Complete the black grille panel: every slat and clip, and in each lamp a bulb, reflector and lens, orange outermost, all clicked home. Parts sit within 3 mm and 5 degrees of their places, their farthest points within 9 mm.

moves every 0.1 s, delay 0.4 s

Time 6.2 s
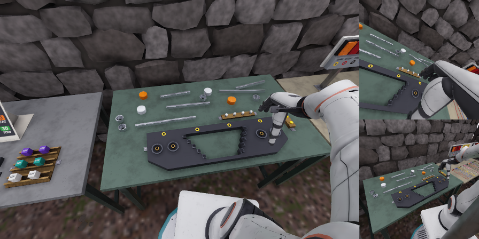C552 R588629347500600499513501599136t521485675i530648677m506649678r482650673l460647646e527532238 E507552

hold
R500501500
R500506500e500506500
R500512500e500514500
R500518500e500520500
R501522500e500521500
R500527499e501521502
R500525499e501520501
R500520500e500520500
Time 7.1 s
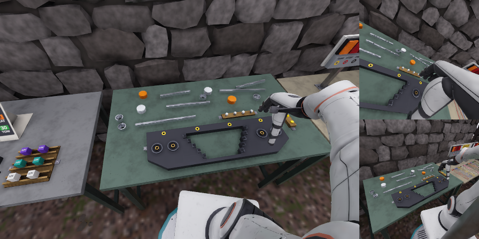C552 R588629347500600499513501599136t521485675i530648677m506649678r482650673l460647646e527532238 E507552

R500519500e500520500
R500519500e500520500
R500519500e500520500
R500520500e500521500
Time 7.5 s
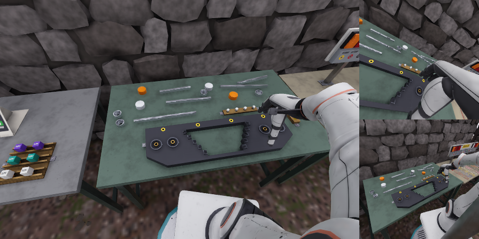C552 R588631347500600499513501599136t521485675i530648677m506649678r482650673l460647646e527532239 E507552

R500520500e500521500
R501519500e500520500
R501519499e499520500
R500519499e499520499
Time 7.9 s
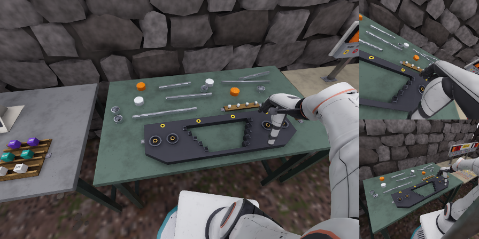C552 R588631347500600499513501599136t521485675i530648677m506649678r482650673l460647646e527532239 E507552

R500520500e500520500
R500520500e500520500
R500518500e500521499
R500513500e498521498
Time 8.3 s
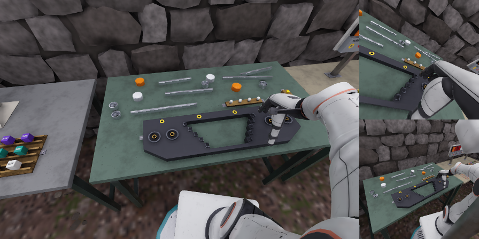C552 R588631347500600499513501599136t521485675i530648677m506649678r482650673l460647646e527532239 E507552

R500508500e499515498
hold
hold
hold
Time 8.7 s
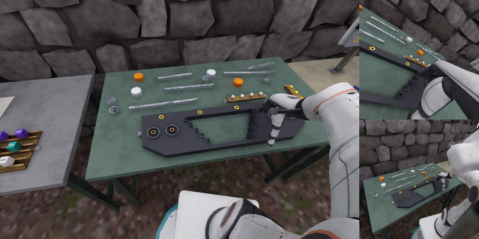C552 R588631347500600499513501599136t521485675i530648677m506649678r482650673l460647646e527532239 E507552

hold
hold
E495499
E476497
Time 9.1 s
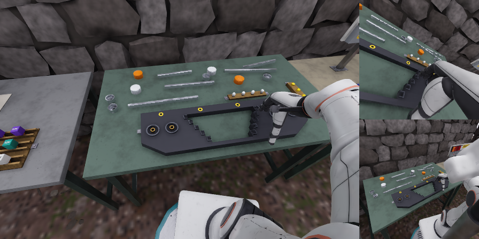C552 R588629347500600500513500599136t521485675i530648677m506649678r482650673l460647646e527532238 E507552

E453494
E439493
E446494
hold
hold
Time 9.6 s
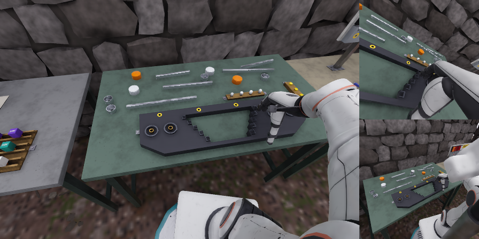C552 R585629349500600499510501599136t521485675i530648677m506649678r482650673l460647646e527532239 E506552

hold
hold
hold
hold
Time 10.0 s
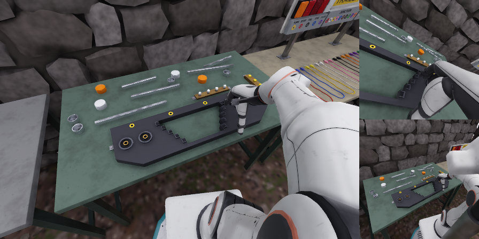C550 R556630365500600499488501599136t521485675i530648677m506649678r482650673l460647646e524532244 E493550

hold
Rm500498500
Ri497500500m500479499r500489502l500498501
Ri494500500m500443482r500447494l502472509
Ri493500499m502424449r502412457l508428497
Ri495500499m503439433r504426428l510413459
Rm503472449r502465437l506443434
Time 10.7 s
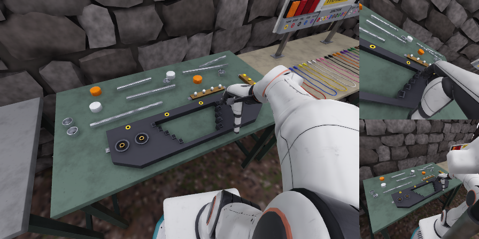C550 R554630366500600499486501599136t521485675i530648677m506648678r482649673l460647646e524532245 E492550

Rr501495464l502481447
Rm500499493r501500488l500500476
Rm500500498r501500493l501500497
Rl501500497
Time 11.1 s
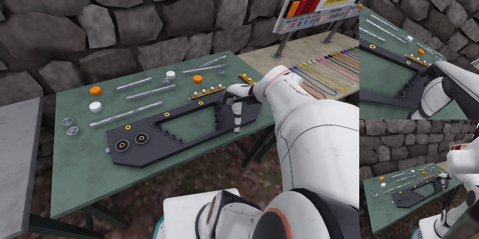C550 R554630366500600499486501599101t521484675i522648676m508565619r485558616l469560626e524532245 E492550

B501498502
B502490507
Rl500501498 B505478514
B508465522
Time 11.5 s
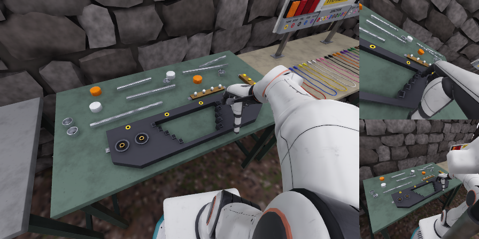C550 R554630366500600499486501599100t521484675i522648676m509562606r486557595l469554588e524532245 E492550

B511455529
B514447534
B515442538
B516439540
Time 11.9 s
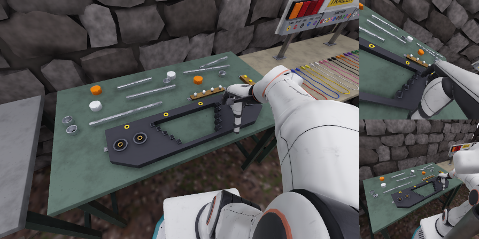C550 R554629366501600500486500599100t521484675i522648676m509562606r486557593l470555585e523532244 E492550

B516439540
B515442538
B514447536
B512455531
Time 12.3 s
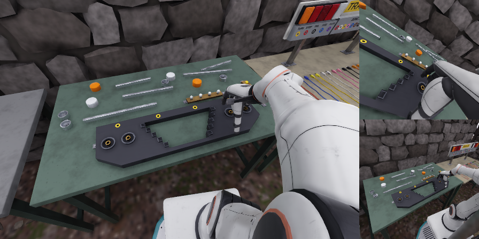C550 R554630366500600499486501599100t521484675i522648676m509562606r486557593l469555585e521532244 E492550

B509464524
B506475516
B503487509
hold
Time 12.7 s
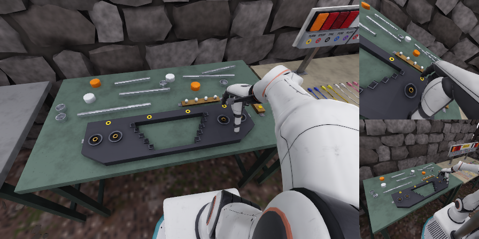C550 R554630366500600499486501599100t521484675i522648676m509562606r486557593l469555585e521532244 E492550

hold
hold
hold
hold
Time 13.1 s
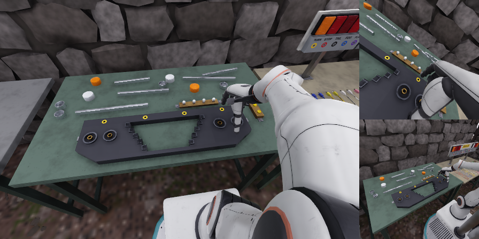C550 R554630366500600499486501599100t521484675i522648676m509562606r486557593l469555585e524532245 E492550

hold
R512495505500497500500t500503501i499490502
R524490510500494500500t500508501i499484502
R535492515500491500500t500511501i500482501
R542496518500490500500t500511500i500487500
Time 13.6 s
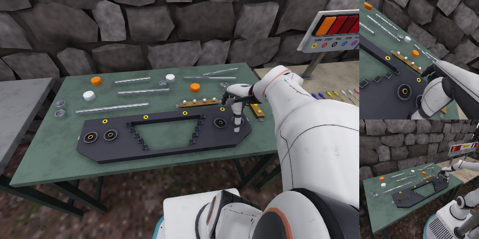C550 R554630366500600499486501599100t521484675i522648676m509562606r486557593l469555585e524532245 E492550

R546499519500489500500t500512500i500488500
R545500519500489500500t500513500i500486500
R545502519500489500500t500513500i500487498
R544504519500489499500t500512500i500487490
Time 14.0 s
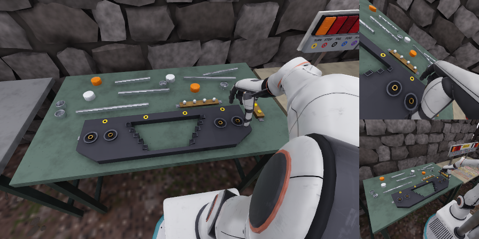C550 R565627371500600500475500597081t522494677i521630678m509562605r486557593l469555585e527530254 E492550

R540510517500490499500t499512500i501487481
R535518515500492499500t500510498i502489482
R522523509501495500500t500510492i502490489
R510523504501497500500t501510484i502490497
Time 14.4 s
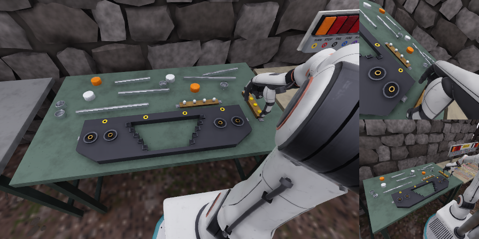C550 R585627379500600499459500591057t522510677i521613676m509562605r486557593l469555585e539530274 E492550

R502513500t502510481i501494500
Rt502510486i501495500
R499499499t501511493
Rt501509498
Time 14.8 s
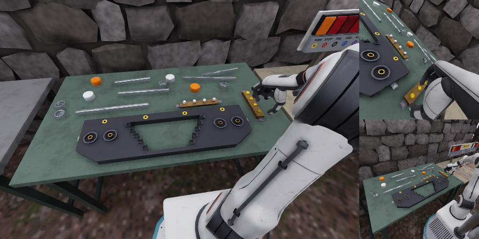C550 R598635385499600499449500586035t522524672i524598657m509562605r486557593l469555585e553534287 E492550

hold
Rt500497500i500498499
R499498499t500500498i501494497m500500497r500500498l501500498
Rt500502500i499500500m500500501r499500500l501500500
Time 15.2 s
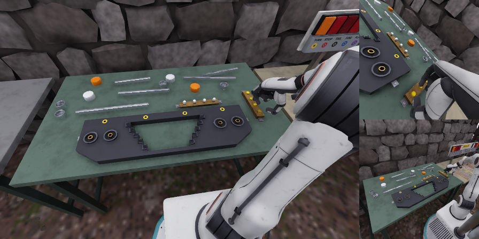C550 R598638385500600500449500586018t524537655i525591657m509562605r486557593l469555585e555535289 E492550

Rt500505499i500497499m500500499r500500499l500500499
Rt500502501i499503501m500500502r500500502l500500501
R499499500i500502501r500500501
hold
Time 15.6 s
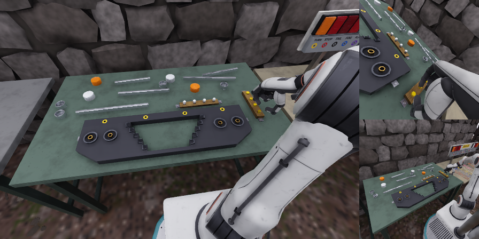C550 R598637385500600500449500586015t524539654i525588655m509562604r486557592l470555584e554535289 E492550

R499504499
R500513499
R500518499500500499500
R500516500
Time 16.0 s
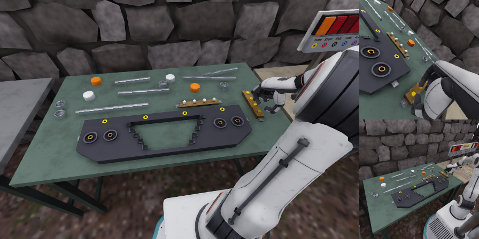C550 R598637385500600500449500586013t524542654i525591656m509562605r486557594l470555585e554535289 E492550

R499511500
R499505499
hold
hold
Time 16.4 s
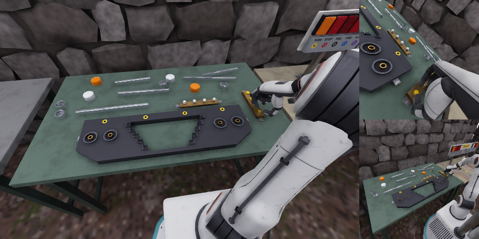C550 R598643385501600500449501586013t524542655i525591657m509562606r486557594l470555585e555535290 E492550

Rt500505500i500495500
hold
Rt500505500i500495500
Ri500494500
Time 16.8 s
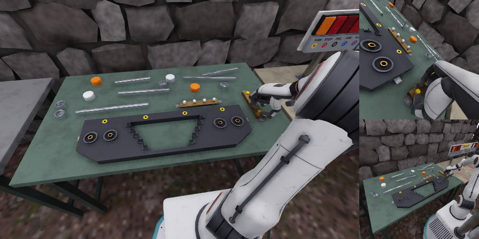C550 R598645385501600500449501586013t524542655i525591657m509562606r486557594l470555585e556536291 E492550

Rt500502500i501494500
Rt500502500i501494500
Rt500503500i501494499
Rt500504500i500494500
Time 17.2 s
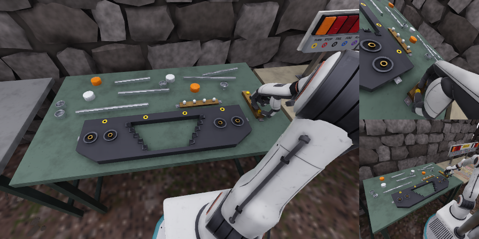C550 R598645385501600500449501586006t524547655i525586657m509562605r486557594l470555585e556536291 E492550

Rt500500499i500499499
Rt501502498i501497498m500500499r500500499l500500499
Rt501505497i501495497m500500496r500500496l501500496
Rt501506497i501494497m500499495l501501496
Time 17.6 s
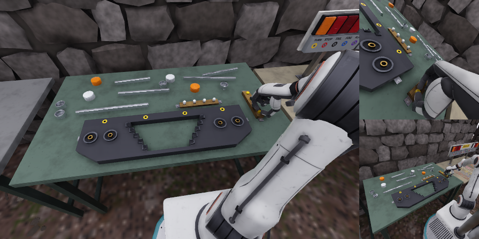C550 R598645385501600500449501586001t524549655i526580657m509562605r486557594l470555585e556536291 E492550

Rm500500495r500500496l501501496
Rt501507497i501493497m500500495r500500496l501501496
Rm500500495r500500496
Rm500500496r500501496l501501497
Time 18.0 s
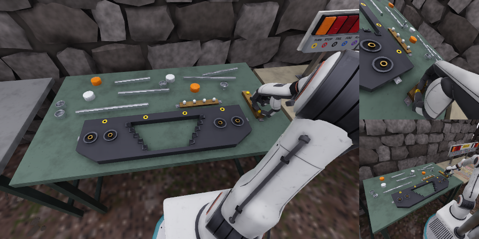C550 R598645385501600500449501586001t524549655i526580657m509562603r486557591l470556582e556535291 E492550

Rm500500496r500501496l500501497
R500498499m500500496r500501496l500501497
R500494499m500500496r499501496l500501497
R500490499
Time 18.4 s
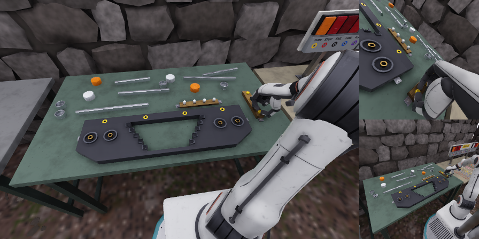C550 R598645385501600500449501586001t524549655i526580657m509561597r486557586l470557578e556536291 E492550

R500488499m500501497r499502498l500501498
R497484500
R493476500500499500500m500502498r500502499l500501499
R482477501500497500500
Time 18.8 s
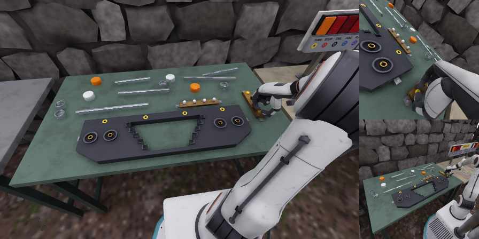C550 R598644385501600500449500586001t524549655i526580657m509562592r486558581l470558574e556535290 E492550

R466486502500495500500
R455494503499493500500
R451498503499492501500
R452499503500492501500
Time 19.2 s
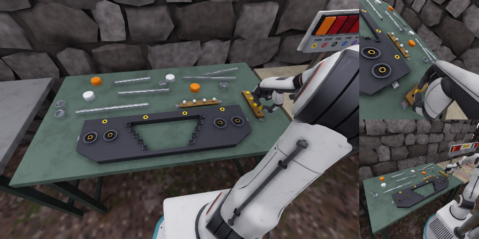C550 R596636385501600500448500585002t524549655i526580657m509563589r486560580l469559572e553534288 E492550

R452500503500492501500
R454501503500492501500
R457502503500493501500
R465504502500494501500
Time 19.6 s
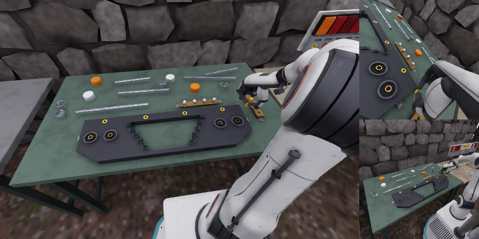C550 R577633386501600499439501579002t524549655i526580657m509564589r486560580l469560572e547532284 E492550

R476507501501496501500
R487507501501498501500
R495503500
hold
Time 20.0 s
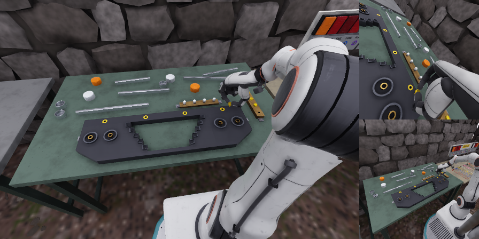C550 R558634388502600499431502572002t524549655i526580657m509564589r486560580l469560572e542531282 E492550

hold
hold
R501503500499500503500
R501506500498500504500
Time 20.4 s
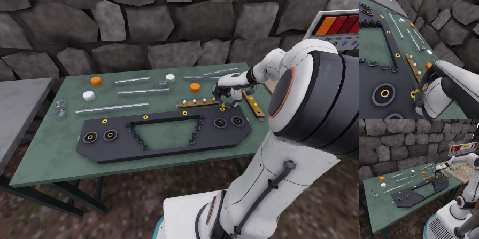C550 R552636388501600500429501570002t524549655i526580657m509564589r486560580l469560572e541531282 E492550

R501508500499500503500
R500507499
R500506499
R500506499
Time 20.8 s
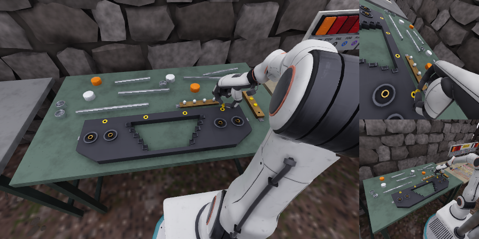C550 R553637388498600499429500570002t524549655i526580657m509564589r486560580l469560572e541531283 E492550

R500507499
R500506499
R500503500
hold
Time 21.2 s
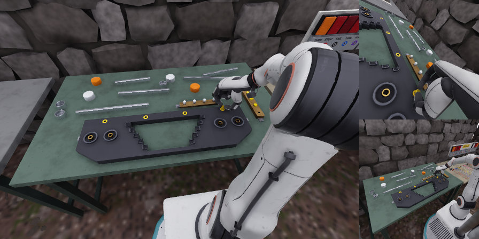C550 R552641388496600498429499570002t524549655i526580657m509564589r486560580l469560572e543532286 E492550

hold
R500501499
R500502499t501509496i502492495m500500501r500501500
R500507499t502514494i503486492m500500502r500501501l501499501
R500512499t503519492i504482490
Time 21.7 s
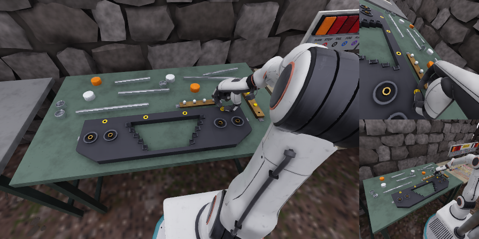C550 R553642389497600498429499570002t524549655i526580657m509564589r486560580l469560572e543532287 E492550

R500517499i503483491r499500500
R500521498t503519492m500500499r499500499l500500499
R500521498
hold
hold
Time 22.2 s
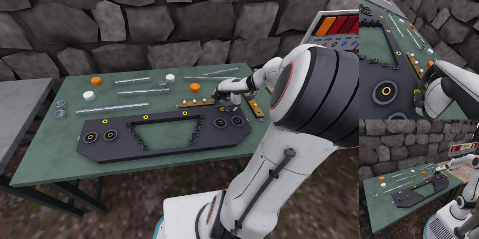C550 R553643389496600499429498570002t524548654i526579656m509564590r486561581l469559573e543532287 E492550

R499507498
R499497498
R499495498
Rt502519491i502482489r500501499
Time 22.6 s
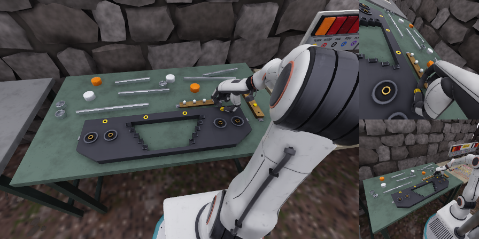C550 R553644390496600499429498570003t525548653i528580655m509564589r485560580l469559572e544532288 E492550

hold
hold
R500499499t503514493i503486492
Rt501505498i501495498
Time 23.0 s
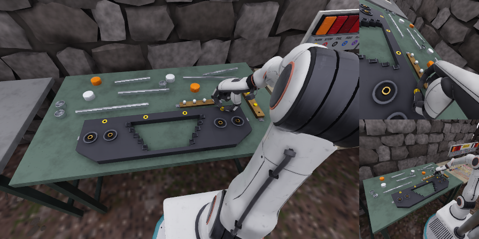C550 R553643389497600498429499570001t525549655i528579657m509564589r485560580l469559572e543532287 E492550

Rt500499500i500501500
R500500499t500498500
Rt500497500i500503500
R500499499t500497500i499503500
R500496499t500495500i499507500m500499502r500499502l500499502
R501492500t501494499i499509499m500499508
R506483501t501496499m500499508r500497508l501497507
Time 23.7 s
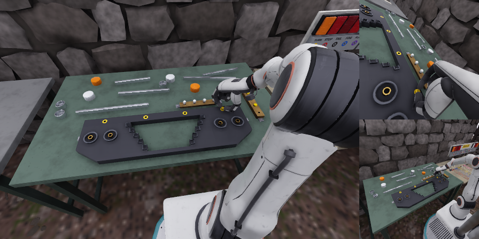C550 R553643388497600498429499570002t523548655i526580657m509564589r486561579l469559572e543532287 E492550

R515477502500500499500t501499500m500500509r500498505l501499505
R532483505m500500508r500496506l502497505
R546493508500500499500t500501500m499500507r500497505l502498504
R553500510m499500503l501498504
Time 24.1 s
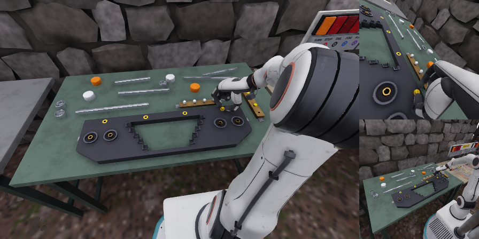C550 R553641388496600498429499570011t524543655i525587657m509563592r486560581l468558574e543532286 E492550

R554500510500500499500m500500502r500500503
R553501509r500501502l500501502
R551502509501500498500r500501502
R540507507r500501502l501501502
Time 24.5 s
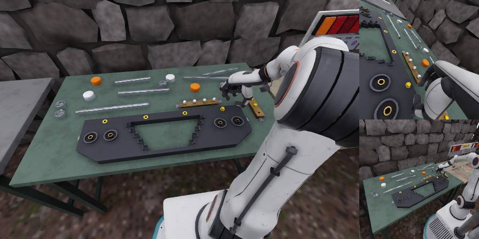C550 R565634391498600499429499570013t524542655i525591656m509562603r486556589l470555580e546533289 E492550

R528509505
R514507502500500498500
R504502500
hold
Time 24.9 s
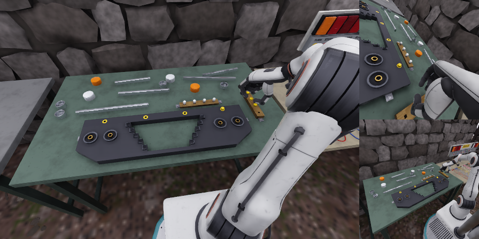C550 R588635395498600499429499570013t524542655i525591657m509562605r486556592l470555583e558539298 E492550

hold
R498508499
R498516499
R499518499
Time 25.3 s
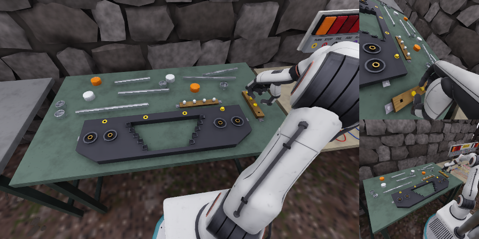C550 R596638397499600499429500570013t524542654i525591657m509562605r486557594l470555585e562542301 E492550

R500513500
R499507500
R499502499
hold
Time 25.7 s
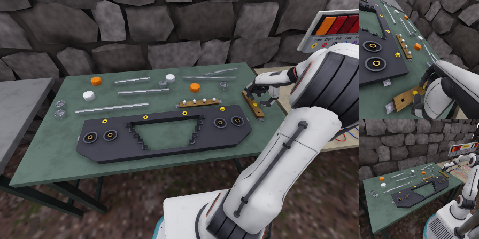C550 R596641396500600499429501570013t524542654i525591657m509562605r486557594l470555585e562542302 E492550

hold
Rt500502500i500497500
Rt500505500i500495500
hold
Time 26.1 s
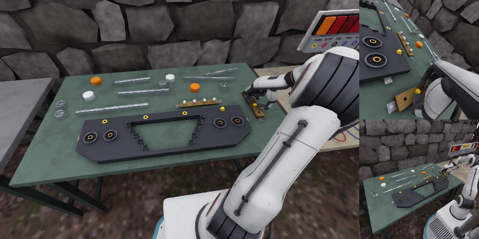C550 R596646397500600499429500570013t524542654i525591657m509562605r486557594l470555585e563543303 E492550

Ri501495500
Rt500502500i501495500
Ri501495500
Rt500502500i500495500
Rt500503500i500495500
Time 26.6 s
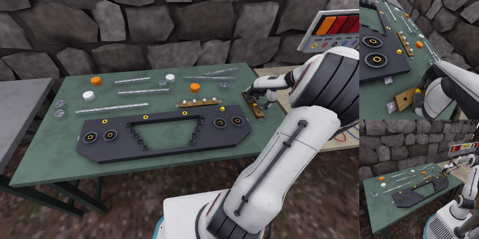C550 R596645397500600499429500570007t524547654i525587657m509562605r486557594l470555585e563543303 E492550

Rt500504500i500495500
Rt500500499i500499499
Rt501502498i501497498m500500499r500501499l500500499
Rt501505497i501495496m500499495r500500496l500500496
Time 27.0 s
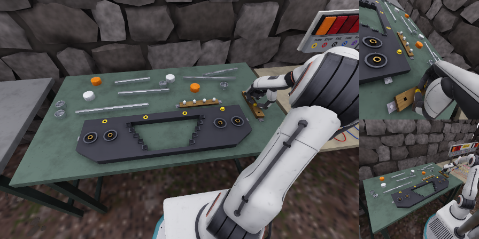C550 R596645397500600499429500570002t524549655i526581657m509562605r486557594l470555585e563543303 E492550

Ri501495497l501500496
Rm500500495r500500496l501501496
Ri501495498m500500495r500500496l501501496
Rt500504499i500497499r500500496
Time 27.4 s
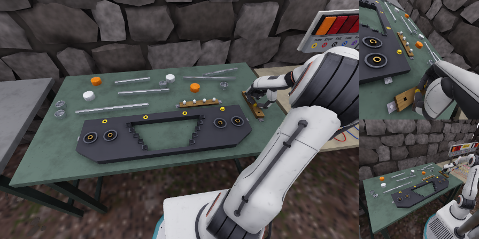C550 R596645397500600499429500570001t525549654i526580657m509562605r486557593l470555584e563543303 E492550

Rm500500496r500501496l500501497
R500498499m500501497l500501498
R500496499r499502498
R499492500m500501500
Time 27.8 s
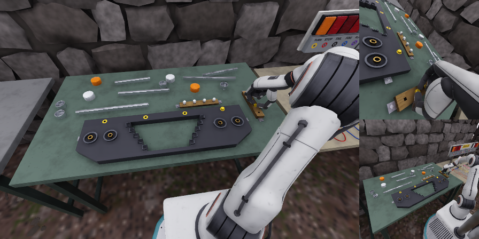C550 R596645397500600499429500570001t525549655i526580656m509562597r486557587l470556579e563543303 E492550

R499489500
R499486499
R493479497501499500500
R483474496501498500500
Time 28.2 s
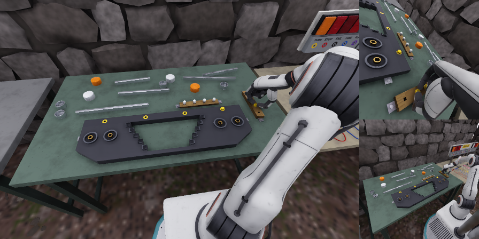C550 R596644396500600499429500570001t524549655i526580657m509562594r486558584l470557576e563542303 E492550

R467481494500496500500
R452491492499494500500r500501500
R445497490499493500500
R444498490500493500500t501504498
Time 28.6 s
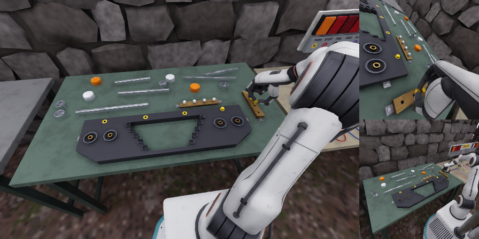C550 R594637396500600500428500569001t524549655i526580657m509563594r486558584l469557576e561541301 E492550

R445499490500493501500m500500499r500501499l500501499
R445500490500493501500t501505497i501495498m500500497r500501497l500501498
R445500490500493501500m500501496l500501497
R445499491500493501500t501506497i501494497r500501497
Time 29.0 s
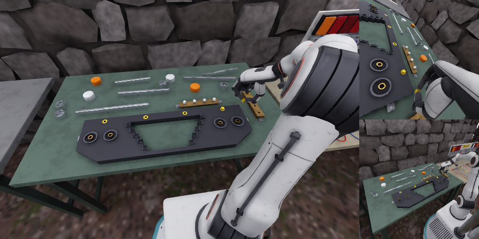C550 R574633393501600500422501563001t524549655i526580657m509563594r486559584l469557576e552536294 E492550

R445499491500493501500m500501498l500501498
R445500490500493501500r499501498
R445500490500493501500m500500499
R445499490500493501500
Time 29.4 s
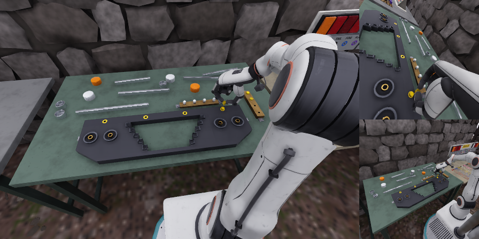C550 R550633389501600500416501554002t524549654i526580657m510563591r486560581l469559574e543532287 E492550

R449500491500494501500
R453502492500494502500
R464506494500495502500
R477508496
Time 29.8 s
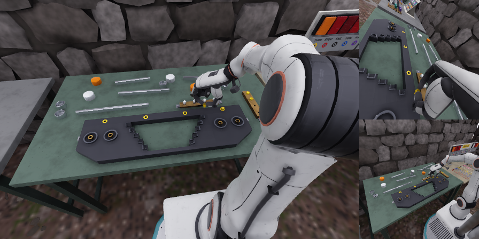C550 R526634385502600500411502545002t524549654i526580657m510564590r485561579l468559572e537530282 E492550

R489506498500499502500
hold
Ri501495498
Rt501504498i501497498
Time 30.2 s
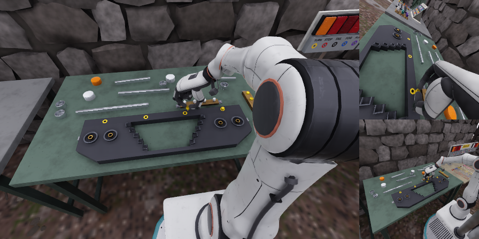C550 R508635382502600500407502537002t524549654i526580657m510564589r485561579l468559572e535530279 E492550

R500499499t500503499m500499502r500500502l501499502
Rm500499504r500499503l501499503
R501501499501500501500i500497499r500499503
R501505500502500505500m500500503r500499502l501499502
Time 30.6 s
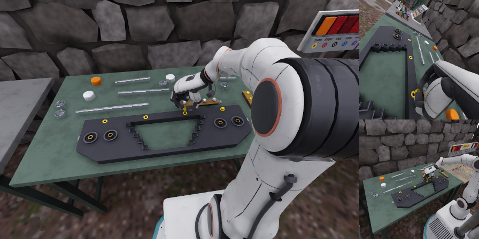C550 R506636382500600500407500537002t524549654i526580657m510564589r485561579l468559572e534530280 E492550

R501507500502500506500
R502508500r500500501
R501507500t501504498
R500506499i501496498m499500499
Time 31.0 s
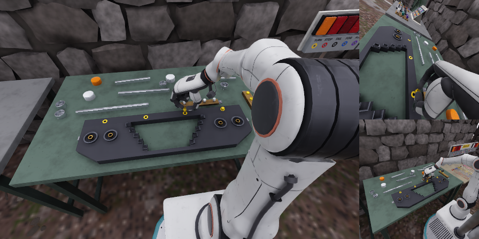C550 R506637382499600501407499537001t524549655i526580657m510563593r485560583l469558575e535530280 E492550

R500506499r500500499
R500506499l501500499
R500505499
Ri500497499
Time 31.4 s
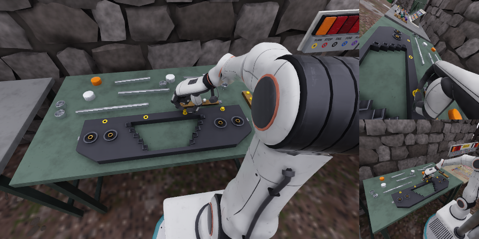C550 R506640382494600502407494537001t524549655i526580657m510563594r486559584l469558576e535530282 E492550

Rm500500501l501500501
Ri501496498
Rt501505498i501495498m500500499r500501499l500501499
R500504500t501509497i501492496l500501499
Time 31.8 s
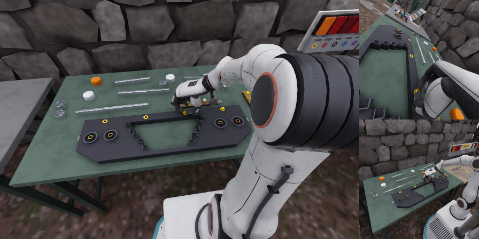C550 R506643382494600502407494537001t524549654i526580657m509563593r486559583l469558575e535531283 E492550

R500509499t502515494i502486493
R501514499t502519491i503483490m500501499r500501499l501500499
R501520498t503517493i503484492m500501498r500501498
R500521497t503515494i503486494
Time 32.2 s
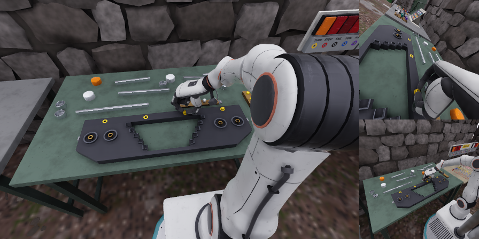C550 R506643382494600502407494537001t524549654i526580657m509563593r486560583l469558575e535531283 E492550

hold
R500519496t503517494
hold
Rt503518494i501484495
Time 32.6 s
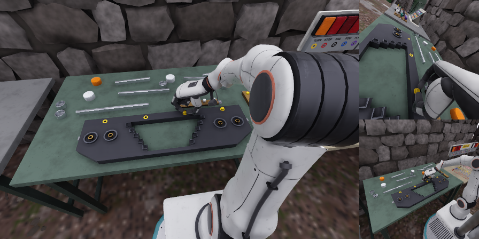C550 R506644383494600503407493537002t523548653i526579654m509564591r486561581l469558574e535531285 E492550

R500512495
R500500495t504519493i503484494m500500499l500501499
R500496496
R499497496t504519491i503483491r499501499
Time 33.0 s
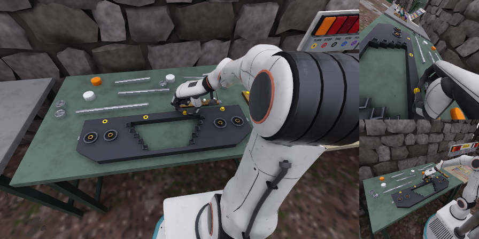C550 R506644384494600502408493538002t523548653i528580654m509564590r486561581l469558574e535531285 E492550

Ri497483490
Rt505519490
Rt507519490r500500499
Rt504510496i492494496
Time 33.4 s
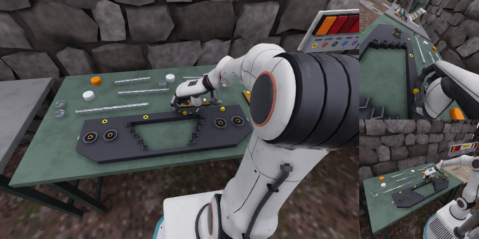C550 R506643382495600502407494537000t522549655i533579657m509564590r486561580l469559573e535531283 E492550

R500499498t501500500i498500500r501500500
Rt501499500i501501500r500500501
Rt502498500i504501499
Rt501497500i502503500r499500500
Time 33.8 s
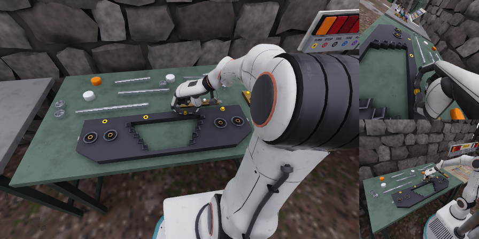C550 R506643382494600502407494537000t520550655i537575656m509564590r486561580l469559573e535531283 E492550

R500500499t501496500i502504500m500500501l500500501
R500498499t502493500i498510501m500499507r500498506l500500504
R500495499i493511501m500499508r500499506l501497507
R504487501t502497499i491509500m500500509r500499504l501498505
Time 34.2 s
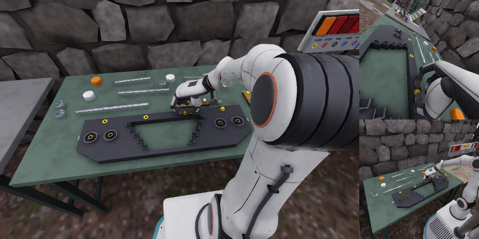C550 R506643382494600502407494537001t521549655i537578656m509564590r486561581l469559573e535531283 E492550

R510478502i492504500m500500508r500497505l502496505
R522478506i494501500m500499507r500497505l501498504
R539487511499500499500i496500500r500499506l501498504
R550497515t501501500r500500503l500500502
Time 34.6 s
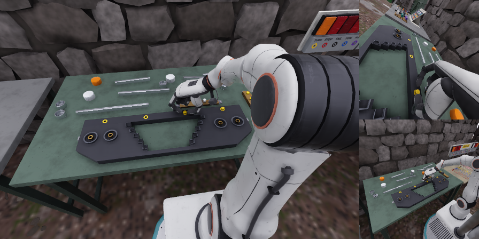C550 R506641382494600502407494537013t523542655i533589657m509563597r486560586l469557578e535531283 E492550

R553500516499500499500m500500501r500500503l500501502
R554501515499500498500
R553500515
R553500515
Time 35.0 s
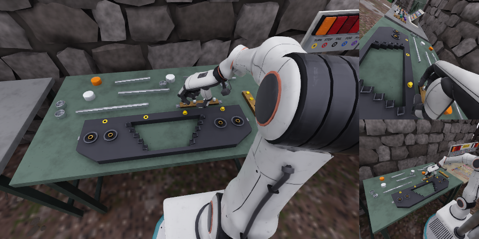C550 R518634386495600502407495537013t524542654i525591657m509562605r486557592l470555583e537531283 E492550

R553500516500500498500
R553501515
R552500515499500498500
R552500515499500497500
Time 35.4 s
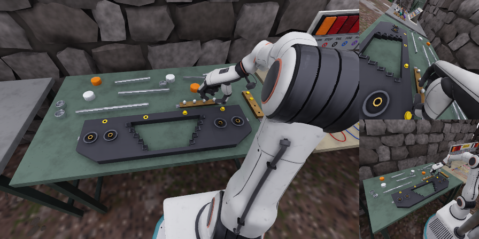C550 R541634392496600501407496537013t524543654i525591657m509562605r486557594l470556584e543534292 E492550

R552500516
R552500515
R551501515500501498500
R544504513
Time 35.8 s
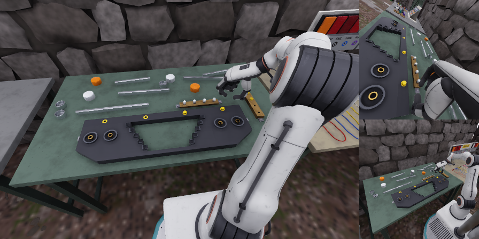C550 R564634399497600500407497537012t524543654i525591657m509562605r486557594l470556585e552539303 E492550

R533508509500500498500
R520508505
R508504502
R501500500
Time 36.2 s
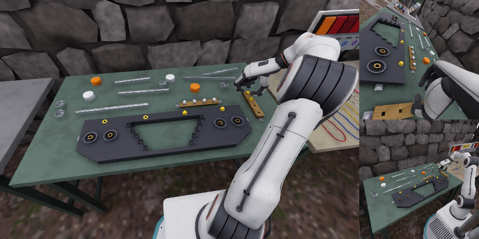C550 R587635406499600500407499538012t524543654i525591657m509562605r486557594l470556585e563548313 E492550

hold
hold
R499507499
R499516499
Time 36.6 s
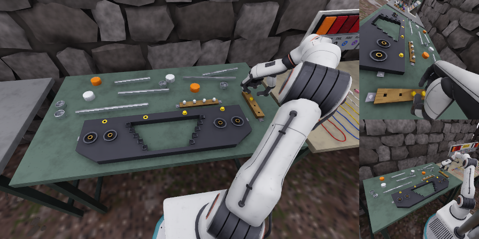C550 R594638408500600500407500537012t524543654i525591657m509562605r486557594l470556585e569555317 E492550

R499518499
R499514499
R499507499
hold
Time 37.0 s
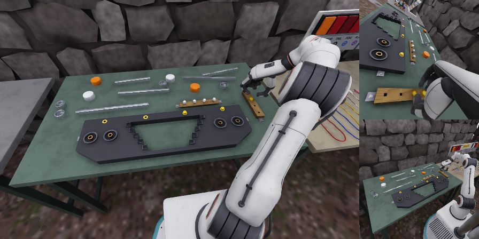C550 R594640408500600500407500537012t524543654i525591657m509562605r486557594l470556585e569555317 E492550

hold
R500499499
hold
hold
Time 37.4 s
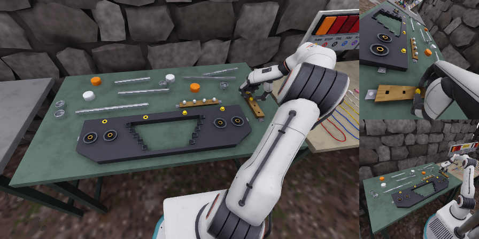C550 R594645408500600500407500537012t524543654i525591657m509562605r486557594l470556585e570556318 E492550

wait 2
Rt500504501i500495500
hold
Rt500504500i500494499
Rt500503500i501494500
hold
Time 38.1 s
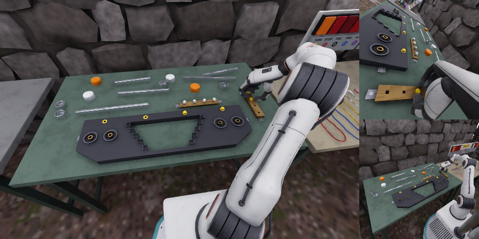C550 R594645408500600500407500537012t524543654i525591657m509562605r486557594l470556585e570556318 E492550

Rt500502500i501495500
Rt500503500i500494500
Rt500504500i500494500
Rt500500499i500499499
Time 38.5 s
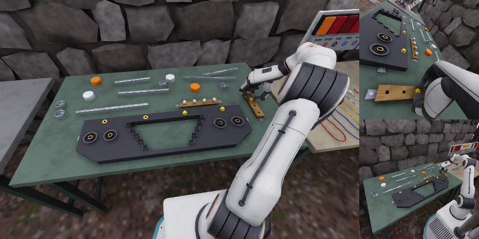C550 R594645408500600500407500537005t525547655i525585657m509562605r486557594l470556585e570556318 E492550

Rt500502498i500498498m500500499r500500499l501500499
Rt501505497i501496497m500500496r500500496l501500496
Rt501506497i501495497m500500495
Rm500500495r500500496l501501496
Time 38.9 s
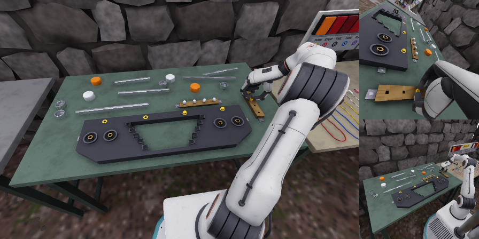C550 R594645408500600500407500537001t524549656i526580658m509562605r486557594l470556585e570556318 E492550

Rt501507497i501494497m500500495r500500496l501501496
Rt501505498i501495498m500500496r500500496
Rt500504499i500497499m500500496r500501496l500501497
Rm500501496r500501497l500501497
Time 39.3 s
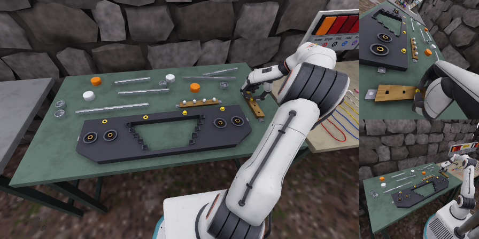C550 R594645408500600500407500537001t524549655i526580657m509562602r486557591l470556581e570556318 E492550

Rm500501498r500502498l500501498
hold
R500496499
R500492499
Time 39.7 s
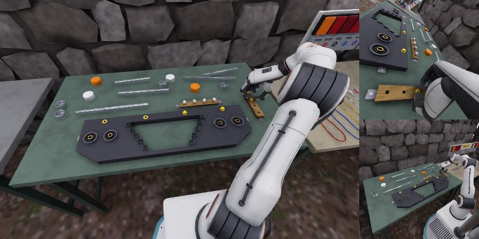C550 R594645408500600500407500537001t524549655i526580657m509562596r486557586l470557577e570556318 E492550

R499488499m500500501l500500501
R498486498
R493479497500499500500
R484475495
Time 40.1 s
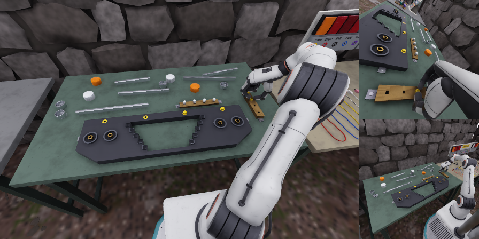C550 R594645408500600500407500537001t524549655i526580657m509563594r486559584l470558575e570556318 E492550

R468480491500497500500t501504498
R453491488500496500500
R445497486500496500500
R445498486500496500500i501496498m500500499r499501499
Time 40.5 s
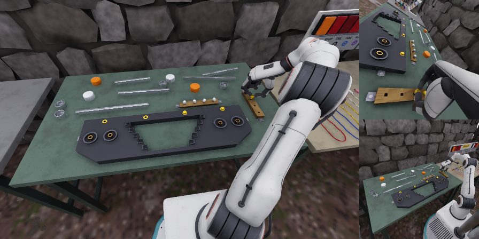C550 R593639408500600500407500537001t524549655i526580657m509563595r486559584l469558576e568554317 E492550

R446499486500495500500t501505498i501495498m500500498r499501498l500500499
R447499486499495501500t501506497m500501497r499501497l500501497
R446499486499495501500i501494497m500501497r500501497
R446499486500496501500t501507497m500501497r500501497
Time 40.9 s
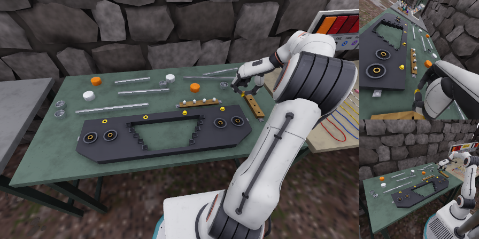C550 R575634404501600500405501532001t524549655i526580657m509563595r486559584l469558576e559545310 E492550

R446499486500496501500r500502498l501501499
R447499486500495501500
R446499486500495501500m500500499l500500499
R447499486500496501500
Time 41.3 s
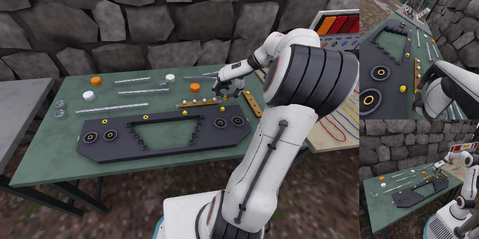C550 R552634398502600500403502525001t524549655i526580657m509563592r485560581l469559574e548538303 E492550

R448499486500496501500
R447499486500496502500
R446499486500496502500
R446499486501495501500
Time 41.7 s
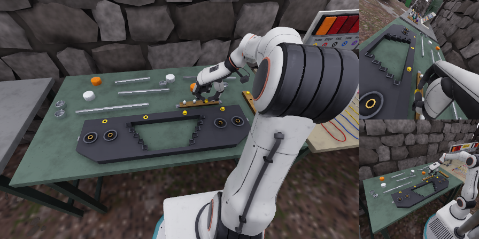C550 R528634392502600500402502518002t524549655i526580657m509564590r486561580l469560573e540534296 E492550

R446499486501495501500
R447499487500496502500
R447499487500496502500
R447500487500496501500
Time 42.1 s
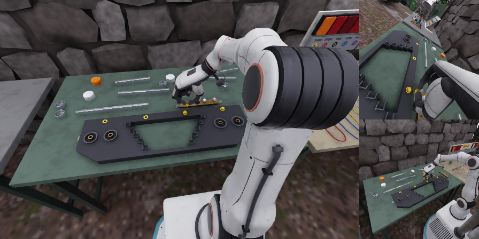C550 R505634386502600500401502512002t524549655i526580657m509564589r486561580l468559572e535533291 E492550

R450500487500496501500
R454502488501496502500
R465505492501497502500
R477507495500498502500
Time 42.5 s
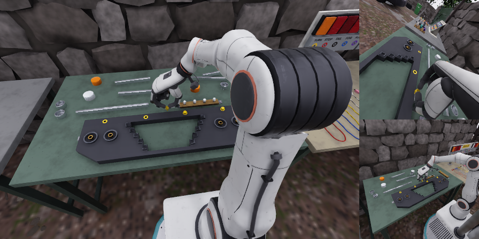C550 R482634380502600500400502505002t524549655i526580657m509564589r486561580l468559572e530532289 E492550

R490505497
R498501499
R501499500t501506497
Rt501504498i501496498
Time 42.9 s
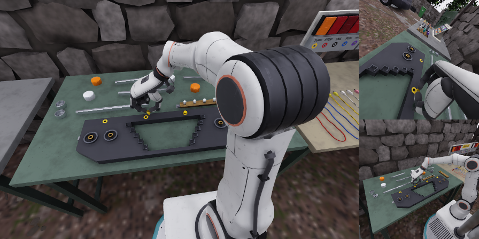C550 R462635376502600500400502500002t524549655i526580657m509564589r486561580l468559572e526533290 E492550

Rt501503498i501497498m500499502r500499502l501499502
Rm500499504r500498503l501499503
Rm500499504r500498503
R502499500i500497499m500500503r500499502l501499502
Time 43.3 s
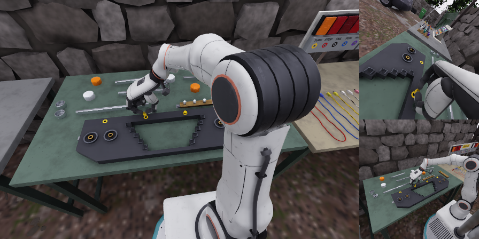C550 R459637375501600500400501499002t524549655i526580657m509564589r486561580l468559572e525533291 E492550

hold
hold
hold
R501501500501500502500
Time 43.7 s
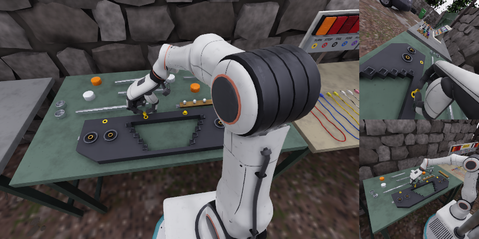C550 R459637375501600500400501499001t525549655i526580657m509563593r486560582l469558575e525533291 E492550

R501504500502500503500t500504499
R501506500i501496498
R501506499501500501500
R501506499l501501500
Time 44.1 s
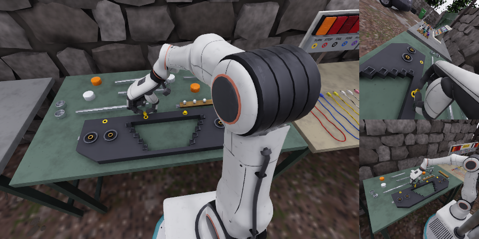C550 R459637375501600500400501499001t525549655i526580657m509563594r486559584l469557576e525533291 E492550

R501506499m500500499r500500499
R501506500i500497498
R501506500m500500501r499500500
Rr500500501l500500501
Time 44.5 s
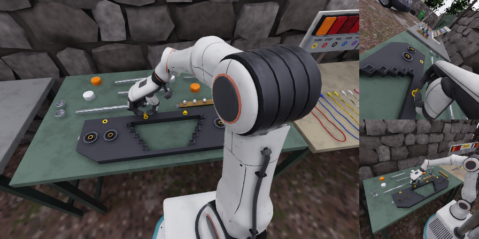C550 R459640375498600502400498499001t524549655i526580657m509563594r486559584l469557576e525533291 E492550

R501501499
Ri501496498
Rt501504498m500500499r500500499l501500499
R501501499t501506497i501494497
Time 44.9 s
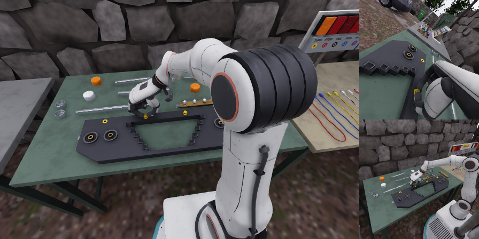C550 R459642376498600502400498499001t524549655i526580657m509563593r486559583l470558576e525533292 E492550

R501506499t502511495i502490495
R501512499t502516492i503484492m500500499r500501499l500500499
R501517499t502519491i503483491m500501497r499501498l500501498
R501522499t502519492r499501497
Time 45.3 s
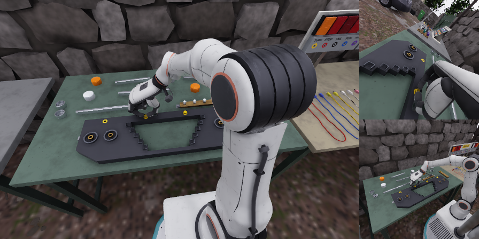C550 R459643376498600502400498499001t524549655i526580657m509563594r486559584l469558576e525533292 E492550

R502521499m500501497l500501498
R502520499r500501498
hold
hold
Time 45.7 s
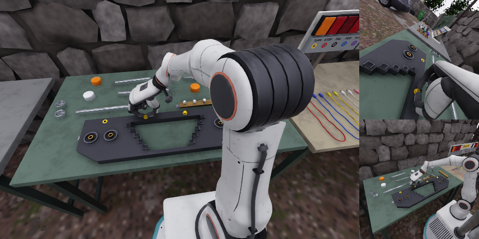C550 R459644376497600502400497499002t524548653i526580655m509563592r486560582l469558575e524534293 E492550

R502507499
R502497499
R501496499
R501497499
R501497499t502515493i503486492m500500499r500501499l501500499
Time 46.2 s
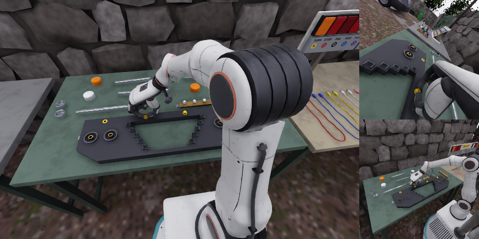C550 R459644376497600503400497499003t524548652i526580654m509564590r486561580l469559573e524534294 E492550

Ri503485492
Rt502512494i502488493
R501499499t500504498i500496498r500499500l500500501
R501500499t500499500i500501500m500500501
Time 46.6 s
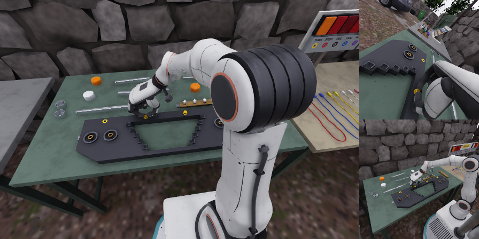C550 R459643375498600502400498499002t524549655i526580657m509564589r486561580l469559573e525533292 E492550

Rt500498500i500502500
Rt500497500i500503500
Rt500497500i499503500
Rt501493500i499508500m500498507r500500505l501497504
R501496499t501495500i499509500m500499508r500498505l501499504
R502491500m499500508r500498510l501498508
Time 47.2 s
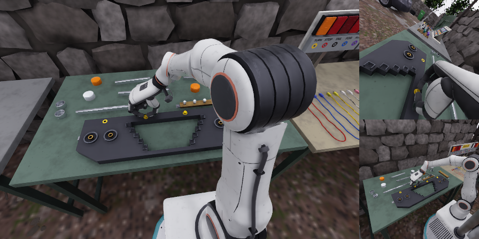C550 R459643375498600502400498499002t524549655i526580657m509564589r486560580l468559573e525533292 E492550

R507482502m499500508r500498507l501499505
R515477504500501500500m500499507r500499507
R531482509500502500500m500500503r500500503l500500502
R546492514499503500500i500499499m500500503r500500503l500500502
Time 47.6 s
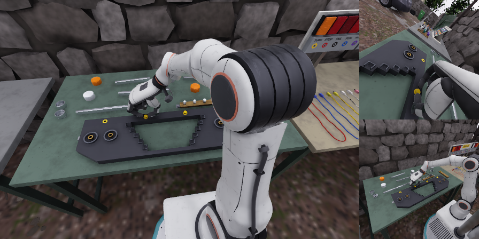C550 R459643375498600502400498499012t524542655i525588657m510562595r486560584l469557576e525533292 E492550

R553498517499503500500t500501499l500500502
R553500518499503499500r500499501l501500502
R553500518t500501500
R553500517500503498500l501499501
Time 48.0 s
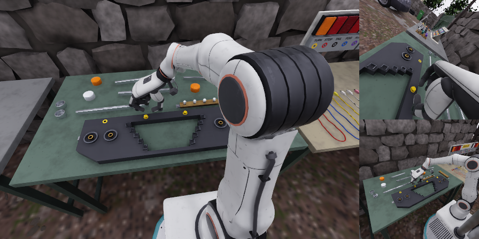C550 R466635378498600503400498500014t524542655i525592657m509562603r486558592l469556581e528532289 E492550

R553501517500503498500
R554500517499503499500
R554501517499503499500
R553500517500503498500
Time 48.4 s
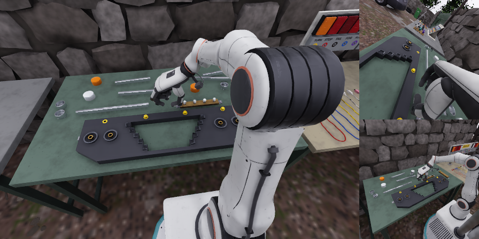C550 R489634385497600502400497504013t525542654i525591656m509562605r486557594l470556584e532533292 E492550

R553500517500503498500
R552500517499503498500
R552500517499503499500
R552500517500503499500
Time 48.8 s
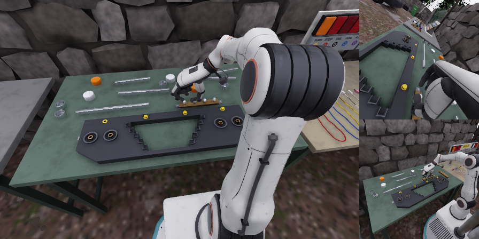C550 R512634393497600501400497509013t525542655i525591656m509562605r486557594l470555584e537535298 E492550

R553500517500503498500
R553500517500503498500
R552500517500503499500
R553500517500503499500
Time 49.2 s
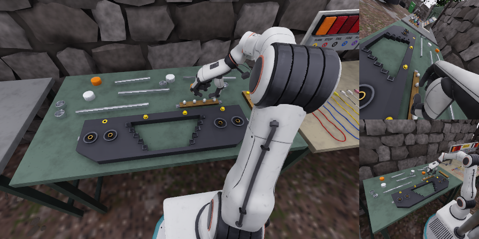C550 R534634400498600501401498514013t525543655i525591656m509562605r486557594l470555584e544539305 E492550

R552500517500503499500
R551500517500502498500
R550500516500503498500
R548502515500503499500
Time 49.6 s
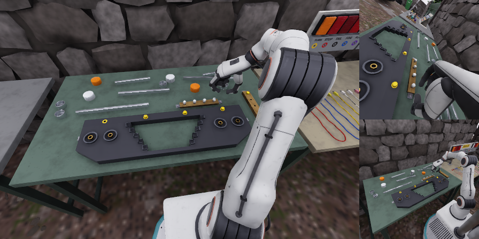C550 R557634408499600500402499518013t525543655i525591656m509562605r486557594l470555584e554546314 E492550

R539506512500502499500
R527509509
R513506505501501499500
R504502501
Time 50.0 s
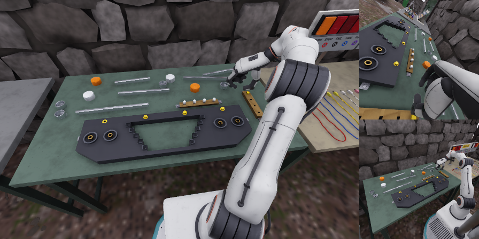C550 R580634416500600500403500522013t525543655i525591656m509562605r486557594l470555584e565557323 E492550

hold
hold
R498499499500500499500
hold
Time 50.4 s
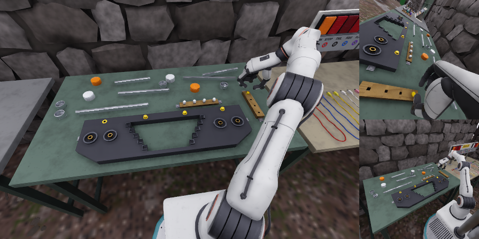C550 R593637420499600499403499525013t525543655i525591656m509562605r486557594l470555584e572569329 E492550

R499503499
R499512499
R499518499
R499517499
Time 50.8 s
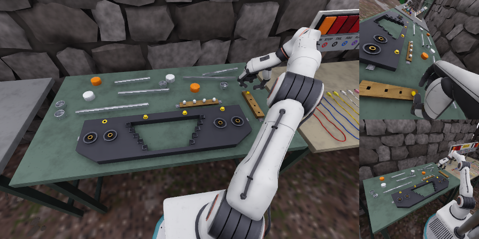C550 R593637420500600500403500525013t525543655i525591656m509562605r486557594l470555584e572568329 E492550

R499510499
R499504499
hold
hold
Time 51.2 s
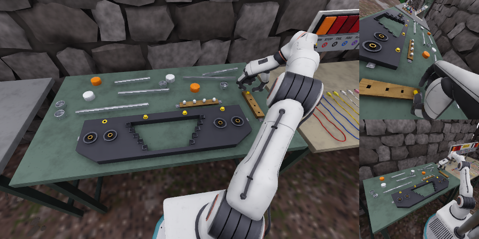C550 R593642420500600500403501525013t525543655i525591656m509562605r486557594l470555584e572568329 E492550

hold
hold
R499498499
R498498499
hold
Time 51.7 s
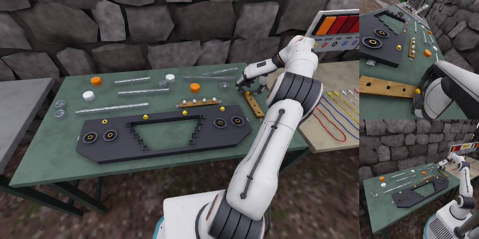C550 R593645420500600500403501525013t525543655i525591656m509562605r486557594l470555584e572569329 E492550

hold
hold
Rt500505500i500495500
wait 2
Rt500502500i501495500
Rt500502500i501495500
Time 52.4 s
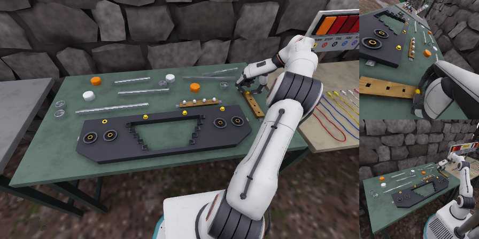C550 R592645420501600500403501525013t525543655i525591656m509562605r486557594l470555584e572568329 E492550

Ri501495500
Rt499503500i500495500
Rt500504500i500495500
Rt500504500i500495500
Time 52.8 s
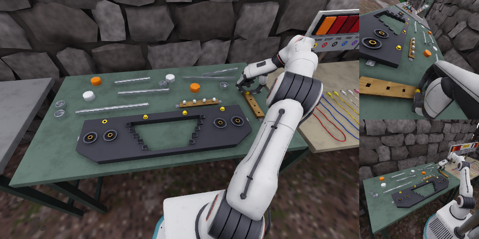C550 R592645420500600500403500525006t525547655i525586657m509562605r486557594l470555584e572568329 E492550

Rt500501499i500498499
Rt501503497i501496497m500500498r500501498l500501499
Rt501505496i501494496m500500495r500500496l501500496
Rt501506497r500500496l501501496
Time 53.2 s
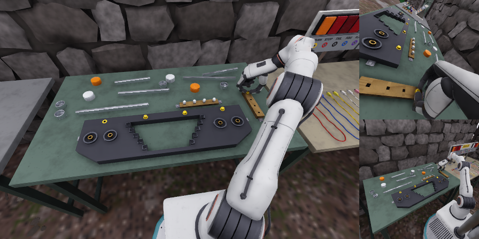C550 R592645420500600500403500525000t524550655i526581657m509562605r486557594l470555584e572568329 E492550

Rt500508497i501494497m500500495r500500496l501501496
Rm500500496r500500496l501501496
Rm500500496r500500496
Rm500500496r500501496l500501497
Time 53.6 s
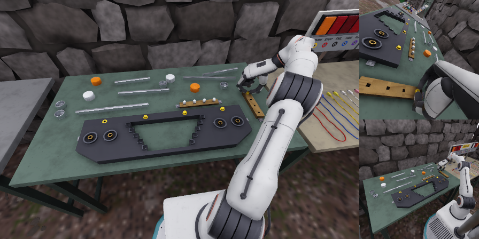C550 R592645420500600500403500525001t525549655i526580657m509562603r486557592l470556583e572568329 E492550

R499497499t501507497m500500496r499501496l500501497
R499494499m500500496r499501496l500501497
R499490499m500500496r499501497l500501497
R499488499
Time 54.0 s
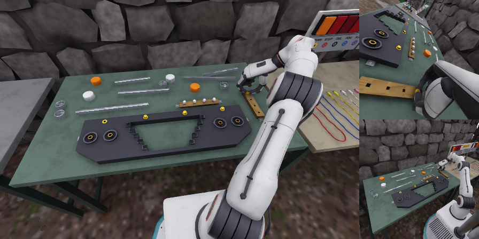C550 R592645420500600500403500525001t524549655i526580657m509562597r486557586l471557577e572568329 E492550

R496483498500499500500m500501497r500502498l500501498
R490475496
R476476492500498500500
R460486487500497500500m500501500r499502499
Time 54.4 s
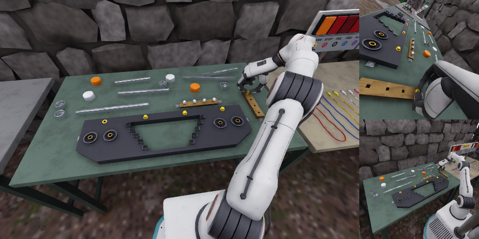C550 R592643420500600500403500525001t524549655i526580657m509562592r486558582l470558574e572568329 E492550

R449495485499496500500
R446497484499495500500
R447498484500495500500
R447499484500496500500
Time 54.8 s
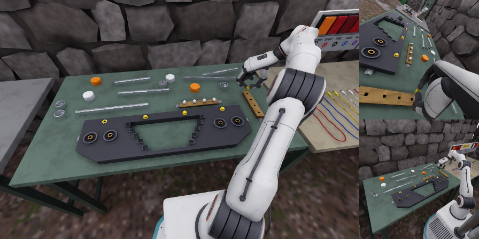C550 R587634418500600500403500523001t525549655i526580657m509563589r486559580l469559572e568563326 E492550

R447500484500496501500
R446499484500495501500
R447499484500495501500
R447499484500496501500
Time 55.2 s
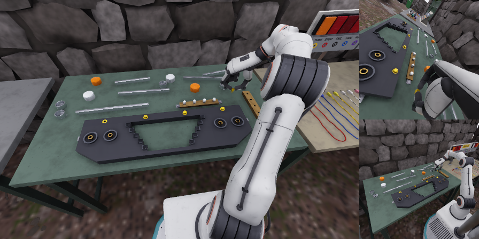C550 R565633412501600500401501517002t525549655i526580657m509564589r485561580l469559572e557550318 E492550

R447499484500496501500
R448499484500496501500
R448499484500496501500
R447499484500495501500
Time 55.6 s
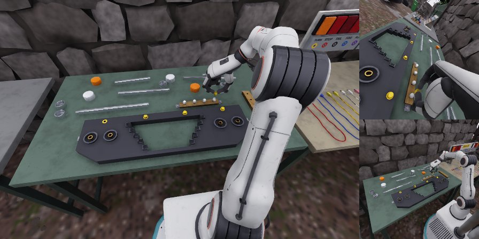C550 R542633405502600500400502510002t525549655i526580657m509564589r485561580l469559572e547542311 E492550

R447499484500495501500
R448499484500496501500
R448499484500496501500
R448499484500495501500
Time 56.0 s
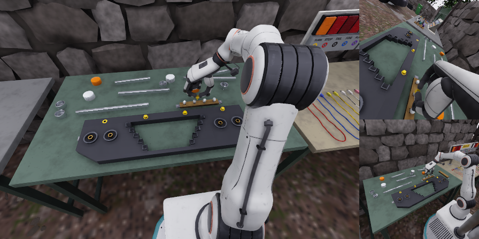C550 R518634399502600500400502504002t525549655i526580657m509564589r485561580l469559572e539538305 E492550

R448499485500495502500
R447499484500496502500
R447499484500496501500
R447499484501496501500
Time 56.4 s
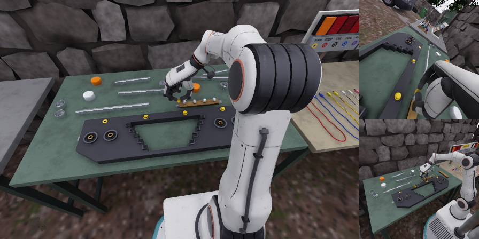C550 R495634392502600500400502497002t525549655i526580657m509564589r485561580l469559572e532536301 E492550

R448499485501496502500
R448498485500496502500
R447498485500496502500
R448499484500495501500
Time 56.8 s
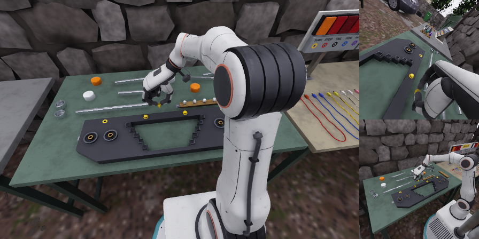C550 R472634385502600500401502490002t525549655i526580657m509564589r485561580l469559572e526536299 E492550

R448500484500495501500
R448499485501496502500
R449499485501496502500
R452501486500496502500
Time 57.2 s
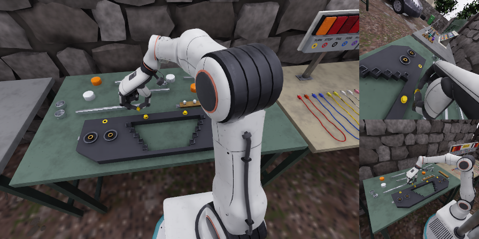C550 R449634379502600500401502484002t525549655i526580657m509564589r485561580l469559572e519537300 E492550

R459504489500497502500
R471507492500498501500
R484506495
R495503499501499502500
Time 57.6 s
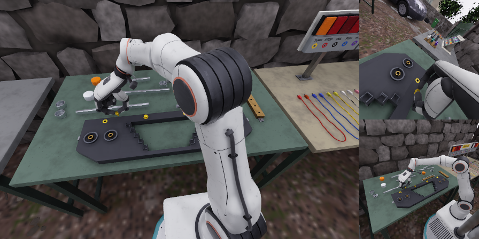C550 R426634372502600500403502477002t525549655i526580657m509564589r485561580l469559572e511540302 E492550

R500499501501500502500
hold
hold
R503501500500500502500
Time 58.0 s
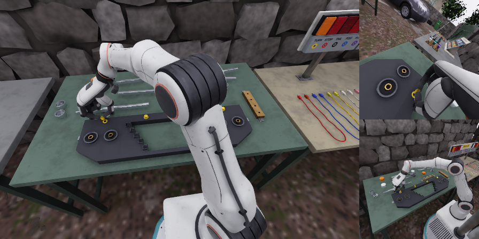C550 R413637368503600499404502473002t525549655i526580657m509564589r485561580l469559572e504544305 E492550

R504503501499500502500
R503505501
R501506500
R501506499
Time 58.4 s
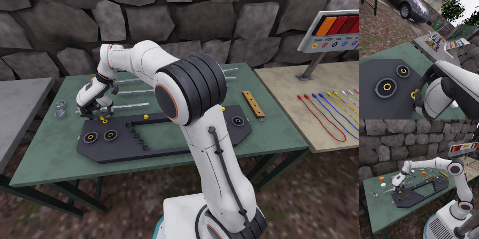C550 R412637368501600500404501473002t525549655i526580657m509564589r485561580l469559572e504544304 E492550

R501506499
R501506500t499507497i501493497
R501505500
R501503499t500507497
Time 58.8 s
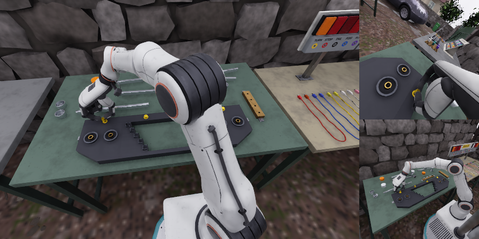C550 R413640369500600499404499473002t525549655i526580657m509564589r485561580l469559572e504544305 E492550

hold
hold
R501507499t501512495i502489494m500500501r500500501l501500501
R501512499t502518492i503484491
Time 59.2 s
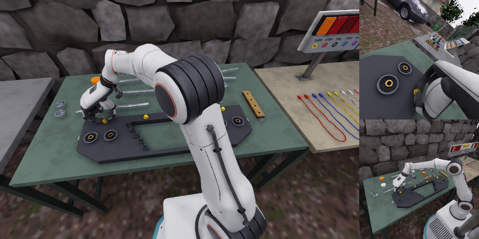C550 R413642369500600499404499473001t524549655i526580657m509564589r485561580l469559572e504545306 E492550

R502517499t503520491i504483491l500500501
R502521499r500501499
R502522498i501483491m500500499
Ri492487493l501500499
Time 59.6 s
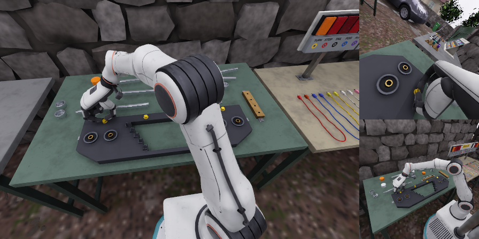C550 R412643369499600499404499473002t523549655i526580656m509564590r485561580l469559572e503545306 E492550

R501514498
hold
R500512501t509518494i500485493
R500505502
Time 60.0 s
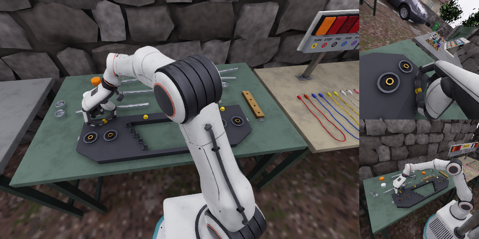C550 R412645369499600499404499473000t518552652i536576654m509564590r486561580l468559573e502545307 E492550

R500497502
R500495502
hold
hold
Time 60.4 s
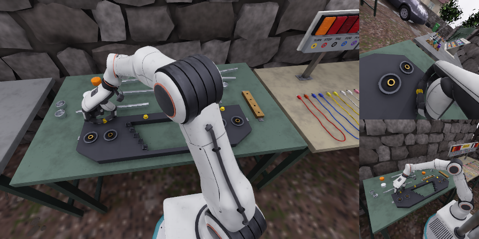C550 R412645369499600499404498473001t518549652i526578654m509564589r486561580l469559572e503545307 E492550

R500498500
Rt503515494i503487492
R500499500t501505499i501495498
R500500500t500499500i499500500
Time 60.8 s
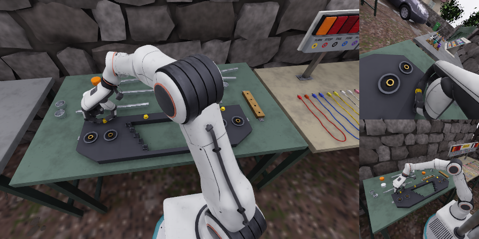C550 R413644369500600499404500473001t522549654i526579657m509564589r486561580l469559572e503545306 E492550

Rt500499500i499501500
Rt500498500i499502500
Rt500498500i500502500
R501499500t500495500i499507499m500499502r500499502l500499502
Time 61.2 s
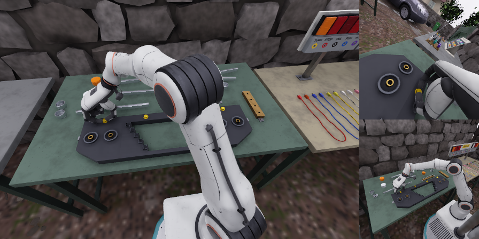C550 R413644369500600499404499473002t522548654i527580657m509564589r486561580l469559572e503545306 E492550

R501496500t502491502i499512499m500499508r500500505
R501492499t502494500m500497511r500499506l501497507
R501484499t502499500i500504500m500498510r500499504l501498505
R501477499t501503499m500500508r500495506l502497505
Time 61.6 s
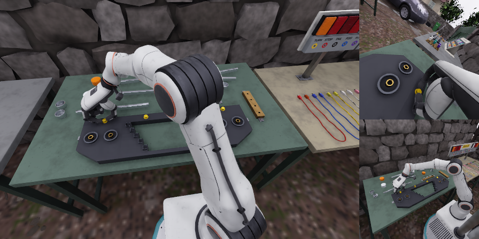C550 R413644369500600499404499473006t522546654i526582657m509564589r486561580l469559572e503545306 E492550

R501476499i500498500r500497507l501499506
R501480499
R501488499m499500502r500500503l500501504
Rr500500502
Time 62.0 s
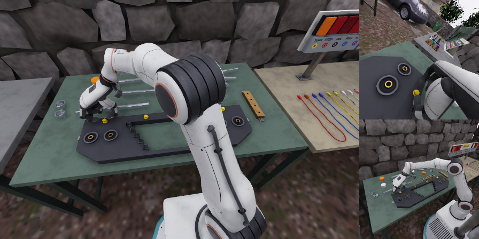C550 R413640369499600499404499473016t524540654i525592656m509561601r486560586l469556578e504544305 E492550

Rm500500501
R501499499
hold
hold
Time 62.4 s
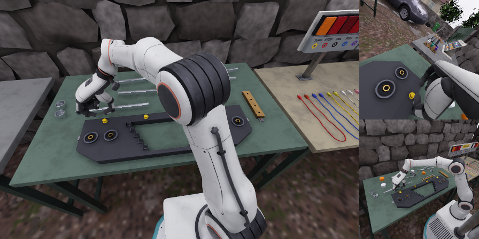C550 R413633369499600499404499473013t524542654i525591656m509562605r486557593l470555584e505543304 E492550

R502499500
hold
R502499499
hold
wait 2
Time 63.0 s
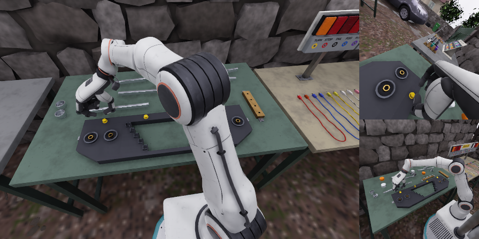C550 R413633369500600499404499473013t524542654i525591656m509562605r486557594l470556585e505543304 E492550

R501496499
R501495499
R501495500
R501498500
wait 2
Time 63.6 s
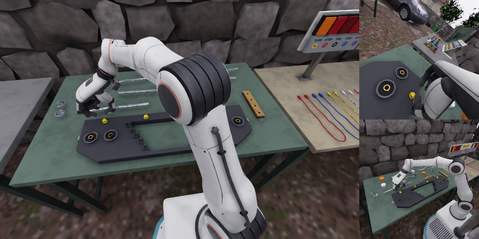C550 R413633369500600499404499473013t524542654i525591656m509562605r486557594l470556585e505543304 E492550

Ri500500501
Rt500496506i499506508m499500506
Rt500481518i497523519m498502527
Rt500465523i504542521m497531559
Rt501452514i507543512m498577563
Rt499462503i506529501m501575541
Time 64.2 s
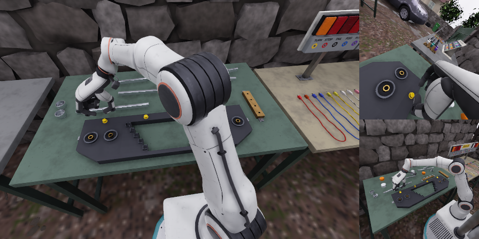C550 R413632369500600499404499473013t524542654i525591656m509562605r486557594l470556585e505543304 E492550

Rt497478498i506510499m503549512
Ri504506498m503523500
Rt498498499
hold
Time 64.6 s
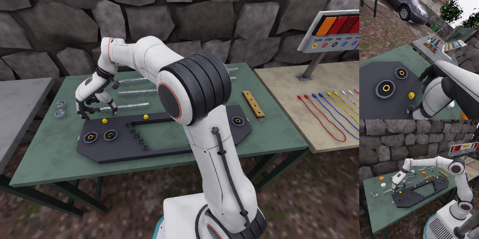C550 R413632369500600499404499473085t524507678i527634680m506592666r486557594l470556585e505543304 E492550

Rt500504501i501501500m500496500
R504503498t500510501i501499499m500495500
R506506497501500499500m500495500
R505504498t500507500i500498499m500495500
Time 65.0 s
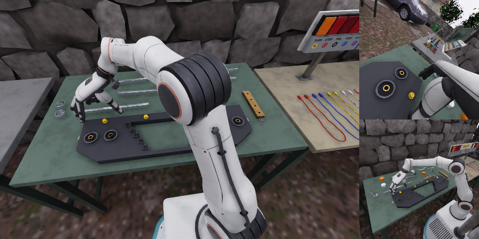C550 R413632369500600499404499473136t522485675i533644679m509647678r486557594l470556585e505543304 E492550

Rt500506500i500496500m500495500
Rt500506500i500495500m500495500
Rt500507500i500495500m500495500
Rt500506500i500496500m500495500
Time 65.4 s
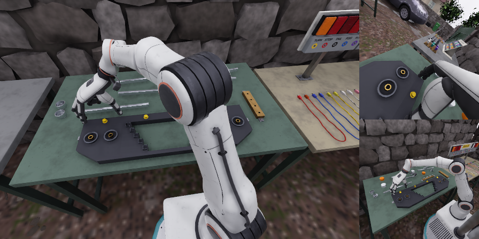C550 R414633368500600500404500473127t521494676i533641678m509644678r486557594l470556585e506542303 E492550

Rt500506500i500495500m500495500
Rt500506500i500495500m500495500
Rt500506500i500495500m500495500
Rt500505500i500495500m500495500
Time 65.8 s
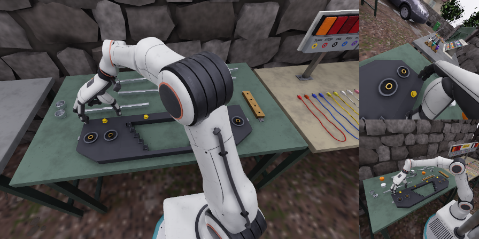C550 R415634368501600500404500473115t521501676i533636678m509638678r486557594l470556585e506542303 E492550

Rt500505500i500495500m500495500
Rt500505500i500495500m500495500
Rt500504500i500495500m500495500
Rt500504500i500495500m500495500
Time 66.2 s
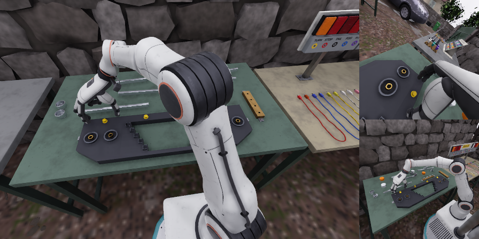C550 R415634368501600500404501473101t521508676i533630678m509631678r486557594l470556585e506542303 E492550

Rt500504500i500495500m500495500
Rt500504500i500495500m500495500
Rt500504500i500495500m500495500
Rt500503500i500495500m500495500
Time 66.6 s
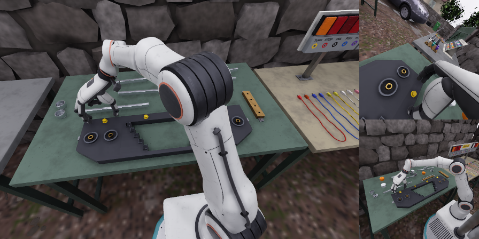C550 R415634368501600500404501473089t521514676i533624678m509625678r486557594l470556585e506542303 E492550

Rt500503500i500495500m500495500
Rt500503500i500495500m500495500
Rt500503500i500495500m500495500
Rt500503500i500495500m500495500
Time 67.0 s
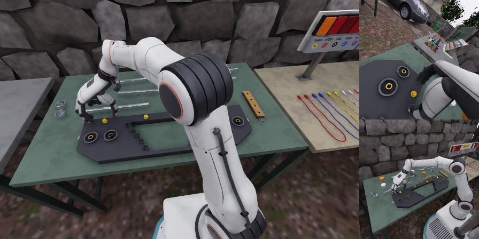C550 R415634368501600500404501473078t521519676i533617678m509619678r486557594l470556585e506542303 E492550

Rt500503500i500495500m500495500
Rt500503500i500495500m500495500
Rt500503500i500495500m500495500
Rt500503500i500495500m500495500
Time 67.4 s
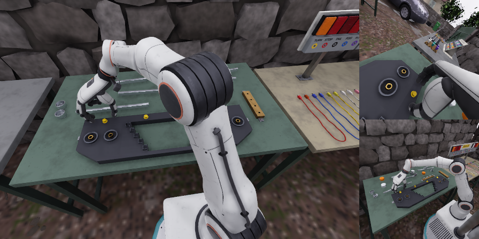C550 R415634368501600500404501473068t521522676i533611678m509613678r486557594l470556585e506542303 E492550

Rt500503500i500495500m500495500
Rt500504500i500495500m500495500
Ri500495500m500495500
Rt500504500i500495500m500495500
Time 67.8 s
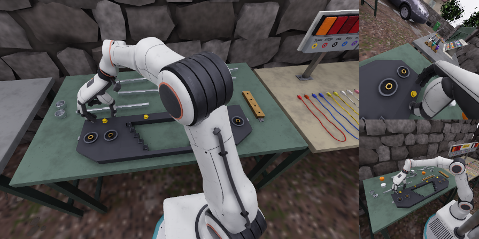C550 R415634368501600500404501473059t521526676i533605678m509606678r486557594l470556585e506542303 E492550

Rt500504500i500495500m500495500
Rt500504500i500495500m500495500
Rt500504500i500495500m500495500
Rt500504500i500495500m500495500
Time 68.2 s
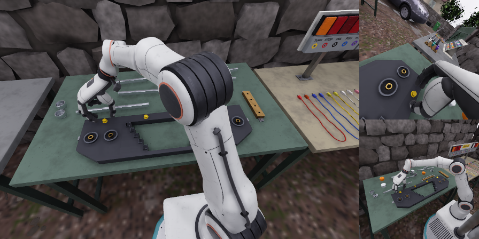C550 R415634368501600500404501473048t521530676i533598678m509600678r486557594l470556585e506542303 E492550

Rt500504500i500495500m500495500
Rt500504500i500495500m500495500
Rt500504500i500495500m500495500
Rt500504500i500495500m500495500
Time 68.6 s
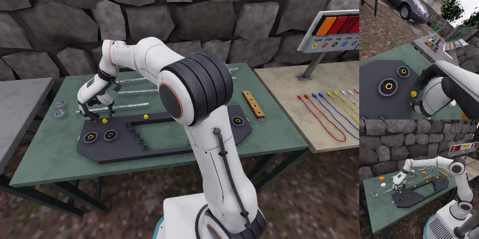C550 R415634368501600500404501473038t521534676i533592678m509594678r486557594l470556585e506542303 E492550

Rt500505500i500494500m500495500
Rt500505500i500494500m500495500
Rt500505500i500494500m500495500
Rt500505500i500494500m500495500
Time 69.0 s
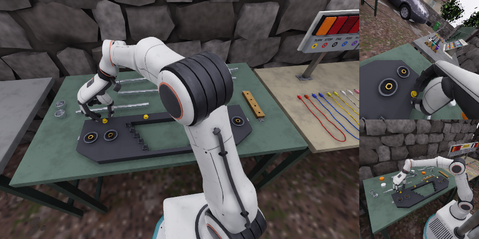C550 R415634368501600500404501473027t522539676i533586678m509587678r486557594l470556585e506542303 E492550

Rt499505500i500494500m500495500
Rt499505500m500495500
Rt500505500m500495500
Rt500505500
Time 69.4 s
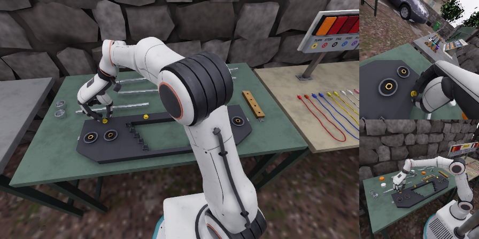C550 R415634368501600500404501473014t522545676i533579678m509581678r486557594l470556585e506542303 E492550

Rt500505500
Rt500505500
Rt500505500
R501500499t500503500
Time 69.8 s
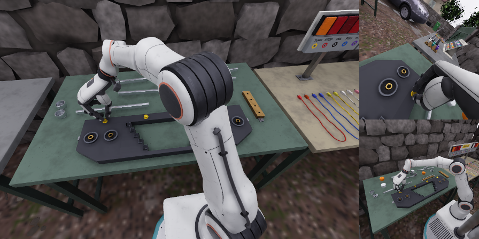C550 R415634368501600500404501473002t521551677i533573678m509575678r486557594l470556585e506542303 E492550

R500503499t501507497i499496498m500497498r500500499l501500499
R500507499t501515494i498493496m500493496r500500496l501500496
R500511500t503527489i497487494m499487493
R501513500t502518494i498491497m499492496r500500496l501501496
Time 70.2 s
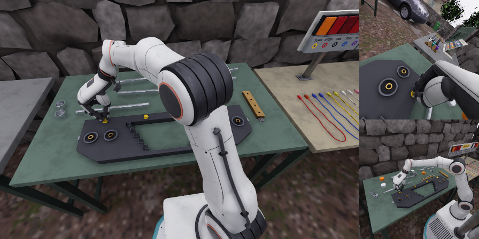C550 R415634368501600500404501473000t521556677i533573678m509573678r486557594l470556585e506542303 E492550

R502516500t501510497i499495499m499497499r500500496l501501496
R502520500t502520492i497490496m499493497r500500496
R503520500t503526489i496487494m499490496r500501496l500501497
Rr500501496l500501497
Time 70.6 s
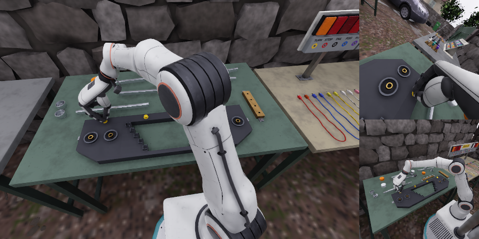C550 R414636368500600500404500473000t522560675i533572677m509571676r486557590l470556582e505543304 E492550

Rr500501496l500501497
Rr499501496l500501497
R502517501
R502505501r499502498l500501498
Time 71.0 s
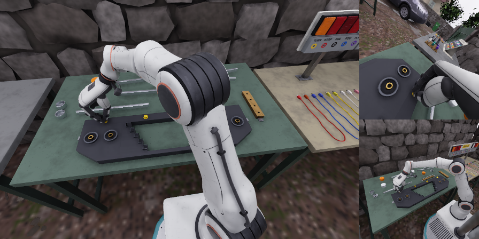C550 R413637369499600501404500473000t521560675i533571677m508569674r486557586l470557577e505543304 E492550

R503492501
R502480501r500502499
R501472500r500502499
R502480499
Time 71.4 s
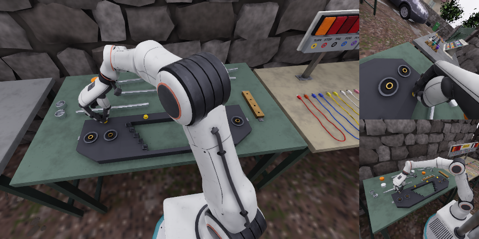C550 R413637368500600501404500473000t521560675i533571677m508569674r486558581l469559574e505543304 E492550

hold
R501500499
hold
hold
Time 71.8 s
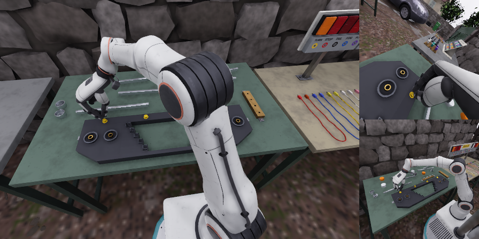C550 R414630368500600500404500473000t521560675i533571677m508570676r486560580l469559573e506542303 E492550

Rt502520492i497489495m500494497r500501498l500501499
Rt502518493i499496498m499495497
Rt500497501i503517505m498488484r500501499
Rt498463505i501545506m498483460r500499502l500499502
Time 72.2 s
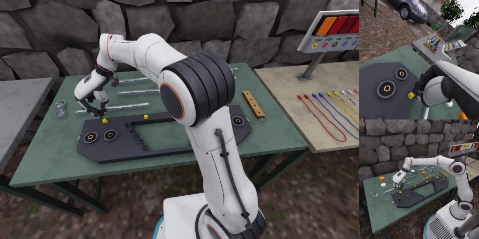C550 R414629368501600500404501473000t521560675i533571677m508570676r486561580l469559572e506542302 E492550

Rt495432502i494566501m497488443r500497509l501497506
Rt497440499i489555495m500501451r500495510l501496509
Rt502462496i490533493m502508471r500498511l501497509
Rt503481496i494514496m502505487l500499503
Ri497506498r499501504l501500502
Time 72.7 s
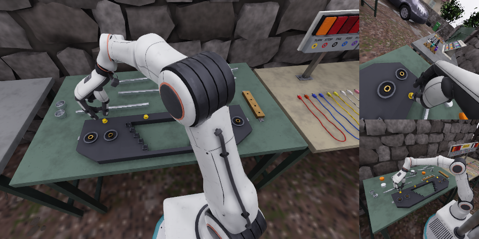C550 R414629368501600500404501473017t521541679i535602684m505555648r486560580l468560573e506542302 E492550

Rr500500502l501500502
Rt500501500i499500500l501499503
R500502500t500507502i499494502
R497508501t500513502i499488502m501499499
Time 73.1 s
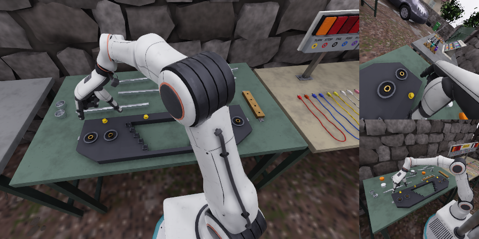C550 R414629368501600500404501473098t521486676i523648676m508562607r486557592l469556581e506542302 E492550

R497512501t500515501
R499513500t500511500i500489500
R501509499t500508499i500490499
R501504499t500510500i500489500
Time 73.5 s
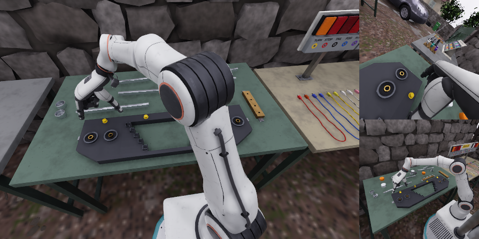C550 R414630369501600500404501473095t521488676i522646677m508562606r486557594l470555584e506542303 E492550

Rt500512500i500488500
Rt500512500i500487500
Rt500510500i500488499
Rt500508497i500488490
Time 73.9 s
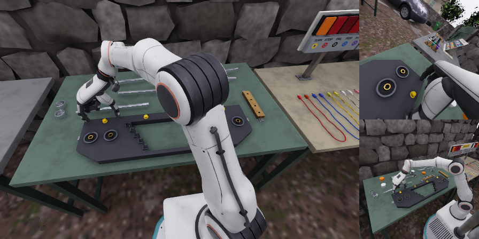C550 R413635369501600500404501473071t522504677i521629678m509562605r486557594l470555584e505543304 E492550

Rt500509491i501488481
Rt500510484i502489481
Ri502490489
Rt501503491i502490496
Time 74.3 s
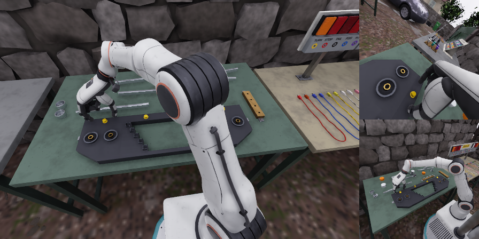C550 R413635369501600500404501473049t521518677i521613677m509562605r486557594l470555584e505543304 E492550

Rt502506492i501494499
Rt502511494i500495500
Rt501511496i500497500
Rt501508499
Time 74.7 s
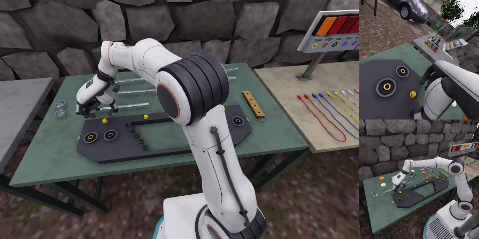C550 R413635369501600500404501473029t522529661i524598657m509562605r486557594l470555584e505543304 E492550

Rt500499499i501495498m500500499l500501500
Rt501503497i502490496m500500496r500500496l501501497
R501500499t500501500i500501500m500500501r499500500l500500501
R501506499t501503500i500500501m500500501r499500500l501500500
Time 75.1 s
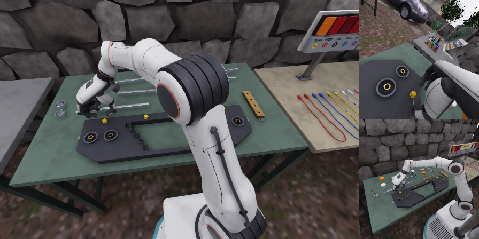C550 R413635369501600500404501473015t524540655i524591657m509561605r486557594l470555584e505543304 E492550

R501514499t500500502i499506503m499501503r500500502l500500502
R501517499i499503501
R501514499
R501508499
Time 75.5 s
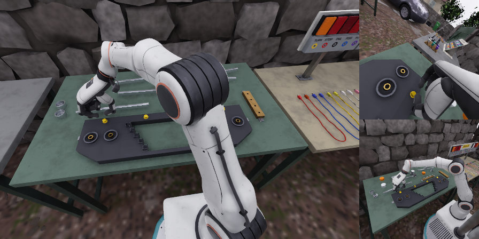C550 R413635369500600500404500473011t524542653i525587655m509561604r486557592l470555583e505543304 E492550

hold
hold
hold
Rt500506500i501495500
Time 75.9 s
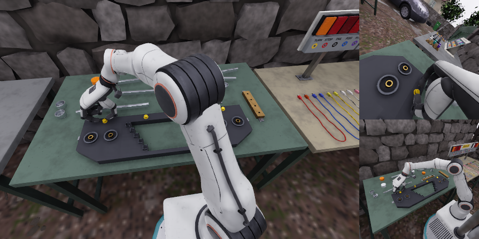C550 R413642369501600500404501473013t524542655i525591657m508562606r486557593l470556584e504544305 E492550

hold
Ri501495500
Rt500502500i500495500
Rt500501500i500495500
Rt500502500i500495500
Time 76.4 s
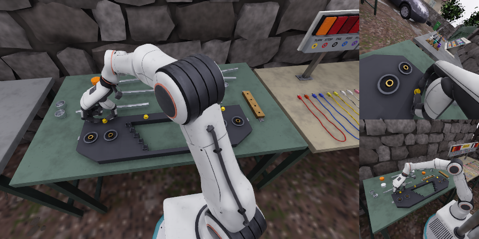C550 R413643369501600500404500473010t524545655i525589657m508562606r486557593l470556584e504544306 E492550

Rt500503500i501494500
Rt500504500i501494500
Rt500500499i501494500
Rt500502498i500498498m500500499
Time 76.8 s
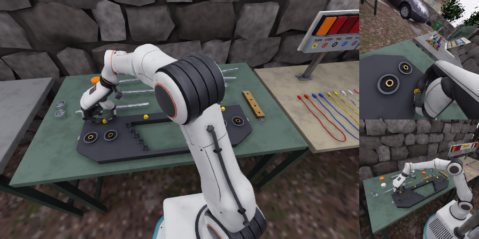C550 R413643369501600500404501473003t525548655i526584657m508562606r486557593l470556584e504544306 E492550

Rt501505497i500497497m500500496r500500497l501500497
Rt501507497i500495496m500500495r500500496l501501496
Rm500500495r500500496
Rt501504498i501496498m500500496r500500496l501501496
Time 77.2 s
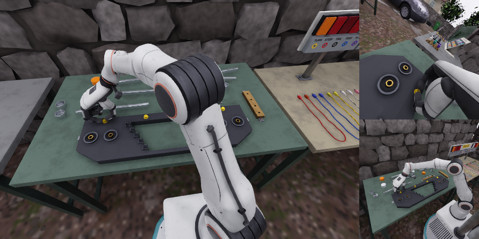C550 R413642369500600500404500473001t524549655i526580658m508562605r486557593l470556584e504544306 E492550

Rt500503499i500498499m500500496r500500496
Rm500500496r500501496l500501497
Rm500500496l500501497
R501498500r499502498
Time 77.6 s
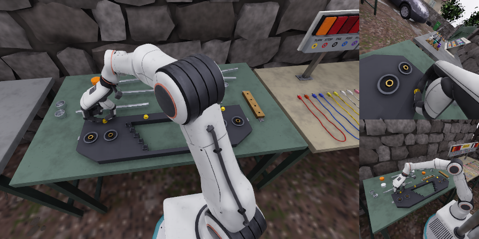C550 R413642369501600500404500473001t524549655i526580657m509562600r486557589l470557581e504544306 E492550

R501494500
R501491499
R501489499
R501490499
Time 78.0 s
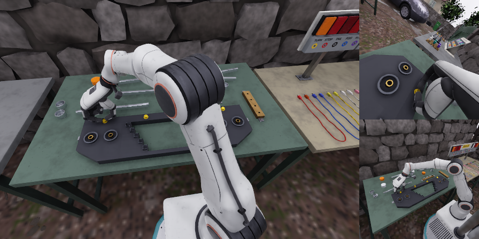C550 R413642369501600500404501473001t524549655i526580657m509562595r486558585l470558576e504544306 E492550

R501490499
R501492499
hold
hold
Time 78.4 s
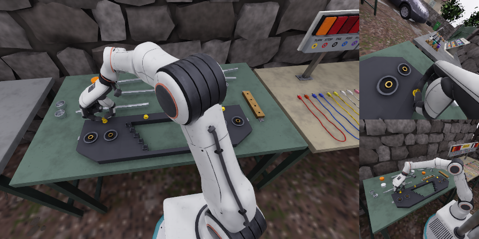C550 R413639369501600500404501473001t524549655i526580657m509562594r486559584l470558576e504544305 E492550

hold
R501501500500500501500
R501503500
R501505500500500501500
R500506499
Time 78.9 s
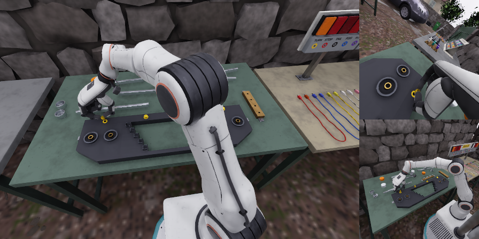C550 R413637369501600500404501473001t524549655i526580657m509562594r486559584l470558576e505543304 E492550

R501506499
R501506499
R501505500
R501505499
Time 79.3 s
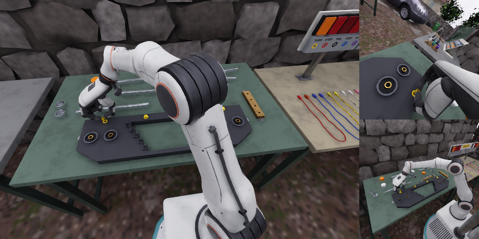C550 R413639369499600500404499473001t524549655i526580657m509562594r486559584l470558576e504544305 E492550

R501503499
hold
Rt501504499i500497499m500500501l500500501
Rt501505498i501496498m500501500r500501499l501500500
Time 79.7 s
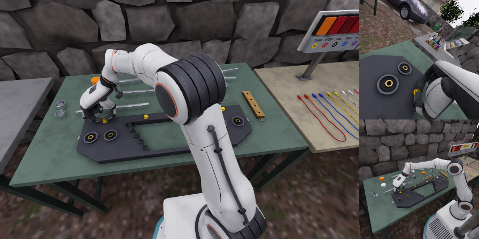C550 R413642369499600500404499473001t524549655i526580657m509562594r486559584l470558576e504544306 E492550

R501501499t501506498i501494498m500501499
R501506499t502511495i502490495l501500499
R501511499t503517492i503485492m500500498r500501498l500500499
R502517499t503519491i503483491m500500498r500501497l500501498
R502521499m500501497l500501498
R502521499r499501497l500501498
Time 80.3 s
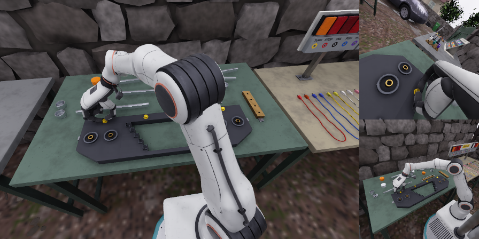C550 R413643369499600500404499473001t524549655i526580657m509563594r486559584l470558576e504544306 E492550

Rm500501498
hold
hold
R502508498
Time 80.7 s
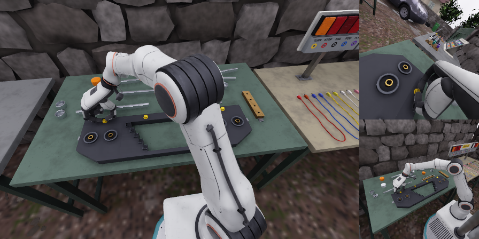C550 R412644370498600500404498473002t524548653i526580655m509563591r486560581l469559574e503545307 E492550

R502497498
R502496498
hold
hold
Rt501510495i502491495
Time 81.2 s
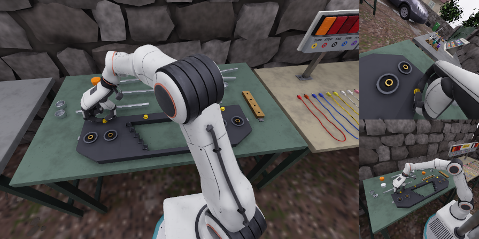C550 R412643369499600500404499473002t524549654i526580656m509564589r485561580l469559573e503545306 E492550

R501499499t500499500i500499500
Ri500501500
Rt500498500i500502500
Rt500497500i499503500
R501499499t500496500i499506500m500499502r500499502l500499502
R501496499t500493500i499509500m500499508r500498506l500500504
R501491499t500496500m500497511r500498505l501499505
R501483499m500498511r500498509l502497508
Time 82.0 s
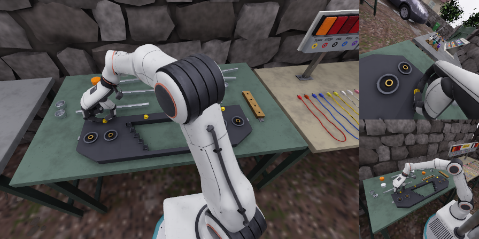C550 R413643369499600500404499473003t524549655i526581657m509564589r485561580l469559573e504544306 E492550

R501476499m500499507
R501474499r500499507
R501477500m500501503r500500503l500500502
R501487499t501500499r500500502l500500502
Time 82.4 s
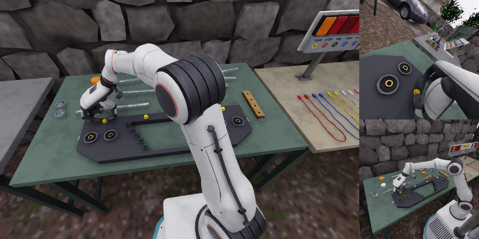C550 R413641369499600500404499473012t524542655i525589657m509562597r485559585l468559576e504544305 E492550

hold
hold
hold
hold
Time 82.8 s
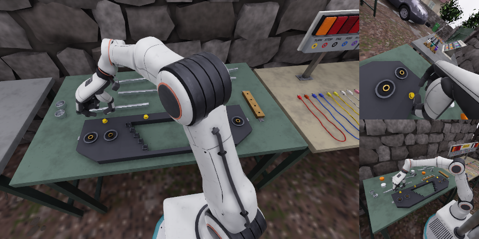C550 R413632369499600500404499473013t524542655i525591657m509561604r486557593l470556583e506542303 E492550

Rt500496506i499505506m500500506
Rt500481517i499523518m499502527
Rt498460522i502543521m498530559
Rt500454515i505547512m498571564
Rt499462503i507532501m501574541
Rt498480498i508513498m502550512
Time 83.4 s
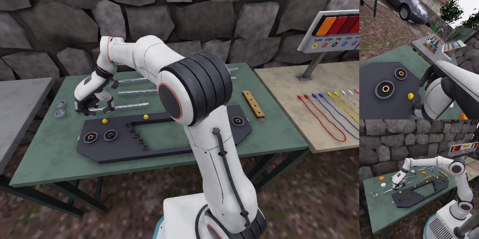C550 R413631369499600500404499473014t525541656i524592659m509562607r486557593l469556584e506542303 E492550

Ri505504499m502526500
hold
hold
R504493512500507500500t500506502i500498501m500497500
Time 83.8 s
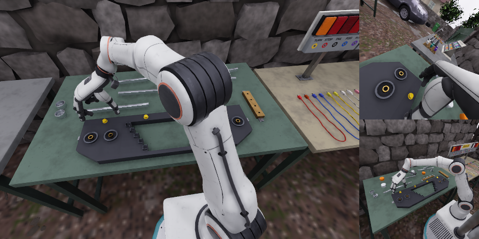C550 R413631369499600500404499473120t524493677i528645678m507623678r486557593l469556584e506542303 E492550

R506489524500514500500t500511501i500492501m500490500
R508490530500517501500t500513501i500489501m500488500
R507496531500518500500t500511500i501488500m500489500
R508498532501519500500t500510500i501489500m500488500
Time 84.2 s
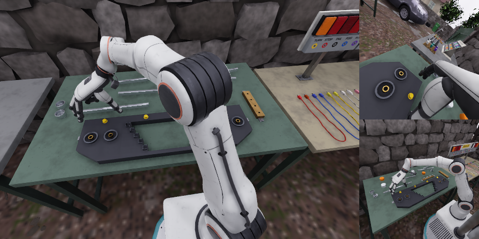C550 R413631369499600500404499473136t521484675i533649677m509649678r486557593l469556584e506542303 E492550

R508499533501519500500t500512500i500489500m500488500
R508498532501519500500t500512500i500489500m500488500
R507499533501519500500t500511500i500489500m500488500
R507499532501519501500t500510500i500489500m500488500
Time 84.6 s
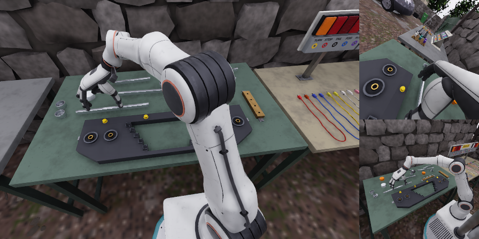C550 R415628381500600499400499497117t522498677i533637678m509636678r486557593l469556584e507543305 E492550

R508499533502519500500t500509500i500489500m500488500
R508498533502519500500t500509500i500489500m500488500
R507499532501519500500t500509500i500488500m500488500
R508499533501519500500t500509500i500488500m500488500
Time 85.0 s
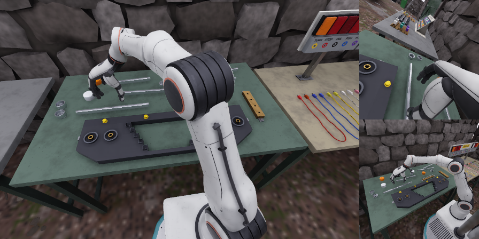C550 R418628395500600499403500525088t522512677i534622678m509621678r486557593l469556584e507544307 E492550

R508499533502519500500t500509500i500487500m500488500
R507498532502519500500t500510500i500487500m500487500
R507498533501519499500t500510500i500488500m500494500
R507499533501519499500t500511500i500494500m500495500
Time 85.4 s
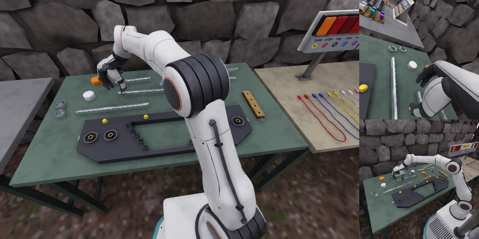C550 R421627410499600499415500552062t522524677i534608678m509605678r486557593l469556584e507546311 E492550

R507500532501519500500t500502499i500497499m500497499
R507499532502519500500t500511497i499493498m500492498r500500498l501500498
R508500533502519499500t499504500i500499500m500499500r500500501l501500500
R507504533501519499500t500507499i500498500m500498499r500500499l501500500
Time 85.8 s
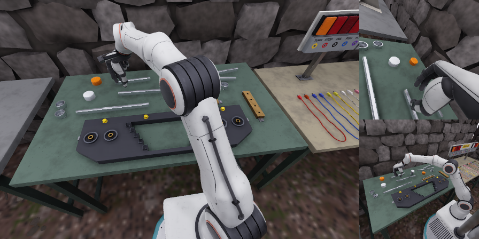C550 R424627425500600499433500574035t522535677i534592678m509591678r486557593l469556584e504551316 E492550

R507510531501518499500t501514496i499494498m500495497r500501497l500500497
R506518524501514499500t500499500i500501500m500501500r500500501l500500501
R504521516501510500500t499495502i500504501m500504502
R502515507t499491503i501506502
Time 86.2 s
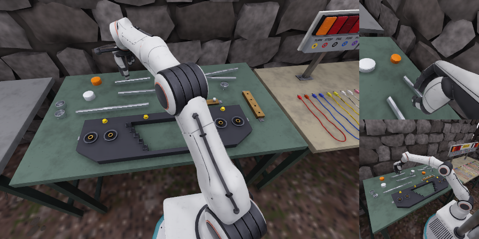C550 R427627439500600500457500590018t522545675i533585677m509585677r486557593l470556583e500559323 E492550

hold
hold
hold
R501508500
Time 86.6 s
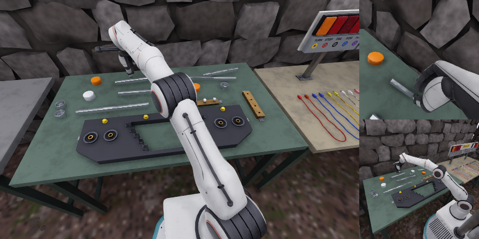C550 R429634450500600499478501597017t521548675i533586677m509586677r486557593l470556584e496570330 E492550

R502517500500501499500
R502519500
R501514499
R501507499
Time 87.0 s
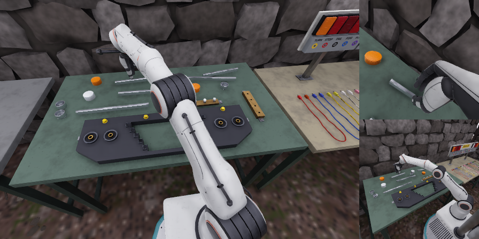C550 R429636451500600500479500598022t521545676i534588678m509588678r486557594l470556585e495570330 E492550

hold
hold
Rt500503500i500496500m500497500
Rt500505500i500494500m500495500
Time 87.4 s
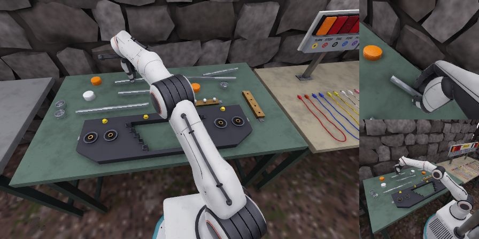C550 R430643451501600500479500598022t521545676i534588678m509588678r486557594l470556585e495572331 E492550

Ri500494500m500495500
Rt500504500i500494500m500495500
Rt500504500i500494500m500495500
Rt500499500i500498499m500494499
Rt501505498i499496498m500497498r500500499
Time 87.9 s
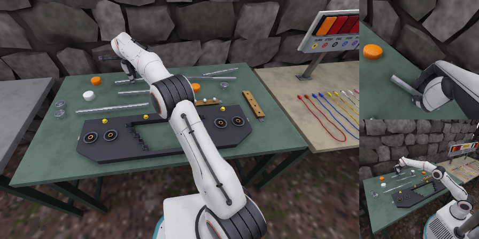C550 R430644451501600500479500598017t521547676i534585678m509586678r486557594l470556585e495572331 E492550

Rt502517494i498492496m500494496r500500496l500500497
Rt503529490i497488496m499491495l501500496
Rt503530489i497486495m499488494r500500496l501501496
R501498499r500500496l501501496
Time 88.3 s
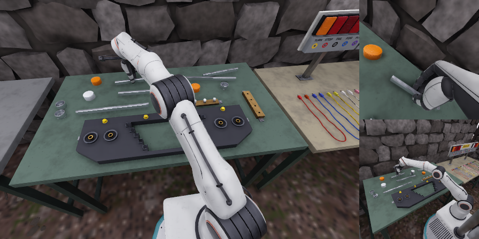C550 R430644451501600500479500598010t521549677i534580679m509581679r486557594l470556585e495572331 E492550

R501495499r500500496
R501491499r500501496l501501497
R501481499r500501496l500501497
R501473499
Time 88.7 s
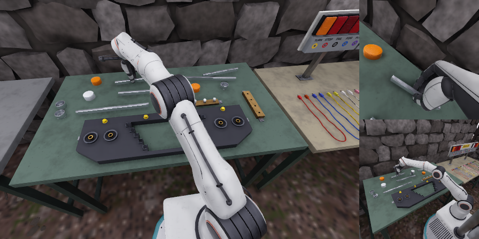C550 R430644451501600500479500598007t521551676i533580678m509580677r486557590l470556581e495572331 E492550

R501468499r500501496l500501497
R501471499
R501482499r500501497l500501497
Rr499502498l500501498
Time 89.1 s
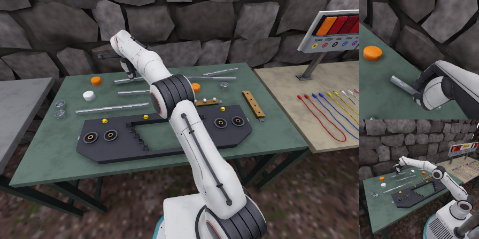C550 R430640451501600500479500598007t521551676i534580678m509580677r486558585l470557577e495571331 E492550

hold
hold
Rr500502499
B500492500
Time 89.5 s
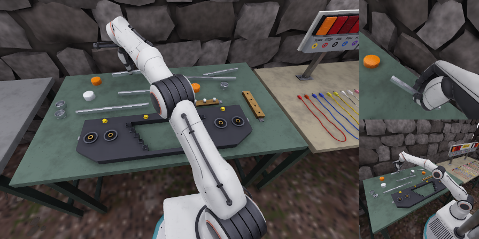C550 R430629451501600500479500598007t521551676i534580678m509580677r486559581l469559574e495571331 E492550

B501478500
B501463500
B501451500
B501445500
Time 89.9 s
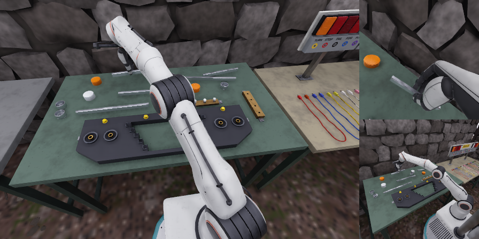C550 R430629451501600500479500598007t521551676i534580678m509580677r486561580l469559572e495572331 E492550

B502443500
B502449499
B501458499
R499499498 B500470500
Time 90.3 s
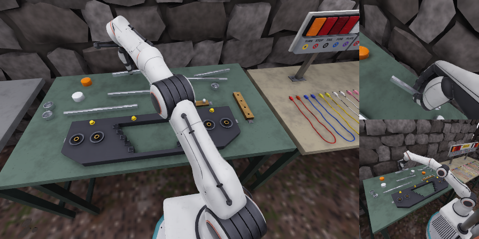C550 R430629451501600500479500598007t521551676i534580678m509580677r486561580l469559572e492571330 E492550

B500485500
hold
hold
hold
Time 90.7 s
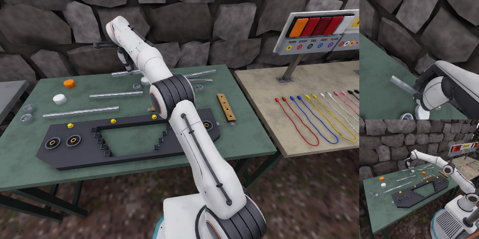C550 R429629451501600500479500598007t521551676i534580678m509580677r486561580l469559572e493572331 E492550

hold
R503494490
R505490478
R506489466
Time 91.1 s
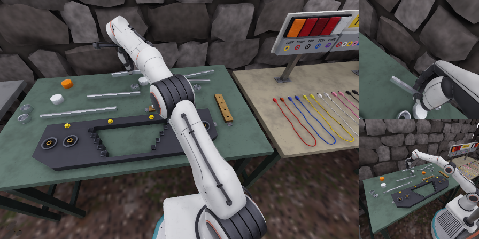C550 R430629451501600500479500598007t521551676i534580678m509580677r486561580l469559572e495571331 E492550

R508494460500501500500
R509498454
R509499450499501500500
R509499447
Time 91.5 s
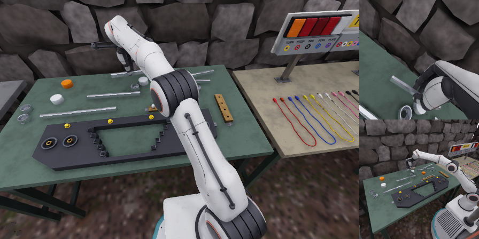C550 R430627445501600500479500598007t521551676i534580678m509580677r486561580l469559572e497565327 E492550

R510499446499501499500
R510500446499501499500
R510500446
R510499447
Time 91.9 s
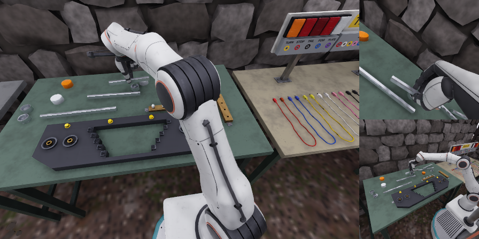C550 R434626424500600501481499598007t521551676i534580678m509580677r486561580l469559572e503547311 E492550

R509499447498501499500
R509500447
R509499447498501499500
R510499446
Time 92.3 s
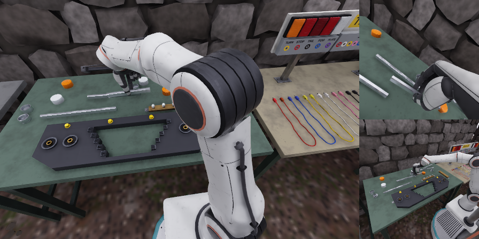C550 R438626401500600502482498598007t521551676i534580678m509580677r486561580l469559572e512536294 E492550

R510499447499501500500
R509500447
R509499447498501499500
R509500447
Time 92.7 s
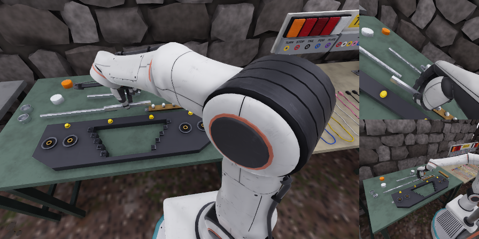C550 R441626378500600501483499599007t521551676i534580678m509580677r486561580l469559572e522531279 E492550

R509500447498501499500
R509502449
R508506453498501500500
R506512464
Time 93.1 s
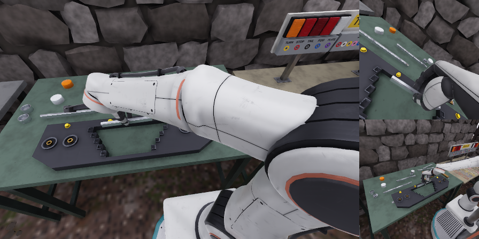C550 R445626355500600502484498599007t521551676i534580678m509580677r486561580l469559572e534529267 E492550

R503516478
R501513490
R500506497
hold
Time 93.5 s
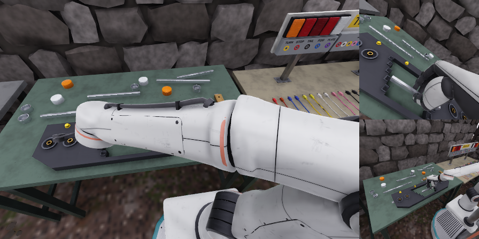C550 R448628334499600502486498599007t521551676i534580678m509580677r486561580l469559572e547530261 E492550

R501499501
hold
hold
hold
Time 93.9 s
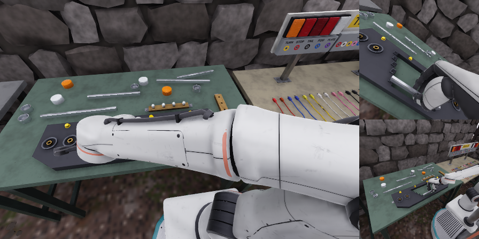C550 R449633330500600501486499599007t521551676i534580678m509580677r486561580l469559572e548530261 E492550

R500500501
hold
hold
hold
R501501501498501500500
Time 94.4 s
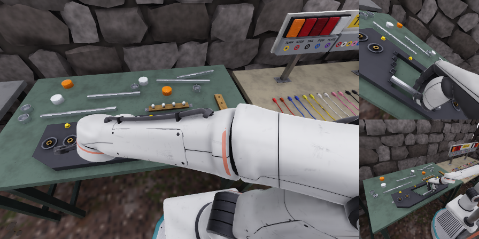C550 R449633330500600500486500599007t521551676i534580678m509580677r486561580l469559572e548530261 E492550

R501502502497502500500
R501504502
R501504501
R501504500
R500504500
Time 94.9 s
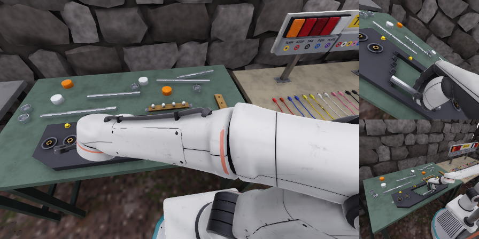C550 R449633330500600499486501599007t521551676i534580678m509580677r486561580l469559572e547530261 E492550

hold
hold
hold
R501503503492500499500
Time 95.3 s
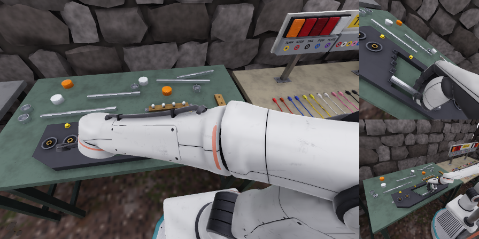C550 R449635330500600498488502599007t521551676i534580678m509580677r486561580l469559572e545530262 E492550

R501506505485500498500
R500509505486500499500
R501512503492500499500m499490496
R501515501496500499500i497487495m499489495
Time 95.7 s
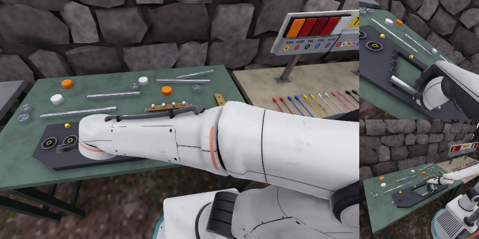C550 R449636330500600498488502599007t521551676i534580678m509580677r486561580l469559572e545530262 E492550

R502517500
R502515500496500499500
R502512501493500498500
R502509501492500498500
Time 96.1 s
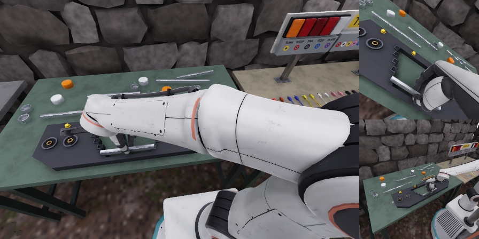C550 R448638332502598480488520597007t521549676i533577677m508578676r486561580l469559572e539529264 E492550

R502507501493500498500
R502506500495500499500
hold
R502506499
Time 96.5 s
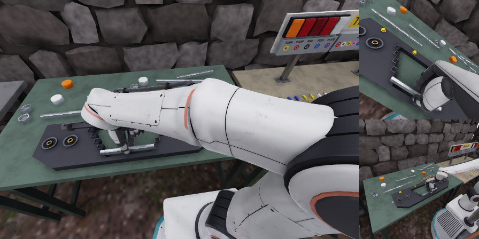C550 R448638332502597474488526596007t520548677i532576677m508576675r486561580l469559572e536529265 E492550

hold
R502505499
R502501499
R502497499
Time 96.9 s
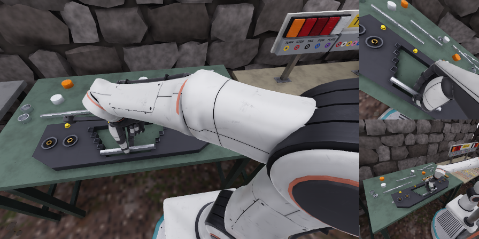C550 R448638332503595467488533594008t520547677i532576677m508576675r486561580l469559572e534529266 E492550

R502496499
hold
hold
R501498500t503522492i498490496m500492496
R501499500t501508498i499496499m500497499
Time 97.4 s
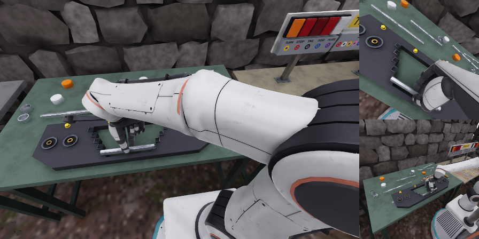C550 R449637332503595467488533594007t521549677i533577677m508577676r486561580l469559572e535529266 E492550

R501499501t500499500i500501500m500501500
Rt500499500
R501499502t500499500i500502500m500502500
R501499502t500499500i500503500m500503500
R501496502t500496499i500508500m500506500r500499502l500499502
R501491503m500507501r500500505
R503481505t501499499i501506500r500497508l501497507
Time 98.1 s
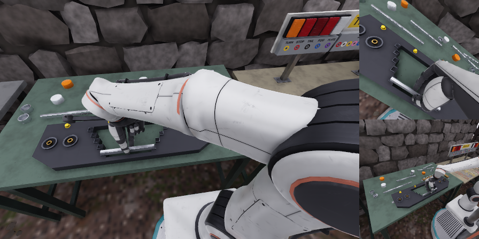C550 R449637332504595467488533594011t521546677i533578677m508579676r486561580l469559572e535529266 E492550

R506474510501499500500t501501500m500503501r500499504l501499504
R515480524502499500500i501502501r500496506l501498507
R523490538503498500500m501501501r500497505l501499506
R527497545503498500500t500501500
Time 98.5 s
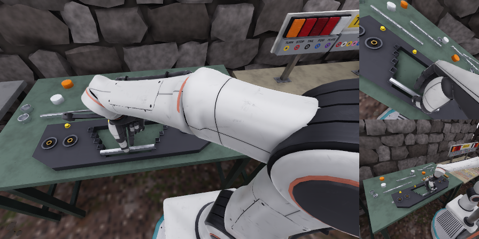C550 R449635333504594467488533594021t521543676i533585677m508584676r486561582l469559574e535529266 E492550

R527499546503498500500r500500503
R527500546504499500500r500501502l500500501
R528500546505499500500r500501502
R527499546505498501500
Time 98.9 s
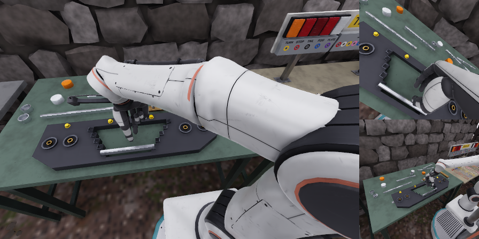C550 R454627343504595470486530594023t521544676i534588678m509587678r486557590l469556582e536529265 E492550

R527500546504498501500
R528500546504499500500
R528500545505499500500
R527500544505498500500
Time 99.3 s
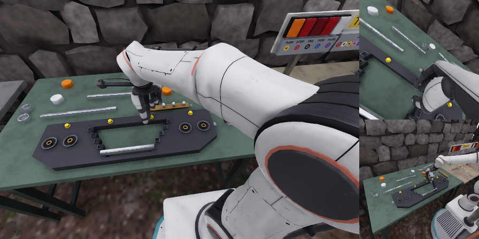C550 R465627363504596474484526595023t521544676i534588678m509588678r486557593l469556584e533529269 E492550

R527500545505498500500
R526500545505499500500
R527499545504499501500
R527499545504498501500
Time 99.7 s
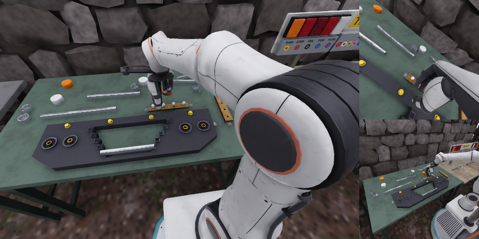C550 R477627383504598478481522596023t521544676i534588678m509588678r486557594l469556584e529530276 E492550

R528500546505498500500
R527500545505499500500
R527500545505499501500
R526500544504498501500
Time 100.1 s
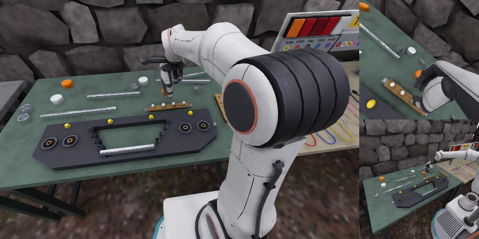C550 R488627403503598483478517596023t521544676i534588678m509588678r486557594l469556584e528532287 E492550

R527500544504498501500
R527499545505499501500
R527499545505499501500
R526500545505498501500
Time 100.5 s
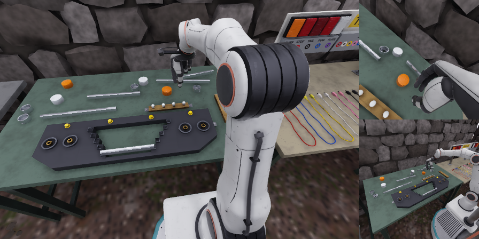C550 R500627424503599488475512596023t521544676i534588678m509588678r486557594l469556584e528536301 E492550

R526501545505498501500
R525506543504499501500
R522513538504499501500
R515520526
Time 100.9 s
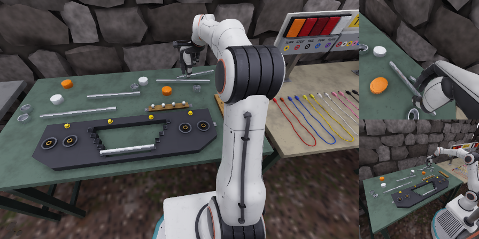C550 R511627443502600493472508596023t521544676i534588678m509588678r486557594l469556584e531544316 E492550

R508522514
R502514505502500500500
hold
R500499499
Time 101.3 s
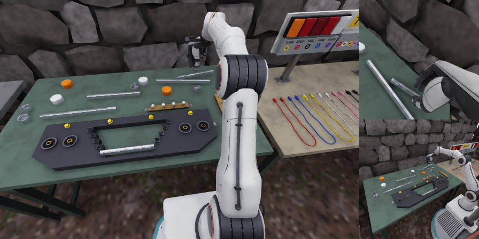C550 R522630462501600497470503595023t521545676i534588678m509588678r486557594l469556584e535557331 E492550

hold
hold
hold
hold
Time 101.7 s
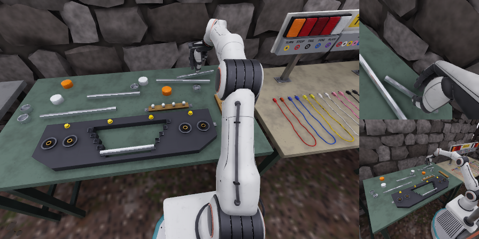C550 R524636466500600499469501595022t521545676i534588678m509588678r486557594l469556584e536561334 E492550

R499499498
hold
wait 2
R501507499
R501516499
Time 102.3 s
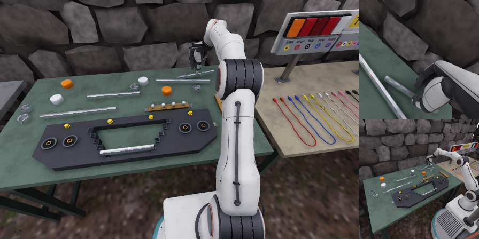C550 R524637466500600499469501595022t521545676i534588678m509588678r486557594l469556584e536560334 E492550

R501518499501500500500
R500513500
R500507499
hold
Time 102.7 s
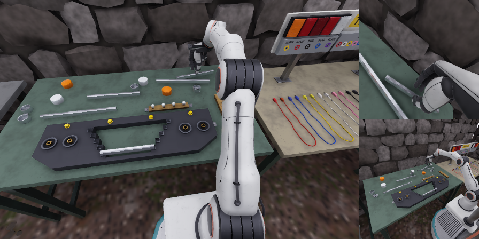C550 R524639466501600499469501595022t521545676i534588678m509588678r486557594l469556584e536560334 E492550

hold
hold
Rt500502501i500496500m500496500
Rt500504501i500494500m500494500
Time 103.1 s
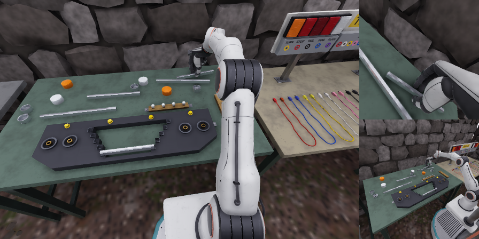C550 R524644466501600500469500595022t521545676i534588678m509588678r486557594l469556584e536561334 E492550

Rt500505500i500494500m500494500
Rt500506500i500494500m500494500
Rt500506500i500494500m500494500
Rt500500499i500493499m500499499
Rt501511496i499494498m499495497r500500498l501500499
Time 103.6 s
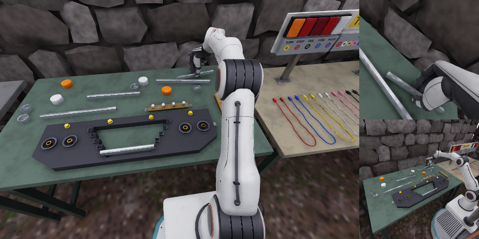C550 R524644466501600500469500595016t522547677i534584678m509583678r486557594l469556584e536561334 E492550

Rt502523491i497491495m499490494r500500496l501501496
Rt504533488i497488495m499486493r500500496
R501496499i497487494r500500496l501501496
R501491499t503529489r500500496l501501497
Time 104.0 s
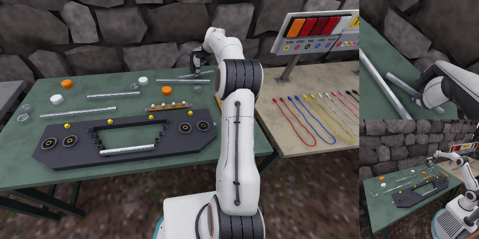C550 R524644466501600500469500595010t521548677i534579679m509580678r486557594l469556584e536561334 E492550

R500482499r500500496l501501497
R499475497r500501496l500501497
R492471486500501500500r500501496l500501497
R484473473
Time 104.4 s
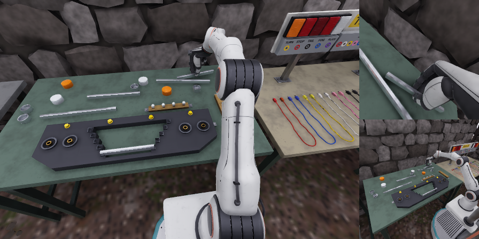C550 R524643466501600500469500595007t522551676i534580678m510580678r486557589l470557580e536561334 E492550

R477481462500501500500i497486495m498485493r499501496l500501497
R475492457
R473499454499502500500
R472500453r500502498l500500498
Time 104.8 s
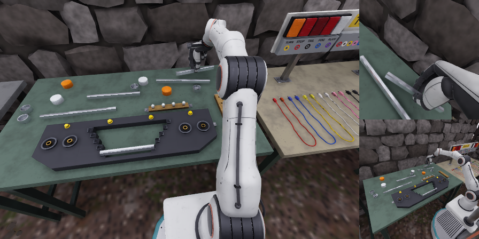C550 R522633462500600500470500595007t522551676i534580678m510580678r486558584l470558576e535557331 E492550

R473499453499501500500
R473499453499501500500
R473500453499502500500
R473500454
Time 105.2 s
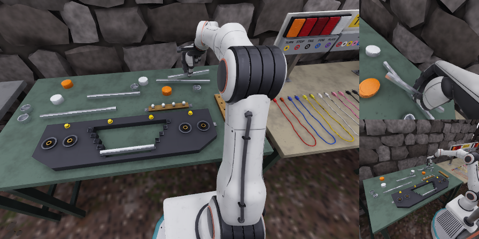C550 R511630444500600501473499596007t521551676i534580678m509580678r486558581l469559573e532543314 E492550

R473500453498501500500
R473499454498501500500
R473499453499502500500
R473499454
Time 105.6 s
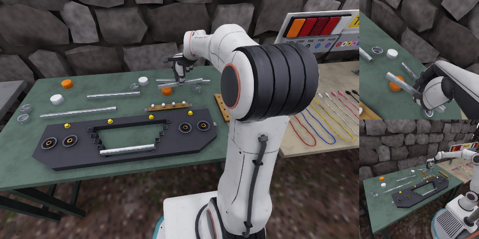C550 R499630424500600501475499597007t521551676i534580678m509580678r486560579l469559572e529535297 E492550

R473500454498501500500
R473500454498501500500
R473500454499502500500
R473500454
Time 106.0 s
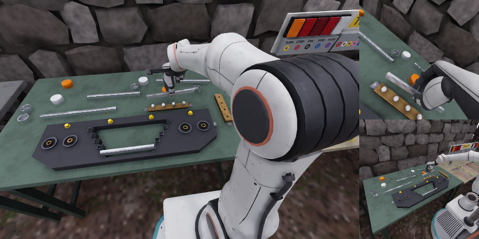C550 R487630404500600502478499597007t521551676i534580678m509580678r486560579l469559572e529530281 E492550

R473500454498501500500
R473499455498501500500
R472500453498501500500
R473500453499502500500
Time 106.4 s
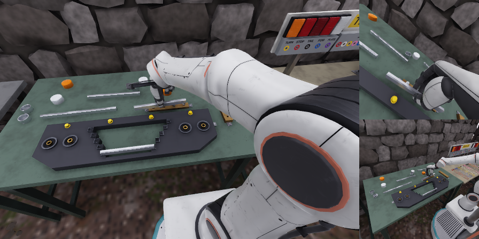C550 R475630384501600502480499598007t521551676i534580678m509580678r486560579l469559572e533529268 E492550

R473500454
R473500454498501501500
R474501457498501501500
R476503460498501500500
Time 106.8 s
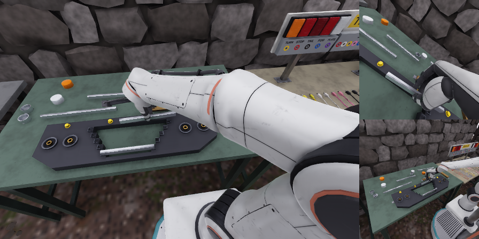C550 R464630364501600501482499598007t521551676i534580678m509580678r486560579l469559572e539529261 E492550

R482507470
R488509480498500500500
R495506491
R499502497
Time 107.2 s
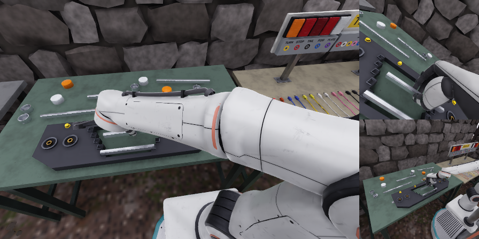C550 R452630345501600502485498599007t521551676i534580678m509580678r486560579l469559572e544530260 E492550

hold
hold
hold
hold
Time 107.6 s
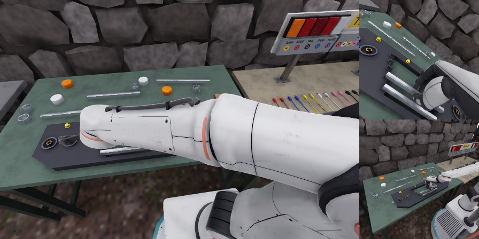C550 R448633338501600501485499599007t521551676i534580678m509580678r486560579l469559572e543530262 E492550

hold
R501499501
hold
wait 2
R502501500502501501500
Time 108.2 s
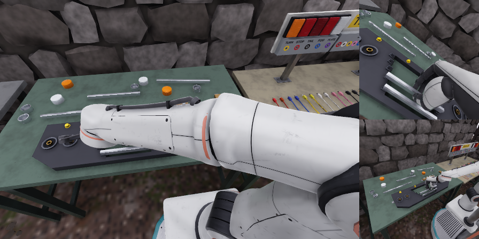C550 R448633338501600501485500599007t521551676i534580678m509580678r486560579l469559572e543530262 E492550

R501503499505502501500
R501504499504501501500
R501505499
R501505500
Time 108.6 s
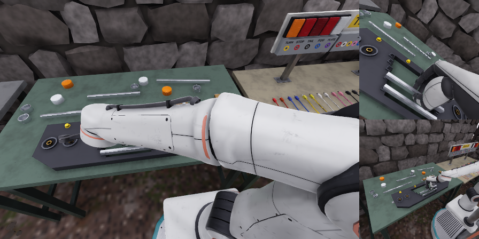C550 R448633338501600501485499599007t521552676i534580678m509580678r486560579l469559572e543530262 E492550

R500504500
R501503500i496485494r499501500
hold
hold
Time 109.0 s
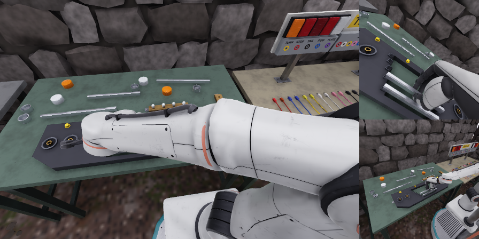C550 R448635338500600505487495599007t521552676i534580678m509580678r486560579l469559572e543530262 E492550

hold
R501504502492500499500
R500508505484500498500
R500512506482500497500
R501514505484500498500
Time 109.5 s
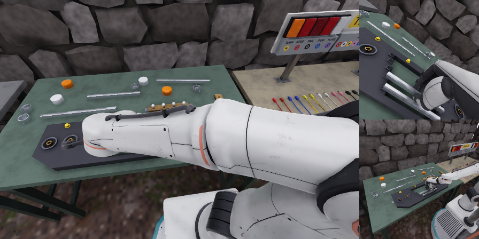C550 R448636338500600505486495599007t521552676i533580678m509580678r485561579l469559572e542530263 E492550

R501517503490500499500
R502519500496500499500
R502516499496501498500
R502513500493501498500
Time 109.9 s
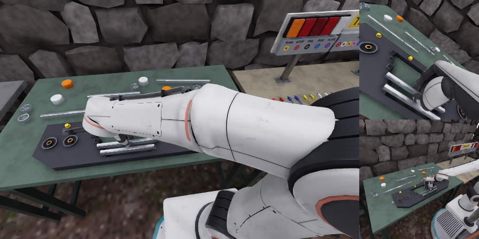C550 R447638339502599488486512598007t521550676i532578677m509578676r485561579l469559572e536529265 E492550

R502511500492500498500
R502508500492500498500
R502508499495500499500
hold
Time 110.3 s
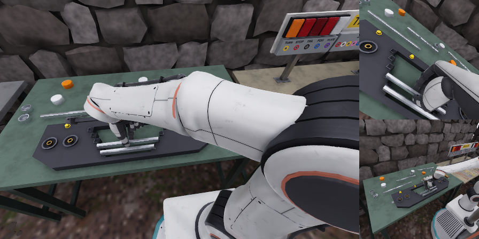C550 R447638340503597478487522597007t520547677i532575676m509575675r485561579l469559572e532529268 E492550

R502507498
hold
R502506498
R502502498
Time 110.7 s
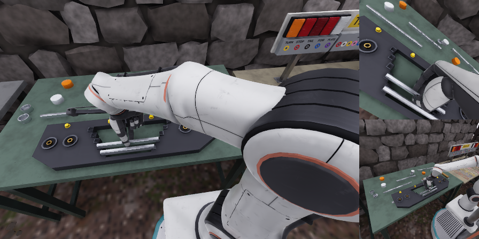C550 R447638340504595469487532594008t520546677i532575676m509575675r485561579l469559572e530529270 E492550

R502497498
R502497499
hold
R502498499499500500500
hold
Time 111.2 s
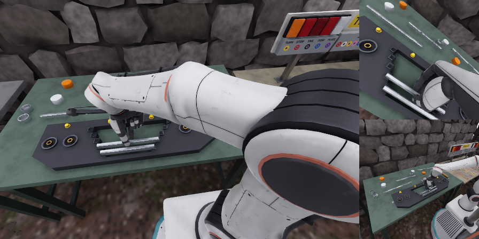C550 R447638340504595469487532594008t520547677i532576676m509576676r485561579l469559572e530529270 E492550

Rt503524492i499491497m499491496
R502499500t501508498i500497499m500497499
R501500500t500499500i500501500m500501500
R501500500t500499500
R501500500t500499500i499502500m500502500
R501500501t500498500i500502500m500503500
R501499502t500495499i500507500m500508500r500499502l500499502
R501496502t500496499i501508501m500508501r501496505
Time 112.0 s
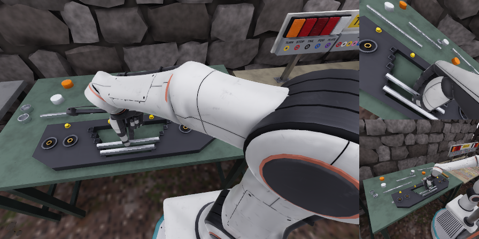C550 R447637340504595468487532594010t521546677i533577677m509577676r485561579l469559572e530529270 E492550

R500491503t500498499i501507501m500506501r500497508l500499506
R499481505t500502500m500503501r500499505l502496506
R496474510501500500500t500503500r500500504l502498508
R489479525503500500500r500500503
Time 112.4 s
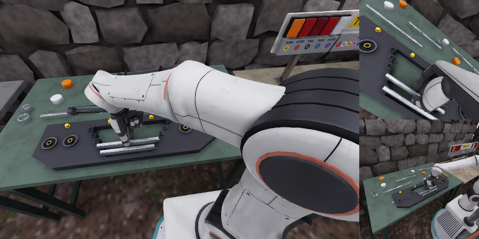C550 R447637340504595468487533594016t521544677i532580677m509581676r485560580l469559572e530529270 E492550

R482490540505500500500i500501500l500501504
R478497547506500501500r500500503l500500503
R478499547506501501500r500500503
R478500547506501501500r500500503
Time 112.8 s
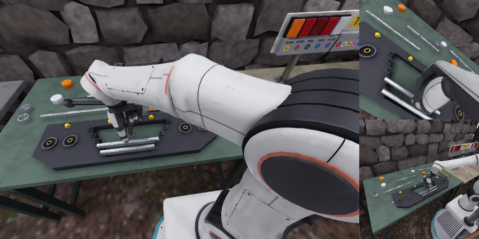C550 R446630343504595469487532594023t521543676i533587678m509588677r486558587l470555580e530529270 E492550

R478500548507500502500r500500503
R478499548507500502500
R478499548508501502500r500500501
R478500547508501501500
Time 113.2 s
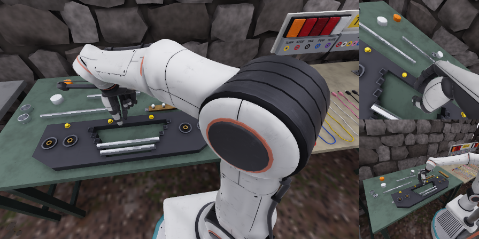C550 R437628362504597475488525596023t521544676i533588678m509588677r486557591l469555584e519531280 E492550

R478499547507500501500
R478499548507500502500
R478500547508501502500
R479505545508501502500
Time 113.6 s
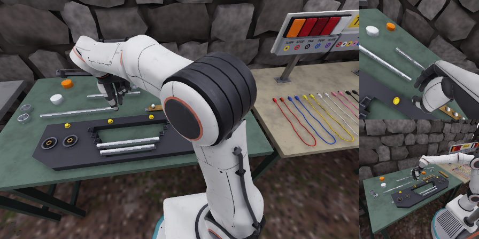C550 R427628383503599484488516598023t521544676i533588678m509588677r486557594l469555585e508537292 E492550

R481511541507500502500
R487518530
R492521516504500501500
R497514506
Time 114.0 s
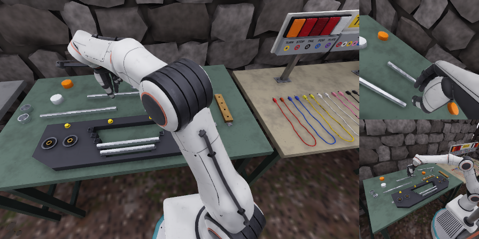C550 R417628405502600493488508599023t521544676i533588678m509588677r486557594l470555585e497547304 E492550

hold
hold
hold
hold
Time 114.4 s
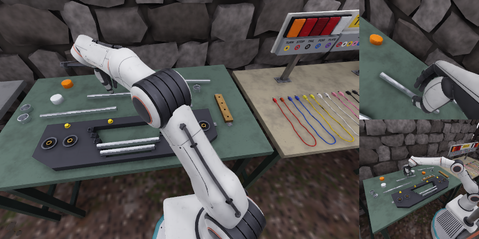C550 R411635418502600498488502599023t521544676i533588678m509588677r486557594l470555585e490556312 E492550

hold
hold
R501498499
hold
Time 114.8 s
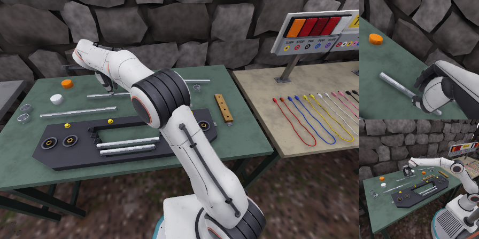C550 R411637419501600500488500599023t521544676i533588678m509588677r486557594l470555585e490556312 E492550

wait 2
R500507498
R500516498
R500518499
R501514499500500501500
R501507499
hold
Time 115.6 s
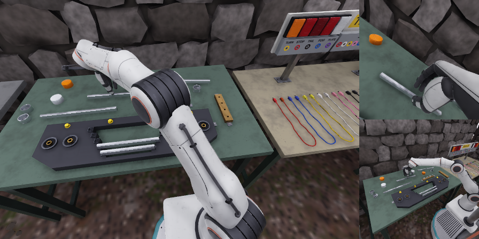C550 R410637418501600500488500599023t521544676i533588678m509588677r486557594l470555585e490556312 E492550

hold
Rt500502500i500498500m500498500
Rt500505500i500495500m500496500
hold
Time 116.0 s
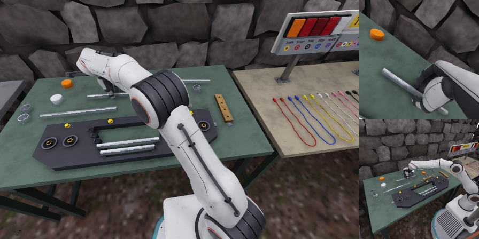C550 R410644418500600500488500599023t521544676i533588678m509588677r486557594l470555585e489557313 E492550

Rt500504500i500495500m500496500
Rt500504500i500495500m500496500
Rt500504500i500495500m500496500
Rt500499500i500499500m500496500
Rt501510497i499495498m500496498r500500498l501500499
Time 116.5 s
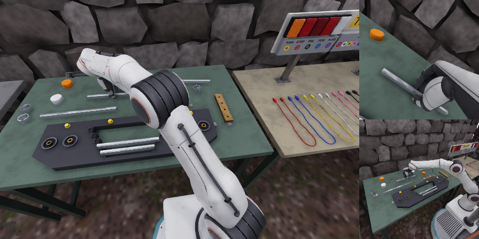C550 R410644418500600500488500599014t521549676i533584678m509584677r486557594l470555585e489557313 E492550

Rt502521493i498490496m499492496r500500496l501501496
Rt503531488i497486494m499489493r500500496
Rt503529489r500500496l501501496
R501496499i498486495m499487494r500500496l501501496
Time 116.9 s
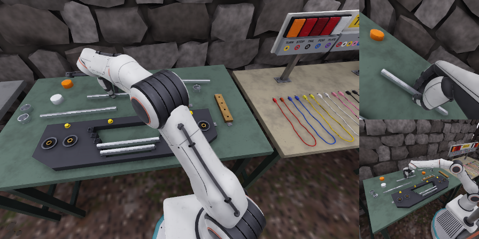C550 R410644418500600500488500599011t521549677i534581678m509581678r486557594l470555585e489557313 E492550

R501491499i498485495r500500496
R501482500r500501496l500501497
R502475497r500501496l500501497
R509471485
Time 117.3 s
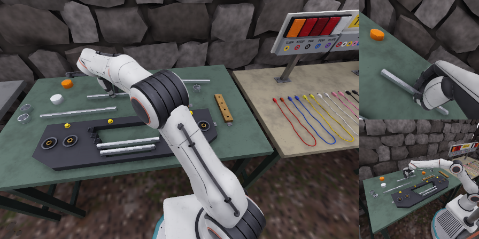C550 R410644418500600500488500599007t521552676i533580678m509581677r486557589l470557580e489557313 E492550

R515471471r499501496l500501497
R521481459
R524492453
R525499452r500502498l500501499
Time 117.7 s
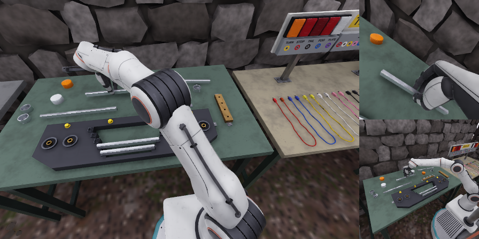C550 R411636417500600500488500599007t521552676i534580678m508581677r486558584l470558576e491556312 E492550

R525500452499499499500
R526500451
R525499451
R525499451
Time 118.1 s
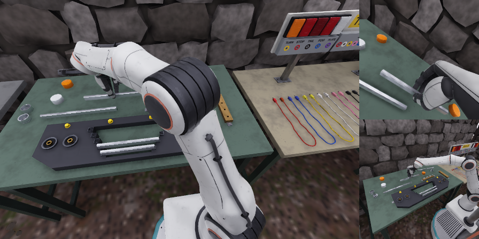C550 R419630400499600501488499599007t521552676i534580678m508581677r486559581l469559573e500543299 E492550

R525500451
R526500451498499499500
R525500452
R524501453
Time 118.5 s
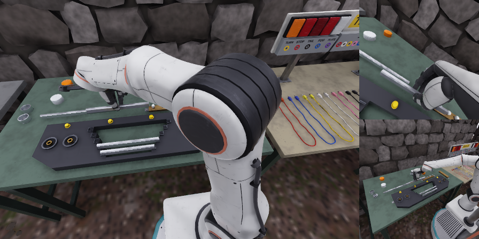C550 R430630379500600501487499599007t521552676i534580678m508581677r486560580l469560573e513533284 E492550

R522503457
R516507468
R511509479
R506507489
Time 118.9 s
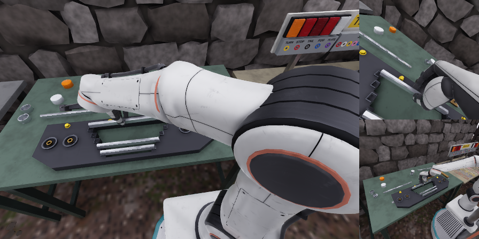C550 R440630358500600501486499599007t521552676i534580678m508581677r486560580l469560573e528529271 E492550

hold
hold
hold
hold
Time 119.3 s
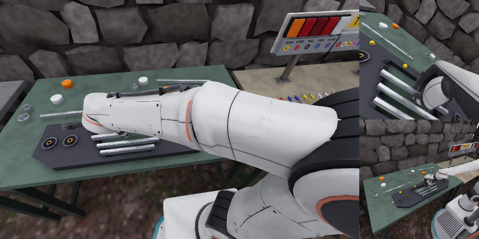C550 R446633346500600501486499599007t521552676i534580678m508580677r486560580l469560573e538529264 E492550

hold
R501500501
hold
hold
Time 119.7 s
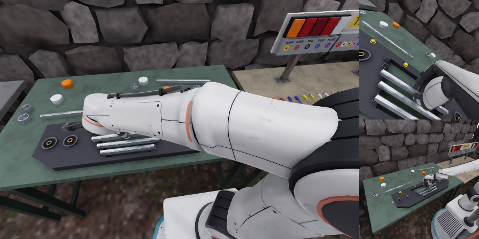C550 R446633345501600500486500599007t521552676i534580678m508581677r486560580l469560573e538529264 E492550

hold
R502501500502501501500
R502502500504501502500
R501504500503501502500
R501505499
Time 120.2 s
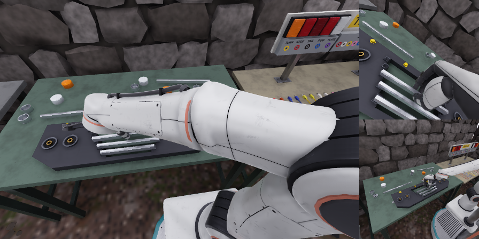C550 R446633346501600500486501599007t521552676i534580678m508581677r486560580l469560573e538529264 E492550

R500505500
R501504500
R501502500
Rt504528489i497485494r499501499
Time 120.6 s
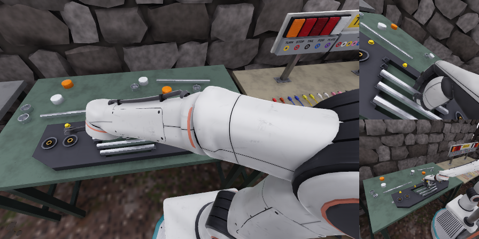C550 R447635346498600503488496599007t521552676i534580678m508581677r486560580l469560573e538529264 E492550

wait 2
R501502502492500499500
R500506505484500498500
R500510506483500498500
R500513505486499498500
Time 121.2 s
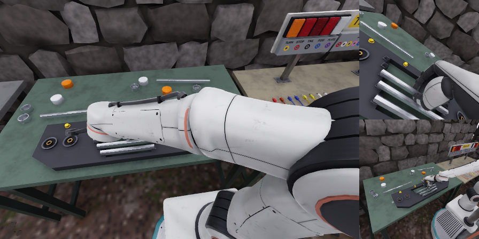C550 R446636346499600503488497599007t521552676i534580678m508581677r485561579l469560573e538529264 E492550

R501516503491500499500
R501517500
R502515500496500499500
R502512500493500498500
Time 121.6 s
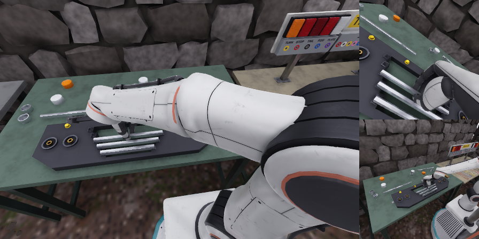C550 R446637347501599486488514598007t521550676i534578677m508578676r485561579l469560573e532529268 E492550

R501509501492500498500
R501507501493500498500
R501506500495500499500
hold
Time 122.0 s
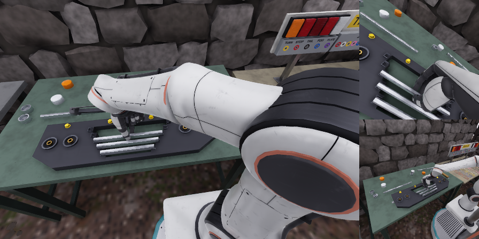C550 R446638348501597477488523597007t520547677i533575676m508576675r485561579l469560573e529529271 E492550

hold
R502501498t504534488i498491497m500492497
R502496498
R501496499
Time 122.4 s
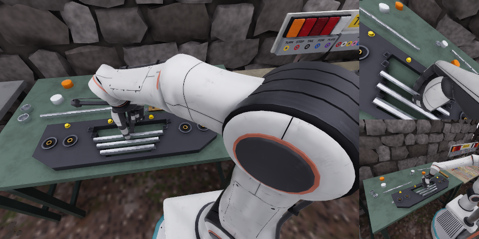C550 R446638348503595468488532594008t520547677i533575676m508576675r485561579l469560573e526530274 E492550

Rt504531489i497488495m499489495
hold
R501498500
Rt503523492i498490496m500491495
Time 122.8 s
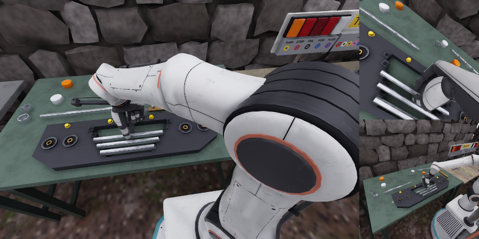C550 R446637347503595467488533594007t521548677i533577677m508578676r485561579l469560573e526530273 E492550

Rt501508498i500497499m500497499
Rt500499500i500501500m500501500
R501498500t500499500i500501500
Rt500498500i500502500m500502500
Rt500498500i500502500m500502500
Rt500495500i500507500m500506500r500499502l500499502
Rt501497499i500507500m500507500l500500504
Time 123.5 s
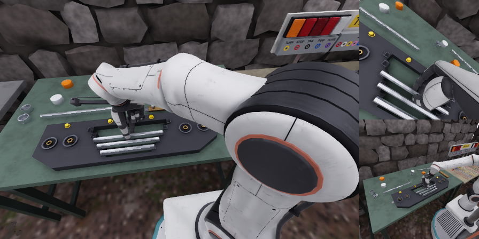C550 R446637347503595467488533594010t521548677i533579678m508579677r485561579l469560573e526530273 E492550

Rt501499500m500506501r500497509l500498505
Ri500503501r500498506l502497508
Rm501501501l502496505
R501499500i500501500r500500503l501499503
R501499501r500500503l500500503
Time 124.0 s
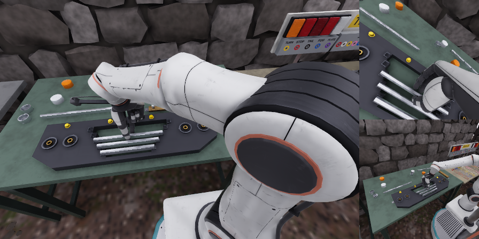C550 R446637347503594467488533594019t521545677i533585677m508585677r485560581l468559574e526530273 E492550

R501500502
R501499502r500500503l501500502
R500496502r500500503l501499501
R501491502
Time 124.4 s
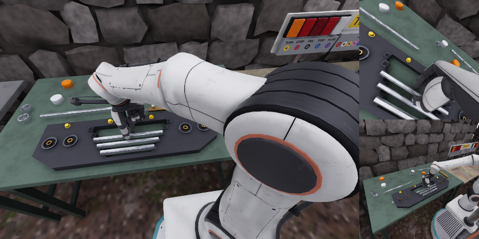C550 R446637348503594467488533594022t521545677i533588678m509588678r486557588l469556581e526530273 E492550

R503481504r500500502
R507474509501500500500
R515479523503500500500
R523490536503501500500
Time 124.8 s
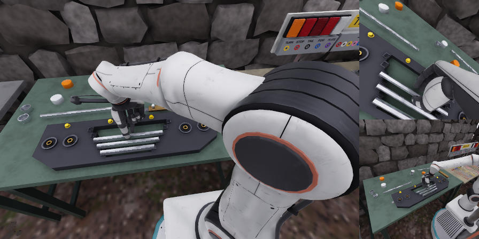C550 R446636348503594467488533594022t521544677i533588678m509588678r486557592l469556584e526530274 E492550

R527497544504502500500
R527499545505502500500
R527499544505502500500
R528499544505502500500
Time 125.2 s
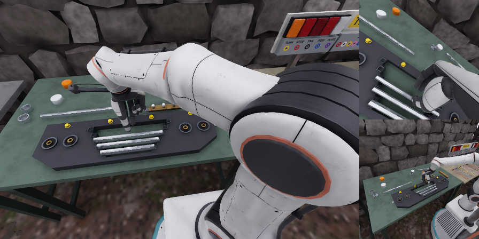C550 R449628354503595469488531594022t521544677i533588678m509588678r486557594l470555584e528530273 E492550

R528499545505502500500
R527500545505502500500
R527500545506501500500
R528500544506501500500
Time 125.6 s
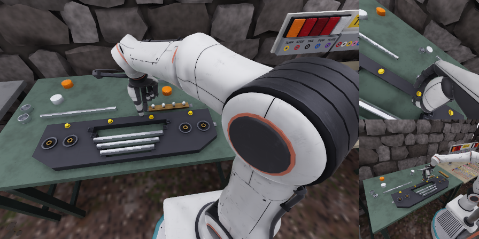C550 R460627373502597474491526596022t521544677i533588678m509588678r486557594l470555584e526530277 E492550

R528499544506502500500
R527499544506502500500
R527499544506502500500
R527500544505502500500
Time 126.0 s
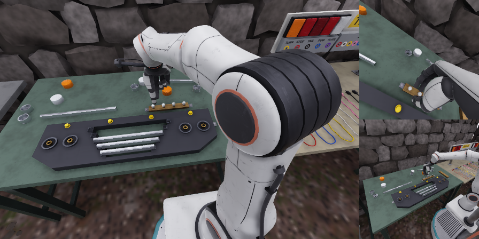C550 R472627393501598480493520598022t521544677i533588678m509588678r486557594l470555584e525531285 E492550

R526499544505502500500
R527499544506502500500
R527499544506502500500
R526501543506502499500
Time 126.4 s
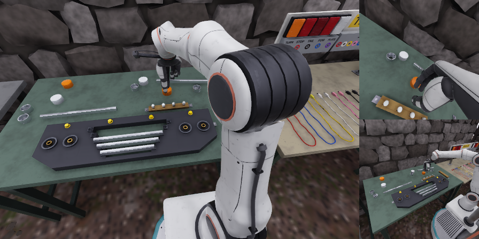C550 R483627413500599487495513599022t521544677i533588678m509588678r486557594l470555584e524534294 E492550

R525507542506502499500
R522513537505502500500
R516520525504501500500
R508522513
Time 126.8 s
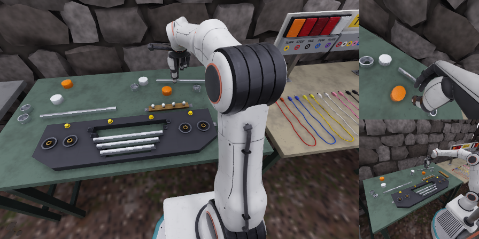C550 R495627433500600492498508600022t521544677i533588678m509588678r486557594l470555584e525539306 E492550

R502514504
R501504501502501500500
R500499499
hold
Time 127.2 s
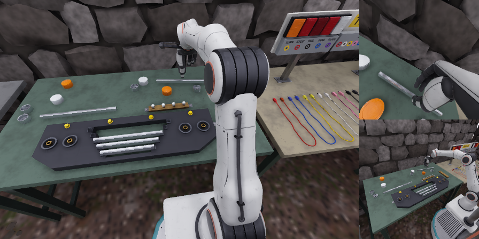C550 R504633448500600497500503600022t521544677i533588678m509588678r486557594l470555584e526545317 E492550

R500501499
R501508499
R501516498
R500518498
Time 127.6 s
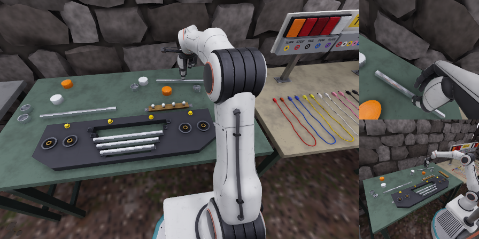C550 R505636450500600500501500600022t521544677i533588678m509588678r486557594l470555584e526546318 E492550

R500514499
R500508499
hold
hold
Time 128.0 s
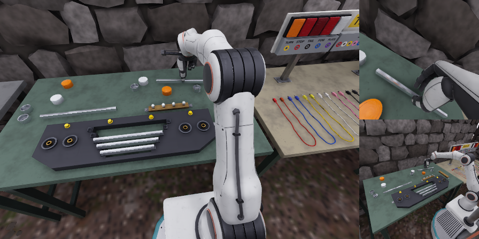C550 R505640450500600499501501600022t521544677i533588678m509588678r486557594l470555584e526547319 E492550

hold
hold
hold
hold
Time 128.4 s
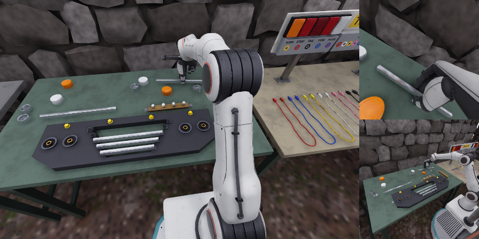C550 R505644450500600500501500600022t521544677i533588678m509588678r486557594l470555584e525547319 E492550

hold
Rt500507499i500496500m500495500
hold
Rt500506500i500496500m500495500
Rt500504500i500496500m500495500
Rt500498500i500496500m500499500
Ri500495500
Rt501507498i500498499m499496498
Rt502521494i499495497m499491496r500500496l501501497
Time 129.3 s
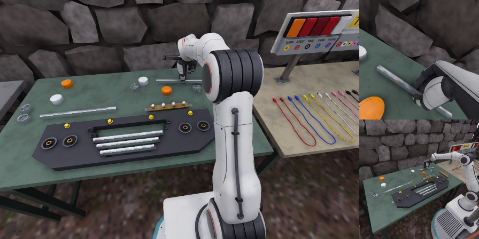C550 R505644450500600500501500600012t521550676i533584678m509583678r486557594l470555584e525547319 E492550

Rt503530489i498491495m499487494l501501496
Rt503530488i497487495m499486493r500500496
R500497499t502528489r500500496l501501496
R500494499m499485493r500501496
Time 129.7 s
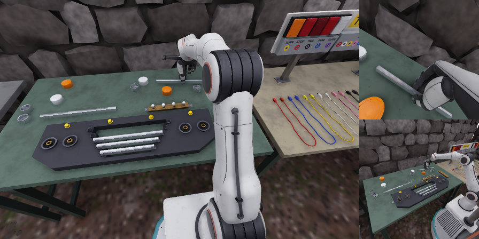C550 R505644450500600500501500600011t521549677i534581678m509582678r486557594l470555584e525547319 E492550

R501487499r500501496l501501497
R501479499r500501496l500501497
R496473492500499500500
R489471480r500501496l500501497
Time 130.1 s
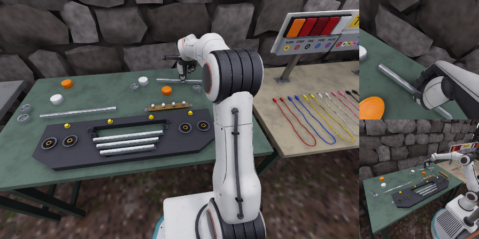C550 R505644450500600500501500600007t522553676i533582678m509581678r486557589l470556580e525547319 E492550

R481477468500499500500
R476487460500498500500r500501497l500501497
R474496455
R474500454499498500500r499502498
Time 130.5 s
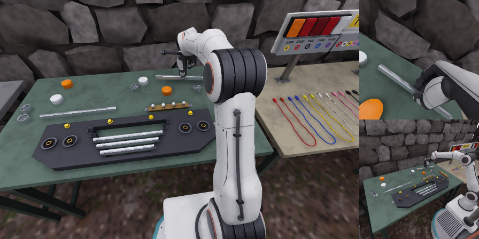C550 R504636448500600500500500600007t522553676i533582678m509581678r486558584l470558576e526545316 E492550

R472500454499497500500
R473500455
R473500455499498500500
R473500454499497500500
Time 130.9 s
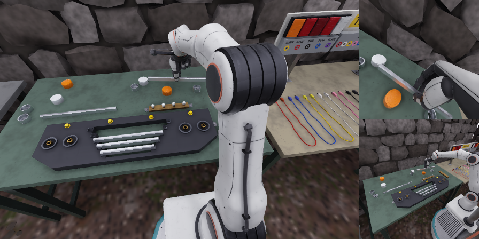C550 R494630433500600501498499600007t522553676i533582678m509581678r486559580l469559573e525537303 E492550

R473500454
R473500454498498500500
R473500454498498500500
R473500454498498500500
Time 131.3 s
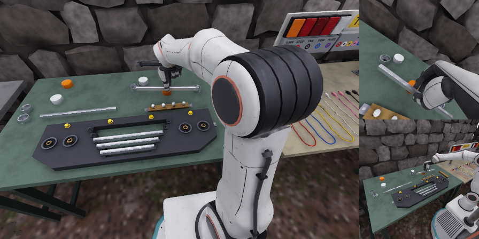C550 R482630413500600501495499600007t522553676i533582678m509581678r486560580l469559572e525532288 E492550

R473500454499497501500
R473500455
R473500454498498500500
R473500454498498500500
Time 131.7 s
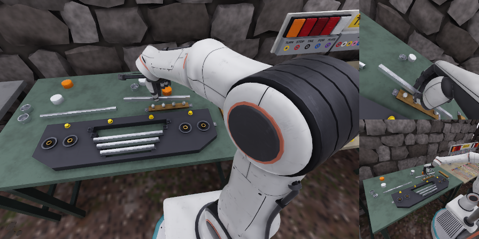C550 R470630394501600501492499600007t522553676i533582678m509581678r486560580l469559572e528530277 E492550

R474501456498497500500
R475502458t501527490
R479504465499498501500
R485508475
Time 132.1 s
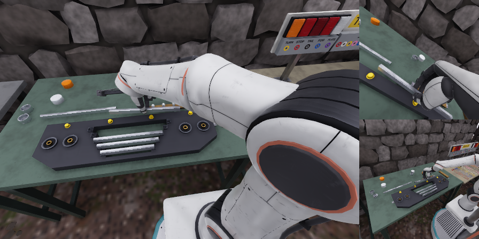C550 R459630374501600501489499599007t522553676i533582678m509581678r486560580l469559572e532529269 E492550

R492508486498499500500
R497504494
R500501499
hold
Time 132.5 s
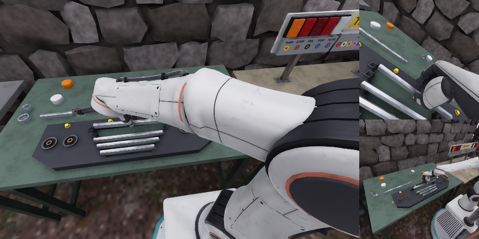C550 R448631357501600502486498599007t522553676i533582678m509581678r486560580l469559572e535529266 E492550

hold
hold
R500501500503498501500
R500503499505497502500
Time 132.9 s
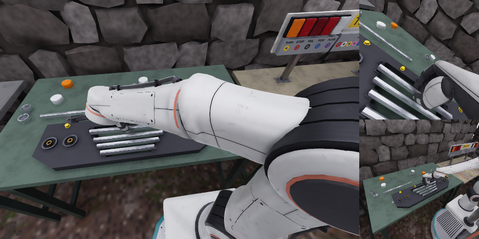C550 R446633353501600500485500599007t522553676i533582678m509581678r486560580l469559572e534529267 E492550

R501505498
R501504499
R500505500
R500504500
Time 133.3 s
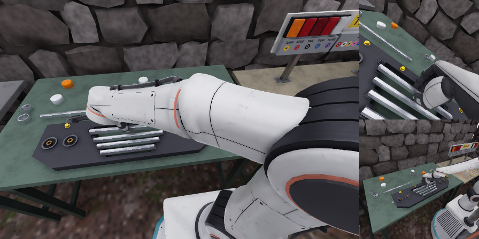C550 R445634353500600502484498599007t522553676i533582678m509581678r486560580l469559572e534529266 E492550

R501503500
hold
hold
R501500499
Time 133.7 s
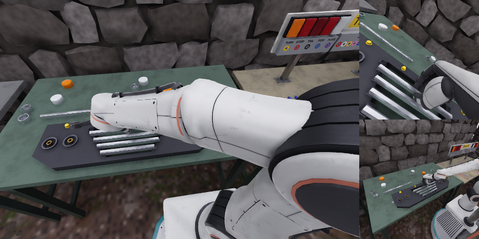C550 R445636353499600504483495598007t521554676i533582678m509581678r486560580l469559572e534529266 E492550

R501501499499500500500
R501504502493500498500
R500507505486500497500
R500511505483500497500
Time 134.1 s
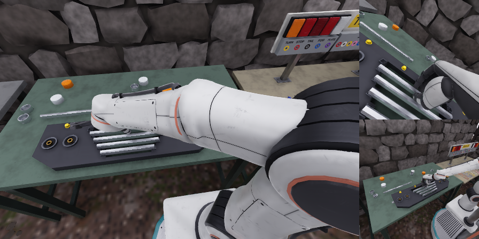C550 R445636353499600504483496598007t521554676i533582678m509581678r486560580l469559572e534529267 E492550

R500514504484499498500
R501517502t504530488m499488495
R501519500496500499500
R501516499495500498500
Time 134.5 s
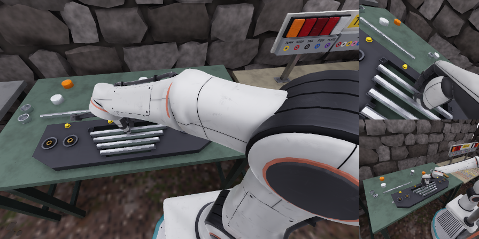C550 R445637354502600491483509598007t521552677i533580677m509580677r486560580l469559572e530529269 E492550

R501514500492500497500
R501511500491500498500
R501508500492500498500
hold
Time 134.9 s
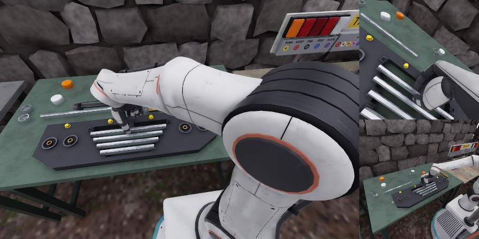C550 R444638355503598480482520596007t521549677i532578676m508577675r486560580l469559572e525530274 E492550

R502508498498500499500
hold
hold
R502502498
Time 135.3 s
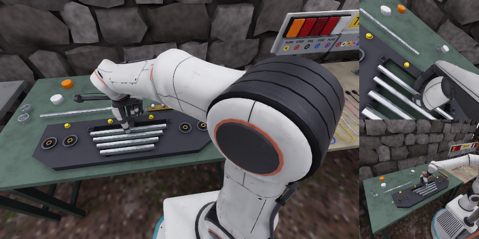C550 R444638355505595470483531594008t521548677i532577676m508577675r486560580l469559572e522531278 E492550

R502496498
R501496498
R501497499499500500500
Rt503531488i498489496m499488494
hold
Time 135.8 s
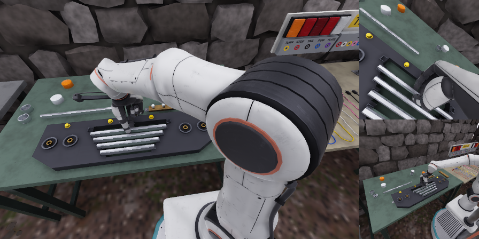C550 R445637355506595469483531593008t521549677i532578676m509578676r486560580l469559572e522531278 E492550

Rt502524492i499492497m500490496
R501499499t501508498i500497499m500497499
R501500500t500499500i500501500m500501500
Rt500499500
R501500500t500499500i500502500m500502500
R501500501t500498500i500503500m500503500
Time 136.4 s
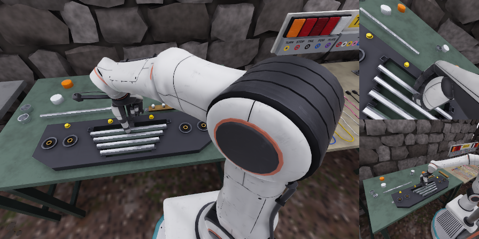C550 R445637355506595469483532593008t521549677i533579677m509579677r486560580l469559572e523531277 E492550

R501499501t500494499i500507500m500507500r500499502l500499502
R501496502t500495499i500506501m500507501r501496504
R501492502i501504501r500498508l501497507
R501486499t500499500r500499506l501499505
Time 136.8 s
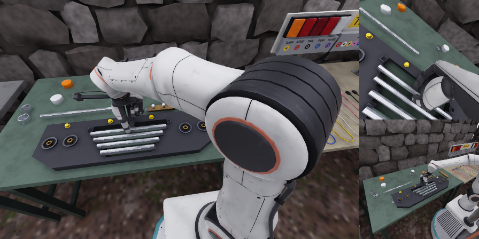C550 R445637355506595468483532593012t521547677i533581677m508580677r486560580l469559572e522531278 E492550

R501481497t500502500r500500504l502497505
R501479496i500501500r500500503l501498504
R502482497r500500503l501498504
R502490498r500500503
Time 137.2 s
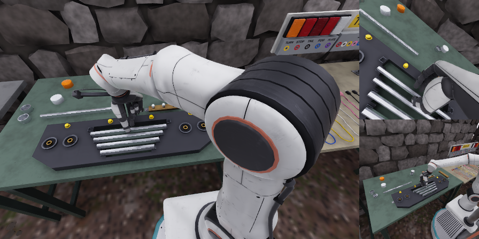C550 R445635356506595468483532593024t521542676i533587678m508587678r486557586l469557577e522531278 E492550

Rr500500503l500501502
Rr500500503
Rl500501502
hold
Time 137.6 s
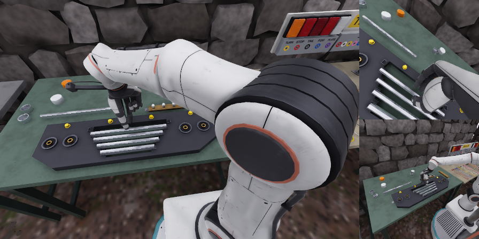C550 R445627355506595469483532593022t521544676i534588678m508587678r486558590l470554582e524530276 E492550

hold
hold
hold
hold
B500503500
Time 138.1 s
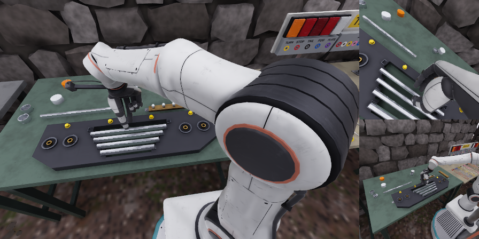C550 R445627355506595468483532593022t521544676i534588678m508587678r486557594l470555585e524530276 E492550

B500509500
R501500500 B500519500
R500500500 B500528500
B500537500
B500545500
B500552500
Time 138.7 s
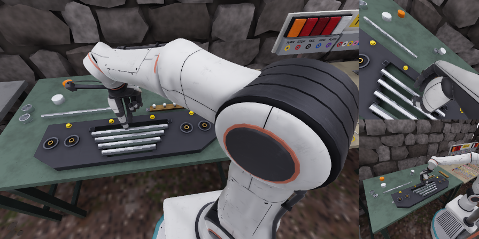C550 R445627355506595468483532593022t521544676i534588678m508587678r486557594l470555585e525530276 E492550

B500558499
B500563499
B499566500
B499567500
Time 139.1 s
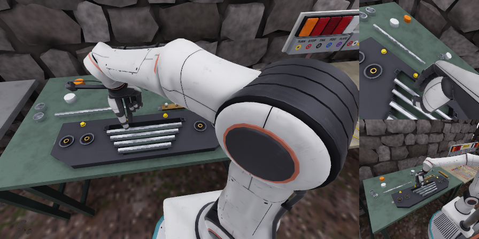C550 R445627355505595468483532593022t521544676i534588678m508587678r486557594l470555585e527530276 E492550

B500568500
B500567500
B500565500
B500562499
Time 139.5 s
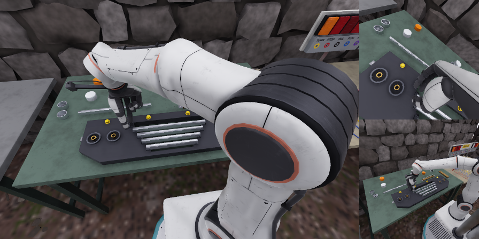C550 R445628355506595468483532593022t521544676i534588678m508587678r486557594l470555585e528530276 E492550

B500557499
B500549500
B500542500
B500534500
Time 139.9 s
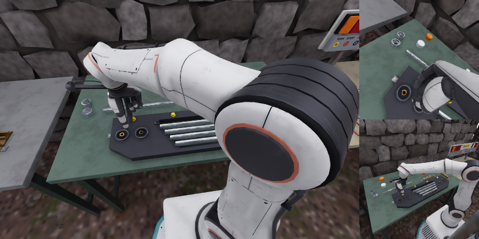C550 R445627355506595468483532593022t521544676i534588678m508587678r486557594l470555585e528530276 E492550

B499525500
B500515500
B500507500
hold
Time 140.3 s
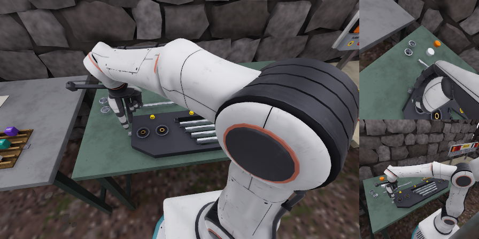C550 R445627355506595468483532593022t521544676i534588678m508587678r486557594l470555585e527530276 E492550

hold
hold
hold
R509494511503500500500
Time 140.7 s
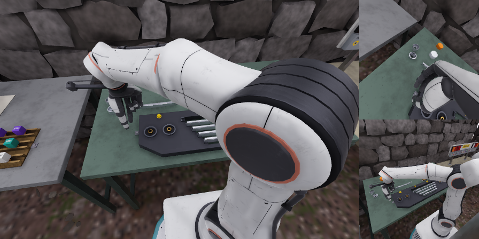C550 R445628355506595468483532593022t521544676i534588678m508587678r486557594l470555585e525530276 E492550

R519489525505500501500
R528490535507500502500
R532495540509501502500
R533498542510501501500
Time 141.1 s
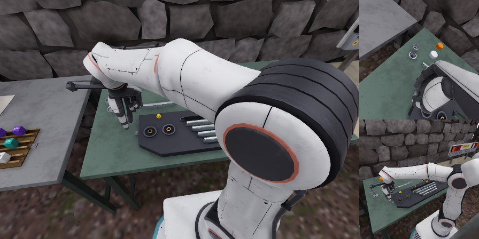C550 R445627355506595469483532593022t521544676i534588678m508587678r486557594l470555585e525530276 E492550

R532499543510501501500
R533500543510501501500
R533502542510501501500
R531510539510500501500
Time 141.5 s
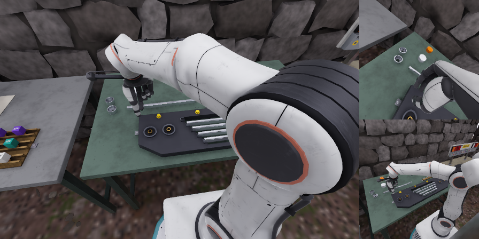C550 R457624372503598479483521596022t521544676i534588678m508588678r486557594l470555585e527530275 E492550

R527519535509500501500
R518526523506501500500
R509527511504501500500
R504517503
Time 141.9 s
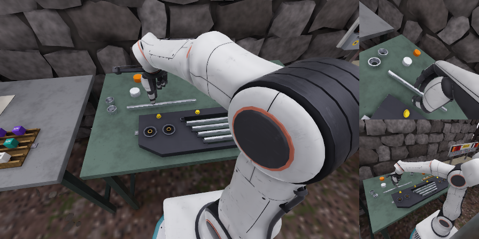C550 R470625391501600492484508598022t521544676i534588678m508588678r486557594l470555585e528530277 E492550

hold
hold
hold
R500509499
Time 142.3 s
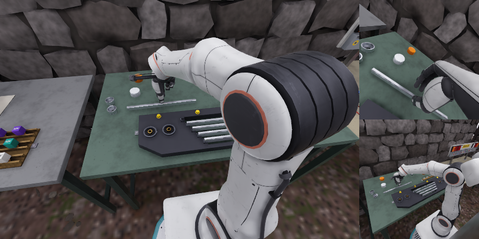C550 R477636400501600499484501599022t521544676i534588678m508588678r486557594l470555585e527531282 E492550

R501517499
R501519499
R501514499
R501508499
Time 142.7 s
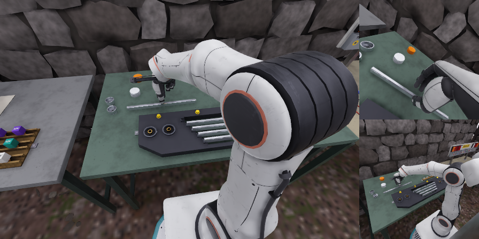C550 R477636400501600500484500599022t521544676i534588678m508588678r486557594l470555585e527531282 E492550

R501502499
hold
hold
hold
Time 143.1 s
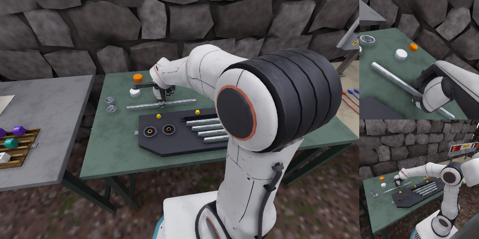C550 R477644400501600500484501599022t521544676i534588678m508588678r486557594l470555585e525531285 E492550

hold
Rt500504500i500496500m501496500
hold
Rt500504500m500495500
Rt500504500i500496500m500495500
Rt500504500i500496500m500495500
Rt500504500i500496500m500499500
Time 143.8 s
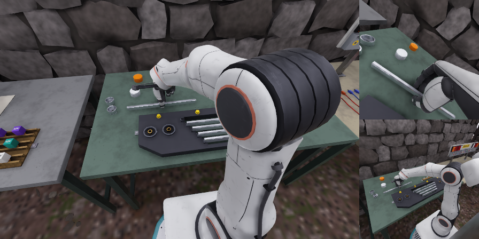C550 R477644400501600500484500599019t521546676i534586678m509586678r486557594l470555585e525531285 E492550

Rt500499500i500496500m500501500
Rt500506498i500498499m499496498l500500499
Rt501517494i498494497m499490496r500500497l501501497
Rt503528490i497489495m499486494r500500496l501501496
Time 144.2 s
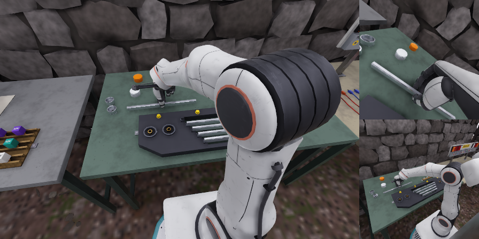C550 R477644400501600500484500599011t521549677i534582678m509581678r486557594l470555585e525531285 E492550

R501498499t503530489i497487495m499486493r500500496l501501496
R501495499t503528489r500500496l501501496
R501487500r500500496l501501497
R500477500r500501496l500501497
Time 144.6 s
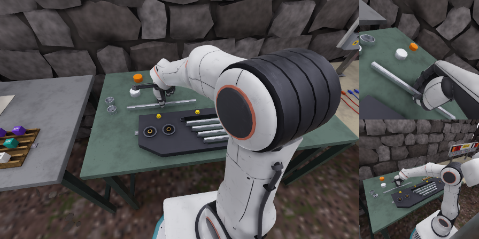C550 R477644400501600500484500599008t521551676i533581677m509580678r486558592l470556583e525531285 E492550

R509472496r500501496l500500497
R526472490r499501496l500501497
R541479485
R549489483r499501496l500501497
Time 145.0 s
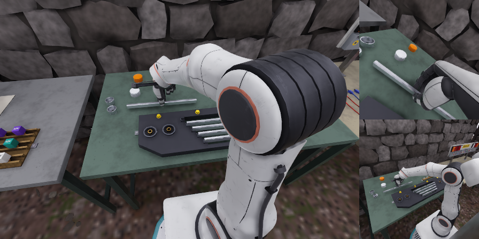C550 R477640400501600500484500599007t521552676i533581677m509580678r486558587l470557578e526531284 E492550

R553497482
R554500481
R553500481r500502499l500501499
R553500481
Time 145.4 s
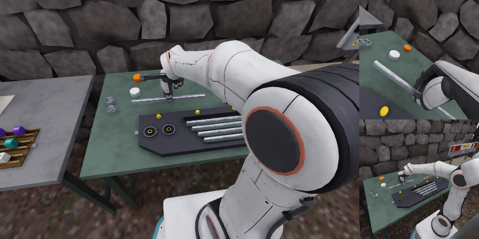C550 R489631396500600500484500599007t521552676i533581677m508580678r486558583l470558575e531529274 E492550

R553500481499501499500
R553500482
R552501482
R550502483
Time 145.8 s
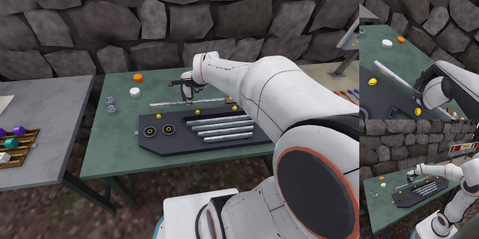C550 R512630388500600501484499599007t521552676i533581677m508580678r486560580l469559573e535529261 E492550

R542505486499501499500
R531509490
R519509493
Rt502527490
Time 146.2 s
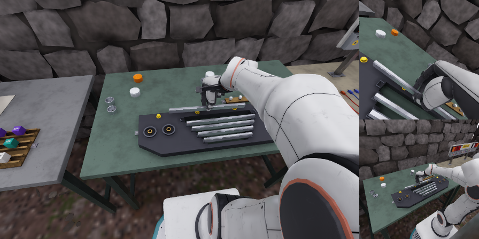C550 R534630380499600500485499599007t521552676i533581677m508580678r486561580l469560572e532530252 E492550

hold
hold
R500502500502498499500
R500504499504496499500
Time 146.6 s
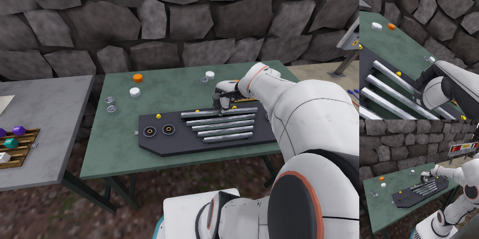C550 R546633376499600500485500599007t521552676i533581677m508580678r486561580l469560572e529530252 E492550

R500505499503497500500
R501504500
R500505500
R500505500
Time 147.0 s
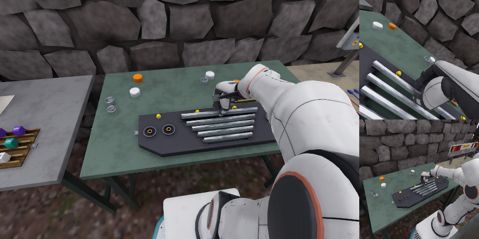C550 R546634376501600502483498599007t521552676i533581677m508580678r486561580l469560572e529530252 E492550

hold
hold
hold
R499503502492500499500
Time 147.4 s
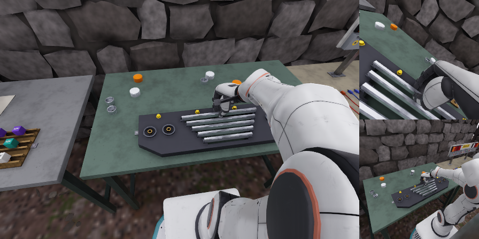C550 R546636376500600504481497598007t521552676i533581677m508580678r486561580l469560572e529530252 E492550

R498506505485500497500
R499510506483500497500
R499514504485500497500
R500517502491500498500t503530488
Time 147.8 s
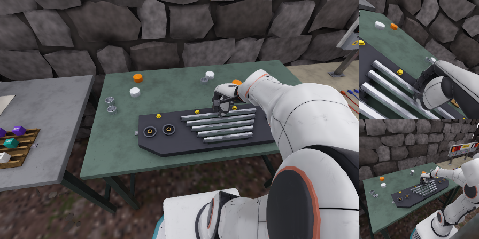C550 R546637376501600502482498598007t521553676i533581678m509580678r486561580l469560572e530530253 E492550

R500519500496500499500
R500516499496500499500
R500513500493499499500
R500510500491499499500
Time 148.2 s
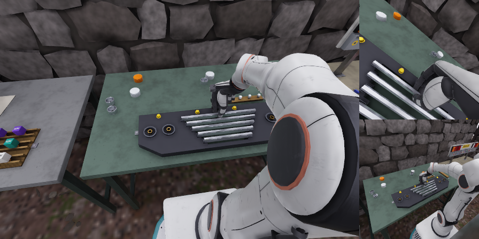C550 R545638378504598480482520596007t521548677i532577676m508576675r486561580l469560572e533529265 E492550

R500508500492500499500
R500507499495500499500
hold
hold
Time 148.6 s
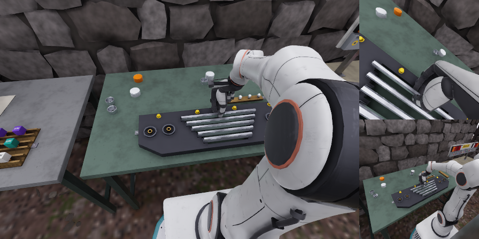C550 R545638378506596474482527595008t521547677i532576675m508576675r486561580l469560572e534529270 E492550

R500502498
R500497498
R500497498
R500497499
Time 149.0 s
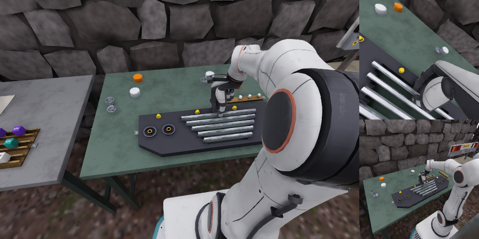C550 R545638378506595468483532593008t521547677i532576675m508576675r486561580l469560572e535529273 E492550

hold
Rt503531489m500488494
Rt502523492i499492497m500491496
R500499500t501508498i500497499m500497499
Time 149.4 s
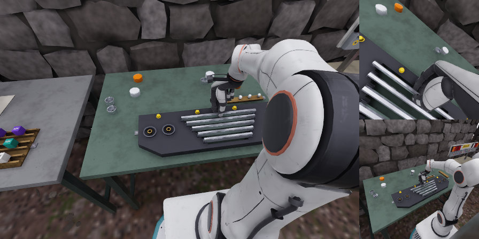C550 R545637377506595468483533593008t521548677i532578676m508577676r486561580l469560572e535529272 E492550

R500500500t500499500i500501500m499500500
Rt500499500m499502500
R500500500t500499500i500502500m500503500
R500500501t500498500i500503500m500503500
R500500502t500495499i500507500m500507500r500499502l500499502
R499497502t500496499i500507501m500507501r500498506l500500504
R500492502t500498499i501505501m500506501r500498505l500498505
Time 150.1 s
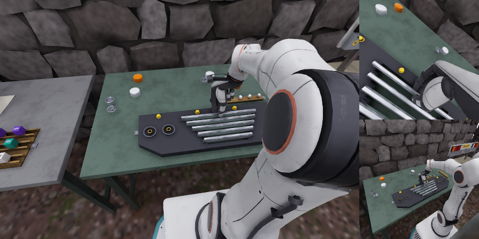C550 R545637378507594468483533593011t521546677i533579676m508579676r486561580l469560572e535529273 E492550

R504484503501500500500t500501500i501503501r500498509l501497508
R510479506502500500500t500502500m501502501
R522483514504500501500r500499506l501500503
R534492522506501501500r500500503l501500502
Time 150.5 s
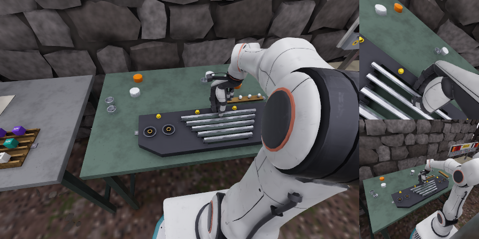C550 R545637379507594468483533593023t521542676i533586677m508586677r486559584l468559575e535529274 E492550

R541498525507501502500r500500503l501500502
R541500525508501502500
R541500525509501501500l500499502
R540499525508501500500
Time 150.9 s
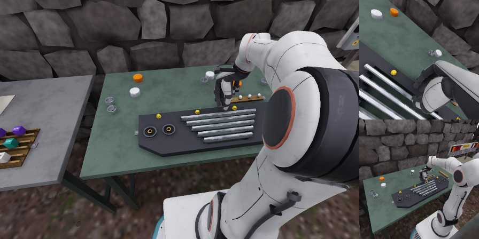C550 R552630384506596472483528594023t521544676i534588677m509588678r486557592l469557582e536529274 E492550

R540499525508501500500
R540500525508501501500
R539501525509501501500l501500500
R536503523508501500500
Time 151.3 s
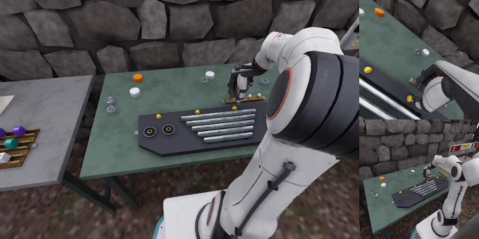C550 R569630396503598483483517597023t521544676i534588677m509588678r486557594l470556584e540531282 E492550

R527508517506501500500
R519511511505501500500
R510508505
R502502501
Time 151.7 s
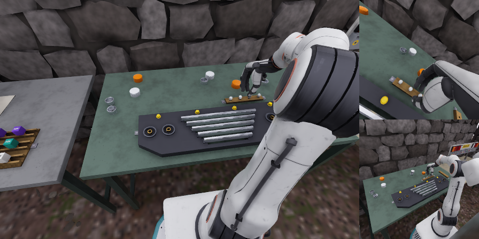C550 R586630407501600494484506599023t521544676i534588677m509588678r486557594l470555585e547534291 E492550

hold
hold
hold
hold
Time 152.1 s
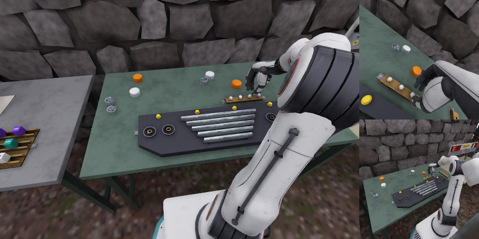C550 R594634412500600499485501599023t521544676i534588677m509589678r486557594l470555585e552537297 E492550

R499499499
hold
R499499499
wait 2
R500508499
R500516498
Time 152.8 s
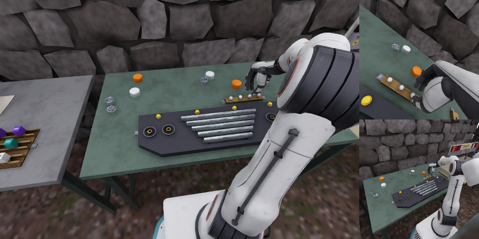C550 R593634412501600499485501599023t521544676i534588677m509589678r486557594l470555585e552536296 E492550

R500519498500500501500
R500515499
R499508499
hold
hold
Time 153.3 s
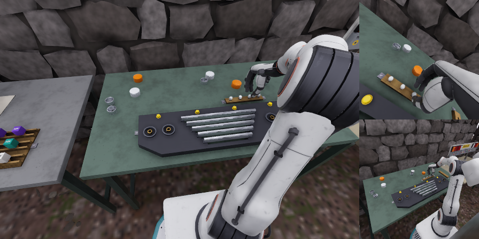C550 R593637412501600499485501599023t521544676i534588677m509589678r486557594l470555585e552537297 E492550

R500499499
hold
hold
Rt500504500i500497500m500495500
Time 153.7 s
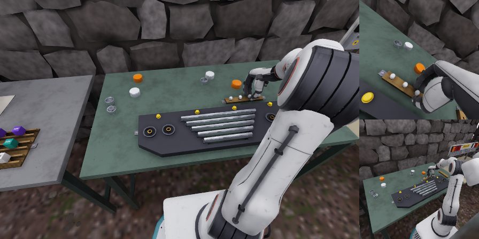C550 R593642412500600499485501599023t521544676i534588677m509589678r486557594l470555585e553538298 E492550

hold
Rt500504500i500497500m500495500
Rt500504500i500497500m500495500
Ri500497500m500495500
Rt500503501i500496501m500495500
Rt500499500i500496500m500500499
Ri500495500
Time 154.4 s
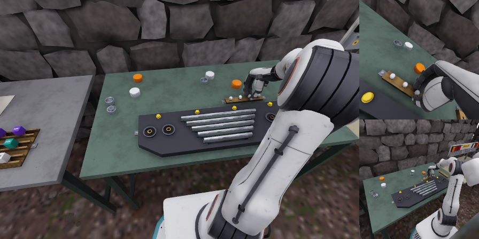C550 R593642412500600499485501599016t521548676i534585677m509584678r486557594l470555585e553538298 E492550

Ri500494499
Ri500495500
Ri500496500
Rt500505499i499500500m499499500r500500499l500500499
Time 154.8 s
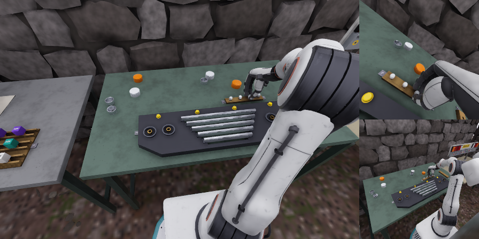C550 R593641412500600499485501599010t522549677i534581678m509580679r486557594l470555585e553538298 E492550

Rt500507498i499500499m499498499r500500496l500500496
Rt500505499l501500496
Rt500505499i500498499r500500496l501501496
R500496499m500497499r500500496l501501496
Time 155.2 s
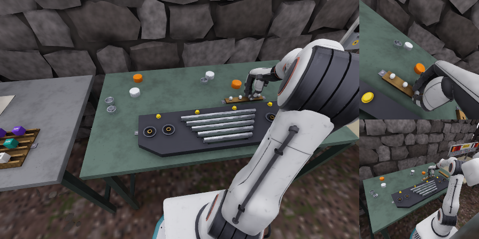C550 R593642412500600499485501599009t521548677i534575678m509581677r486557594l470555585e553538298 E492550

R500493499t501506499i499497499r500500496
R500491499r500501496l500501497
R500484499m500496499r500501496l500501497
R502473497r500501496l500501497
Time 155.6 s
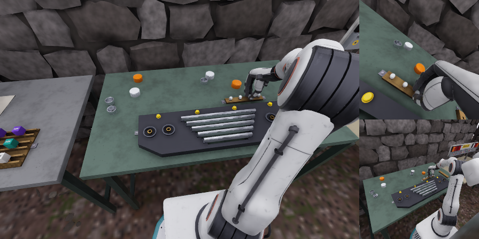C550 R593642412500600499485501599007t521550676i533577678m508581677r486557590l470556581e553538298 E492550

R511471487500499500500t500506498i500497499r499501496l500501497
R524480473500497500500
R534490463500496500500t500507498i499496499m500496498r499502498l500501498
R537496460500496500500t500508498m500495498r500502498l500501499
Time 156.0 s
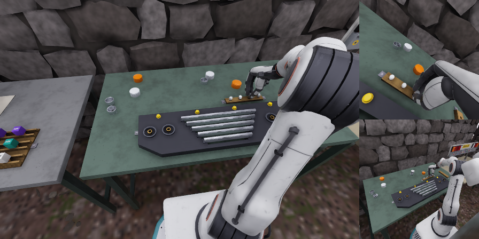C550 R593638412500600499485501599006t521551676i533576678m509581678r486558585l470557576e553537297 E492550

R536499460499496501500t500509498l500501499
R536500459499496501500i499496499m500494498r500502499
R536501461499496500500
R534503463499496500500
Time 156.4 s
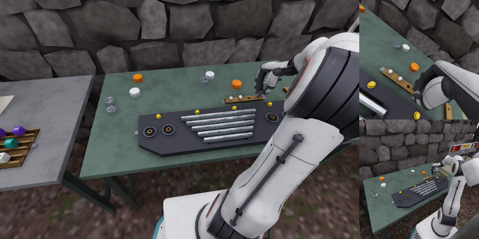C550 R602629402501600500482500598006t521551676i534576678m509581678r486559581l469558573e553535291 E492550

R528505469499497500500
R520508477499498500500
R511508486
R504505495t500508498i500497499m499495498
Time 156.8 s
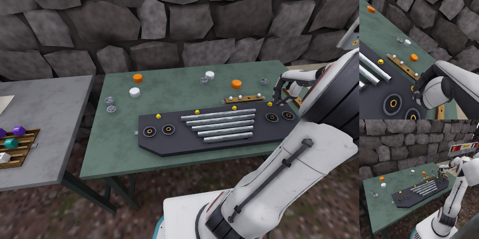C550 R618628385500600501476499597006t521551677i533575678m509580678r486561580l469559572e557535288 E492550

R500501499t500507498i500498499
Rt500506498m500496498
hold
R499500500498500499500
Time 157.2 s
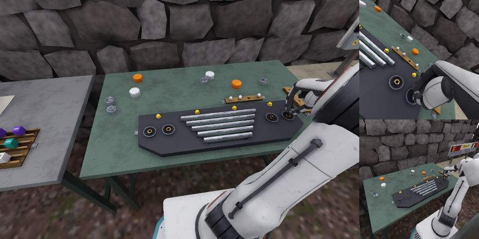C550 R627631375499600501473499596006t521551677i533575678m509580678r486561580l469559572e561536287 E492550

R497500501495500497500
R497502501495500496500
R498504500
R499506499
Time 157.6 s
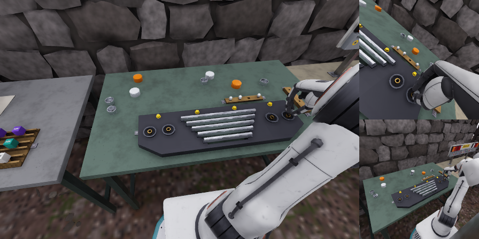C550 R627632375500600500473500596006t521551677i534575678m509580678r486561580l469559572e562536287 E492550

R499507499
R499505500
hold
hold
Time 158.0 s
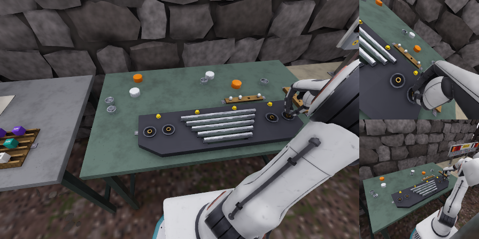C550 R627633375504600494473507596006t521551677i534575678m509580678r486561580l469559572e561536287 E492550

R500505499t501509497m499494497r500500501l501499501
R500510499t501515495i499495498m499491496r500499501
R499509499t502523492i498491497m499488495
R499506499t502525491i497489496m500488495r499500499
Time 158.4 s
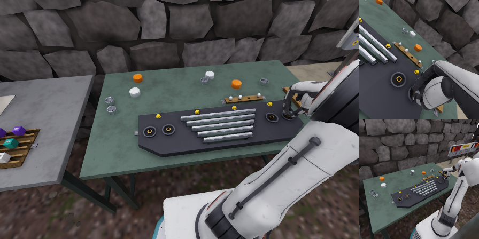C550 R627635375503600494473506596006t521551677i534575678m509580678r486561580l469559572e561536288 E492550

Rt502528489i497488495l500501499
hold
R499504498r500501499
R499500498t501528489
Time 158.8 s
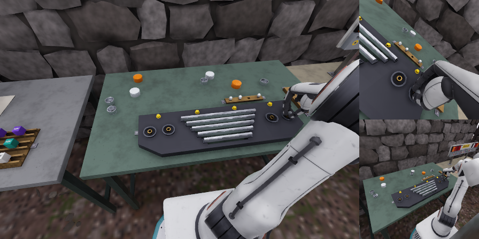C550 R627637375504600495473506596003t522552676i534575677m508578676r486560581l469559573e562537288 E492550

R499496499
R498496499m499487494
hold
R499499499
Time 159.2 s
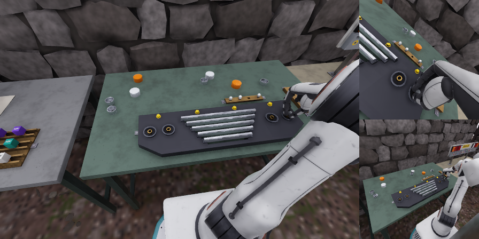C550 R627637375504600495473506596002t523552676i534574677m509578676r485561580l469559572e562536288 E492550

hold
R499499499t501525491i496490496m499488495
R499496499t500520493i497492497m499490496
R499493499t500517495i498494498m499491497
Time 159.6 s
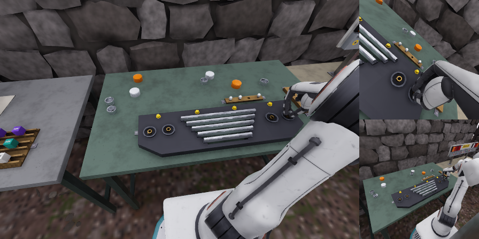C550 R627636375504600495473506596002t522553676i535574677m509579677r486561580l469560572e561536288 E492550

R499492499t501515495i498494498m499492497
R499493499t501513496m500492497
R499495499t500507498i499497499m500494498
hold
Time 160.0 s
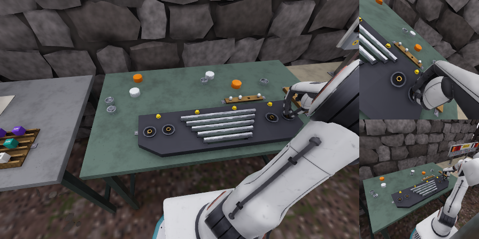C550 R627635375504600495473506596003t521553676i534575678m509579677r486561580l469560572e561536288 E492550

Rt500506498i499498499m500494497
R500499500i499497499
R500499500502500500500
R500500497508500501500i499497499
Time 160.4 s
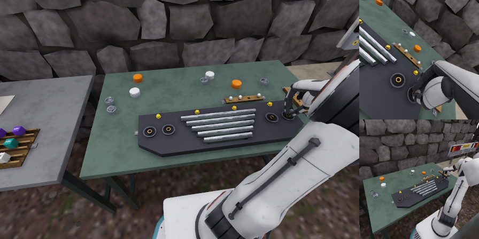C550 R627633375504600494473506596004t521553676i534575678m509580678r486561580l469560572e561536287 E492550

R500502494513500502500m500495498
R501504495510500501500
R500506498
R499504500
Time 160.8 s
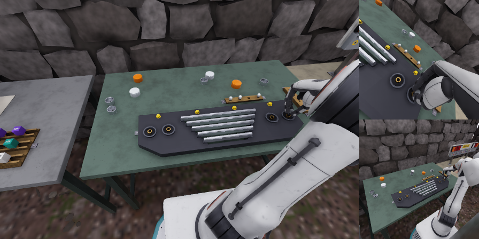C550 R627633375504600495473505596005t521552676i534575678m509580678r486561580l469560572e561536287 E492550

hold
hold
R499502500
R499505500
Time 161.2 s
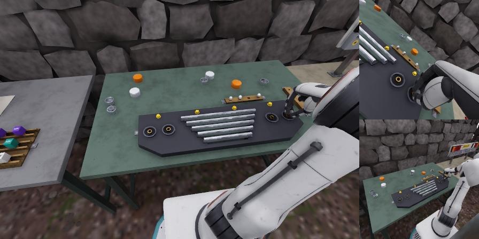C550 R627635374502600509473492596004t521552676i534575678m509580678r486561580l469560572e560535285 E492550

R500504499
hold
hold
Rt500506499i499498499m500496498
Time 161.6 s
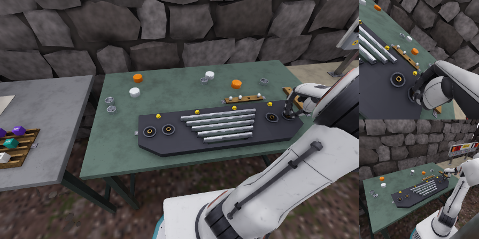C550 R627635374502600508473493596004t521552676i534575678m509580678r486561580l469560572e561535285 E492550

Rt500502500i500499500m500499500
Rt500499500i500501500m500501500
Rt500498500i500501500m500501500
R499500500t500497500i500502500m500502500
Ri500503500m500502500
Rt500493500i500509500m500505499r500499502l500499502
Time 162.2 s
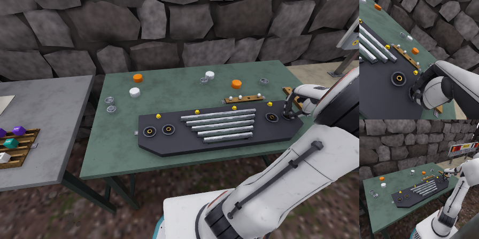C550 R627636374502600508473493596005t521552677i534576678m509580678r486561580l469560572e561536285 E492550

Rt500492500i500513500m500505499r500500505l500500504
Rt500491501i499510500r500499506l501498505
Rt500491501i499503500m500501500r501495506l502497508
R500498499499500500500t500491502i500498500r500496506
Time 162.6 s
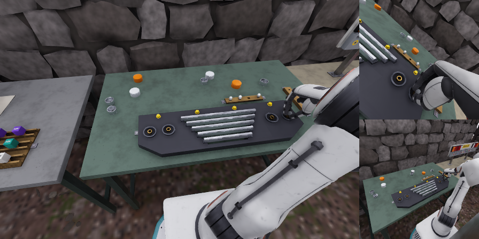C550 R627636374502600508473493596008t521551676i534578678m509583678r486561580l469560572e561536285 E492550

R500490499495500501500t501490502r500499506l500500504
R500484500491500502500r500501505l500500503
R500486501t500503500r500500503
Rt500507500r500500502
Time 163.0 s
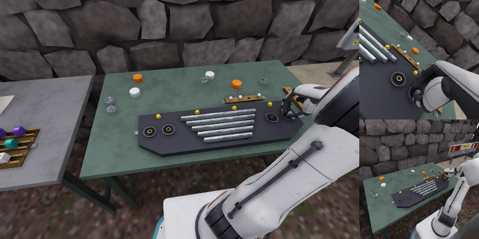C550 R627636375502600508473493596019t521548675i534589678m509588677r486559586l469557578e561536285 E492550

R499498499499500500500l501499501
hold
hold
R500500500t500504499i500497500m500498500
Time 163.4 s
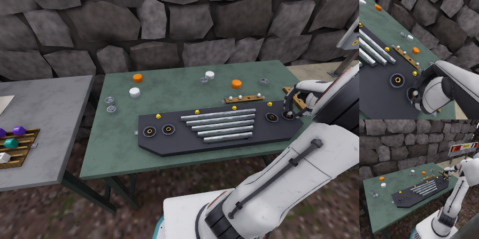C550 R627632374500600500473500596027t522539677i534587678m509587677r486557593l469556584e561536286 E492550

Rt500506499i500495500m500496500
Ri500495500
Ri500495500m500496500
Rt499503501i500495500m500496501
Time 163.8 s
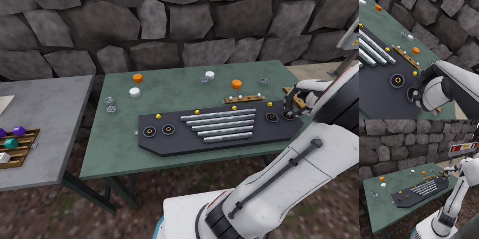C550 R627631374500600499473501596020t522546677i534587678m509587677r486557594l470555585e561536287 E492550

Ri500494500m500496501
Rt500504500i499494500m500495500
Rt500506500i499495500m500494500
R499500499t500506500m500494500
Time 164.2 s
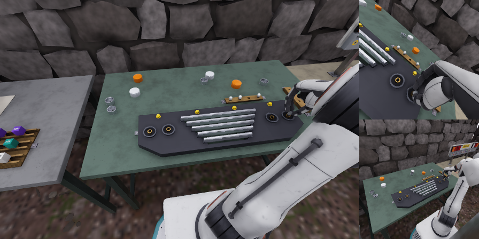C550 R628632374500600499473501596010t522551676i534581678m509583677r486557594l470555585e562536287 E492550

R499505499t500507498i499496499m500497499r500500499l500500499
R499511499t502516494i498492497m499492496r500500496l500501497
R499517499t502516494i498490497l501500496
R499522499t501510497i499493498m500496498r500500496l501501496
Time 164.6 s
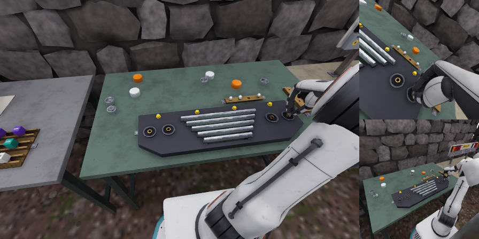C550 R627632374500600499473501596000t521556677i534575678m509577678r486557594l470555585e562536287 E492550

R499522499t501505499i499496499m501499500r500501497l500501497
R499522498i499497499
Rm500499500r499501500
hold
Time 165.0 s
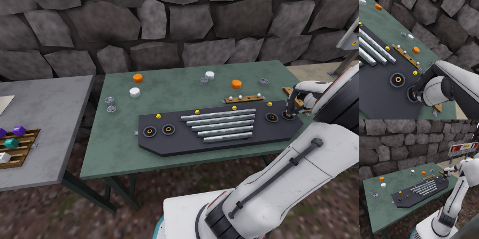C550 R628633375500600500473500596000t520559676i533572678m508572677r486557590l470556582e562536287 E492550

R499520499l501499501
R499510499t502502499i499501500m500503500r500500502l501499502
R499501499t501495500i501508501m501508501r500500503l501499503
R499500499t501490501i499506499m501512501r500500503l501499503
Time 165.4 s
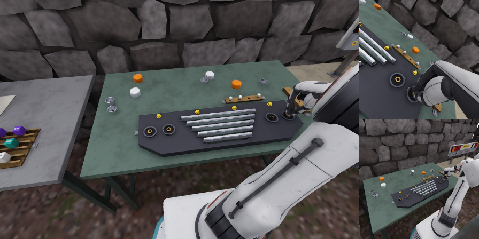C550 R628633375501600500473500596000t520559676i534571678m509572677r486558588l469557579e562536288 E492550

R498502500t501489501i501511501m501511502r500500503l500500503
R498507501i501513501m500511502r500500503
R497511502i500512500m501510502l500500502
R498508501t500500499i499508499m500503500
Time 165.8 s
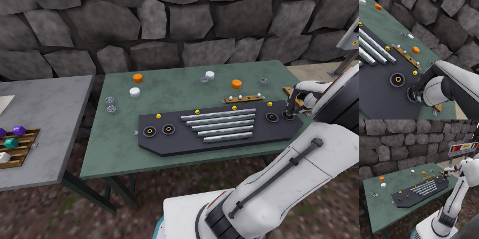C550 R628633374500600499473501596000t521558676i534573678m508574677r486558590l470556581e562536287 E492550

Ri499499500m500498500
hold
Ri500496500
Rt500501501i500497500m500497500
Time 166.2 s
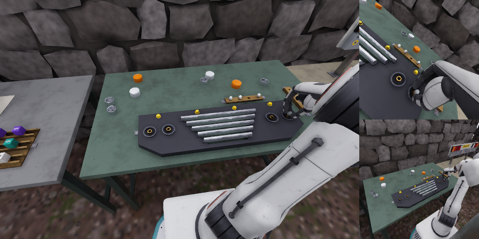C550 R627636374500600499473501596018t521548677i534586678m509587678r486558594l469556584e562537287 E492550

Rt500503501i500494500m500494500
hold
Rt500505500i500494500m500499500
Rt500506500i500494500m500500499
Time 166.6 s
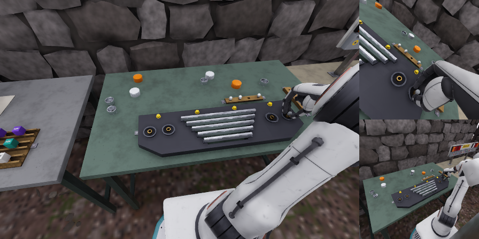C550 R627636374500600499473501596016t521549676i533586678m509585678r486558594l469555585e562537287 E492550

Rt500501500i500493500
Rt500507497i499496498m500493497r500500499l501500499
Rt501513495i498494496m499490496r500500496l501500496
Rt502516494i498494496m499489496
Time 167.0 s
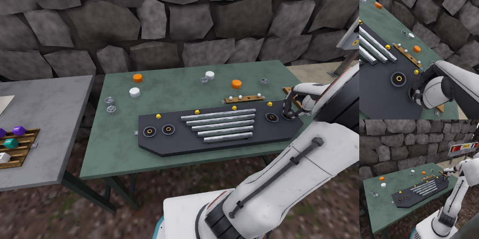C550 R627636375500600499473501596009t522551677i534580679m509582679r486558594l469555585e562537287 E492550

Rt502517494i498493497m499489496r500500496l501501496
R500498499t502515495i499494498m500490496r500500496l501501496
Rt502516495i499493498m500489496r500500496
R500498500500500500500t502518494i498492497m499488495r500501496l501501497
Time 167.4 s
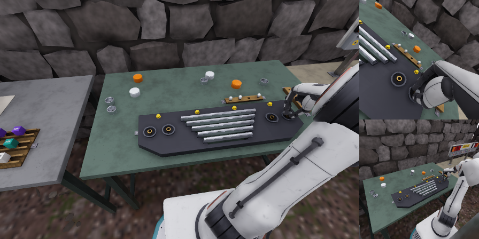C550 R627636375500600499473501596006t521553677i534577678m509582678r486558593l470555584e563537287 E492550

Rt502519493r500501496l500501497
Rt502520493r500501496l500501497
Rt501515495i499494498m500491496
Rt500505499i500498500m500497499r500500501l501500501
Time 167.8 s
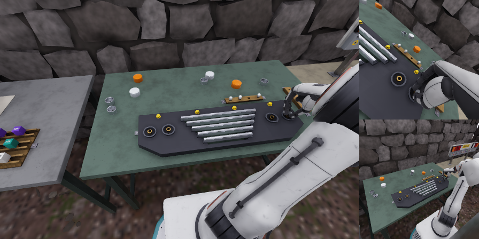C550 R627636374500600499473501596005t522554676i534577678m509582678r486557587l470556578e562537287 E492550

R500499499t500499500i500501500m500501500r500500503
Rt500499500i500501500
Rt500498500i500502500m500502500r500500501
Rt500498500i500502500m500502500
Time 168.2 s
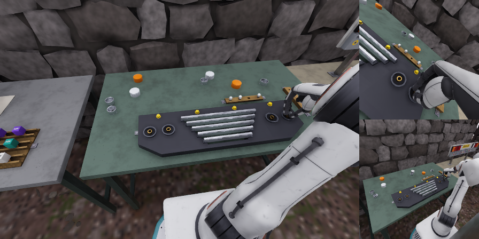C550 R627636375500600499473501596005t522553676i534577678m509581678r486558583l470558575e563537287 E492550

R499499500t500495500i500509500m500506500r500499501l500499502
R499496500t500494500i500513500m500507499r499500503
R499491500t500495500i499509500m500504500r500498504l499500504
R498482501t500497500i500502500m500501500r500498504l500500504
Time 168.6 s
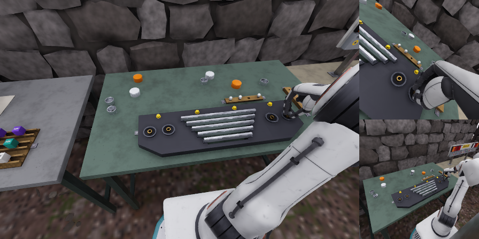C550 R627636374500600499473501596009t522551677i534579678m509584679r486558585l470558577e563537287 E492550

R496475506i500498500m500499500r500500503l500500502
R488479520r500500503l500500502
R479489535l500500502
R475497542r500500503
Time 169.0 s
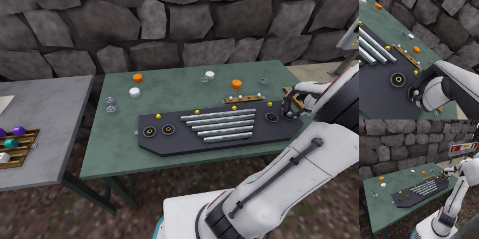C550 R627633375500600499473501596024t521545677i534591678m509590678r486557589l469557580e562536287 E492550

R476499542l501499501
R476500542l501499501
R476500541
R477505539
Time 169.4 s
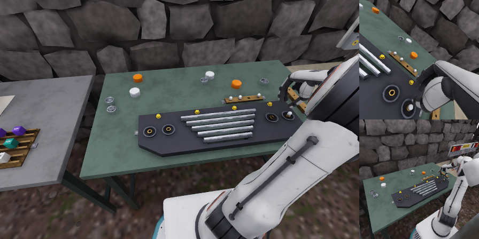C550 R621626385500600498473501596023t521545677i534589678m509589678r486556592l469557583e560536289 E492550

R479510536l500500501
R485516525
R492518513
R497512504
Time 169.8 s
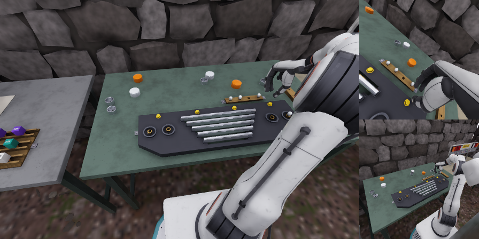C550 R611627404500600498473502596023t521545677i534589678m509589678r486556594l470556584e560539297 E492550

R499504500
hold
R500499499
hold
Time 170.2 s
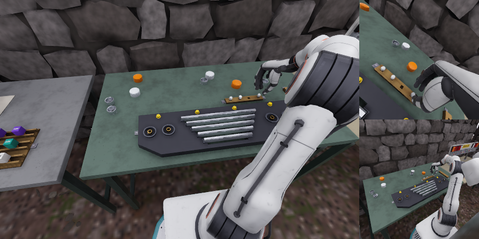C550 R606634413500600498473502596023t521545677i534589678m509589678r486557594l470556585e561542303 E492550

hold
hold
R500499499
hold
R500499499
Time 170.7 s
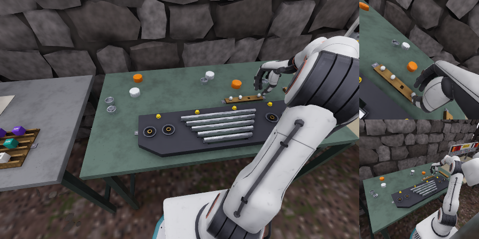C550 R606634413500600499473501596023t521545677i534589678m509589678r486557594l470556585e561542303 E492550

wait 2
R500508499
R500517499
R499519499501500500500
R499515499
R499508499
hold
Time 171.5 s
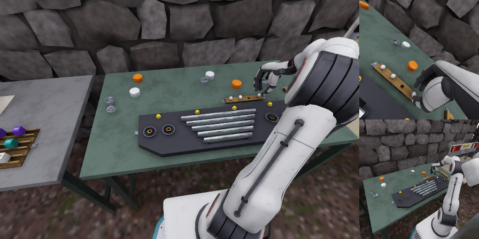C550 R606637413500600499473501596023t521545677i534589678m509589678r486557594l470556585e561542304 E492550

hold
hold
hold
hold
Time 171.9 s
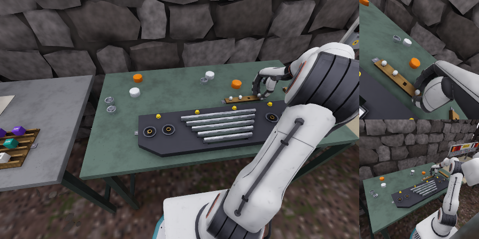C550 R606642413500600500473500596023t521545677i534589678m509589678r486557594l470556585e562543305 E492550

R499499499
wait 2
Rt500505500i500494500m500494500
hold
Rt500505500i500494500m500494500
Rt500505500i500494500m500494500
Rt500504500i500494500m500494500
Rt499500500i500494500m500499500
Rt500502500i499498500m500498499
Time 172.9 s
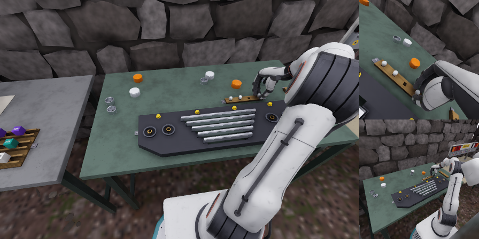C550 R606642413500600500473500596014t522549677i534583678m509584678r486557594l470556585e562543305 E492550

Rt500506498i499498499m500496498r500501499l501500499
Rt501510497i499497498m500494497r500500496l501500496
Rm500495498
R499498499t500507498r500500496l501501496
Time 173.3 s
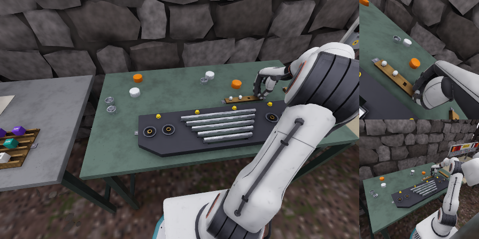C550 R606642413500600500473500596008t522550677i534577679m509581679r486557594l470556585e562543305 E492550

R499496499r500500496l501501496
R499493499r499500496
R500491499r499500496l500500497
R500484497500499500500r500501496l500501497
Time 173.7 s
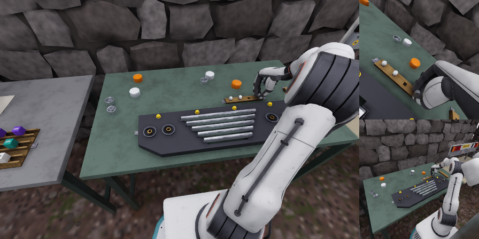C550 R606642413500600500473500596006t522552677i534577678m509580678r486556590l470556581e562543305 E492550

R500472494
R500469481500498500500t500508498r500501497l500501497
R500479461500497500500
R501491447500496500500r499502498l500501498
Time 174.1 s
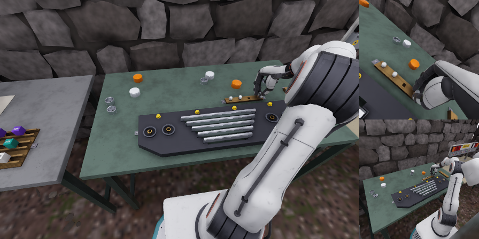C550 R606639413500600500473500596006t522552677i534577678m509580679r486556586l470557577e562543304 E492550

R501496442499495501500m500494497r499502498l500501498
R501500443499494501500t500510497
R501502447499495501500i499496499r500502498
R501505454498496501500
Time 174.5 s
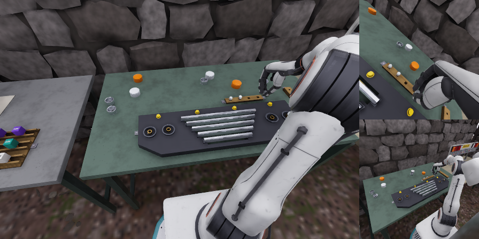C550 R606629402501600500469500595006t522552677i534577678m509580679r486557582l469558574e558538297 E492550

R501508467498497500500r500502499
R500509481498498500500
hold
R499502498t499508498i499497499
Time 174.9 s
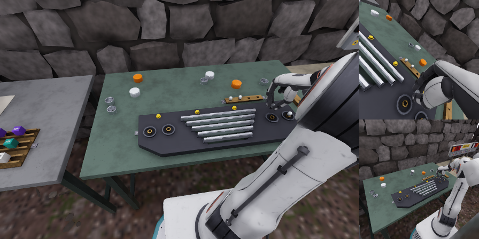C550 R607629379500600502462499593005t522552677i534577678m509580678r486560580l469559572e552533284 E492550

Rt499507498i499498499m499495498
hold
hold
hold
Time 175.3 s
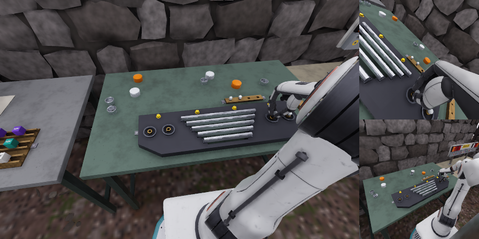C550 R607632372500600501460500592005t522552677i534577678m509580678r486561579l469559572e551532281 E492550

R500500500
hold
hold
hold
R499500499501500499500
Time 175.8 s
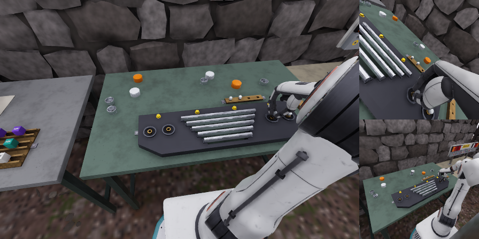C550 R607632372500600500460500592006t522552677i533577678m508580678r486561579l469559572e551532281 E492550

R498502499502500498500
R498504499
R499506500
R499507500
R499507500
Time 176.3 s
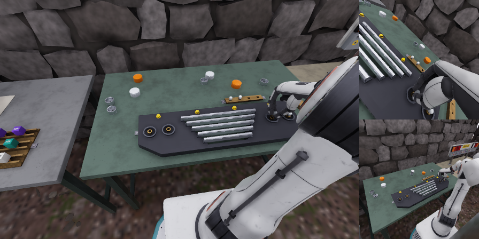C550 R607632372501600500460500592006t522552677i533577678m508580678r486561579l469559572e551532281 E492550

hold
hold
Rt499506498i500498499m500496498
Rt500502500i500499500m500499500
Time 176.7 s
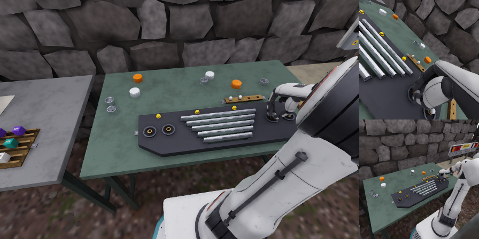C550 R607635372502600501460499592006t522552677i533577678m508580678r486561579l469559572e551532281 E492550

Rt500499500i500501500m500501500
Rt500499500i500502500m500501500
R500501499t500498500i500502500m500502500
Rt500498500i500503500m500503500
Rt500494500i500508500m500506500r500499502l500499502
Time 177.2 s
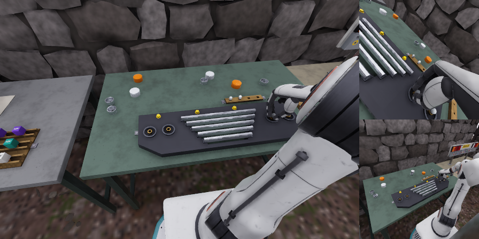C550 R607636372502600501460499592006t522552677i534577678m509580678r486561579l469559572e551532281 E492550

Rt500495500i500507500
Rm500503500r500497508l501497507
Rt500499500r500498506l501498505
R499498500t500501500m500499500l502497505
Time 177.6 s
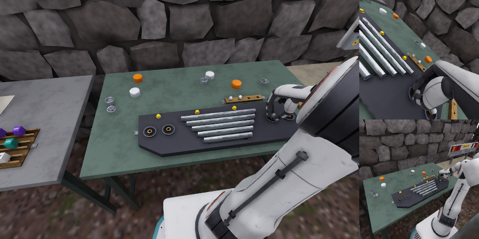C550 R607636372502600501460499592010t522550677i534580678m508583678r486561579l469559572e551532281 E492550

R500490499499500501500r500500503l501499506
R501484499498500502500r500500503
R501488499r500500503
R500496499r500500503
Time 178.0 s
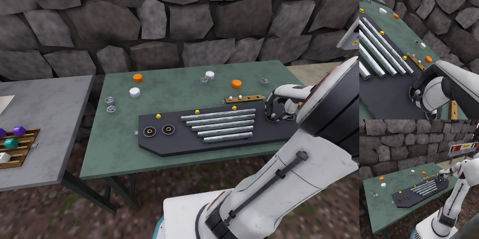C550 R607636372502600501460499592021t522545677i534587678m509587678r486558586l469556578e551532281 E492550

Rr500500503l500500501
hold
Rt500504500i500497500m500496500r500499502
Rt500506500i500495500m500494500
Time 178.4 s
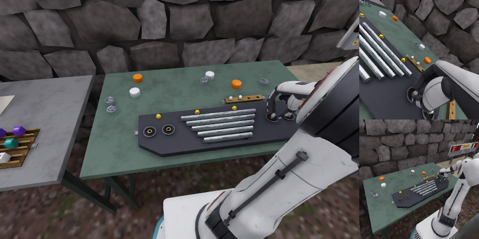C550 R607632371500600500460500592020t522546677i534587678m508586678r486558590l470555584e551532281 E492550

Rt500506500i500495500m500494500
Rt500506500i500495500m500494500
Rt500505500i500495500m500494500
Rt500505500i500495500m500494500
R500500500t500505500i500494500
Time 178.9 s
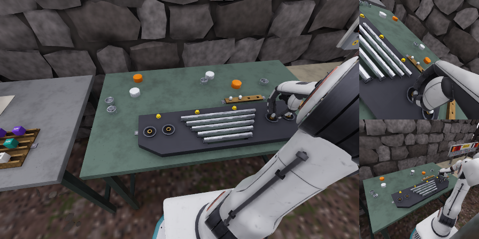C550 R607632371500600500460500592014t522549677i534584678m508583678r486557594l470555585e551532281 E492550

R500505500t500503499i500498500m500497499
R499511499t501513496i498494498m500493497r500501497l501501498
R499517499t501515495i498493497m500492496r500500496l501501496
R499522499t500509497i499496498m500495498r500500496
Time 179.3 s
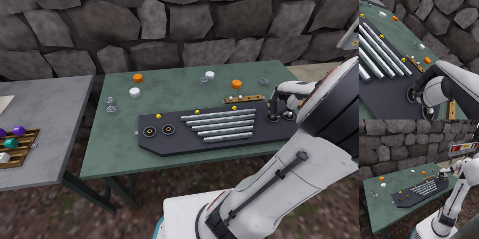C550 R607632371500600500460500592000t522556677i534578678m508576679r486557594l470555585e551532281 E492550

R499522498t500506498i499497499m500499499r499501496l500501497
Rr499501498
hold
R499521499
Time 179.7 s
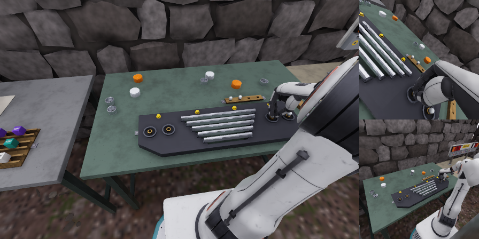C550 R608633372500600501460500592000t521559676i533575678m509571677r486557591l470556583e552532282 E492550

R499519499m500500501l501499501
R499510499t501502499i499500500m501503501r500500502
R499500499t500495500i500506500m501510502r500500503l500500502
R498499500t500490501i500508500m501512501r500499504l500500502
R498501500t500490501i500509501m500514502r500500503l500500502
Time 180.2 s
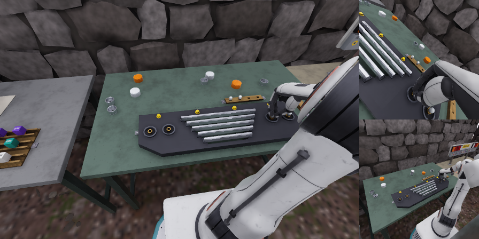C550 R608634372500600501461499592000t521558676i534575678m508570676r486558588l470557580e552532282 E492550

R498506500i500507501m500512502r500500503l500500502
R498510500t500498500i500503500m500506501l501499502
R499507500i500500499m500501500
Ri500499500m500498500
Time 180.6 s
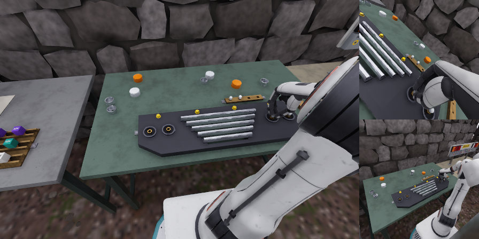C550 R607633372500600500460500592007t521552677i534581678m509578677r486557592l469556582e551532281 E492550

hold
R499500500
hold
hold
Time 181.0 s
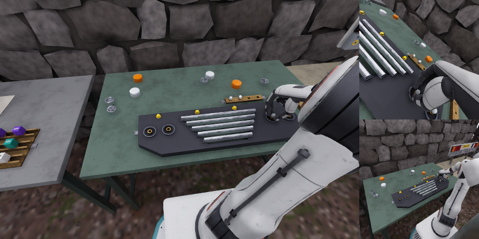C550 R607636372500600500460500592016t521548677i533585678m509587678r486557594l470555584e552532282 E492550

Rt500505500i500494500m500494500
hold
Rt500505500i500494500m500494500
Rt500501500i500494500m500500499
Rt500502499i500498499m500497498
Rt501510497i499496498m500494497r500500498l500500499
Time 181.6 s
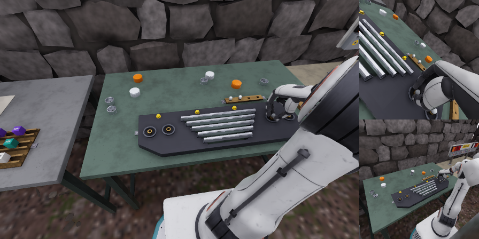C550 R607636372500600500460500592011t521550677i534582679m509583679r486557594l470555584e552532282 E492550

Rt501516495i498495497m500491496r500500496l501500496
Rr500500496
R500499499i499494498m499491496r500500496l501501496
R500498499r500500496l501501496
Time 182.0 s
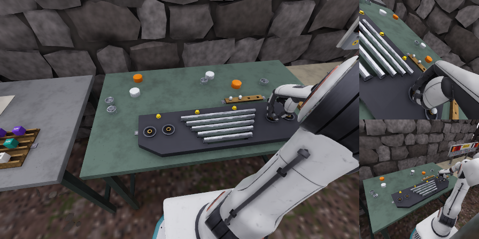C550 R607636372500600500460500592007t521551677i534578678m509582678r486557594l470555584e552532282 E492550

R500497500r500500496
Rt501515495m499490496r500501496l500501497
Rt502517494i498493497m499489495r500501496l500501497
Rt502519493i498492497r500501496l500501497
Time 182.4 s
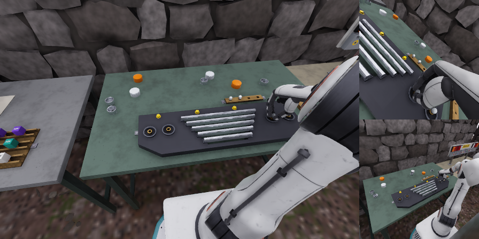C550 R607636372500600500460500592005t521553677i534577678m509582678r486557589l470556580e552532282 E492550

Rt502520493m500488495r500501496l500501497
R499498500t501510497i499496499m500494498r500500499l500500499
R499499500t500499500i500500501m499500500r500500502l500500502
Ri500501500m500501500r500499503
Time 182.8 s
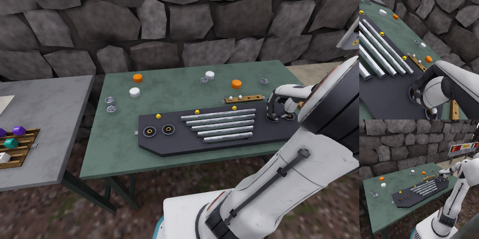C550 R607636372500600500460500592005t522553677i534577678m508581678r486558584l470557576e552533282 E492550

Rt500499500i500502500m500502500r500500502
Rt500499500i500503500m500503500
Rt500498500i500503500m500503500
R500498499t500492500i500510500m500507500r500499503l501498503
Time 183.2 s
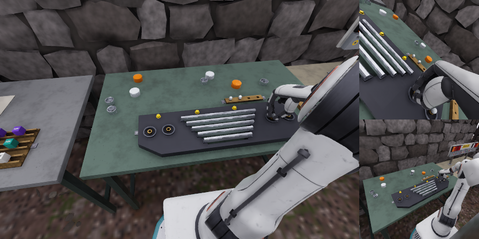C550 R607636372500600500460500592007t522551677i534577679m508581679r486558583l469558575e552532282 E492550

R500495499t500493500i500508500m501505500r500499506l501498504
R497488502t500496500l501498504
R491480506r499501505l501499504
R481480515r499500503l500500502
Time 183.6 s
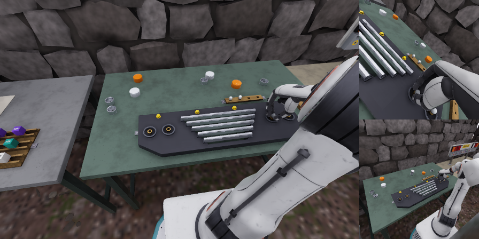C550 R607636372500600500460500592012t521549677i534581678m508585679r486558585l469558576e552532282 E492550

R470489526r500500503l500500503
R462497534r500500502
R459499536l500500502
R459499535
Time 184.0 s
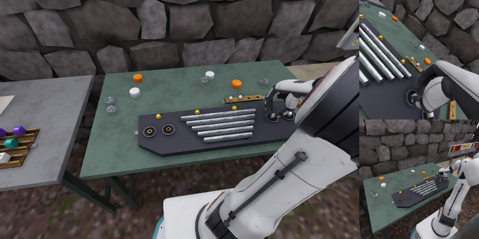C550 R605630374500600500460500592024t521544677i534588678m509589679r486557591l470555582e550532281 E492550

R460499535
R460500535
R461503534
R467508528
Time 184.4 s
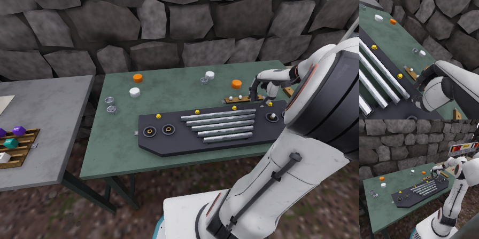C550 R589629388500600498460502592023t521544677i534588678m509589679r486557594l470555584e547532283 E492550

R477514520
R487514511
hold
hold
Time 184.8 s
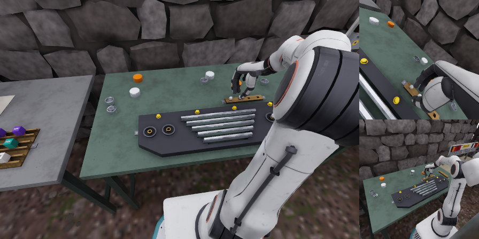C550 R572629403501600498460502592023t521544677i534588678m509589679r486557594l469555584e545532288 E492550

hold
R500500499
R500501499
R500509499
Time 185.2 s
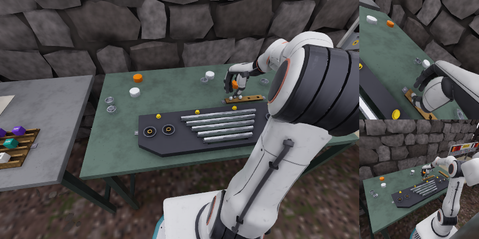C550 R567634408501600499460501592023t521544677i534588678m509589679r486557594l469555584e545534291 E492550

R501517500
R501519500
R500515499
R500508499
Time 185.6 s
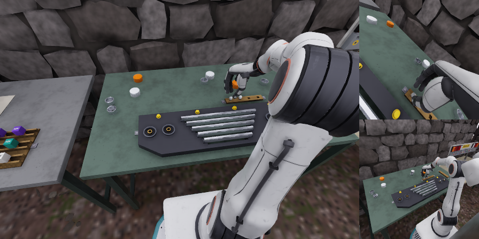C550 R567634408500600500460501592023t521544677i534588678m509589679r486557594l469555584e545533291 E492550

hold
hold
hold
hold
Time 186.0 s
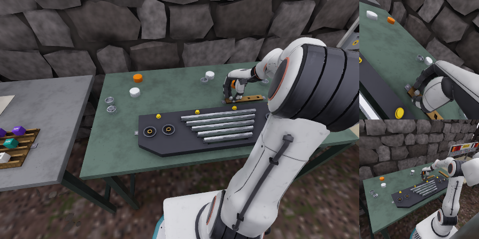C550 R567642408500600499460501592023t521544677i534588678m509589679r486557594l469555584e546534294 E492550

Rt500504500i500496500m500496500
Rt500506500i500494500m500493500
Rt500506500i500494500m500493500
Rt500505500i500493500m500493499
Rt500505500i500493500m500493499
Rt500500499i500493499m500498499
Rt500503499i499498499m500498499
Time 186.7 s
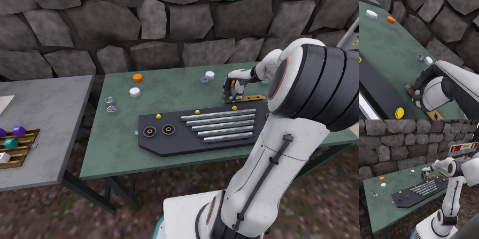C550 R567642408500600500460501592017t522547677i534585679m509586679r486557594l469555584e546535294 E492550

Rt500508498i499499499m499497498r500500498l501500499
Rt500510497i499499499m499496498r500500496l501501496
Rr500500496
Rt500508498i499496499m500495498r500500496l501501496
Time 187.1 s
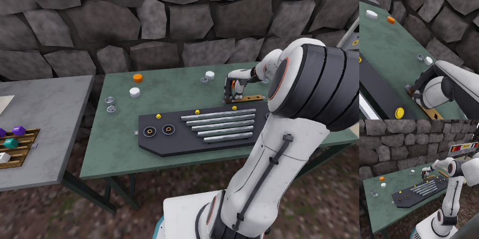C550 R567642408500600500460501592008t522550677i534577679m509580679r486557594l469555584e546535294 E492550

R499497499t500507498r500500496l501501497
R499495499r500500496l501501497
R500493499r500501496l500501497
R500489499r500501496l500501497
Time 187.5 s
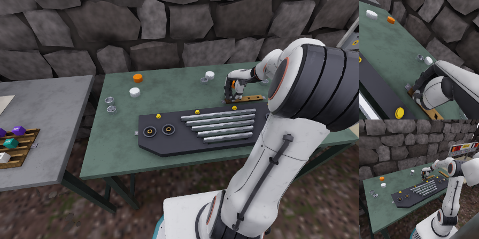C550 R567642408500600500460501592006t522552676i534578678m508581678r486557590l470556581e546535294 E492550

R499478499500499501500
R496468496500498501500r499501497l500501497
R482470486500493500500
R466479476500487500500t500508498r500502498l500501498
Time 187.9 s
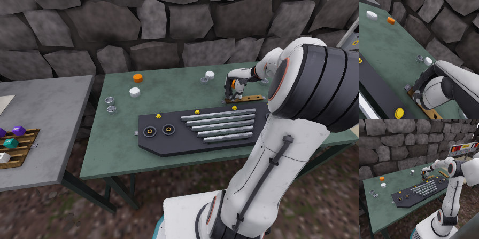C550 R567641408500600500460501592006t522552676i534577678m509580678r486557586l470557577e546534293 E492550

R457489471500484500500t500509498m500494498r500502498
R455496469499483500500t500510497m500493497
R455500469499483500500i499496498r499502498l500500499
R456501470499483501500
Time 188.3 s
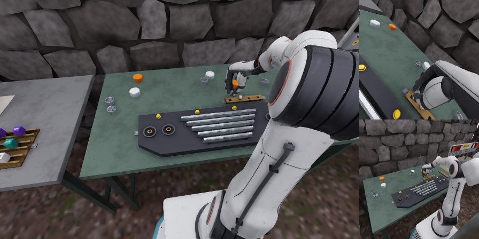C550 R564630405500600500456500590006t522552676i534577678m509580678r486558582l469559574e543532288 E492550

R455500469499483501500
R455500469499483501500
R454500469499482501500
R455500469499483501500
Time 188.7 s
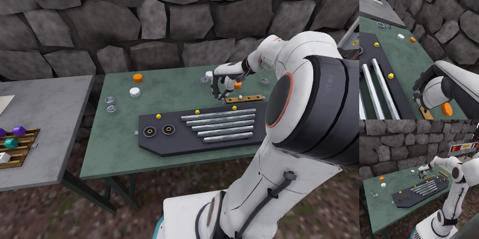C550 R545627393501600501435500576005t522552677i534577678m509580679r486560580l469559573e538530278 E492550

R455500469499483501500
R455500469499483502500
R455501469498483502500
R456501469499483501500
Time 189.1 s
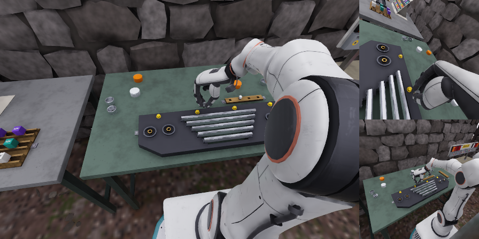C550 R525627380501600501418501557005t522552677i534577678m509580678r485561579l469559572e534529269 E492550

R458503471499483501500
R462505473499485502500
R472511480499489502500
R483514488499494501500
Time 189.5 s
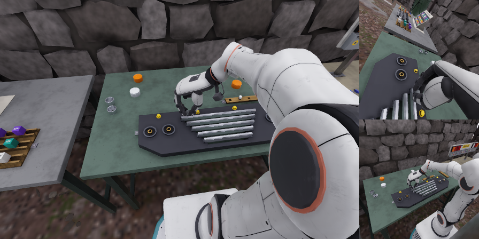C550 R506627367501600501406501535005t522552677i534577678m509580678r485561579l469559572e534529262 E492550

R493510495499497501500
hold
Rt500508498i500498500
Rt500507498m499494497
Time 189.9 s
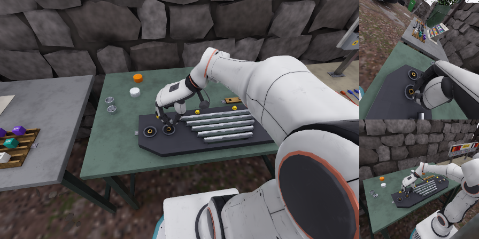C550 R490629356501600501401501514005t522552676i534577678m509580678r485561579l469559572e535529260 E492550

hold
hold
Rl501500501
hold
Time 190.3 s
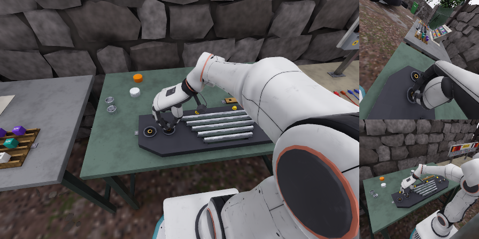C550 R488632355501600500401501511005t522552677i534577678m509580678r485561579l469559572e535529261 E492550

hold
R501501500500500501500
R501503500501500502500
R500505500501500502500
R500506500
R501507500
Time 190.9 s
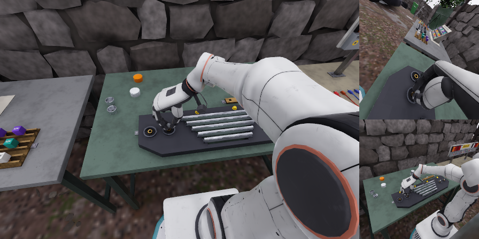C550 R488632355500600500401500511006t522552677i534577678m508580678r485561580l469559573e535529261 E492550

R501506499
hold
R500501500
hold
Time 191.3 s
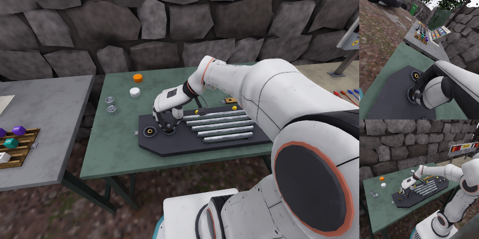C550 R488634355498600501401498511005t522552677i534577678m508580678r485561580l469559573e534529262 E492550

hold
Rt499506498m500496498
Rt500502500i500499500m500499500
Rt500499500i500501500m500501500l500500501
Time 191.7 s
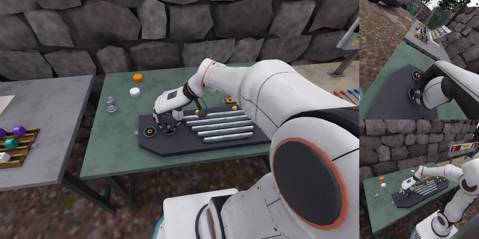C550 R488636355498600501401498511005t522552677i534577678m508580678r485561580l469559573e534529263 E492550

Rt500499500i500502500m500501500l500500501
Rt500498500i500503500m500502500l501500500
Rt500498500i500503500m500502500l501500500
Rt500494500i500507500m500506500r500499502l501499501
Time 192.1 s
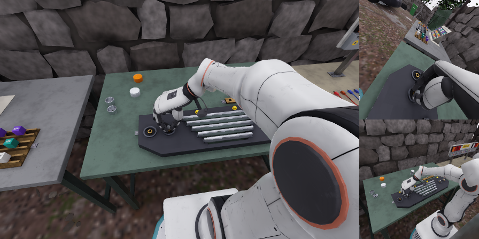C550 R488636355498600501401498511006t521551677i534577678m509580678r485561580l469559573e534529263 E492550

Rt500495500i500508500r500500505l500499502
Ri500506500m500503500r500497508l501498504
Rt500498500r500499504l501497508
R501498500t500501500r501496506
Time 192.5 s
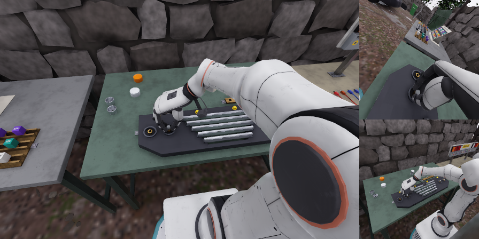C550 R488636355498600501401498511011t521549677i534580678m509583678r485561580l469559573e534529263 E492550

R502491500500500499500r500498507l500500504
R502484500499500498500t500502500l501500503
R501487500r500500503
R501495500
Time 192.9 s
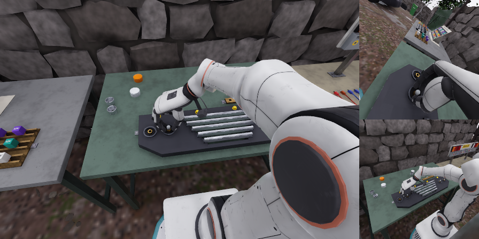C550 R488636355498600501401498511021t521544677i534587678m509587678r486559587l469556579e534529263 E492550

Rr500500501l500500501
hold
Rt500503500i500497500m500497500
Rt500505500i500494500m500495500l501500501
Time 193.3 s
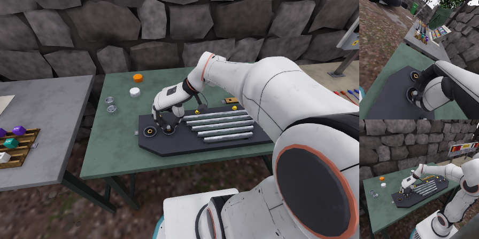C550 R489631355500600500401500511019t521546677i534587678m509587678r486557593l470556583e535529261 E492550

Rt500505500m500494500
Rt500505500i500494500m500494500
Rt500505500i500494500m500494500
Rt500505500i500494500m500494500
Rt500505500i499494500m500495500
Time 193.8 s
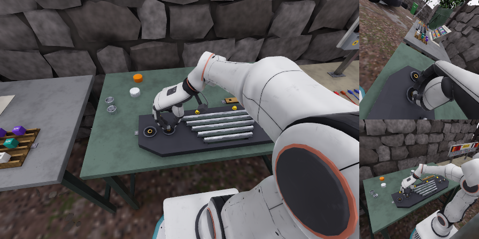C550 R489631355500600500401500511012t522550677i534583678m509583678r486557594l470556584e535529261 E492550

Rt500505500
R501501499t500507498i499495498m500496498r500501498l500500499
R501506499t501515495i498492497m500492496r500500496l500500496
R500511500r500500496l501500496
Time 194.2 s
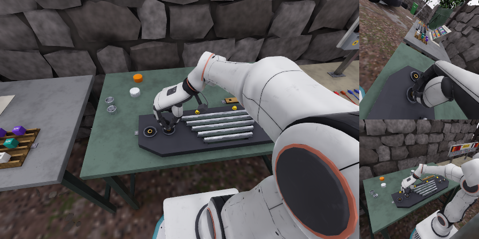C550 R489631355500600500401500511000t522556677i534576679m509576678r486557594l470556585e535529261 E492550

R500517500t501516494i498491497m499492497r500500496l501501496
R501523499t501511496i498494498m500495498r500500496l501501496
R502523499t501506498i499497499m500498499r500501496
Rt501505498r500502498l500500499
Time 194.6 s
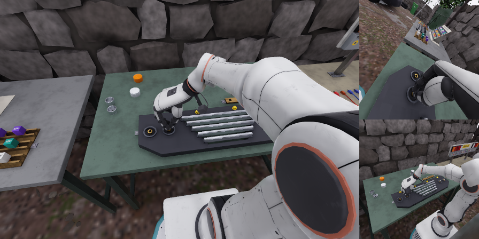C550 R489632355500600500401500511000t522560676i534573678m509572677r486557592l470556582e534529262 E492550

R501522498r500501500l500500501
hold
R501520498t501505499m500499500r500500501
R501510498t500502500i500499500m500500501r500500499
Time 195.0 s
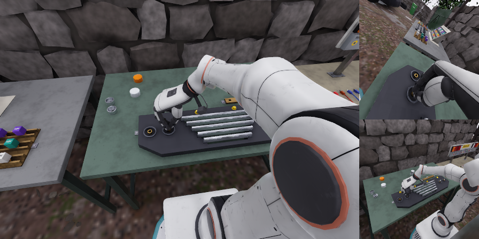C550 R488634356499600500401499512000t521559676i534571678m508571677r486557587l470557578e534529263 E492550

R501500498t500499500i500501500m500501500r500500499l500500499
R501499499i500502500m500502500
R500502499t500498500i500503500m500502499
R500507499t500497500m500503500
R499511499t500494500i501511501m500509500r500500501l501500501
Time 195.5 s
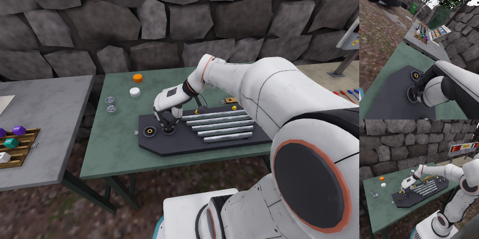C550 R489633355499600500401499511000t521558676i534571678m508571677r486558587l470557579e534529262 E492550

R500511499t500490500i500513501m501515502r500500503l500500502
Rt501489501i500515501m501518504r500499504
Rt501494501i501517503m502518505r500499504l500500502
Rt500500501i500517503m502517505l500500502
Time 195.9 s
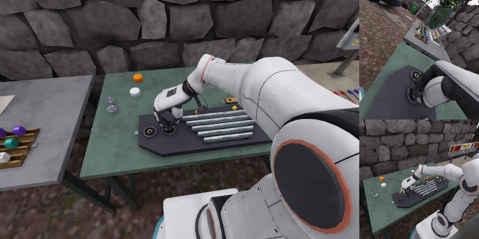C550 R488633355500600500401500511000t521556676i534572677m508571675r486558586l469557578e534529262 E492550

Rt500503500i500509502m501507502r499500503l500500502
R500499500t500505500i500498500m500497500l501499504
Rt500503500m499494500
Rt500501500i500494500m499493499l501499502
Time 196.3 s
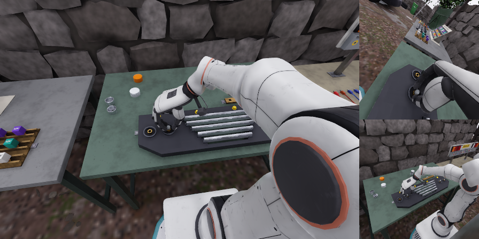C550 R489636355500600500401500511022t521545677i534587678m509589678r486557591l469557581e534529263 E492550

Ri500495500m500494499
Ri500495500m500494500
Ri500494500m500495500
Ri500494500m500495500
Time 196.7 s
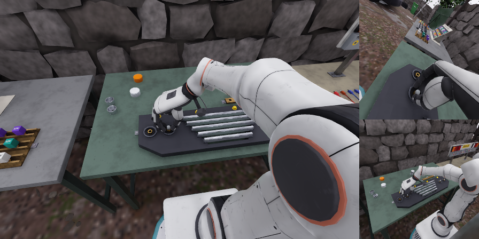C550 R488636355500600500401500511018t521549677i534588678m509588678r486557593l470556585e534529263 E492550

Ri500494500m500500499
Ri500494500
Rt500501499i500498499m500498499
Rt501508498i499496498m500494498r500501499l500500499
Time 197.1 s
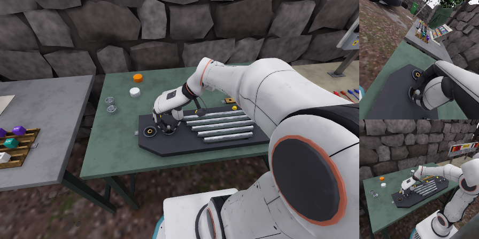C550 R488636355500600500401500511012t521549677i534582678m509582679r486557593l470556585e534529263 E492550

Rt501515496i498494497m499491497r500500496l501500496
Rt502519494i498491496m499489495l501501496
Rr500500496l501501496
Ri498491497m500489496r500500496l501501496
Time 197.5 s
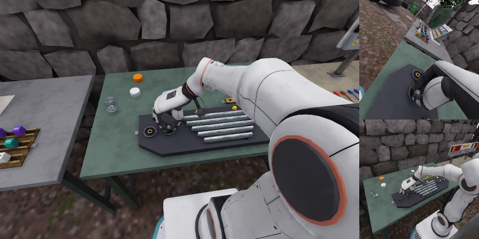C550 R488636355500600500401500511009t522550676i534578678m509582678r486557593l470556585e534529263 E492550

R501498500t501517494r500501496
Rr500501496l500501497
R500498500m499489495r500501496l500501497
hold
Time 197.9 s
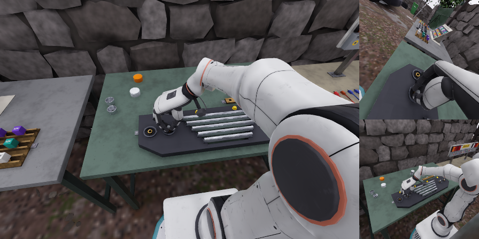C550 R488636355500600500401500511004t522553676i534576677m509581678r486557589l470557580e534529263 E492550

R501498500i498493497r500501496l500501497
hold
Rt501513496i498495498m499492497
Rt500504499i499498500m500497499r500500501l500500501
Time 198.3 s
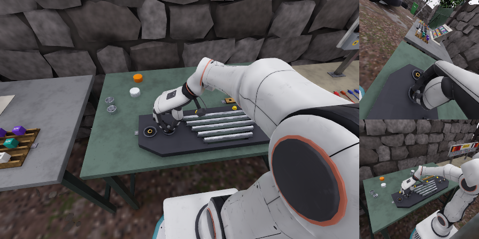C550 R488636355500600500401500511004t522553676i534575678m509580678r486558584l469558576e534529263 E492550

R501499500t500499500i500501500m500501500r500499502l500499502
Rt500499500
Rt500498500i500501500m500502500r500500501
Rt500498500i500502500m500502500
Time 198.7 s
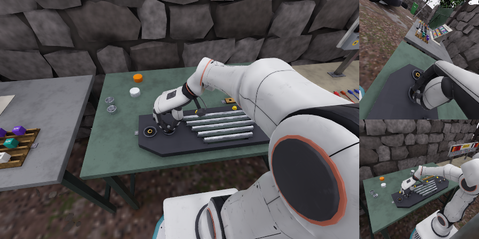C550 R488636355500600500401500511004t522553676i534576678m509580678r486558581l469559573e534529263 E492550

Rt500494500i500508500m500506499r500500502l501500501
R500496500t500489500i501513500m500512499r500499503l501498505
R501492501t500484500i499519499m500515499l501498506
R504484506500502500500t500482500i499519500m500516500r500500503l501499506
R509479515500506500500t500487500i499515500m500512500r500500503l501499503
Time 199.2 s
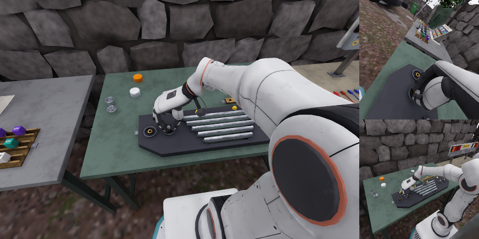C550 R488636355500600500401500511010t522550676i534578678m509583679r486558583l469558575e534529263 E492550

R516484530500510500500r500500503l500500503
R523493543500514500500r500500503
R526499549500516500500r500500503l500500502
R527500551500516500500r500500503
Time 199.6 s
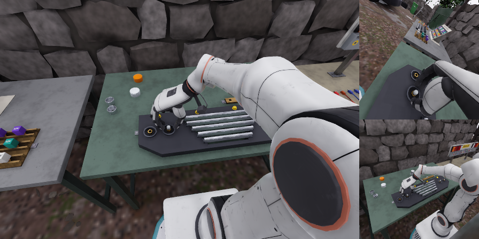C550 R489632356500600500401500512043t522534676i533598677m509599677r486557587l470556581e534529262 E492550

R527501550500516499500r499500503
R527501550501516499500
R526500549502516499500
R526499549502516500500
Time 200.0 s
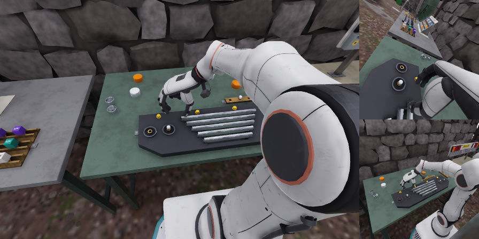C550 R498628373500600499405500531058t522527676i533606678m509606678r486557591l469556584e534529271 E492550

R526499550502517500500
R526500550502517499500
R526500549502516499500
R526500549502516499500
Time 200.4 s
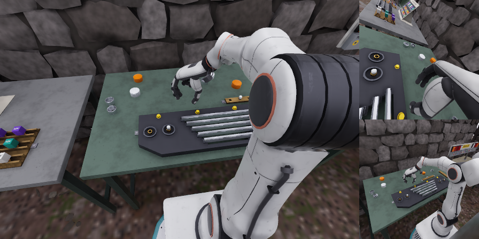C550 R509628394500600498415501553058t522527676i533606678m509606678r486557593l469555585e535531285 E492550

R526500550502516499500
R525500549502516499500
R525502549502516500500
R524506545502515500500
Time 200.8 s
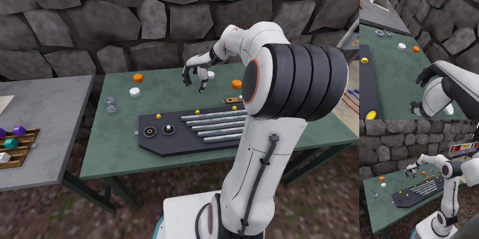C550 R520628416500600498430501572058t522527676i533606678m509606678r486557593l469555585e537535298 E492550

R518514533502511499500
R511518521502507499500
R504513510
hold
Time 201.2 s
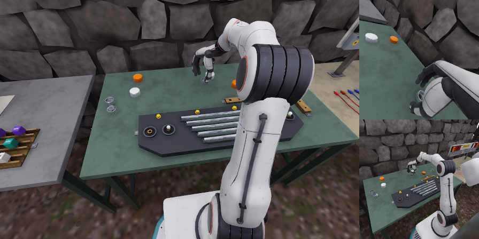C550 R531629438499600498450501586058t522527676i533606678m509606678r486557593l469555585e540543313 E492550

hold
hold
hold
R500500499
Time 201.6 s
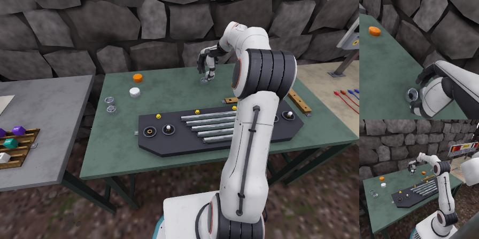C550 R537635448499600498460501592058t522527676i533606678m509606678r486557593l469555585e541548321 E492550

hold
hold
hold
R500509499500501500500
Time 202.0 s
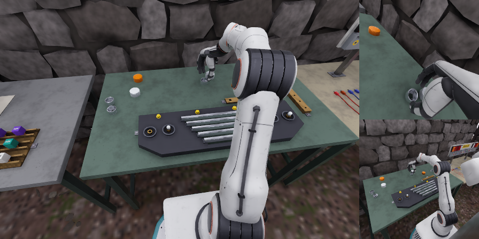C550 R537635449500600500460500592058t522527676i533606678m509606678r486557593l469555585e541548320 E492550

R500518499
R500520500
R500514500
R500507499
hold
R500499499
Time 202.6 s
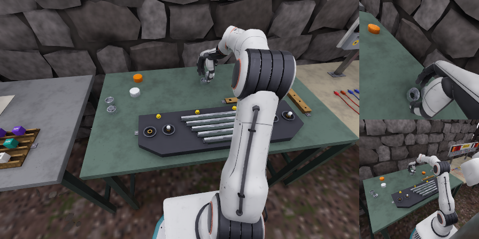C550 R537639448500600499461501592058t522527676i533606678m509606678r486557593l469555585e541549321 E492550

hold
Rt500502500i500498500m500498500
Rt500504500i500496500m500496500
Rt500504500i500496500m500496500
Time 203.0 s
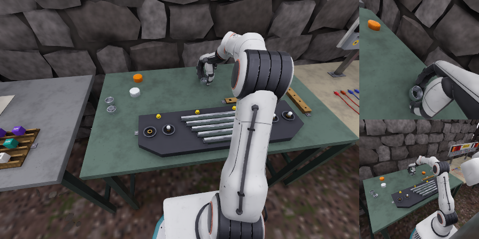C550 R537643449500600499461500592058t522527676i533606678m509606678r486557593l469555585e541549322 E492550

Rt500504500i500496500m500496500
Rt500503500i500496500m500496500
Rt500503500i500496500m500496500
Rt499503500i500496500m500496500
Rt499503500i500496500m500496500
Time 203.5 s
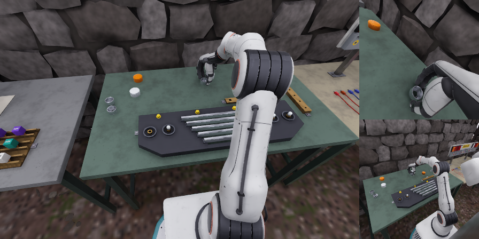C550 R537643449500600500461500592050t522530676i533602678m509602677r486557593l469555585e541549322 E492550

Rt500503500i500496500m500496500
Rt500499500i500496500m500496500
Rt500499500i500501500m500501500
Rt501511498i500496499m500496499r500501498l501500498
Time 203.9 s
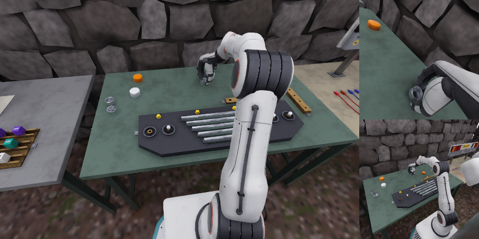C550 R537643449500600500461500592042t521534676i533597678m509597678r486557593l469555585e541549322 E492550

Rt502524495i499491498m500492497r500500496l501501496
Rt503530492i498486496m500486495r500500496
R500497499t502527492i498486496r500500496l501501496
R500487499t502528492i498484496m499484495r500501496l501501496
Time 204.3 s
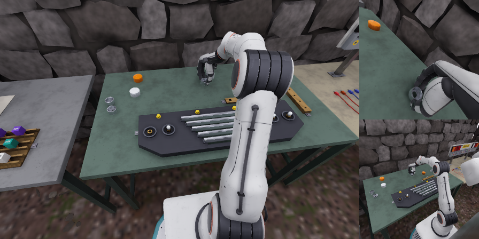C550 R537643449500600500461500592041t521533676i533595678m509595678r486557593l469555585e541549322 E492550

R501474498r500501496
R506461493500501500500r500501496l500501497
R512456487500502500500r500501496l500501497
R522467475500503500500
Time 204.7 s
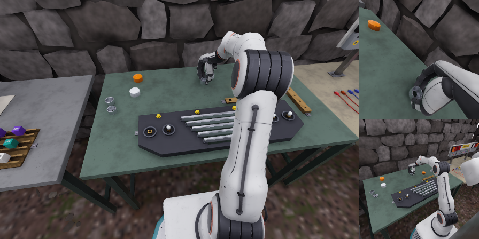C550 R537643448500600499461501592036t522538676i534594678m509595678r486557588l470557580e541549322 E492550

R532482464499505500500r500501497l500501497
R537494459499506500500
R538498458499506500500m500486494r500502498l500501498
R538501457499506500500
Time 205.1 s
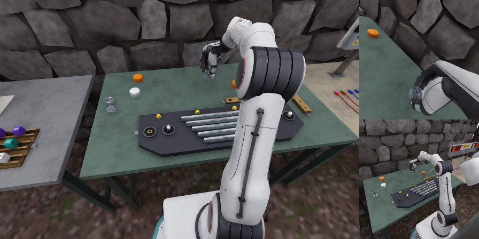C550 R541626445500600500463500593036t522537676i534594678m508594678r486558583l470558576e542545316 E492550

R538501457499506500500
R539500458499506499500t501529492r499502499l500500499
R538500458499506499500
R538500457498506500500
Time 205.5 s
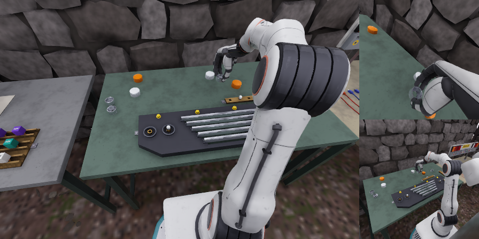C550 R556624428500600501471499596036t522537676i534594678m509594678r486559581l469559573e543537302 E492550

R538500457498506500500
R538501458498506499500
R538501458498506499500
R538500458499506500500
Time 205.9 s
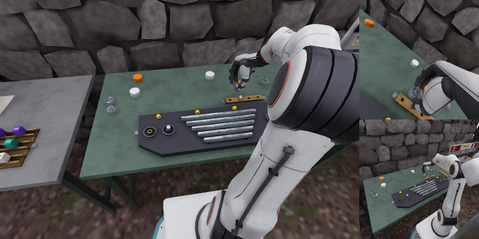C550 R573624410500600501480499598036t521537676i534593678m509594678r486561580l468559572e543532288 E492550

R538500458499505500500
R536502460498505499500
R534504463498505499500
R525507472498504500500
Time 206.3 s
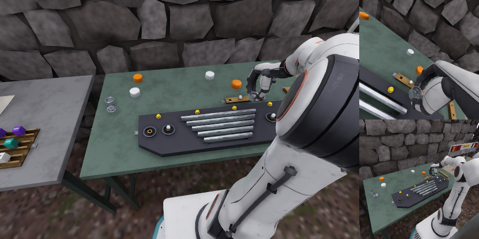C550 R589624392500600501489499599036t521537676i534593678m509594678r486561580l468559572e542530278 E492550

R517509480499503500500
R508507490
hold
hold
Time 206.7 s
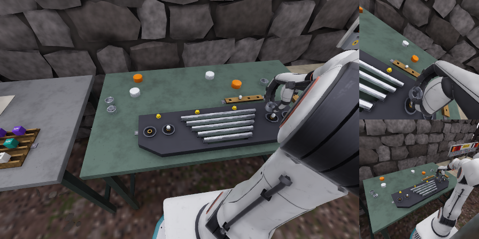C550 R604625375500600501497499600036t521537676i534593678m509594678r486561580l468559572e540530273 E492550

R500499500499500499500
hold
hold
hold
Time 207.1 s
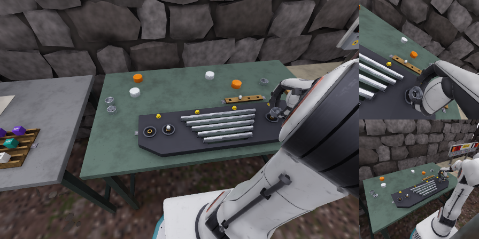C550 R607627372499600500499500600036t521537676i534593678m509594678r486561580l468559572e541530273 E492550

hold
R499500500
hold
R499499500
hold
R500499500
hold
R500506500500500501500
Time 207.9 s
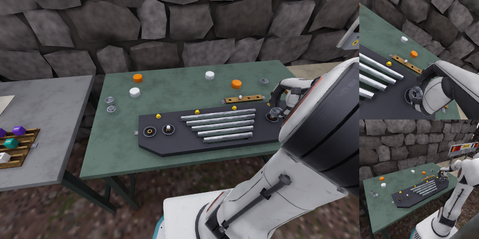C550 R607627372500600499499501600036t521537676i534593678m509594678r486561580l468559572e541530273 E492550

R500518501500500503500
R501522501
R501515501
R500507500500500500500
R499507499
R499508500
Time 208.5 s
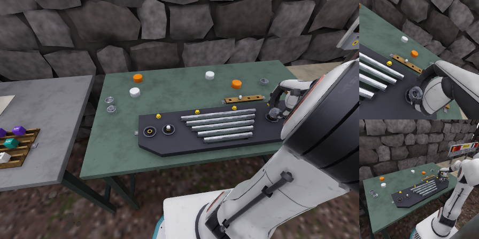C550 R607630372498600499499501600036t521537676i534593678m509594678r486561580l468559572e542530274 E492550

hold
R499507499
hold
hold
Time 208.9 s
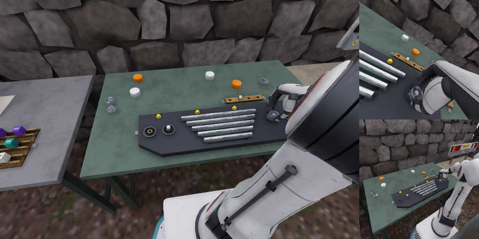C550 R607634373497600499499501600036t521537676i534593678m509594677r486561580l468559572e544530276 E492550

R499510499
R499513499
R500517499t503530491i498487496
R500519499
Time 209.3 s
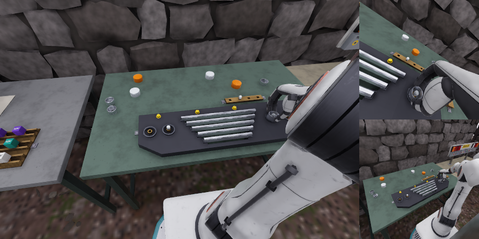C550 R607635373497600499499501600036t521536676i534593678m509594677r486561580l468559572e544530276 E492550

R498516499
hold
hold
R499512498t501515497i499494499m500493499
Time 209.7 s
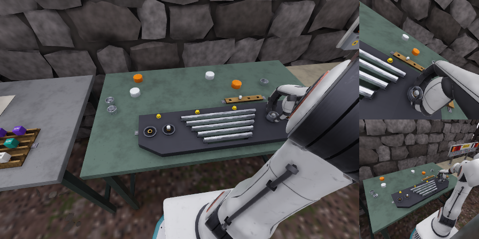C550 R608636373498600500499500600035t521537676i534593678m509594677r486561580l468559572e545530277 E492550

Rt500500501i500499500m500499500
R499510498t500499500i500501500m500501500
R499508498t500499500i500502500m500502500
R499504498
R499501498
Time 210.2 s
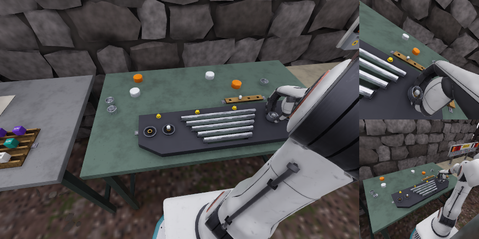C550 R608637373498600500499500600036t521536676i534593677m509593676r486561580l468559572e545530277 E492550

R498496498499500499500
R498492498500500498500m500501502
R499492499
R500496499i499499499
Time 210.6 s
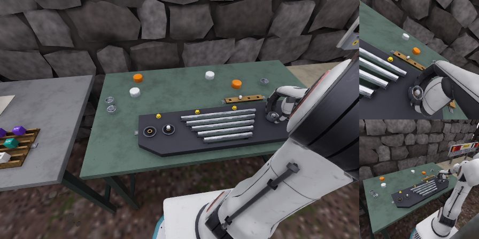C550 R607637373498600500499500600040t521534677i534595678m509594675r486561580l468559572e545530277 E492550

hold
Ri500499500m500499499
Rt501503500i500503501m500501500r501496514l501496513
Rt501505500
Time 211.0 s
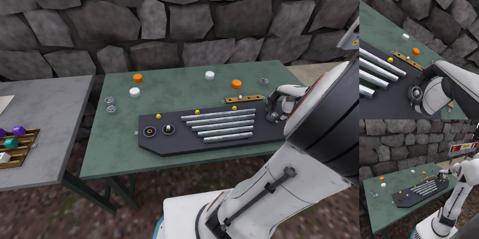C550 R607635372499600500499500600041t521534676i534595678m509597677r486561580l468559572e543530275 E492550

Rl501498510
Rt501505499i500497500m500498500r499500503
Rt501516496i499491498m500493498r499500497l501501497
Rt502526492i498487497m500488496r500500496
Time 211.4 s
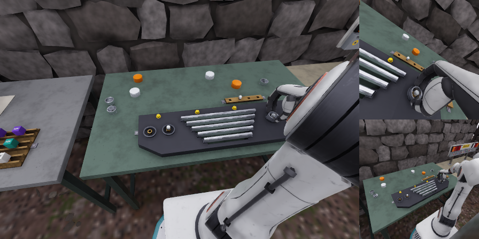C550 R607635372499600500499500600040t521535677i534597678m509597677r486558587l469556579e543530275 E492550

R499500500t503528491i498487496m499487495r500500496l501501496
R499504500t503528492i498486497m499487496r500500496l501501496
R499509501r500500496
R499514501m500487496r500501496l501501497
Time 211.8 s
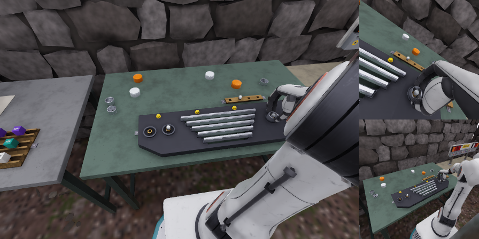C550 R607635372499600500499500600036t521538676i534595678m509596677r486557592l470556583e543530275 E492550

R500517500t503528492r500501496l500501497
R500517500
Rr500501496l500501497
hold
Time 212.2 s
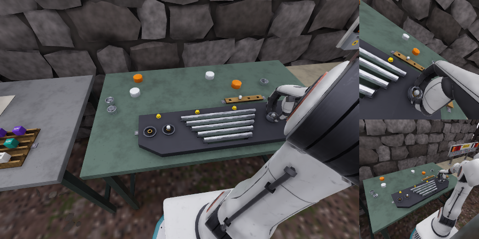C550 R607635373500600500499500600035t521539676i533594678m508595677r486557587l470557578e544530276 E492550

Rr499501497l500501497
Rt502522494i499490497m500491497
Rt500507498i500497499m500497499r500500501l500500501
R499515500t500499500i500501500m500501500
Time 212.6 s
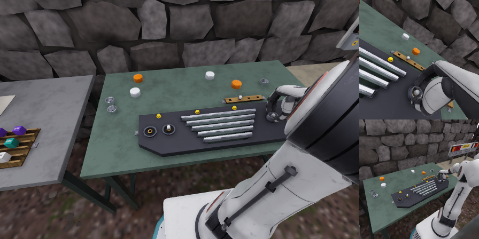C550 R608636373500600500499500600035t522538676i533594678m509595677r486559582l469559575e544530276 E492550

R499511499i500502500
R499505498t501500500i499502500m500503501
R499502498t500499500i500503500m500504502
R499500499t500495500i500507500m500508502r500499502l501499501
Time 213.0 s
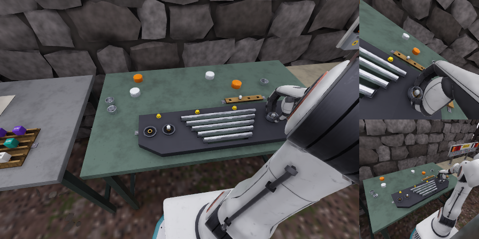C550 R607637373500600500498500600037t521537676i534595677m509595676r486559581l469559574e544530276 E492550

R499495499t500491500i500509500m500512502r500500505l500500503
R500488500t500493500m500513502r500499506l501497506
R501478504m500505501r500499504l500499505
R502472512m500499500r500500503
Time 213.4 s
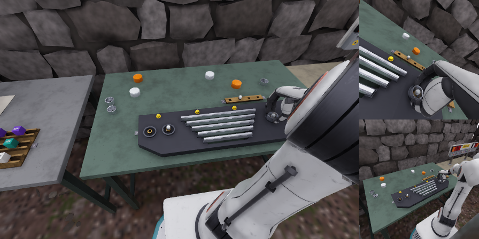C550 R607637372500600500498500600041t521535676i533598678m509597676r486559582l469559575e544530276 E492550

R506479529r500500503l500500502
R511491545l500500502
R513499553r499500503
R513500553r499500503l501499502
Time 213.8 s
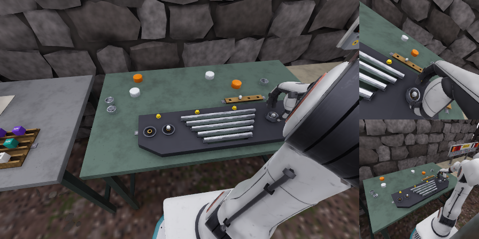C550 R607630374499600500499500600059t521527676i533606678m509608678r486557588l469557580e543530275 E492550

R512500552
R512500554
R512500553r500500501l500499501
R512500553
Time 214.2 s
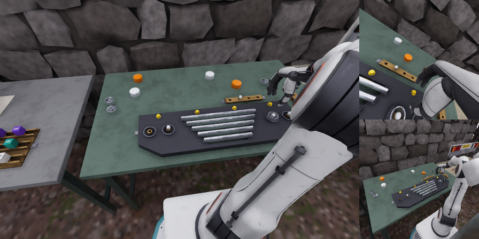C550 R612626393499600498498502600058t521527676i533606678m509606678r486557592l469557582e551533285 E492550

R512499554
R512501553
R512505549l501500500
R511509545
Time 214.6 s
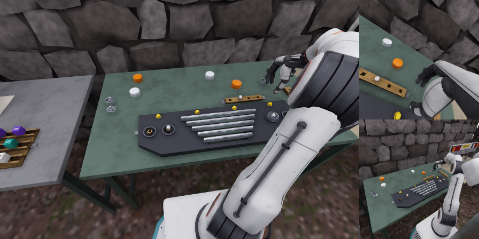C550 R618626416499600498498502600058t521527676i533606678m509606678r486557594l469555584e561541301 E492550

R507516533
R504521520
R502516509
R501506503
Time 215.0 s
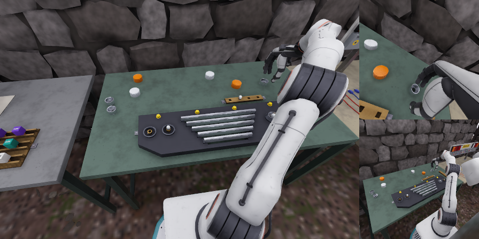C550 R623628438499600498498502600058t521527676i533606678m509606678r486557594l470555585e570557319 E492550

hold
hold
R500509499
R500517499500500499500
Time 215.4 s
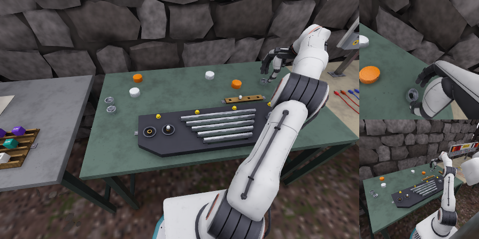C550 R625635446499600499499501600058t521527676i533606678m509606678r486557594l470555585e574568327 E492550

R500520500
R499514500501500499500
R499508499
hold
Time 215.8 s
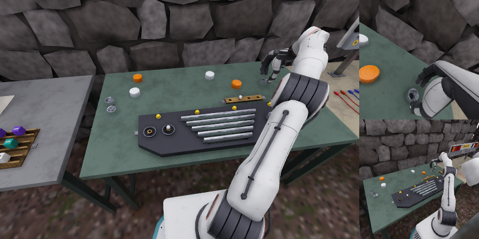C550 R625638446499600499499501600058t521527676i533606678m509606678r486557594l470555585e574568327 E492550

hold
hold
hold
hold
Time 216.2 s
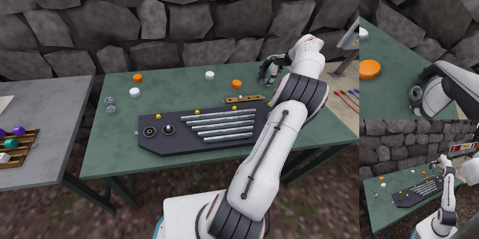C550 R625644446500600500499500600058t521527676i533606678m509606678r486557594l470555585e574568327 E492550

R499498498
hold
R499498499
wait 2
Rt500502500i500498500m500498500
Rt500504500i500496500m500495500
hold
Rt500503500i500496500m500495500
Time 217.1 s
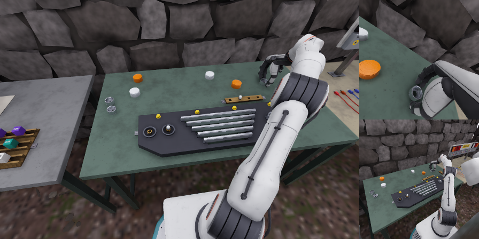C550 R625643446500600500499500600058t521527676i533606678m509606678r486557594l470555585e574568327 E492550

Rt500503500i500497500m500495500
Ri500497500
Rt500503500i500497500m500495500
Rt500503500i500497500m500496500
Ri500497500m500495500
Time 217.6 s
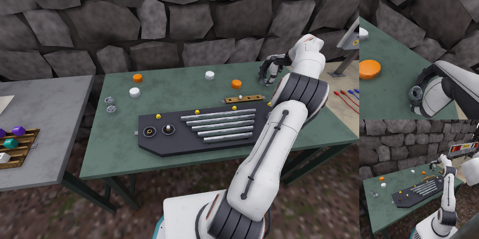C550 R625643446500600500499500600050t521530676i533602678m509601678r486557594l470555585e574568327 E492550

Rt500499500i500497500m500499500
Ri500497500m500501500
Ri500497501
Ri500497501
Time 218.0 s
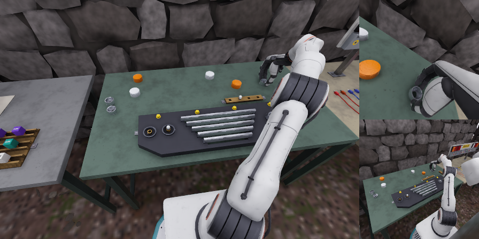C550 R625643446500600500499500600042t522533676i533598678m508595678r486557594l470555585e574568327 E492550

Ri500496500
Rt500505500i500497499m500497499r500500499
Rt501517497i499493497m500492497r500500496l500501497
Rt502528493i498488496m500487495l501500496
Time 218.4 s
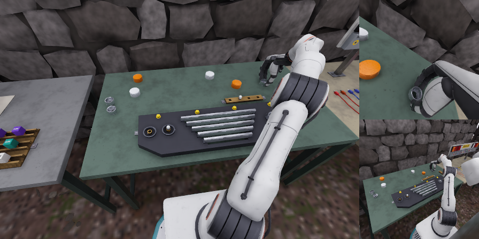C550 R625643446500600500499500600042t521532676i533595678m508595678r486557594l470555585e574568327 E492550

Rt503529492i498486496m500488496r500500496l501501496
R499496499t503522495i499488497m500490497r500500496l501501496
R499487499t502519496i499489497m500491497r500500496
R499476498r500501496l501501497
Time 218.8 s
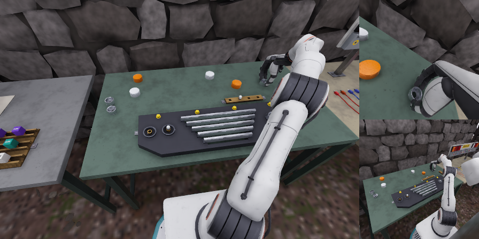C550 R625643446500600500499500600038t521534676i534593678m509593677r486557593l470555584e574568327 E492550

R499464494r500501496l500501497
R500457487
R501464472t503521495i498489497r500501496l500501497
R501479458r500501496l500501497
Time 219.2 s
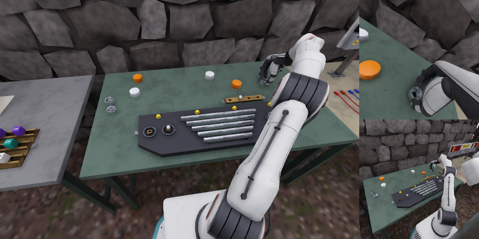C550 R625641446500600500499500600036t521535676i534593678m509593677r486557587l470557579e574568327 E492550

R501491450m499490497
R500496447t503524494i498487497m499489496r499502498l500501498
R501499447t503527493i498486496m499488496
R501500447t503529492i498485496m500488495r499502499
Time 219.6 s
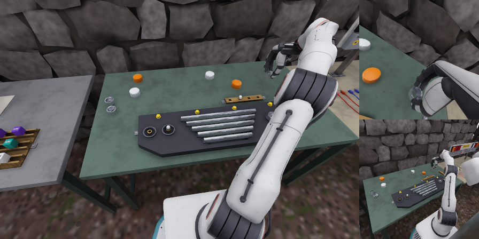C550 R626626440501600500499500600036t521535676i534593678m509593677r486558583l469558575e572560322 E492550

R501500447r500502499
R501500447
R501500447
R501501448
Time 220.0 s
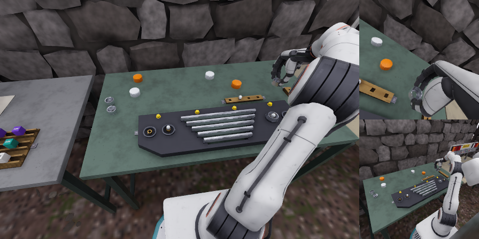C550 R626624419501600501499499600036t521535676i534592678m508592677r486560580l469559572e566545306 E492550

R501502451
R501503455
R501506466
R500509478
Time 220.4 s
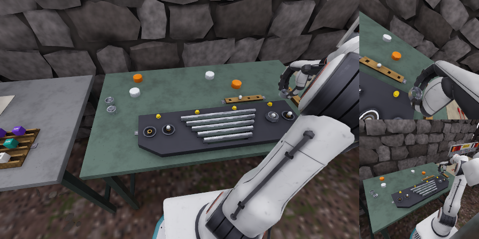C550 R627624396501600501499499600036t521535676i534592678m509592677r486561579l469560572e559537292 E492550

R500507489
Rt504526493i497487496m499489496
Rt503520495i498489497m500492497
hold
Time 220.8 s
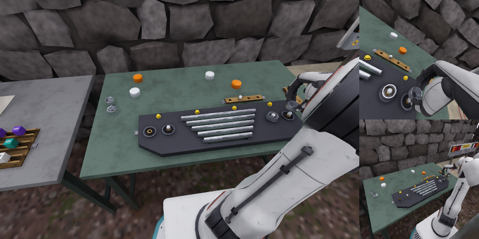C550 R627625378501600501499499600036t521535676i534592678m509592677r486561579l469560572e554533283 E492550

hold
Ri498489497
hold
R499500500
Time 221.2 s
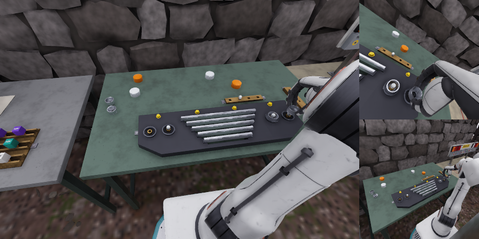C550 R627627375500600500499500600036t522535676i534592678m509592677r486561579l469560572e554533282 E492550

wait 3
R500511500499500501500
R501521502499500502500
R500517502t503522495m499491497
R500505500t503520495m499492497
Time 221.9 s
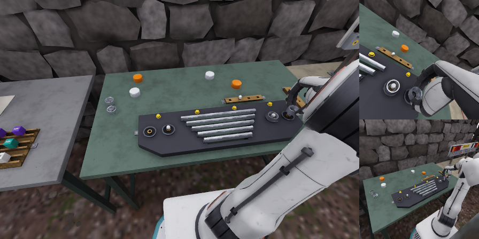C550 R627627375500600500499500600036t522535676i534592678m509592677r486561579l469560572e554533282 E492550

R499502499t503523494i498488497m499490497
R499504499t502520495i498489497m500492497
R499506500
R500508500t502523494i498488496m500491497
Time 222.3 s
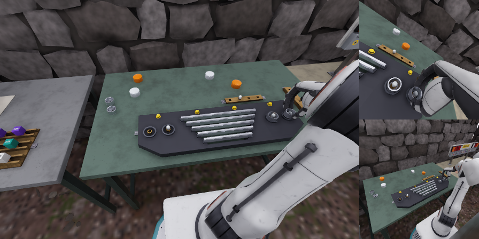C550 R627633376498600499498501600036t522535676i534593678m509592677r486561579l469560572e557534284 E492550

R500508499t503527493i498486496m500490497
Rt503530492i498486496m500489496
hold
Ri498485496
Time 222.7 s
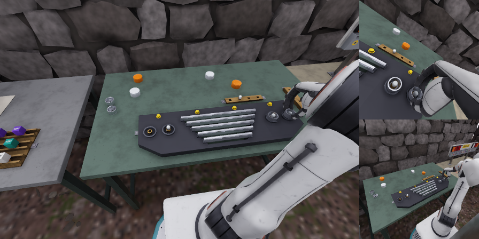C550 R628634376499600499499501600036t522535676i534592678m509592677r486561579l469560572e557534284 E492550

R499506499
R499503499
R499498500
R499494500
R499490499
R499487499500500500500
R500487499t502526493i498486496m499490496
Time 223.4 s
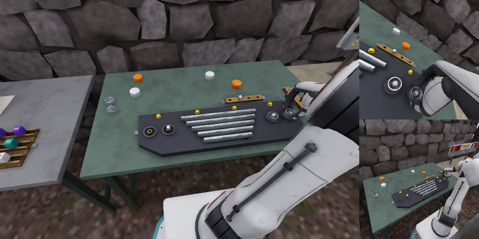C550 R628634376499600499499501600036t522535676i534592678m509592677r486561579l469560572e557534284 E492550

R500489500t501520495i498489497m500492498
R499490500
R499494500
hold
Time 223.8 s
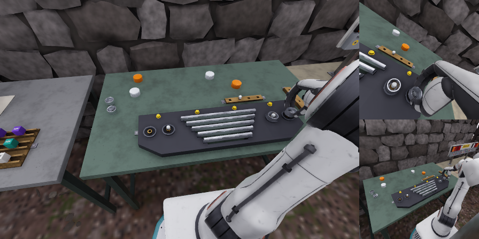C550 R628630375499600499499501600036t522535676i534593678m509592677r486561579l469560572e556534284 E492550

hold
R499511499500500499500
R499521499501500498500
R499520499501500498500t502521495i498488497m499490496
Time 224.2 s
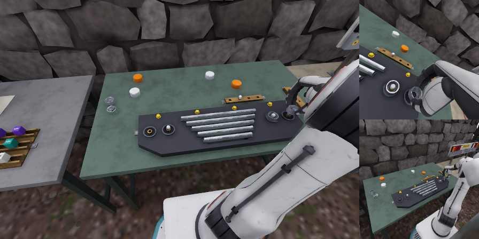C550 R628627376498600499499501600036t522535676i534593678m509593678r486561579l469560572e555533283 E492550

R499511499
Rt503524494i498487496m499489496
Rt503527493i498485496m500488496
Rt503529492
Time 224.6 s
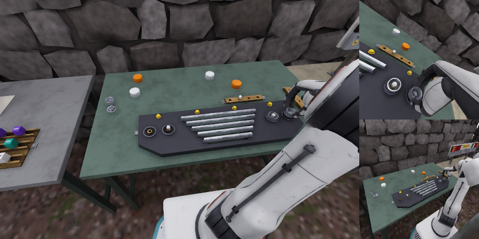C550 R627633376500600499499501600036t522535676i534593678m509593678r486561579l469560572e556534283 E492550

hold
hold
R500499499
R500495499
R499492499
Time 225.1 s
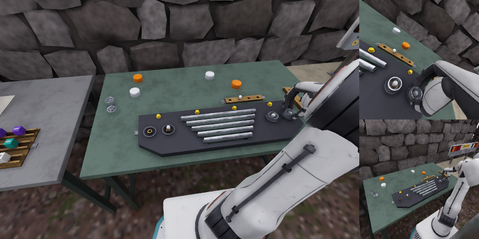C550 R628634376501600500499500600036t522535676i534592678m509592677r486561579l469560572e556534284 E492550

R499489499t503525493m499488495
R499489500t503524494i497486496m499489496
R499491500t502519496i497489497m500491497
R499490500
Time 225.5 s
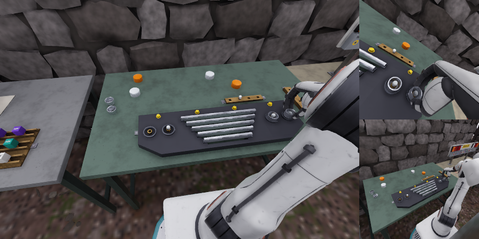C550 R627633375500600500499500600036t522536676i534593678m509593678r486561579l469560572e556534283 E492550

R500490499t502520495
hold
R499498499
hold
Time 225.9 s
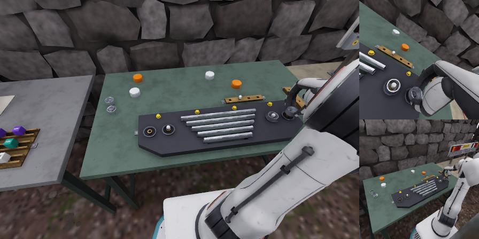C550 R627629375501600500499500600036t522535676i533593678m509593678r486561579l469560572e555533283 E492550

R499499500
R500501500
R500512500500500501500
R500522500500500502500
R500520500t502521494i499488496m499491496
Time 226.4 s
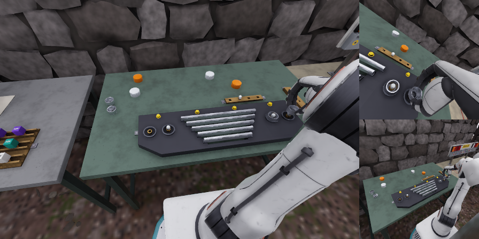C550 R627627375501600500499500600036t522535676i533593678m509593678r486561579l469560572e554533282 E492550

R500510499t502520495i499489497
R499504499t502523494i498488496m500491496
Rt502526493i498487496m500490496
Rt503529492i498485496m500488496
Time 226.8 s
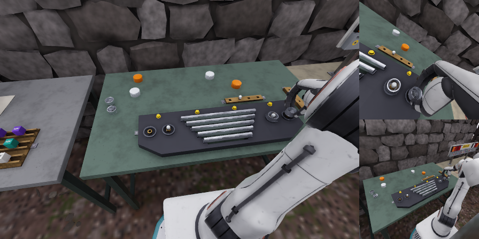C550 R628632376499600499499501600036t522535676i533593678m509593678r486561579l469560572e556534284 E492550

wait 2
R499499500
R499496500
R499492500
R499489499t502522495i498488497m500491497
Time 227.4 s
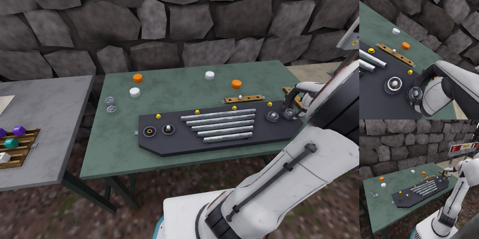C550 R628634376499600500499500600036t522535676i534592678m509592677r486561579l469560572e557534284 E492550

R499488499t502523495
R500490499t502520495i498489497m500492497
R500490500
R499491500
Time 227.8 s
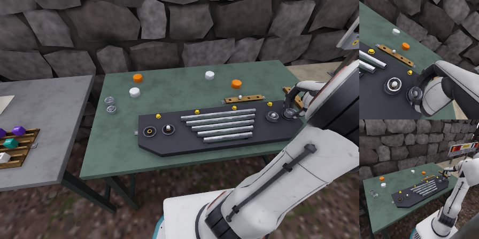C550 R627632376499600500499500600036t522535676i534592678m509592677r486561579l469560572e556534284 E492550

hold
hold
R500499499
hold
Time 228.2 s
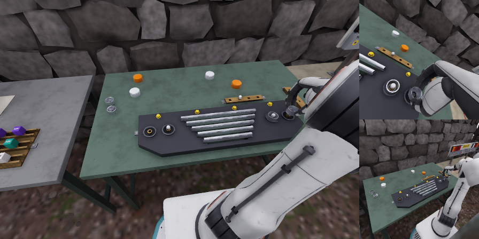C550 R628628376499600500499500600036t522535676i534593678m509593677r486561579l469560572e555533283 E492550

R499501500
R499512500
R500521500
R500519499
R500510499
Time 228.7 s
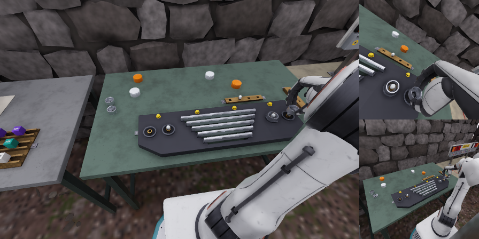C550 R628627375499600500499500600036t522535676i534593678m509593677r486561579l469560572e555533283 E492550

R499504499t502523494i498488496m500491496
Rt502526493i498487496m499489496
Rt503529492i497485496m499488496
hold
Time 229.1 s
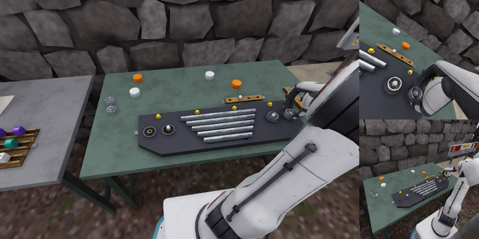C550 R628634376499600500499500600036t522535676i534592678m509592677r486561579l469560572e557534284 E492550

hold
R500499500
R500495500
R499492500
R499489499t502525493i498486496m500489496
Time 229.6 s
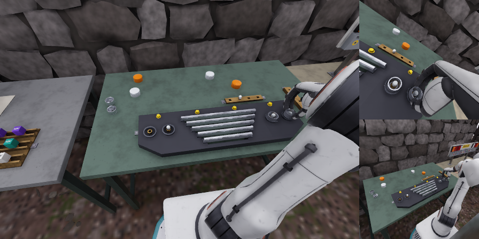C550 R628634376499600500499500600036t522535676i533593678m508592677r486561579l469560572e557534284 E492550

R499488499t502524494m500490496
R500490499t501520495i499489497m500492497
R499491500
R499491500
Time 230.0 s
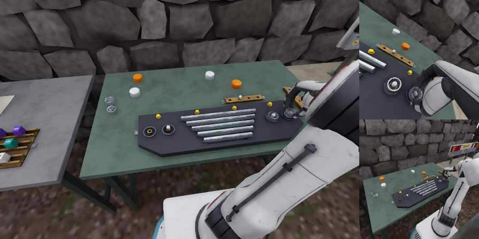C550 R628632376499600500499500600036t522536676i533593678m508592677r486561579l469560572e556534284 E492550

hold
hold
hold
R499511499
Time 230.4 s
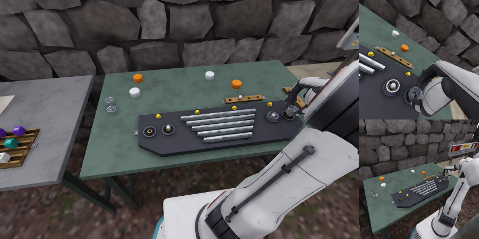C550 R628628376499600500499500600036t521535676i534593678m508593678r486561579l469560572e555533283 E492550

R499522499
R499520499t502521495i498488497m500491497
R500510500t502520496i498489497
R499506499t502523494i498487496m500490496
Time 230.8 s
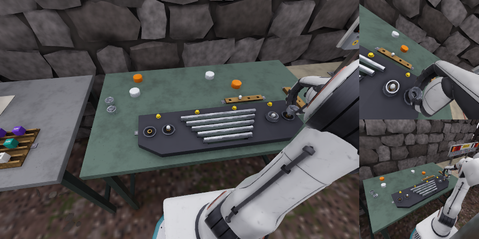C550 R628628376499600500499500600036t521536676i534593678m508593678r486561579l469560572e555533283 E492550

R499508499t503526493i497486496m500489496
R499508499500500500500t503529492i497485496m500488496
hold
hold
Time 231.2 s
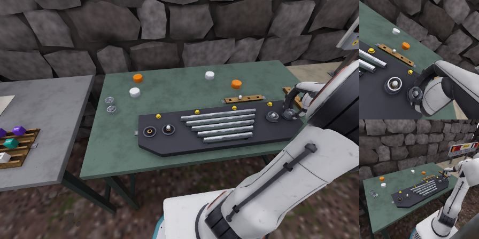C550 R628634376499600500499500600036t521535676i534593678m509592677r486561579l469560572e557534284 E492550

R500511499
R500515499
R499518499
R499520499
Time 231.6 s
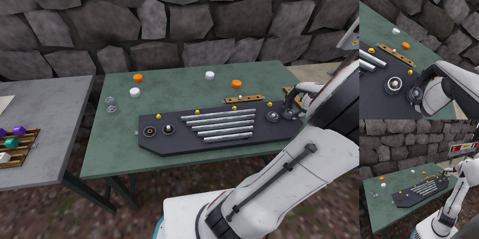C550 R628634376499600500499500600036t521535676i533592678m509592677r486561579l469560572e557534284 E492550

R499519499
hold
hold
Rt501515497i499493498m500494498
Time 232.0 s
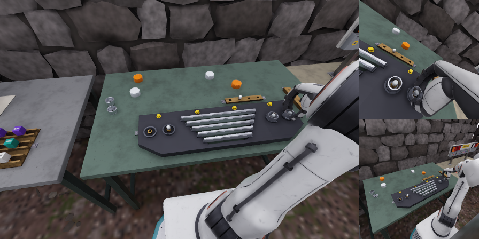C550 R628636376499600501499499600036t521535676i533592678m509592677r486561579l469560572e557534285 E492550

R498513499t500499500i500499500m500499500
R498512499i500501500m500501500
R499508499t500499500i500502500m500502500
R499503498t500499500i500503500m500503501
R499500498
R498495498m500503502
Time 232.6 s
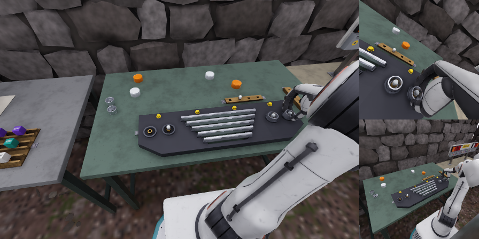C550 R628637376499600501499499600037t521533676i533592678m509591676r486561579l469560572e558534285 E492550

R498490497499500499500t500501500
R498491498t500502500
Ri499500500
Rm500499499
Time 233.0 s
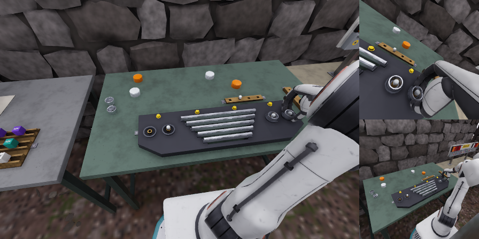C550 R628637376499600500499499600041t521531676i533594678m509593675r486561579l469560572e558534284 E492550

Rm500498499
Rt500503500i501501500m500501500r500496515l501496513
Rt500505500m500502501
Rt500505500
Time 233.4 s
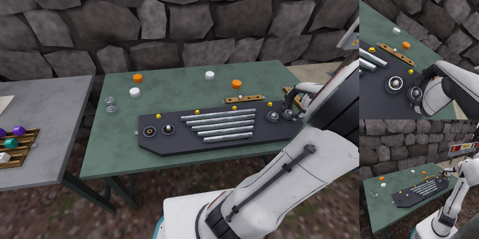C550 R627635375500600500499500600042t521533676i533596678m509596677r486561579l469560572e556534283 E492550

Rt500504500
Rt500504500i500498500m500498500
Rt500505499m500497499r500500498l501500498
R500500500t500506499i499497500m500496499r500500496l501500497
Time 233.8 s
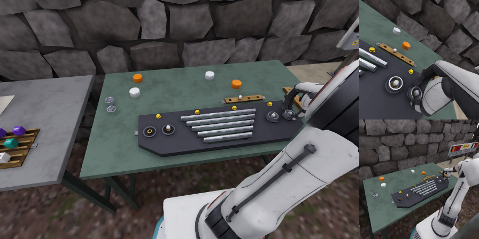C550 R627635375500600500499500600040t522536676i534596678m509597678r486557593l469555584e556534284 E492550

R500504500i499497499
R499509500t500506499l500501498
R499513500r500501498
R500516500t500508499i500497500l500501499
R500514500t500509498m500497499l500500499
hold
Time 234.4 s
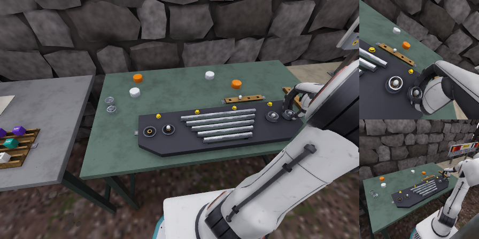C550 R627635375500600500499500600037t522538677i533595678m509596677r486557591l470556582e556534284 E492550

Rt500512497i499496499m500497500r500500498l501500498
hold
R499510499t501514497i499495499m500496500r500500498
R499515499
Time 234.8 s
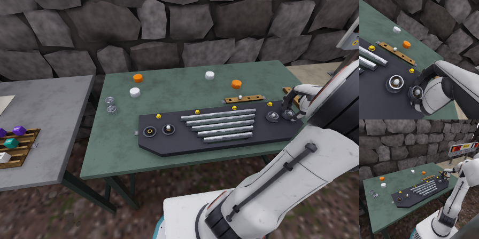C550 R628637376500600500499500600038t522536677i534595678m509595676r486558589l469557581e557534284 E492550

R500519499t501516497i500494499m500495500r500501498l500501499
R500520498
Rt501519496i499494499m500495500l500501498
hold
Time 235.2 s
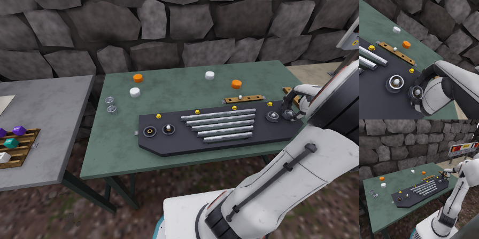C550 R628637376500600501499499600037t522536676i533594678m509594676r486558587l470557579e557534284 E492550

Rt501520496i499493499m499494500r499501498
Rt501516497i499494499m500495500
R499519499t500505499i500498500m500498500r500499500
R499518499t500499500i500501500m500501500r501499501l500500501
R499515498t500499500i500502500m500502500
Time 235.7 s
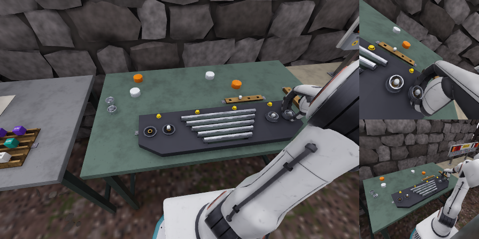C550 R628637376501600502499498600037t522536676i534594678m509594675r486559585l469558577e557534285 E492550

R499512498
R499508498
R499504498
R499497498m500501502
R499490498m500501502
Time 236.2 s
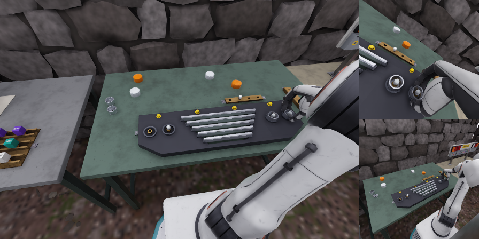C550 R628638376500600501499499600039t522534676i534594677m509594674r487558585l469558577e557534285 E492550

R499490499
hold
Rm500499499
hold
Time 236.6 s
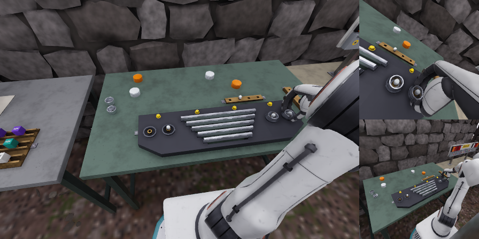C550 R627637375500600500499500600041t522534676i534596678m509597676r487558585l469558577e557534284 E492550

Rt499503500i500498500m500500501r499499509l501497507
Rt499505500i500496500m500499502
Ri500501500
Rt499500500i499500500m500501501
Rt501510498i499495499m500497499r500500498l500501499
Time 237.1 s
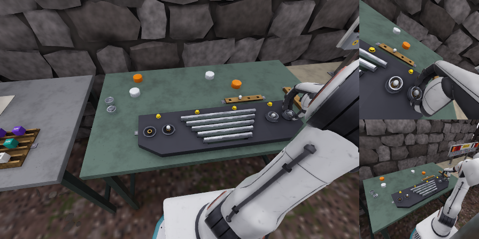C550 R627635375500600500499500600041t522534676i534596678m509596676r487558585l469558577e556534284 E492550

Rt502520495i499489498m500491497r500500496l501501496
R500501500t502520495r500500496
R500505500t501517496r500500496l501501496
R499510499t501511497i499493498m500495498r500500496l501501496
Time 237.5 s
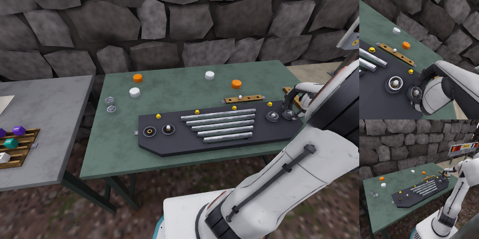C550 R627635375500600500499500600038t521537677i534596678m509596678r486557594l470555584e556534284 E492550

R499514499t500506499i499496499m500497499r500501496l500501497
R499518499t500505499i499497499m500499500
R499518499r500501500l500500501
Rt500508499m500498500r500500501
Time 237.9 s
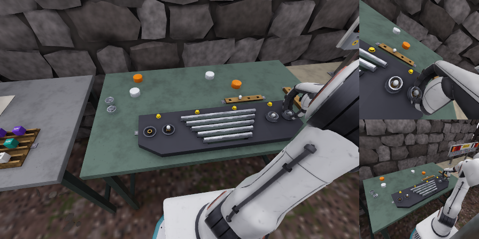C550 R628635375500600500499500600034t522539676i534594678m509594677r486557589l470556580e556534284 E492550

Rt501510498i499495499m500497500
hold
Rt500509498
R500509499t500503500i500499500m500499500
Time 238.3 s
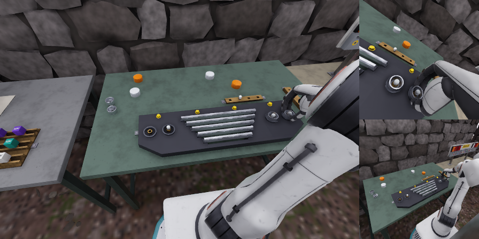C550 R628637376500600500499500600038t521536676i534595678m509595676r486558586l470557578e557534284 E492550

Rt500499500i500501500m500501500
R500507499t500499500i500502500
R499505498t500498500i500503500m500503501
R499504498t500498500i500503500m500504501
R499502499t500494500i500507500m500508502r500500501l500500501
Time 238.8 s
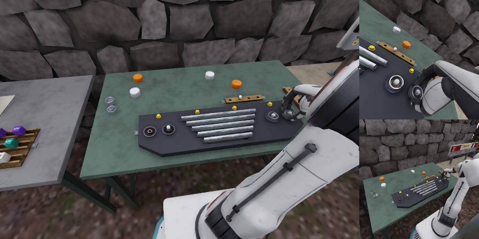C550 R628637376500600501499499600038t521535677i534595678m509595676r486558587l470557579e557534284 E492550

R499498499t500492500i500510500m500512503r500500503l500500502
R499493499t500494500m500514503l501498504
R500488499t500498500i500503500m500509502r500500503
R500485500m500500501r500500503l500500502
R499489500m500496500r500500503l500500502
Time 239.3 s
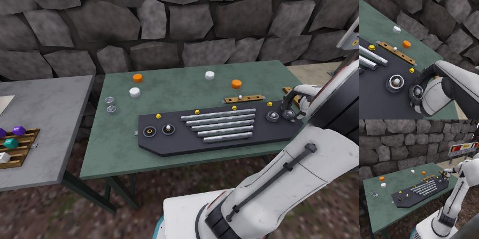C550 R627637375500600500499500600044t521532676i534599677m509597675r486558587l470557579e557534284 E492550

Rl500500502
hold
Rr500499501
R498499501t500502500i500498500m500497500
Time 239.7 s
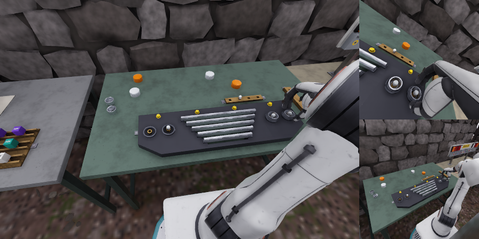C550 R627633375500600500499500600060t521527676i534606678m509610678r486558591l470555583e556534283 E492550

R488494508500499500500t500508500i500493500m500492500
R476490517500498500500t500511500i500490500m500488500
R465492524500497500500t500511500i500490500m500488500
R458496529500497500500t500510500i500490500m500494500
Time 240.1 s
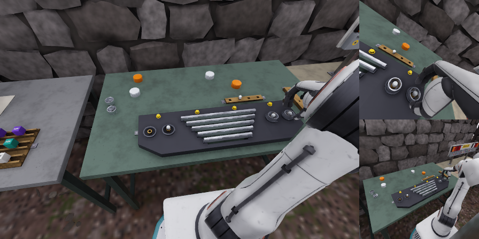C550 R627632375500600500499500600058t521527676i534606677m509606678r486557594l470555585e555534283 E492550

R456498531500497500500t500503500i500497500m500495500
R455499532501496500500t500503500i500496500m500497500
R456499531501496500500i499500500m500499499
R456499531501497500500t501511497i499495499m500496498r500501497l500501498
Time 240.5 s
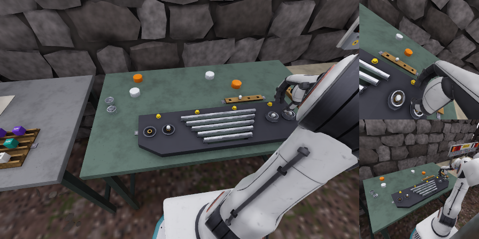C550 R616629383500600499496501600034t521539677i534595678m509593678r486557594l470555585e552533283 E492550

R458501530501497500500t500502500i500498500m500499500r499500500l501500500
R459504529501496501500t500507498i500497499m500496499r500500499l501500499
R469509522t499496501i501501501m500501501r500500501l500500501
R479513515501498500500t500502500i500499500m500499500
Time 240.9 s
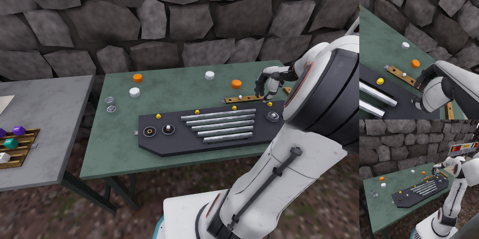C550 R597629397500600499490501600026t521543677i533591678m509590677r486557594l470555585e548532285 E492550

R490509507t501509498i499496499m500496499r500501497l500501497
R497503501t500499500i499500500m500500501r500500501l501500500
Rt499495501i500502501m500502501
Rm500504501
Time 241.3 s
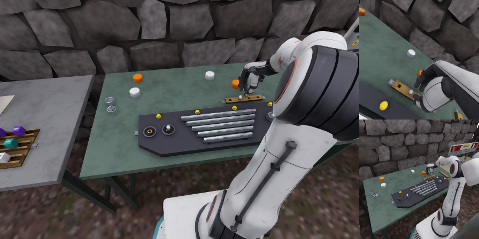C550 R582632408500600498486502599019t522547675i534589677m509587677r486557593l470556584e546533290 E492550

Rl500500501
Rm500501500
R501499499
hold
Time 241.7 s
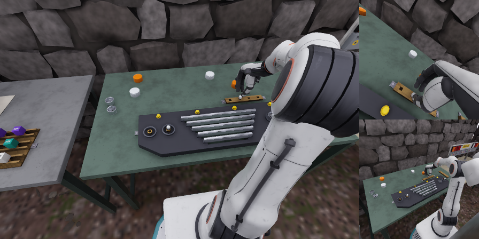C550 R580634410500600499485501599020t521547676i533588678m509587678r486557594l470556584e546534291 E492550

hold
hold
R500508500
R500517500
R500520500
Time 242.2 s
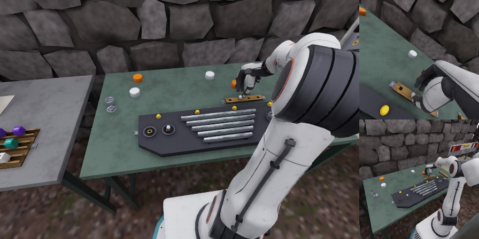C550 R580634410500600499485501599023t521545676i533589678m509589678r486557594l470556585e546534291 E492550

R500515499
R500508499
R500502499
hold
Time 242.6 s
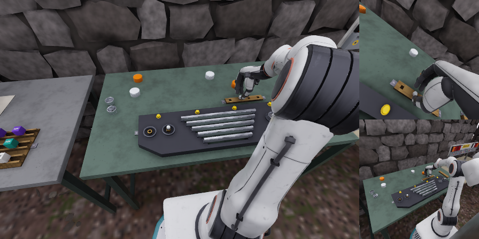C550 R580639410500600499485501599023t521545676i533589678m509589678r486557594l470556585e547534293 E492550

hold
Rt500504500i501495500m500495500
hold
Ri500495500m500495500
Rt500503500i500494500m500495500
Rt500503500i500495500m500495500
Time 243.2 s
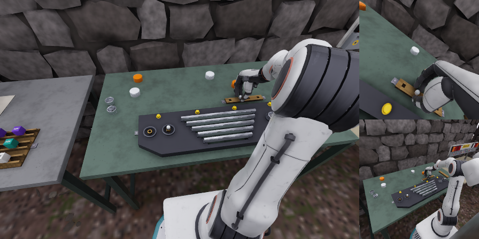C550 R580642410500600499485501599023t521545676i533589678m509589678r486557594l470556585e548535294 E492550

Rt500503500i500494500m500495500
Rt500499500i500494500m499500500
Ri500494500m500501500
Rt500504499i499499499m500497499r500500499
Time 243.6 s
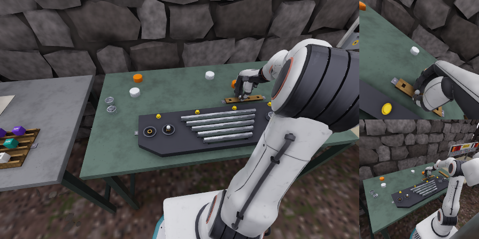C550 R580642410500600499485501599013t521549676i534583678m509583678r486557594l470556585e548535294 E492550

Rt501508498i499498498m500495498r500500496l500500497
R500498499t501506499i499500499m500496499l501500496
R500496499i499498499r500500496
R500494499t500506499r500500496l501501496
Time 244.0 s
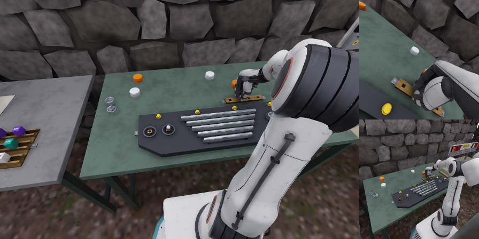C550 R580642410500600499485501599009t521549677i534576679m509581678r486557594l470556585e548535294 E492550

R500492499i499497498m500496498r500500496
R499484499t500506498i499497499r500500496l501501497
R498473499r500501496l500501497
R489469494500496501500
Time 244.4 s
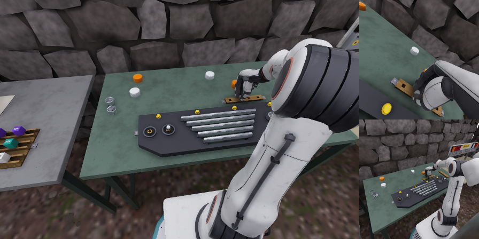C550 R580641410500600499485501599007t521550676i534577678m509580678r486557590l470556581e548535294 E492550

R473474485500490501500i500497499r499501496l500501497
R460484478500485500500t500507498r499501497l500501497
R454493476500483500500t500508498m499495498
R453498475499483500500t500509498i499497499r500502498l500501498
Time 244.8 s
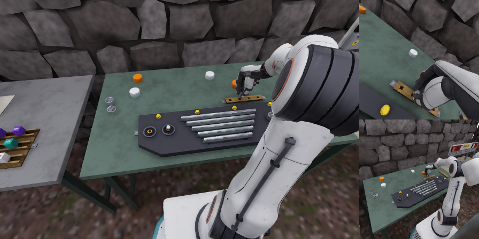C550 R580635410500600500485501599007t521550676i533577678m509580678r486557585l470557577e546534291 E492550

R453500476499483501500
R453500476499483501500r500502499
R453500475499483501500r499502499
R454500475499483501500
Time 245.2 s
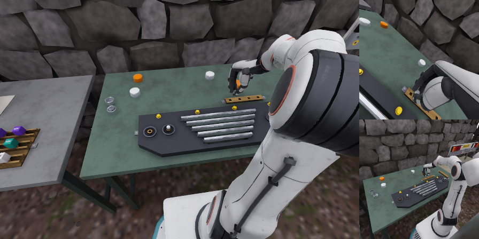C550 R565627402501600500466500594006t521551676i534576678m509580678r486558581l469559573e541531282 E492550

R454500475499482501500
R453500475499482502500
R453500476499483502500
R453501476499483501500
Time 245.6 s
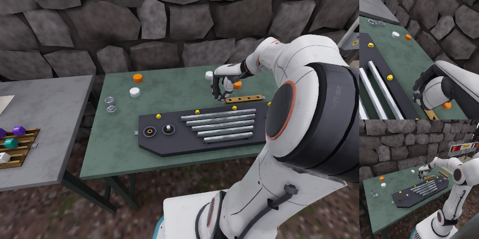C550 R545627392501600500444501583006t521551676i534577678m508580678r486560580l469559572e536529274 E492550

R453501475499483501500
R453500475499483502500
R454500476499483502500
R453500476499482501500
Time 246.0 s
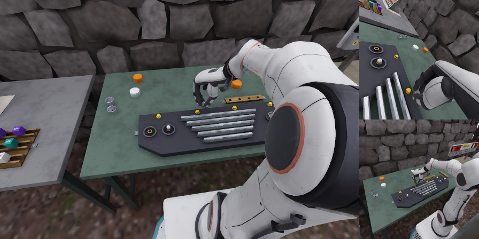C550 R524627381501600500424501565006t521551676i534577678m508580678r485561580l469559572e534529267 E492550

R454500476499483501500
R453500475499483502500t499508497m500494497
R453500475500483502500
R455502476500483502500
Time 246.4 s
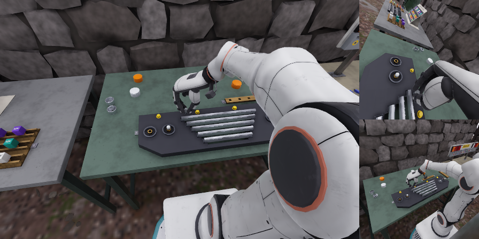C550 R504627371501600500410501544006t521551676i534577678m508580678r485561580l469559572e534529263 E492550

R458504477499484502500
R466508482499487501500
R477513488499492501500
R488512494499496502500
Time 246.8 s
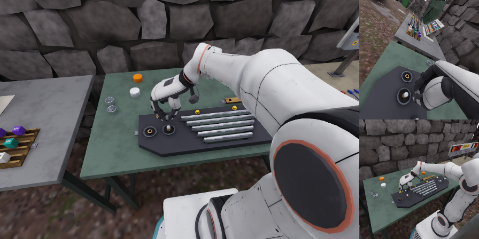C550 R484627360502600501402501519006t521551676i533577678m509580678r485561580l469559572e535529263 E492550

R496506498
Rt499507498i500498499m500495498
Rt499505499i500499499m500496498
hold
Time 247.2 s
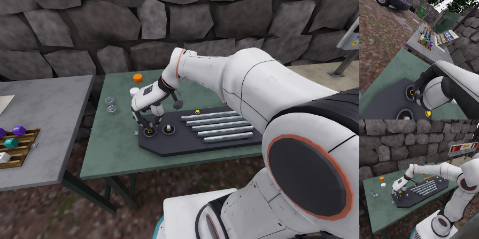C550 R469630353502600500400502500006t521551676i533577678m509579678r485561580l469559572e534529267 E492550

hold
hold
R501500500
hold
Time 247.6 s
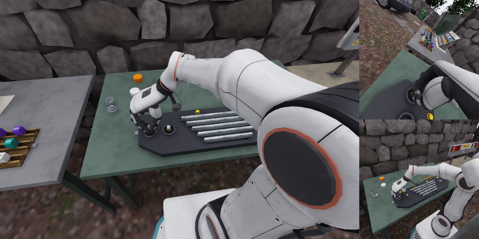C550 R468632352500600500400500499006t521551676i534577678m509580678r485561580l469559572e533529268 E492550

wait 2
R501501498504500498500
R500502497508500496500
R499504496
R500506498t499507498m500495498
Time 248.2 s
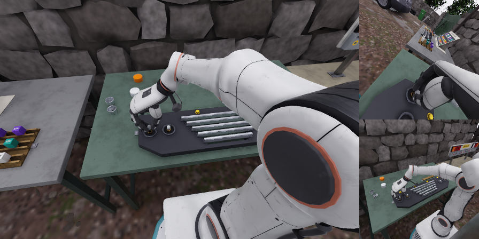C550 R468632352500600500400500499007t520551676i534577677m509580678r485561580l469559572e533529268 E492550

R501507500
R501506500
R501503500501500500500i499498500m499494497
R501501500
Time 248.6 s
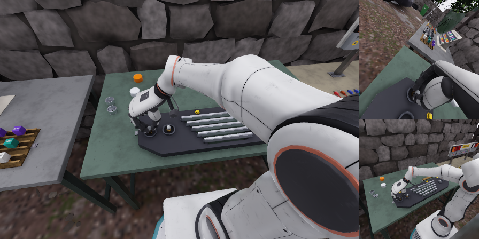C550 R468634352504600507400504499007t520551676i534577677m509580678r485561580l469559572e535529264 E492550

Rt500509498
Rt500509497m500494497
Rt500507498m500495498
Rt500502499i500499499m500498499
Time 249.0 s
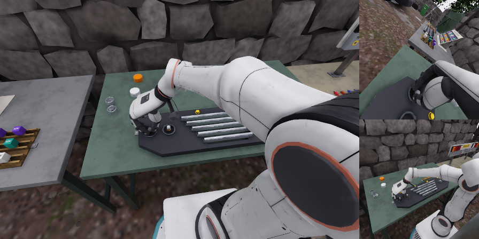C550 R468636352504600507400504499006t520551676i534577678m509580678r485561580l469559572e535529265 E492550

Rt500499500i500501500m499500500
Rt500498500m500501500
Rt500498500i500502500m500502500
Rt500497500i500503500m500503500
Rt500496500i500507500m500506500r500499502l500499502
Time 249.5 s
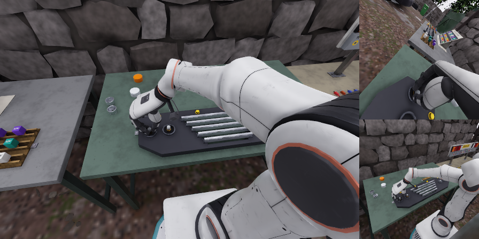C550 R468636352504600507400504499006t520551676i533577678m509580678r485561580l469559572e535529265 E492550

Rt501498500i500510500r500500505
Ri500506500r500498505l501497507
Rr501495506l501499504
R501498500499500501500r500497506l501498508
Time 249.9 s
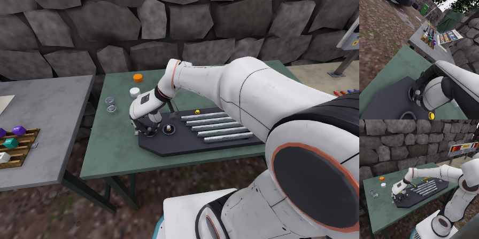C550 R468636352504600507400504499011t520548676i533579678m508582678r485561580l469559572e535529265 E492550

R502490501496500502500r500498505
R504484502493500503500l501499505
R503488502r500500503
R502496500498500501500
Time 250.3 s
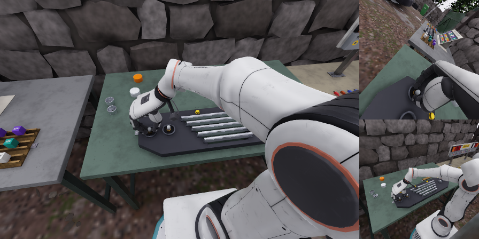C550 R468636352504600507400504499019t521546676i533586677m508587678r486558586l469557578e535529265 E492550

Rr500501502
R501500500r500501502l500500501
hold
hold
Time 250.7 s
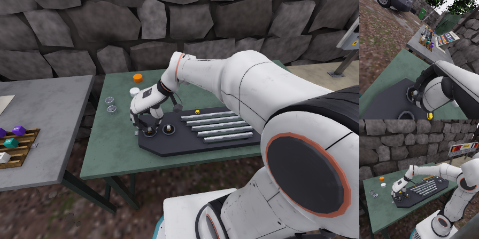C550 R469631352500600501400500499019t521546676i533587678m508587678r486556591l470555584e534529267 E492550

Rt500504500i500497500m501495500
hold
Ri500496500m500495500
Rt500503500i500496500m500495500
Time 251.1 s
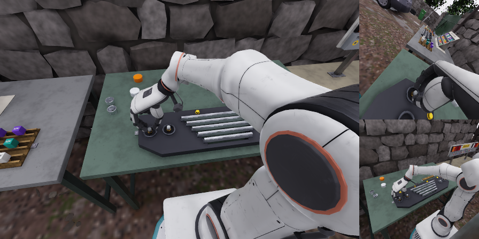C550 R469631352500600500400500499019t521546676i533587678m508587678r486557594l469555585e534529267 E492550

Rt500503500i500496500m500495500
Rt500503500i500496500m500495500
Rt500503500i500496500m500495500
Rt500503500i500496500m500495500
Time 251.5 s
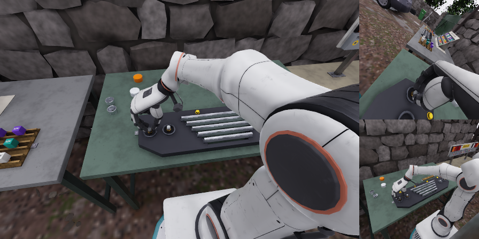C550 R469631352500600500400500499011t521550676i533583678m509582678r486557594l469555585e534529267 E492550

Rt500503500i500496500
Rt500504500i500496500m500499500
R501503499i500497500
R501508499t500504500
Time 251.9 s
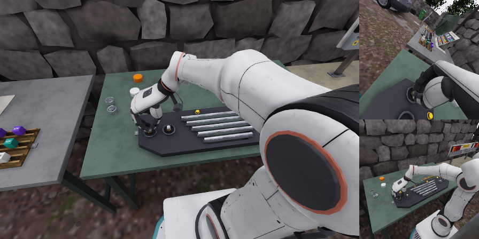C550 R469631352500600500400500499002t521554676i533578678m509576678r486557594l469555585e534529267 E492550

R500514500t500505498i499497499m500496499r500500499l501500499
R501520500t500506498r500500497l501500497
R502522499i499498499m500496499r500500496l501500496
R503522498t501507498r500501496l500501497
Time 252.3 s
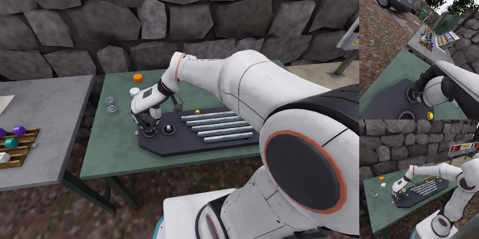C550 R469632352500600500400500499000t522557676i534574678m509573678r486557594l469555585e534529267 E492550

hold
hold
R503510498t501504499m500499500
R503500498t500501500i500500501m500500501r500499501l500499500
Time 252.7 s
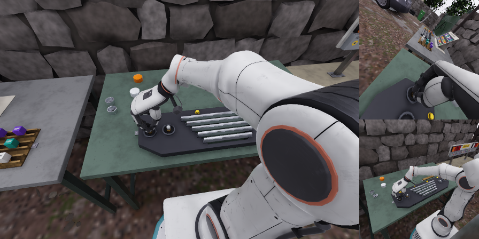C550 R468634353499600501400499499000t521556677i533571677m509570677r486557591l470556582e533529269 E492550

R502499498t500498500i500501500m500501500
R501502498t500497500m500501499
R500507499t500497500i500503500m500502499
R500511499t500497500i500503500m500504500
R501511499t500493500i501512501m500514501r500500501l501500502
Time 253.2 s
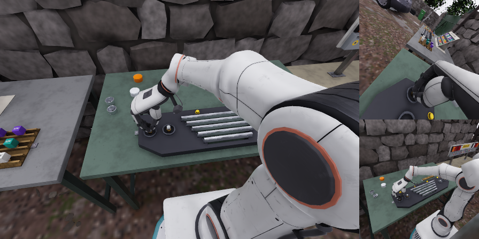C550 R468633352500600500400500499000t521556676i533573677m509571678r486558589l469556581e534529268 E492550

Rt500492500i501514501m501517502r500500503
Rt501494500i501516502m501520504l501500503
Rt501500500i500514503m501514503r500500502
Ri500502501m500503501
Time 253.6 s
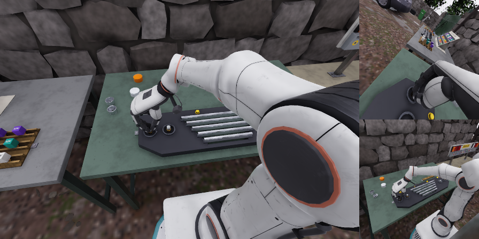C550 R468634352500600500400500499000t521553676i533572676m508570675r486557590l469556581e533529268 E492550

Ri500497500m500496500r500500501
Rt500504499i500498499m500498499
R500499499t501515496i499495498m500494497r500501498l500500498
Rt502524492i498491497m499491496r500500496l501500496
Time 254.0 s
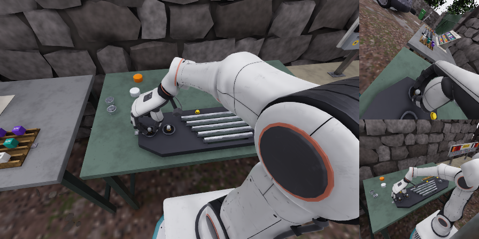C550 R468636352500600500400500499023t521546676i534589678m509590678r486557593l470555584e533529269 E492550

Rt500496501i500501501m500500501r500500501l500500501
Rt501504499i500501501m500501501r499500500l500500501
Rt501512496i500498499m500497499r499501497l500501497
R500499500t501515495i499495498r500500496l501501496
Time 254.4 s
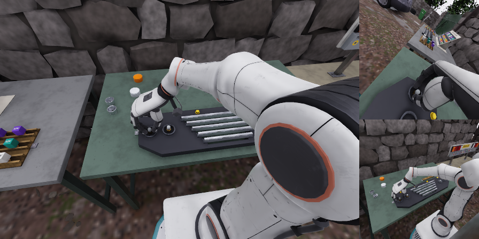C550 R468636352500600500400500499014t522551675i534586677m509588677r486557593l470555584e533529269 E492550

Rt501516495i499494498m500494498r500500496l501501496
Rr500501496l501501497
Rr500501496l501501497
Rt501515495m500495498r500501496l500501497
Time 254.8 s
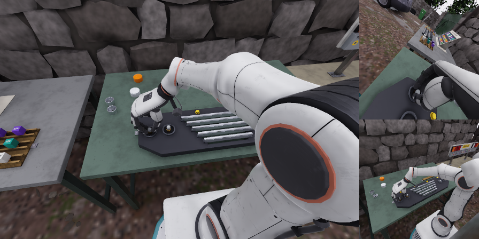C550 R468636352500600500400500499010t522553675i533584677m509584676r486557591l470556582e533529269 E492550

R499497500r500501496l500501497
Rt501516495r500501496l500501497
Rm499494498l500501497
Ri500496499r499501497
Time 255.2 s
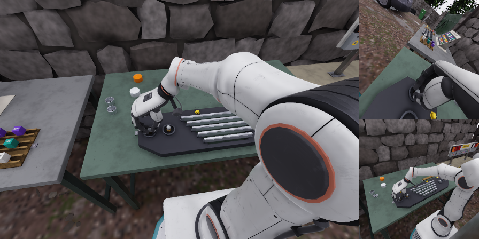C550 R468636352500600500400500499006t522554675i533581676m509583676r486558586l470557577e533529269 E492550

Rr499502498
hold
Rt501508498i499498500m500497499r500501500
Rt500501500i500501500m501500500r501499501
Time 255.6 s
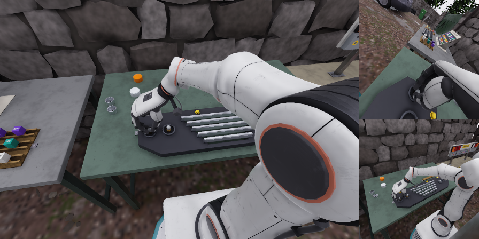C550 R468636352501600500400501499006t522555675i533581676m509583676r486559581l469559574e533529269 E492550

Rt500499500i500502500m500501500
R500498500t500499500i500503500m500502500
Rt500499499i500503500m500503500
Rt500499499i500503500m500503500
Rt500489500i500510501m500509501r500498503l501498504
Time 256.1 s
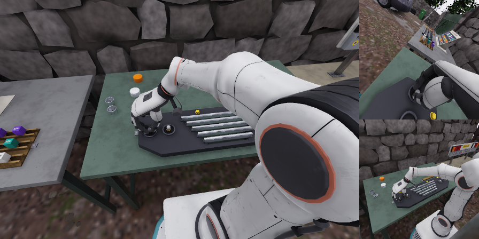C550 R468636352500600500400500499008t522553676i533581676m509583677r486560580l469559573e533529269 E492550

Rt500480500i501517501m500515501r499498509l500498504
Rt500478501i501521502m500519501l501497505
Ri500514501m500512501r499499504l501499506
Rt499494500i500505500m500506500r500500503l500500505
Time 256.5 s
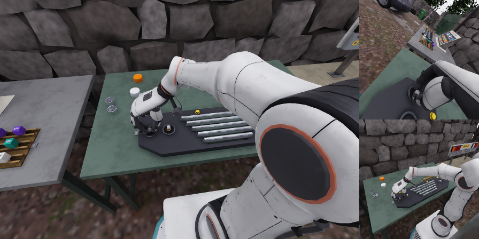C550 R468635352500600500400500499014t522550676i533585676m509586677r487559581l469559573e533529269 E492550

Rr500500503l500500504
Rr500500503
Rr500500503l501500502
Rl501500502
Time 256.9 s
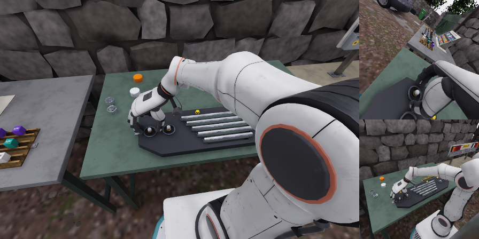C550 R468635352500600500400500499057t522528677i534606678m509605678r486557589l470556580e533529269 E492550

hold
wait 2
R501498499
R501494499
R497488502500501500500
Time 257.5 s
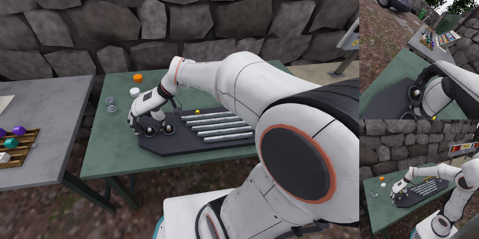C550 R468635352500600500400500499057t521527676i534605678m509606678r486557594l470556584e533529269 E492550

R492480506500502500500
R481480513500504500500
R468489522500507500500
R459497529500508500500
R456499531500509501500
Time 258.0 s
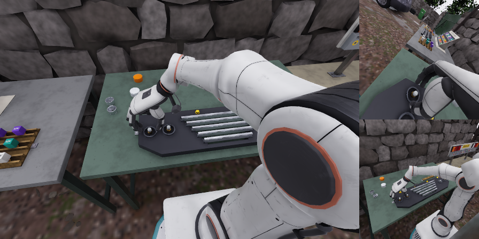C550 R467632353500600500400500500057t521527676i534605678m509606678r486557594l470556584e533529268 E492550

R456499531501509501500
R457499530501509501500
R456499530501510502500
R456499531502510502500
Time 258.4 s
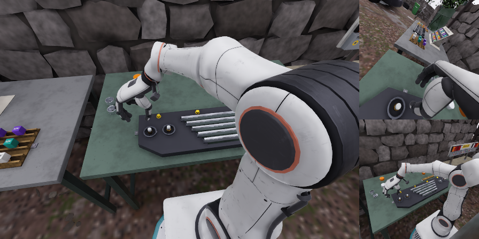C550 R453628363502600499401502510057t521527676i534605678m509606678r486557594l470556584e530530275 E492550

R457501530502509501500
R459504529502509501500
R466511524502507502500
R477517516502505502500
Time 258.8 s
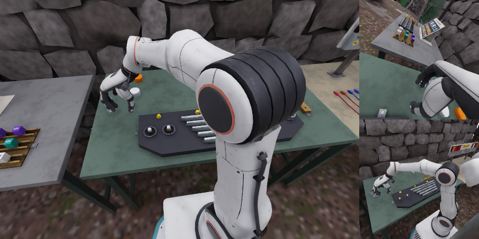C550 R433628376502600498403502524057t521527676i534605678m509606678r486557594l470556584e520533289 E492550

R489516509
R496507502
R500501499
hold
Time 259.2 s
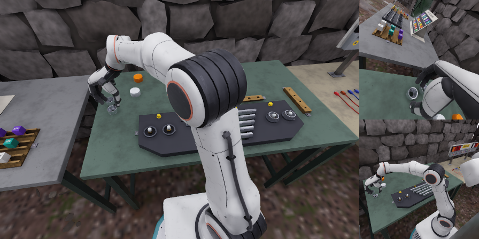C550 R417631388502600499406502535057t521527676i534605678m509606678r486557594l470556584e510540300 E492550

hold
hold
R501508500
R502517500500501501500
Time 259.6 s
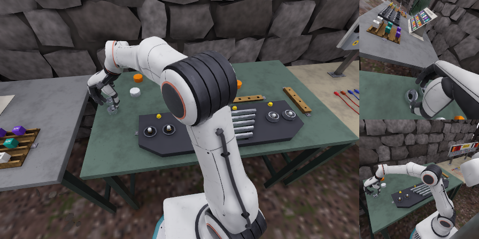C550 R415634390501600500407501536057t521527676i534605678m509606678r486557594l470556584e507541302 E492550

R502520500
R501515499500500500500
R501508499
hold
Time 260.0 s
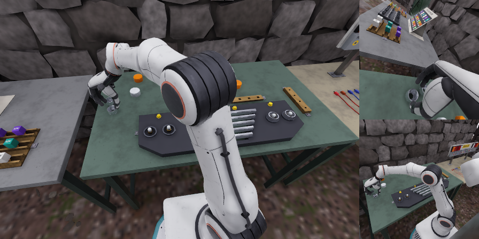C550 R415637390501600500407501537057t521527676i534605678m509606678r486557594l470556584e507542303 E492550

hold
hold
Rt500504500i500496500m500496500
hold
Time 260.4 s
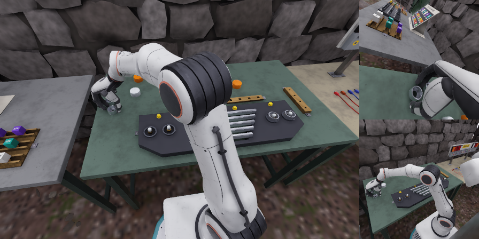C550 R415643390501600500407501537057t521527676i534605678m509606678r486557594l470556584e506543304 E492550

Rt500504500m500496500
Rt500503500i500496500m500496500
Rt500503500m500496500
Rt500503500i500497500m500496500
Rt500503500i500497500m500496500
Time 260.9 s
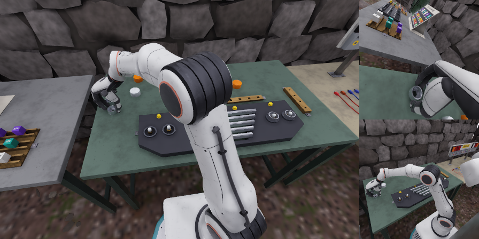C550 R415643390501600500407501537050t521531676i534602678m509602678r486557594l470556584e506543304 E492550

Rt500503500i500497500m500496500
Rt500503500i500497500m500496500
Rt500499500i500496500m500501500
Rt500505499i500499500m500498499
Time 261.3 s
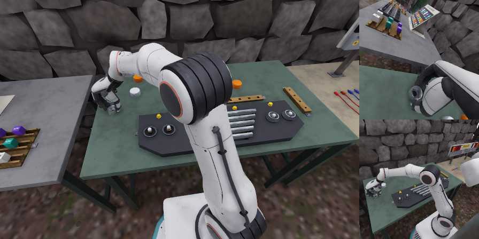C550 R415643390501600500407500537043t521534676i534598678m509598678r486557594l470556584e506543304 E492550

Rt501517496i499494498m500493497r500501497l500500497
Rt502528493i498490497m500487496r500500496l501500496
Rt503529492i498487496m500486495r500500496
R501492499i498486496r500500496l501501496
R501481499m499485495r500500496
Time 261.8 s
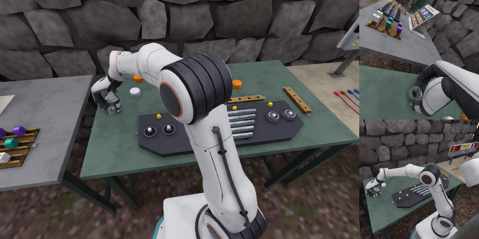C550 R415643390501600500407500537040t521534676i534595678m509596678r486557594l470556584e506543304 E492550

R503467497i498486497r500501496l501501497
R508458494t503528492m499486495r500501496l500501497
R519461486
R533474477r499501496l500501497
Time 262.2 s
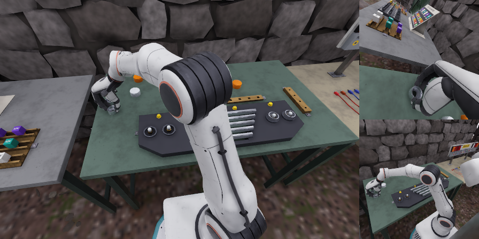C550 R415642390501600500407501537036t521538676i534595677m509595677r486557589l470556580e506543304 E492550

R542487471499500500500
R545495469r499501497l500501497
R545499468
R546500468r500502498
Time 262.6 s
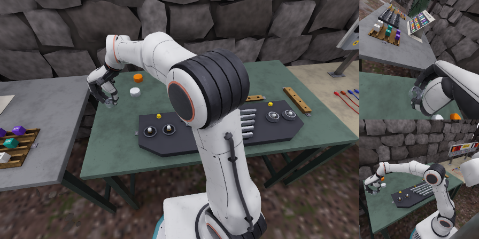C550 R419627387500600501407500537036t521537676i534595678m508594677r486558584l470558576e511538298 E492550

R546500467
R546501467
R545501468
R542502471
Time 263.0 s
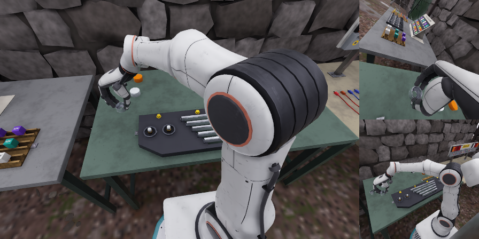C550 R437623374499600501407499537036t521537676i534595678m508594677r486558581l469559573e524531282 E492550

R535505476
R525509482
R515509490
R507505496
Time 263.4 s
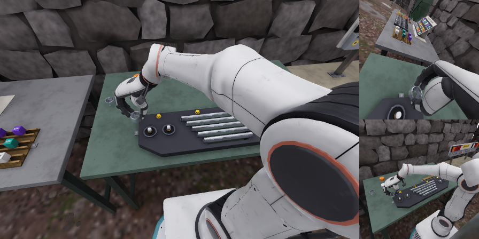C550 R456624360499600501407499537036t521537676i534595678m508594677r486560580l469559572e535529264 E492550

hold
hold
hold
hold
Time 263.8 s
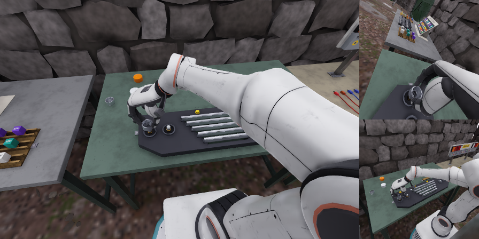C550 R467626353499600501407499537036t521537676i534595678m508594677r486560580l469559572e539530254 E492550

hold
R501500500
hold
hold
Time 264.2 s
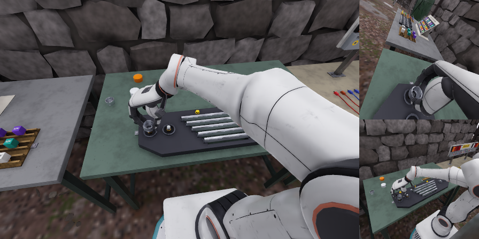C550 R468627352500600500407500537036t521537676i534595678m508594677r486560580l469559572e539530255 E492550

hold
R501511500499500500500
R501522501498500500500
R501520501498500500500
R500510500
R500506499
R501508499
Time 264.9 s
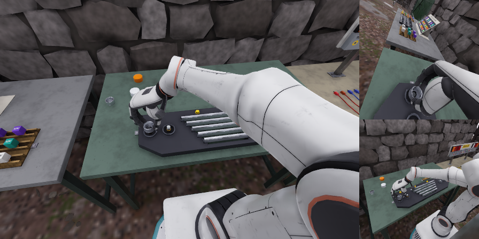C550 R468630352500600499407501537036t521537676i534595678m508594677r486560580l469559572e538530256 E492550

R501508500
hold
hold
R501511499
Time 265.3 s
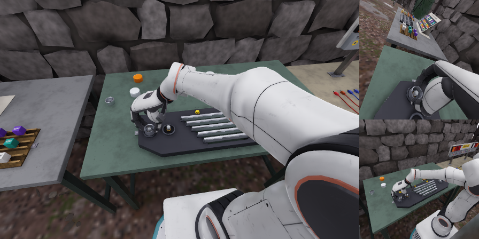C550 R468634353500600498407501537036t521537676i533594678m508594677r486560580l469559572e537529259 E492550

R501514499
R501517499
R501517499
R502514499
R502514499499500500500
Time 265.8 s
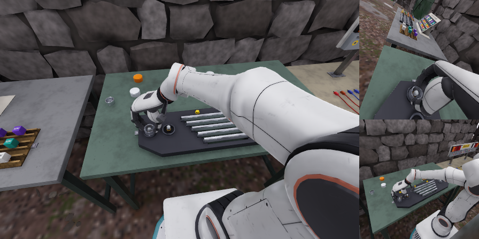C550 R468635353500600498407501537036t522537676i534594678m508594677r486560580l469559572e537529259 E492550

hold
hold
R502512499t501515497i499494499m500494499
R502511499t500499500i500499500m500499500
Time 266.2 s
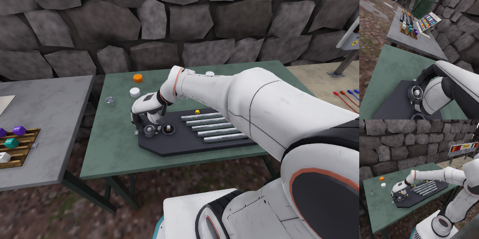C550 R467637353500600498407501537035t522537676i534594678m508593676r486560580l469559572e536529261 E492550

R501509499i500501500m500501500
R501507499
R502503498m500501501
R502499498
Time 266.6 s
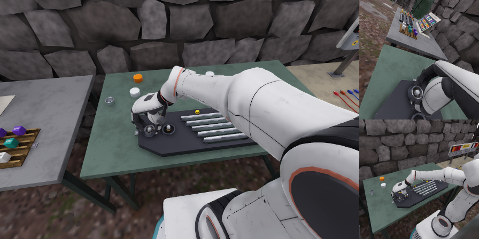C550 R467637353499600498407500537036t522537676i534594678m508593676r486560580l469559572e536529261 E492550

R502489498501500499500t499502500m501504503r500497514l501497512
R502481497502500499500t499506499i500497499m501501501r500498511l501497510
R501483498t500510499i499495499m500498500r500500504l501499504
R501493499501500500500t500499501i500502501m500501501r500500503l500500503
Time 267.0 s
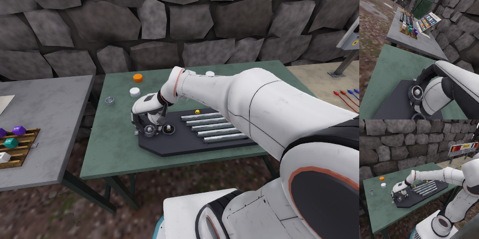C550 R468637353499600498407500537039t522534676i534596678m508594675r486560580l469559572e537529260 E492550

R501500500i500504501m500502501r500500503
Rt499494501r500499504l500499504
Rr500500502
hold
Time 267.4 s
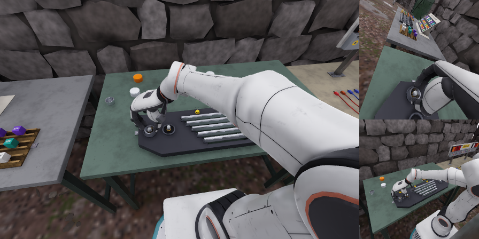C550 R468632352500600500407500537034t522540676i533594677m509596677r486558590l470556581e538530256 E492550

Rt500506500i500495500m500495500
hold
Ri500495500m500495500
Rt500501500i500499500m500499500
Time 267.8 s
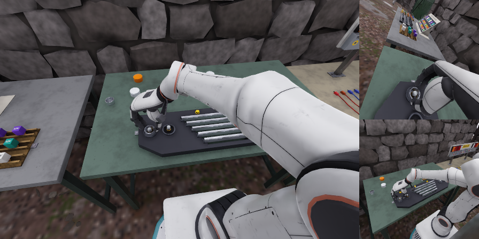C550 R468632352500600500407500537041t521536677i534597678m509598678r486557593l470555584e538530256 E492550

Rt500507498i500496499m500497499r500500499l501500499
Rt500502500i500498500m500498500r500500501l501500500
Rt500506498i500497499m500497499r500500499l500500499
Rt501513496i499493498m500493497r500500496l500501497
Rt500501500i500499500m500499500r499500500l500500501
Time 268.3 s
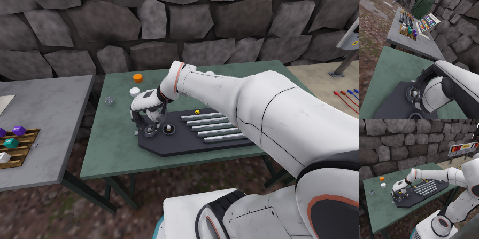C550 R468632352500600500407500537030t521541677i534592678m509592678r486557594l470555585e538530256 E492550

Rt500505499i500497499m500497499r500500499l501500499
Rt501509498i499495499m500495499r500501496l501501496
Rt500493502i500502501m500502501r500500502l500500501
R500503500m500504502r500500503
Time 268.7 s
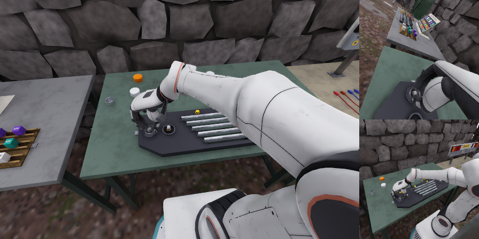C550 R468632352500600500407500537018t522549675i533588677m509588676r486557592l470556583e538530256 E492550

R500508500t499488503r500500503l500499503
R501512500r500500501l500500501
R502514500
R502516499i501503501
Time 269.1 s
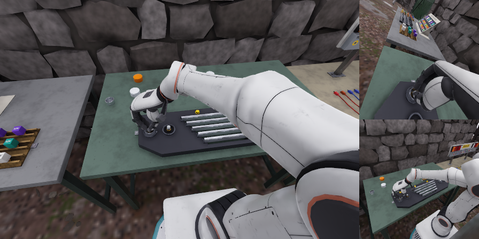C550 R468632352500600500407500537007t522556673i533584676m509584676r486558589l470556581e538530256 E492550

R503516499i501505502
Rm500503502
Ri501506503m500504502
Ri501507503
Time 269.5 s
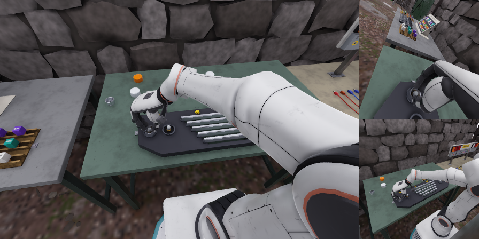C550 R467633353499600501407498537021t521544676i533586677m509587677r486557593l469555584e538530257 E492550

R503510499t500493500i501515503m500511502
R503500499t500485500i501521502m500519502
R499490501t500480500i501527501m500522501
R494478505t500489500i500509499m500523501
R485479514i499500499m500504499
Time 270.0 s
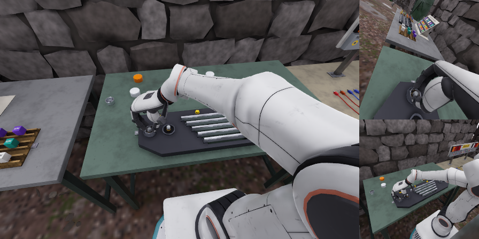C550 R467633353498600501407498538022t522544676i533586677m509588677r486557593l469555585e538530257 E492550

R473488525t500501500m500496499
R465497532i500497500m500492500
R463499533
R462499533
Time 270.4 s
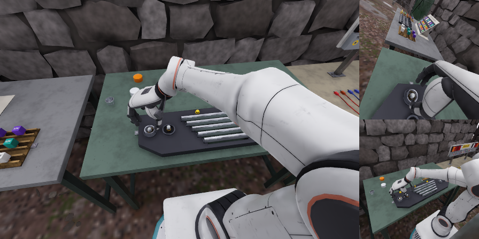C550 R466627354500600500407500537065t521526676i534610678m509613678r486557593l469555585e538530256 E492550

R463499533
R463499534
R463499533
R463499533
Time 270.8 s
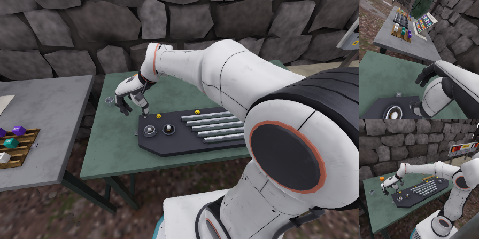C550 R451626367501600499407502537058t521527676i534606678m509606678r486557593l469555585e531529272 E492550

R463499533
R463499534
R463498533
R464502532
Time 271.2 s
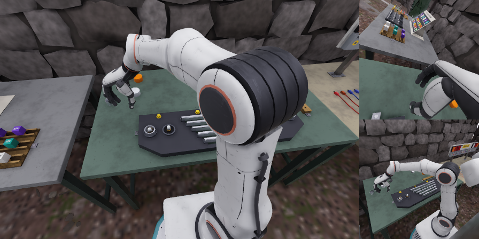C550 R435626382502600499407502537058t521527676i534606678m509606678r486557593l469555585e521533289 E492550

R467509530
R475516524
R485520513
R494516506
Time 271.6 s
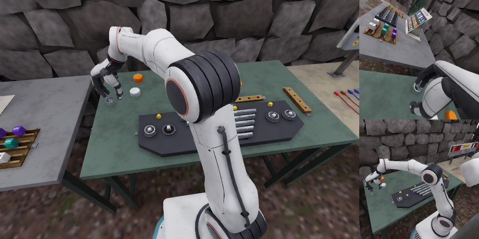C550 R418626397502600499407502537058t521527676i534606678m509606678r486557593l469555585e509542304 E492550

R499507502
R501500500501500501500
hold
R501499499
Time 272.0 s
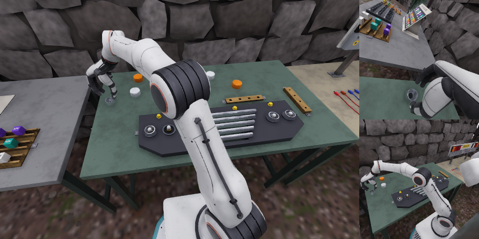C550 R408634405501600499407502537058t521527676i534606678m509606678r486557594l469555585e500552315 E492550

hold
hold
R502498499
hold
hold
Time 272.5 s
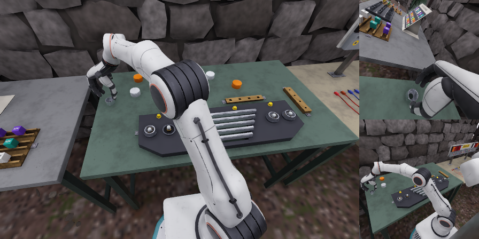C550 R408635406501600500407501537058t521527676i534606678m509606678r486557594l469555585e500552315 E492550

hold
R500507500
R500516500
R501520500
R501515500
R501507499
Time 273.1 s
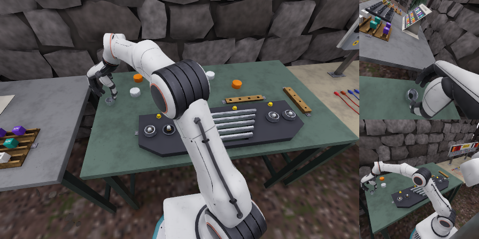C550 R408635406501600500407501537058t521527676i534606678m509606678r486557594l469555585e500552315 E492550

R501501499
R501498499
hold
Rt500502500i500496500m500497500
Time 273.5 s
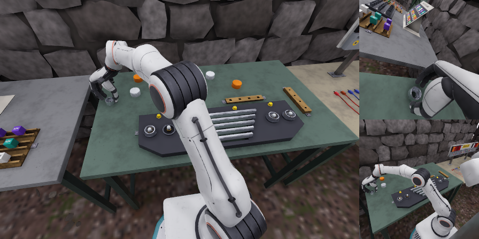C550 R408642406501600500407501537058t521527676i534606678m509606678r486557594l469555585e499554316 E492550

Rt500504500i500494500m500495500
Ri500494500m500495500
Rt500504500i500494500m500495500
Rt500504500i500494500m500495500
Rt500504500i500494500m500495500
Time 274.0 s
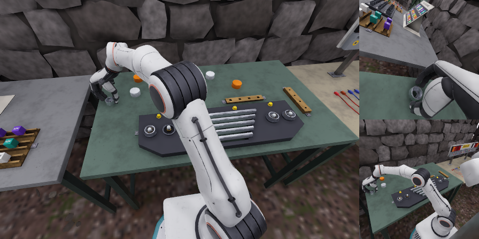C550 R408643406501600500407501537057t521527676i534605678m509605678r486557594l469555585e499554316 E492550

Rt500504500i500494500m500495500
Rt500499500i500499500m500495500
Rm500495500
Rt500506499i499495499m500498499
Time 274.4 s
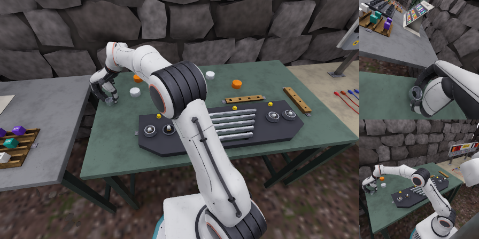C550 R408643406501600500407501537044t522532676i534597678m509598678r486557594l469555585e499554316 E492550

Rt501519496i499490497m500494497r500500497l501501497
Rt501520496r500500496l501501496
R501497499t502521495i498490497m500492497r500500496
R501488499t503522495i498489497m500491497r500500496l501501496
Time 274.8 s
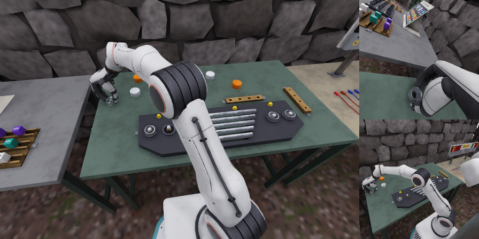C550 R408643406501600500407501537041t521532677i534594678m509593678r486557594l469555585e499554316 E492550

R502476499t503523495r500500496
R505463497500499500500t503524494i498487497m499490496r500501496l501501497
R511458493t503525494r500501496l500501497
R524465485500499500500t503526493i498486496m499489496r500501496l500501497
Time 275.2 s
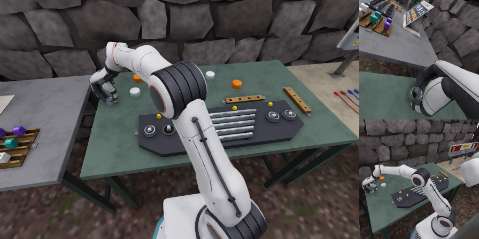C550 R408643406501600500407501537037t521534676i534592678m509593678r486557590l470556581e499554316 E492550

R536479476500498500500t504528493i498485496m500488496r499501496l500501497
R543490472t504530491i498484495m500487495r499501497l500501497
R545496472499498500500r499501497
R546500471499497499500r500502498
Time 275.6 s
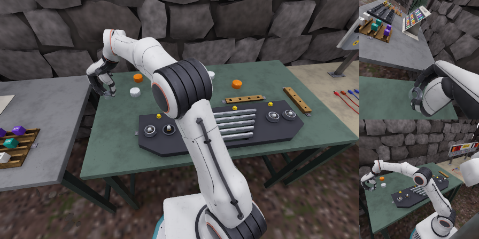C550 R410629405500600500407500536036t521535676i534592678m508593677r486558585l470558577e502550313 E492550

R546501472l500500499
R545500471499498499500
R545500471498497499500
R546500471
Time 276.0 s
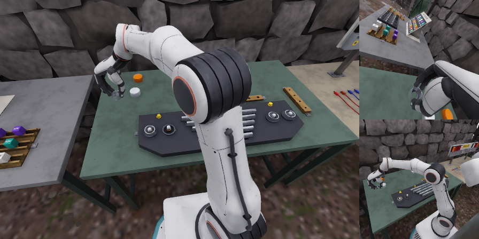C550 R427623394499600501406499534036t521535676i535592678m509593677r486559581l469559573e513539300 E492550

R546500472499498499500
R545500472499497499500
R545500471
R546501471498498498500
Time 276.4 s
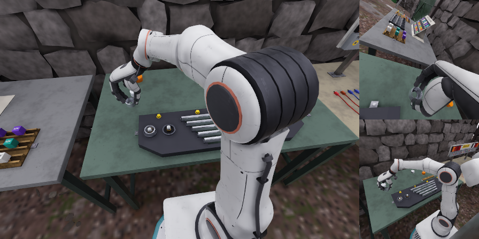C550 R446623382499600501405499531035t521536676i535592678m509593678r486560580l469559572e524532287 E492550

R546501472499497498500
R543502474
R538503476498498498500
R529507482
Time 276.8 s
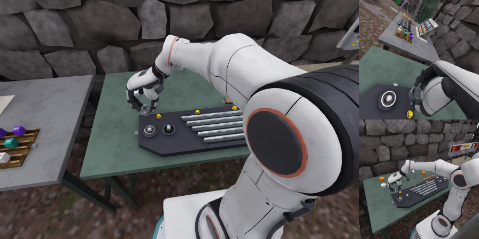C550 R465623370499600501404498528035t521536676i535592678m509593677r486560580l469559572e532529272 E492550

R520509488
R510507494499499499500
hold
hold
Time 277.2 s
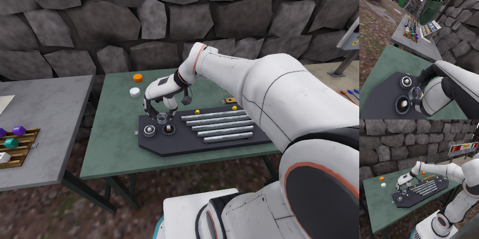C550 R483624359499600501403499525035t521536676i535592678m509593677r486560580l469559572e536530258 E492550

R500499500499500499500
hold
hold
hold
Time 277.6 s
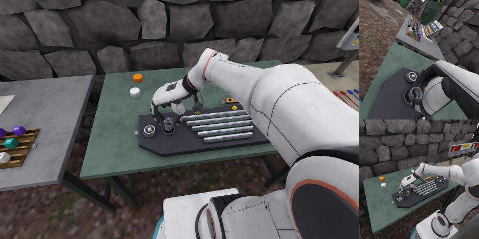C550 R488627355500600501403499524035t521536676i535592678m509593677r486560580l469559572e535530255 E492550

hold
R501501500
hold
R500500500
Rt505530492i496483495r499501499
hold
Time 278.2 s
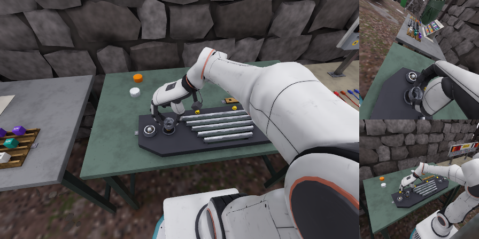C550 R488626355501600500403501524035t521536676i535592678m509593677r486560580l469559572e535530255 E492550

hold
R499512500498500500500
R498522500496500499500
R499517501
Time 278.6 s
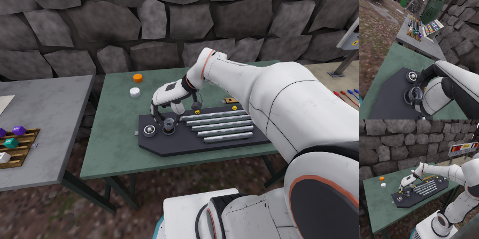C550 R488627355501600500403501524036t521535676i534592678m508593677r486560580l469559572e535530256 E492550

R500505500
R501502499m500488496
R501505499
R501507500
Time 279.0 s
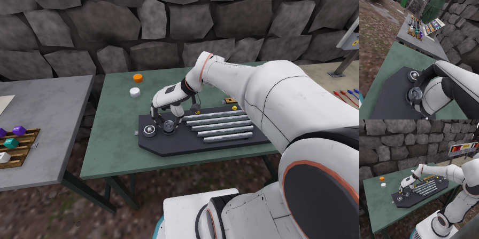C550 R487632355501600497403502524036t522535677i533592678m508592677r485561579l469559572e535529259 E492550

R501509500
Rt502530491m500489496
R501508499
hold
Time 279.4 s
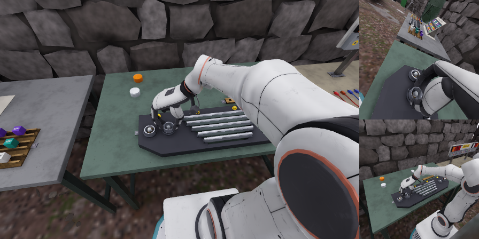C550 R487634355501600496403502524036t522535677i533592678m508592677r485561579l469559572e535529261 E492550

hold
R501511499
R501515500
R501517500i498484495m500488495
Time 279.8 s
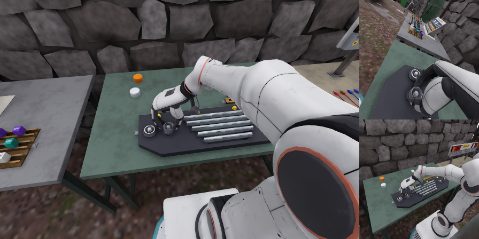C550 R487634356501600496403502524036t522535676i533592678m509592677r485561579l469559572e535529261 E492550

R502516500
R502516500
hold
hold
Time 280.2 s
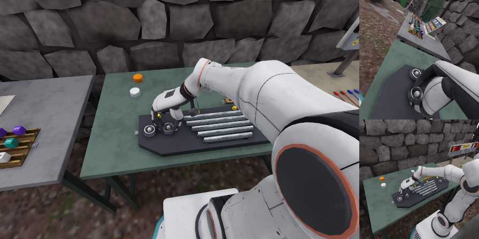C550 R487636356501600496403502524036t523534676i533591678m509591676r485561579l469559572e535529262 E492550

Rt500516497i499493498m500495499
R503513500t500501500i500500501m500499500
R503511500t500499500i500501500m500501500
R502506499
R502503499
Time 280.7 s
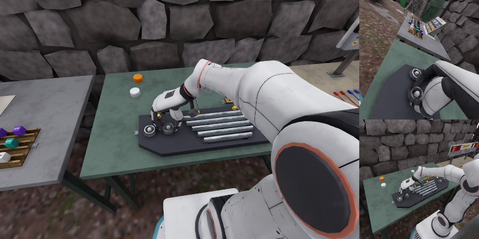C550 R487636356501600497403501525036t523534676i534590677m509590675r485561579l469559572e534529262 E492550

R502498499
R504488498502500500500m500500501
R505480498504500501500t498504500m500504503r501496514l502496512
R504483498t499508499i499497499m500502501r501497512l502497510
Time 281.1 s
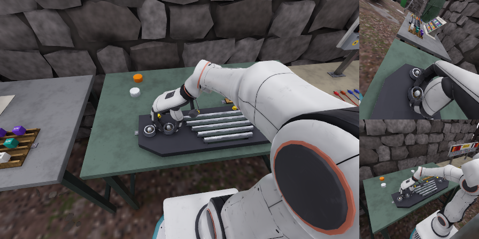C550 R487637356501600496403502524039t523531676i534591678m509591674r485561579l469559572e535529262 E492550

Rt499503500i500505500m500504501r500499506l500498505
Rm500502501r500500503l500500503
Rr500500503
Rt499501501i500498501m500499501r500499504
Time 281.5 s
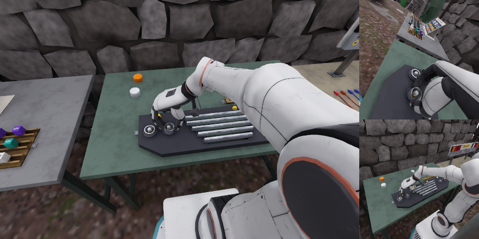C550 R488633355500600500403500524039t523533676i534592678m509593676r486559582l469558575e535529258 E492550

Rt500504500m500495500
Rt500505500i500495500m500494500l500500501
Rt500506500i500494500m500494500
hold
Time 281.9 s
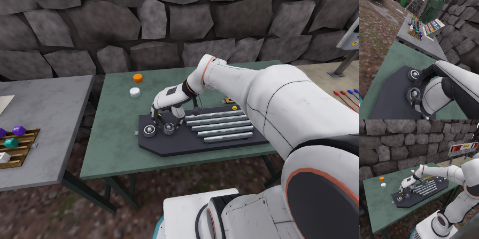C550 R488631355500600500403500524040t522536676i534597678m509597678r486557592l470556583e535530257 E492550

Rt500502499i499498499m500498499
R500501500t501509497i499495498m500495498r500501497l501500497
R500506500t500501500i499500500m500499500r500501500l501500500
R501511500i500501501m500501501r500500501
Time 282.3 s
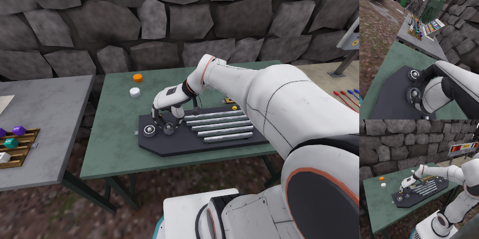C550 R488631355500600500403500524030t522541677i534592678m509591678r486557594l469556585e535530257 E492550

R501513500
R502516500m500504502
R502515499
R502515499i501503500m500506503
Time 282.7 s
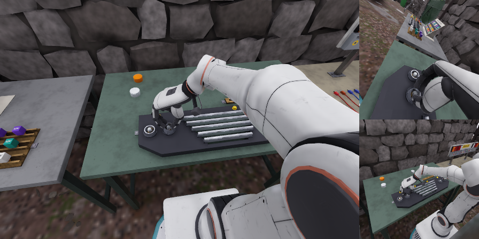C550 R488632355500600500403500524018t522548675i533587677m509586677r486557592l470556583e535530258 E492550

Rt500499501i501503501m500506504
Rm500507504
R502513500t499494500i501507501m500511504
R502505500t499487500i501514501m500519504
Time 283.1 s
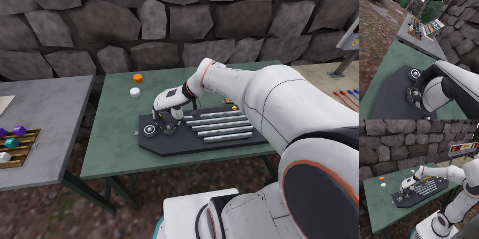C550 R488634356499600501403499524021t522544676i533587678m509586676r486557594l470555585e535530259 E492550

R501495500t499479500i501519500m500525504
R497484505t500477500i500521500m500533504
R491477511t501487500i499512500m500518500
R482483524t501496500i499504500m500503498
R474493536m500494498
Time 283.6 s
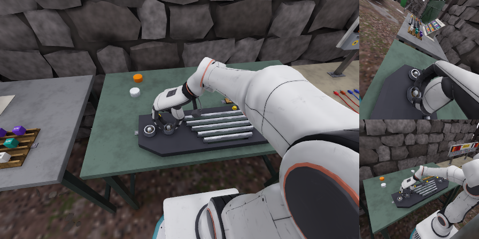C550 R488633355500600501403500524038t521537676i534598678m509594677r486557594l470555585e535529258 E492550

R470499542m500494499
R469500542
R470500542
R470499542m500499500
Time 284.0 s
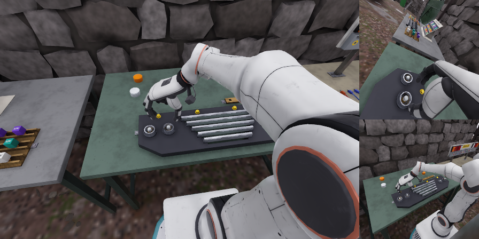C550 R482626363501600500403501524073t521520676i534612678m509616678r486557594l470555585e535529262 E492550

R469499541
R470499541
R470499542
R470499542
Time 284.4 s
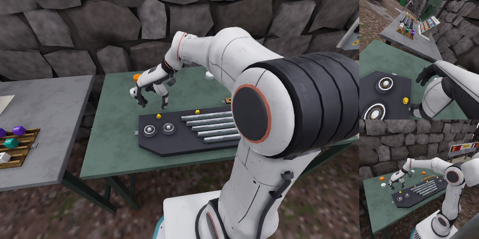C550 R469626381502600498403502524069t522521676i534612678m509612678r486557594l470555585e530531282 E492550

R469499541
R470500541
R471503540
R473508536
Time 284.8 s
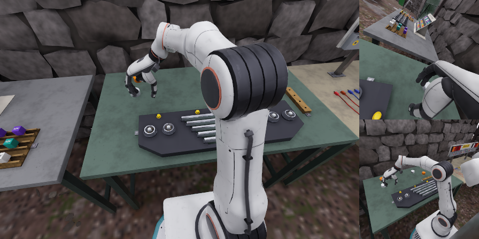C550 R455626400501600498403502524069t522521676i534612678m509612678r486557594l470555585e522537300 E492550

R482515526
R490519515
R497512506
R500503501
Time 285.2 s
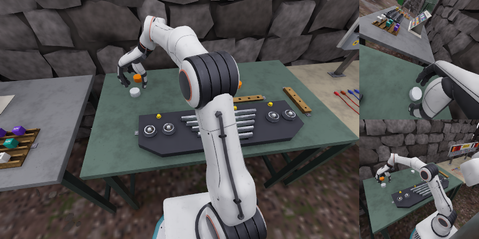C550 R442627417502600498403502524069t522521676i534612678m509611678r486557594l470555585e514549318 E492550

hold
hold
R501499500
hold
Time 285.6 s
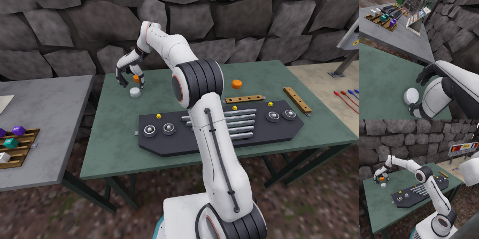C550 R438634423501600499403501524069t522521676i534612678m509611678r486557594l470555585e510557326 E492550

R501505500
R502515500
R502522499
R501521499
R501514499
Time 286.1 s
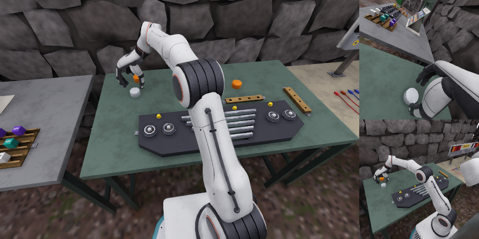C550 R438634423500600500403501524069t522521676i534612678m509611678r486557594l470555585e510556325 E492550

R501506499
hold
hold
hold
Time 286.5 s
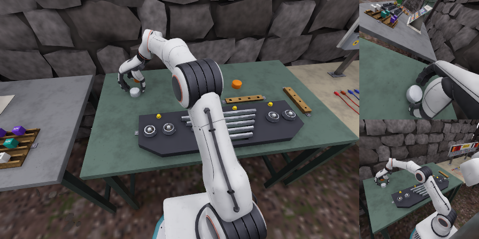C550 R438642424501600500403501524069t522521676i534612678m509611678r486557594l470555585e510558327 E492550

hold
R501498499
hold
R501498499
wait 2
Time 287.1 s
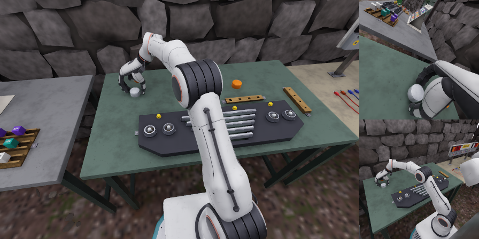C550 R438644424500600500403501524069t522521676i534612678m509611678r486557594l470555585e510558327 E492550

Rt500505500i500495500m500495500
hold
Ri500495500m500495500
Rt500504500i500495500m500495500
Ri500495500
Rt500504500i500495500m500495500
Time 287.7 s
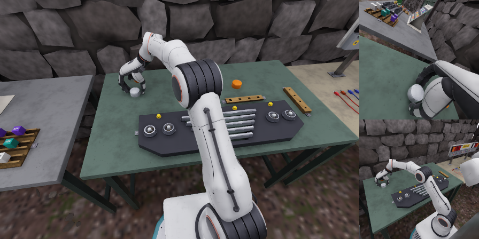C550 R438643423500600500403501524064t522524676i534609678m509609678r486557594l470555585e510558327 E492550

Rt499504500i500495500m500496500
Rt499504500i500495500m500496500
Rt500499500i500499500m500495500
Rt501506499i500497499m500498499r500500499l500500499
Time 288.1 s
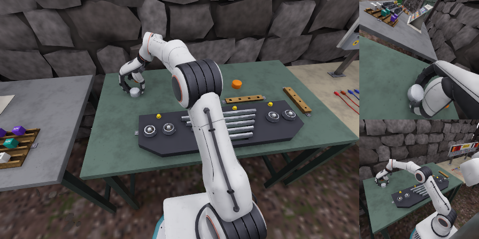C550 R438643423500600500403501524054t522528677i534603678m509603678r486557594l470555585e510558327 E492550

Rt502518497i499492498m500494498r500501496l500500497
Rt502530493i498487497m500490496r500500496l501500496
R501493499t502530493i498486497m500488496r500500496l501501496
R501482499t502530492i498484496m500486495r500500496l501501496
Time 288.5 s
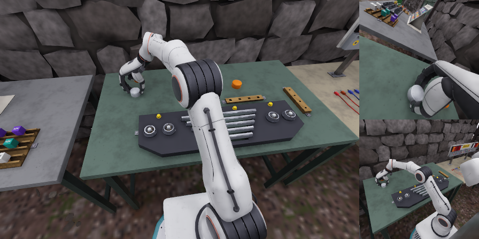C550 R438643423500600500403500524050t521528677i534600678m509599678r486557594l470555585e510558327 E492550

R503469496r500500496l501501496
R507461491r500501496l500501497
R515464481r500501496l500501497
R524476468
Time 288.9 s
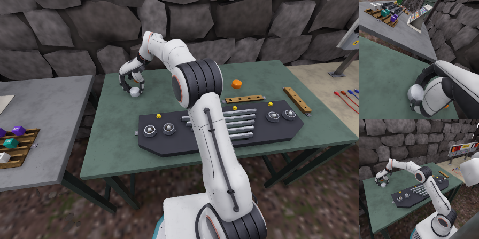C550 R438642423500600500403501524046t522532676i534599678m509599677r486557589l470556580e510558326 E492550

R530488460500500500500r499501496l500501497
R531496458
R532500458
R532500458r500502498l500501498
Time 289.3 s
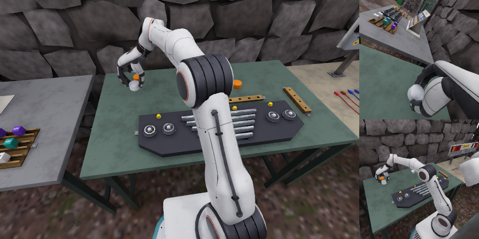C550 R442627417500600500403500524046t522532676i534599678m509599677r486558584l470558576e513551321 E492550

R532500458
R532500457
R532500457
R531500457
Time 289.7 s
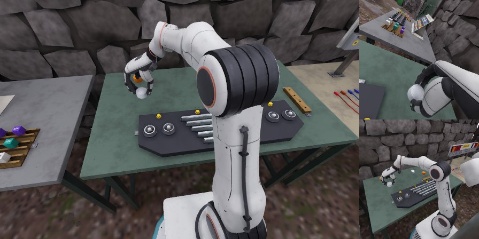C550 R455626400500600501403499525046t522532676i534599678m509599677r486559581l469558574e521538303 E492550

R531500457
R532500458
R531501459
R529502461
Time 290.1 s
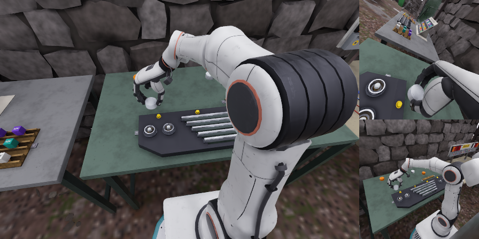C550 R469626381499600502403499525046t522532676i534599678m509599677r486560580l469559572e529531285 E492550

R524505469
R517508478
R510508487
hold
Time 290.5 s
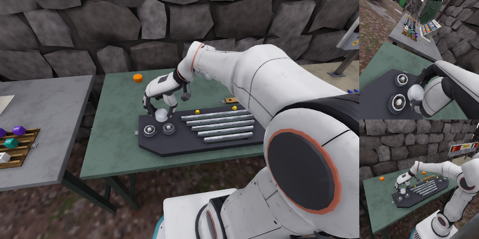C550 R482626364499600502403499525046t522532676i534599678m509599677r486560580l469559572e534529266 E492550

hold
hold
hold
hold
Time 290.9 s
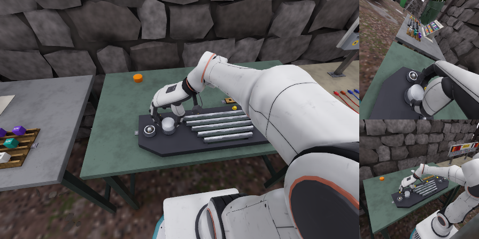C550 R488629355500600501403499525046t522532676i534599678m509599677r486560580l469559572e535530256 E492550

hold
R501500500
hold
R500500500
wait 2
R501501500499500500500
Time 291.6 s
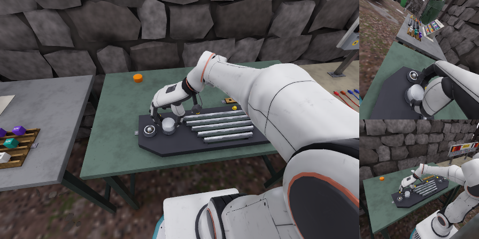C550 R488629355500600500403500524046t522532676i534599678m509599677r486560580l469559572e535530256 E492550

R500503500
R500505500499500500500
R500506499
R501506500
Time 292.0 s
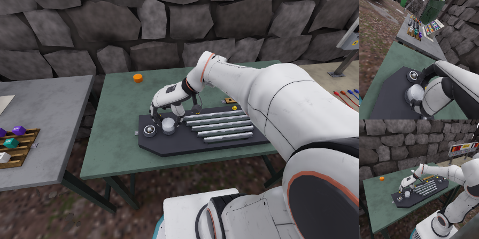C550 R488629355500600500403500524046t522532676i534599678m509599677r486560580l469559572e535530256 E492550

R501506500
R501506500
R501505500
R500503500
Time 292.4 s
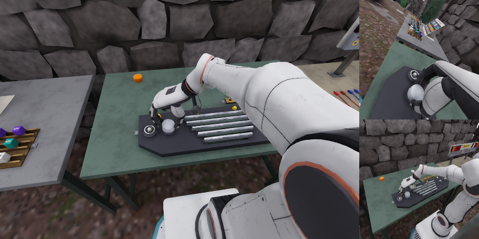C550 R488632355500600498403501524046t522532676i534599678m509599677r486560580l469559572e535529258 E492550

hold
hold
R501507499
R501513499
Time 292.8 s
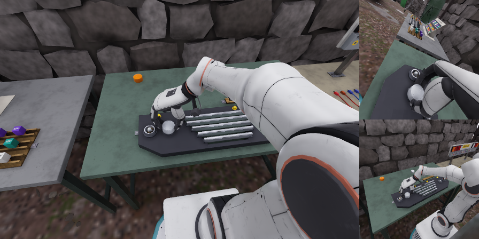C550 R488634355500600499403501524046t522532676i534599678m509599677r486560580l469559572e535529259 E492550

R501518499
R501522499
R502522500
R502521499
hold
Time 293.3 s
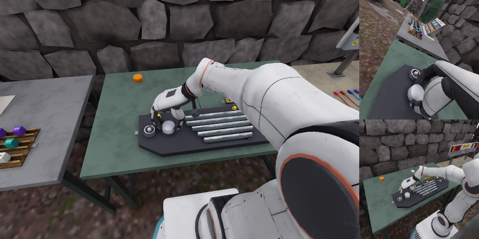C550 R488635356500600499403500525045t522532676i534598677m509598676r486560580l469559572e535529260 E492550

hold
R502508499
R502498499
R502497499
hold
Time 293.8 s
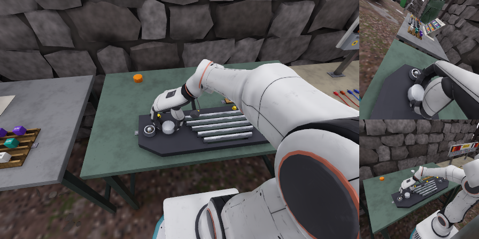C550 R487635356500600499403500525045t522531676i534597677m509597675r486560580l469559572e535529261 E492550

hold
R501499500t501523495i499488498m500490498
R501500500t500508499i499496499m500496499
Rt500499500i500501500m500501500
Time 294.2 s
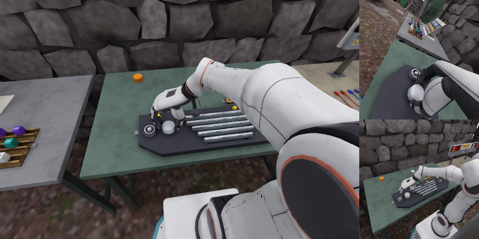C550 R488634355500600499403500524046t522532676i534598678m509598676r486560580l469559572e535529259 E492550

Rt500499500m500501500
Rt500499500i500502500m500502500
Rt500498500i500502500m500502500
R501497499t500495500i500506500m500506500r500499502l500499502
R500492500t500492500i499511500m500512501r500496504
R498481504500501500500i499509500m500509501r500498508l501497507
R495473511500502500500i500505500l501498504
R487479527500504500500r500500505l501498508
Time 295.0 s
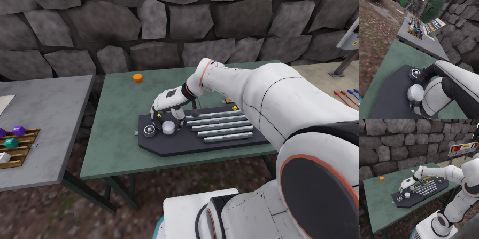C550 R488635355500600499403500524051t522529677i534602678m509601677r486560580l469559572e535529259 E492550

R479491542500506500500r500500503
R475498549500507500500r500500503l501499505
R475500549501508501500r500500503
R476500549501508501500r500500503
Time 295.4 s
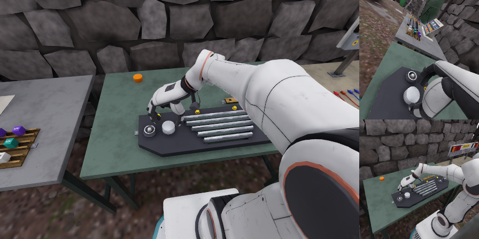C550 R487627358500600499403501526069t522522677i533612678m509611678r486557587l469556578e535529258 E492550

R476500549502507501500r500500503l500500501
R475500549502507501500
R475500549502508501500
R475499550502508501500
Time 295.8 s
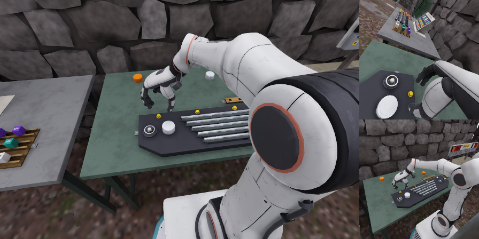C550 R477625377501600498406502535069t522521677i534612678m509611678r486557591l470555584e532530276 E492550

R475499550502508501500
R475499549502507501500
R475500549503507501500
R475500549503508501500
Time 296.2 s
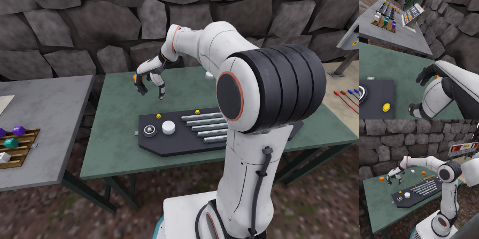C550 R466625398501600497411502545069t522521677i534612678m509611678r486557594l470555585e526534294 E492550

R476499548502508501500
R478499545502507501500
R479500541502506500500
R482501535502506500500
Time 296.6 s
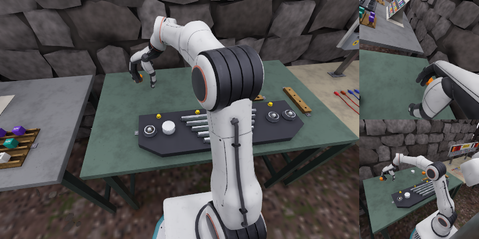C550 R455625420501600498416502555069t522521677i534612678m509611678r486557594l470555585e519543311 E492550

R485504529502505501500
R489505524502503501500
R489506523502503501500
R491511520502503501500
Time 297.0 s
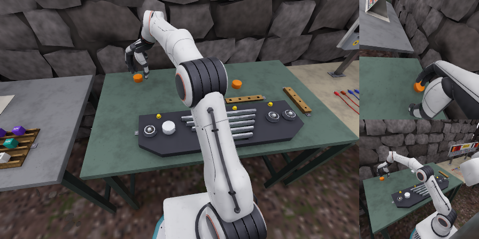C550 R445625440501600498423502563069t522521677i534612678m509611678r486557594l470555585e511558327 E492550

R493519515501503501500
R496519510
R498510504
R500500500501500500500
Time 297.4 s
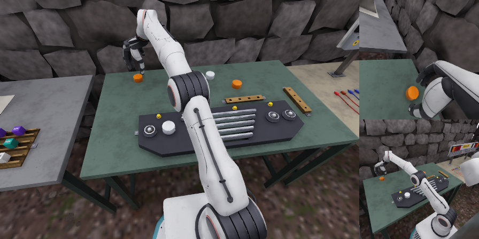C550 R439627452501600499427501568069t522521677i534612678m509611678r486557594l470555585e505575338 E492550

R501497499
hold
hold
R502510499
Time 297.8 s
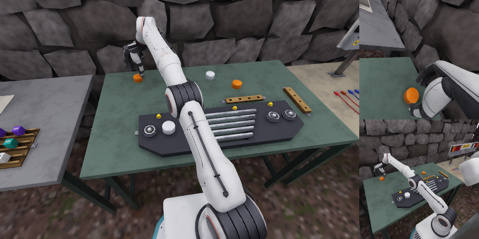C550 R437634456500600499428501570069t522521677i534612678m509611678r486557594l470555585e503585342 E492550

R502521499
R501524499
R501518499
R501509499
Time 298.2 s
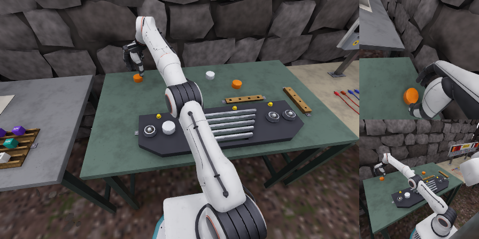C550 R437634456501600500428501570069t522521677i534612678m509611678r486557594l470555585e503585342 E492550

hold
R501498499
hold
Rt500503500i500497500m500497500
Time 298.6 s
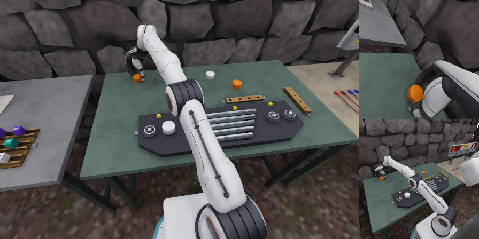C550 R437643456501600499428501570069t522521677i534612678m509611678r486557594l470555585e503582341 E492550

Rt500505500i500495500m500495500
hold
Rt499504500i500495500m500495500
Rt499504500i500495500m500495500
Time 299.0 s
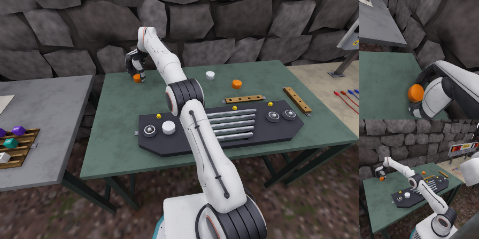C550 R437644456501600500428501570069t522521677i534612678m509611678r486557594l470555585e503582341 E492550

Rt500504500i500495500m500495500
Rt500504500i500495500m500495500
Rt500504500i500495500m500495500
Rt500499500i500495500m500495500
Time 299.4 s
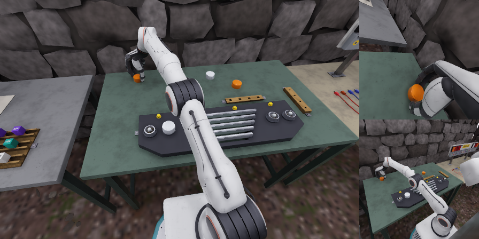C550 R437644456501600500428501570059t522526677i534606678m509606678r486557594l470555585e503582341 E492550

Rt500505499i499498499m500498499
Rt501518497i499494499m500494498r500500497l501501497
Rt502530493i498490497m500490496r500500496l501501496
R501497499t503531492i498487497m499487495r500500496
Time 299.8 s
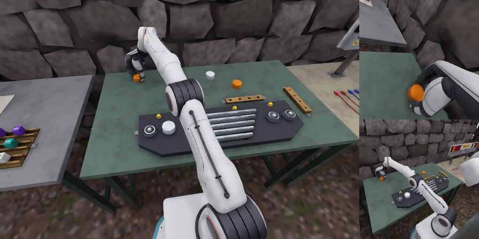C550 R437644456501600500428501570050t521529677i534600678m509600678r486557594l470555585e503582341 E492550

R501487499t502530492i498484496m499485495r500500496l501501496
R502476498r500500496
R503464492500499500500r499500496l501501497
R505460485500498500500r499501496l500501497
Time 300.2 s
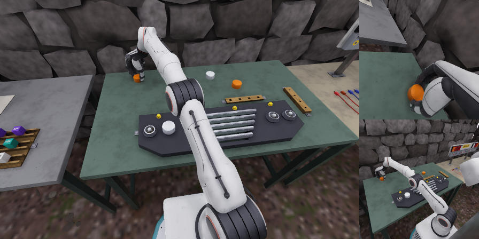C550 R437644456501600500428501570047t521531676i534600678m509599678r486557591l470556582e503582341 E492550

R507470477500498500500
R509486472500497500500r500501496l500501497
R510494470500497500500
R511495468499497500500r500501497l500501497
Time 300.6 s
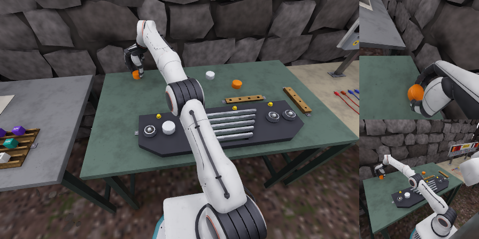C550 R437635455501600500428501569046t522532676i533600678m508599677r486557586l470557578e504580340 E492550

R513497460499496500500
R515499455499495500500r500502498
R516499450499494500500
R516499449499494500500
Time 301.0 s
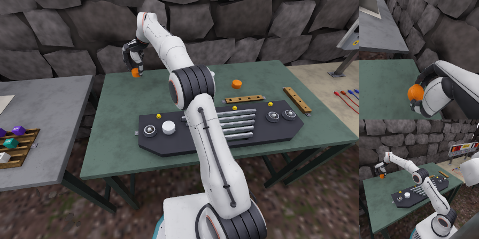C550 R440627445500600501425500567046t522532676i534600678m508599677r486558582l469558574e508562330 E492550

R516499450499494499500t501529493r499502499
R516500450499494499500
R516500449498495499500
R516499449498495500500
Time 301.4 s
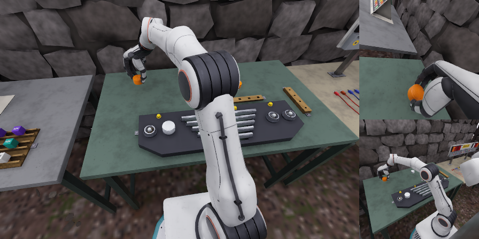C550 R446626426500600501421499561046t522532676i534600678m508599677r486560580l469559573e514546314 E492550

R516499449498494500500
R516499450498494499500
R516499449498494499500
R515499450498494499500
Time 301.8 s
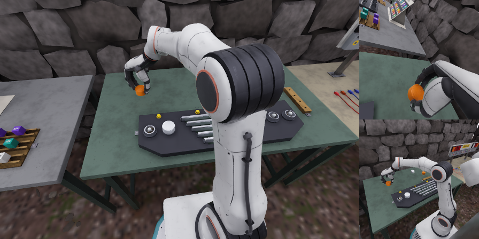C550 R453626404500600502416499555046t521532676i533599678m508599677r486561579l469559572e521535297 E492550

R515500450498494499500
R515500450498494500500
R515501453498495500500
R513503461498495499500
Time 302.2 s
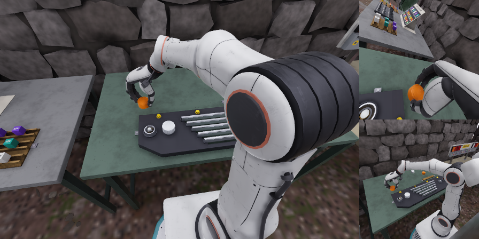C550 R459626382500600501412499548046t521532676i533599678m508599677r486561579l469559572e529530279 E492550

R509506471498496499500
R505507483
R502504493
hold
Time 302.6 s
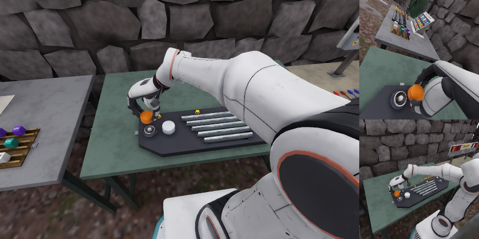C550 R466627361500600501409499540046t521532676i533599678m508599677r486561579l469559572e536529261 E492550

hold
hold
hold
R500501500
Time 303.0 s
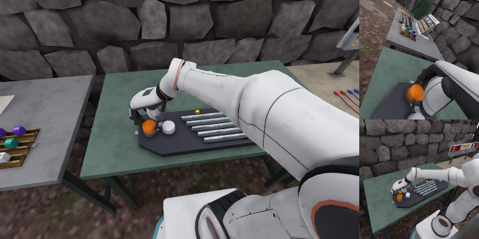C550 R468629352500600501407500537046t521532676i533599678m508599677r486561579l469559572e539530255 E492550

R500502501499500500500
R500504501
R501506500
R501506499
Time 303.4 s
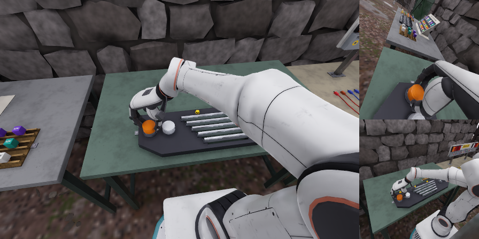C550 R468629352500600500407501537046t521532676i533599678m508599677r486561579l469559572e539530256 E492550

R501506500
R501506500
R500506500
hold
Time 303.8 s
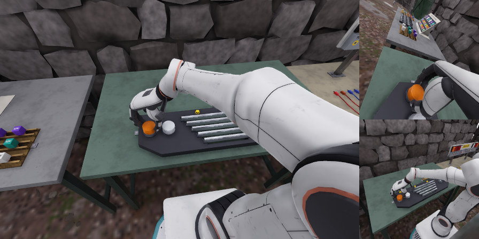C550 R468631352501600499407501537046t521532676i533599678m508599677r486561579l469559572e538530257 E492550

hold
hold
R501507499
R501513499
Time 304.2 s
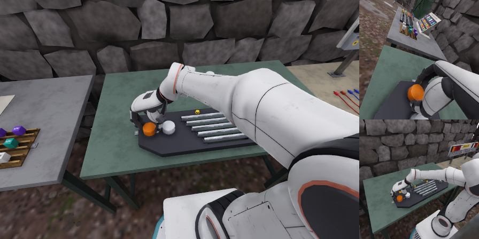C550 R468634353501600499407501537046t521532676i534599678m508599677r486561579l469559572e537530258 E492550

R501518499
R502522499t503530492i498486497
R502521500
R502521499
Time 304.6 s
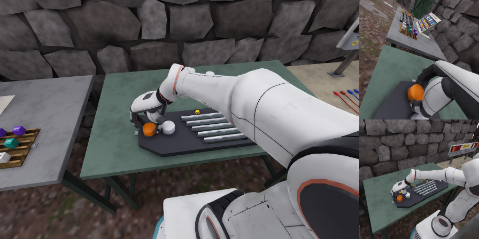C550 R467635353500600499407500537046t521532676i533599677m508598677r486561579l469559572e537530259 E492550

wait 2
R502508499
R502498499
R502497499
hold
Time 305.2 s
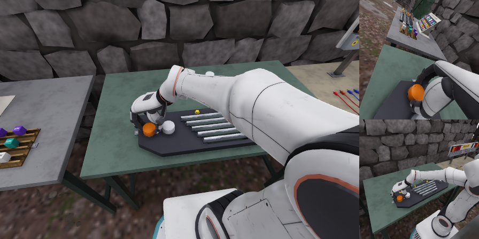C550 R467635353500600500407500537046t521531676i533598677m508597676r486561579l469559572e537529260 E492550

R501498500500500500500
hold
Rt502523495i499489498m500489497
R501499500t500508499i500496499m500496499
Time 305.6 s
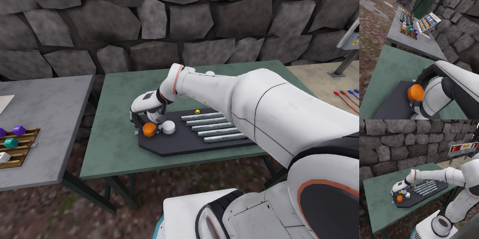C550 R468634352500600499407501537046t521532676i533599678m508599677r486561579l469559572e538530258 E492550

R501500500t500499500i500501500m500501500
Rt500499500i500501500m500501500
Rt500499500i500502500m500502500
Rt500498500i500502500m500502500
Rt500495500i500506500m500506500r500499502l500499502
R501496499t500492500i500509500m500510500l500499504
R501491500r500497508l500498504
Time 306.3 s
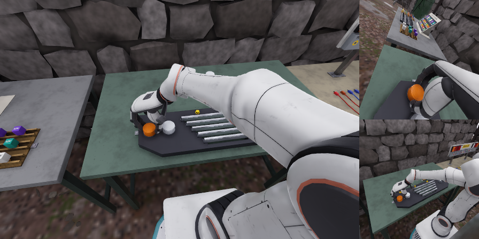C550 R468635353500600499407501537051t521529676i534601678m508601677r486561579l469559572e537529258 E492550

R502478502r500498505l501498508
R505469506500502500500t500499500m501501500r500496506
R516473521500505500500r500497505l500501504
R527485537500507500500l501500502
R533495545500509500500r500500503l501500502
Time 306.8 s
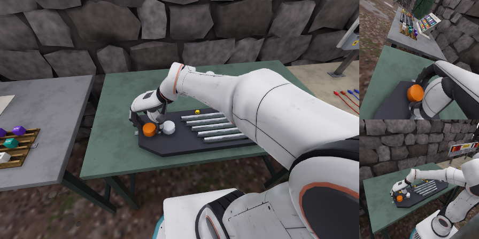C550 R468633353500600499407501537067t521522676i534610678m508610678r486559583l468558576e538530258 E492550

R533499546500509500500r500501502
R534501547500509499500r500501502l501499501
R534501547500510499500r500501502l501499501
R534500546501510499500
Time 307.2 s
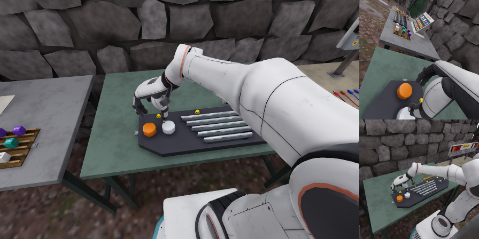C550 R474622362500600499410500543069t521521676i534611678m509611678r486555590l469557582e537530258 E492550

R533500545501509499500r500501501
R533500546501509499500
R534500547502510499500
R534500546502510499500
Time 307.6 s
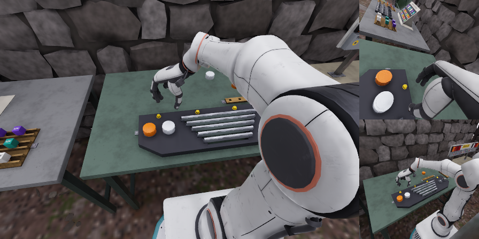C550 R488622382499600498417501555069t521521676i534611678m509611678r486556593l470556584e533529271 E492550

R533500545502509500500
R533500546501509500500
R533500545501510499500
R533500545502510499500
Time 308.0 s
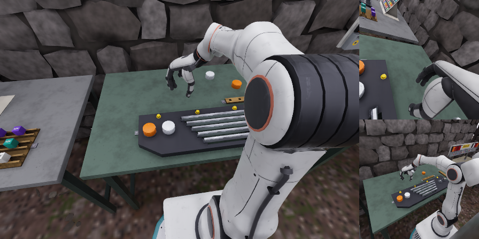C550 R503622402500600498425501566069t521521676i534611678m509611678r486557594l470556584e533531285 E492550

R533500546502509499500
R533499546502509499500
R532499545502510500500
R532500546502510500500
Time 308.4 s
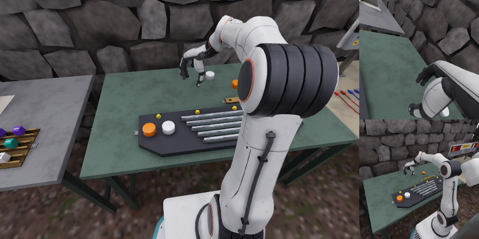C550 R517622421499600498435501576069t521521676i534611678m509611678r486557594l470556584e536536300 E492550

R533502546502509499500
R531509543502509499500
R526517537502508499500
R518525526502505499500
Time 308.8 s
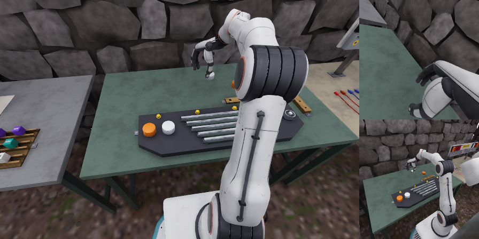C550 R531622441499600498446501584069t521521676i534611678m509611678r486557594l470556584e540544315 E492550

R509526513501503500500
R502516505
R500505501
R499499499502500499500
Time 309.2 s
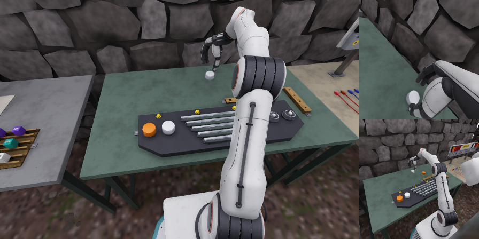C550 R544626460500600499458501591069t521521676i534611678m509611678r486557594l470556584e545558331 E492550

hold
hold
hold
hold
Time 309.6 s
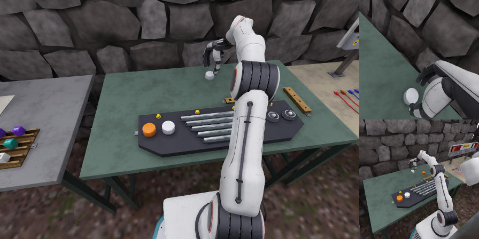C550 R547634464500600499460501592069t521521676i534611678m509611678r486557594l470556584e546563334 E492550

hold
R499499499
hold
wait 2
R500510498
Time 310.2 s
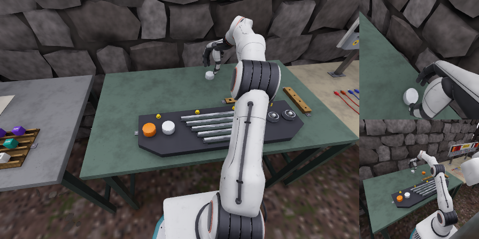C550 R547634464500600500460500592069t521521676i534611678m509611678r486557594l470556584e546562334 E492550

R501521498
R501524498
R500519499
R500509499500500500500
hold
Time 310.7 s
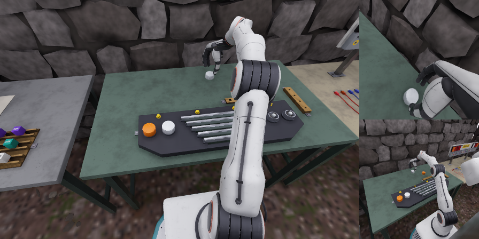C550 R547635464500600500460500592069t521521676i534611678m509611678r486557594l470556584e546561334 E492550

R500498499
hold
Rt500503500i500497500m500498500
Rt500505500i500495500m500496500
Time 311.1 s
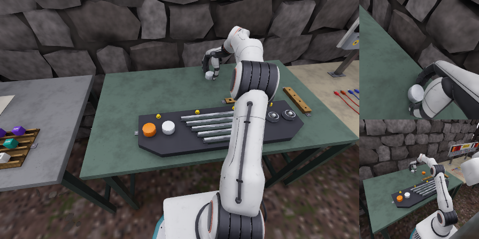C550 R547644463500600499460501592069t521521676i534611678m509611678r486557594l470556584e546563334 E492550

Rt500505500m500496500
Rt500504500i500495500m500496500
Rt500504500i500495500m500496500
Ri500495500m500496500
Rt500504500i500495500m500496500
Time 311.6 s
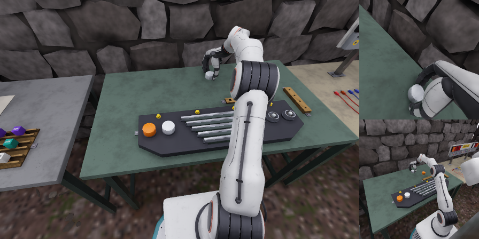C550 R547644463500600500460500592064t521523676i534609678m509609677r486557594l470556584e546563334 E492550

Rt500504500i500495500m500496500
Rt500504500i500495500m500496500
Rt500499500i500501500m500496500
Rt500505500i499498500m500499500
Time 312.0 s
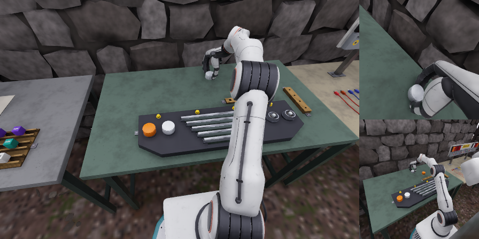C550 R547644463500600500460500592054t522528676i534602678m509604677r486557594l470556584e546563334 E492550

Rt501517497i499492498m500495498r500501497l500500497
Rt502528493i498486497m499490496r500500496
Rt502530492i498485496m499487495r500500496l501500496
R500497499t502530492i498483496m499485496r500500496l501501496
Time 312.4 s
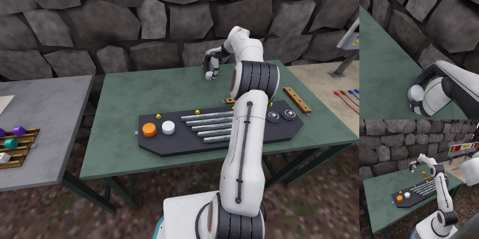C550 R547643463500600500460500592050t521529677i534600678m509600678r486557594l470556584e546563334 E492550

R500487499r500500496
R501475498r500500496l501501497
R503462494r500501496l500501497
R507457488500501500500
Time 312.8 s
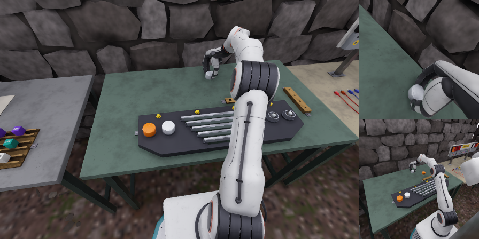C550 R547644463500600500460500592045t521533676i534599678m508600677r486557590l470556581e546563334 E492550

R516465475500502500500r499501496l500501497
R525480462499503500500
R529492456499504500500r499501497l500501497
R530497455499504500500
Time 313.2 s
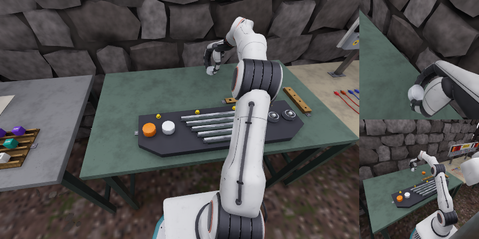C550 R548632462500600500460500592045t521533676i534598678m508599678r486557585l470557576e546560332 E492550

R530500455499503500500r500502498l500501498
R531501454499503500500
R531500453499504500500
R530500453499504500500r500502499
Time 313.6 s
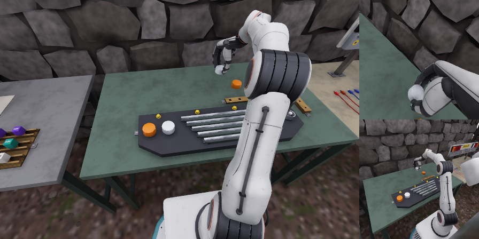C550 R558624446500600501465500594045t521533676i534598678m508599678r486558581l469559573e548548319 E492550

R530500454498503500500
R530501454498503500500
R530500454498504500500
R530500454498504500500
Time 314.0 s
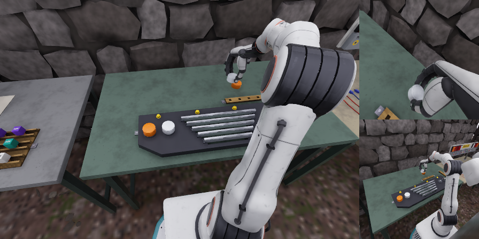C550 R571624427500600501471499596045t521533676i534598678m508599678r486560580l469559572e548539304 E492550

R530500454499503499500
R531501454499503499500
R530500454498503500500
R530501455498504500500
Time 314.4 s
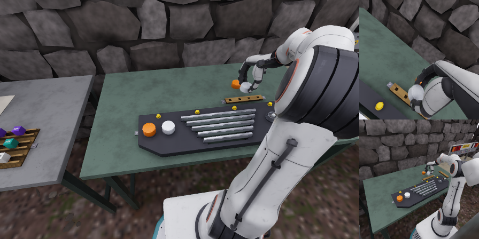C550 R584624407499600501476499597045t521533676i534598678m508599678r486561579l469559572e547534291 E492550

R528503458498504500500
R526506461498503500500
R519511471
R511514483499501499500
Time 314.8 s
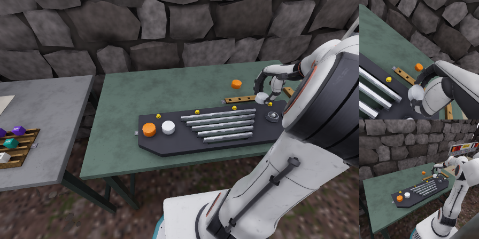C550 R597624388500600501481499598045t521533676i534598678m508599678r486561579l469559572e545531281 E492550

R505511492
hold
R500500500499500500500
R499499500499500500500
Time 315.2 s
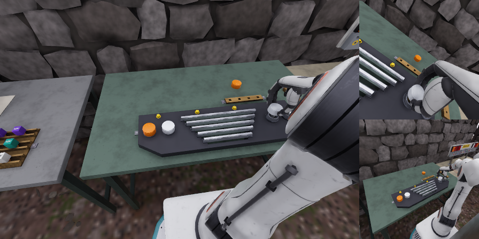C550 R607627374499600501485499599045t521533676i534598678m508599678r486561579l469559572e544530276 E492550

hold
hold
R499501499
R498503499501500500500
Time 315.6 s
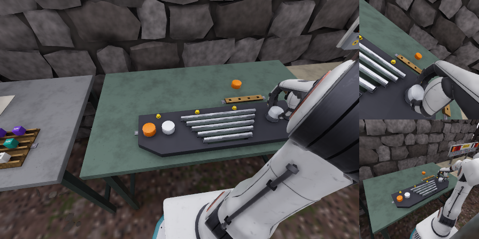C550 R608629372500600500485500599045t521533676i534598678m508599678r486561579l469559572e545530276 E492550

R498505500
R499506500
R500507499
R500506499
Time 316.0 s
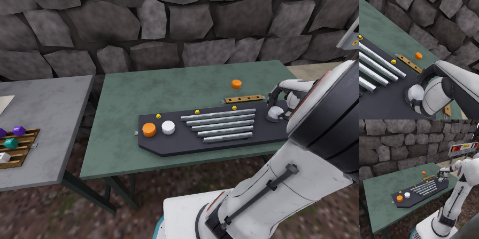C550 R607629372500600500485500599045t521533676i534598678m508599678r486561579l469559572e545530276 E492550

R500505500
R499505500
hold
hold
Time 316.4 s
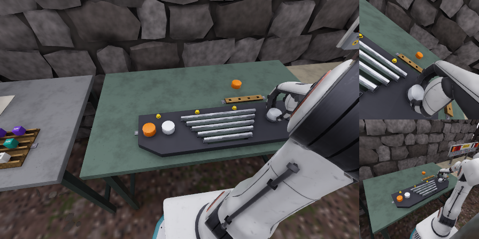C550 R607632372500600500485500599045t521533676i534598678m508599678r486561579l469559572e545530276 E492550

R500507499
R500512499
R500517499
R500522499
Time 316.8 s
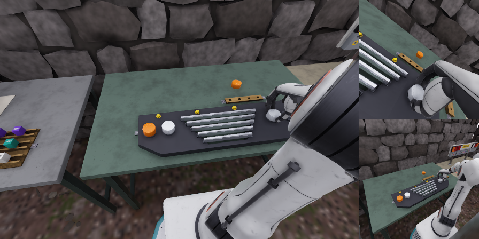C550 R607634372500600500485500599045t521533676i534598678m508599678r486561579l469559572e546531277 E492550

R500521499
R500521499
hold
hold
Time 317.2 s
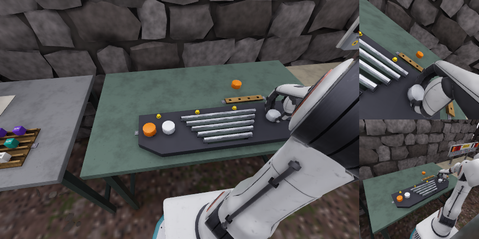C550 R607635373500600501486499599045t521532676i534598678m508598677r486561579l469559572e546531278 E492550

R500508499
R500497499
R500496499
hold
hold
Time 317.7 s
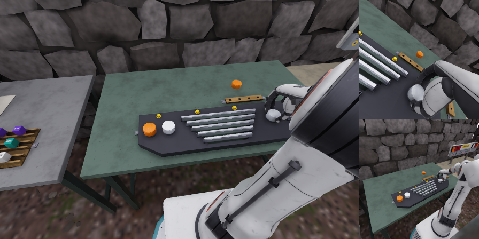C550 R607635373500600501486499599045t521532676i534597677m508598677r486561579l469559572e547531278 E492550

R500498499t501516497i499492498m500493498
R500499499t500499500i500499500m500499500
Ri500501500m500501500
Rt500499500i500501500m500501500
Rt500499500i500502500m500502500
Rt500498500i500502500m500502500
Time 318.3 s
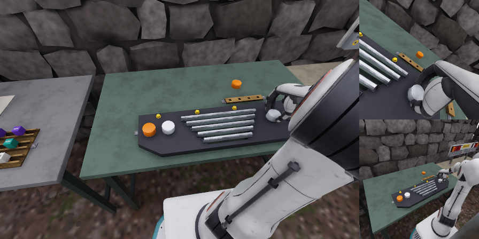C550 R607634372500600501485499599047t521531677i534598678m508599678r486561579l469559572e546531277 E492550

R500497499t500492500i499510500m500509500r500498505l501498505
R499492500t500492500i499511500m500510500l500498504
R498481504i500508500r500497510l501497508
R495473510m500503500r500499506l500499504
R490479526r500500505
R484490542r500500503l501500502
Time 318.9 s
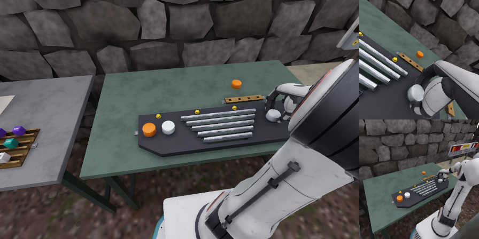C550 R607634372500600500485500599055t521527677i534604678m508604678r486561580l469559573e546531277 E492550

R482498549r500500503l501500502
R481499551r500500503l501500502
R481500550r500499502l500500503
R482500550501500500500
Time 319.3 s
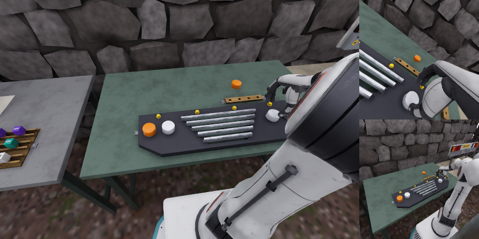C550 R605625378500600500486499599069t521521677i534611678m508612678r486558589l469556579e544530277 E492550

R482500551
R481500551l501499501
R481500549
R482501549
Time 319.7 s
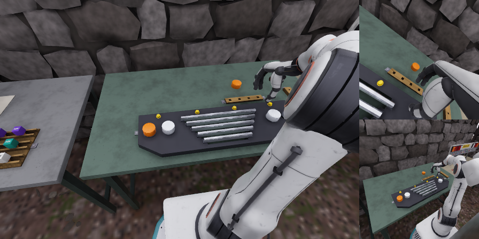C550 R598624399500600499485501599069t521521677i534611678m508612678r486558593l470556582e549533287 E492550

R483506548
R484513544
R489520529
R494522515
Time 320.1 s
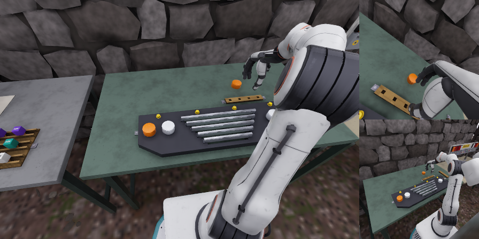C550 R590625421500600498485502599069t521521677i534611678m508612678r486557593l470555584e552538301 E492550

R498515505
R499505501501500500500
hold
hold
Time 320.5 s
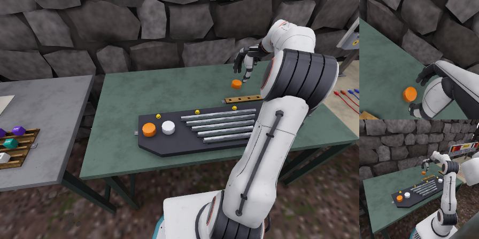C550 R583630439500600498485502599069t521521677i534611678m508612678r486557593l470555584e554546314 E492550

R500511499
R500521499
R499524499
R499518499
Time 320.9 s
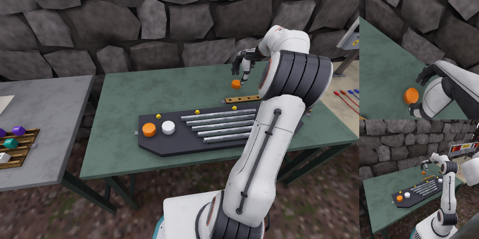C550 R583634441500600499485501599069t521521677i534611678m508612678r486557593l470555584e554547316 E492550

R500509499
R500502499501500499500
hold
hold
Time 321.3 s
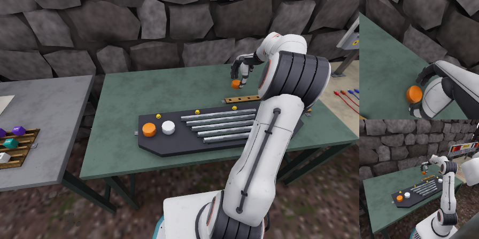C550 R583641441500600499485501599069t521521677i534611678m508612678r486557593l470555584e555549317 E492550

Rt500503500i500497500m500497500
Rt500505500i500494500m500495500
Rt500505500m500495500
Rt500504500i500494500m500495500
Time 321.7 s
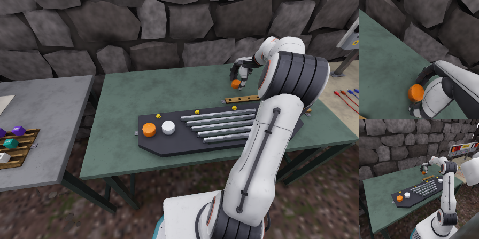C550 R583644441501600500485500599069t521521677i534611678m508612678r486557593l470555584e555549318 E492550

Rt500504500i500494500m500495500
Rt500504500i500494500m501495500
Rt500504500i500494500m501495500
Rt500504500i500494500m500495500
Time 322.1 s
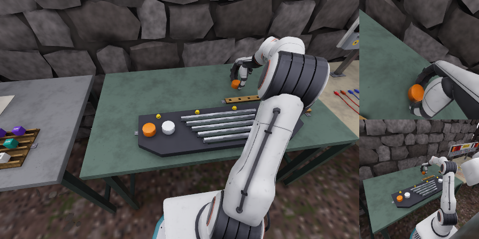C550 R583644441501600500485500599060t521526677i534606678m508607678r486557593l470555584e555549318 E492550

Rt500499500i500499500m500495500
Rt500502500i499498500m500499500
Rt501513498i499493498m500496498r500500498l500501498
Rt502525495i498488497m499491497r500500496l500500496
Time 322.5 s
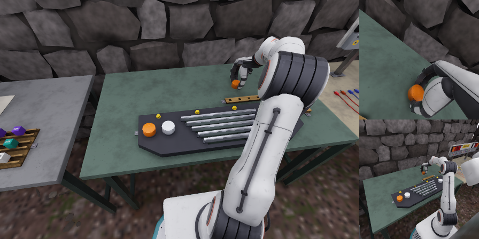C550 R583644441500600500485500599050t521529677i534599678m509601678r486557593l470555584e555549318 E492550

R500497499t502532492i498484496m499487495r500500496l501500496
R500486499r500500496l501501496
R500473498500501500500t502531492i498483496m500486495r500500496l501501496
R504460493r500500496
R509456485500502500500r499501496l500501497
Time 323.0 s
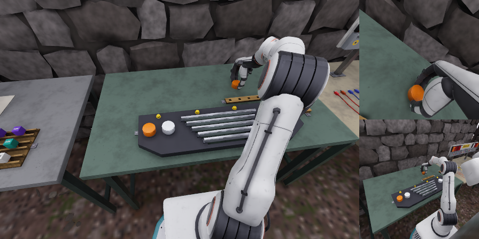C550 R583644441500600500485500599047t521530677i534598678m509599678r486557592l470556582e555549318 E492550

R519467471500505500500r499501496l500501497
R527482459499507500500
R531493454499508501500r500501497l500501497
R532498452500508501500
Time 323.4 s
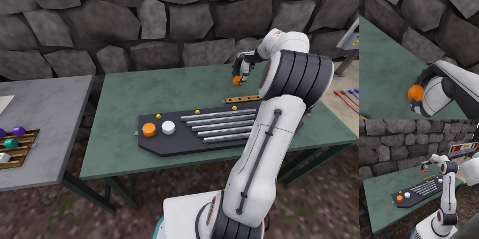C550 R584634440501600500486500599045t521531676i534597678m509598677r487557586l470556577e554546315 E492550

R531501452499508500500
R531500452499508499500r499502498l500501499
R531500453499508500500
R532500452499507500500
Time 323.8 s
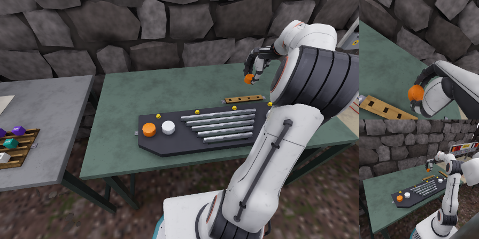C550 R594624425500600500496500600045t521531676i534597678m509598677r486558582l470558574e553539302 E492550

R533500452498507500500t503531492r500502499
R532500452498508500500
R530503454498508499500
R527506459499507499500
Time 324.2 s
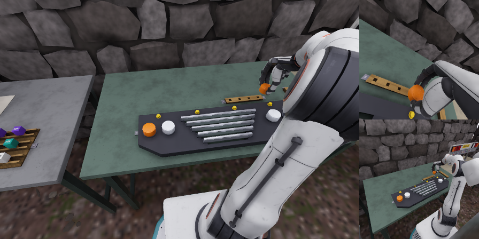C550 R608624405500600501508499600045t521531676i534597678m509598677r486559580l469559572e551534290 E492550

R520511470499505500500
R513514481498503500500
R506511491
hold
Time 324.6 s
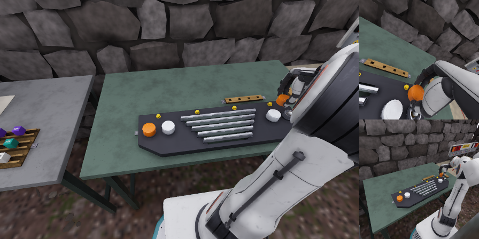C550 R621624384500600501519499598045t521531676i534597678m509598677r486561579l469559572e549532281 E492550

R499499499500500499500
hold
hold
R500502501499500501500
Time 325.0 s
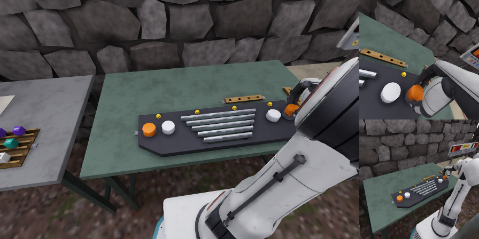C550 R627629375499600500524500597045t521531676i534597678m509598677r486561579l469559572e549532279 E492550

R500504502
R500505501500500501500
R499505500
R500506499
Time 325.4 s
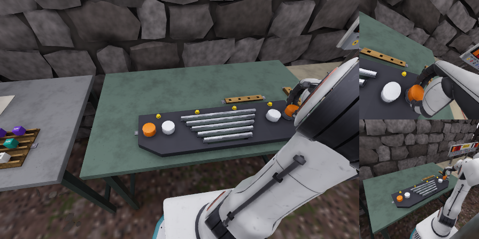C550 R627629375500600500524500597045t521531676i534597678m509598677r486561579l469559572e549531279 E492550

R500506499
R500506500
R499505500
R499503500
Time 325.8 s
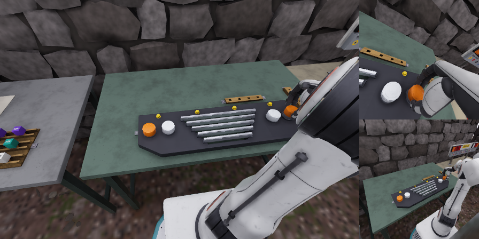C550 R627631376498600499524501597045t521531676i534597678m509598677r486561579l469559572e550532280 E492550

hold
hold
R499507499
R499513499
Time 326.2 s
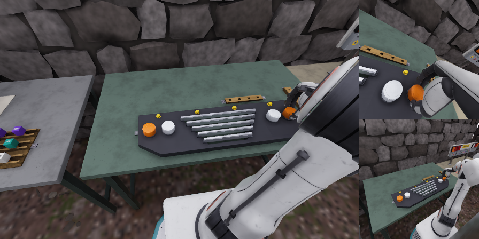C550 R627634376498600499524501597045t521531676i534597678m509598677r486561579l469559572e551532281 E492550

R500518499
R500522499
R500522499
hold
R499521498
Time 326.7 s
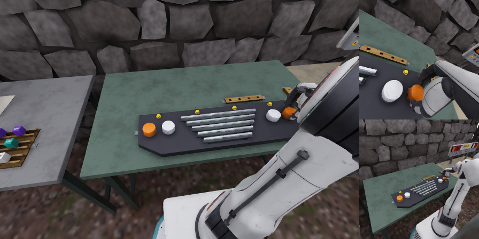C550 R628635376499600500525500597045t521531676i534597678m509598677r486561579l469559572e552532282 E492550

hold
R499519498
R499508498
R499498499
R500497499
hold
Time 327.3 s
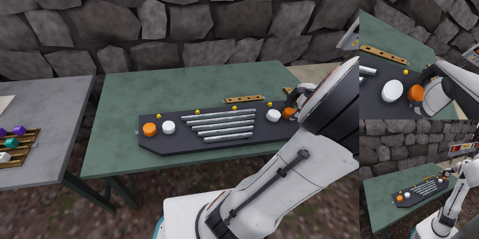C550 R628635377499600500525500597045t521530676i534596678m509597676r486561579l469559572e552532282 E492550

hold
R500499499t501516497i499492498m500493498
R500500499t500499500i500499500m500499500
Ri500501500m500501500
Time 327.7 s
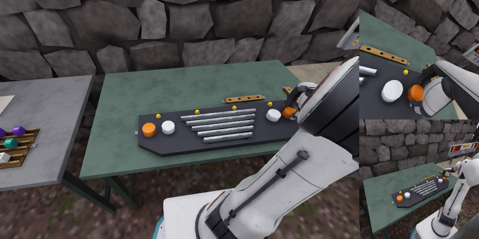C550 R627634376498600500524501597045t521531676i534597678m509598677r486561579l469559572e551532281 E492550

Rt500499500i500501500m500501500
R499500499t500499500i500502500m500502500
Rt500498500i500502500m500502500
R499497499t500492500i499512500m500509500r500498505l501498504
R499492500t500492500i499513499m500511500l500498504
R500481500t500495500i499509499r500497510l501497508
R499470500t500499500l500499505
R500461499r500500505l501500505
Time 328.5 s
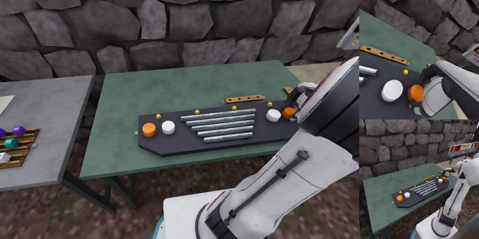C550 R628635376499600500524501597051t522528677i535600678m509601677r486561579l469559572e551532281 E492550

R502457500r500500503l501500502
R513462502r500500503l501500502
R524474504500500500500l500500502
R527490504500500499500r500499502l500500502
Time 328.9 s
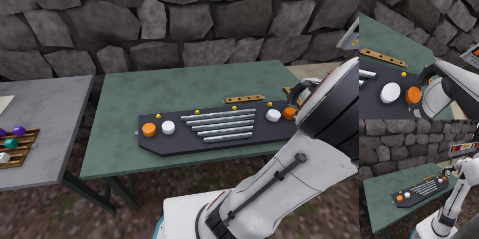C550 R627627376499600500524501597070t521521677i534612678m509611678r486558589l469556580e549532280 E492550

R522501503
R512504502l501499501
hold
hold
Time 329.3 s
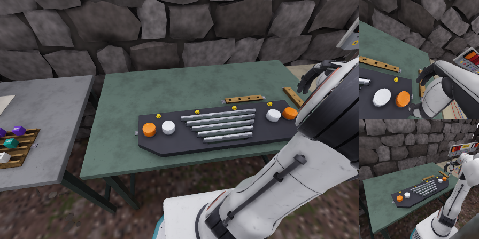C550 R633612377499600500525501597069t521521677i533612678m509612678r486558593l470556583e551532280 E492550

hold
hold
hold
hold
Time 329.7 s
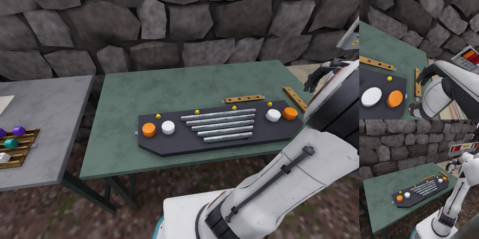C550 R639612378499600500525501597069t521521677i533612678m509612678r486557594l470555584e555533283 E492550

hold
hold
hold
hold
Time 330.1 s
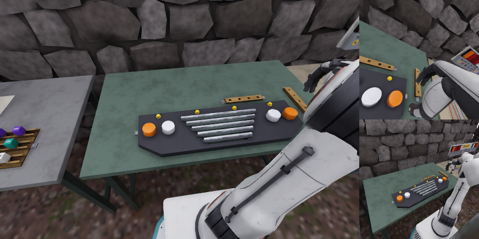C550 R639612378500600500525500597069t521521677i533612678m509612678r486557594l470555584e555533282 E492550

hold
hold
hold
hold
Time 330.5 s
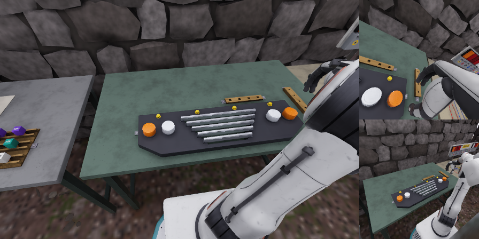C550 R639612378500600500525500597069t521521677i533612678m509612678r486557594l470555584e555533282 E492550

done
